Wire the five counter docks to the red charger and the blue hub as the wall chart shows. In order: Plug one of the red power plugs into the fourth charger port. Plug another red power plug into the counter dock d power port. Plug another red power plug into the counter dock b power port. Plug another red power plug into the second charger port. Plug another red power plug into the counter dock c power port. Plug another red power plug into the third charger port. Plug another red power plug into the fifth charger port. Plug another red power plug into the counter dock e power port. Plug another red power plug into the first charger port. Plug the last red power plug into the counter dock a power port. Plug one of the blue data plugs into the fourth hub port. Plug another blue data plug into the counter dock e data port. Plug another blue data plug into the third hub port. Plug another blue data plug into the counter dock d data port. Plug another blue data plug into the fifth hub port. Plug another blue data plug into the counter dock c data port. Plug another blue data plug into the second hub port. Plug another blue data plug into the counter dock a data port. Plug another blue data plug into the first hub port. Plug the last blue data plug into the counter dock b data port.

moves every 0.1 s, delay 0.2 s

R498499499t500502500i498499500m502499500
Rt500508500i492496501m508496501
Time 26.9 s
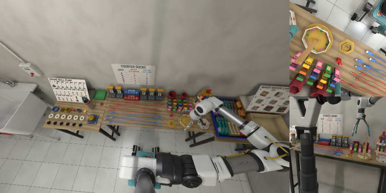C559 R591726321500600500400500510175t500404700i583548700m417548700e639630251

Rt500526505i476486506m524486506
Rt500532506i472484506m528484506
Rt500532504i472484504m528484504
Rt500529501i472484501m528484501
Rt500523499i472484499m528484499
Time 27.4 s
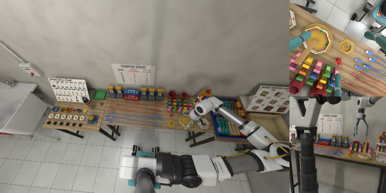C559 R591726321500600500400500510108t500440705i552530706m448530706e639630251

Rt500517497i473484497m527484497
Rt500512496i475485495m525485495
Rt500510496i483490495m517490495
Rt500506497
hold
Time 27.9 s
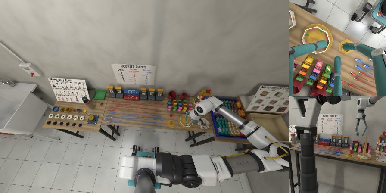C559 R591726321500600500400500510023t500471701i510506701m490506701e639630251

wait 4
R498498499
hold
hold
R498498499
hold
hold
B500501500
B501507500
B502518499
B503531498
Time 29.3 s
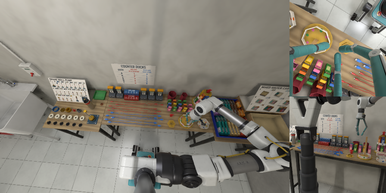C559 R590726321500600500400500510017t500473699i508504700m492504700e638630251

B504543497
B505554497
B506561496
B506565496
B506566496
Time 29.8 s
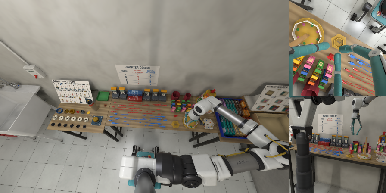C559 R586726321499600500400499509017t500473699i508504700m492504700e630627254

B506566496
B507564496
B506559496
B505552497
B504542498
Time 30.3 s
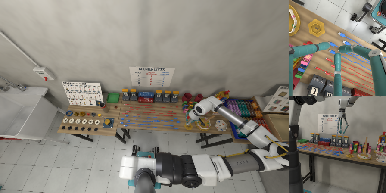C559 R590726321500600500400500510017t500473699i508504700m492504700e637629251

B503531498
B502519499
hold
hold
hold
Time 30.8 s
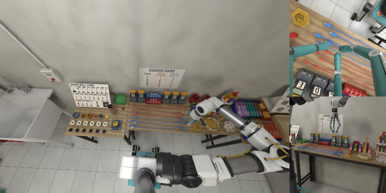C560 R594725321500600500400500510017t500473699i508504700m492504700e644631249

hold
hold
hold
hold
hold
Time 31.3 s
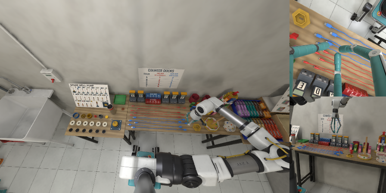C559 R591726321499600500400499510017t500473699i508504700m492504700e639630250

hold
hold
R499499499
R498499499
R495499499500499502500
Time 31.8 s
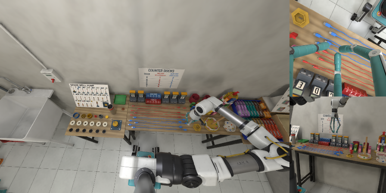C559 R591726321500600500400500510017t500473699i508504700m492504700e640630251

R491500499501498504500
R486500499501496507500e503510492
R480500500502495511500e504512489
R475499501503494514500e504514487
R469498503505493518500e505517483
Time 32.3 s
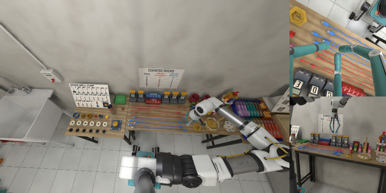C559 R588726321495600500400495507017t500473699i508504700m492504700e640631250

R464496505507491521500e505523483
R459493508510490524500e506525479
R455489512512490526500e506530480
R453483517516491528500e505535478
R452477522519493530500e504540477
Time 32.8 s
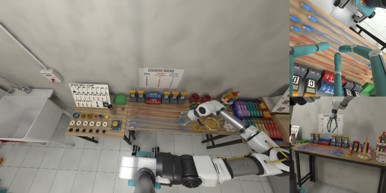C559 R573725323469595506405470495017t500473699i508504700m492504700e641636244

R454471528523495531500e504546479
R457466534526497531500e502549480
R464462541529500530500e500553481
R472460547531504528500e498556484
R481458553532508526500e496560487
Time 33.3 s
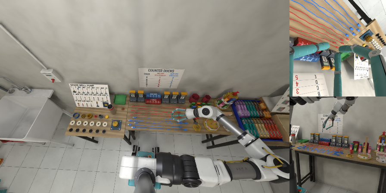C559 R553714334434571525425440474017t500473699i508504700m492504700e642649238

R490461557531512524500e493564492
R498468561530517520500e490565497
R506480562526521516500e488562500
R512494562522523512500e485560505
R513510559516524507500e483559509
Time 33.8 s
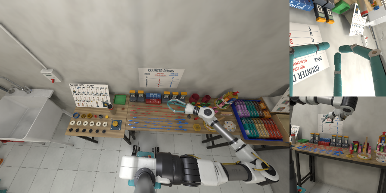C559 R548696357423530556441433455017t500473699i508504700m492504700e640670236

R510528555510524502500e480558514
R501546550503522497500e477557519
R487562543497518493500e473556525
R468575535490512488500e470553534
R447580526485505485500e466548544
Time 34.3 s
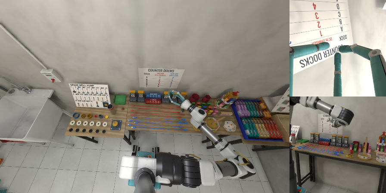C559 R553701381442513580433436461017t500473699i508504700m492504700e633692243

R428574518483497482500e466539553
R417561509483490481500e466527560
R413543504485486482500e469515564
R416527500487484482500e472503565
R421514496489482483500e473494565
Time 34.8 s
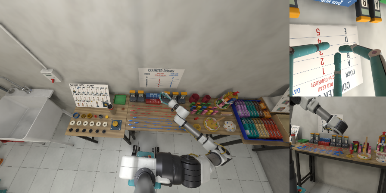C559 R532731391448538576421445473017t500473699i508504700m492504700e619708263

R427506493491481482500e474487564
R432502490492481482500e475481562
R438500486494480480500e475477560
R445500483495480480500e475473556
R453499481495480479500e476470552
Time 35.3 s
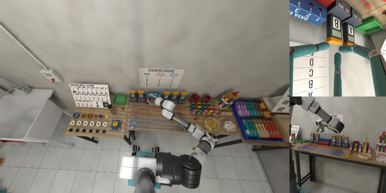C560 R502739388443559557418460460017t500473699i508504700m492504700e609705287

R460500480496481479500e476468548
R468499480497482478500e477466544
R474499480498482478500e478466540
R481499481498483479500e480466535
R487499482498485480500e480468531
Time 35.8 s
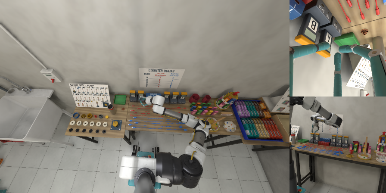C560 R486741380450577539422480441017t500473699i508504700m492504700e599694306

R491499484498487482500e482470526
R495498486499488483500e484472522
R497498488499489485500e485475519
R499498490500491487500e488478515
R500498492500493489500e490482512
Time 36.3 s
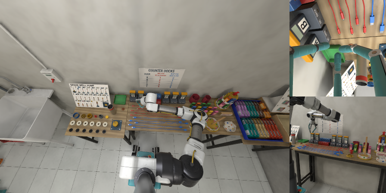C560 R483741373465589530432497427017t500473699i508504700m492504700e592683317

R500498494500495491500e493486509
R501498496500496494500e495490506
hold
R500499498500499498500
hold
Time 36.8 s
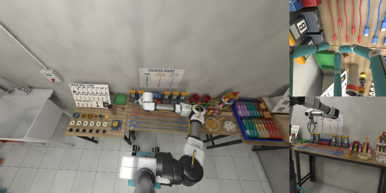C560 R484741370474593527439506421017t500473699i508504700m492504700e589677320

hold
hold
R493508504500494500500
R488518510500488500500
R482529515500482500500
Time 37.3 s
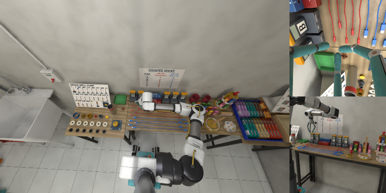C560 R485741370475593527439506421017t500473699i508504700m492504700e589677321

R480534518500479500500
R479536518500477500500
R479536519500476500500
R478536519500476500500
R479537519501476500500
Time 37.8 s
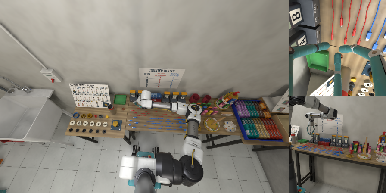C560 R478753376469593519461506408017t500473699i508504700m492504700e581680323

R479537519501477500500
R479537519501477501500
R480537518501477501500
R481538517501477501500
R484539513501477500500
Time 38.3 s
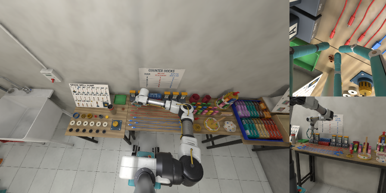C560 R470768383465593508492505400017t500473699i508504700m492504700e568684326

R488537510501479500500
R492527505501485500500
hold
hold
hold
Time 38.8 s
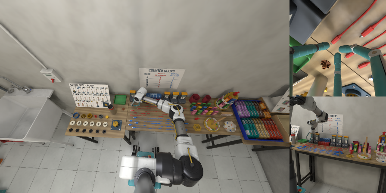C560 R465782387463593498519506402017t500473699i508504700m492504700e554689325

hold
hold
R501510500500498499500
R503520500500496499500
R503525499
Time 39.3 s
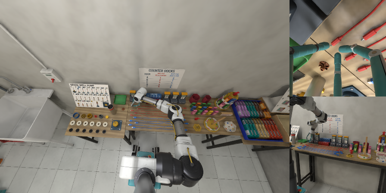C560 R465783387463593498521506402017t500473699i508504700m492504700e554689326

R502522499
R500513499
hold
hold
R499501499500500500500i502501501
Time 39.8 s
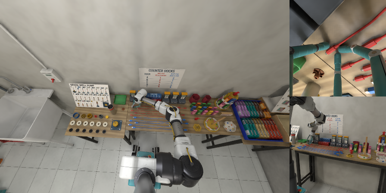C560 R466790387464593497524506403016t500473699i506504699m492504700e550692324

Ri504502502
Ri506502503
R499501499t500503500i499499501m503498500
R499504499t500505500i497498501m505497500
R499507499t500505500m505497500
R499507499t500505500i498499501
Rt500505499i496497499m510496496
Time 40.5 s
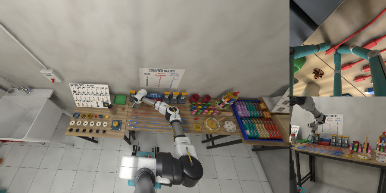C560 R466791388464593497524506403010t500477700i503502699m493503701e549693324

Rt500517494i482489491m525487488
Rt500528489i470481481m538480478
Rt500530488i466479478m541479475
Rt500528489
R500504499
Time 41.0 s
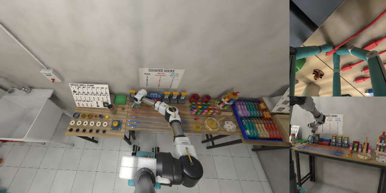C559 R465791388463593497524506403005t500482698i500502697m494500699e548693325

R500500499
R500496499e502495502
R500491499e504493504
R500485499
R501476496500506500500t500520493i475484485m533485482
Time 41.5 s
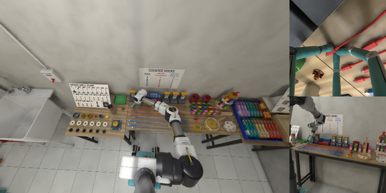C560 R466791388464593496524506403005t500483697i500502697m494500700e549692324

R505470492500512500500t500518494i477485487m530486484
R509467486500518500500
R514467480500522500500
R517471475500524500500
R519474473500525500500
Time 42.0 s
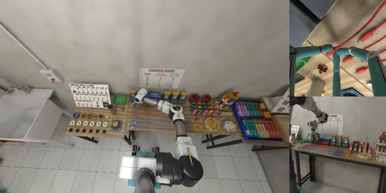C560 R468782385464593501512506401005t500482698i500502697m494500700e562688325

R523479474500525501500
R526483475499525501500e543499487
R531489478499525500500
R533493482499525500500
R535497485500524500500
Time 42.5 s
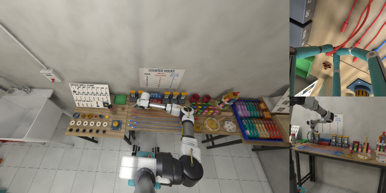C560 R476773377466593514478506403005t500482698i500502697m494500700e580687320

R536500488500524500500
R537502490500524500500
R537504492500525500500
R537506493500525500500
R537506495500525500500
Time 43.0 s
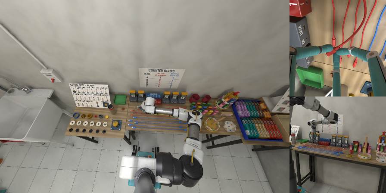C560 R491772373472593524448506415005t500482698i500502697m494500700e592691313

R537507496500525500500
R537508497500525500500
R537509497500525499500
R536509498500525499500
R536510500500525499500
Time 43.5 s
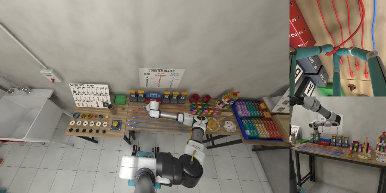C560 R506775372481593531422506437005t500482698i500502697m494500700e600695305

R535512502500524500500
R536515506500522500500
R536519510500519499500
R528522517500514499500
R518523521
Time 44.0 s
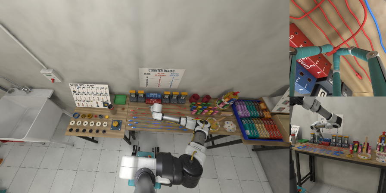C560 R521780373492593535406505465005t500482698i500502697m494500700e604699299

R508516518
R503509510501501500500
hold
R500500500
hold
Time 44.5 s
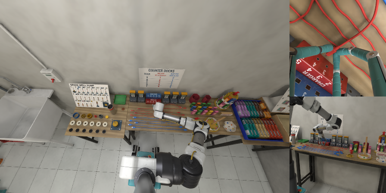C560 R528787379496593536404506474005t500482698i500502697m494500700e602701299

hold
hold
hold
hold
R499499502
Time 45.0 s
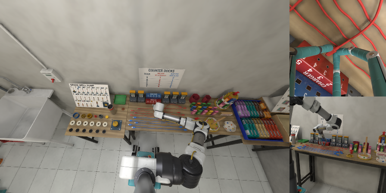C560 R528787379496593536404506474005t500482698i500502697m494500700e602701299

R499499506
R499498509500501500500
R499498510
R499498510
R499498509500501500500
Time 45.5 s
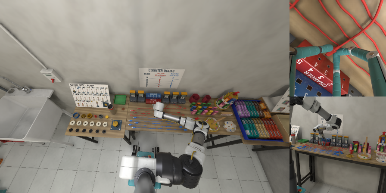C560 R528787381496593536403506475005t500482698i500502697m494500700e601701300

R500498508
R499498506
R500498504
R500499503
R500499504
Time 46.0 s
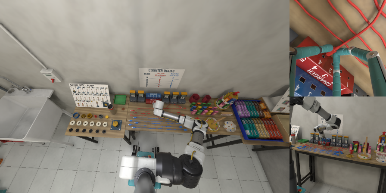C560 R528787385497593536403506476005t500482698i500502697m494500700e599701301

R499499504
R499498504
R499498504
R499498505
R499498506t500520493i475483486m532485483
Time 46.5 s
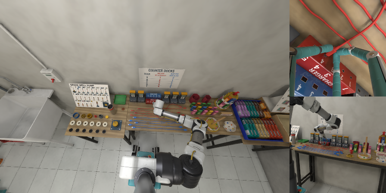C560 R528787386497593536403506476005t500482698i500502698m494500700e599700302

R499498506t500523492i472481483m535483480
R499497507t500526490i468479480m539481477
R499497508t500527489i466478478m540480475
R499497508m540480476
Rt500526490
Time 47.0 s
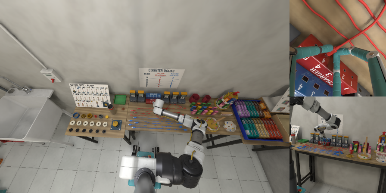C559 R529787388497593536403506476004t500483697i500503698m495501699e598700303

hold
R499498503501500500500
R499499500e502497500
R499500499
Rm540479475
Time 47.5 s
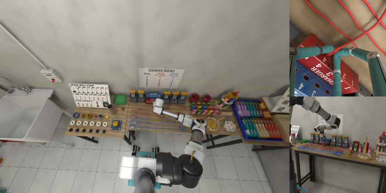C559 R528787389497593535403506476004t500484696i500504698m494501700e598700304

hold
hold
Rt500494500i498495498m510496495
Rt500490500i508501502m499503500
Rt500489500
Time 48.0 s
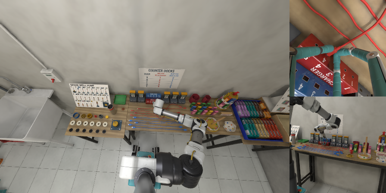C560 R528787388497593536403506476005t500484696i500503698m494501700e598700303

Rm498504500
Rt500500501
Rt500504501
Rt500504501
hold
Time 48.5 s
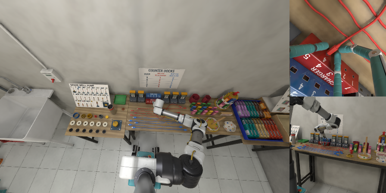C560 R529787388497593536403506476017t500473697i507504699m493504699e598700303

Rt500501500
hold
hold
R499500495504500500500
R498501492507500500500
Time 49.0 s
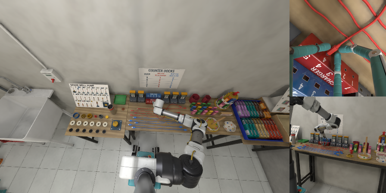C560 R529787388497593536403506476015t500476698i507504699m492504699e598700303

R498501491507500499500
Rt500499501
Rt500498501
Rt500498501
hold
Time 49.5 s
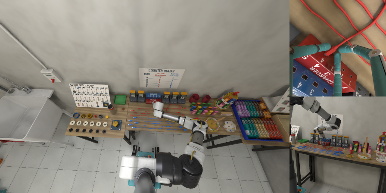C560 R528788386497591542403508476015t500475699i507504699m492504699e600702300

Rt500499501
R500499499t500501501i498499500m502499500
R501500499501500500500t500504500i496498500m504498500
R501500499501501500500t500505500i496498500
R501500499t500505500i496498500m504498500
Rt500505500
Rt500505500
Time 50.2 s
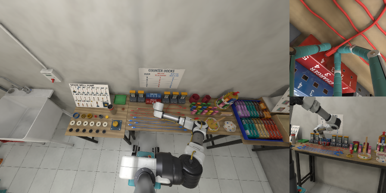C560 R529788386497590543403508477010t500478700i505503700m494503700e600702299

Rt500505498i492495496m508496496
R499497501496500500500t500517494i477487488m523487488
R499496503493500501500t500527489i465480479m535480479
R499494506492501501500t500530487i461478475m539478475
R499495508m538478476
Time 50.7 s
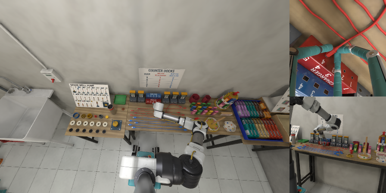C560 R529788386498591541403508477005t500483699i504502700m496502699e599701301

R499495510
R499495511
R499495513
R499494515
hold
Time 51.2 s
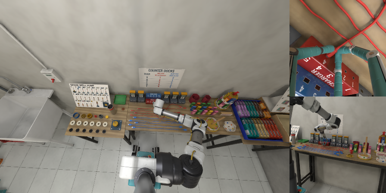C559 R529788388497594535403505478003t500486697i504503700m497503699e598700304

Rt500526490
R499496506
R498497502
R498498499
R498499496
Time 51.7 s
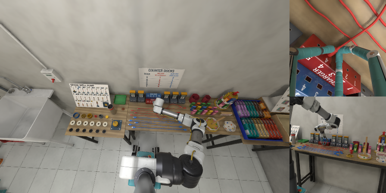C559 R529787390497594535403505478003t500486696i505503700m499504699e597700305

hold
hold
hold
hold
hold
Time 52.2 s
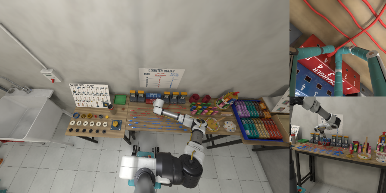C560 R529787388497593536403506478002t500486697i503503700m498503699e598700303

Rt500496499i492495495m506496497
Rt500489500i504502500m498502500
Rt500490500m499502500
Rt500490500
Rt500498501m499500500
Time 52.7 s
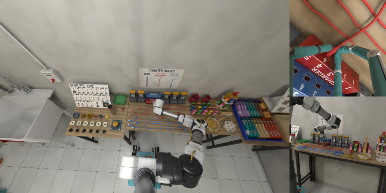C560 R529787388497593536403506478013t500476697i507503700m495505699e598700303

Rt500501502m498500500
hold
Rm498500500
Rt500500501
hold
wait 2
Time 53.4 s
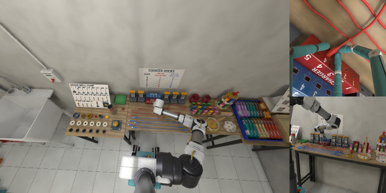C560 R529787388497593536403506478016t500474700i507504700m493505700e598700303

R502486494500501499500
R505475489500503499500
R512470487501510500500
R519474487500517500500
R525480489500522500500
R529484491500524500500
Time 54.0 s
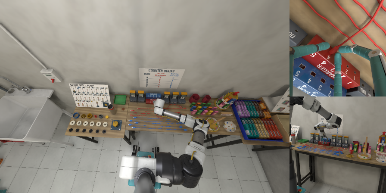C560 R532780385500593536401506486016t500474700i507504700m493505700e602698301

R531488491500525500500e510498493
R532491492500526500500e509498493
R532493493500526499500
R532494494500526499500
R532494496500526499500
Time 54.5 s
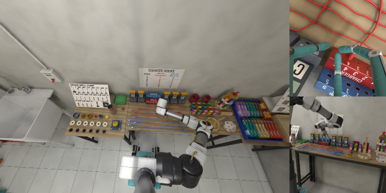C560 R545776381512593534402505519016t500474700i507504700m493505700e606698298

R533495497500526500500
R534495498500526500500
R534496499500526500500
R534496501500526499500
R534496503500525499500
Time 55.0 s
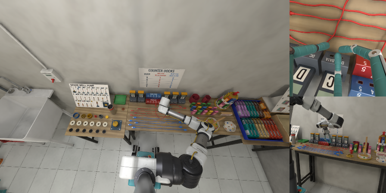C560 R559774380523593528415505552016t500474700i507504700m493505700e607698296

R533496504500525499500
R533496505500525500500
R533496506500526500500
R534497508500526500500e497496507
R534497510500526499500
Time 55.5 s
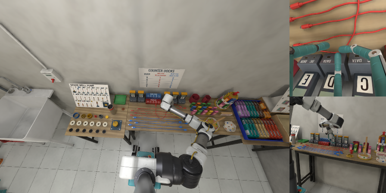C560 R573773381531593518437506578016t500474700i507504700m493505700e607699296

R534497511500526499500
R533498511500526500500
R533498511500525500500
R533499512500525500500
R533500512500525499500
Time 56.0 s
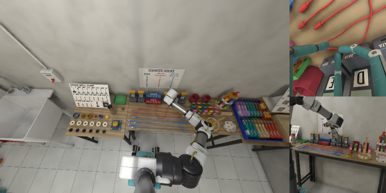C560 R587773384535593506468506595016t500474700i507504700m493505700e604697299

R533503513500526499500
R531506512500526499500
R526513510501526500500
R519518507501524500500
R511516503501517500500
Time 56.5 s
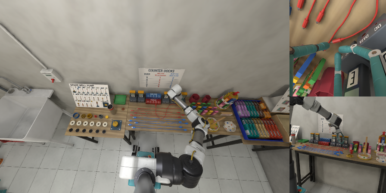C560 R600775389535593493503507600016t500474700i507504700m493505700e598696305

hold
hold
hold
R499499499
hold
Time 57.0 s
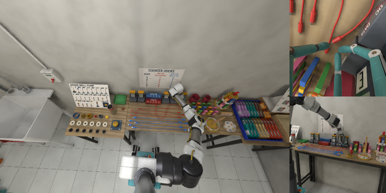C560 R603779389534593488518506598016t500474700i507504700m493505700e593697308

R500499499501501500500
R503499497503502506500
R507501496506504512500
R510502494509506517500
R511504494511507519500
R510506494511507519500e531502471
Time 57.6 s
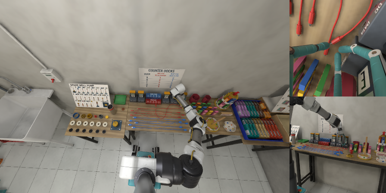C560 R604780389525597492520503598016t500474700i507504700m493505700e598698304

R508507495512508519500
R507508495512508518500
R505508495513509518500
R504508496513509518500
R503509496514509517500
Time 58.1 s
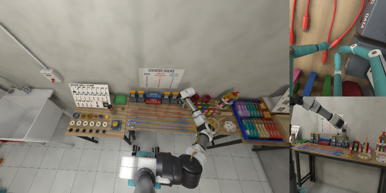C560 R606784388500600506531494595016t500474700i507504700m493505700e609700292

R503510496514509517500
R503510496514509517500
R503510496514510516500
R502509496514510515500
R501506496511508511500
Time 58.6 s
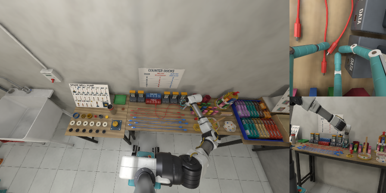C560 R606788389479594525545486588016t500474700i507504700m493505700e616703279

hold
R499500499t500499500
hold
Rt500498500
Rt500498501
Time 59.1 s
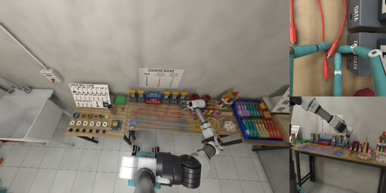C560 R606789389472589536552483583016t500474699i507504700m493505700e618705272

Rt500502500i497498500m502498500
R499500499t500504500i496497500m504497500
R499501499t500505500i496497500m504497500
Rt500504501i495497500m505498500
Rt500504500i494497499m506498499
R499500499t500505500m507497499
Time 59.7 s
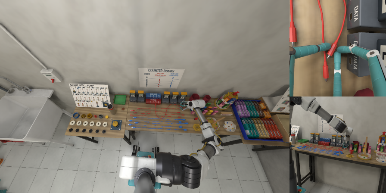C560 R606790389472589536552483583010t500478699i505502700m495502700e618705273

R499500499t500502499i495499498m505498498
R499499494t500507498i487494495m512494495
R498499488t500513496i480490490m519490490
R498499483t500516494i475487487m524487487
R498499481t500513495i478489489m521489489
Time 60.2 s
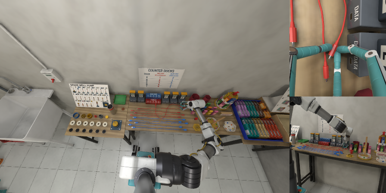C560 R606790388472589536552483583006t500481699i504501701m496502701e618705271

R498499481t500507498i485493494m514493494
R498498481t500504499i488495495m511494495
R498498481
R498499482
R498499487t500506499
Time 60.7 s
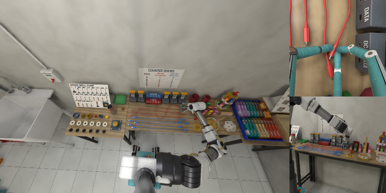C560 R605790381473589536552482583005t500482698i504501700m496502700e622704264

hold
hold
hold
hold
Rt500500499i493498497m506497497
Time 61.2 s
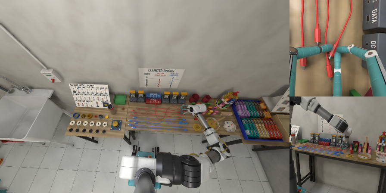C560 R605790378473589536553482583006t500482699i504501700m496502700e623704261

Rt500494499i503504499m497502499
hold
Rt500493500i503503500m498502500
Rt500493502
Rt500493502i501500500
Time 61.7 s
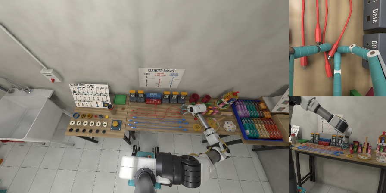C560 R605790378472589536552483583013t500477697i506504699m493503699e623704261

Rt500496502
Rt500497502
Rt500499502
Rt500500501
Rt500501500
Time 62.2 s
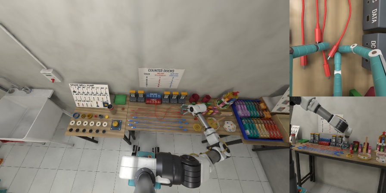C559 R605789378472589536552483583016t500474700i507504700m493504700e623703262

Rt500501499
Rt500501499
Rt500501499
Rt500500499
Rt500499500
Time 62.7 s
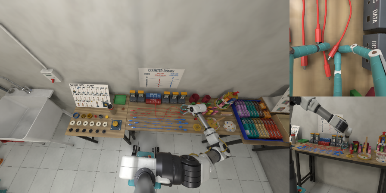C559 R605790378472589536552483583015t500476698i508504700m493504700e623704262

R499498500499499498500t500498501
R497496501494497494500t500497502
R495493503489494488500
R493491504486492484500t500497502
R492489505484492482500t500498501
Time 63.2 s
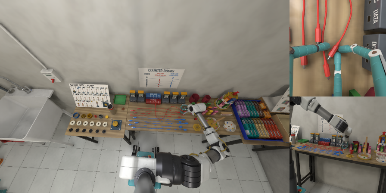C559 R605790378476592531549484586016t500474699i508504700m493504700e622703265

R492488504484492481500t500501500
R491488504484492480500
R491489504484493480500t500501499
R491489505484493479500
R491490505484494479500
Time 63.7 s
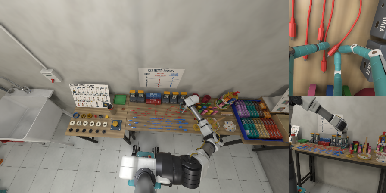C560 R603787378497600509537493593017t500473700i508504700m493504700e615703281

R491490505484494478500e467494545
R491490504485495478500
R492491503487495479500
R494493502491497485500
R496495500495498491500
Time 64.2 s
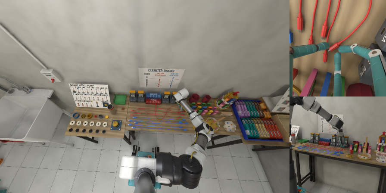C560 R603783378525596489529504596017t500473699i508504700m493504700e603701297

hold
hold
hold
hold
R501509501500504500500
R503519502500507500500
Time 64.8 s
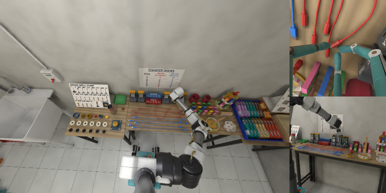C560 R603782378533593485527506596017t500473699i508504700m493504700e600701300

R504524502500507500500
R502520501
R501512500
hold
hold
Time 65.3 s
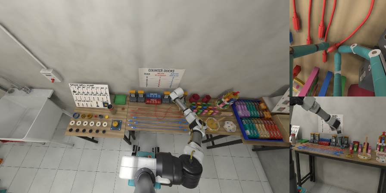C560 R604789379531593482534507594017t500473699i508504700m493504700e595703302

R499500499
Ri501501501
Ri502502501
Rt500503500i498499501m503498500
R499503498t500505500i496498500m505497500
R499506498
Rt500505500
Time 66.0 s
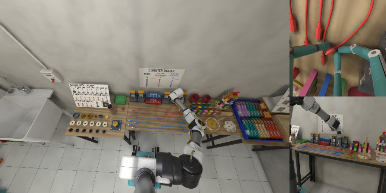C560 R604790379531593483534506594011t500476699i505503699m494503700e595703303

R500505498t500505500i499499501
Rt500501500i501501501m505499498
Rt500511496i488493494m519491491
Rt500523491i474485486m532483482
Rt500530487i465480478m541478474
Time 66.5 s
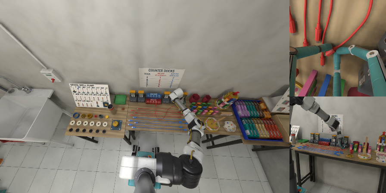C559 R604791380532593483534506594007t500480699i502501698m494501700e595703304

Rt500528489
R499502497m540479476
R499499497
R499494497
R499489498
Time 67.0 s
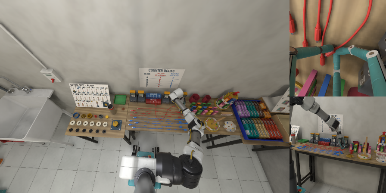C560 R604791380532593483534506594003t500483697i501501697m495501699e595703303

R499484498500499500500
R498480498500494500500t500519494i475485487m532484483
R497479498500487500500t500517494i477486487m530485484
R497480497500481500500
R496482495500477500500i476486487
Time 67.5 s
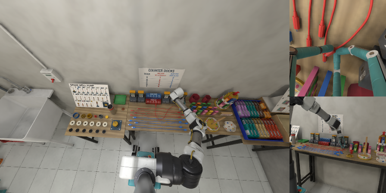C560 R604786379532593484529506596004t500483697i501501697m495501700e598702301

R494485494500476500500e522492486
R493487492500475500500
R492488492499475500500
R490489491499475500500
R488491491500475500500
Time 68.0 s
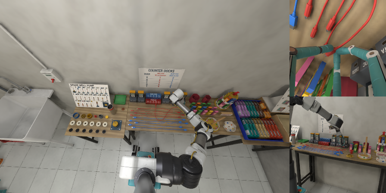C560 R602781378536593495497506600004t500483697i501501697m494501700e606700295

R488493491500475500500
R487495492500475500500
R486496493500475500500
R485497494500475500500
R485498495500475500500
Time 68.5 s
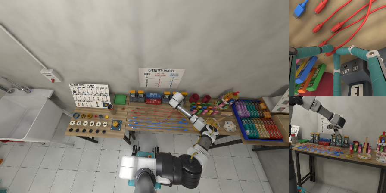C560 R598778376535593508464506593004t500483697i501501697m494501700e613698289

R486498496500475500500
R485498497500475500500
R486499497500475500500
R485499497500474500500
R486500497500474500500e512491490
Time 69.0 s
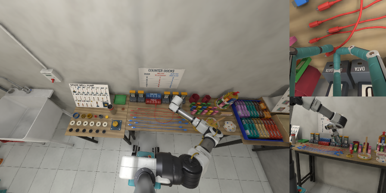C560 R592778376531593519435506576004t500483697i501501697m494501700e617696285

R486500497500475500500e512490491
R486500498500475501500
R486500499500475501500
R486500499500475501500
R487501499500475500500
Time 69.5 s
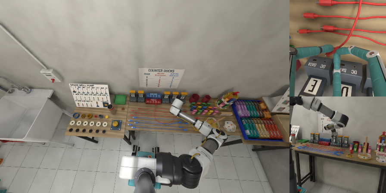C560 R586779376522593528413506549004t500483697i501501697m494501700e621693282

R487502500500475500500
R487502501500474500500
R488503503500474500500
R489504503501475500500
R490504504501475500500
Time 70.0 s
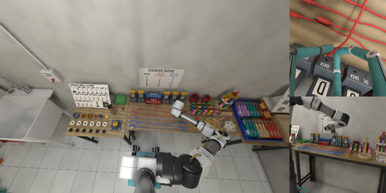C560 R581780377511593534402506516004t500483697i501501697m494501700e624691279

R491505506501475500500
R492505507500475500500
R493508509500476500500
R495513515500483500500
R497516520500490500500
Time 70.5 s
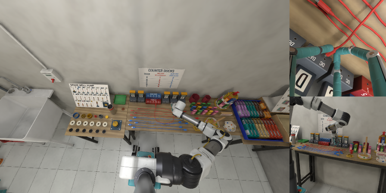C560 R577782380499593536402506483004t500483697i501501697m494501700e624689279

R497513517
R498507510
hold
R499499500501500500500
R499499499
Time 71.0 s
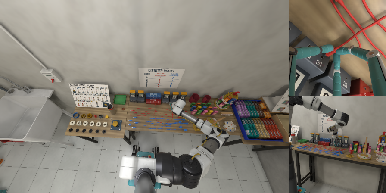C560 R576787385496593536404506474004t500483697i501501697m494501700e621691283

hold
R499499499500500500500
R500498501499500500500
R500497503498500500500
R500497504
R500498504
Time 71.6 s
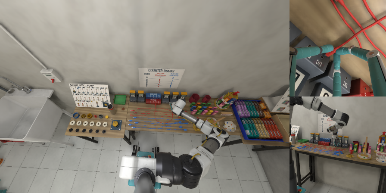C560 R576787385496593536404506474004t500483697i501501697m494501700e621691284

R500499503
R499499503
R499498504
R498498504
R499498504
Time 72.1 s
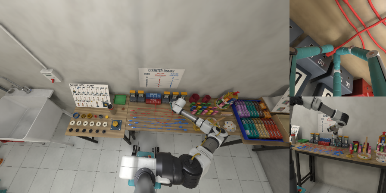C560 R576787387496594534404505474004t500483697i501501697m494501700e620691285

R499499504
R499498505500501500500
R499498506t500519494i474485486m532483483
R499497507t500522492i471483483m535481480
R499496507t500525491i467481480m538479477
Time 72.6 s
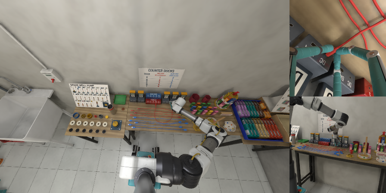C560 R576787389496594534403505474004t500483697i502501698m495501700e619691287

R499496508t500527489i465480478m540478475
R499496508
Rt500526490
hold
R499497503
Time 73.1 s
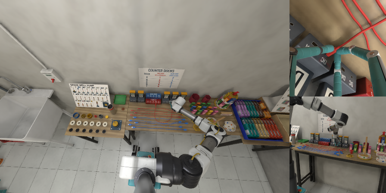C559 R576787390496594534403505475003t500485696i502502698m496502700e618691288

R499498500
R499498499
hold
hold
hold
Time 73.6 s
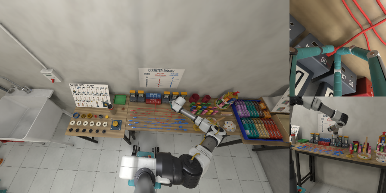C559 R576787390496594534403505475003t500485696i502502698m495502700e619691287

Rt500491500i504501501m503499497
Rt500489500i506502502m497502500
Rt500490500
Rt500493501
Rt500499502
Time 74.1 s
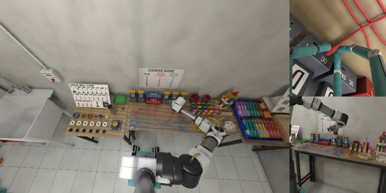C560 R576787390496594534403505475015t500474696i507503699m494503699e619691287

Rt500501502
Rm500501500
Rt500501501
Rt500500501
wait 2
R499500497503500499500
R498501495505501499500
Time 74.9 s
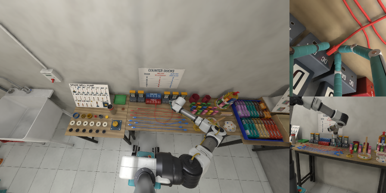C560 R576787390496594534403505475017t500473700i508504700m493504700e619691287

R498501494506501500500e505502491
R498500495504501500500
hold
hold
hold
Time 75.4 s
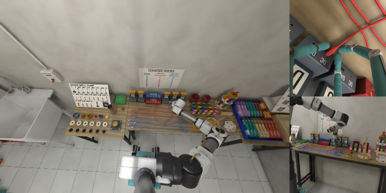C560 R576787389497592539403507476017t500473700i508504700m493504700e620692284

hold
R499499499t500505500i495498500m505497500
R500499499501500500500
Rt500505500
R500499499t500505500
Rt500505500i497499499
Rt500502499m504498498
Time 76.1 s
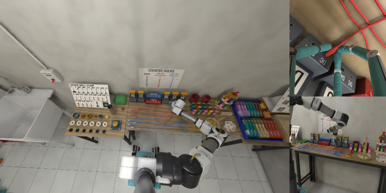C560 R576788389497592540403507476009t500479700i505502700m495502701e621692283

R499498501498501500500t500512496i483490492m518490492
R498497502496502500500t500523491i469483483m531482482
R498496505495502500500t500531487i461478475m540478474
R498496506i461479475
R499496507i463479476
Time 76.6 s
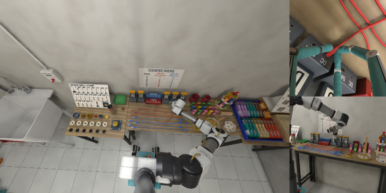C560 R576788389497592538403506477004t500483698i504501700m497501700e620691285

R499496509
R499495510501500500500
R498495512
R498495513
R498494514
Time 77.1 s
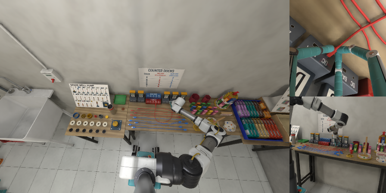C559 R577787390498594535403506478003t500485697i505502699m499503699e618691288

Rm536476476
hold
R497497507t500524491
R496498503i455477473
R496499499
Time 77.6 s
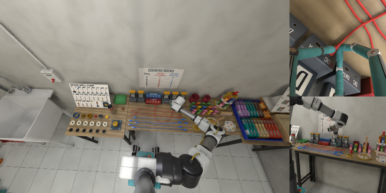C559 R577787392498594535402506479006t500488696i510502701m504503698e618691290

R496499497
R496499497
hold
hold
hold
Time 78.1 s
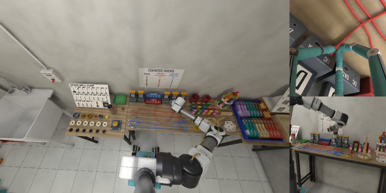C559 R577787391498593536402506479005t500487696i510501701m503502698e618691287

R497499503
R497498506
R498498509
R498497511
R497497512
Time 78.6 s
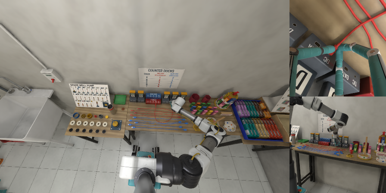C559 R577787391498593536402506479006t500487696i510501701m504502698e618691288

R497497513
R497497513
R497496513t500522492i456480476m527479481
Rt500521493i456481477m525480483
Ri455480476m525479482
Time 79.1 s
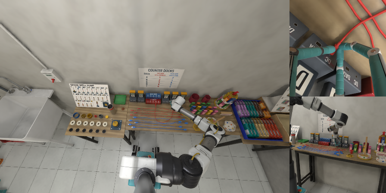C559 R577787393498594535402506479009t500488696i513501701m507502697e617691290

R497497508t500522492i453479475m526478481
R496498505t500523491i452479473m527478479
R496499500t500524491i451478473
R496500497
R496500497
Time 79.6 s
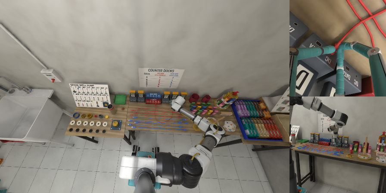C559 R577787393498594535402506479010t500487696i513501702m507502697e617691289

hold
R496500499
hold
hold
Rt500489500i498504498m486503502
Rt500490500m486503503
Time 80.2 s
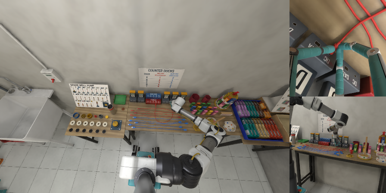C559 R577787391498593536402506479009t500487696i512500702m507501697e618691287

Rt500489500
Rt500494501
Rt500500501
Rt500501502
Rt500502501
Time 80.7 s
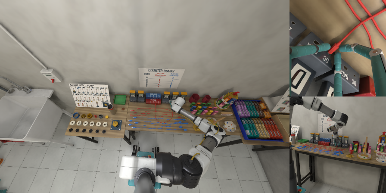C560 R576787391498593536403506478017t500474697i510504700m493504700e618692287

hold
Rt500501500
hold
R499498499
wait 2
R499500494504498500500
R499502489506496500500
R499503488506496500500
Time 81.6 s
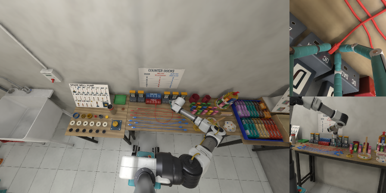C560 R576787391497593537403506478015t500477698i510504700m493504700e619692286

Rt500498501
Rt500497501
hold
hold
Rt500499501
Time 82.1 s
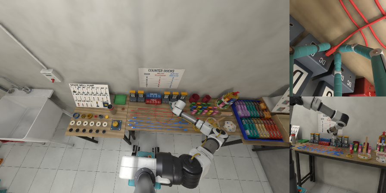C560 R576788388496591541404507475017t500474699i510504700m493504700e621692282

Rt500501501i497500500m503498500
R499498499501500499500t500504500i495499500m505497500
R500499498502501499500t500506500i495498500
Rt500505500i495497500
Rt500505500
Rt500501500
R499498500t500511496i485492492m516491492
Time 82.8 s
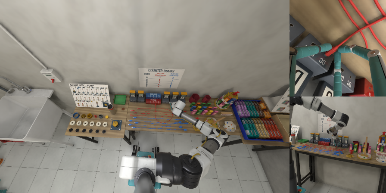C560 R576788388497590543403508476009t500480700i506503700m495502700e621693282

R499497501496501500500t500523491i471484483m530483483
R498495503493502501500t500531486i461479475m540478474
R498495505492503501500t500529488
R498495507t500520492i467485481m535482478
R499496507t500520492i466484480m536481477
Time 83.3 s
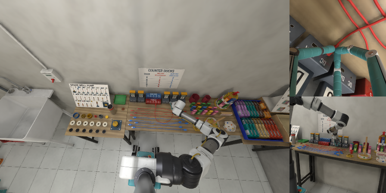C560 R576787389497592539403507477000t500491695i502497697m499499699e620692285

R500496507t500495505i498503503m503500501
R500497507t500495504i500505502m500502500
R499497507t500498503m501502500
R499497507t500504500
R499497506i498502500
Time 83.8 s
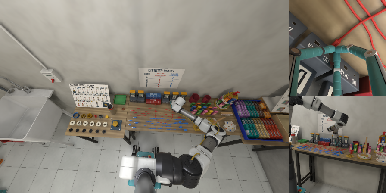C560 R577787391497593536403506478003t500486699i504499700m495502701e618691287

R499497504t500505500
Rt500504500
R499499497t500505500
R499500493t500506500
R499501490t500505498i492497497m508494496
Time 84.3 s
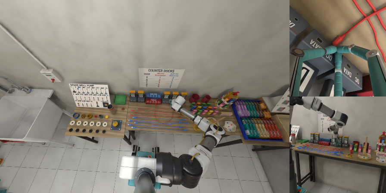C560 R577786393497593536403506478000t500492700i505501700m496504701e618691288

R498501489t500505498
R498500492
Ri492496497
R499499497
hold
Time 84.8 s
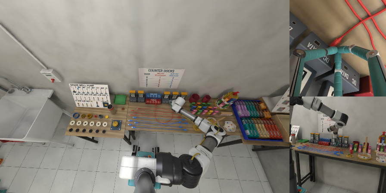C560 R576787391497593536403506478000t500494700i505502700m496503701e619692287

Rt500505498
Rm507495497
Rt500491499i503503499m496501499
Rt500492499m497501499
Rt500490500
Rt500488501
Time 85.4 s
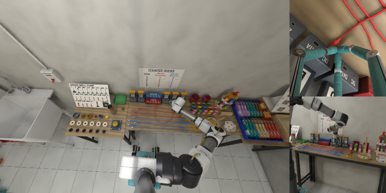C560 R576787390497593536403506478004t500489699i506503699m494503700e619692286

Rt500489501
hold
hold
Rt500499500
hold
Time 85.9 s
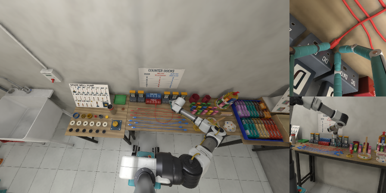C560 R576787390497593536403506478017t500474700i508505699m493504700e619692286

hold
R502490496500495500500
R505483492500491500500
R506483492
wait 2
R499497500500499499500
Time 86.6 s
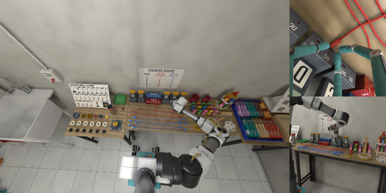C560 R578783388494593536405506471017t500473700i508505699m493504700e622688284

Re501496501
R499498499
hold
hold
hold
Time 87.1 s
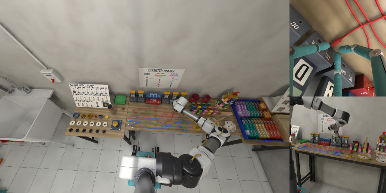C560 R578783388495593536405506470017t500473700i508505699m493504700e622687285

R499509500
R499519500
R499524500
R499521499
hold
hold
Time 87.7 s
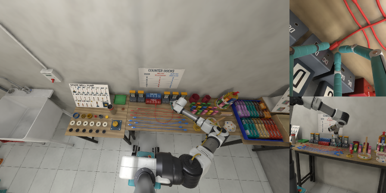C560 R578788388495593535405506470017t500473700i508505699m493504700e620690285

R499501499
Ri500500501
hold
Ri501500502
Ri502500503
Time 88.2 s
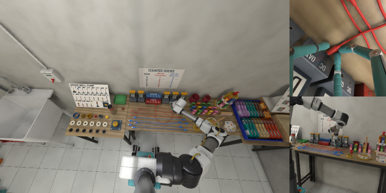C560 R578790389495593536405506470016t500473700i506504699m493504700e620691285

R499500499t500503500i499499500m503499500
R499503500t500506500i496498500m505498500
R499507500m505497500
Rt500505500i500499500
Rt500506498i494497498m509496496
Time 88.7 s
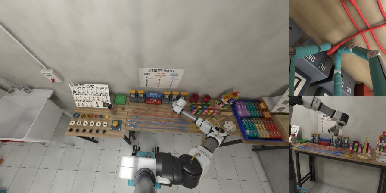C559 R578791389495593536405506470009t500478700i503502699m494502701e620691286

Rt500518494i481489491m524488488
Rt500528488i468481481m536481478
Rt500530488i465479478m540479475
hold
hold
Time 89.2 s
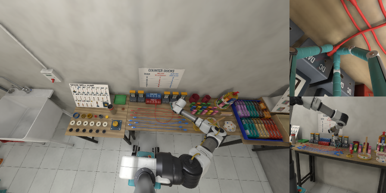C559 R578791389495593536405506470004t500483698i501502698m495500699e620692286

R499499498
R499495498
R499490498
R499483498
R498472494500501500500t500520493i474483485m532485483
R497467488500502500500t500518494i476485487m529486485
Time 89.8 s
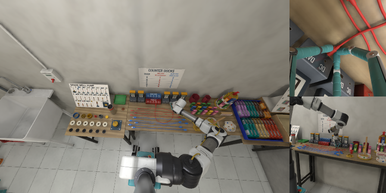C560 R578790388495593536405506470004t500483698i501502698m495500700e620691285

R494477480500503500500
R492494477500504500500t500519494
R492510488
R495517503
R497514509
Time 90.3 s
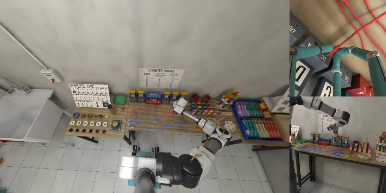C560 R577783383496593536404506473005t500482698i501502698m494501700e624689281

hold
hold
hold
hold
R499499503500505500500
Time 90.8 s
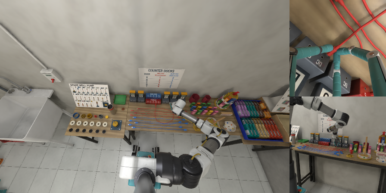C560 R576787385496593536404506474005t500482698i501502698m494501700e621691283

R498498506500509500500
R498498508500509500500
R498498507
R499499506
R499498505
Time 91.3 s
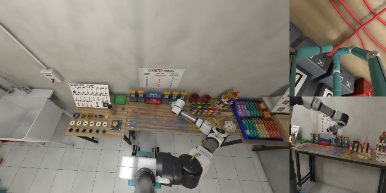C560 R576787387499593536402506481005t500482698i501502698m494501700e620692285

R499498504
R499498504
R500499504
R500499504
R499498505
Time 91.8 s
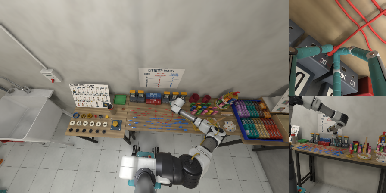C560 R576787389499593536402506483005t500482698i501502698m494501700e619692286

R499497506t500522492i472482484m533483482
R499497506t500525491i468480481m536481479
R499497507501501500500t500528489i465478478m539479476
R499497508
R499497508
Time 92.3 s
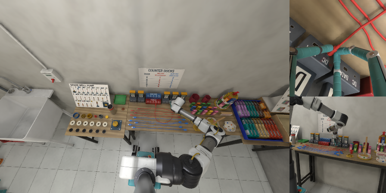C559 R576787391499594535402506483004t500483698i502502698m495501700e618692288

hold
hold
R498497503
R498498500501499500500
R498498499
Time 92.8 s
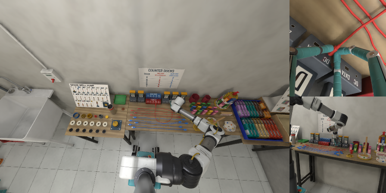C559 R576787392500594535402506484003t500484697i502502698m496501700e617692289

hold
hold
hold
Rt500496500i496496498m508497496
Rt500489500i506502502m497504500
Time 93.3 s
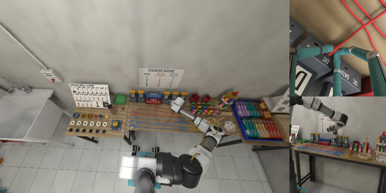C560 R576787391499593536402506483004t500483697i501502698m495501700e618692287

Rt500490499
Rt500491499
Rt500499501
Rt500502502
hold
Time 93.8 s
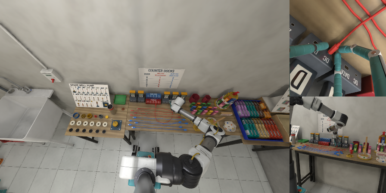C560 R576787391499593536402506483018t500471697i507504700m492504700e618692287

Rt500501502
R499499499t500500501
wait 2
R499501494503496500500
R499502490506493499500
R500502489506493499500
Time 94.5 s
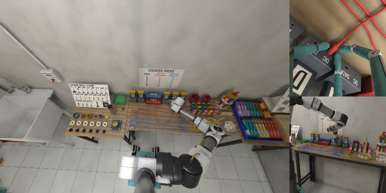C560 R576787391499593536402506482017t500473699i507504700m492505700e618692287

R499500493
hold
R498499499501499500500
R499499499
hold
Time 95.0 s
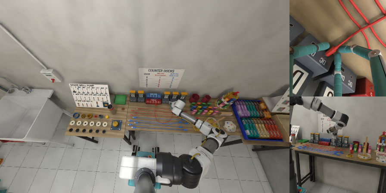C560 R576788389497591541403508477017t500473699i507504700m492505700e620693283

Rt500503500i497498500m503498500
R500498499t500505500i495497500m505497500
Rt500505500m505497500
Rt500505500
R500498499t500505500
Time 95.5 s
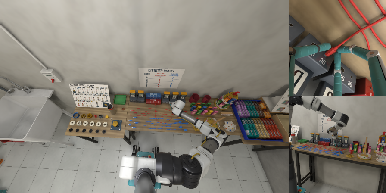C560 R576788389497591541403508476010t500478699i505502701m494502700e621693283

Rt500501500
Rt500510496i483491492m517491492
R499497501497501500500t500522491i469483483m530483483e499495507
R499496503494502500500t500530487i460478474m540478474e496493513
R498496505
R498496506496501500500
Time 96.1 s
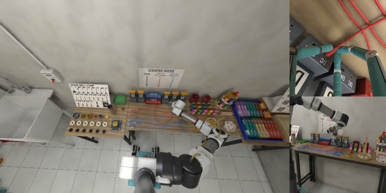C560 R577787389497591540403507477004t500483698i503501700m496501700e620692284

R499496507
R499496509
R499496510m537477476
R498495512t500526490
R498495513
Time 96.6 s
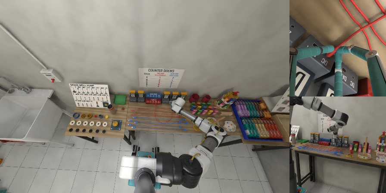C559 R577787390498594535403506478003t500485697i504501700m499503699e619691288

R498494514
hold
Rt500524491m533477477
R497498506t500522492m529478479
R496499502t500523491i453478472m530478478
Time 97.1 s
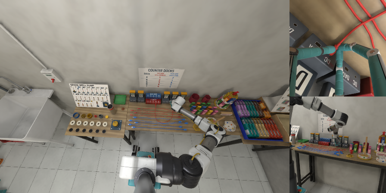C559 R577787392498594535403506478006t500488695i511501701m505502697e618690290

R496499499
R496500497
R497500496
R497500497
hold
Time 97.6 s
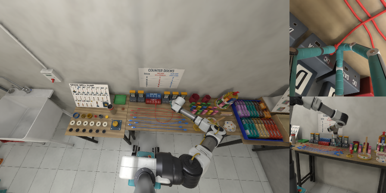C559 R577786391498593536403506478006t500487695i510501701m505502697e619691288

hold
R498499502
R498498506
R498498509
R498497511
R498497512
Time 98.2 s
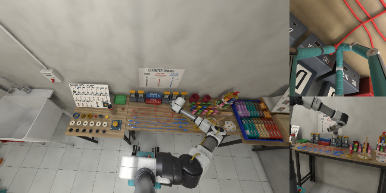C559 R577786391498593536403506478006t500487695i510501701m505502697e618691288

R498497513
R498497513t500523492
R498496513
hold
hold
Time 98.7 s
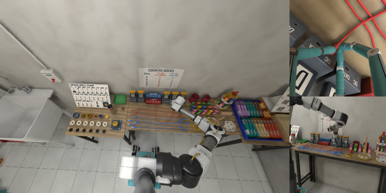C559 R577787393498594535403506478009t500488695i512501702m507503696e617691290

R497497508
R497498504
R496499500
R496500497
R496500497
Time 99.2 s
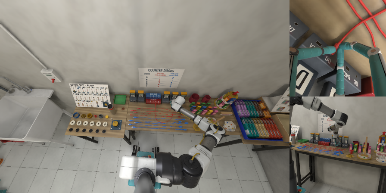C559 R577786393498594535403506479010t500488695i513501702m508502696e618691290

R497500497
Rt500514495i456486477m524483484
Rt500505499i476503490m506487494
Rt500505499i476503490m505487494
Rt500506499i475502489m506486493
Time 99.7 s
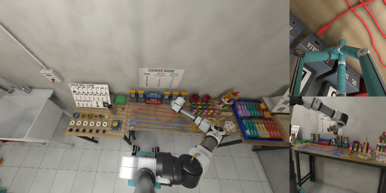C560 R576787391498593536403506478025t500507689i492479689m526495686e619691287

Rt500506498
Rt500507498
Rm506486492
Rt500501501i482506494m500490498
Rt500493504i491511500m491495503
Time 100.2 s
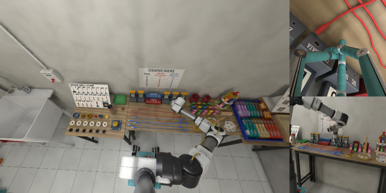C560 R577787391498593536403506478026t500509690i491479690m526496687e619691287

Rt500491506i507520507m481500509
Rt500481507i507519506m481500508
Rt500482507i507519506m481500508
Rt500484505i507519505m482500506
Rt500484505i506519505m483501505
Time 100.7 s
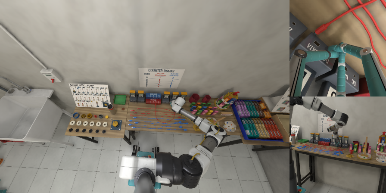C560 R577787391498593536403506478011t500502694i500484694m517499693e619691287

Ri507520505m483501505
Rt500484505m483502506
Ri506519505m482502506
Rt500484504m482502506
Rt500484504m482502506
Rt500487502i498507501m492502502
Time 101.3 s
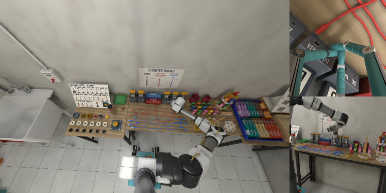C560 R577787391498593536403506478005t500494696i510491698m507502696e619691287

Rt500489501i499502500
hold
Rm499500500
hold
R504497498500502500500
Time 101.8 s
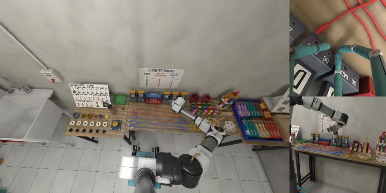C560 R577787391498593536403506478016t500474700i508504700m493504700e619691287

R513493495500505500500
R524489492500509500500
R532486490500511500500
R530487491500511500500
R521491494
hold
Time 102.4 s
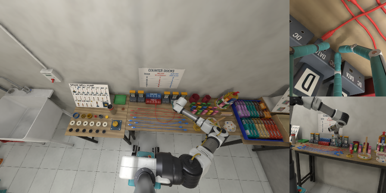C560 R584784389501593536401506487016t500474700i508504700m493504700e623689283

hold
hold
hold
R499509499
R499519499
R499524498
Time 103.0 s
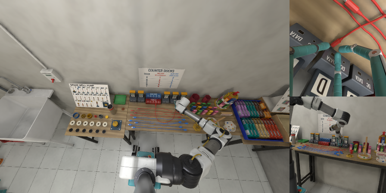C560 R588783388502593536401506491016t500474700i508504700m493504700e623688282

R499520499
R499512499
hold
hold
hold
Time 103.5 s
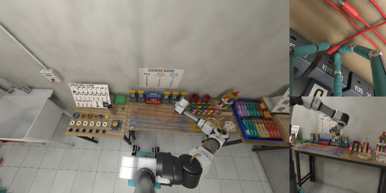C560 R588790388502593536401506491016t500474700i507504699m493504700e621691282

Ri502501502
Ri504501502
Rt500503500i499499501m503498500
R499503499t500505500i496498500m505497500
R499506499t500505500
R499506499t500505500
Rt500505500i499499501
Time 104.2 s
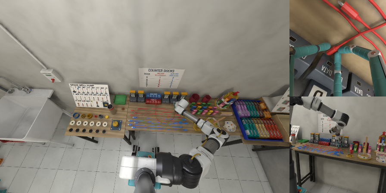C560 R588790388502593536401506491010t500478700i504502699m494502700e621692283

Rt500507498i494497498m512495495
Rt500518494i480488490m526487487
Rt500528488i468481480m539480477
Rt500529488i465480478m541479475
Rm541479475
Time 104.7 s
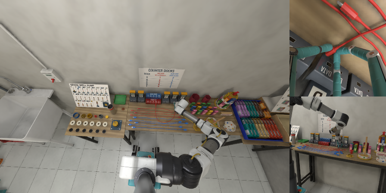C559 R588791388503593536401506491005t500482699i502501698m494501700e621692283

hold
R500499499
R500495499
R500490499
R498483497
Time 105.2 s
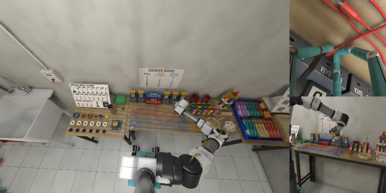C559 R588791388502593536401506491003t500483698i500501697m494501700e621692283

R492471492500496500500t500520493i475485486m532484483
R483466485500492500500t500518494i477485488m531485484
R470475479500487500500i476485487
R462492479500485500500
R468510492500488500500
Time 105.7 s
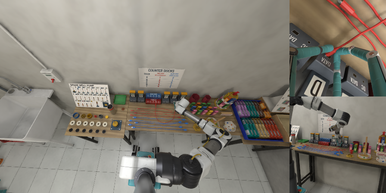C560 R584782384500593536401506485004t500483698i501501698m494501700e625688280

R480519507
R491516512500497500500
hold
R498503503
hold
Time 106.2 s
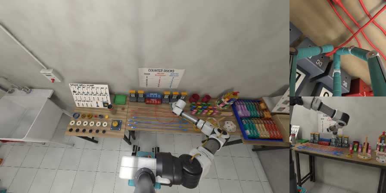C560 R576787384496593536403506475004t500483698i501501698m494501700e622691282

hold
hold
R500498501500498500500
R500497503500497500500
R500497505
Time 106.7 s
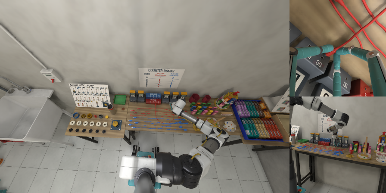C560 R576787385496593536404506474004t500483698i501502698m494501700e621691283

R500498505e499495506
R500498504e499496505
R500498503
R499499503
R499498503
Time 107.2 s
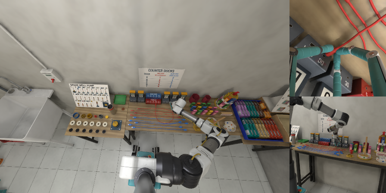C560 R576787387495593536404506472004t500483698i501502698m494501700e621690284

R499498504
R499498504
R499498505
R499498506t500520492i474484485m532483482
R499497507t500523491i470482482m536481479
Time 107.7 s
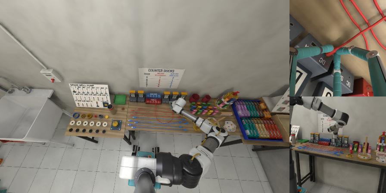C560 R576787388495593535404506472004t500483698i501502698m494501700e620690286

R499497507t500526490i467480480m539479477
R499496508t500527490i465479478m540478475
R499496508
hold
Ri465478478
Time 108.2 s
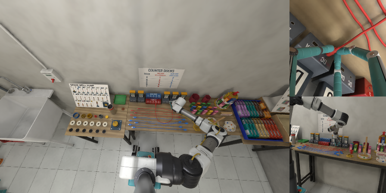C559 R576787390495594535404506472003t500485697i502503698m495502700e619690287

R499498503
R499498500
R499498499
hold
hold
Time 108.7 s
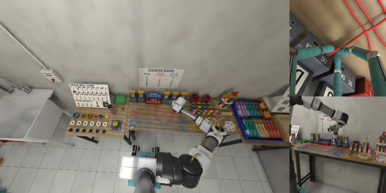C559 R576787390495593535404506472003t500485697i501503698m495502700e620690287

Rt500526489
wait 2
Rt500488501i506502502m498502500
Rt500489500
Rt500489500
Rt500495501
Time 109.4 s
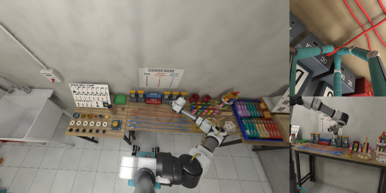C560 R576787390495593536404506472008t500480697i504502699m494502700e620690286

Rt500500502
hold
hold
R499499499
hold
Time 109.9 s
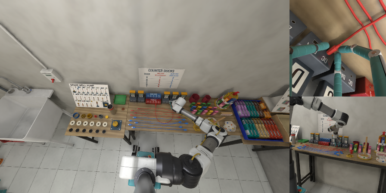C560 R576787390495593536404506472016t500474699i507504700m493504700e620690286

hold
R498501497502502500500
R497502495504504500500
hold
R498500496
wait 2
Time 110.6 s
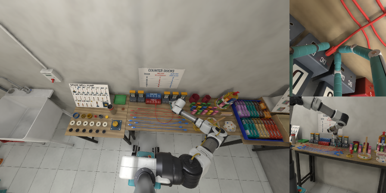C560 R576787389496592539403507475016t500474699i507504700m493504700e620691284

hold
Rt500504501i495497500m505497500
R500498499501501499500
Rt500505500m504498499
Rt500506500m503499499
Rt500506500
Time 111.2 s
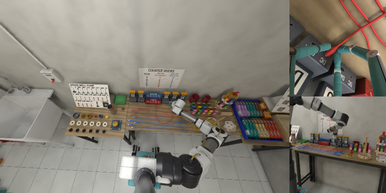C560 R576787389497592540403507476010t500478700i505502701m495502701e620692284

R499499499500500500500t500505498i491496496m509496496
R499498500498501500500t500516493i477487488m523487488
R498497502496502500500t500527488i464480478m536480478
R498496505t500530488i461478475m540478475
R498496507
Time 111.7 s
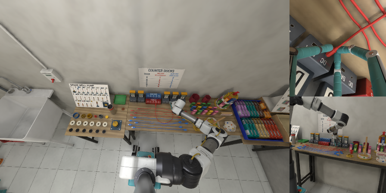C560 R576787389498592538403507477004t500483698i503501699m496502700e620692285

R499496509
R500495511500500500500
R500495513t500527489
R499494515
hold
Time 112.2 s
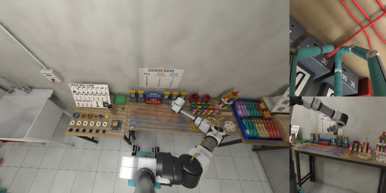C559 R577787391498594535403506478004t500484697i505501700m498503699e618691288

hold
R498496505
R497496502
R497497498
R497498496
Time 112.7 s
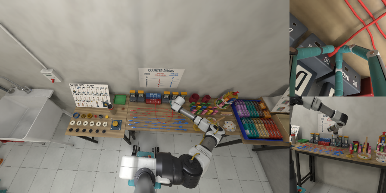C559 R577787392498594535403506479004t500485697i505502700m501504699e618691289

R497498496
hold
hold
hold
Rt500489500i502504499m493501500
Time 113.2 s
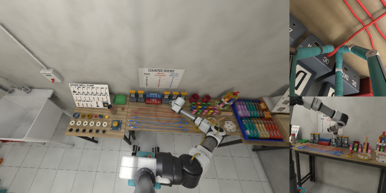C560 R576787390498593536403507479004t500484697i505500700m500503699e618691287

Rt500490500
R498498498t500490500
Rt500494501
Rt500499502
Rt500501502
hold
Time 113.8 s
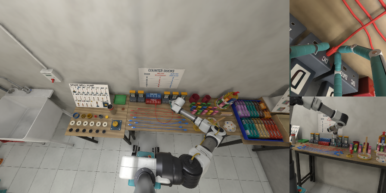C560 R576787390498593536403506478017t500472697i507504699m493504699e619691287

Rt500501501
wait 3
R496486494500499500500
R490475489500496500500
R479470485500490500500
R467474485500483500500
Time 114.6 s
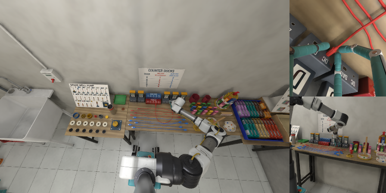C560 R576785389498593536403506477016t500474699i507504699m493504699e620690285

R457482487500478500500
R453488489500475500500
R450492490500474500500
R450494491500474500500
R449496492500474500500e489498517
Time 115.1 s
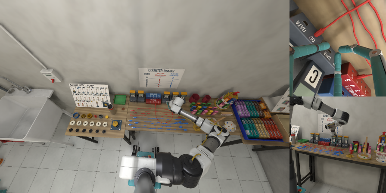C560 R562777385489593535411507455016t500474699i507504699m493504699e621688287

R448498492499474500500e487497519
R448498494500474500500e485497521
R448498494500474500500
R448498495500475500500
R449498495500475500500
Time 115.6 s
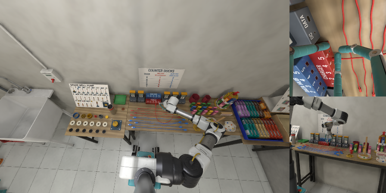C560 R542777382478593529432507427016t500474699i507504699m493504699e615687294

R448498496500474500500
R448497497500474500500
R447497497500474500500
R448498498500474500500
R447498499500474500500
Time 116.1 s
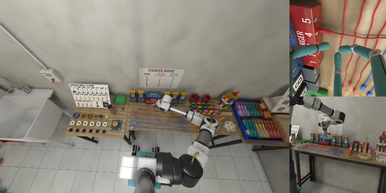C560 R521776380470593519461507408016t500474699i507504699m493504699e606687304

R448499499499475500500
R447498500500475500500
R447499500500475500500
R447502500500474500500
R448505500500474500500
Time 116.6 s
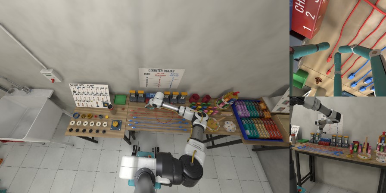C560 R501776379465593507495506400016t500474699i507504699m493504699e591687315

R455513500500475500500
R465519500500477500500
R478517499500484500500
R488511499
hold
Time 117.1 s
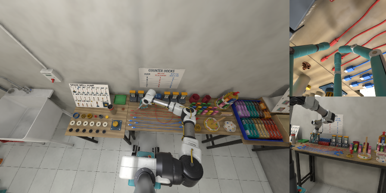C560 R484781379464593495529506404016t500474699i507504699m493504699e574689322

R499500499501499500500
R499499499
hold
R500501499
R501510500500503500500e498503500
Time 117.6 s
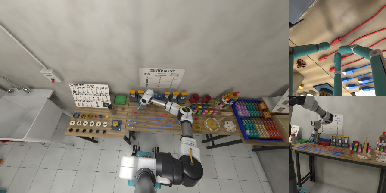C560 R482783378464593493534506406016t500474699i507504699m493504699e573690322

R502519500500505500500
R501523500500505500500
R500520499
R500513499
R499506499
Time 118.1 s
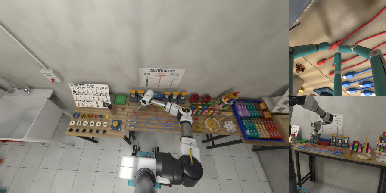C560 R483788379464593495530506405016t500474699i507504699m493504699e572692321

hold
Ri502500501
Ri503500502
Ri504500503
R499501499t500503500i500499501m502499500
R499504499t500505500i497498500m504498500
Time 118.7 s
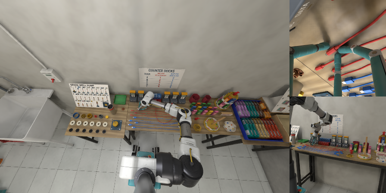C560 R483790379464593495529506404016t500474699i506504699m493504699e571693321

R499507499t500505500i496497500
Rt500505500m504498500
R498505499t500505500
Rt500505498i496497498m509496496
Rt500516494i482488491m523488488
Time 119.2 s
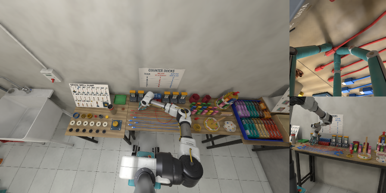C560 R483791380464593496529507405008t500480700i502502698m493503701e570693321

Rt500527489i470481481m536481478
R499504498t500529488i466480479m540479476
hold
R500503498
R500499498
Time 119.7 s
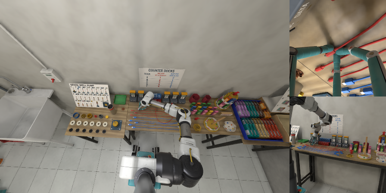C560 R483791380464593495529507405003t500484697i500501697m494501699e570693321

R500495498
R500490498
R499485499500501500500t500523491i472482483m535482480
R499482499500507500500t500518494i478486488m529486485
R499483498500513500500
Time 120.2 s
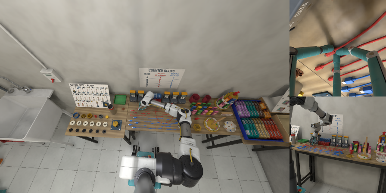C560 R483789379464593495529506404004t500484697i500501697m494501699e572692321

R499486498500519500500
R499489497500522500500e516499495
R498491497500524500500
R498491497500525500500
R498491498500525500500
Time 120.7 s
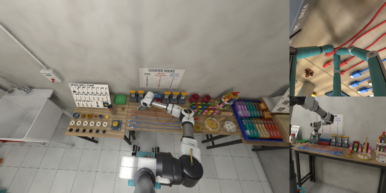C560 R483784379464593503506506400004t500484697i501502697m494502699e577692319

R498492497500525500500
R497492498500525500500
R496492498500525500500
R494493499500525500500
R494493500501525500500
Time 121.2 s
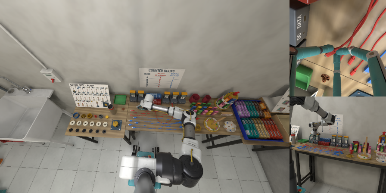C560 R483781379467593515472506404004t500484697i501502697m494502699e580694317

R492495500501525500500
R492497500500525500500
R492499502500525500500
R493501503500525500500
R494503503501525500500
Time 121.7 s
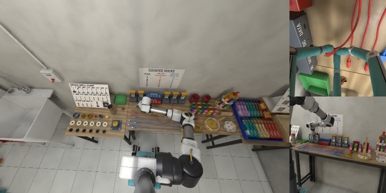C560 R481780380474593525442506419004t500484697i501502697m494502699e577699315

R495503504501525500500
R496504503500525500500
R496503504500525500500
R496504504500525500500
R496504504501525499500
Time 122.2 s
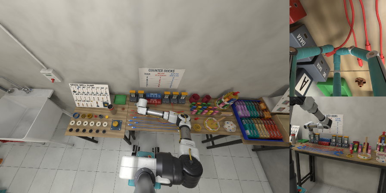C560 R480781383484593532418506443004t500484697i501502697m494502699e571705314

R496504504501525499500
R496505506501523499500e477506500
R498510513500517500500
R499515519
R500513517
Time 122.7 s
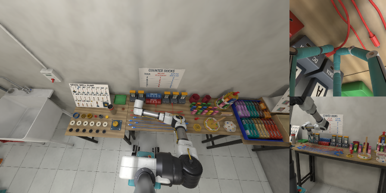C560 R480784386495593536404506471004t500484697i501502697m494502699e562708313

hold
hold
hold
hold
R500499501500499500500
R500499503500498500500
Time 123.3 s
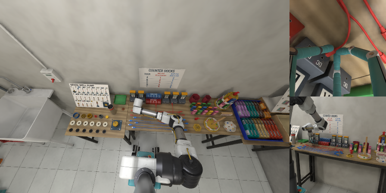C560 R480787390496593536403506474004t500484697i501502697m494502699e559708314

R500499504
R500499504
R499499503
R499498503
R499498503
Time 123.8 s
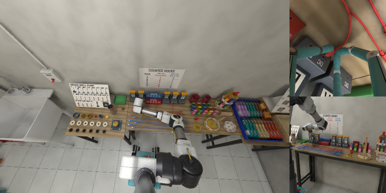C560 R480787391495593536404506473004t500484697i501502697m494502699e559708314

R500499504
R500499504
R500499505
R499498505
R499498505t500520494i475484486m531484484
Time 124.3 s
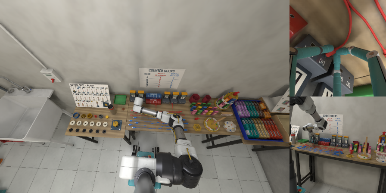C560 R481787393495593535404506473004t500484697i501502698m494502699e558707315

R499498506t500523492i471482483m534482481
R500498507t500526490i468480480m537480478
R500497508t500527489i466479478m539479476
R500497508500500500500
hold
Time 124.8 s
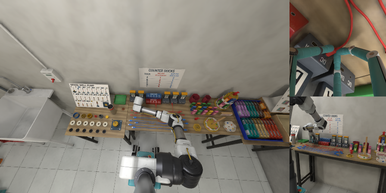C560 R480787395495594535404506473003t500485697i501502698m494502700e557707316

hold
R500499503
R500500500
R500500499
hold
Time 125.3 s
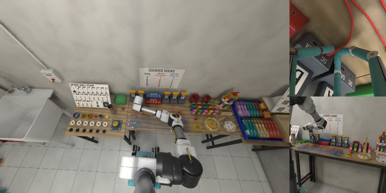C559 R480787395495594535404505473004t500485696i501503698m494503700e557706316

hold
hold
Rt500495500i498496499m508496497
Rt500489500i507502502m498502500
Ri506502502
Rt500491499
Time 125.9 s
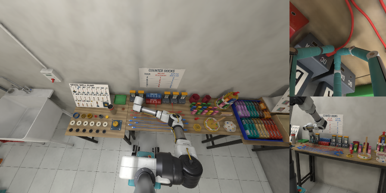C560 R480787394495594535404506473006t500481697i503502698m494502700e557707315

Rt500498501
Rt500501502
Rt500502503
hold
hold
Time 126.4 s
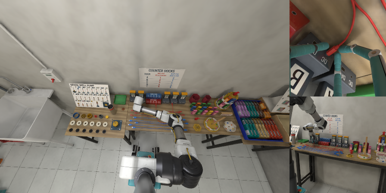C560 R481787395495593535404506473016t500474698i507504700m492504700e557707315

hold
R498500497503502499500
R497501495505503499500
R497501495505503500500
hold
R499499499502501500500
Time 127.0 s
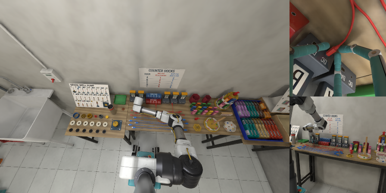C560 R480787394497593538404507475016t500474699i507504700m492504700e557708314

hold
hold
hold
R500500499t500502500i497498500m503499500
R501500499t500505500i495497500m505497500
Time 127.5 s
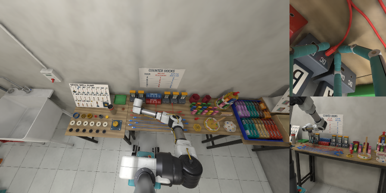C560 R480787394497592540403507476016t500474699i507504700m492504700e557709314

hold
Rt500504500
Rt500505500m503499499
hold
R499498500498501500500t500506498i489495495m511495495
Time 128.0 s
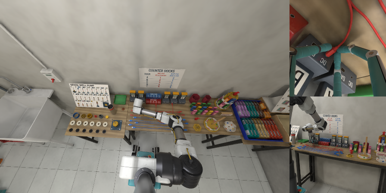C560 R481788394497592540403507476008t500480700i505502700m495502700e558709314

R499497502496502500500t500517493i475486487m525486487
R498496505496502500500t500527488i463479477m537479477
R499496507497502500500t500529488i461478475m540478475
R499496509
R499495511
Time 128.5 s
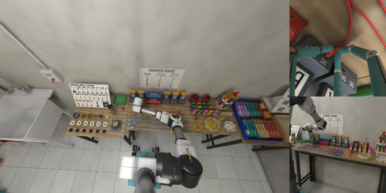C560 R481787394498593536403506478004t500484697i504501700m497502699e556708315

R500496513
R500496514i460478475
R500496513m537477476
hold
R500496505
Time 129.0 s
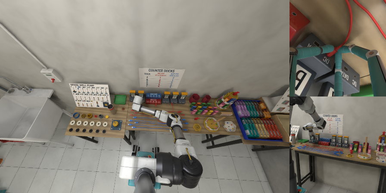C559 R480787397498594535402506479004t500484697i505502700m498503699e554707316

R499497502
R499498498
R499498496
R498498496
hold
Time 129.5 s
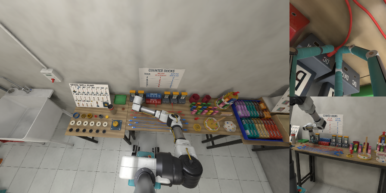C560 R480787396498593536402506479003t500484697i504502700m499503699e554707315

hold
hold
Rt500489500i503503500m495502500
Rt500490500
Rt500490499
Rt500495501
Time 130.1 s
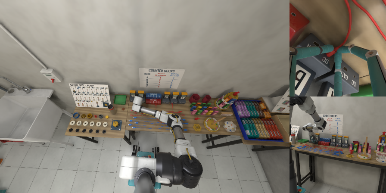C560 R480787395498593536403506478008t500479697i505501700m496503699e555707315

Rt500499502i501501500
Rt500501502
Rt500502501
R500499499t500501501
hold
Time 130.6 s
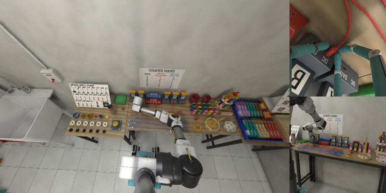C560 R481787395498593536403506478016t500474699i508504700m493504699e555707315

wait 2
R505487493500501500500
R512475487500504500500
R529470482500510500500
R545474480500517500500
R558482481500523500500e542503488
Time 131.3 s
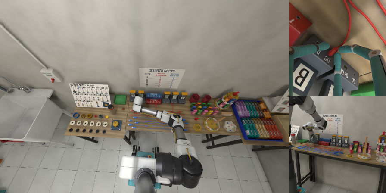C560 R484782392499593536402506482017t500474699i508505700m493504699e561707314

R564488483500526500500e542504486
R566492484500527499500
R567496484500527499500
R568497486500526499500
R568497487500526499500
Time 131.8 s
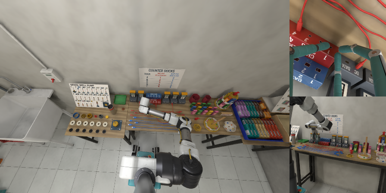C560 R509777385510593535401505514017t500474699i508504700m493504699e577709308

R568498488499527499500
R568498488499527499500
R569498489500527500500e532498481
R569497490500527499500
R570498491500526499500
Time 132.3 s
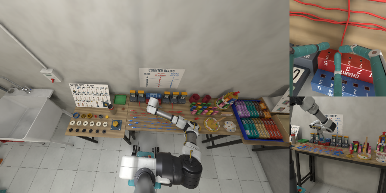C560 R536776380522593529413506548017t500474699i508504700m493504699e590710300

R569498492500526499500
R570498493500526500500
R570498493500527500500
R570498494500527500500
R570499494500527499500e522491487
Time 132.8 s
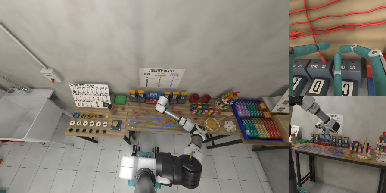C560 R564776377530593519435506576017t500474699i508504700m493504699e601709293

R570501494500526499500
R568504495500526499500
R559512496500525500500
R546519497500522500500
R528518497500515500500
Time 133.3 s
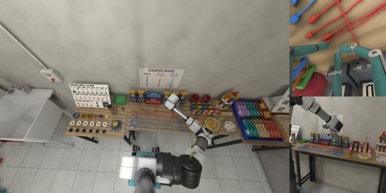C560 R592778374535593507466506594017t500474699i508504700m493504699e607706288

hold
hold
hold
hold
R504508502500497499500
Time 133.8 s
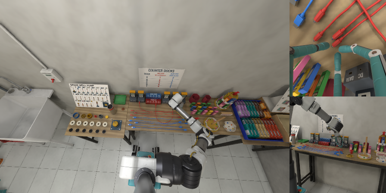C560 R599782373536593502479506598017t500474699i508504700m493504699e607707287

R507516504500494499500
R508521504500494499500
R505519503
R502512503
R500505504
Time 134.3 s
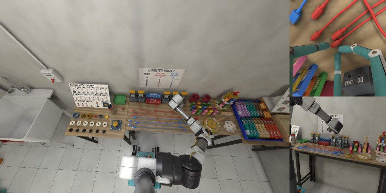C560 R601788375536593504474507596017t500474699i508504700m493504699e606708287

R499501505
R499499506
R498499507
R498499507t500499500
hold
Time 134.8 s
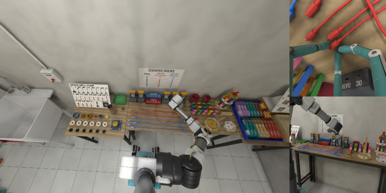C560 R601790377536593504473506596016t500474700i507504700m493504699e605708288

hold
R496499496t500501500i501501500
R493499492
R491500491
R491501494i502501500
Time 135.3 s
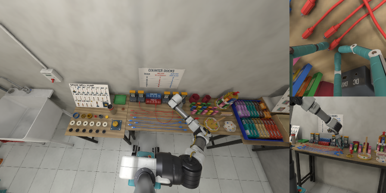C560 R600790378536593504473506596017t500473700i507504699m493504699e604709289

R493501497
Ri504500501
Ri506501503
Ri507501504
Ri508500504
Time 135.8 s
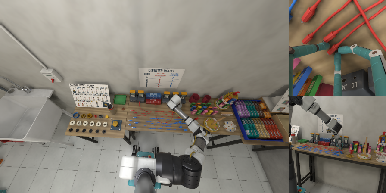C560 R598790376537593504473506596015t500473700i506504698m493504699e604709288

Ri510501504
Ri511502504
Ri513503503
Ri515504503
Ri516505503
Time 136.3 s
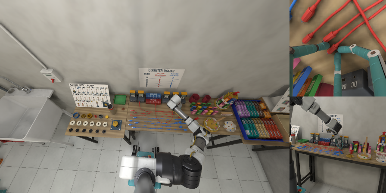C560 R598790377537593504473506596015t500473700i506503700m493504699e604709289

R498497499500496501500i516506503
R498491499500490501500
R498492500500488500500i512506504
R498499500500490500500i504505503
R498504501i492501501
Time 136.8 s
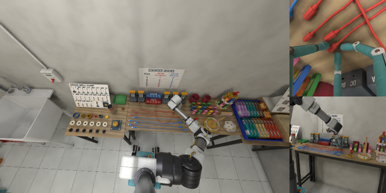C560 R598788377536593507466506594024t500473700i518507701m493504699e606708287

R499505504
R500503506
R500501508
R499500507
hold
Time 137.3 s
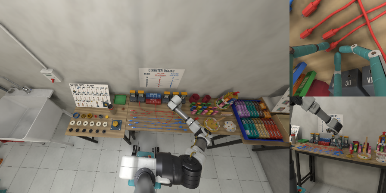C560 R598790379535593508462506592017t500473700i507505701m493504699e605708288

R498500500
R498501495
R498502493
hold
hold
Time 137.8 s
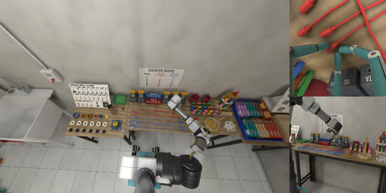C560 R598790379535593509462506592017t500473700i505507701m493504699e605709288

hold
hold
R499501498t500501500i500494499
R499504498t500505500i498493499m504498500
R499507498t500505500
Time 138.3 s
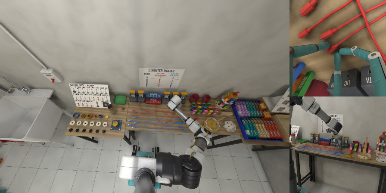C560 R598790378535593509462506592016t500474700i504508700m492504699e605709288

R500507499t500505500m505498500
Rt500505500m506498499
Rt500501500i501498501
Rt500511496i489491494m517492492
Rt500523492i476483486m531484483
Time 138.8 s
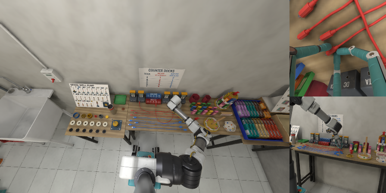C559 R598791379536593509462506592010t500478700i501503699m492502701e605709289

Rt500531488i465478478m541479475
R500504498m540481476
R500500498i467479479
R500495498e505495500
R500490498
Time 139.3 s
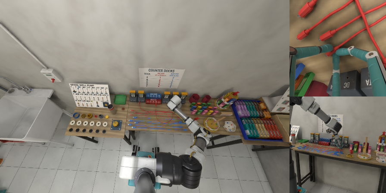C559 R598791379536593509462506592005t500482698i499501697m493500699e605709288

R499483498500499500500
R495473497500494500500t500521493i475484486m532486483
R490466494500487500500t500519494i478485487m530487485
R483463491500481500500
R475465487500477500500
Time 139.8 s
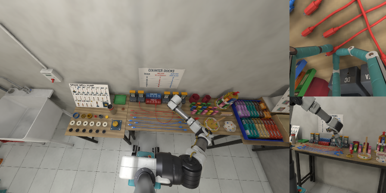C560 R597785378535593510457506590005t500482698i499502697m493500700e608706287

R469469485500475500500
R464474485500474500500
R460479487500474500500
R457484489499474500500
R455490492499474500500
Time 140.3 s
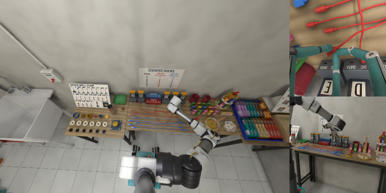C560 R585773374530593522430506571005t500482698i499502697m493500700e614703283

R454494494499474500500
R454498496500474500500
R454500497500474500500
R454502498500474500500
R455504499500474500500e495500507
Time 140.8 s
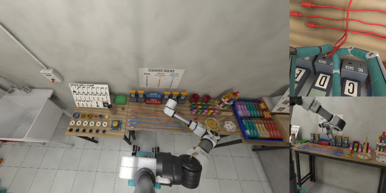C560 R567771372521593530410507543005t500482698i499502697m493500700e613703284

R455505499500474500500e495499508
R455506500500474501500
R454507500500474501500
R455507501500474501500
R455507501500474500500
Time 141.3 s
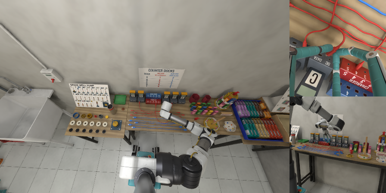C560 R549774373509593535401506509005t500482698i499502697m493500700e610703287

R454507501500475500500
R449508503500479500500
R443511505500485501500
R438516511
R438521516
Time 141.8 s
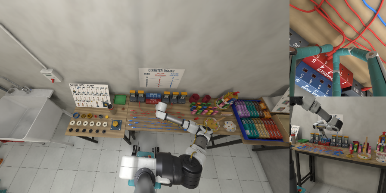C560 R529777374498593536403506478005t500482698i499502697m493500700e603706293

R452524522501499500500
R469524525
R486518520
hold
hold
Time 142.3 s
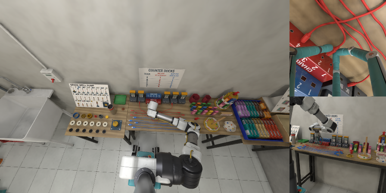C560 R513786382497593536403506475005t500482698i499502697m493500700e588711301

hold
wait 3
R498499501501501500500
R498498504501502500500
R498498505
R498498505
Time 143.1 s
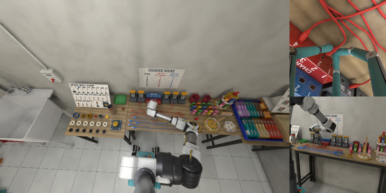C560 R513787384496593537403506475005t500482698i499502697m493500700e587711301

R499499504
R499499503
R500499504
R499499504
R499499504
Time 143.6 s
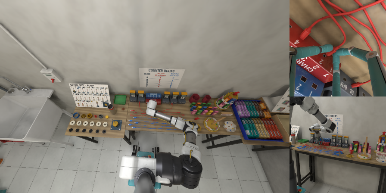C560 R513787386497593537403506476005t500482698i499502697m493500700e585711302

R499499504
R499498504
R499498505
R499497506501501499500t500522492i474483484m533485482
R499497507t500525491i470481482m537483479
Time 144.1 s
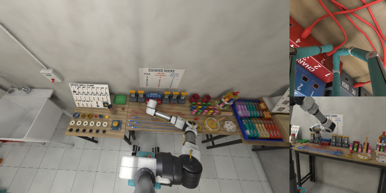C560 R513787388497593537403506477005t500482698i500502697m493500700e585711303

R499497508t500528489i467479478m540481476
R499497508
hold
hold
R500498502t500525491i468477479
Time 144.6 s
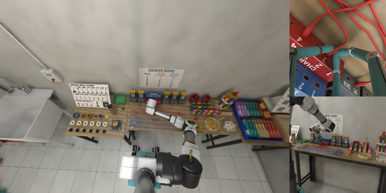C559 R513787389498593537403507478005t500484696i499503697m493501700e583711304

R500499499
hold
hold
hold
Rt500495500i499495498m509498496
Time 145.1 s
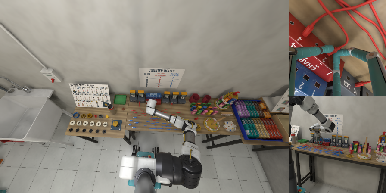C560 R513787389498593537403507478005t500484696i499503697m493501700e584711303

Rt500490500i509501502m499504500
Rt500489500
Rt500492500
Rt500499501
Rt500502502
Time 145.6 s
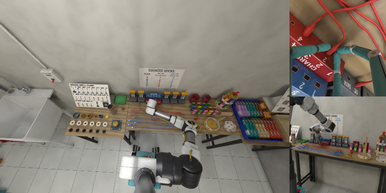C560 R513787389498593538403507478016t500473697i507504699m493504700e584711303

hold
Rt500501502
Rt500500501
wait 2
R499499496499499500500
R499499493498498500500
R499499493
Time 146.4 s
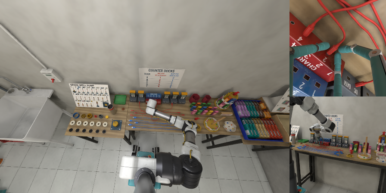C560 R513787389498593538403507477016t500474699i507504699m492504700e584711303

R499499495499498500500
hold
hold
hold
R500499500t500503500i498499500m503498500
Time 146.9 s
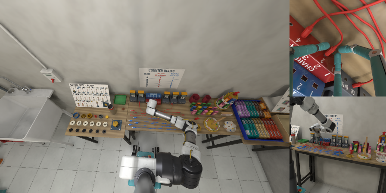C560 R513787387497593536403506475016t500474699i507504699m492504700e585711303

R501499500501500500500t500505500i496498500m505497500
Rt500505500
Rt500505500i496498500
R500499499t500505500m503499499
Rt500506498i492496497m510495496
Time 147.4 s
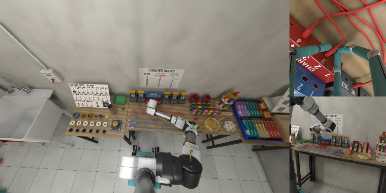C560 R513787387497593537403506475009t500479700i505502700m495502700e585711302

R499499501500502500500t500517494i478488489m524487488
R498499502499503500500t500527489i465481479m537479478
R498498504t500529488i463479476m539478475
R498498505500502500500t500529488i462479476m540478475
R499497507
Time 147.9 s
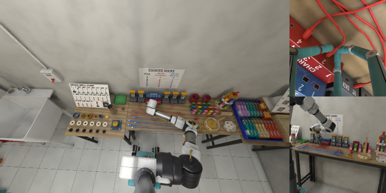C560 R513787387497593536403506477004t500483698i504501699m497502700e585711303

R499497509m539477475
R499496510
R499496512
R499496513
R499496514
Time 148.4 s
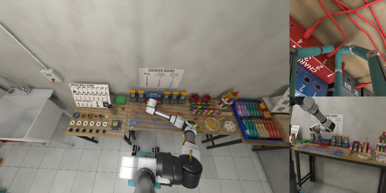C559 R513787389498593535403506478004t500485697i505502699m498503700e583711305

hold
R499495509
R499496506
R498497502
R498497499
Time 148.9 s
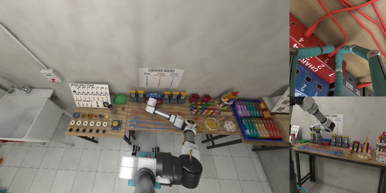C559 R513787390498594535403506478004t500485697i506503700m499504700e582710305

R498498497
R498498497
R498498497
hold
hold
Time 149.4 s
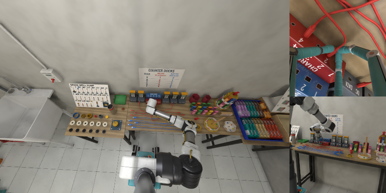C560 R513787389498593536403506479003t500485697i504502699m499504700e583711303

hold
Rt500515495i473485485m526482484
Rt500489500i503503500m494501500
Ri504503500m492502500
Rt500490499m494502500
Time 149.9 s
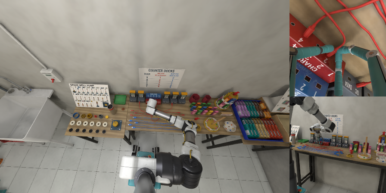C560 R513787388498593536403506478005t500482697i504501699m498503700e584711303

Rt500496501m498501500
Rt500500502
hold
Rt500501502
hold
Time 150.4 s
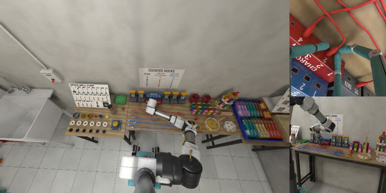C560 R513787389498593536403506478017t500473699i507504699m492505700e584711303

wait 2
R503487494500501500500e508494501
R508475489500504500500
R518470485500510500500
R529474484500517500500
R537482485500523500500
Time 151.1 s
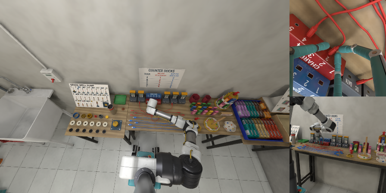C560 R516782386499593537402506481017t500474700i507504699m492505700e588709303

R542488487500525500500
R544492490500526500500
R545496490499526499500
R546497491499527499500
R546498491500527499500
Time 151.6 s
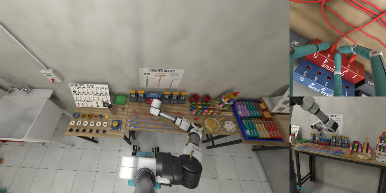C560 R532777382510593535401505513017t500474700i507504699m492505700e595710297

R546498491500526499500
R546498492500526499500
R546497492500526500500e514498489
R546498492500526500500e514497490
R547497492500526499500
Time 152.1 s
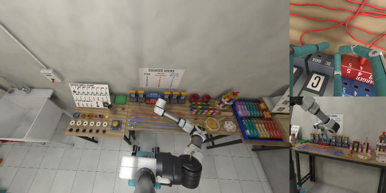C560 R551776378522593529412506547017t500474700i507504699m492505700e599711292

R546498492500526499500
R546498492500527499500
R546498492500527500500
R546498492500526500500
R547499493500526500500
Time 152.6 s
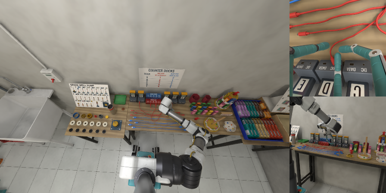C560 R570776374531593519434506575017t500474700i507504699m492505700e604710288

R547501493500526499500
R545505493500526499500
R539513494500526499500
R530520495500524500500
R518518497500517500500
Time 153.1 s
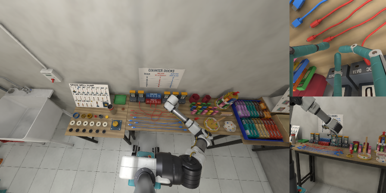C560 R589778371535593507464506593017t500473700i507504699m492505700e606710285

hold
hold
hold
hold
R500509499
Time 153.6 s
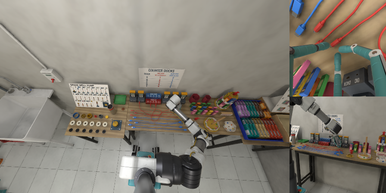C560 R593782370536593502479506597017t500474700i507504699m492505700e604712285

R499519499500499499500
R499523498
R499520499
R499512499
hold
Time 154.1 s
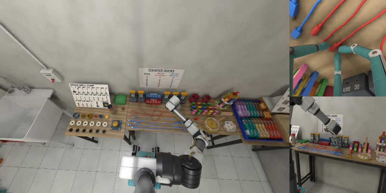C560 R594789370537593502478507597017t500474700i507504699m492505700e603713285

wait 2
Ri503501502
Ri504501503
R500500499t500503500i499499501m502499500
R500503499t500505500i497498500m504497500
R500506499t500505500i496498500m504497500
R500506499t500505500m505498500
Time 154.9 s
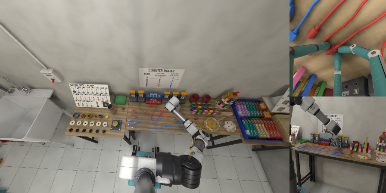C560 R594790370537593502478506597013t500475700i505503699m493504700e603714285

R500505498500500500500t500506498i495497498m509496496
Rt500518494i482489491m524488488
Rt500529488i469482481m536481478
Rt500530488i466480479m539480476
hold
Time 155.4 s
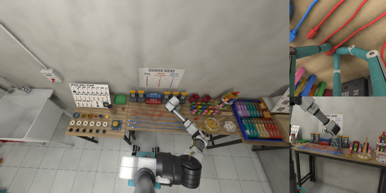C559 R594791371537593502478506597006t500481698i501501698m494500699e603714285

hold
R499499499
R499495499e505495500
R499490499
R499484499500499500500
R499478499500494500500t500520493i475484486m530486484
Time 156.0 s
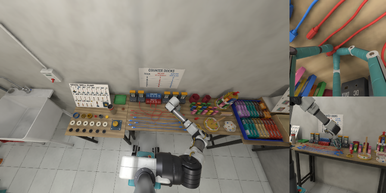C560 R594791370537593502478506597004t500482697i501502697m494500699e603713285

R497474499500488500500t500518494i477485487m528487485
R493474501500482500500
R489476503500478500500
R484481504500476500500
R480485505500475500500
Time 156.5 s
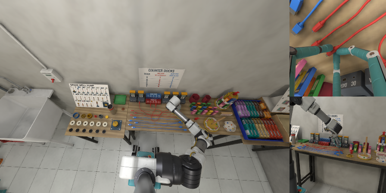C560 R592783371536593507465506594005t500482698i501502697m494500699e607710283

R478490505500475500500
R477493504500475500500
R475496504500475500500
R474497503500475500500
R474498502500475501500
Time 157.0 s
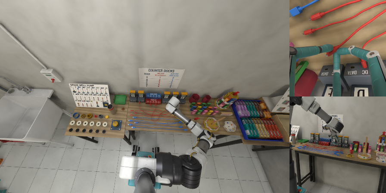C560 R585778374532593518436506577005t500482698i501502697m494500699e610707283

R475498501500475501500
R476499501500475500500
R475500501500475500500
R474501501500475500500
R474500500500475500500
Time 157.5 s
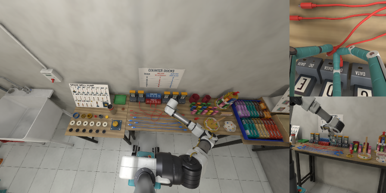C560 R575778376523593528414506551005t500482698i501502697m494500699e612706282

R475501500500475500500
R476501501501475500500
R476502503501475501500
R476503504500475501500
R477504505500475501500
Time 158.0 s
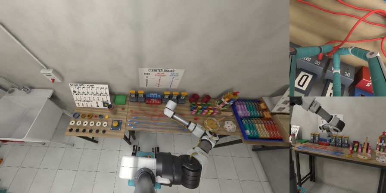C560 R565779377513593534402506520005t500482698i501502697m494500699e613705282

R478505507500475500500
R480508509500475500500e500493508
R483510512500477500500e498493510
R487515518500483500500
R492518521
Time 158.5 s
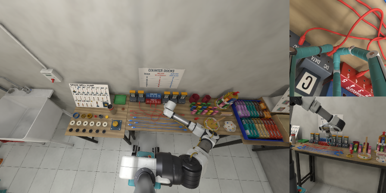C560 R555782380501593536401506486005t500482698i501502697m494500699e613703285

R495514518
hold
R499502504
hold
hold
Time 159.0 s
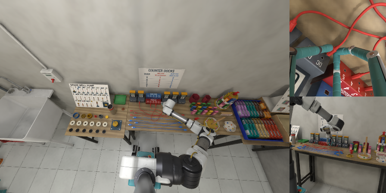C560 R553787386496593536403506475005t500482698i501502697m494500699e609704288

hold
hold
hold
hold
R497498502501505500500
R496498504502509500500
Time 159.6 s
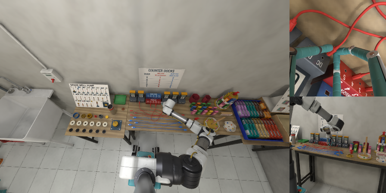C560 R553787386496593536403506475005t500482698i501502697m494500699e609704288

R496498506
R498498506501506499500
R499498505
R499498504
R499498504
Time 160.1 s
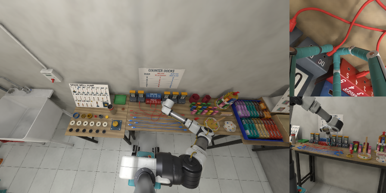C560 R552787389500593537402506483005t500482698i501502697m494500699e607705289

R499499504
R500499504
R500499504
R499498504
R499498505
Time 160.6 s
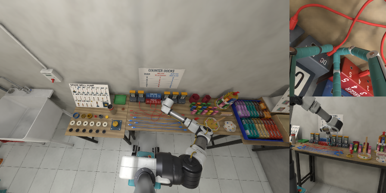C560 R553787390500593537402507484005t500482698i501502697m494500699e606705290

R499497506t500522493i473483485m531484483
R499497507t500525491i469481482m535482480
R499497507t500528490i466479479m538480477
R499497508
hold
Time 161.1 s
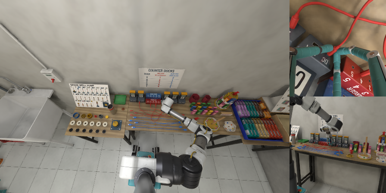C559 R553787392500593537402507484004t500483697i502502698m495501699e605705292

hold
R499497502
R498498499
hold
R498499499
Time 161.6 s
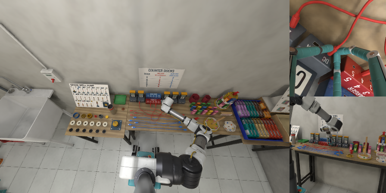C559 R553787392500593537402507484004t500483697i501502698m495501699e605705292

hold
hold
Rt500489500i506502502m497504500
hold
Rt500490499
R499499499t500495501
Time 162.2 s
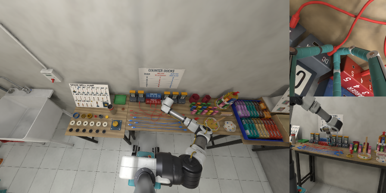C560 R553787392500593537402507484009t500478697i503502698m494501699e605705291

Rt500500501
Rt500502502
hold
hold
hold
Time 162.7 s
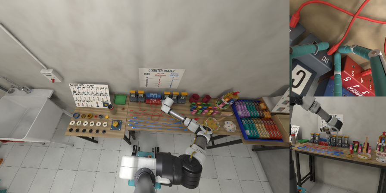C560 R553787392500593537402507484017t500473699i507504699m492504699e605705291

R500499496500495500500
R500499493499492500500
R500499493499492500500
hold
hold
R499499499500499500500
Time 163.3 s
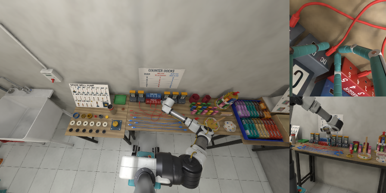C560 R553787390497593536403506476017t500473699i507504699m492504699e607704290

R499499499
hold
Rt500502500i498499500m502499500
R500499499501500500500t500504500i496498500m504498500
R500500499502500500500t500504500i496498500
Rt500504500i497498500m504498500
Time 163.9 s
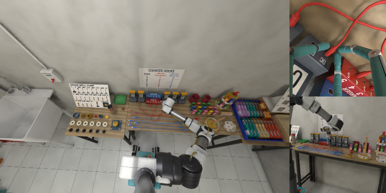C560 R553787390497593536403506476013t500475699i505503700m494503699e607704290

R500499499t500504501
R499499499501500500500t500504500
Rt500501500i497499499
R499498500499501500500t500511496i483491492m516491493
R498497502498502500500t500523491i469483483m530484483
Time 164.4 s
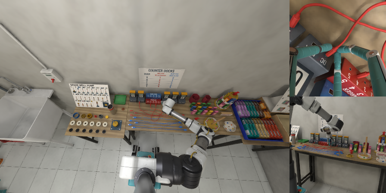C560 R553788390497592538403507476009t500480700i505502700m495502700e608704289

R498496505498503500500t500531487i461479475m539479475
R498497507i461479475
R499496509
R499496511
R499495514
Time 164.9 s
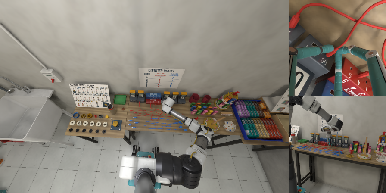C559 R553788391498593536403506478003t500484697i503501699m499503698e606704291

R499495515m535477477
hold
hold
R498495506t500526490
R497496502
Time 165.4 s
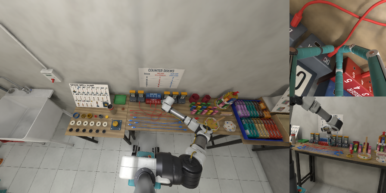C559 R553787393498594535402506479004t500485697i506502700m500504698e605704294

R497497499
R497497496
hold
hold
R497498498
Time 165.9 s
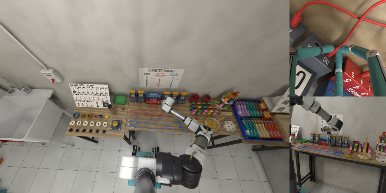C560 R553787392498593536402506479003t500484697i505501700m499503699e606704291

R497498498500499500500
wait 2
Rt500497499i490496494m506495496
Rt500489500i503504500m494501501
Rt500490500
R500498499t500489500
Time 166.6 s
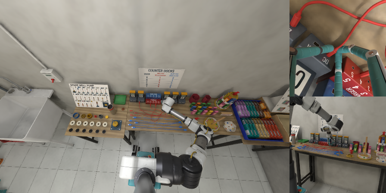C560 R553787391498593536403506478006t500480697i505500699m497502699e606704291

Rt500498501
Rt500502502
hold
hold
hold
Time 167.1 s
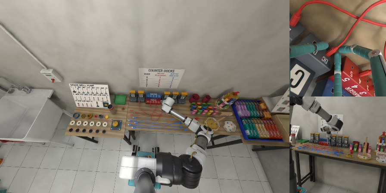C560 R553787391498593536403506478017t500473698i507504700m493504700e606704291

Rt500500501
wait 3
R496487494500499500500
R491475489500496500500
R479470485500490500500
R468474484500483500500
R458482486500478500500
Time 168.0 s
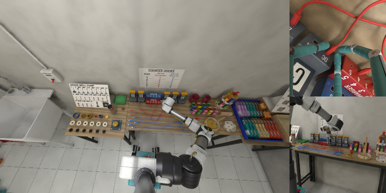C560 R552783390497593536403506476016t500473700i507504700m493504700e608703290

R453488488500475500500
R451492490500474500500
R450495490500474500500
R449497491500474500500
R449497491500474500500
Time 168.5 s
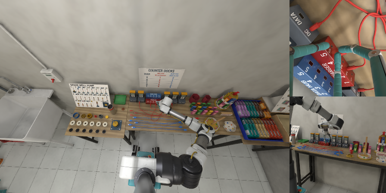C560 R535777385486593534414506449016t500473700i507504700m493504700e606701294

R449497492500474500500
R449498492500474500500
R449498492500474500500
R449498492500475500500
R450498492500475500500
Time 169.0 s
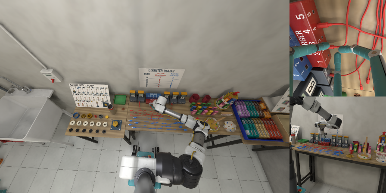C560 R515777382476593527438506422016t500473700i507504700m493504700e599700302

R449498492500474500500
R449498492500474500500
R449497493500474500500
R449498493500474500500
R448498493500474500500
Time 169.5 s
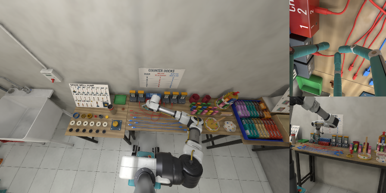C560 R495776378468593517468506405016t500473700i507504700m493504700e588699310

R448499493500475500500
R448500492500475500500
R448502492500475500500
R450505492500474500500
R457513494500475500500
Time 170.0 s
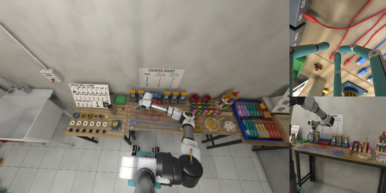C560 R475776375464593505502506400016t500473700i507504700m493504700e572697318

R466519495500477500500
R478518497500484500500
hold
hold
hold
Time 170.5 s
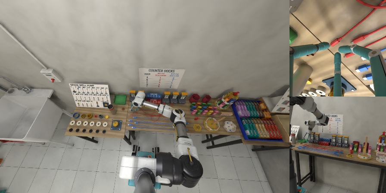C560 R461782372465593494532506405016t500473700i507504700m493504700e558697321

hold
hold
R500510498500503500500
R501520498500505500500e499508496
R501525498500505500500
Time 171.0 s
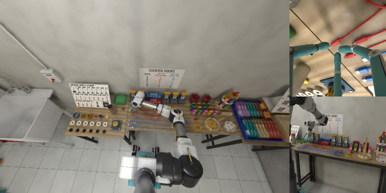C560 R461783373464593494533506406016t500473700i507504700m493504700e558697321

R500521499
R500513499
R499506499
hold
Ri503501501
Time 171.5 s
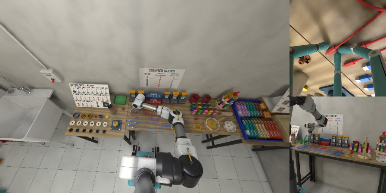C560 R461790372464593495529506404016t500473700i506504699m493504700e557700320

Ri505501502
Ri507501502
R499501499t500503500i500499501m503499500
R499504499t500506500i497498501m505498500
R499507499m505498500
R499507499t500506500i498498501
Rt500501500i502500501m504499499
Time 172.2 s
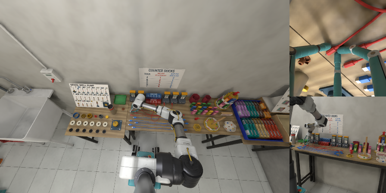C560 R461791373464593495529506404009t500478700i503502698m493503701e556700320

Rt500512496i489492495m518491492
Rt500523491i475484486m532483483
Rt500531487i465479478m542478474
R499505499
Rm541479476
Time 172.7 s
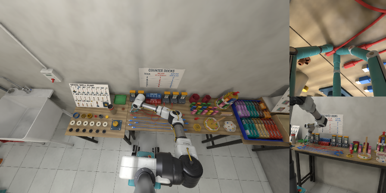C559 R461791373464593495529506404004t500483698i501502698m494501700e556700320

R499504499i467479479
R499500499
R499496499
R499491499
R500484499500502500500
R502474499501508500500t500522492i473482483m536482480
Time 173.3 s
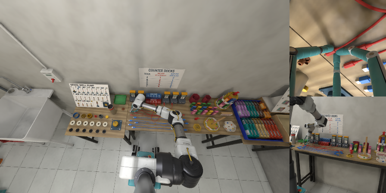C560 R461791373464593495529506404004t500484697i500502697m494501700e556700320

R505468499500514500500t500518494i478485487m531485484
R510466500500519500500
R515467501500522500500
R521470501500524500500
R525473502500525500500
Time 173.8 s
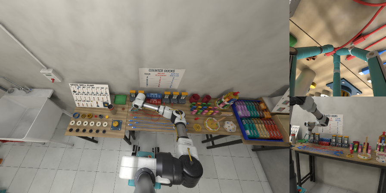C560 R463781373464593500514506401004t500483697i500502698m494501700e565698320

R529479501500525500500
R532486500500525500500
R534492499500525500500
R535496499500525500500
R535499498500524500500
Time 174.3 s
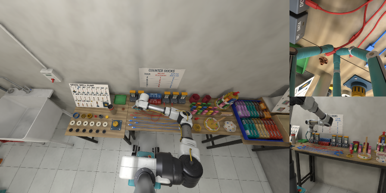C560 R474772375466593513481506402004t500483697i500502698m494501700e577698316

R535502498500524500500
R535504497500524500500e524507483
R535505497500525500500
R535506497500525499500
R535507497500525499500
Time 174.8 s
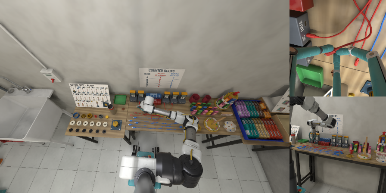C560 R488773375471593523450506414004t500483697i500502697m493501700e587702309

R534507498500525499500
R534508498500525500500
R533509499500525500500
R533510500500525500500
R532511501500524500500
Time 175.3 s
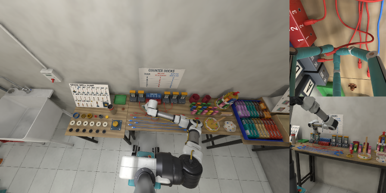C560 R503776375481593531424506435004t500483697i500502697m493501700e593706302

R531513504500524499500
R530515507500525499500
R526517512501523499500
R519520518501516499500
R512520520
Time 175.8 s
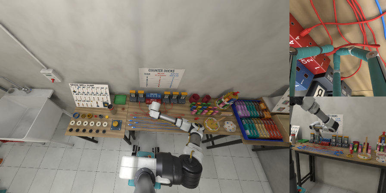C560 R516781377492593535407506464004t500483697i500502697m493501700e594710297

R506515516
R502508508500501500500
hold
hold
hold
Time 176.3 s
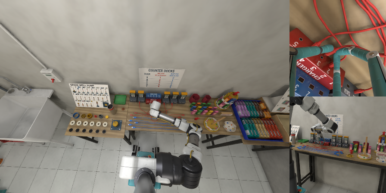C560 R521787383497593536404507474004t500483697i500502697m493501700e592712297

R500499502502495500500
R501499504503490500500
R501499505503490500500
R500499504
R500499503
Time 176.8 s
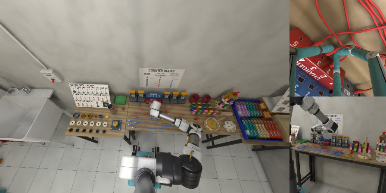C560 R521787384494593537405507469004t500483697i500502697m493501700e594711297

R499498503
R499498503
R499498504
R499499505
R499499505
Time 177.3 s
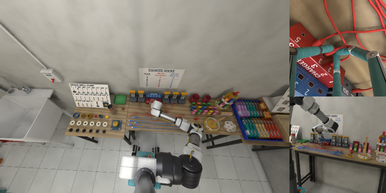C560 R521787385493592538406507465004t500483697i500502697m493501700e594710297

R499498505
R500498506t500522492i474483484m534483481
R500498507t500525491i470481482m537481478
R499497507t500527489i467479479m541479475
R499497508
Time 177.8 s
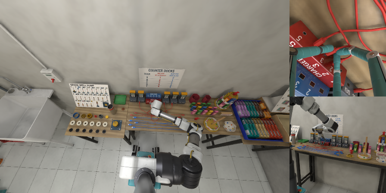C560 R521787387493592538406507466004t500484697i501503698m494502700e593710299

R499497508
R500497508
R500497506
R500498503
R500499500
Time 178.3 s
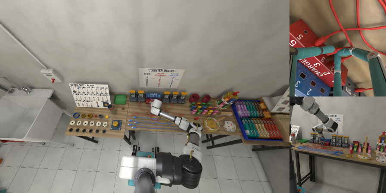C559 R521787388493593537406507465004t500486696i500505698m494503700e592710300

hold
R500499500
hold
hold
hold
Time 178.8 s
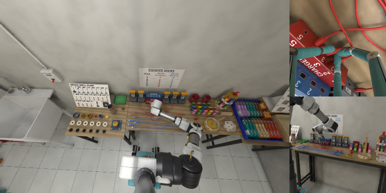C560 R521787388493592538406507466004t500486696i500504698m494503700e593710299

hold
Rt500519493i473480483m535481479
Rt500489500i508500502m499502499
Rt500490500
Rt500490500
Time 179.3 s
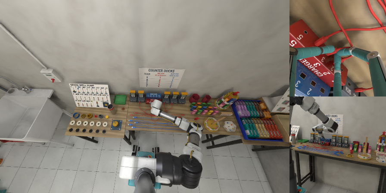C560 R521787388493592538406507465005t500483696i502504698m494502700e593710299

hold
Rt500502500i502500500
Rt500504500
Rt500504500i502499500
Ri500499500
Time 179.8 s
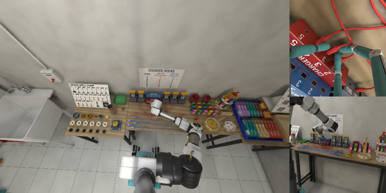C560 R521787388493592538406507465015t500477696i508505699m493505699e593710298

Ri500499501
Ri499499501
Ri498499501
R499499499i499500500
Ri500500499
Ri500501498
R499499499500501500500i501501497
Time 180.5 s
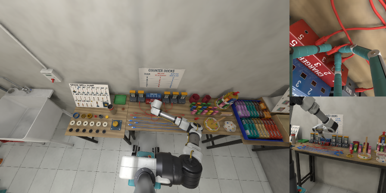C560 R521787388493592538406507465013t500479696i507504700m493505699e593710298

R497499497500507500500
R495500496499512500500i502500500
R495500496499512500500i502499502
Ri501499503
hold
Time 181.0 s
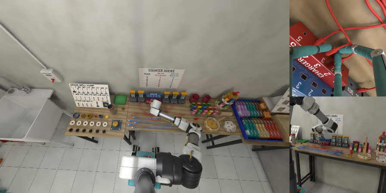C560 R520787387496592538404507474013t500479696i508505698m493504699e590712298

Ri499500500
hold
hold
R499499499501501500500t500498503i496498500m504498500
R500499498502503500500
Ri496498500m504497500
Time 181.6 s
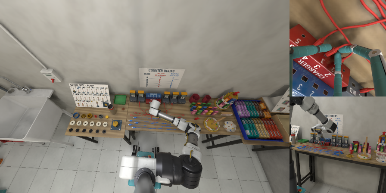C560 R521787387497593538403507477012t500478697i507504699m494504699e590712298

Rt500503501i495497500m504497500
Ri494497500m505497500
Rt500504500i494497499m501500499
R499498501498499500500t500505500
R499497502497498500500t500505499i490495496m510495496
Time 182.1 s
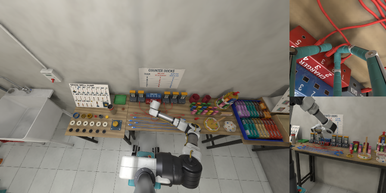C560 R521787387498592539402507480008t500479700i504501701m495502701e590713298

R499496504t500516494i476487487m526486488
R500497506498499500500t500527489i463479477m538479478
R500497507t500530487i458477473m541477474
R500497509
R499496510
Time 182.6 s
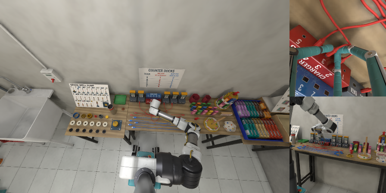C560 R521787387498593536403506478004t500484698i503501701m497502700e589711300

R500496512
R500495513
R500495514
hold
R499495509502500500500
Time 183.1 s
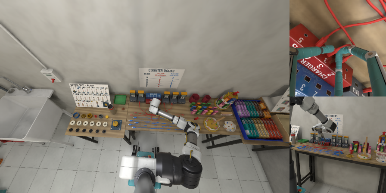C559 R521787390498594535403506478003t500485697i504502701m499504700e588711301

R498495506
R498496502
R498497499
R498497496
Ri457476472
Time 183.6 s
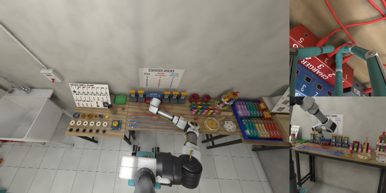C559 R521787389498594535402506479004t500485697i505502701m499504700e588711301

R498497497
hold
hold
R498498498t500497499i486494491m509493494
Rt500489500i503504498m494501500
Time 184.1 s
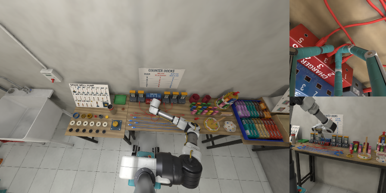C560 R521787388498593536403506479003t500484697i504501701m498503700e589711299

Rt500490500m495502500
Rt500489500
Rt500498501
Rt500502502
Rt500506503
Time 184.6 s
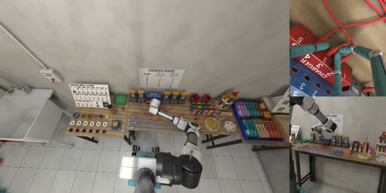C560 R521787388498593536403506478018t500471697i507504699m493504699e589711300

Rt500504502
Rt500501500
Rt500498499
Rt500498500
Rt500498500
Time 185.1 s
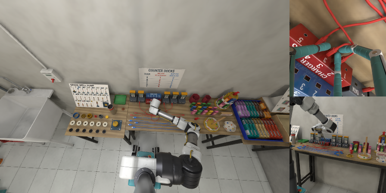C560 R521787388498593536403506478016t500475699i507505699m493504700e589711300

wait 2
R497487494500498500500t500498500
R495475488500496500500t500498501
R489470484500490500500t500499501
R483474482500483500500t500501500
R477482483500478499500
R472488484500475499500
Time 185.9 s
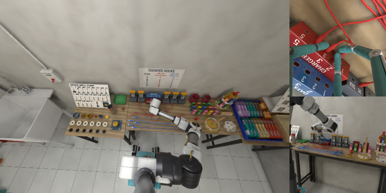C560 R519781385495593536404506473017t500472700i507505699m493504700e592709300

R469492485500474500500
R468495486500474500500
R468497486500474500500
R467498486500474500500
R467497487500474500500
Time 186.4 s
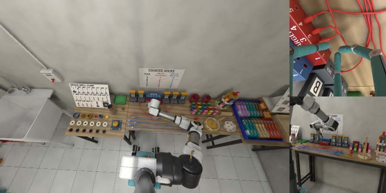C560 R508777379484593533418507443017t500473700i507505699m493504700e593706302

R467498486499474500500
R468498487499474500500
R468498488500474500500
R467498487500474501500
R467498488500474501500
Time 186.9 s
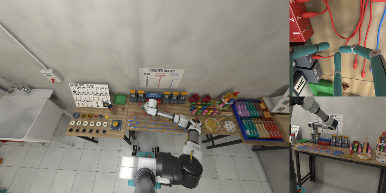C560 R495776374474593525443506418017t500473700i507505699m493504700e589703306

R467498487500474500500
R467500487500474500500
R467502488500475500500
R468506488500474500500
R474514491500474500500
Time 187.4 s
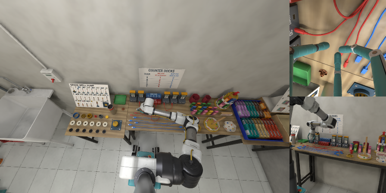C560 R482776369467593515475506403017t500473700i507505699m493504700e583701312

R481519494500476500500
R489517497500482500500
R495510498
hold
hold
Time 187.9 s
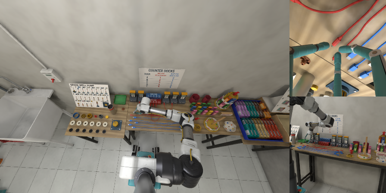C560 R473782365464593503506506400017t500473700i507505699m493504700e577700315

hold
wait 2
R501510500500496500500
R502520501500493500500
R502524501500493500500
R501521500
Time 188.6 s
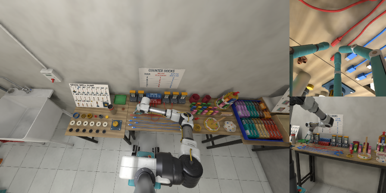C560 R473784365464593502510506401017t500473700i507505699m493504700e576700315

R501513499
R500507499
hold
Ri502500502
Ri504500503
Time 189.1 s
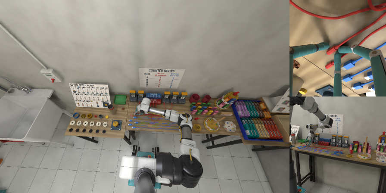C560 R474790365464593500515506401016t500473700i506504698m493504700e574702315

Ri506500504
Rt500503500i500499501m503499500
R498504499t500505500i497497500m505497500
R498507499t500505500
R498507499t500505500
Rt500505500i502500501
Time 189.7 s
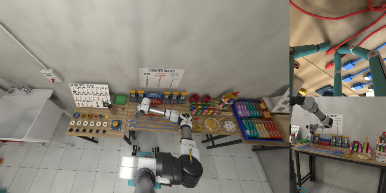C560 R474791366464593500515506401010t500477699i503503699m493503700e574702315

Rt500506498i495496498m511495495
Rt500517494i481487490m526487487
Rt500527489i468480481m538480478
Rt500529488i465479478m541479475
hold
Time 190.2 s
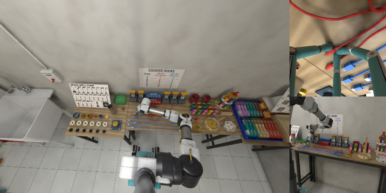C559 R474791366463593501515507401005t500482698i501501698m494501700e574702315

Ri467480479
R499500499e501496502
R499496499
R499491499
R500485499
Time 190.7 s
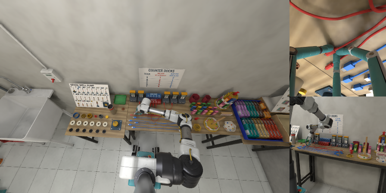C559 R474791366463593500515506401004t500483697i500502697m494500700e574701315

R502475500500506500500t500519494i475484486m533484483
R505467502500512500500t500517494i477485487m531485484
R512464505500518500500
R517464508500522500500t500518494
R524469510500524500500
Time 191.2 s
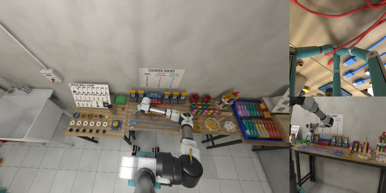C560 R475784366464593503508506401004t500483698i500502697m494501700e578699315

R528473511500525500500
R533481510500525500500
R536486508500525500500
R539492505500525500500
R540497503500525499500
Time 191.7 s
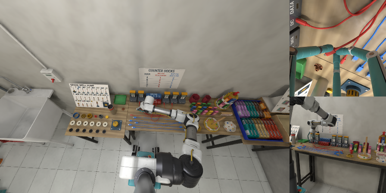C560 R486773371466593514476506403004t500483698i500502697m494501700e589697311

R540501502500524499500
R540503501500524500500
R540505500500524500500
R540507499500525500500
R540508499500525499500
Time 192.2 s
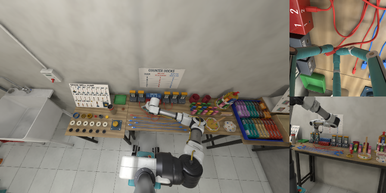C560 R502773373473593524445506416004t500483698i500502697m494501700e598700303

R539509499500525499500
R539509500500525499500
R539510501500525500500
R538511502501525500500
R538513504501525500500
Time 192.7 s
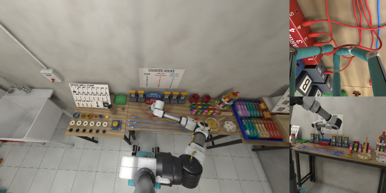C560 R518776374483593532421506439004t500483698i500502697m494501700e604703295

R536515507501525499500
R532517512500524499500
R524521517500517499500
R515522522500510500500
R507517518
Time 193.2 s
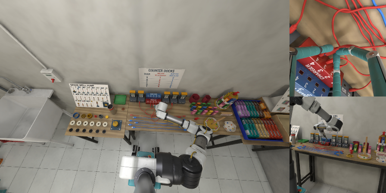C560 R533782377494593536405506469004t500483698i500502697m494501700e605706291

hold
hold
hold
hold
R499499499
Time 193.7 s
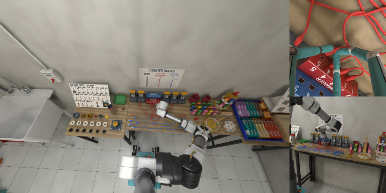C560 R536787382496593536404506474004t500483698i500502697m494501700e603707292

R499499499501499500500
R500498501502494500500
R501498502503489500500
R501498504502490500500
R501498504501493500500
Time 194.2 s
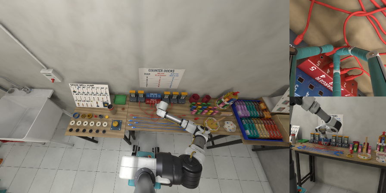C560 R536787383495593537405506470004t500483698i500502697m494501700e604707291

R500499504
R499499503
R499499503
R499498504
R499498504
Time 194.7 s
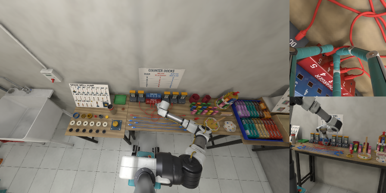C560 R537787384492592537407507464004t500483698i500502697m494501700e604706292

R499498505
R499498505
R500498506t500520494i475484486m533484483
R500498506t500523492i472482483m536482480
R500497507t500526490i468480480m539480476
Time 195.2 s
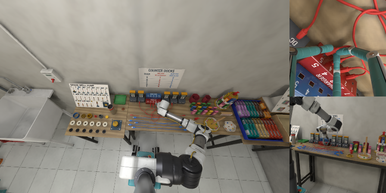C560 R537787386492593537407507464004t500483698i501502698m494501700e604706293

R500497508t500527489i466478478m541479475
R499497508
hold
hold
R500498503
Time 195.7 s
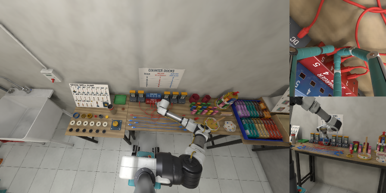C559 R537787387492593537407506464004t500485696i500504698m494502700e603705294

R500499500
R500499499
hold
Rt500525491
hold
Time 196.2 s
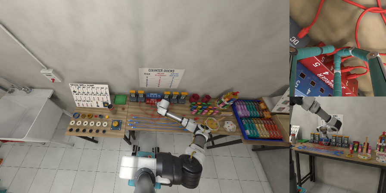C560 R537787387492593537407507464004t500485696i500504698m494502700e603706294

hold
Rt500489500i508501502m499502499
Rt500490499
Rt500491499
Rt500495501
Rt500500501
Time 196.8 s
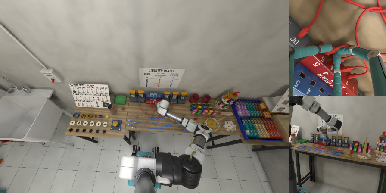C560 R537787387492592537407507464013t500476696i506504699m493503699e603706293

Rt500502501
Rt500503501
hold
Rt500501500
hold
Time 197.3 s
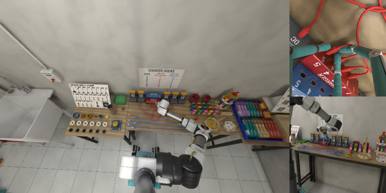C560 R537787387492592537407507464014t500477697i507505699m493504699e603706293

hold
R497499498499508500500
R496499497498514500500
R495499497498514500500
R496498498
R498498498499504499500
hold
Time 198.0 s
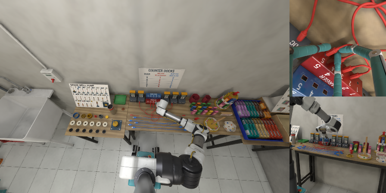C560 R536787386497593536403506476014t500477697i507505699m493504699e601707294

hold
R499499499500500500500
Rt500497502i498498500m502499500
R499499499500501500500t500500502i496497500m504498500
R499499499499502500500m504498500
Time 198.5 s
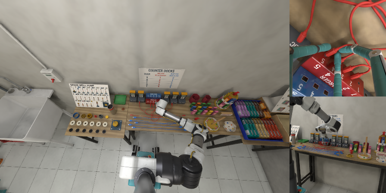C560 R536787386497593536403506477014t500476698i507504699m493504699e600708294

Rt500503501i495497500m505497500
R499499500499502500500t500504501i495497500m505497500
Rt500504500i494497499m506497499
Rt500506500i494498499m503500499
R500498500501499500500t500507498i488495495m512494495
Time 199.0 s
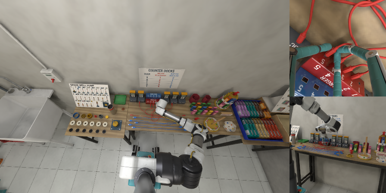C560 R536787386498594535402506479008t500479700i505501701m495502701e600708295

R500499501502498500500t500518493i474486486m526486486
R500498503t500530487i460478475m540477475
R500498505i461479476m539478476
R499497507t500529489i460478475m540477475
R499497509t500529488i459477473m539475474
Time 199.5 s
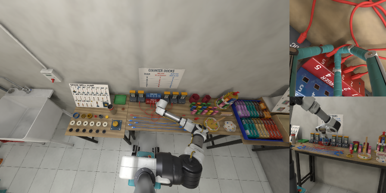C560 R537787386498593536403506478002t500484698i503501700m499503700e600708295

R498496510501500500500
R498496512
R497495513
R497494514m532474476
Rt500525490i459486475m524475479
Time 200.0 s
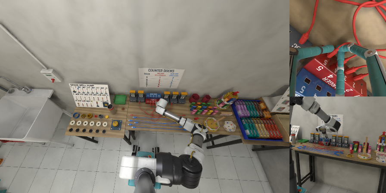C559 R537788388498594535402506479010t500488696i504493699m512504696e599707296

Rt500524491i459485476m520474482
R496497499t500493504i494506500m487492504
R495498496t500505499i480497492m501485496
R496500493t500519493i466490482m515477486
R497500490t500506499i485501495m500488497
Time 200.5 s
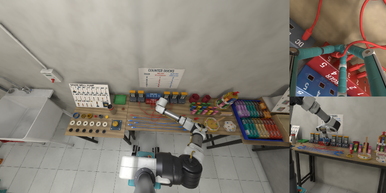C560 R537787390498593536403506479012t500485698i503492699m512505697e598707296

Rt500516495i472493486m513480489
Rt500519493i471491484m517478486
Rt500511496i482496491m508484492
Rt500491504i517513510m485501505
Rt500492504i517513512m488501505
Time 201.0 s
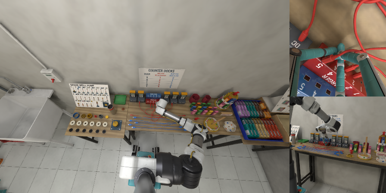C560 R536787387498593536403506478022t500497694i476483685m519495692e600708295

Rt500501501i507507506m499495500
Rt500514495i491497496m515486490
Rt500516493i488495493m519484487
Rt500509497i497500499m510489493
Ri503504503m504492497
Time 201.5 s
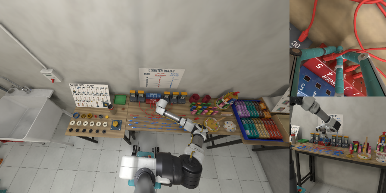C560 R537787387498593536403506478017t500495695i479486688m515497694e600708295

Rt500483504i513510508m485503505
Rt500484504
Rt500484503i513510507m486503504
Rt500490501i512510505m487504502
Ri512509505
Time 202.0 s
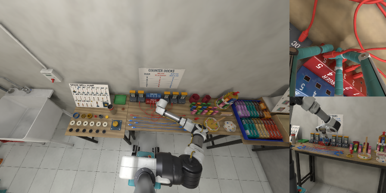C560 R537787387498593536403506478013t500480699i488491693m502502698e600708294

Rt500497500i512509505m493500501
Ri512509504
Ri508506502
hold
hold
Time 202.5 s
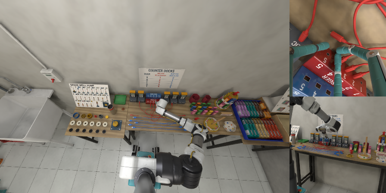C560 R537787387498593536403506478016t500473699i506503699m492505700e600708295

hold
hold
hold
hold
hold
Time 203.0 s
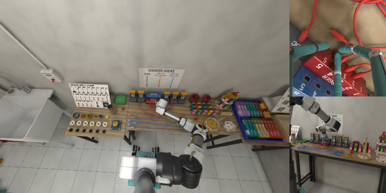C560 R537787387498593536403506478017t500473699i507504699m492504700e600708295

hold
hold
hold
hold
hold
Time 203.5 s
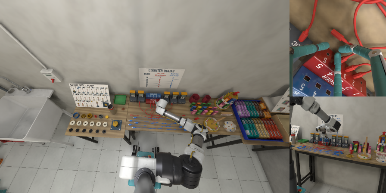C560 R537787387498593536403506478017t500473699i507504699m492504700e600708295

hold
hold
hold
hold
hold
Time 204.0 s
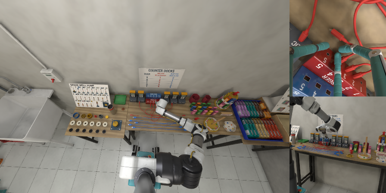C560 R537787387498593536403506478017t500473699i507504699m492504700e600708295

R499498498500507500500
R499496497500514500500e495503502
R499495496500520500500
R499495496500523499500
R499495496500524499500
R499495496500524499500
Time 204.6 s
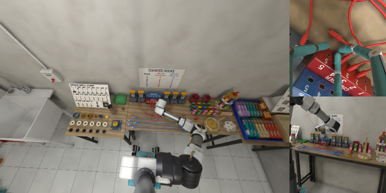C560 R537786387504593536400506495017t500473699i507504699m492504700e597709295

R500495496500524500500
R500495496500524500500
R500495497500524500500
R499495497500524500500
R499495497500524499500
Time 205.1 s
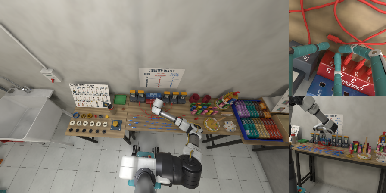C560 R538785385515593533404506527017t500473699i507504699m492504700e591713297

R499495497500524499500
R499495496500524499500
R499495497500524500500
R500495497500524500500
R500495497501523500500
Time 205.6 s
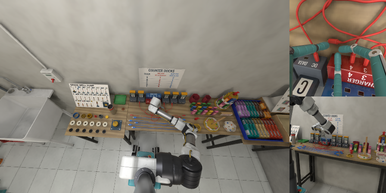C560 R539783384525593526418506557017t500473699i507504699m492504700e583716298

R500495498501524499500
R500495497500522499500
R500496498500517499500
hold
hold
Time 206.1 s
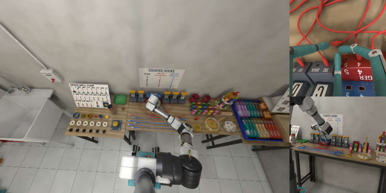C560 R540782383532593517439506579017t500473699i507504699m492504700e576718300

hold
hold
R501500501498501507500
R502502503495502514500e513496499
R505504504494503520500
R504505504493503522500
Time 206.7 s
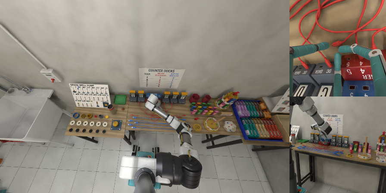C560 R540782383530594515442505581017t500473699i507504699m492504700e577718300

R505506503494503523500
R504506502494503522500
R503510501496503516500
R501511500
R499509499
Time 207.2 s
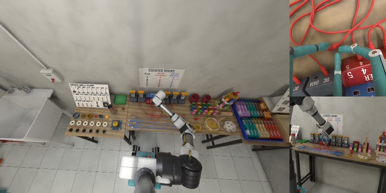C560 R540785383502600506445496583017t500473699i508504699m492504700e582717298

R498505499
hold
hold
hold
hold
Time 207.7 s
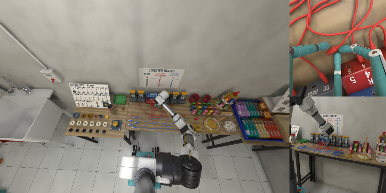C560 R540788383497600505446494584017t500473699i508504699m492504700e582718297

hold
Rt500505500i496498500m505497500
hold
Rt500505500i496498500
Rt500505500
Rt500505500i496499499m503499499
Rt500504499i493497497m507496497
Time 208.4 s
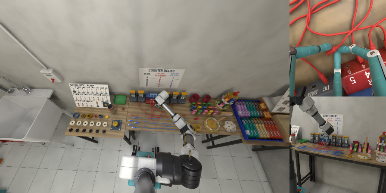C560 R540788383497600505446494584009t500479700i506503700m495502700e582718297

Rt500511496i483490492m518490492
Rt500519492i473485485m527485485
Rt500522491i470483483m531483482
Rt500522492i469483483m531482482
R499497499i468482482m532482481
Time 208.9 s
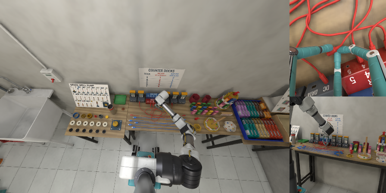C560 R540788383497600505446494584005t500483698i504502699m497502700e582718297

R499492499t500522492m532481481
R499487499500499500500i467482481m533481480
R499484499501494498500t500523491i466481480m534480479
R499484499501488496500t500524491m535480479
R498486498502483494500i465480479m535480478
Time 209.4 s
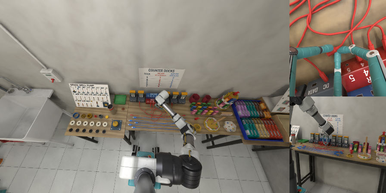C560 R540785383497600505445494583004t500483698i504502699m497502700e583717297

R497487497503479493500t500525491m536479478
R497490494503478493500i464480478m537479477
R497492493504477493500t500526490i463479477m538478476
R496494491504477493500m538478475
R495495491505476494500t500527490i462479476m539478475
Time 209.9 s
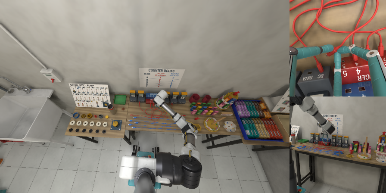C560 R540781383504600509425497566004t500483698i504502699m497502700e585715298

R495495490505476494500
R496496489506476494500
R495498488506476495500i462478476m539477474
R496499489506477495500
R496500488506477496500
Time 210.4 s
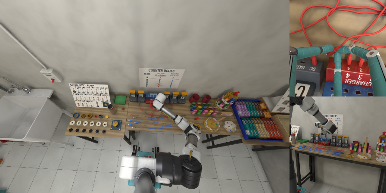C560 R539780380508598518408500539004t500483698i504502699m497502699e591714296

R496500489507477496500
R496501489507476497500
R496502490508476497500
R497504493508476498500
R497506496508476498500
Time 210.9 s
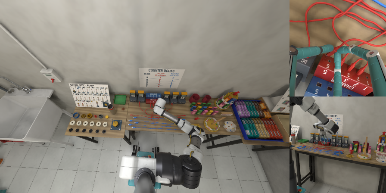C560 R537780377505595529400503508004t500483698i504502699m497502699e598713291

R499507499508476499500
R499508502508478499500
R500512510506484500500
R500517517504490500500
R500515516
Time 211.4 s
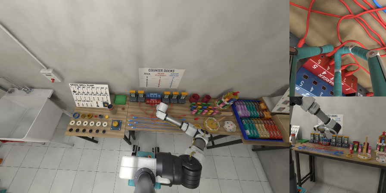C560 R536783378497592539403506478004t500483698i504502699m497502699e604711286

hold
hold
hold
Rt500526490m540477473
hold
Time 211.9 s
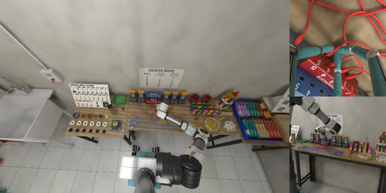C560 R536787382495591541404506474004t500483698i504502699m497502699e603712287

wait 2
R499499503499503500500
R499498506498506500500
R498498508499506500500
R498498507
R499499505
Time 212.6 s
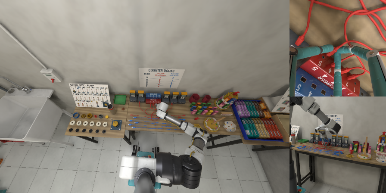C560 R536787383496592540403505478004t500483698i504501699m497502699e601712288

R500498504
R500499504
R499498504
R499499504
R499498504
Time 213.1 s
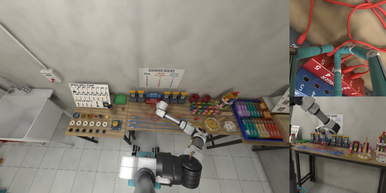C560 R537787385497592540402506480004t500483698i504501699m497502699e600712289

R499498505
R499498506
R499498507
R500497508500501500500t500525491m540476473
R500497508
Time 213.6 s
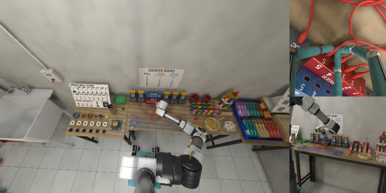C559 R537787387497592539402505480004t500483698i505502699m498502699e599712291

R500496509
hold
R499497507i459479475m538476473
R499498503
R499499500m536478476
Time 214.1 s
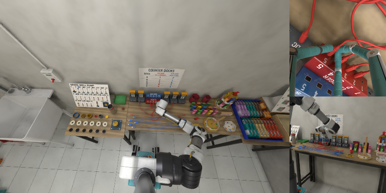C559 R537787388497592538402505481004t500483698i506502699m499502699e598712292

R499499499
R499499500501499500500
hold
hold
hold
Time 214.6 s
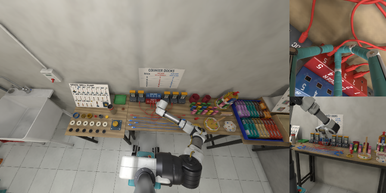C559 R537787388497592539402505480004t500483698i505501699m498502699e599712291

Rt500489500i502503500m492505503
Rm487507504
Rt500490499m491506503
Rt500496500i502502500m499501500
Rt500502500i501500500m505497498
Rt500504501
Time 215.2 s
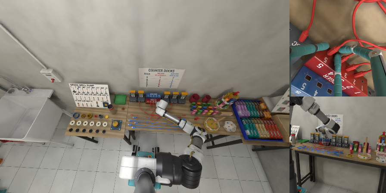C560 R537787388497592539402505480021t500472697i507505699m489507702e599712291

Rt500503501
hold
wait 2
R498498497495499499500
R497497496491498499500
R497496496491498499500t500499500
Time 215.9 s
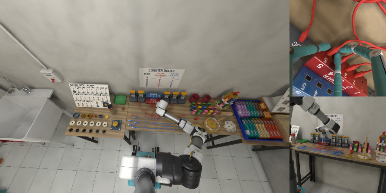C560 R537787387497592539402505480016t500475698i508505699m493504701e599712291

R497497497494498499500t500499501m500500499
Rt500498501
hold
R499498499
hold
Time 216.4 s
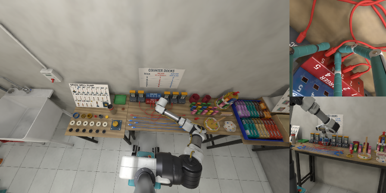C560 R536787386497595531403505477017t500474699i508505699m493504700e598710294

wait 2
R500499500501500500500t500504500i496498500m504497500
R501499500
R501499500502501500500t500504500i496498500m504498500
Rt500504501i496498500
Rt500504500m502499499
Rt500505500
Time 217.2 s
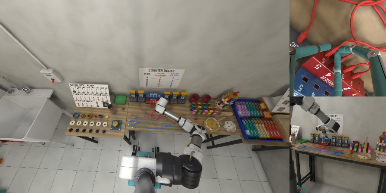C560 R537786386497595532403505478010t500478699i506503700m495503700e598710294

R500500500502500500500t500506498i491495496m509495496
R500501500504500499500t500517494i477487488m523487488e504499497
R499500502t500528488i464480478m536479478
R499499505t500530487i461478475m539477475
R499498508
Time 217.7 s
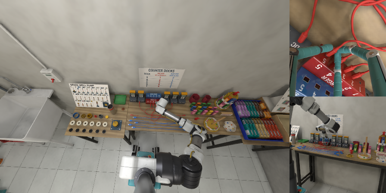C560 R537787386498594535403506478005t500483699i504502700m496503699e599710293

R499497511
R500496513
R500495514
R499495513
hold
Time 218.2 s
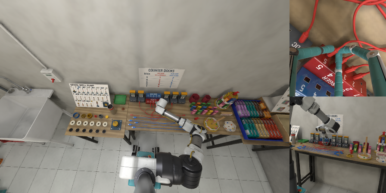C559 R537787389498594535403506479004t500486697i505503700m498504699e597710295

R498496505
R498497502
R497497498
R497497496
R497498496
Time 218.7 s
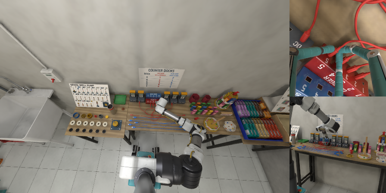C559 R537787389499594535403506479004t500486697i505504700m500505699e597710295

hold
hold
Rm536476476
R498498498
hold
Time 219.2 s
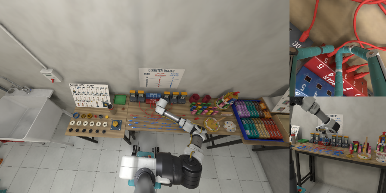C560 R537787388498593536403507479004t500485697i505501700m499504699e598710293

Rt500497499i490496495m506493496
Rt500489500i503503500m494501501
Rt500490500
Rt500490500m494502501
Rt500498501m498501500
Rt500501502
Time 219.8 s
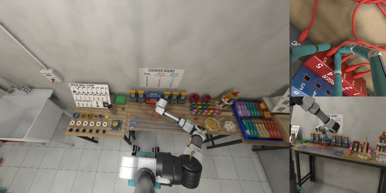C560 R537787387498593536403506478017t500472697i507504700m493504700e598710293

hold
hold
Rt500500501
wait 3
R502486493500501500500
R507475487500504500500
R517470483501510500500
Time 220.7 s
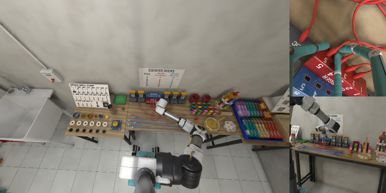C560 R537787387498593536403506478017t500473700i508504700m492505700e599710293

R527473481500517500500
R535482481500523500500
R539488482500525500500
R542493483500526500500
R543495484500526500500
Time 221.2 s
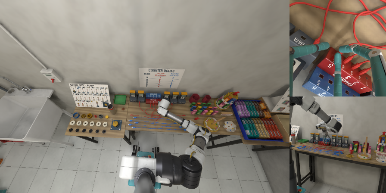C560 R546778381504593536400506496017t500473700i508505700m492505700e606708288

R544496485500527500500
R544497486500527499500
R544498486500527499500
R543497486500526499500
R544498486500526500500
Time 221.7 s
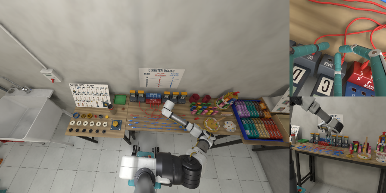C560 R564776375516593532405506532017t500473700i508505700m492505700e611709281

R544497486500526500500
R544498486500526500500
R544498486500527499500
R544498486500527499500
R544499486499527499500
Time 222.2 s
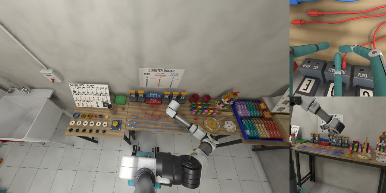C560 R582776370526593525422505563017t500473700i508505700m492505700e614708276

R545501486499526499500e509494491
R543504487500526500500
R537513489500526500500
R528520492500524500500
R517518495500517499500
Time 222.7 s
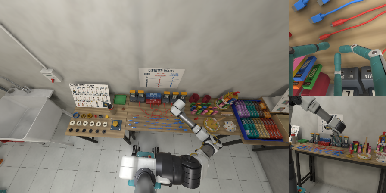C560 R600777364534593513449506586017t500473700i508505700m492505700e617707272

R508510498500510499500
R502503498
hold
hold
R499499499
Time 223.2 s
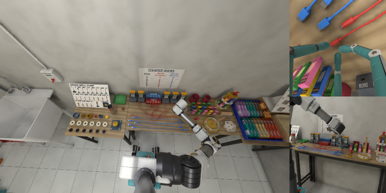C560 R606782362536593506467506594017t500473700i508505700m492505700e615709273

R499501499
R499510500500502500500
R500519500500504500500
R500523500
R499520500
R499512500
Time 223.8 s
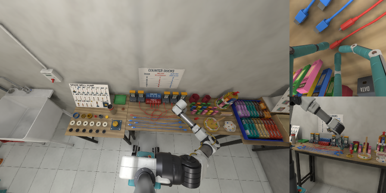C560 R606787362536593505469507595017t500473700i508505700m492505700e613711273

hold
hold
R500501499
Ri503502501
Ri504503502
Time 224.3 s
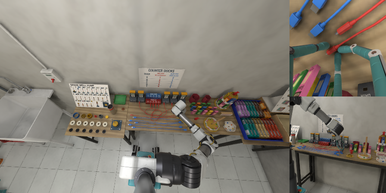C560 R606790362536593505470506595016t500473700i506503699m492505700e612712273

Ri506505503
Rt500503500i499500501m502498500
R499504499t500505500i497499501m504497500
R500506499t500505500i497498501m504497500
R500506498t500505500i498499501m505498500
R500505498t500506498i496498498m509497496
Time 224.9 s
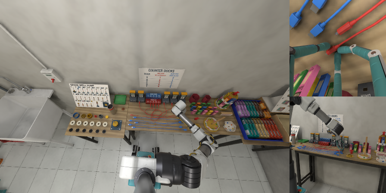C559 R607791362536593505470506595010t500477700i503502698m493503700e612712273

Rt500518494i483490491m523488488
Rt500528489i470482482m536481479
Rt500530488i466480479m539480476
Rt500528489
hold
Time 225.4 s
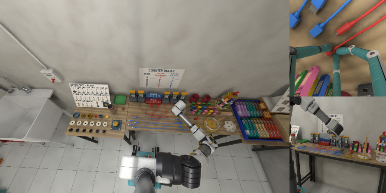C559 R607791363536593505470506595005t500482698i501502697m494500699e612712274

R500500498
R500496498
R500490498
R499485498500499500500
R499480499500494500500t500520493i475484486m531485483
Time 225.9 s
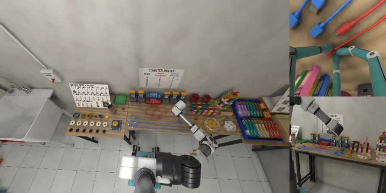C560 R607791362536593505470506595004t500482697i501502697m494500699e612712273

R498480499500488500500t500518494i478485488m529487485
R499481499500481500500
R498483500500477500500
R498485501500475500500
R496487503500475500500
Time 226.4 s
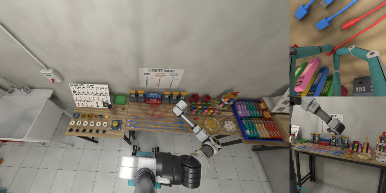C560 R606784362535593511455506589005t500482697i501502697m494500699e617708270

R495490505500474500500
R495492507500474500500
R494493509500474500500
R494495510500474500500
R493496510500474500500
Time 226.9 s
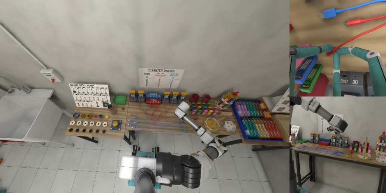C560 R605781365529593522427507568005t500482697i501502697m494500699e622703267

R494498510501474500500
R494498510501474501500
R495499510501474501500
R496500510500474500500
R496501511500474500500
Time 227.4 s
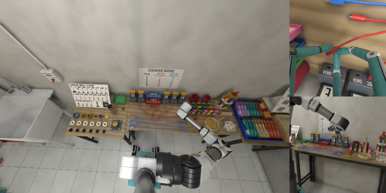C560 R602780370519593531408506539005t500482697i501502697m494500699e625699265

R496501511500475500500
R497502511500475500500
R498503511500475500500
R498504511501474500500
R499504511501474500500
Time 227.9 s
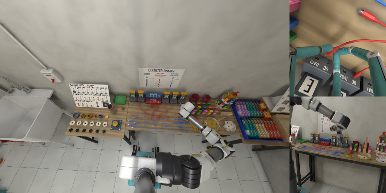C560 R600781375508593535400506505005t500482697i501502697m494500699e627695266

R500506512501475500500
R500510517500481500500
R500515521
R499513518500495500500
hold
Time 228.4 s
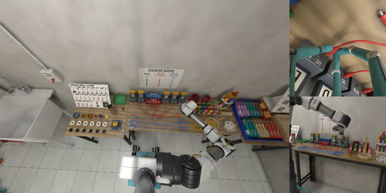C559 R600785381497593536403506476005t500482697i501502697m494500699e626695269

R498502503
hold
R499499499
hold
hold
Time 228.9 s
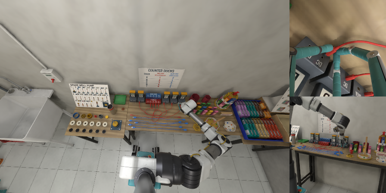C560 R599787384496593536404506474005t500482697i501502697m494500699e624696271

hold
R499497502498500500500
R499497505497499500500
R499496506497499500500
R499497505
R499498503
R499498503
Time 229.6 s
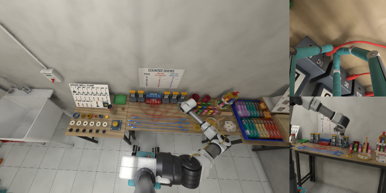C560 R600787385496594534404505474005t500482697i501502697m494500699e623696274

R500498504
R500498504
R500499504
R499498504
R499498505
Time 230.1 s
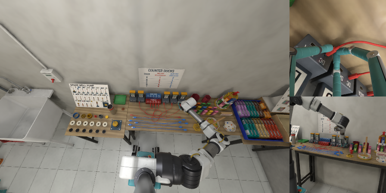C560 R600787387496594533404505473005t500482697i501502697m494500699e622696276

R499497505i477485487e498498508
R499497506500500500500t500521493i473483485m532484483
R498497506t500524491i469481481m535482479
R498497507t500527490i466479479m538480477
R498497508
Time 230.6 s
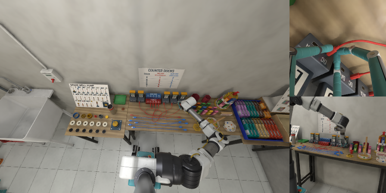C559 R600787389496594533404505473004t500482697i502502698m495501699e622696278

R498497507
hold
R498497502
R498498499
R498499498
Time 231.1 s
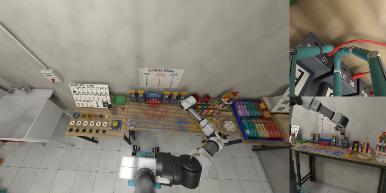C559 R600787390496595532404505474004t500483697i501503698m495501699e621696279

hold
hold
R498498500
hold
hold
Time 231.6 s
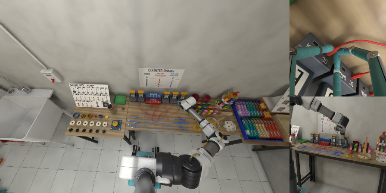C560 R600787389496594533404505473004t500483697i501503697m495501699e622696278

Rt500492500i507502502m498504500
Rt500489500
Rt500489500
Rt500495501
Rt500502500
Rt500505500
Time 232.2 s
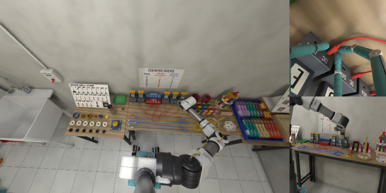C560 R600787389496594533404505473018t500472697i507505699m493504699e622696277

hold
hold
hold
R498501495505502499500t500501500
R497503491510504499500
R497503491510504499500
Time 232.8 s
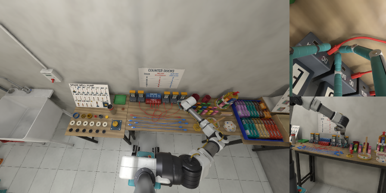C560 R600787389496594534404505474015t500477697i507505699m493505699e622696277

R497501493507502500500t500498501
Rt500497502
hold
R499499499t500498501
hold
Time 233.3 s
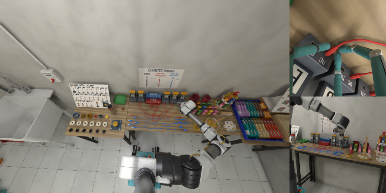C560 R599788387498591542403508477016t500474699i508505699m493505699e624697271

hold
hold
R500499499501500500500t500505500i496497500m504497500
hold
R500499499t500505500i496497500m504497500
Rt500505500i496498500
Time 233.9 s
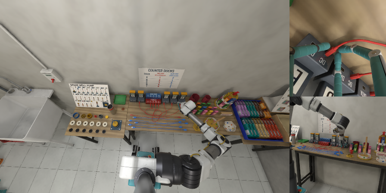C560 R600788387498591542403508477011t500478699i506503700m495503700e624697271

Rt500505500
R500498500t500504499i492496497m508496497
R500497501496501500500t500516494i478488488m522488489
R499495503493501500500t500527489i465480479m535480479
R499495505493501500500t500529487i461479475m539478475
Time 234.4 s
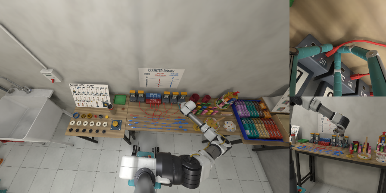C560 R600788388498591542403508478006t500482699i504502700m496502700e624697271

R498495507t500529488i461478475
R498495508
R499495509i463478476
R498495511
R498496512501500500500
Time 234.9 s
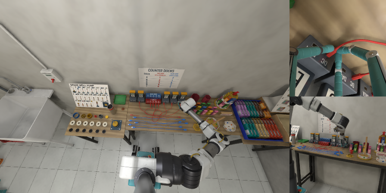C559 R600787389498593536403506478003t500484697i504501699m498503699e622697276

R497495513t500527489
R497495514
Ri459478475
hold
R496495508
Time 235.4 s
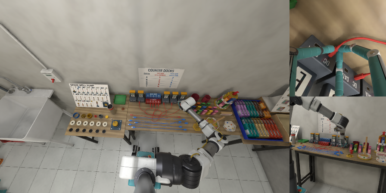C559 R601787391498594535402506479005t500486696i508502700m502504699e621697279

R495496504
R495497501
R495497498
Rm533476477
Rt500523492i460479477m530478480
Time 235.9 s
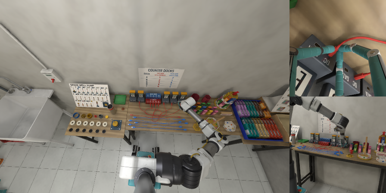C559 R600787390499593536402506479004t500486696i508502700m502503698e621697277

R496499500t500517495i466483482m525482485
Rt500512497i472487487m519486489
Rt500507499i479491491m512490493
Rt500502500i486495495m506494497
Rt500492500i500503499m492502501
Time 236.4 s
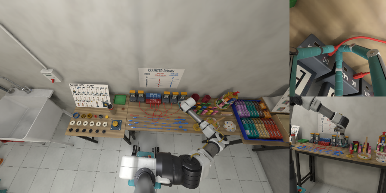C559 R600787389498593536402507479005t500485697i508502701m500503699e622697276

Rt500491499
Rt500492498
Rt500497499i499501498
Rt500502501i498500498
Rt500503501i497499498
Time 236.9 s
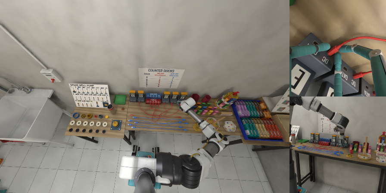C560 R600787389498593536403506478017t500474696i508505700m493505700e622697276

Rt500503501i497497500
Ri498496501
Ri498495501
hold
hold
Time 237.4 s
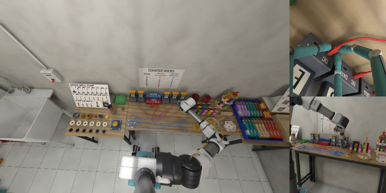C560 R600787389498593536403506478014t500478697i508504700m493505700e622697276

Ri497498498
Ri496500497
Ri496501497
Ri496502497
Ri500502499
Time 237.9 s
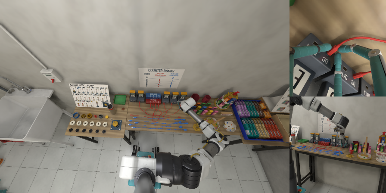C560 R600787389498593536403506478012t500478697i505504698m493505700e622697276

Ri503502501
Rt500498501i503500502
Rt500497501i502499502
R499500497501499500500t500498501
R498501493504498500500
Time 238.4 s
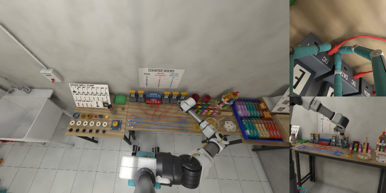C560 R600787389498593536403506478016t500476698i507506699m492505700e622697276

R498501491506498500500i500499500
R498500493
Rt500499500
hold
Rt500498501
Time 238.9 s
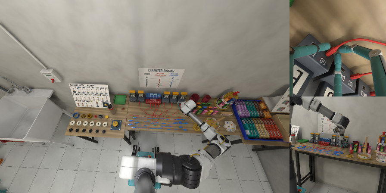C559 R599787388497591541403507477016t500475699i507505699m492505700e624697272

hold
hold
R500500498502500499500t500505500i496497500m505497500
R500501497504501499500
Rt500505500i496497500
Rt500505500
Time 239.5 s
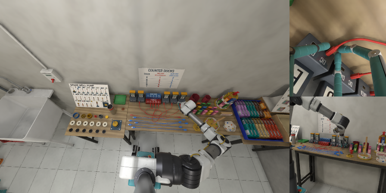C560 R600788387498590542403508477011t500477700i506503700m495503700e624697271

R500498499501500500500t500505500m503499499
Rt500501500i497499499
R499496501495500500500t500511496i484491492m517491492
R499495503491501500500t500523491i470483483m530483483
R498494506491501500500t500531487i461478475m540477475
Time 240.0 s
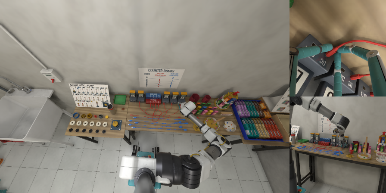C560 R600788387498590544403508478007t500481699i504502700m495502700e624697270

R498495507
R498495508m537477476
R498495509
R498496510
R497496512
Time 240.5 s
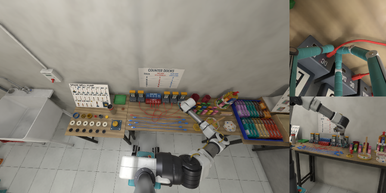C559 R600787389498593536403507478003t500484698i503501699m498503699e622697276

R497495513
R497495514
hold
hold
R495495508502499501500i458478475
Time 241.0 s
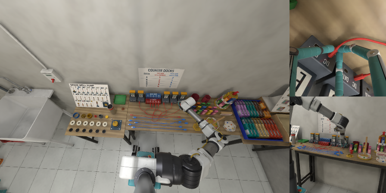C559 R601788390499594535402506479005t500485697i507502700m501504699e621697279

R495495504
R495496501
R494497499
R495497499
hold
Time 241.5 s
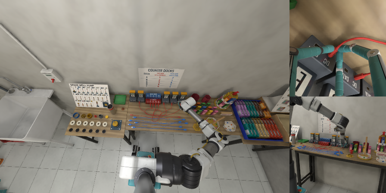C559 R600787389498594535402506479005t500485697i507501700m501504699e621697277

R495498500
hold
hold
Rt500489500i502503500m493501500
hold
Rt500490499
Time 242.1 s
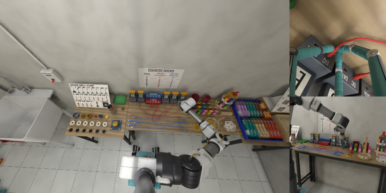C559 R600787389498593536402506479005t500483697i506501699m499503699e622697276

Rt500495500i501503500m497501501
Rt500502501i500502500
Rt500504501i499501500
Rt500504500i499499500
Rt500502500
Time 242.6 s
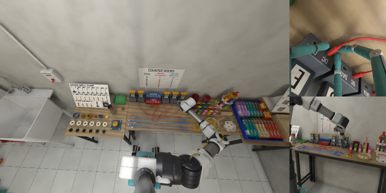C560 R600787389498593536403506478016t500475698i508506700m492504700e622697276

Ri500499500
hold
hold
R499500496503500499500
R498501494506500499500
R497501493506500499500i500499500
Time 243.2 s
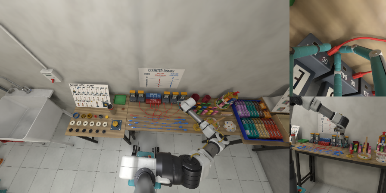C560 R600787389498593537403506478015t500477698i508505700m492504700e622697275

hold
hold
hold
Rt500498501
Rt500497502
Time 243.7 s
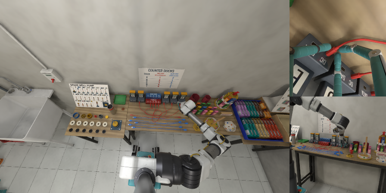C560 R599788388498591541403508479015t500476698i508504700m492504700e623697272

Rt500499502i497498500m503498500
R499500498501500500500t500503501i495497500m505497500
R500500498502500500500t500505500i495497500m505497500
Rt500506500
R500499498t500506500
Rt500501499i496498498m504499498
Rt500512496i483490492m518490492
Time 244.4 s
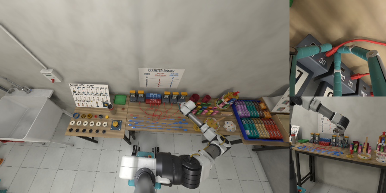C560 R600788388498590543403508479008t500480700i505502701m494502701e624698271

R500497501496500500500t500523490i469482482m531482482
R500495503493500500500t500531487i460478475m541478475
R499495505493500500500
R499495506495500500500
R499495508i463478476m538477475
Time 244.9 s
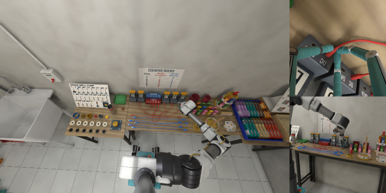C559 R600788388498592539403507478002t500484697i501501699m498502700e623697274

R499496509
R499496511
R498495512
R498495513
R498494514t500526490
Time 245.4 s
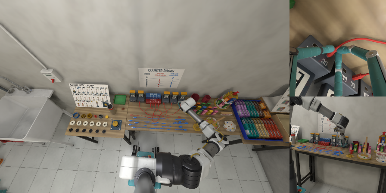C559 R600788389498594535403506479003t500485697i504502700m498503700e621697277

hold
Ri458477474
R497496508
R496498503
R496498499m532477478
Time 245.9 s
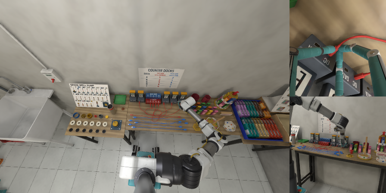C559 R601787391499594534402506479005t500488696i509502701m503503698e621697279

R496499497
hold
R497499498
Rt500523492i457479475m531479479
Rt500518494i463482480m525482484
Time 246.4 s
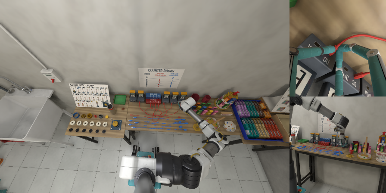C559 R600787389499593536402507479004t500487696i508502701m502502698e621697276

Rt500513497i470486485m519486489
Rt500507499i476490490m512490493
Rt500492500i499503498m491502501
Rt500491498m491503501
hold
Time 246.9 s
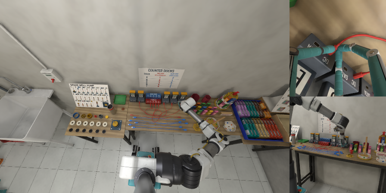C559 R600787389498593536403507479003t500486697i508501701m501501698e622697276

Rt500496500i500502500
Rt500501501
Rt500503501
Rt500501501i500499500
Rt500499501
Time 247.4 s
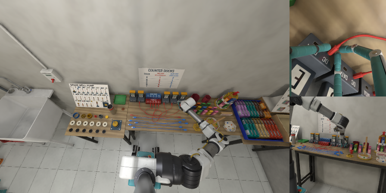C560 R600787389498593536403506478014t500478696i508505700m492504699e622697276

Rt500499501
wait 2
R498501495505499500500
R497503492509499500500
R497503491509499500500
R497501494507499500500t500498501
Rt500497501
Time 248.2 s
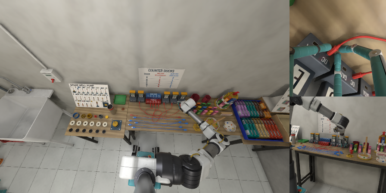C560 R600788388498591541403508478014t500478697i508505700m492504699e624697271

Rt500497501
R499499499t500497501
hold
Rt500501501i497498500m502499500
R500499499t500504500i496497500m504498500
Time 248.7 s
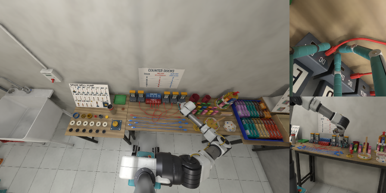C560 R599788388497589545403508478017t500474699i508504700m492504699e624698270

R501498498t500505500i496497500
R501498498499500500500t500505500i497498500m504498500
Rt500505500
Rt500505500
R500499500t500506498i490495496m509495496
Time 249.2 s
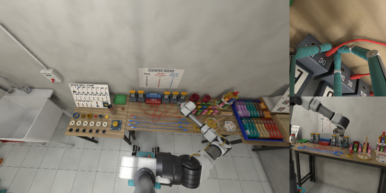C560 R600788387497590544403508478009t500479700i505502700m495502700e624697270

R500497502495501500500t500517493i475486487m524487487
R499495504491501500500t500528488i463479477m536479478
R498494506491501500500t500530487i461478474m539478475
R498494508i461478475
R498494509t500528489
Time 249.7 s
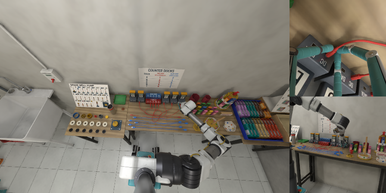C559 R600788388498592539403507478002t500484698i502501699m498503699e623697274

R499495511m537477476
R498495513501500500500
R498495514
R497495514
R496494512
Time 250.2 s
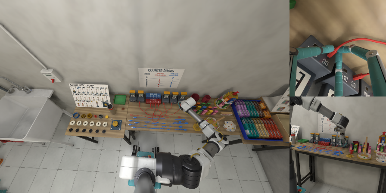C559 R601788390498594535402506479004t500485697i506501700m500504699e621697278

R496495508
R495495504m533476477
R495496500
R495497498
Ri457478474
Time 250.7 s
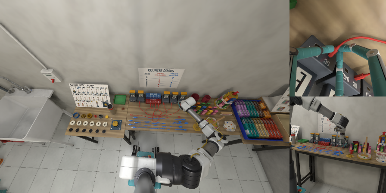C559 R600787390498594535402506479005t500485697i507501701m501504698e621697278

hold
hold
hold
R494498500
R493498501
R493497503
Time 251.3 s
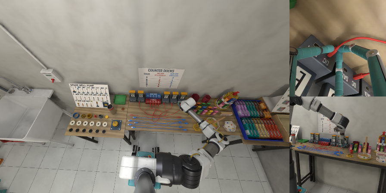C559 R600787389498593536402506479004t500485697i506501700m500503699e621697276

R494497505
R495497507
R495497509
R495496511
R494496512
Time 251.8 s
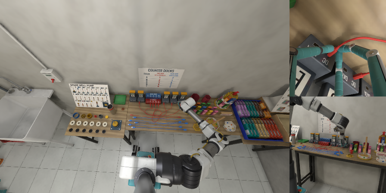C559 R600787389498593535402506479004t500485697i506501700m500503699e621697277

R494495512
R494495512
hold
hold
R495496509
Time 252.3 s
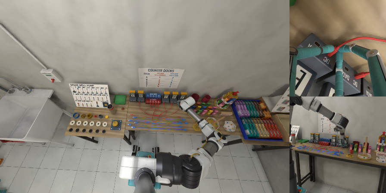C559 R600787391499594535402506479005t500485697i507501701m501504699e620697279

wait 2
R495496505
R496497502
R496498498
R497498495
hold
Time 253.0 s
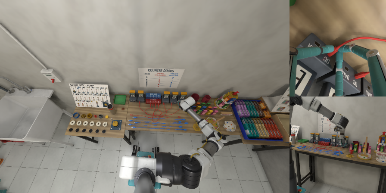C559 R600787391499594535402506479004t500485697i506501701m500504699e620697278

hold
R496498497
hold
hold
Rt500497499i489495494m505495496
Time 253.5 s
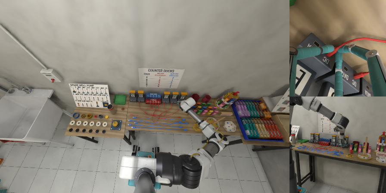C560 R600787389498593536402506479003t500484697i505501700m499503699e621697276

Rt500489500i502503499m494501500
Rt500490499
Rt500489500
R500499499t500498501
Rt500502502i501501500
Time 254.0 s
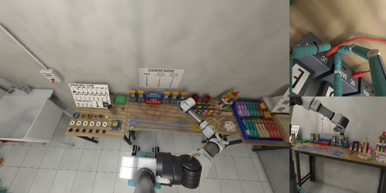C560 R599787389498593536403506478015t500473696i506503699m493504699e622697276

Rt500504502
hold
Rt500500501
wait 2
R498487493500501500500e507491497
R498476488500503500500
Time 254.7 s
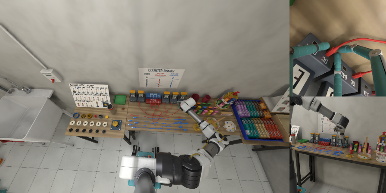C560 R600787389498593536403506478017t500473699i508504699m493504699e622697275

R498472484500510500500
R497476483500517500500
R495483482500522500500
R493487482500525500500
R492490481500526500500
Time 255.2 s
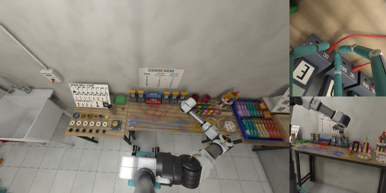C560 R599779384503593536400506493017t500473699i508504699m493504699e625694272

R492493480500526500500
R492495481500526500500
R492497480500526500500
R491497480500526500500
R492497480500526499500
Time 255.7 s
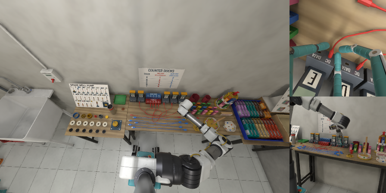C560 R597777376515593533404506527017t500473699i508504699m493504699e624697270

R492497480500526499500
R492498481499526499500
R492498481500526500500
R492498480500526500500
R492498480500526500500
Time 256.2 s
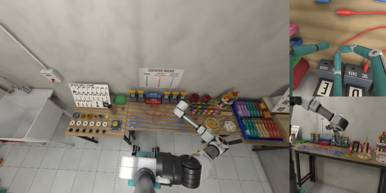C560 R595776369526593526419506559017t500473699i508504699m493504699e621702270

R492498481500526500500
R492500481499526500500
R493502482499526499500
R494506484500526499500
R494510487500526499500
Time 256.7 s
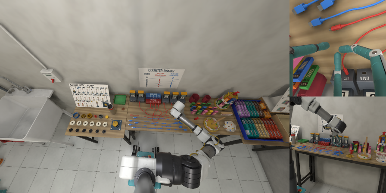C560 R593777361533593515445506583017t500473699i508504699m493504699e617707272

R496515491500526500500
R497516495500525500500
R498513498500518500500
hold
hold
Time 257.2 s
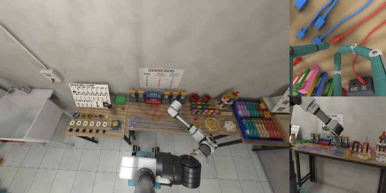C560 R592782357536593503475506597017t500473699i508504699m493504699e610713274

hold
hold
R499509499500499500500
R499519499500498500500e500501498
R499523499500497500500
R499519499
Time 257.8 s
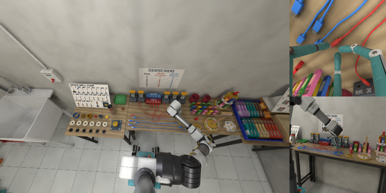C560 R593784357536593502478506597017t500473699i508504699m493504699e609714274

R499512499
hold
hold
R499500499i501501501
Ri502501502
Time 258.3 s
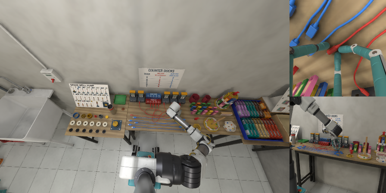C560 R593790357536593503476506597016t500473699i506504699m493504699e609715274

Ri504502503
Rt500503500i500500501m502499500
R500503499t500505500i497498500m503498500
R500506499t500505500i496498500m503498500
R500506499t500505500m504498500
R500505498t500505499i496498499m507497498
Rt500517494i483490491m522489489
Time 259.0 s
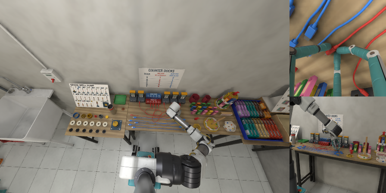C559 R593791357536593503476506597009t500478700i502502698m493502700e609715274

Rt500528489i471482482m535482479
Rt500530488i466480478m539481476
hold
Ri467480479
R500499499
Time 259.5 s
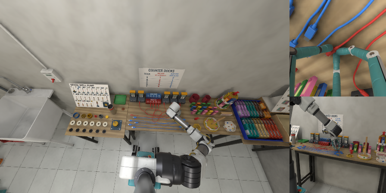C559 R593791357536593503476506597004t500482697i500502697m494500699e609715274

R500495499
R500490499t500527490
R499484499m538481477
R496475500500494500500t500520493i475484486m530486484
R492469502500488500500t500518495i478485488m528487486
R486467506500481500500
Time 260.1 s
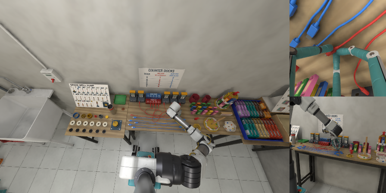C560 R592788357536593504475506597005t500482697i500502697m494500699e609714274

R480468510500478500500t500518494
R475472513500476500500
R471475515500475500500
R469479515500475500500
R466482513500475500500
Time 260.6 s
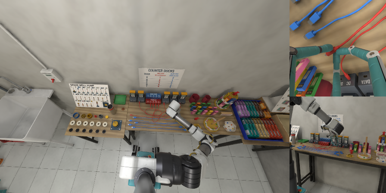C560 R585776361533593514449506586005t500482698i501502697m494500699e612710276

R464487511500475500500
R462490510500475500500
R461494508500475500500
R461496507500475500500
R461499505500474500500
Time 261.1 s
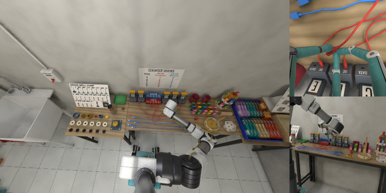C560 R571771367527593524423506564005t500482698i501502697m494500699e610709280

R460500505501474500500
R460502504500474500500e498497508
R460503503500475500500
R461503503500475500500
R461504503500475501500
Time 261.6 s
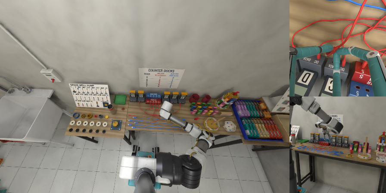C560 R556772370518593532406506533005t500482698i501502697m494500699e608709284

R461505502500475501500
R461505503501475501500
R461505503501475500500
R461505503501475500500
R458506503500476500500
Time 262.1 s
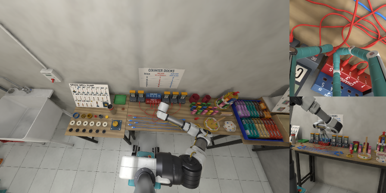C560 R540774372506593536400506500005t500482698i501502697m494500699e605709287

R454506504500479500500
R446508506500486500500
R439511508500492500500
R436517513
R439521519
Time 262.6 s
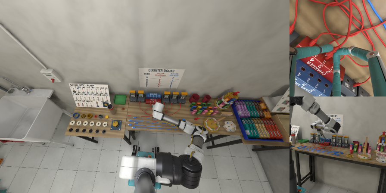C560 R521777374497593536403506475005t500482698i501502697m494500699e596711294

R454524524
R472523526
R488517520t500520493i475484486m530486484
Rt500519493i477485487m528487485
hold
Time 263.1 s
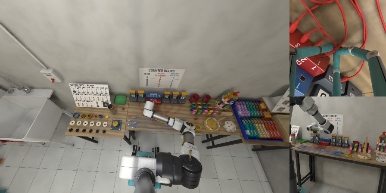C560 R505786383497593536404506474005t500482698i501502697m494500699e580715301

hold
hold
R498499502501501500500
R498498504501502500500
R498498505
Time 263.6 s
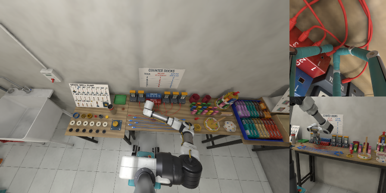C560 R505787384496593536404506474005t500482698i501502697m494500699e580715302

R499498505501502500500
R499499504
R499499503
R499499503
R499499504
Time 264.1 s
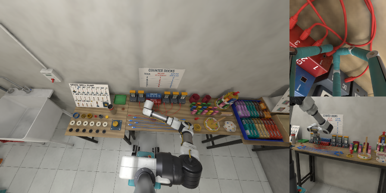C560 R505787386497593537403506477005t500482698i501502697m494500699e578715302

R499499505
R499499505
R499498505t500520493i475484486m530486484
R499497505
R499497506t500523491i471482483m533484481
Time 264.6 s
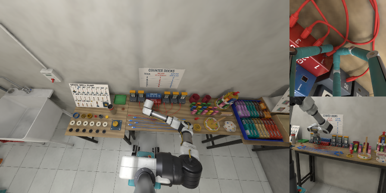C560 R505787388497593537403506477005t500482698i501502697m494500699e577715303

R500497507t500526490i468480480m537482478
R500497508t500527490i467478479m538481477
R500497509t500526490i467478479
hold
R499497506
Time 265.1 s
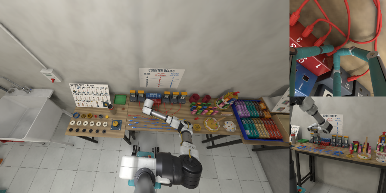C559 R505787389497593537403506477004t500484697i500503697m495501699e577714304

R499498503
R499499500
R499499499
hold
hold
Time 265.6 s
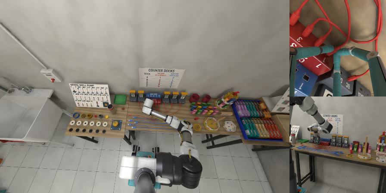C560 R505787389497593537403506477004t500484697i500503697m494501699e577714304

hold
Rt500495500i499496499m507499497
Rt500490500i508501502m498504500
Rt500489500
Rt500492500
Rt500499501
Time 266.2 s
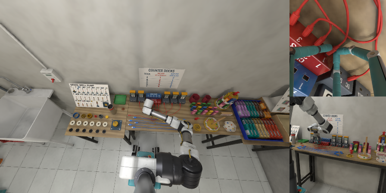C560 R505787389497593537403506477012t500476697i505503699m494502699e577714304

Rt500503502
Rt500503502
Rt500501501
hold
hold
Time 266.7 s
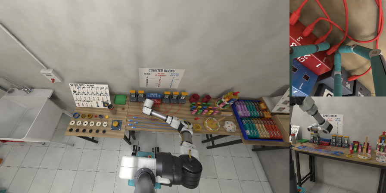C560 R505787389497593537403506477016t500474699i507504699m492505699e577714303

R500499496
R500500494500499500500
hold
hold
R499499498
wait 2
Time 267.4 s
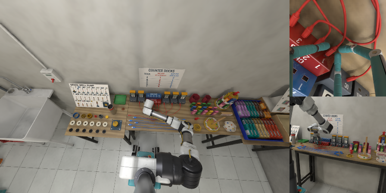C560 R505787388497593537403506476016t500474699i507504699m492505699e578715303

Rt500504500i496498500m504498500
R500499498
Ri496498500m504498500
Rt500504501i497498500m504498500
hold
Rt500505500
R498499501499501499500t500510496i485492493m515492493
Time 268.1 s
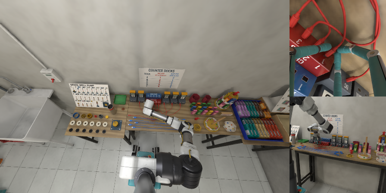C560 R505787387497593537403506476009t500479700i505502700m495503700e578715303

R498498502499502500500t500521491i471485484m529484484
R498498504499502500500t500532486i460478474m540477474
R499497507500502500500t500530488i460479476
R499496509i463479477m537477476
R499496512
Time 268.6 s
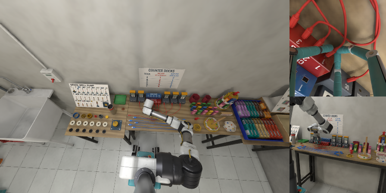C560 R505787388497593536403506477002t500484697i502501699m499503699e577715303

R500495514
R500495515i461479476
R499495514
R498496510i459479475
R498496506
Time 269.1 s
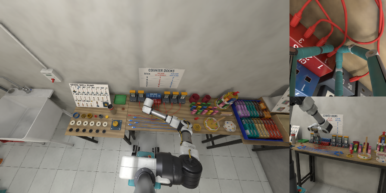C559 R505787390498594535402506479004t500484697i506500700m500504699e575714305

R498497502
R497497499
R497498497
R497498497
hold
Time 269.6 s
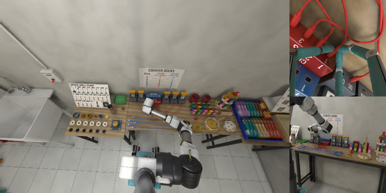C560 R505787390498593536402506479004t500484697i505500700m500504699e576714304

hold
R497498498500499500500
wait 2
Rt500498499i490497495m506493495
Rt500489500i503505500m493500501
R498498499t500490499i503505500m494501500
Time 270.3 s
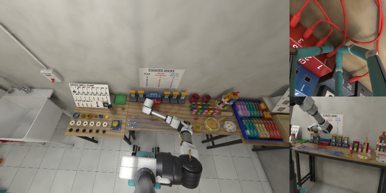C560 R505787389498593536403506479004t500484697i504500700m500504699e576714304

Rt500489500
Rt500498501
Rt500502502
Rt500506503
Rt500504502
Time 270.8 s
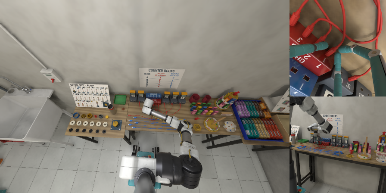C560 R505787389498593536403506478018t500471698i507504700m493504699e576714304

Rt500501501
Rt500498500
hold
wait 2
R498486493500499500500e507494502
R495475488500496500500
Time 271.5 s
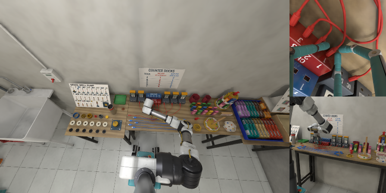C560 R505787389498593536403506478016t500474700i507504700m493504699e577714304

R490470483500490500500
R484475481500483500500
R478483480500478500500
R474488481500475500500
R472492482500475500500
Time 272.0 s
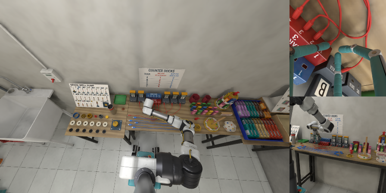C560 R501778383492593536407506464016t500474700i507504700m493504699e581711305

R471495482500474500500
R470497483500474500500
R470498483500474500500
R469498484500474500500
R469498484500474500500
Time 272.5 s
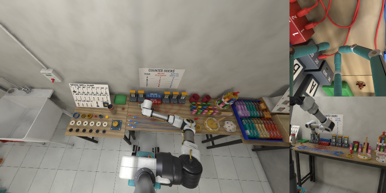C560 R489777377481593531425506435016t500474700i507504700m493504699e581709307

R469498484500474500500
R470497484500474500500
R469498483499474500500
R469498483499475500500
R469498484500475500500
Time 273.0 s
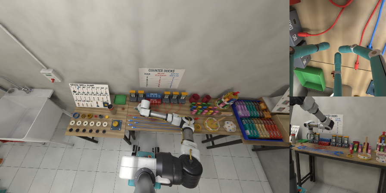C560 R477776370472593523452507413016t500474700i507504700m493504699e578705311

R470499484500475500500
R469499484500474500500
R469500485500474500500
R469503485500474500500
R471506486500474500500
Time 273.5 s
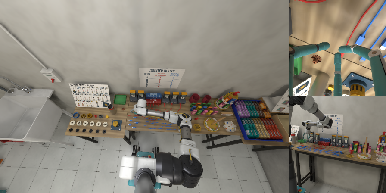C560 R465776363466593511485506401016t500474700i507504700m493504699e572702315

R475513488500474500500
R482519491500476500500
R490517495500483500500
hold
R498503499500496500500
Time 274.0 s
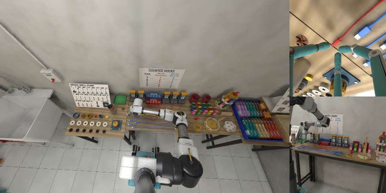C560 R456782358464593499518506402016t500474700i507504700m493504699e564700319

hold
hold
hold
R500511499500498500500
R501521500500497500500
R501525499500497500500
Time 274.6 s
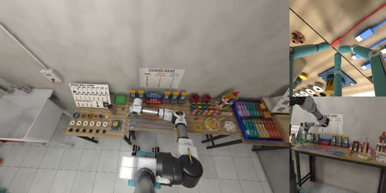C560 R456783358464593498521506402016t500474700i507504700m493504699e563700319

R500521500
R500513499
hold
hold
Ri504501501
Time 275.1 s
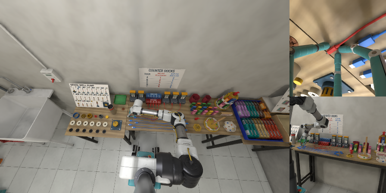C560 R456790358464593497524506403015t500474700i506504699m493504699e561703317

Ri506501502
Ri508502503
R499501499t500504499i500499501m502499500
R499504499t500506500i498498501m504498500
R499507499t500505500m504498500
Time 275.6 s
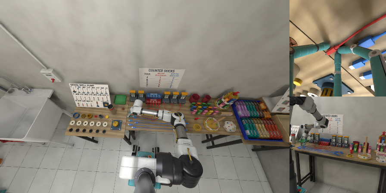C560 R456790359464593497524506403015t500474700i506504698m493504699e561703317

R499507499t500505500i498499501m504497500
Rt500506498i496497498m509495496
Rt500518494i482488491m524487488
Rt500528488i470481481m537480478
Rt500529488i467480479m539480476
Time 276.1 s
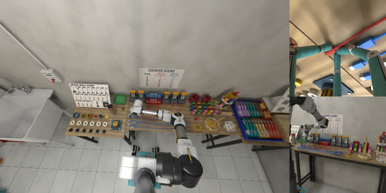C559 R456791359463593498524507403007t500480699i502502698m493502700e560703318

hold
Ri468480480
R500504499t500527490
R500500499
R499496499
R499491499
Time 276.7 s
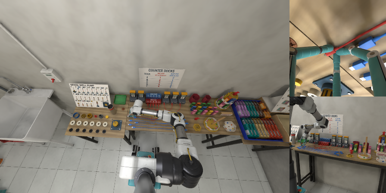C559 R456791359463593497524507403004t500483697i500502697m494501699e560703318

R499486499500501499500
R499480499500507500500t500519494i477485488m529486485
R500478500500514500500t500518494i478486488m528487485
R500479503500520500500
R499482506500523500500t500518494
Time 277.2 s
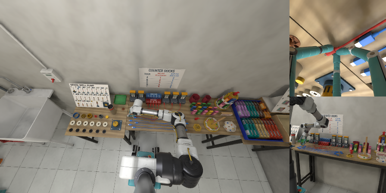C560 R456786359464593499519506402004t500483697i501502697m494501699e563702317

R499486510500525500500
R499489513500526500500
R499491515500526500500
R499492515500526500500
R498493515500526500500
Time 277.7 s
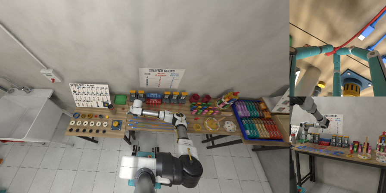C560 R456781364465593511486506401004t500483697i501502697m494501699e564704316

R498494516501527500500
R498495516501527500500
R498496516501527500500
R498497517500526500500
R497497517500526500500
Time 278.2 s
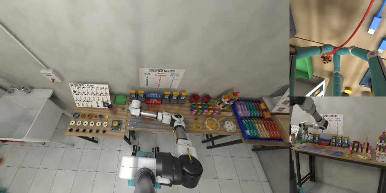C560 R457779371471593522452506413004t500483697i501502697m494501699e560708314

R497498517500526499500
R496500517501526499500
R496502516501526499500
R495505516501526500500
R496507515500526500500
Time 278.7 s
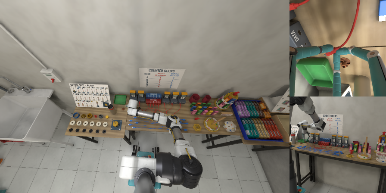C560 R456779379481593531424506435004t500483697i501502697m494501699e551710313

R495508515500526500500
R496509514501527500500
R497511515501525500500
R498516519501519500500
R500518522
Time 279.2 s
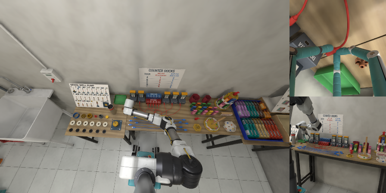C560 R456782385493593535406506465004t500483697i501502697m494501699e539712311

R500515517
R500508510
hold
hold
hold
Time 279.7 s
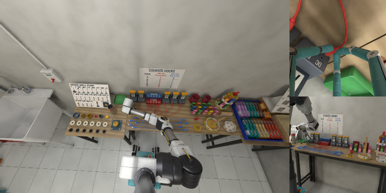C560 R457787391496593536404506474004t500483697i501502697m494501699e533711311

R499499500
R500499502500498500500
R500498505499495500500
R500498506
R500498506
R500499504
R500499503
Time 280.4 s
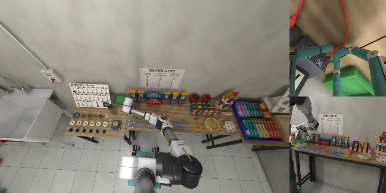C560 R457787393495593535405506470004t500483697i501502697m494501699e533710312

R500499503
R499499503
R499499504
R499499504m528488486
R500498505t500515495i473487486m532487484
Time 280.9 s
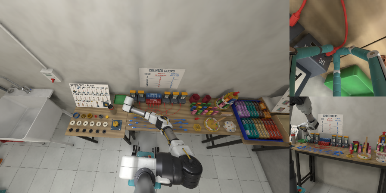C560 R457787394494593535405506470000t500490695i502498696m495497698e532709312

R499498504t500493504i502504503m502505501
R499498503t500495504i500503503m503504501
Rt500498503
Rt500503501
Rt500504500
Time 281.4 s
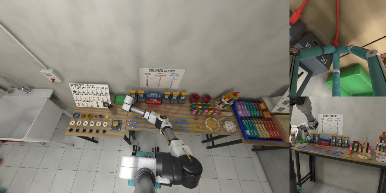C560 R457787396494593535405505470004t500485699i505501700m495501700e531708313

Rt500489500i503503499m498503499
R499499499t500490500
Rt500489500
Rt500494500
hold
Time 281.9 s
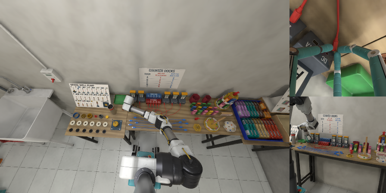C560 R457787396494593535405505470012t500479699i507504699m493504699e531708313

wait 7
R500499499
hold
hold
R502497498500493500500
R503495497500487500500
R505494497500481500500
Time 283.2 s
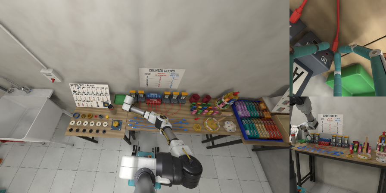C560 R457787396494593535405506469017t500473699i508504699m492504699e532708313

R504493496500479500500
R505493497501478500500
R504493497501478500500
R504493497500478500500
R504493497500479500500
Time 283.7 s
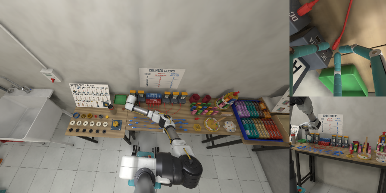C560 R458785395485593533417506445017t500473699i508504699m492504699e541708315

R504493497500479500500
R505493497500480500500
R503495497500485500500
R501497498500491500500
hold
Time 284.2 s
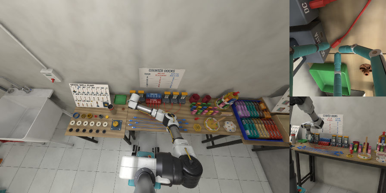C560 R460783394477593528435506424017t500473699i508504699m492504699e548705317

hold
hold
hold
R498508499
R496517498
R496522497
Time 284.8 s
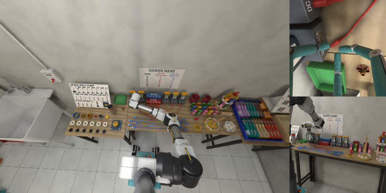C560 R459783394476593527438506422017t500473699i508504699m492504699e548705317

R496519498
R496512497
R496506497
hold
hold
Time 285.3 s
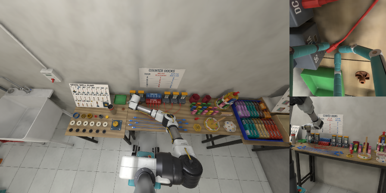C560 R458790393476593527438506422017t500473699i508504699m492504699e545707315

R501500500
R503501502
hold
R502501501
Ri502499501
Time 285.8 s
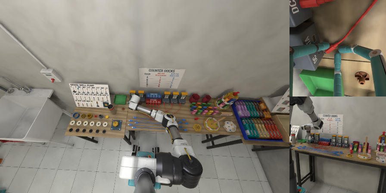C560 R459790394476593527438506422016t500473700i507505699m492504699e545707315

Ri503499502
Ri505498503
Ri506499503
R500501500t500503500i499499500m502499500
R500505500t500505500i496497500m504498500
R500507500t500505500m504498500
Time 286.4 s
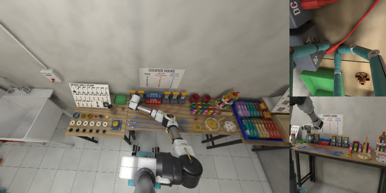C560 R459790394475593527438506422016t500473700i506504700m493504699e545707316

R499507499t500505500m505498500
Rt500505498i495497498m509497496
Rt500517494i482489490m523488488
Rt500528489i469481481m536481478
R499504499t500530488i466480478m540480476
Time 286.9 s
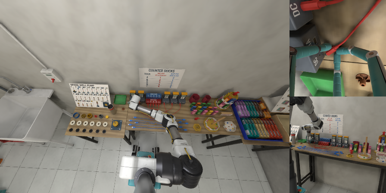C559 R459791395476593527438506422008t500479699i501501698m493502700e545708316

Rt500528489m539481477
hold
Ri467479479
R499499498
R499495498
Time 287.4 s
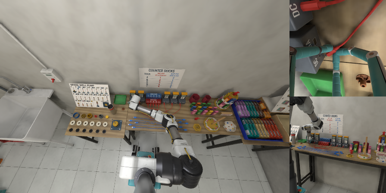C560 R459791395475593527438506422005t500482697i500501697m493500699e545708316

R499490499
R498484499t500524492i471481483m536484480
R498479499500505500500t500518495i478485488m529488486
R498477497500512500500
R497477494500518500500t500518494m529487485
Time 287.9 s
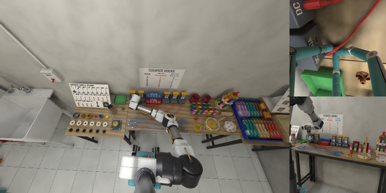C560 R459788394476593527437506423005t500482697i500502697m493500699e546707316

R496479490500522500500
R494484486500523500500
R493488483500524500500
R492494481500524500500
R492498480500525499500
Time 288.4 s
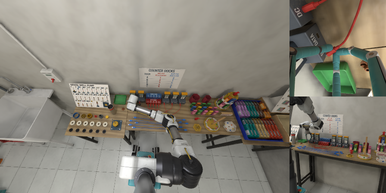C560 R458780391484593532418506443005t500482698i500502697m493500699e545709314

R492505486501525499500
R493511494500523499500
R495517507500517500500
R498520516500510500500
R500516516
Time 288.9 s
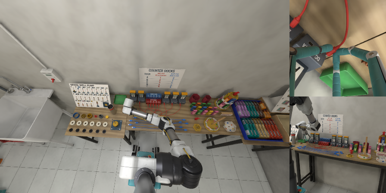C560 R457783387495593536405506471005t500482698i500502697m493500699e536712311

R500509510
hold
hold
hold
hold
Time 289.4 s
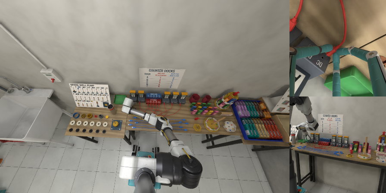C560 R457787391496593536404506474005t500482698i500502697m493500699e533711311

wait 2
R499499500
R498499503499503500500
R497499506498506500500
R497499507497506500500
R498499506
R499499504499502500500
R500498504
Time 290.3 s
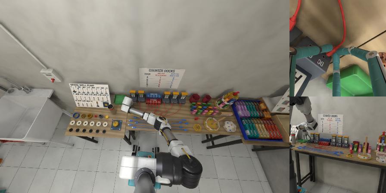C560 R457787393498594534402505479005t500482698i500502697m493500699e529709311

R500499503
R500499504
R500499504
R500499504
R499498505t500520493i475484486m531486484
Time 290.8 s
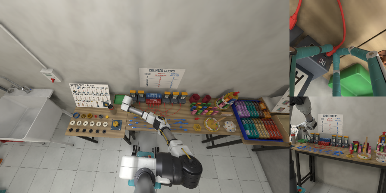C560 R457787395498594533402505480005t500482698i500502697m493500699e528708312

R499498505t500523492i471482483m534484481
R499498506t500526490i468480480m537482478
R499498507t500527489i466479478m539481476
R499498508m539481477
R499497508501500500500t500526490
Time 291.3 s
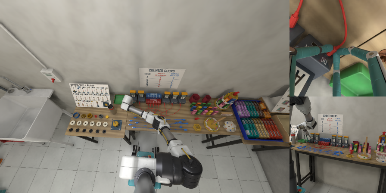C560 R457787397498594533402505480004t500483697i500502697m494500699e526707313

R500498507
hold
R501499503
R500500500
R500500499
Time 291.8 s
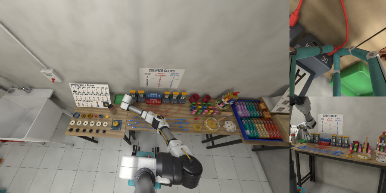C559 R456787398498594533402505481004t500484697i500503698m494501699e525707313

hold
hold
hold
Rt500494500i498496498m508499497
Rt500490500i508501502m499504500
Rt500489500i507502502
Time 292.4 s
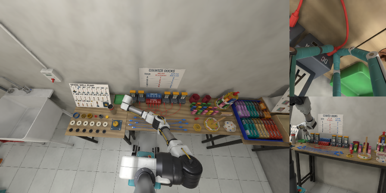C560 R457787397498594534402505481005t500483697i499503697m494501699e526708312

Rt500493500
Rt500500501
Rt500503502
Rt500502502
hold
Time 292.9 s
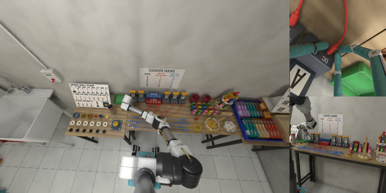C560 R457787397498594534402505480017t500473697i507504700m493505699e526708312

hold
R501501495504497499500e511504500
R501502491507494499500
R501502490507494499500t500500501
hold
hold
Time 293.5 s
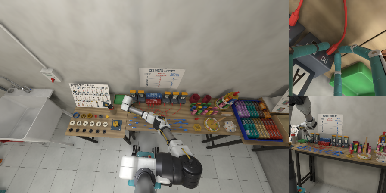C560 R457787396498593538403507477016t500474699i507504700m493505699e531710311

hold
hold
R501499499t500504500i498498500m502498500
R501499500t500506500i496497500m504497500
R501499500t500506500i496497500m504497500
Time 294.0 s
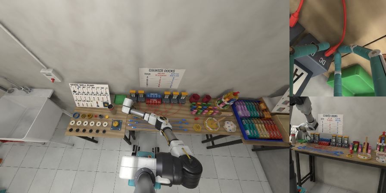C560 R457787395497592540403508475015t500475700i507504700m493504699e532710311

Rt500506500m504498500
Rt500504499i495498498m505498498
Rt500514495i481490491m518490491
R499498501498502500500t500525489i468483481m532482481
R498497503496503500500t500531487i461479476m538479476
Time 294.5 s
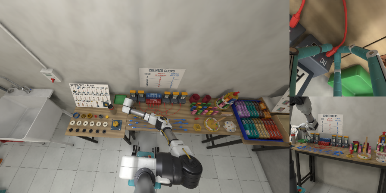C560 R457788395497592540403508475006t500481699i504501700m495502700e532710311

R498496505496503501500i462479476m539478476
R499496507m538478476
R500496509499501500500
R500496512
R500496513
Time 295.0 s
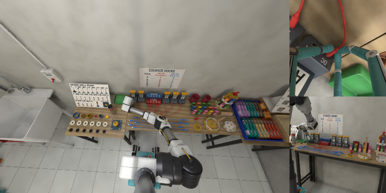C560 R457787396497593536403506478004t500484698i504502699m497503699e529708313

R500496515
hold
hold
R499496506
R499497502
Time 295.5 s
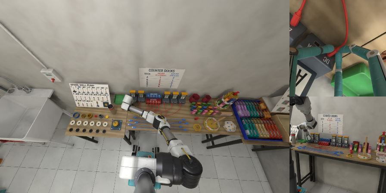C559 R457787398498594535402506479004t500485697i505502700m499504699e527707314

R499498499
R499498497
R498498497
hold
R498498498
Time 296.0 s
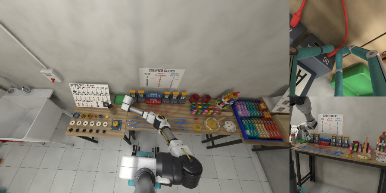C560 R457787397498593536402506479003t500485697i504502699m499504699e528708312

hold
hold
Rt500497499i491496495m506495496
Rt500489500i503503500m494501500
Rt500490499
Rt500489500
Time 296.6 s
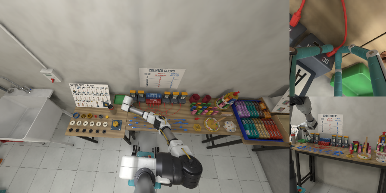C560 R457787396498593536403506478008t500479697i505501699m496503699e529708312

Rt500498501
Rt500502502
hold
R500499499
Rt500500501
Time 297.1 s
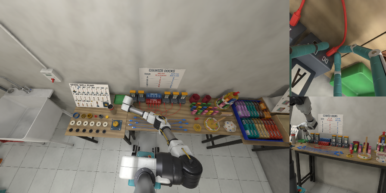C560 R457787397498593536403506478016t500474699i507504699m492504699e529708312

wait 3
R501487493500498500500
R502476486500496500500
R505471478501490501500
R508474473501483501500
R511482470502478502500
R512487468502475502500
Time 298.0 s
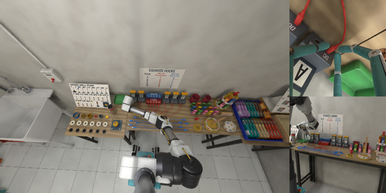C560 R458781393495593537404506473017t500473700i507504699m492504699e538710313

R514492467501475502500
R514494466501474502500
R514497466501474502500
R514498467501474502500
R513498467500474503500
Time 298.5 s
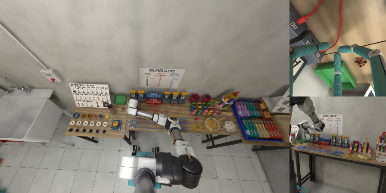C560 R462776380481592535418505443017t500473700i507504699m492504699e558713310

R513498467500474503500
R513498467500474503500
R513498467500474503500
R513498468500474502500
R513500468499474502500
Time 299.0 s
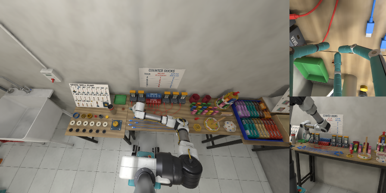C560 R466776367467590527443503418017t500473700i507504699m492504699e574711307

R513502469499474502500
R512506471499474503500
R510514477499474503500
R507520484499476503500
R504518491499482502500
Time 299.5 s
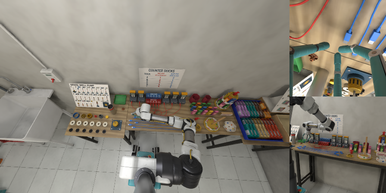C560 R470777354457589513474501403017t500473700i507504699m492504699e585707306

R501511496
hold
hold
hold
hold
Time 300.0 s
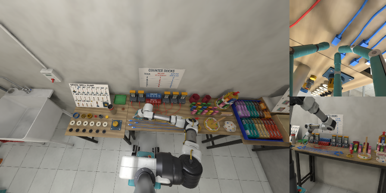C560 R472782351453588503493500400017t500473700i507504699m492504699e586706306

hold
R500510499500501500500
R500520499
R500525499
R500521499500501500500
R499513499
R499507499
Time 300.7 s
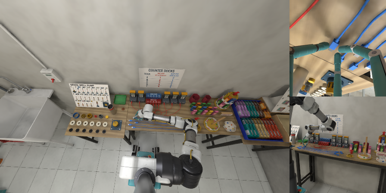C560 R472788351453588503493500400017t500473700i507504699m492504699e585708305

hold
Ri503502502
Ri506502503
Ri508503504
Rt500503500i500499501m502499500
R499503499t500505500i497498501m504498501
R499505499t500505500
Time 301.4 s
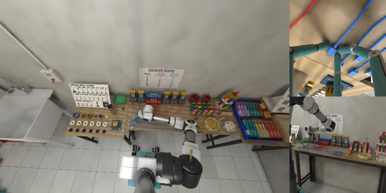C560 R472790351453588504492500400015t500473700i505504699m492504699e585709305

R499505499t500505500m505498500
Rt500507498i494495497m510495495
Rt500518494i481487489m524487487
Rt500528489i468480480m535481478
Rt500530488i466479478m537480477
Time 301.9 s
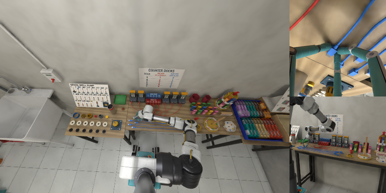C559 R472790352453588504492500400009t500478699i502503699m494502700e584709305

hold
R499503497t500528490
R499500497
R499497497
R499492497
R500486499500501499500
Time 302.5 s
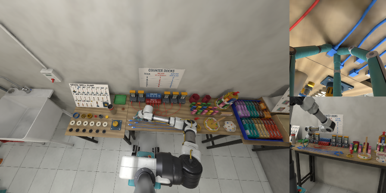C560 R472791351453588504492500400006t500480698i501502698m494502699e584709305

R501476504500507500500t500520494i475484486m529485485
R503469509500513500500t500519494i477485487m527486486
R507468517500520500500
R510471523500523500500
R513475529500525500500
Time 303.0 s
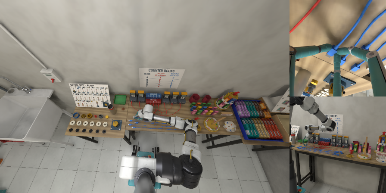C560 R473784353453588507484500401007t500480698i501502698m494502699e587708304

R514479532500526500500
R516480533500526500500
R517482533500526500500
R521483531501527499500
R524486529501527499500
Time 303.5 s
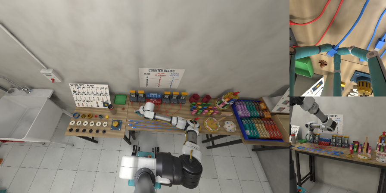C560 R479775365458588522452499412007t500480698i501502698m494502699e588708303

R528488525501527499500
R532490522500526500500
R535491519500526500500
R537493516500526500500
R538494513501527500500
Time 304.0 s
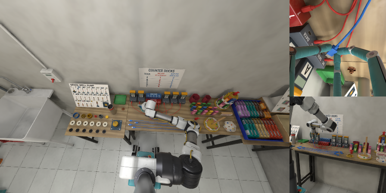C560 R490770377469588535424500435007t500480698i501502698m494502699e589710301

R539496510501527500500
R539497509501527500500
R540499508500526499500
R540500508500526499500
R540501510500526499500
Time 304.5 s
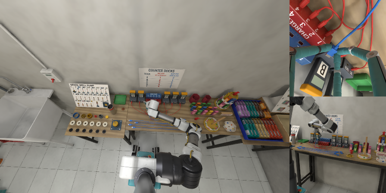C560 R506768383483588544406499466007t500480698i501502698m494502699e592712297

R542504514500523499500
R543508519500519499500
R535513525500513499500
R525516528
R512513522
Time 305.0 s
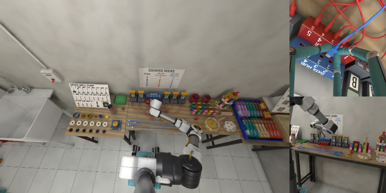C560 R524770388498588547400500496007t500480698i501502698m494502699e593713295

hold
R500502504501500500500
R500500500
hold
hold
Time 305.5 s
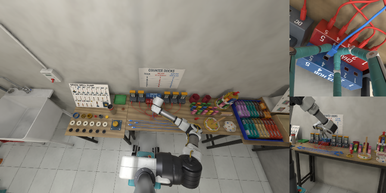C560 R529774395500588547400500500007t500480698i501502698m494502699e592713296

R500498502498497501500
R500497505497494501500
R501497506497494501500e506489507
R500498505
R499498504
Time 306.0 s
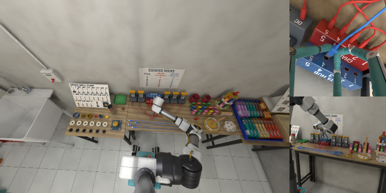C560 R529774396498589545400500497007t500480698i501502698m494502699e593712297

R499498503
R499499503
R499499504
R499499504
R499498504
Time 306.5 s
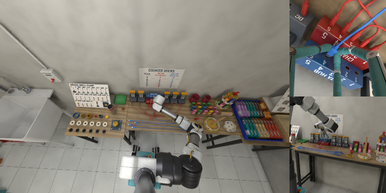C560 R529774398497590544400499495007t500480698i501502698m494502699e593710298

R499498505
R500498505
R500498506t500521494i475484486m529485485
R500498507t500524492i471482483m532483482
R500498508t500526490i468480480m535481479
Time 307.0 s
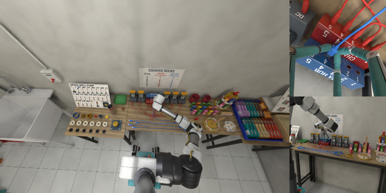C560 R529774400497590544400499495007t500480698i502502698m495502699e592710299

R499498508t500528490i466479479m537480478
R500497508
R500497510
R500497511
R500497512
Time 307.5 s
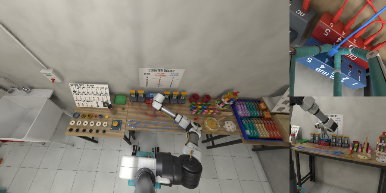C559 R529774401497590544400499495006t500481698i502503698m495502699e591709301

R500496512
R499496511
Rt500527490
hold
R500497505m534480478
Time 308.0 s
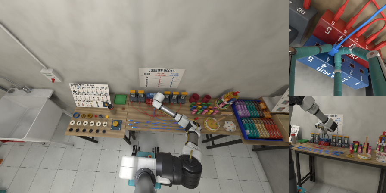C559 R529774404497590543400499495006t500481698i503503699m497502699e589709303

R499497501
R499498497
R499498495
R499498495
hold
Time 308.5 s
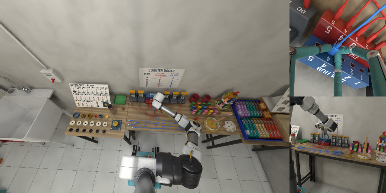C560 R529774403497590544400499495006t500481698i503503699m497502699e590709301

hold
hold
Rt500495500i496497498m503498498
Rt500490500i505502501m496502500
Rt500489500
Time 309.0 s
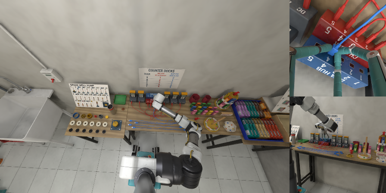C560 R529774401497590544400499494007t500479698i503503699m496502699e591710300

hold
Rt500502500
Rt500506500
hold
hold
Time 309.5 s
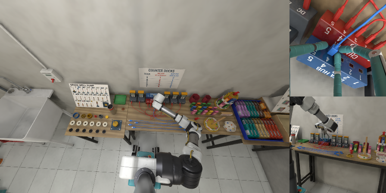C560 R529774401497590544400499495017t500473698i507505700m492504699e591710300

hold
R502487492500501500500
R507477484500503500500
R516472476500510500500
R524477471500517500500t500500501
R530484470500522500500t500499501
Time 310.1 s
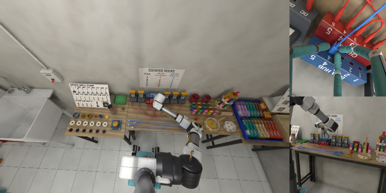C560 R531769398498590544400499498016t500475698i508505700m492504699e594709298

R534490471500525500500t500499501
R537494472500526499500
R538496472500526499500
R539498473500526499500
R539500473501526499500
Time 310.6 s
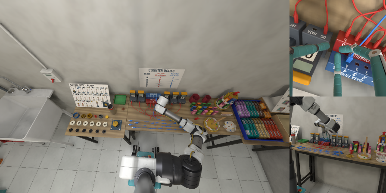C560 R546765387512589543404499529017t500474699i508505700m492504699e600711291

R539501474501526499500
R540502474500526499500
R539503474500526499500
R539504475500526499500
R539505474500526499500
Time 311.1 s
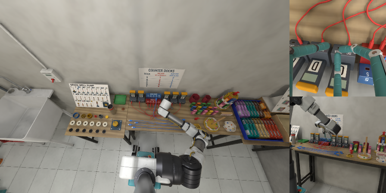C560 R562766376526589537420499560017t500474699i508505700m492504699e604714283

R539505475500526499500e510501484
R539507475500526499500
R540508475500526499500
R540509475500526499500
R540509476500526499500
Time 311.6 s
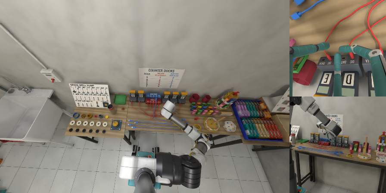C560 R579769366538589525446499584017t500474699i508505700m492504699e607715277

R539510476500526499500
R539512476500526499500
R538514476500525499500
R537517477499525499500
R531522481499525499500
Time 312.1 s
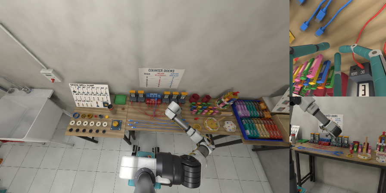C560 R595773356545589511478499598017t500474699i508505700m492504699e609717270

R524527486499523499500
R514521491500517499500
R507513495
hold
hold
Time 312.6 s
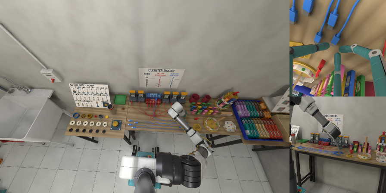C560 R604782350547588497506500600017t500474699i508505700m492504699e607720268

hold
hold
hold
R498498499
R498498500
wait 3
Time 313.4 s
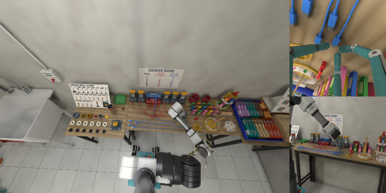C560 R604782350547588497506500600017t500474699i508505700m492504699e606720268

R499498499
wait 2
R498509498500497500500
R498519498500494500500
R498524497500494500500
R499520498
R499513499
hold
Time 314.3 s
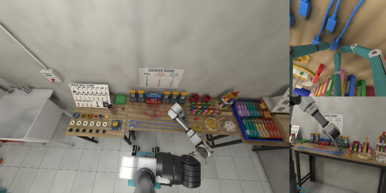C560 R604788350547588499502500600017t500474699i508505700m492504699e606721266

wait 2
Ri503501501
Ri504501502
Rt500502500i499499500m502499500
R499502499t500504500i497498500m504498500
R500504499
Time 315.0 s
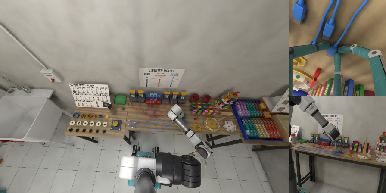C559 R604790350547588500501500600015t500474699i506504699m493504699e606721266

Rt500504500i498498501m504498500
Rt500505499i495496498m508496497
Rt500517495i482489491m522488489
R500503499t500527490i470482481m534481479
Rt500528489i467481479m536480477
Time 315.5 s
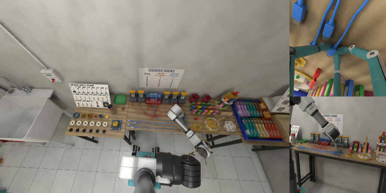C559 R604791350547588500501500600008t500478699i503502698m494502700e606721267

Rt500528490i467481480m536480478
R499501500
R499498500
R499495500
R499490500
R499485499501499500500t500523492i471482483m533482481
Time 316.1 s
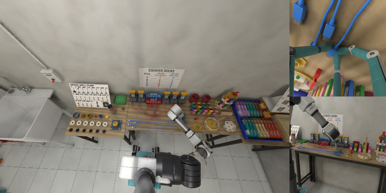C559 R604791350547588499501500600006t500480698i501502698m495502699e606721267

R499480499500493500500t500518495i478486488m526486486e513490497
R499477500500487500500e518486494
R500478503500480499500e522482493
R500481507500477500500
R501485511500475500500
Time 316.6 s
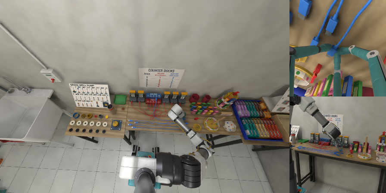C560 R604785350547588503493500600007t500479698i502502698m495502699e610718265

R500488514500474500500
R501490515500473500500
R502491516500473500500
R502493516500473500500
R502493517500473500500
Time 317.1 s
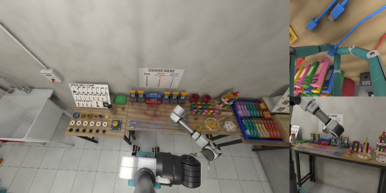C560 R604780356543588519460500591007t500479698i502502698m495502699e618711262

R502495517501473500500
R503495517501474500500
R503496516500474500500
R504496517500474500500
R505497517500473500500
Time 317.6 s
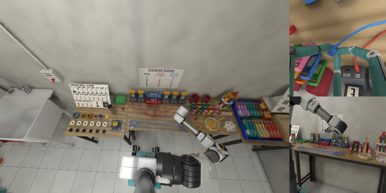C560 R605778364534588533430500571007t500479698i502502698m495501699e624704260

R506498518500473501500
R507500517501473501500
R507503516501473501500
R507506515501473500500
R506507516501474500500
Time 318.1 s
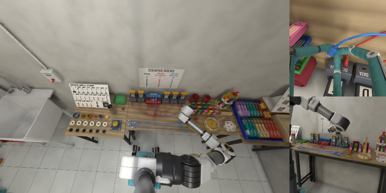C559 R606778371519588542409500542007t500479698i502502698m495501699e628697258

R505508516500474500500
R504510516500475500500
R503514520500481500500
R503517523501488500500
R500515519
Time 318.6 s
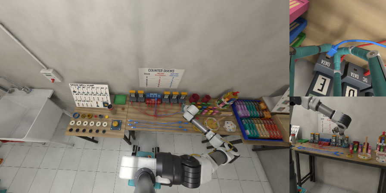C559 R608782378504588546400500508007t500479698i502502698m495501699e630694260

hold
hold
hold
hold
hold
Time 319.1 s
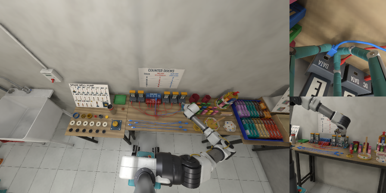C560 R608787384500588547400500500007t500479698i502502698m495501699e627696264

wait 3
R499499502500499498500
R499499504500498497500
R499499505
R499499505
R499499503
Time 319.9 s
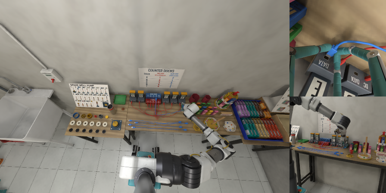C559 R608787385501588547400501499007t500479698i502502698m495501699e626697265

R499499503
R499499503
R499498504
R499498504
R499498504
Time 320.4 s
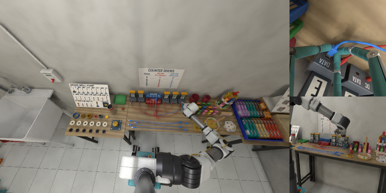C560 R608787387501588547400502499007t500479698i502502698m495501699e625697266

R500498505
R500498505
R500498506t500520493i476485486m528485485
R499498507t500523492i472483484m531483482
R499497508t500526491i469481482m534481480
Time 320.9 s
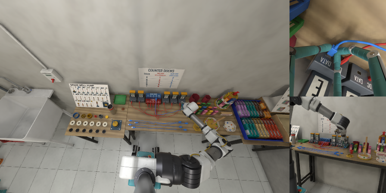C559 R608787388501588547400502499007t500480698i502502698m495502699e625698268

R499497508t500527490i467480480m536480478
R499496508
R499497509
R499496511
R499496512
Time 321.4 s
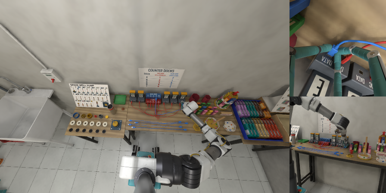C559 R608787390502589546400502499006t500481697i502502698m496502699e624698270

R499496513
R499496514
hold
hold
R499497505
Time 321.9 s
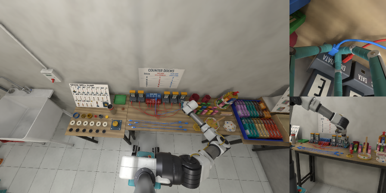C559 R609787392502589546400502499006t500481697i504503698m497503698e623699272

R498497501
R498497498
R498498495
hold
R498498496m534480479
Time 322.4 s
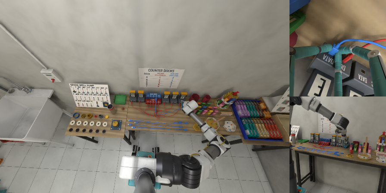C559 R609787391502588547400502499006t500481697i504503698m497502698e624698270

Rt500523492i469482482m531482482
Rt500519494i474485486m526485485
Rt500522493i471483484m530483483
Rt500525491i468481481m533481480
Rt500490503i498498499m503499498
Rt500485504i505502502m496502501
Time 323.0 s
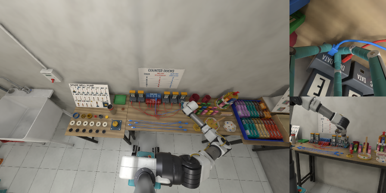C560 R608787390501588547400502499006t500480698i503502698m496502699e624698269

Rt500482503
Rt500494501i503502501
Rt500505499
Rt500509499
Rt500507499
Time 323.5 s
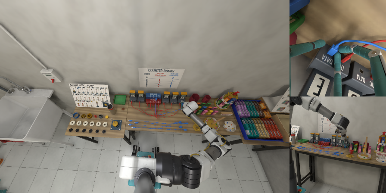C560 R608787390501588547400502499021t500466701i507504700m493504700e624698269

hold
hold
hold
R495486492500499500500
R488475484500497500500
R472468477500492500500
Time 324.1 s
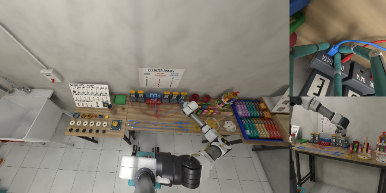C560 R608787390501588547400502499017t500473700i507504700m492504700e624698268

R456470474500487500500
R443476474500483500500
R436481475500481500500
R432484476500480500500
R432486478499480501500
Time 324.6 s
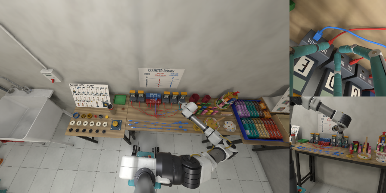C560 R592776381494588547402503483017t500473700i507504700m492504700e629693263

R431487479499480501500
R431489479499480501500
R430490479500480501500e494504511
R430490479500480500500
R431491479500480500500
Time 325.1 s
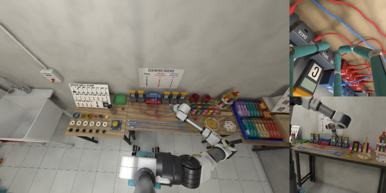C560 R565772373481588543410502457017t500473700i507504700m492504700e627695266

R430493480500480500500
R430495479499480501500
R429496480499480501500
R430497480499480501500
R430499480500480500500
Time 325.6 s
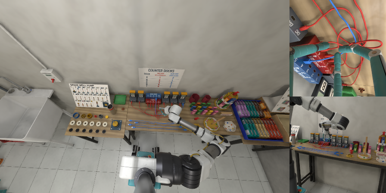C559 R537769365470588536424501435017t500473700i507504700m492504700e622699273

R430501480500480500500
R430503479500480500500
R430504480500480500500
R430505480500481500500
R429506480499481500500
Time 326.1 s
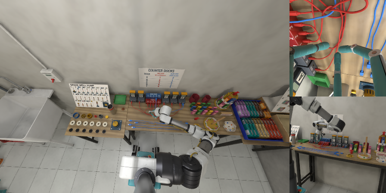C560 R510770357462588527445501417017t500473700i507504700m492504700e611706284

R429506480499480500500
R430507480500480500500
R430507480500480501500
R430510480500480501500
R432513481500481500500
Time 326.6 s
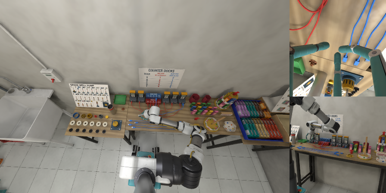C560 R482773349456588515468501405017t500473700i507504700m492504700e595711295

R442520484500482500500
R455525488500484500500
R473521492500489500500
hold
R495504498
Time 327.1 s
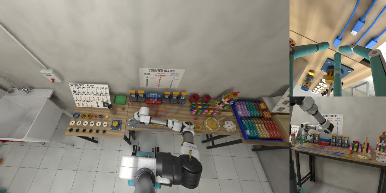C560 R462781342454588504491500400017t500473700i507504700m492504700e579714303

hold
R499500499
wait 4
R499500499
hold
hold
R500511500500497500500
R500521500500496500500
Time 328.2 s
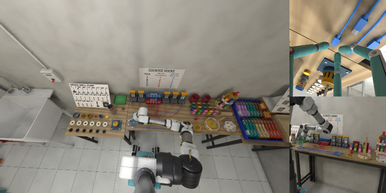C560 R460783342453588503493500400017t500473700i507504700m492504700e578715303

R501525500500496500500
R500521500
R500513499
hold
hold
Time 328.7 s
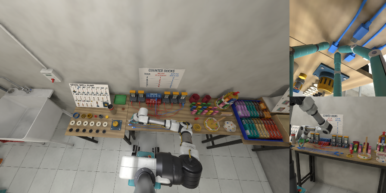C560 R461790342453588501497500400017t500473700i507504700m492504700e577716302

Ri504501502
Rt500500499i506502503
Ri509502504
R499502499t500504500i500499501m503499500
R499504499i497498501m505498500
R499506499t500504501m505498500
R499506499t500505500
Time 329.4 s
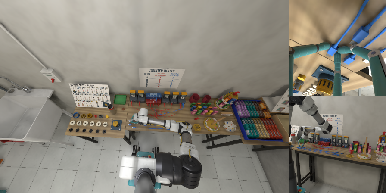C560 R461790342453588502497500400011t500476700i504503699m493503700e577716302

Rt500510497i489493495m515492493
Rt500521492i477485486m529484484
Rt500530488i466479478m539478476
Rt500529489i467480479
Rm538480477
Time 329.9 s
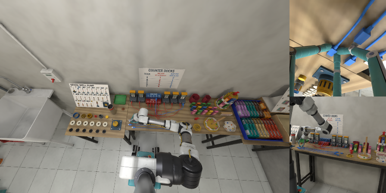C560 R460791343453588502497501400006t500480698i501502698m494502700e576716302

R499503496t500527490
R499501496
R499498496
R499493497
R499486498
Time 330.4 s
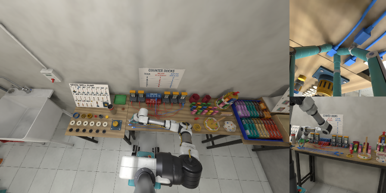C560 R460791343453588502497501400006t500480698i501502698m494502700e576716302

R501477503500506500500t500524492i472482483m535482480
R503471508500512500500t500518495i478485488m528485485
R506470515500518500500
R508473521500522500500
R509476526500524500500t500519494
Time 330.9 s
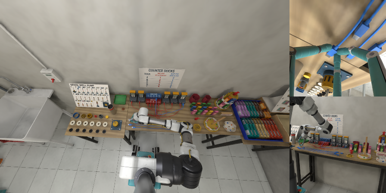C560 R462783345453588506488500401007t500480698i501502698m494502700e578715302

R510479529500525500500
R510480530500525500500
R511482531500525500500
R512483531500525500500
R513484531500525500500
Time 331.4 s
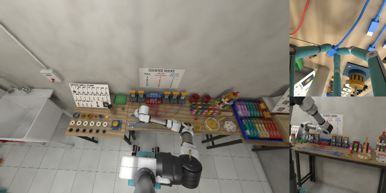C560 R466775357458588520456500410007t500480698i501502698m494502700e578716301

R516485530500525499500
R518486529501525499500e493506497
R521488527501525499500
R524489525501525500500
R527491523500526500500
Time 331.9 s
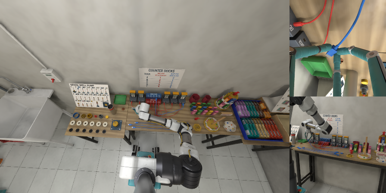C560 R474769370467588533429500430007t500480698i501502698m494502700e576718301

R529492521500526500500
R531495518500525500500
R532496516501525499500
R534498513501525499500
R534498511501525499500
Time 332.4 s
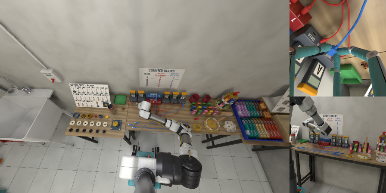C560 R486767379480588542409499458007t500480698i501502698m494501700e575720299

R535500509500525500500
R536501509500525500500
R540503510500522500500
R545504513500518499500
R551508518500512499500
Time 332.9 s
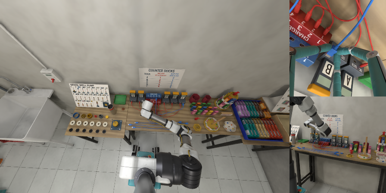C560 R501767383495588546401499490007t500480698i501502698m494501700e576722296

R553513524
R542517528
R528518529
R512513522501500500500
hold
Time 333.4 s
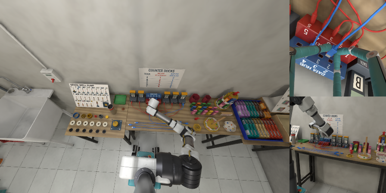C560 R519773392500589546400500500007t500480698i501502698m494501700e582720294

hold
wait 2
R499499499
hold
R500499501499497500500
R500498503499494501500
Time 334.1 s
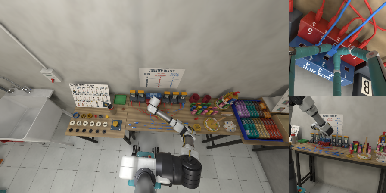C560 R521775396500588547400500500007t500480698i501502698m494501700e582720295

R501498505
R500498505
R500499504
R499499503500499500500
R499499503
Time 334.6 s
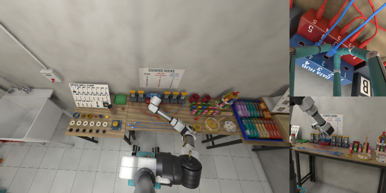C560 R521774397497589546400499495007t500480698i501502698m494501700e583719296

R499499503
R499498504
R499498504
R499498505
R499498505
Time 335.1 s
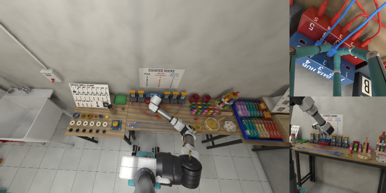C560 R521775399497589546400499495007t500480698i501502698m494501700e583718296

R500498506t500521493i476485486m530485484
R500498507t500523492i472483483m533483481
R500498508t500526490i469481480m536481478
R499498508t500527490i467480479m538479477
R499497508
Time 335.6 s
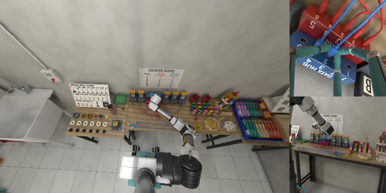C560 R521774401496589546400499495006t500480698i501502698m495502700e582718298

R499497509m537479477
R499497510
R500497512
R500497512
R499497511
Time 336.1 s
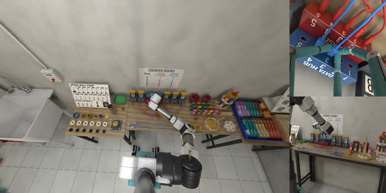C559 R521774403497589546400499495006t500481697i502503698m495502700e581717300

hold
Rt500527490i466479479
R499497505
R499497501
R499498497
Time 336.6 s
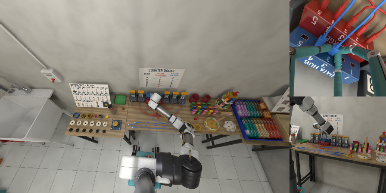C559 R521774404497589545400499495006t500481697i504503698m497502699e580717301

R499498495
R499499495
hold
Rt500524492i469481482m532482481
Rt500526491i468480481m534480479
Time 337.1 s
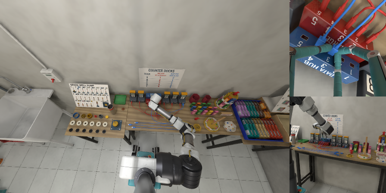C560 R521774402496589546400499495006t500481697i503503698m496502699e581717298

Rt500527490i466479479m536479477
hold
Rt500490503i498498499m505498497
Rt500484503i505502501m496502500
Rt500481503
Rt500482502i503502501
R502499499t500486502
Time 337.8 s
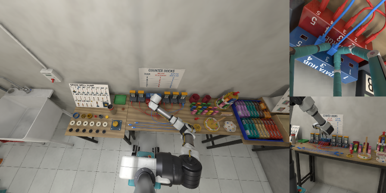C560 R521774402496589546400499494015t500472700i506503699m494502699e582717298

Rt500492502m500501500
Rt500498501
Rt500503500
Rt500507499
Rt500508497
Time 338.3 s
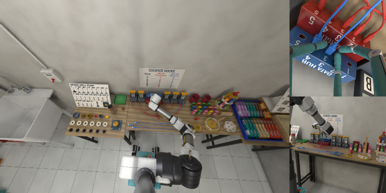C560 R521774402496589546400499494019t500470701i508504700m492504699e582717298

Rt500506497
Rt500500499
Rt500495501i500499500
Rt500494502i500498499
Rt500497501
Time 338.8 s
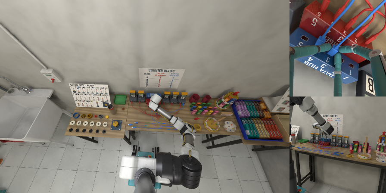C560 R522774402496589546400499494015t500476698i507505700m492505699e582717298

R500497498t500496502i500499500
R503488491500502500500t500496502i500500501
R507477482500504500500t500495502
R517473472500510500500t500495501
R527476465500517499500t500497499
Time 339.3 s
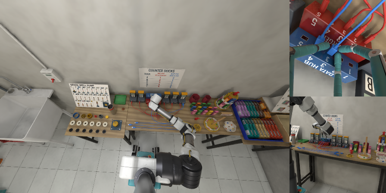C560 R522772400497589546400499496018t500472701i508504700m492505699e583717297

R535484462500523499500t500502498
R539490461500525499500t500504499i500501500
R542494461500526500500
R543497462500526500500
R544500462500527499500
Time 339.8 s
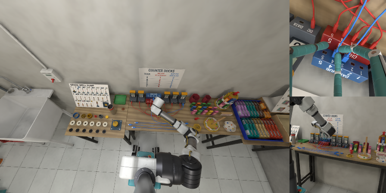C560 R536765386510589546403499523017t500473700i507504700m492505699e590721288

R544502463500527499500
R543504463499527499500
R544504464500526499500
R544506464500526499500
R544507464500526499500
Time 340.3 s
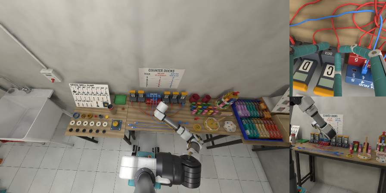C560 R554766371525589539417499556017t500473700i508505700m492505699e595724277

R544509464500527499500
R543510464499527499500e512503474
R543512465499527499500e511503474
R544513466500526499500
R543516466500526499500
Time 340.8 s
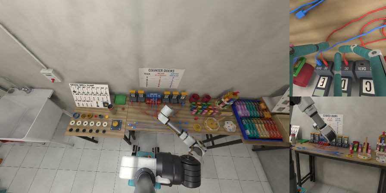C560 R572770357537589528442499581017t500473700i508505700m492505699e599727267

R542518467500526499500
R535524472500525499500
R527529479499523499500
R515524487500516499500
R507514493
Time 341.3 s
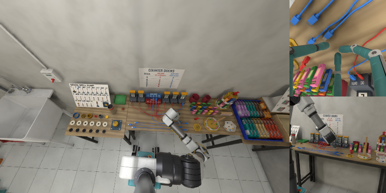C559 R588779344545588513473500596017t500473700i508505700m492505699e600729257

hold
R500500499500501500500
hold
hold
R502508501500506500500
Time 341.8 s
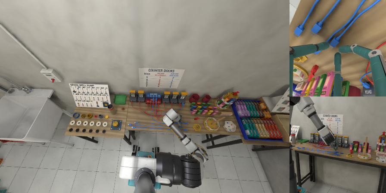C559 R591783342546588509480500598017t500473700i508505700m492505699e599730256

R504516503500510500500
R504520503500510500500
R503518503
R501512503
R499506504
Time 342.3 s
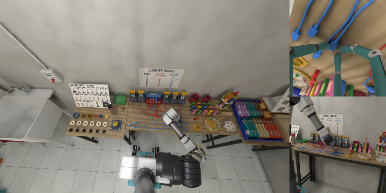C560 R592788343547588505489500599017t500473700i508505700m492505699e596731257

hold
hold
R499500499
R500501497i501500499
hold
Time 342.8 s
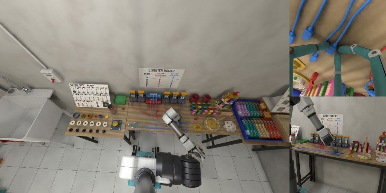C559 R592790344547588505490500599017t500473700i507504700m492505699e595732258

Ri502500500
R499500498i503500501
Ri504500502
Ri505499503
hold
Ri506498504
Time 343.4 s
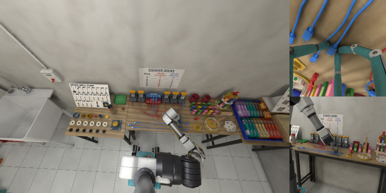C559 R592790344547588505490500599017t500473700i506504699m492505699e595732258

Rt500503500i499498500m502499500
R500503498t500506500i495497500m504497500
R500505498i495496500
R500504499t500501500i496497500m505497500
Rt500506498i495496497m508497497
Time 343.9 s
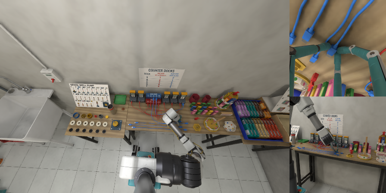C559 R592790344547588505490500599011t500477700i503502700m493503700e595732258

Rt500517494i482488490m522489489
Rt500528490i469481481m534482480
Rt500531489i465479478m538480477
hold
hold
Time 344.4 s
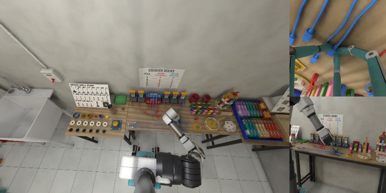C559 R593791344547588504490500599006t500480698i501502699m494501700e595732258

R499499500
R499496500
R499491500
R499485500t500525491i470481481m534482480
R499479500501494500500t500519494i476484487m527486486
R499476502500488500500
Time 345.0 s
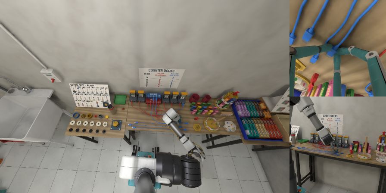C560 R592790344547588504490500599006t500480698i501502699m494502700e595732258

R499477507500482500500t500520494
R499481512500478500500
R499485517500476500500i475484486
R499488519500475499500e525481501
R499491520500475500500
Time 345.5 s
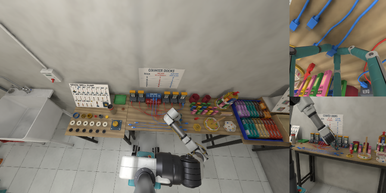C559 R592782347545588513471500596007t500480698i501502699m494502700e602728257

R500492521500475500500
R500493521500475500500
R499494521500475500500
R499495522501475500500
R499495522501475501500
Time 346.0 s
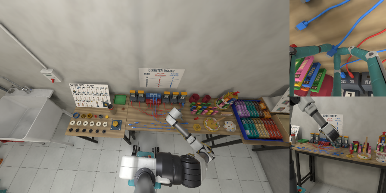C559 R592779356538588527441501581007t500480698i501502699m494502700e610721258

R498496522501475501500
R497496522500475500500
R495497522500475500500
R493499522500475500500
R491501520500475500500
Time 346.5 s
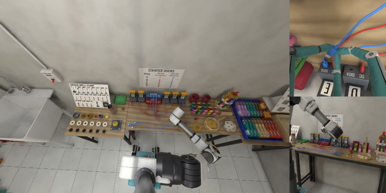C559 R591778366527588539418500557007t500480698i501502699m494502700e616715259

R490502519501475500500
R490505518501475500500
R491507519501475501500
R494509519500475500500
R496512520500476500500
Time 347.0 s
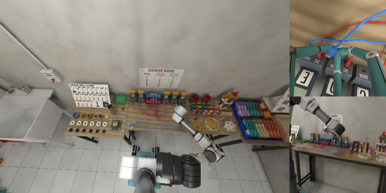C559 R586779375513588545403500526007t500480698i501502699m494502700e619710261

R498515523500482500500
R499518524
R499514519
hold
hold
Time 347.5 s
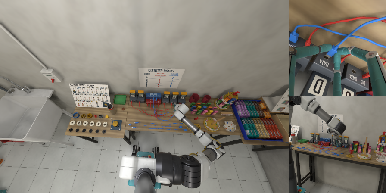C559 R584786384500588547400500501007t500480698i501502699m494502700e617709266

hold
hold
R499499502500497500500
R499499503501495500500
R500499504
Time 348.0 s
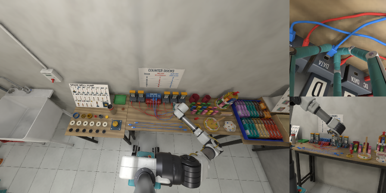C560 R585787385500588547400500500007t500480698i501502699m494502700e617710267

R499499504500497500500
R499499504
R498498504
R499498503
R500498503
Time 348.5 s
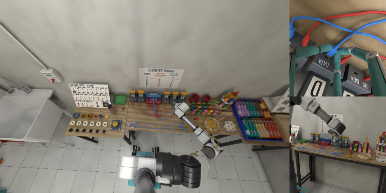C560 R584787387498588547400500495007t500480698i501502699m494502700e617709268

R500499504
R499499505
R499498505
R499498506t500521493i474483485m529485484
R499497506t500524491i470481482m532483481
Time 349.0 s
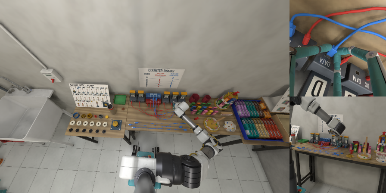C559 R585787389498588547400500495007t500480698i501502699m494502700e616709270

R499497507t500527490i467479479m536481479
R499497508t500529490i465479478m537480478
R499497508t500528490
R499497509
R499497510
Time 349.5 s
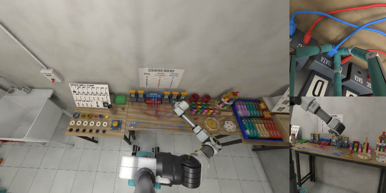C559 R585787391498589546400500496006t500481698i501503699m495502699e615709272

R499496512i465478478
R499496513
R499497513
R499496511
R499496511
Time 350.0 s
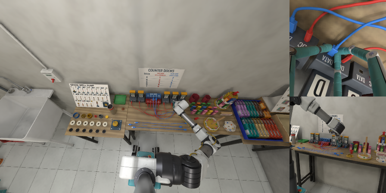C559 R585787393498589546400500496006t500481698i502503699m496502699e614709274

hold
R499497506
R499498502
R498498498
R498498496
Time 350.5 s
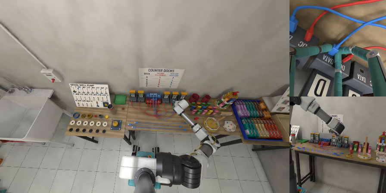C559 R585787393498589546400500496006t500481698i503503699m497502699e614709274

hold
R498499497m535480478
hold
Rt500521493i472483484m527485485
Rt500520494i474484486m526486486
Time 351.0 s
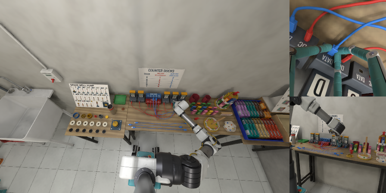C560 R585787392498588547400500496006t500480698i502502699m496502699e615709272

Rt500521493i473483485m527485485
Rt500494500i502500499m497502500
Rt500490499i505502500
Rt500490499
R500498499t500494500i503501501
Rt500502501
Rt500504502
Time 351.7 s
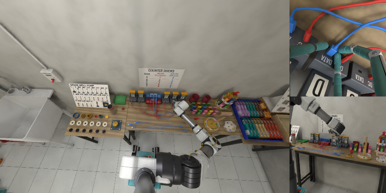C560 R585787391498588547400500495019t500469697i507504699m493504699e615709271

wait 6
R499498499
hold
hold
R495486491500499500500
R490474483500497500500
R476467474500491500500
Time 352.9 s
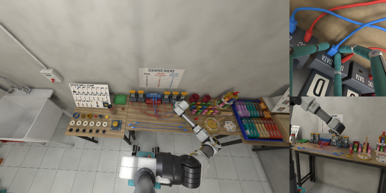C560 R585787391498588547400500495017t500473699i507504700m493504699e616709271

R462468468500484500500
R449473466500479500500
R442478466500476500500
R438482467500475500500
R436484468499475500500
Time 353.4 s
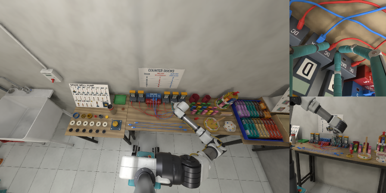C560 R572776381490588546402500479017t500473699i507504700m493504699e621704266

R435486469499475500500
R435488470499475500500
R435491470500475501500
R435493469500475501500
R435495469500475501500
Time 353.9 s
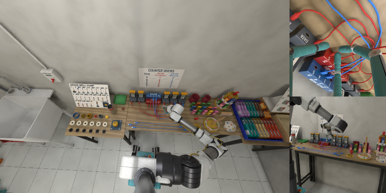C560 R547771369476588540415501448017t500473699i507504700m493504699e620705269

R434497470500475500500
R433500470500475500500
R434502470500475500500
R434504470500475500500
R434506470500475500500
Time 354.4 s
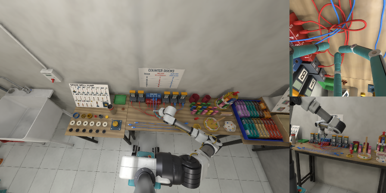C560 R521770357464588530437500423017t500473699i507504700m493504699e614709275

R434508470499476500500
R434510471500476500500
R434512471500475500500
R437516472500475500500
R446522476500477500500
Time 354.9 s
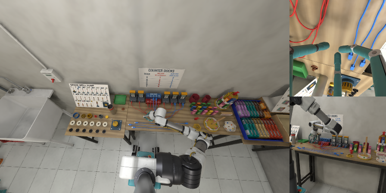C560 R495773345456588517465500406017t500473699i507504700m493504699e602714285

R459527481500480500500
R474522488500486500500
hold
hold
hold
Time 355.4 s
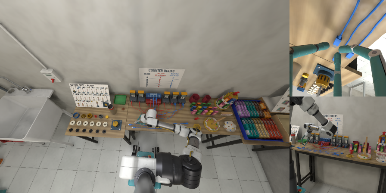C560 R478782337454588504492500400017t500473699i507504700m493504699e592717291

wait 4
R499500499
hold
hold
R499511500500497500500
R500521500500494500500
R500526500
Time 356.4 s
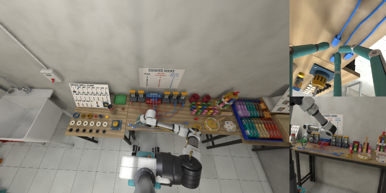C560 R477783336453588503494500400017t500473699i507504700m493504699e591718291

R500522500
hold
hold
R499502499i502501501
Ri505501502
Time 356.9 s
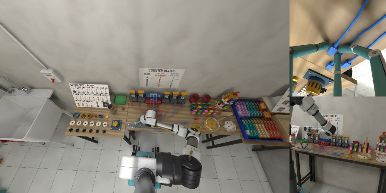C560 R477790336453588500499500400015t500473699i505504699m493504699e590719291

Ri508502503
Ri511503504
R499502499t500502500i500499501m502499500
R499504499t500504500i498498501m504498500
R499506499t500504500m504498500
R499506499t500504500i499498501m505498500
Rt500504500
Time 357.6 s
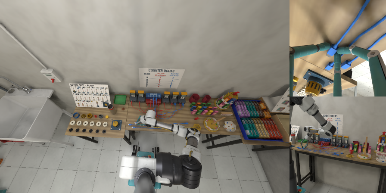C559 R477791337453588501499500400011t500476699i503503699m493503700e590719291

Rt500504499i496496498m509496496
Rt500515495i483488491m523488488
Rt500526490i470481482m535481479
Rt500529489i466480479m538480477
hold
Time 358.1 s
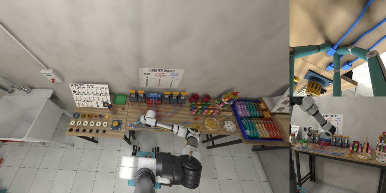C559 R477791337453588502499501400007t500479698i501501698m494501699e590719291

R500501497t500527491
R500498497
R499493497e502499499
R500487498i468480480e503498500
R500477503500506500500t500523493i471482483m534483481
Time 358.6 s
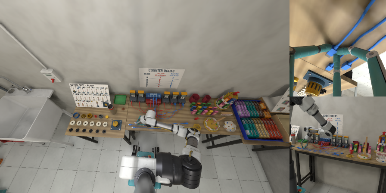C560 R477791336453588501499500400006t500480697i501502698m494501700e590719291

R503471508500512500500t500517495i478486488m528486486
R505470517500519500500
R507473523500523500500t500518495
R509477528500525500500m528486485
R509480530500525500500
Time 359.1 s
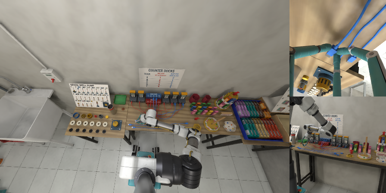C560 R479781341454588508483500402007t500479698i501502698m494501700e592719290

R510481531500526500500
R510483532500526500500
R511483533500526500500
R511484533500526500500
R513485532501526499500
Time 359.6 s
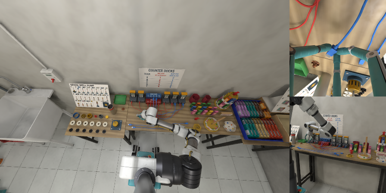C560 R483774354459588523450499413007t500479698i501502698m494501700e590720289

R515486531501526499500
R518487530501526499500
R521489528500526500500
R524490526500526500500
R526492524500525500500
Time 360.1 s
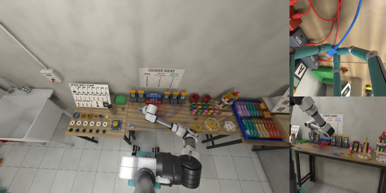C560 R491769368470588536423500436007t500479698i501502698m494501700e586722290

R529493522501526500500
R531495520501526499500
R532496517501526499500e495507494
R533498515500526499500
R534499513500525500500
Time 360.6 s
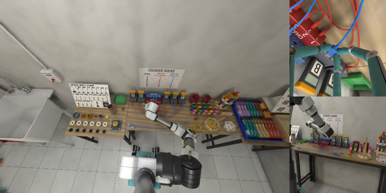C560 R504767377484588544406500466007t500479698i501502698m494501700e584723289

R536501511500525500500
R543502512500521500500
R549504515501516499500
R556508521501510499500
R556513526
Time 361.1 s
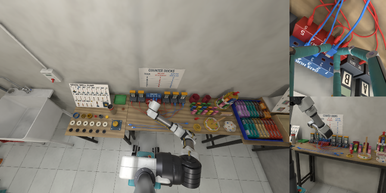C560 R520768383498588547400499496007t500479698i501502698m494501700e585725287

R545517531
R529518531
R513513523
R504507513
hold
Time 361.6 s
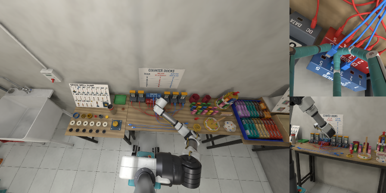C560 R536774394500588547400500500007t500479698i501502698m494501700e589722287

hold
hold
R500498502498497500500
R500497504496494500500
R500497505
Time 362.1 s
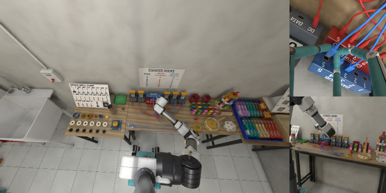C560 R537775395500588547400500500007t500479698i501502698m494501700e589722287

R500498505
R499498504
R499498503
R499498503
R499499503
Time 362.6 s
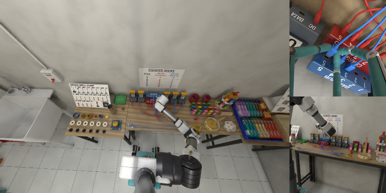C560 R537774397498590544400500495007t500479698i501502698m494501700e589720290

R499499504
R499499504
R499498505
R500498505
R500498506500500500500
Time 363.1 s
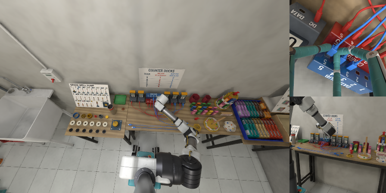C560 R537774399498590544400500495007t500479698i501502698m494501700e588719291

R500498507t500521493i474484485m531484483
R500497508t500524492i470482482m534482480
R499497507t500527490i467480479m538480477
R500497508
R500497509
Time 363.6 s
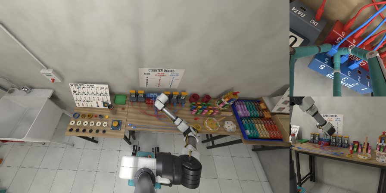C559 R537774401498590543400500495006t500480697i501502698m495501699e588719293

R500497510t500526491
R500497511
R499496512
R499496513
hold
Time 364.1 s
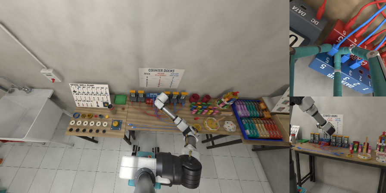C559 R537774403498590543400500495006t500480697i503502698m496502699e587718295

Rm535480478
R499496505
R499497501
R499497497
R499498495501499500500
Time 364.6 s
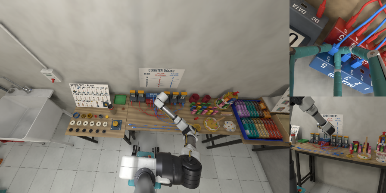C559 R537774403498590543400500496006t500480697i503502698m497501699e586718295

R499498495
hold
hold
hold
Rt500490503i498498499m505498497
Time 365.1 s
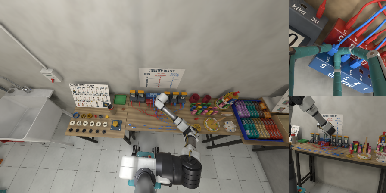C560 R537774401497590544400500495006t500480697i502502698m496501700e587718293

Rt500487504i505502502m497503500
Rt500485504
Rt500494501
Rt500504499i502501500
R499499499t500507498
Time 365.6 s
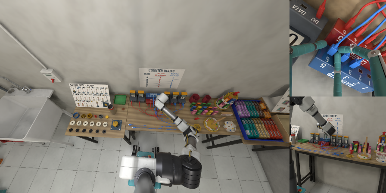C560 R537774401497590544400500495021t500465702i507504700m493504700e588718293

Rt500506499
hold
hold
hold
R502487491500501500500
R506476483500504500500
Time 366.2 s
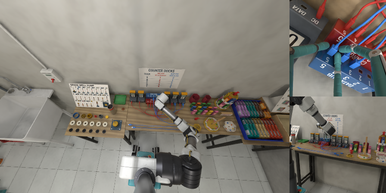C560 R537774401497590544400500495017t500473700i508504700m493504700e588718293

R515472473500510500500
R523476467501517500500
R529484464501522500500
R534490462500525500500
R536494463500526499500
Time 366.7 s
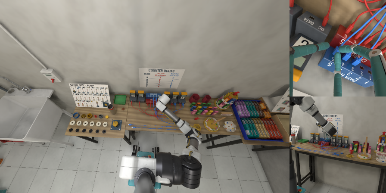C560 R544766392503590544400499509017t500473700i508504700m493504700e593719287

R537497463500526499500
R537499464500526499500
R537501464500526499500
R538502465501526499500
R538503465501526499500
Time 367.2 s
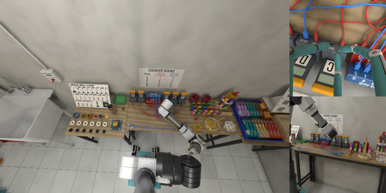C560 R559765377518590540410499543017t500473700i508504700m493504700e597723277

R538504466501526499500
R538505465500526499500
R538507466500527499500
R538508466500526499500
R538509466500526499500
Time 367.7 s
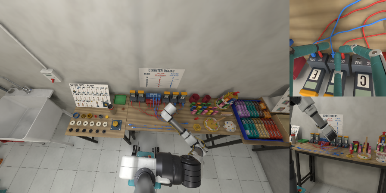C560 R575768364532589532430499571017t500473700i508504700m493504700e600726266

R538510466500526499500
R538511466500526499500
R538512467500526498500
R537515467499526498500
R536518469500526499500
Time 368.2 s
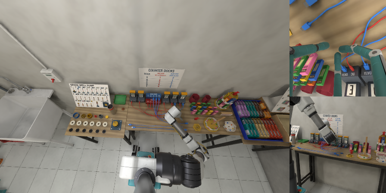C559 R591772350541589520459499591017t500473700i508504700m493504700e601728257

R530524474500526499500
R523528480500523499500
R513523488500517499500
R506513494
hold
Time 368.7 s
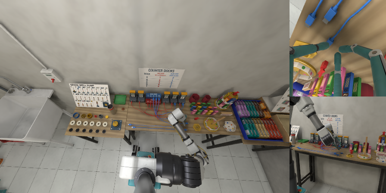C559 R603781340546589505490500600017t500473700i508504700m493504700e598731251

hold
hold
hold
R509502500500501500500
R518507501500503500500
R521513501500504500500
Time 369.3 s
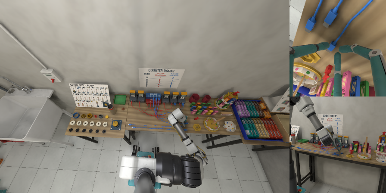C559 R604783339547588503494500600017t500473700i508504700m493504700e597731251

R515518501500504500500
R507518500
R502515499
hold
hold
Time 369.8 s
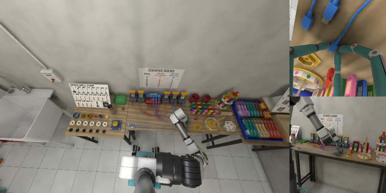C559 R610789339547588501498500600017t500473700i508504700m493504700e598731251

hold
R499500499
Ri503500502
Ri504500502
Rt500504500i499499501m503498500
R499502499t500506500i497497501m505497500
R500504499t500506500i496497500
R499504499t500502499i499499500m502499499
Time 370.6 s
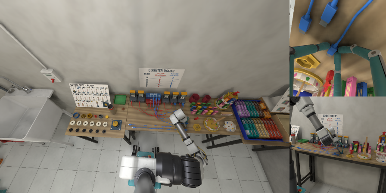C559 R610790339547588501498500600011t500477700i504503699m494503700e598731251

R500504499t500512495i487492493m516492492
Rt500523491i475484485m529484483
Rt500531489i466479479m538479477
Rt500529489
hold
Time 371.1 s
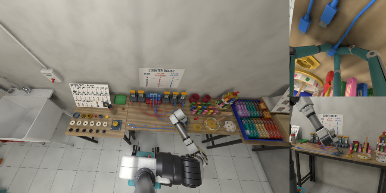C559 R610791339547588501498500600006t500480698i502502698m495502699e598732251

R499501500t500528490
R499499500
R499495500
R499490500
R499484500500499500500t500525492i471482483m534482481
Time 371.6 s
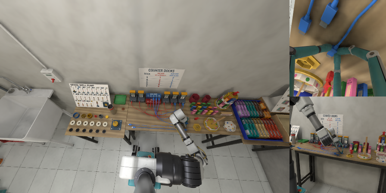C559 R610791339547588501498500600006t500480698i502502698m495502699e598732251

R498476503500494500500t500519495i477486488m527486486
R496471507500488499500
R494470514500482500500
R491472521500478500500t500520494m527485486
R490475526500476500500
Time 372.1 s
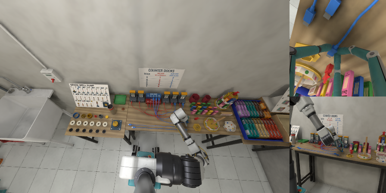C559 R609783341547588506488500599007t500480698i502502698m495502699e600729251

R489478530500476500500
R488481530500476500500i477485487
R486482531500475500500
R483485530501475500500
R480487529501475500500
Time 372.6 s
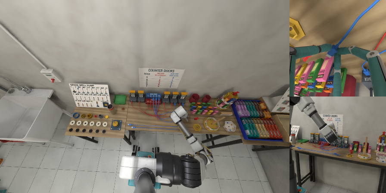C559 R605775354542588520457500590007t500480698i502502698m495502699e606725255

R476491527501475500500
R473494525500475500500
R470498522500475500500
R468500519500475500500
R466503516500475501500
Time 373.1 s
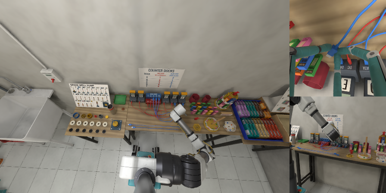C559 R595772366534588533430500571007t500480698i502502698m495502699e608721260

R464504514500475501500
R464506512500475500500
R464508510500475500500
R464509509501475500500
R465510510501476501500
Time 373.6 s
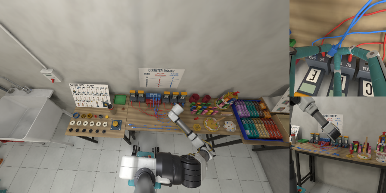C560 R581774372521588542410501544007t500480698i502502698m495502699e609720262

R465511511501475501500
R466512513500476500500
R467516517500477500500
R469519521500480500500
R477522525
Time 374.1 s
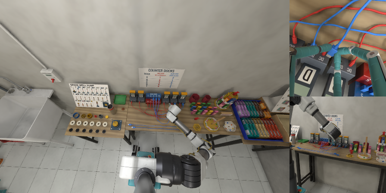C559 R567779378506588546401500512007t500480698i502502698m495502699e608719265

R485522526
R493516520
R497509511
R498502504501499500500
R499500500
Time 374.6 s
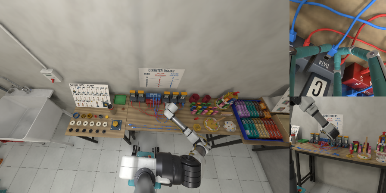C560 R561787386500588547400500501007t500480698i502502698m495502699e603721271

hold
hold
R500499502499500500500
R500498504499501500500
R500498505
R499498505
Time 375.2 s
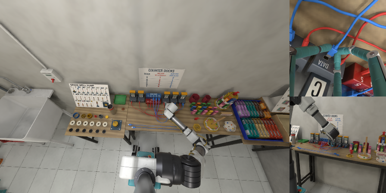C560 R561787387500588547400500500007t500480698i502502698m495502699e603721272

R499498504
R499498503500500499500
R499499503
R499499504
R499499504
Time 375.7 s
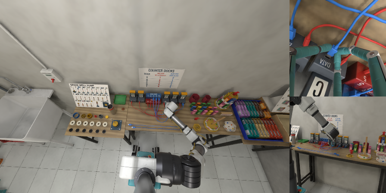C560 R561787389501589546400500501007t500480698i502502698m495502699e602721274

R499498504
R499498504
R500498505
R500498506t500521493i475484486m529484485
R500498507t500524492i471482484m532482482
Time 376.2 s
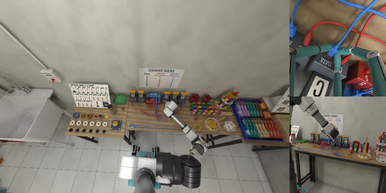C560 R561787391501589546400501501007t500480698i502502698m495502699e601721276

R500497508t500527490i468481480m535480479
R500498508t500528489i466480479m536480478
R500497509
R500497510
R500497511t500527490
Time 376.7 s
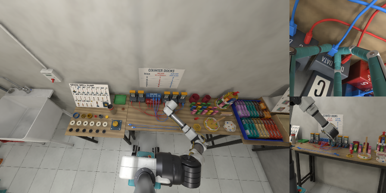C559 R562787393501589546400501501006t500481698i503502698m496502699e600721278

R499496512
R499496513
R499496513
hold
hold
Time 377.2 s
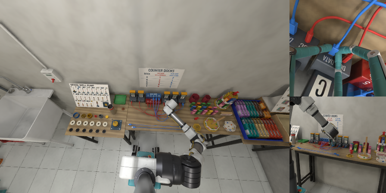C559 R562787395501589545400501501006t500481697i504503699m498503699e599720280

R499497505
R499497501
R499498498
R499498495
hold
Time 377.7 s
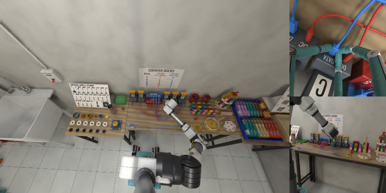C559 R562787394501589546400501501006t500481698i504503699m498503699e599720279

R499498496
Rt500520493i473484485m526484485
Rt500522493i471483484m528483484
Rt500525492i468481482m532481481
Rt500528490i465479479m535479478
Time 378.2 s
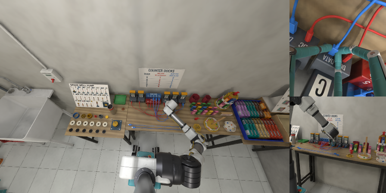C560 R562787393501589546400501501006t500481698i503503699m497503699e600721277

Rt500495500i497497498m504497497
Rt500490500i504502501m496502500
Rt500490500
Rt500493500
Rt500501500i502500500
Rt500505500i501500500
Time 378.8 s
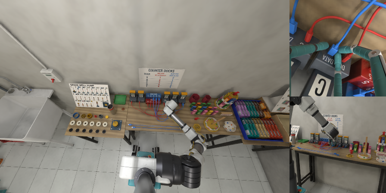C560 R562787393501589546400501501019t500470698i507505699m493505699e600721277

hold
hold
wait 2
R500488492500501500500
R501478484500503500500
R504473476500509500500
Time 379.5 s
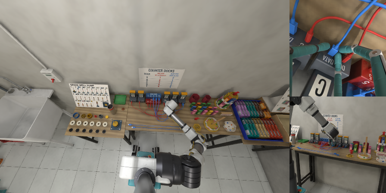C560 R562787393501589546400501501016t500475698i507505699m493505699e601720277

R506476471500516500500t500500501
R508482468500521500500t500499501
R510487467500524500500t500499501
R512490467500525500500
R513493467500525500500
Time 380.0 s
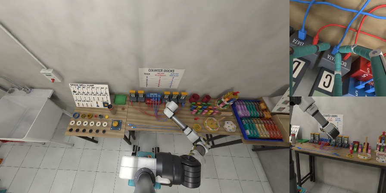C560 R565779383508589546402500517016t500474699i508505699m493505699e603722270

R514496467500525500500
R514497467500525499500
R514498467500525499500
R514497467500525499500
R514497467500525500500
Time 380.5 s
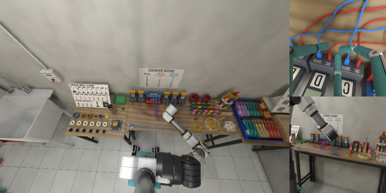C560 R571777370523589541413500549017t500474699i508505699m493504699e601726264

R515497467500525500500
R515498467500525499500
R515498468500525499500
R515498468500525499500
R515498468500525499500
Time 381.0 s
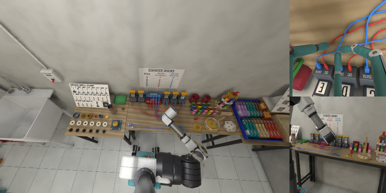C559 R578776357535589531434500575017t500474699i508505699m493504699e598730258

R516498468500525499500
R515498468500525500500
R516499468500525500500
R516500469500524500500e500502490
R515502470500524499500e531480501
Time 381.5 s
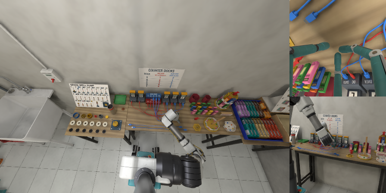C559 R585776344543588518462499593017t500474699i508505699m493504699e594734252

R515506471499524499500e553463510
R514513475499525499500e546465512
R512520480499524500500e525480508
R506518487499518500500
hold
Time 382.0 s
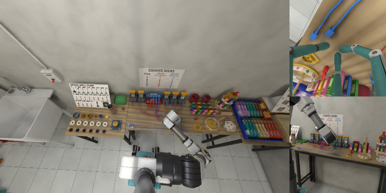C559 R591779332547588503494500600017t500474699i508505699m493504699e605725254

R499503498500504500500
hold
R499499499
hold
R499500499
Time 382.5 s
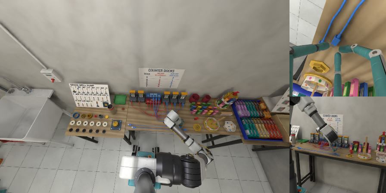C559 R592782330547588497507500600017t500474699i508505699m493504699e605725255

R499509499500499500500
R499519499500498500500
R498523498
R499520499
R499512499
R499506499
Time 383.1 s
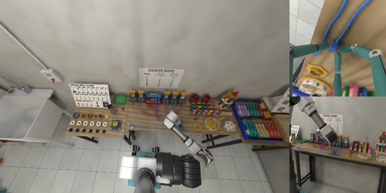C559 R592789330547588497505500600017t500474699i508505699m493504699e604726254

hold
Ri501500501
Ri503500502
Ri504500502
Rt500502500i500499500m502499500
R500502499t500504500i497497500m504498500
R500504499t500504500m504498500
R499504499t500504500m504497500
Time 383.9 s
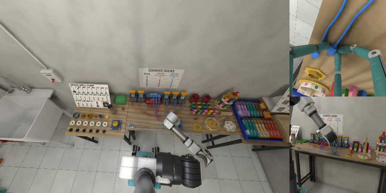C559 R592790330547588498505500600014t500475699i505504699m493504699e604726253

Rt500505499i496497498m508496497
Rt500516495i482489491m521489489
Rt500527490i470482482m534482480
Rt500529489i467480479m536480477
hold
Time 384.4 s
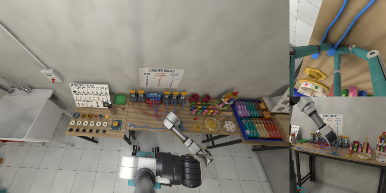C559 R592791330547588497505501600007t500479698i502502698m495502699e604727254

R499501500
R499499500m536481478
R499495500
R499490500
R499484500501499500500t500524492i471482483m532482481
R497477503501494500500t500518494i477486488m526486486
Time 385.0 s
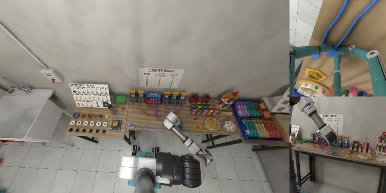C559 R592791330547588497505501600006t500480698i502502698m495502699e604726253

R495472508501487500500
R492471516500481500500
R490474523500477500500t500518495
R489477528500475500500
R488481530500474500500
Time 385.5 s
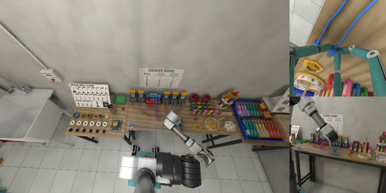C559 R591782333547588505491500600007t500480698i502502698m495502699e608723255

R488482531500474500500
R487483532500473500500t500519494e514483515
R487484532500473500500e513482515
R486484532500473500500
R486485531500474500500
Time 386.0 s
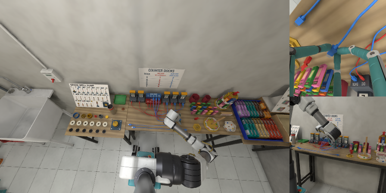C559 R586775346542588520457500590007t500479698i502502698m495502699e612718262

R483486531500474500500
R481487530500474500500
R479488529501474500500
R477489527501474500500
R474490525501473500500
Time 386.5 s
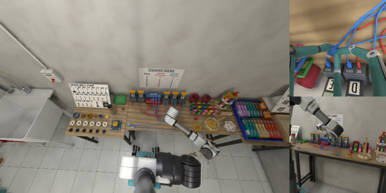C560 R580770360533588533428501570007t500479698i502502698m495502699e614713267

R472491523500473500500
R470493522500474501500
R468495519500474501500
R466496518500474501500
R465497515500473500500
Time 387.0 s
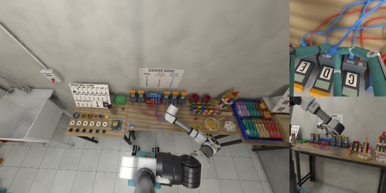C560 R569767370519588543409500540007t500479698i502502698m495502699e615710272

R463498513501474500500
R458499513501478500500
R451500513501482500500
R441501515
R433502516500494500500
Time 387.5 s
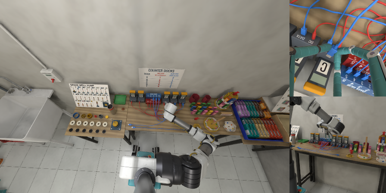C560 R553766377504588547400500508007t500479698i502502698m495502699e612709278

R428502518
R427503520
R429507524
R435511528
R451515532
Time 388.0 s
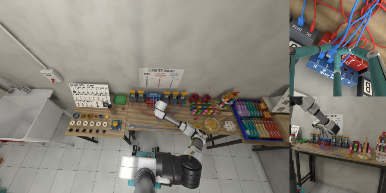C560 R528768384500588547400500500007t500479698i502502698m495502699e592716292

R469518531
R485514523t500522493i474484485m529484484
Rt500525492i470482483m533482481
Rt500523492i472483484m531483482
R499499501t500518494i477486488m526486486
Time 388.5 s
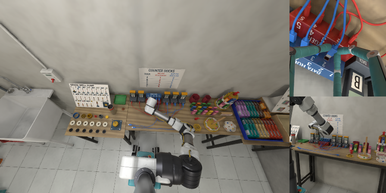C560 R513774395501588547400500500006t500480698i502502698m495502699e579717299

hold
hold
R499498502498500500500
R499497505497501500500
R499497506
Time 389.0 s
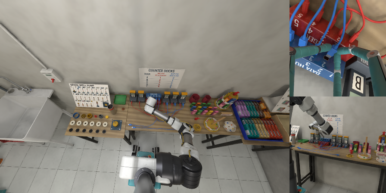C560 R513775396500588547400500500007t500479698i502502698m495502699e579717300

R499498505498501500500
R499499503
R499499503
R499499503
R499499504
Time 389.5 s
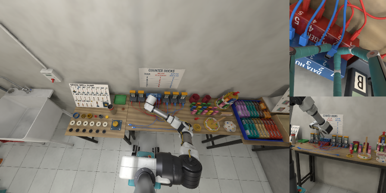C560 R513774398500590544400500501007t500479698i502502698m495502699e577716302

R499498504
R499498504
R499498505
R499498505
R500498506t500520493i475485486m528485485
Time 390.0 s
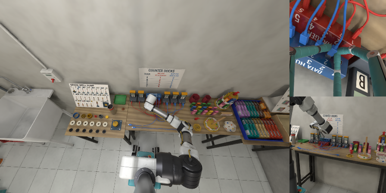C560 R513774400500590544400500501007t500479698i502502698m495502699e576715303

R500498507t500523492i472483484m531483482
R500498508t500526491i468481481m534481480
R499498508t500527490i467480480m535480478
R500497508
R500497510
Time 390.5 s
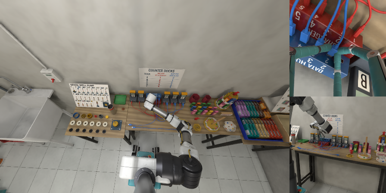C559 R513774402501590544400500501006t500480698i503502698m496502699e575715304

R500497511
R500497512
R500497513
R500497513
R500497511
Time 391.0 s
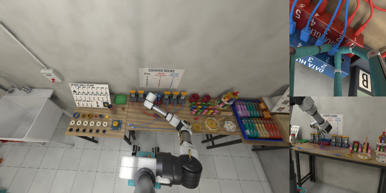C559 R513774404501590543400500502006t500480698i504502698m498502698e574714306

R500496508
R500497505
R499497501
R499498497m532481480e507499498
R499498495
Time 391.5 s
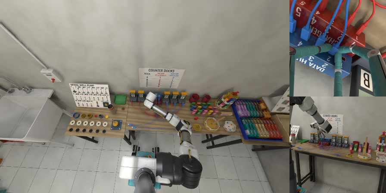C559 R513774404501590543400500502006t500480698i505502698m498502698e574714306

R499498495
hold
hold
Rm534480479
hold
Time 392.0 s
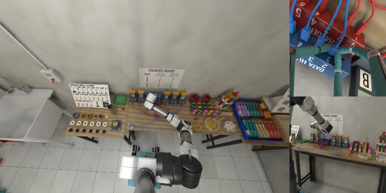C560 R513774403500590544400500501006t500480698i504502698m497502699e576714304

hold
Rt500487503i504502501m495503500
Rt500483504m495503501
Rt500481503
Rt500485502
Rt500490501
Rt500495501
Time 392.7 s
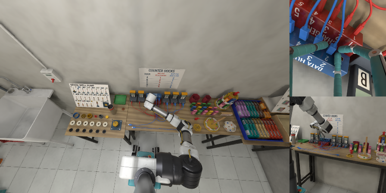C560 R513774402500590544400499501020t500469700i507504699m492504700e576714304

Rt500501500
Rt500505499
Rt500507498
Rt500507498
Rt500504499
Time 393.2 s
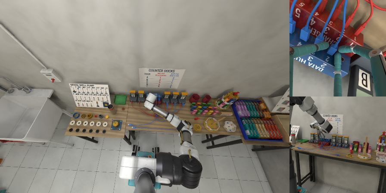C560 R514774402500590544400500501016t500474699i507504699m492505700e576714304

Rt500498501i500500501
Rt500494501
Rt500494502
Rt500497501
Rt500497501
R499493495500499500500t500497500
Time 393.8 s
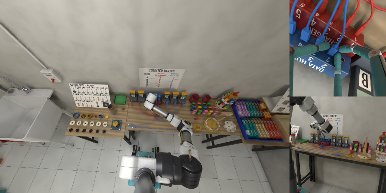C560 R513774402500590544400500501017t500474700i507504700m492505700e576714304

R497482487500498500500
R492475477500494500500t500497500
R485474467500487500500t500500499
R478480461500481500500t500502500
R474487458500477500500
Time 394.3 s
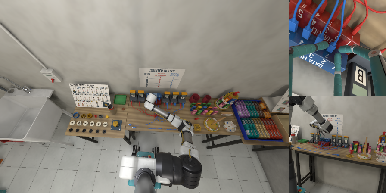C560 R511768397498590544400500496019t500471700i507504700m492505700e579714303

R471492457500475500500
R469496456500475500500t500501500
R469499457500474500500
R468500457500475500500
R468502458500474500500
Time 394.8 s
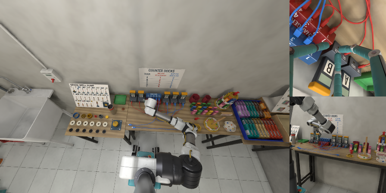C560 R500765381484589542407500464017t500473700i507504700m492505700e585714299

R468503458501475500500
R468504458500474501500
R468505458500475501500
R468506459500474501500
R468508459500475500500
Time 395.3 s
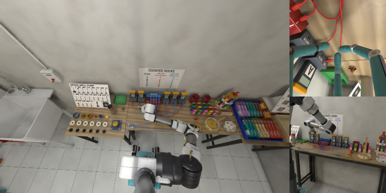C560 R486767364470589535424500435017t500473700i507504700m492505700e588714298

R468509459500475500500
R468510459500475500500
R468511460500474501500
R468512461500474501500
R468514461500474501500
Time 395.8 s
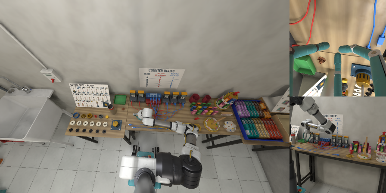C560 R474770348460589523450500413017t500473700i507504700m492505700e587715298

R469516462500475501500
R472521465500475501500
R477527472500476500500
R484526481500481500500
R491519489500488500500
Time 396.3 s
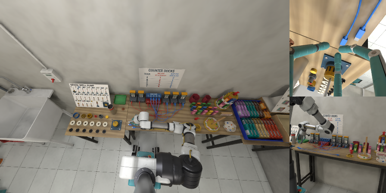C560 R462778333454588508483500402017t500473700i507504700m492505700e582715301

R495509495
hold
hold
hold
R500510500500501500500
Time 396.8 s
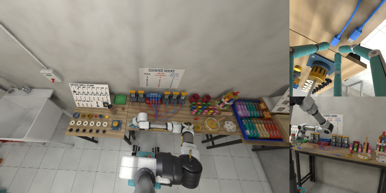C560 R460783330453588503493500400017t500473700i507504700m492505700e581715301

R500519501500502500500
R500524500
R499521500
R499513499
hold
Ri505501501
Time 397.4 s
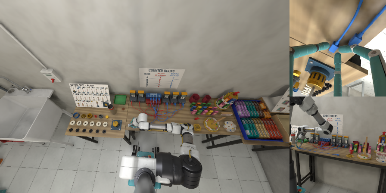C560 R460789331453588504492500400016t500473700i506504699m492505700e580717299

Ri509502502
Ri513503502
Ri516503503
Ri519503504
Ri519503505
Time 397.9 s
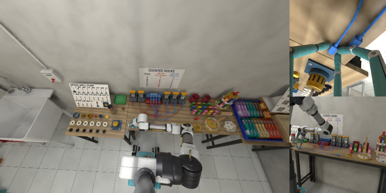C560 R459790331453588504492500400016t500473700i505504698m492505700e580717300

R502505499t500506500i499499502m505497500
R502508499
R502510499t500506500i498499501m505497500
Rt500505499i498497499m508496497
Rt500517494i487489492m523488488
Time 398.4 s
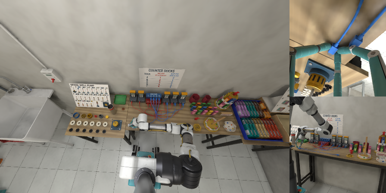C559 R460790331453588504491500400010t500478700i502503699m492503701e580718300

Rt500527489i476481484m536481479
Rt500530487i473479481m541479475
Rt500528489i472480482
hold
hold
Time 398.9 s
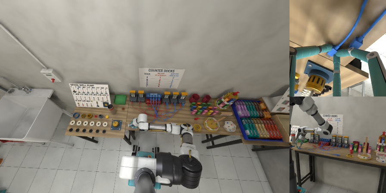C559 R459791332453588504491500400008t500481698i497503696m492502701e579718299

R500501498
R500497498
R500492498
R500486499500501500500
R500478503500506500500t500524491i476482485m537481479
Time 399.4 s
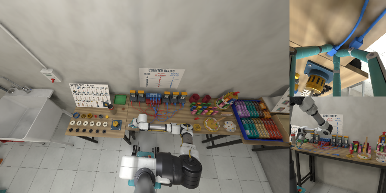C560 R460790331453588504492500400008t500481698i497503696m492502701e580718299

R500475508500513500500t500518494i483485490m530485484
R500477516500519500500
R500481522500523500500
R500486527500524500500
R499490530500525500500
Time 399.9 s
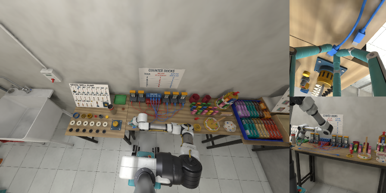C560 R460782336455588512475500403008t500481698i498503696m492502701e580718299

R499493531500525500500
R499494532501525500500
R500495531501525500500
R500495532501525500500
R499495532501525500500
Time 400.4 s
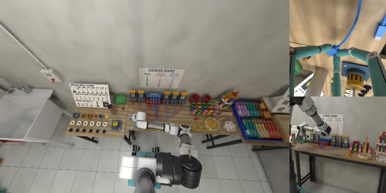C560 R461780349461588526444499417008t500481698i498503696m492502701e574722297

R499496532501526499500
R499497532500526499500
R499497532500526500500
R500497533500525500500
R500498532501525500500
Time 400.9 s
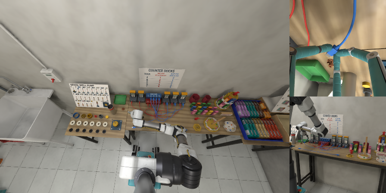C560 R462778363472588537420500441008t500481698i498503696m492502701e564724298

R500499533501525499500
R499501532501525499500
R499504533501525500500
R500507532501525500500
R500511531501526500500
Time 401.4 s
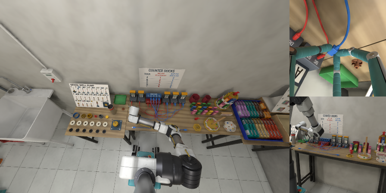C560 R463779376486588545404500471008t500481698i498503696m492502701e552725299

R500514530500524500500
R500518529500518500500
R500519528
R500515521501505500500
hold
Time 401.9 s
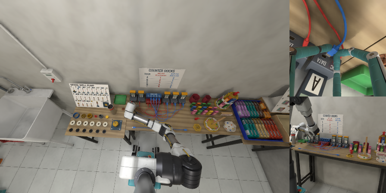C560 R465785389499589546400500499008t500481698i498503696m492502701e539723301

R500503504
hold
hold
hold
hold
hold
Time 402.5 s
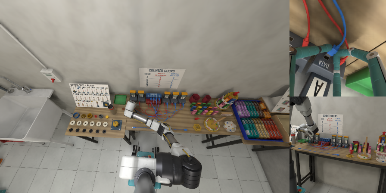C560 R465787392500588547400500500008t500481698i498503696m492502701e537722301

hold
R500499501500494498500
R501499502500489497500
R501499504500489497500
R501499504
R500498504
R499499503
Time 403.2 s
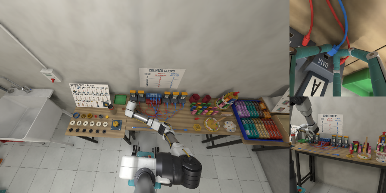C560 R466787393498588547400502491008t500481698i498503696m492502701e539721302

R499499503
R499499504
R499499504
R499499505
R499499505
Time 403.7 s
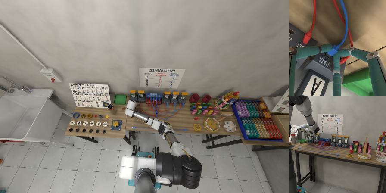C560 R466787395497588547401502490008t500481698i498503696m492502701e539720303

R500498505
R500498506t500521493i480485488m532484483
R500498507t500524492i477483486m535482480
R499498508t500526490i473481483m538480477
R499498507t500527490i472480482m540479476
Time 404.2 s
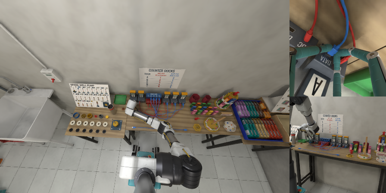C560 R466787397497588547401503490008t500481698i498503696m493502701e538719305

R499498508
R500498509
R500498511
R500497512
R500497513501499500500
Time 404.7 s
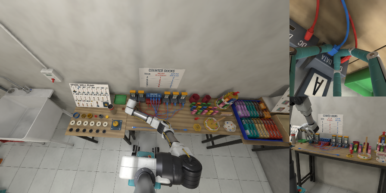C559 R466787398498589546401502490007t500482698i498503696m493502700e537718306

R500497513t500527490
R500498512
R500498510
R500499506
R499499499i469479481
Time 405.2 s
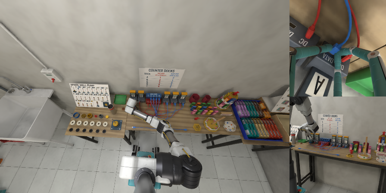C559 R466787400497589546401502490006t500481698i501504697m496502700e536717307

R499499496
R499499494
R499499493
R499499494t500524491i474481484m534481479
Rt500526491i472480483m536480478
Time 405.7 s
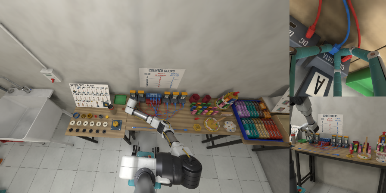C560 R466787398497588547401503489006t500481698i500503697m495502700e537718305

Rt500528490i470479482m538479476
hold
hold
Rt500492500i508501503m498503499
Rt500489500
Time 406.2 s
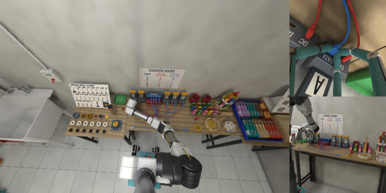C560 R466787398497588547401503489006t500481698i499503697m494502700e538719304

Rt500489500m499502499
Rt500495500i504501501
Rt500503500
Rt500506500i501500500
Rt500505500
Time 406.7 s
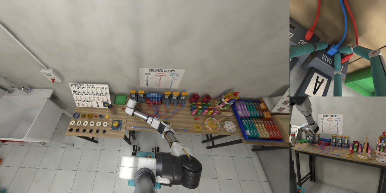C560 R466787397497588547401502489019t500471698i507505700m492504699e538719304

hold
Rt500501500
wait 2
R503487491500501500500
R510476483500503500500
R524469473500509500500
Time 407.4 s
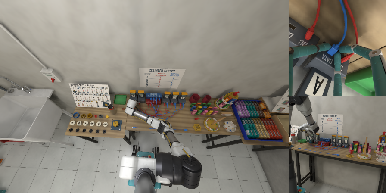C560 R466786397497588547401502489015t500476698i508505699m492504699e538719304

R539470467500515500500t500499501
R550475464500520500500t500498501
R557479464500523500500t500498501
R560484465500524499500
R562486466500524499500
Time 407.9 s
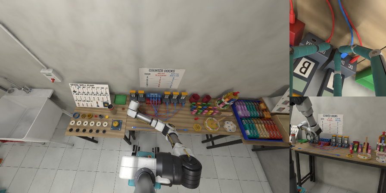C560 R481776385505588547400501508016t500474699i508505699m492504699e550725299

R563488466500524499500
R563488467500523499500e531513476
R563489467500523500500e530511476
R563490467500523499500
R563491467500524500500
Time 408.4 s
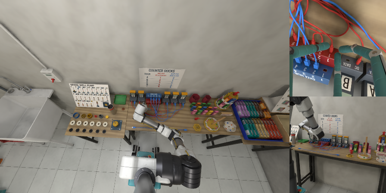C560 R506771372519588543408501538017t500474699i508505699m492504699e562731288

R563492467500524499500
R563494467500524499500
R562496468500523499500e519510467
R557497471500521500500e489522451
R553499472500520500500e469527444
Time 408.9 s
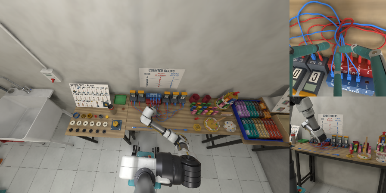C560 R532768359531588535424500565017t500474699i508505699m492504699e572735277

R551501472499519499500e462526445
R555503470499521498500e471519451
R560505469500522498500e482512458
R563507468500523498500e493508462
R564507467500523498500e501505467
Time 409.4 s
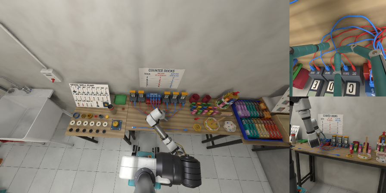C559 R554769348538589525444500583017t500474699i508505699m492504699e562744257

R564507468500523499500e507503471
R564508468500523499500
R564508468500523499500
R564509468500523499500
R563511469501524499500
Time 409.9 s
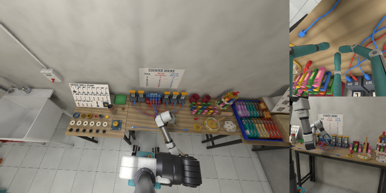C559 R579772335544589512472500596017t500474699i508505699m492504699e564745245

R559516471501523499500
R549523476500521499500
R535526481500517499500
R520519489500511499500
hold
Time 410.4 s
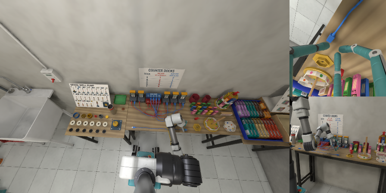C559 R601780324547588499502500600017t500474699i508505699m492504699e566745239

hold
hold
hold
R499510499500499500500
R498520499
R498524499
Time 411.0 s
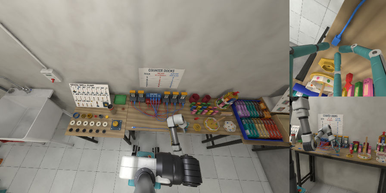C559 R603782322547588497506500600017t500474699i508505699m492504699e566745238

R499520500500499500500
R499512500
hold
R499502499
hold
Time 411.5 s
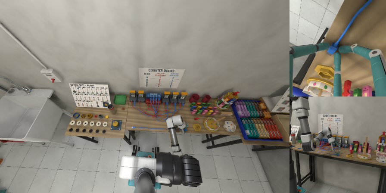C559 R603790322547588497505500600016t500474699i507504699m492504699e565745236

Ri503500502
Ri505500503
Rt500502500i500499501m503499500
R500502499t500504500i497498500m504498500
R500504499i497497500m505498500
R500504499t500504501m504498500
Rt500505499i494496498m509495496
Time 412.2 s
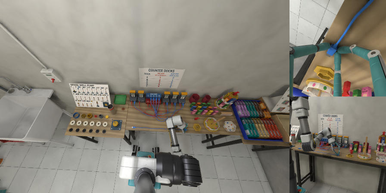C559 R603790322547588497505500600011t500476699i504503699m494503700e566745236

Rt500517495i481488490m523488488
Rt500527490i469481481m535481479
Rt500528489i467480479m537480477
Rt500528489i466480479m537480477
hold
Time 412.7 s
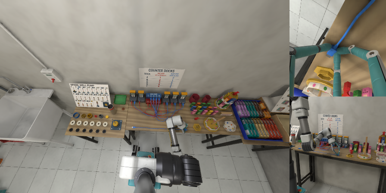C559 R604791322547588497505501600006t500479698i502502698m495501699e566745236

R499499500t500527490
R499496500
R499491500
R499485500501499500500t500524492i471482482m534482480
R497477503501493500500t500518495i477486488m527486486
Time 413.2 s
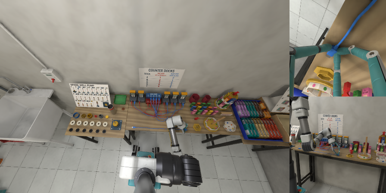C559 R603791322547588497505501600006t500480698i501502698m495502699e566745236

R495472508501487500500
R492472515500481500500
R489475522500477500500
R487479528500475500500
R486481530500474500500
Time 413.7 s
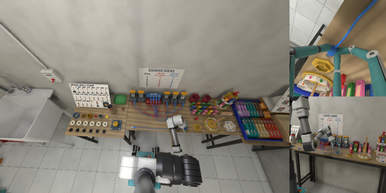C559 R602782326547588504491500600007t500479698i502502698m495502700e570744236

R486483531500474500500
R486484531500474500500
R486486532500474500500
R487486532500474500500
R486486532501474500500
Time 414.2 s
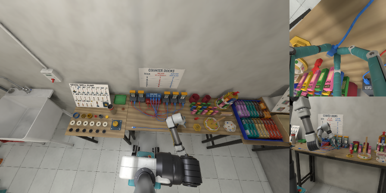C559 R597776339543588520458500591007t500479698i502502698m495502700e577742241

R486486532501474500500
R484487531501474500500
R482488530500474500500
R480489529500474500500
R478490528500474500500
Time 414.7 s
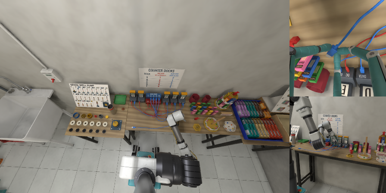C559 R591771353533588533429500571007t500479698i502502698m495502700e585739246

R476490527500474501500
R474491525500474501500
R472492523500474501500
R470493522501474500500
R468495519501473500500
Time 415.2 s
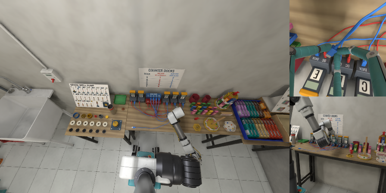C559 R581768364520588542409500542007t500479698i502502698m495502700e591735253

R466495518501474500500
R461497516500477500500
R455497516500481501500
R445500515500487501500
R436500516
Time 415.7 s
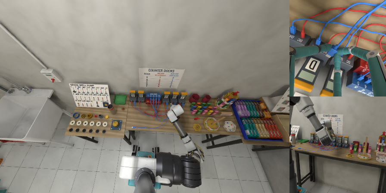C559 R567766372505588547400501509007t500479698i502502698m495502700e593732259

R430501516
R427501516
R426501516e451508531
R426501517e449506530
R426502517
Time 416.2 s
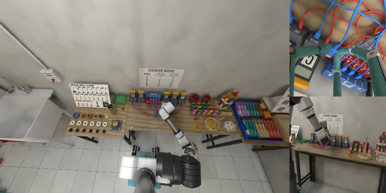C560 R542767379500588547400500500007t500479698i502502698m495502700e579735271

R427503519
R430506523
R435511527
R452515531
R469517531t500520493i475485486m529484484
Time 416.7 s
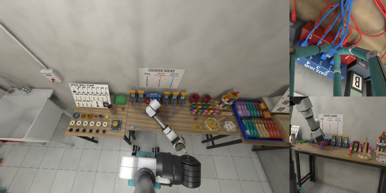C560 R515769387500588547400500501007t500479698i502502698m495502700e559735283

R486513523t500523492i471483483m533482481
Rt500526491i468481481m536481479
R498502504t500524491i470482482m534482480
Rt500518494i477486487m527486485
hold
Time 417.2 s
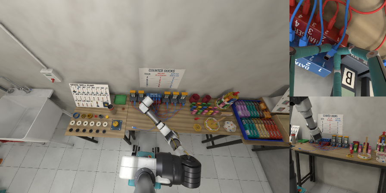C560 R506774396500588547400500501006t500480698i502502698m495502699e553732288

hold
R500500502501499500500
R500500504
R500500505501498501500
R499499505
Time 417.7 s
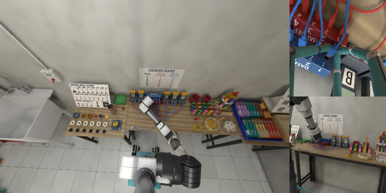C560 R506775397500588547400500500006t500480698i502502698m495502700e554732289

R499499504
R499499503
R499499503
R499498504
R499498504
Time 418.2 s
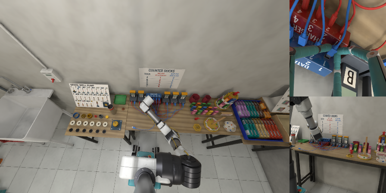C560 R505775399498588548400499499006t500480698i502502698m495502700e554732289

R499498505
R499499505
R499498506
R499498507t500521493i473483485m531483483
R499498507t500524492i469481482m534481480
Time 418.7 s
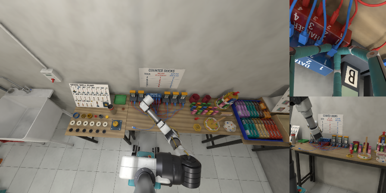C560 R505775401498588548400499499006t500480698i502502698m495502699e553731291

R499498507t500527490i466480479m537480477
R499498508
R499498509
R499498510
R499497511501500500500
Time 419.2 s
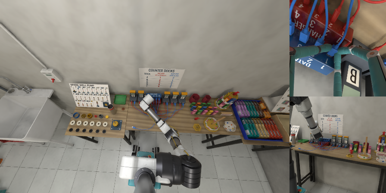C559 R506775403498588547400499499006t500480697i503502698m496502699e553730293

R499497512
R499498511
R500497511
hold
Rm534480479
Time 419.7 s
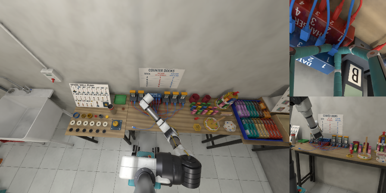C559 R506774405499588547400499499006t500480697i504502698m498502698e552729295

R499498505
R499499501
R499499497
R499500495
R499500495
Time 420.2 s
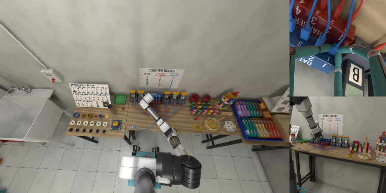C559 R506774405499588547400499499006t500480697i505502698m498502698e552729294

hold
Rt500524492i468481482m531482481
Rt500520494i473484486m526484485
Rt500523492i469482483m530482482
Rt500526491i466480480m533480479
Rt500490502i496498498m504498497
Rt500485504i504502501m495503501
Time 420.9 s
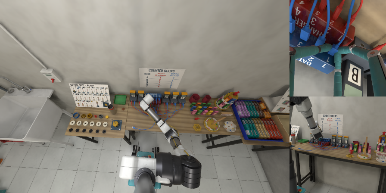C560 R506774403498588548400499499006t500480698i504502698m497502699e553730292

Rt500483503
Rt500486503
Rt500490502
Rt500494501
Rt500499500
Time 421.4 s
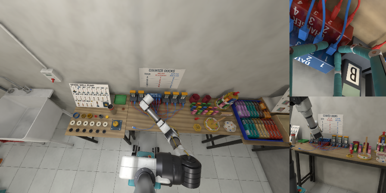C560 R505774403498588548400498499019t500469701i507504699m493504700e553730292

Rt500502499
Rt500505498
Rt500505498
hold
Rt500501500
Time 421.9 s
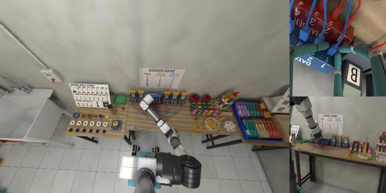C560 R506775403498588548400499499016t500475699i508504699m493504700e553730292

Rt500498501
Rt500497501i500500501
hold
R499497497t500496501
R498487490500499499500t500494502
R496477480500497499500t500493502i500500499
R492473466500490499500t500494502
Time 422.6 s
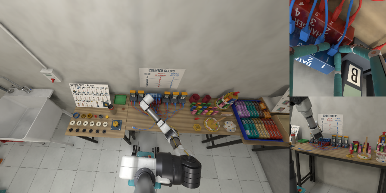C560 R506774402498588548400499499017t500473700i508504700m492504700e553730292

R486476453500484500500t500500501
R481484445500478500500t500504499
R477489442500476500500t500505498
R476495441499475500500e521511474
R475498441499475499500e519509475
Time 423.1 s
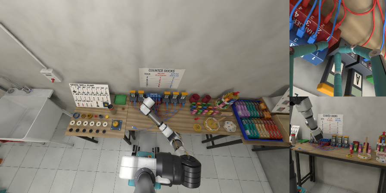C560 R500766386489587547402499478018t500472700i508504699m492504700e560734284

R474501441499474499500e519508476
R474503442500474499500
R473505441499474500500
R474507442499474500500
R474509442499475500500
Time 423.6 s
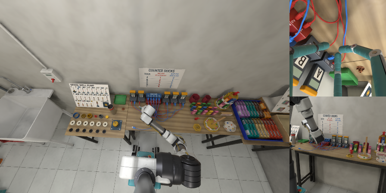C560 R489766363475588541415500447017t500473700i508504699m492504700e567737275

R474511443499475500500
R474513443499475500500e515502483
R474514444500474500500e513502484
R475517445500474500500
R475520447500475500500
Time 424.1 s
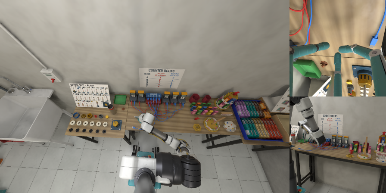C560 R478771340463588529438500421017t500473700i508504699m492504700e573738268

R479527456499476500500
R484531467499479500500
R491525480500485500500
R495514489500491500500
hold
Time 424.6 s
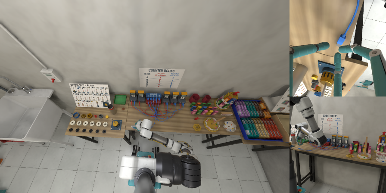C559 R470781324456588517465500406017t500473700i508504699m492504700e577738265

R498501498
hold
hold
R499510500500499500500
R499520501500497500500
R499525501
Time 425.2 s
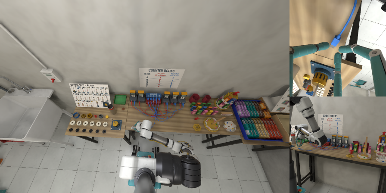C559 R470782323456588515468500405017t500473700i508504699m492504700e578738266

R499522500e501501494
R499514499
hold
Ri501500501
Ri503501502
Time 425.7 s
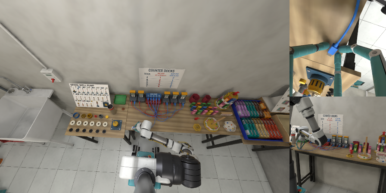C559 R470790323455588514471500404016t500473700i506504698m492504700e578738264

Ri506502504
Ri508502504
Rt500503500i500499501m503498500
R499504500t500505500i497498501m505497500
R499506500t500505500
Rt500505500
R499506499t500510497i489492495m516492493
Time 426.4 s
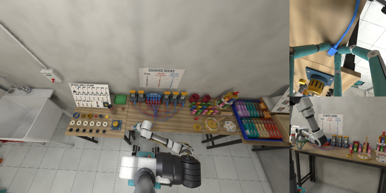C559 R470790323455588514471500404011t500477700i503503699m493503701e578738264

Rt500521492i477485486m529484484
Rt500530488i466479477m540478475
Rt500528489i467479478
Ri468480479
R499503496
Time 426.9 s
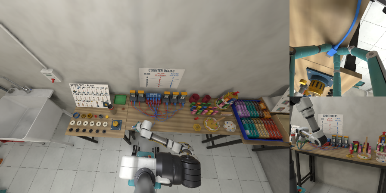C559 R469791324455588515471501404006t500480698i500502698m494501700e578738264

R499501496m539480477
R499497496
R499492497
R499486499499501500500t500527491
R500478507500506500500t500520494i476484486m531485483
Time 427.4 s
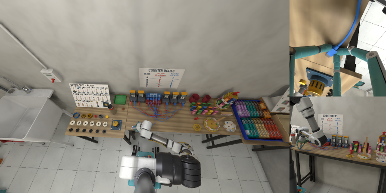C559 R470791323455588514471500404006t500480697i500502698m494501700e578738264

R500473516500513500500t500518495i478485488m529486485
R501474527500519500500
R502480536500524500500e479506503
R503486542500526500500e475506503
R503490545500526500500e472506504
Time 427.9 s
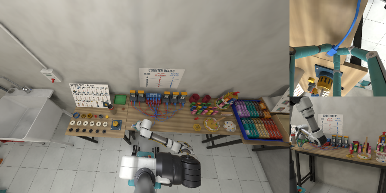C559 R470783329457588520458500409007t500480698i501502698m494501700e574739266

R503492546500526499500
R504494547500526499500
R504494547501527499500
R505495547501527500500
R506495546501527500500
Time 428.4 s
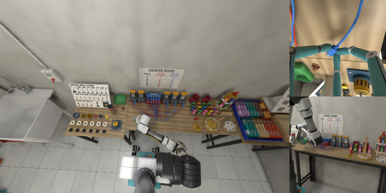C559 R473779348467589532429499429007t500480698i501502698m494501700e563740269

R508496546501527500500
R511497545501526500500
R515499544501526499500
R519502542501526499500
R522505540500527499500
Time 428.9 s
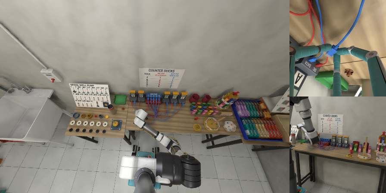C560 R477778367480588543409500459007t500480698i501502698m494501700e552740275

R521510539500527500500
R519514539500525500500
R513520537501519500500
R508521534501512500500
R504517524t500522493i474483485m532484482
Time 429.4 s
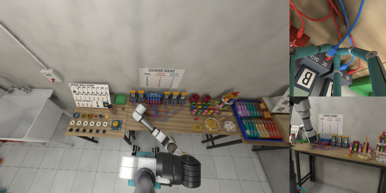C560 R487782383496589546400500493007t500480698i501502698m494501700e543737281

Rt500520494i476485486m530485484
Rt500519494i478485487m529486485
hold
hold
R500499501500496500500
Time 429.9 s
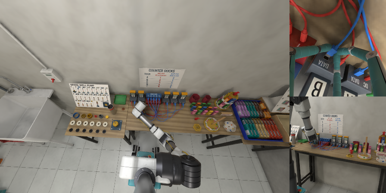C560 R489787391500588547400500500007t500480698i501502698m494501700e541735284

R500498503500493500500
R501498504500493500500
R500499504
R499499504
R499499503
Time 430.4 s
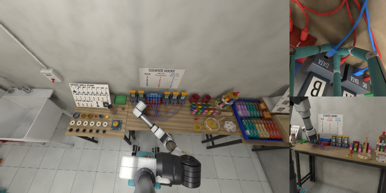C560 R489787392497588547400500495007t500480698i501502698m494501700e543735284

R499499504
R499498504
R499498504
R499498504
R500499504
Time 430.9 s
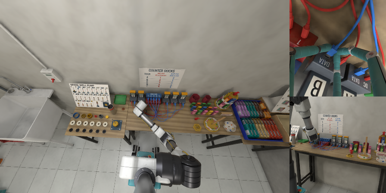C560 R489787393497588547400500494007t500480698i501502698m494501700e543734286

R500499505
R500499506t500520494i476484486m530485484
R499498507t500523492i472482483m533482481
R499498508t500526491i468481480m536481478
R499498508t500527490i467480479m538480477
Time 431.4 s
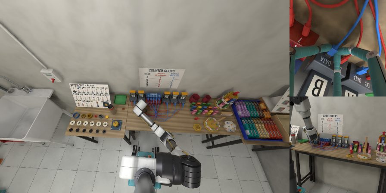C560 R489787395497589546400500494006t500480698i501502698m494502700e543733288

R500497508
R500497510
R500497511
R500497512
R500497513
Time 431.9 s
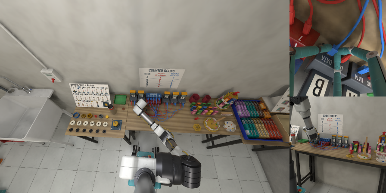C559 R489787397497589546400500494006t500481697i502502698m495502700e542732289

R500497512
hold
hold
R499497505
R499498501
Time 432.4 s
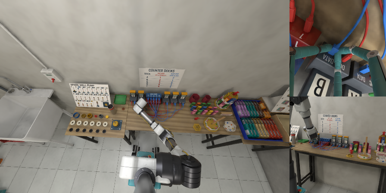C559 R489787399497589545400499494006t500481697i503503699m497502699e541731291

R499498497
R499499495
R499499495
hold
Rt500520494i473484485m528484484
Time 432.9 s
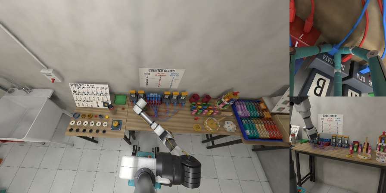C560 R489787397497589546400499494006t500480697i503503698m496502700e542732288

Rt500521493i472483484m530483482
Rt500524492i469481482m533481480
Rt500527490i466479479m537480477
Rt500490503i497497498m505498497
Rt500485504i505502501m497503500
Rt500483503
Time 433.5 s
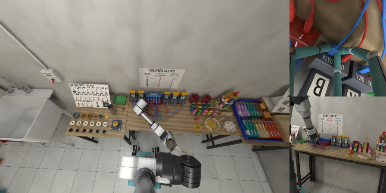C560 R489787397496588547400499493007t500479698i503502698m496501700e542732288

Rt500493501
Rt500505499
Rt500513498
Rt500509498
Rt500503499
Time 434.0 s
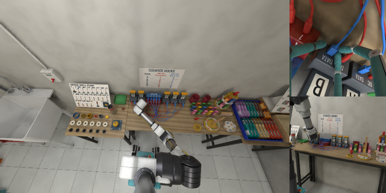C560 R489787396497588547400500494018t500471700i507504699m493504700e543733288

Rt500498500
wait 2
R500482490t500506500i511506500m489506500
R500465480t500501500i516509500m485509500
R500450469t500493500i518510500m482510500
R499445462t500487500i515509500m485508500
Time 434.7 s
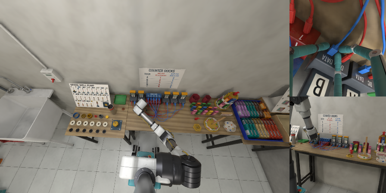C560 R489785395497588547400500494023t500477699i513508699m487508700e544733287

R499445457t500490500m490505500e500508486
R498446455e497508486
R497449451e494507486
R495450449
R495451448
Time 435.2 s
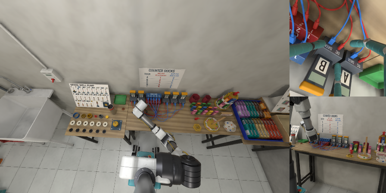C560 R489764381496588547400499493060t500464699i531518699m469518700e544736281

R495452449
R496460457
R496469466
R494474474500500500500e475502488
R494477478e436504461
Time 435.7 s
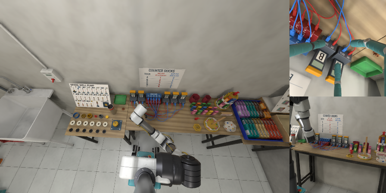C560 R488746362496588547400499493060t500464699i531519699m468518700e541738278

R497484483499500500500e428503454
Re444500464
R501497494
hold
R501500499
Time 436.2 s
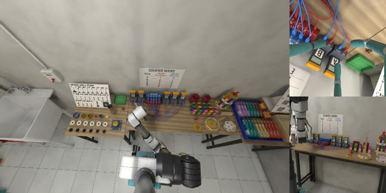C559 R487740356495588547400498493060t500464699i531519699m468518700e522739266

hold
hold
hold
hold
hold
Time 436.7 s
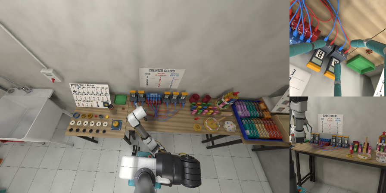C559 R487740355496588546400499493060t500464699i531519699m468518700e521739265

hold
hold
hold
hold
hold
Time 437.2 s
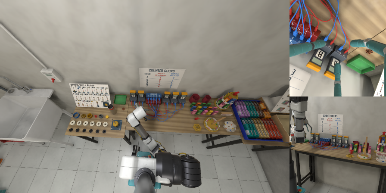C559 R487740355496588546400499493060t500464699i531519699m468518700e521739265

hold
hold
hold
hold
hold
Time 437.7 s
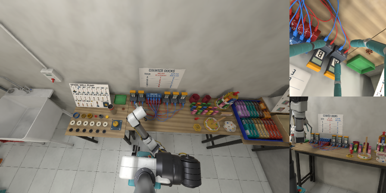C559 R487740355496588546400499493060t500464699i531519699m468518700e521739265

done
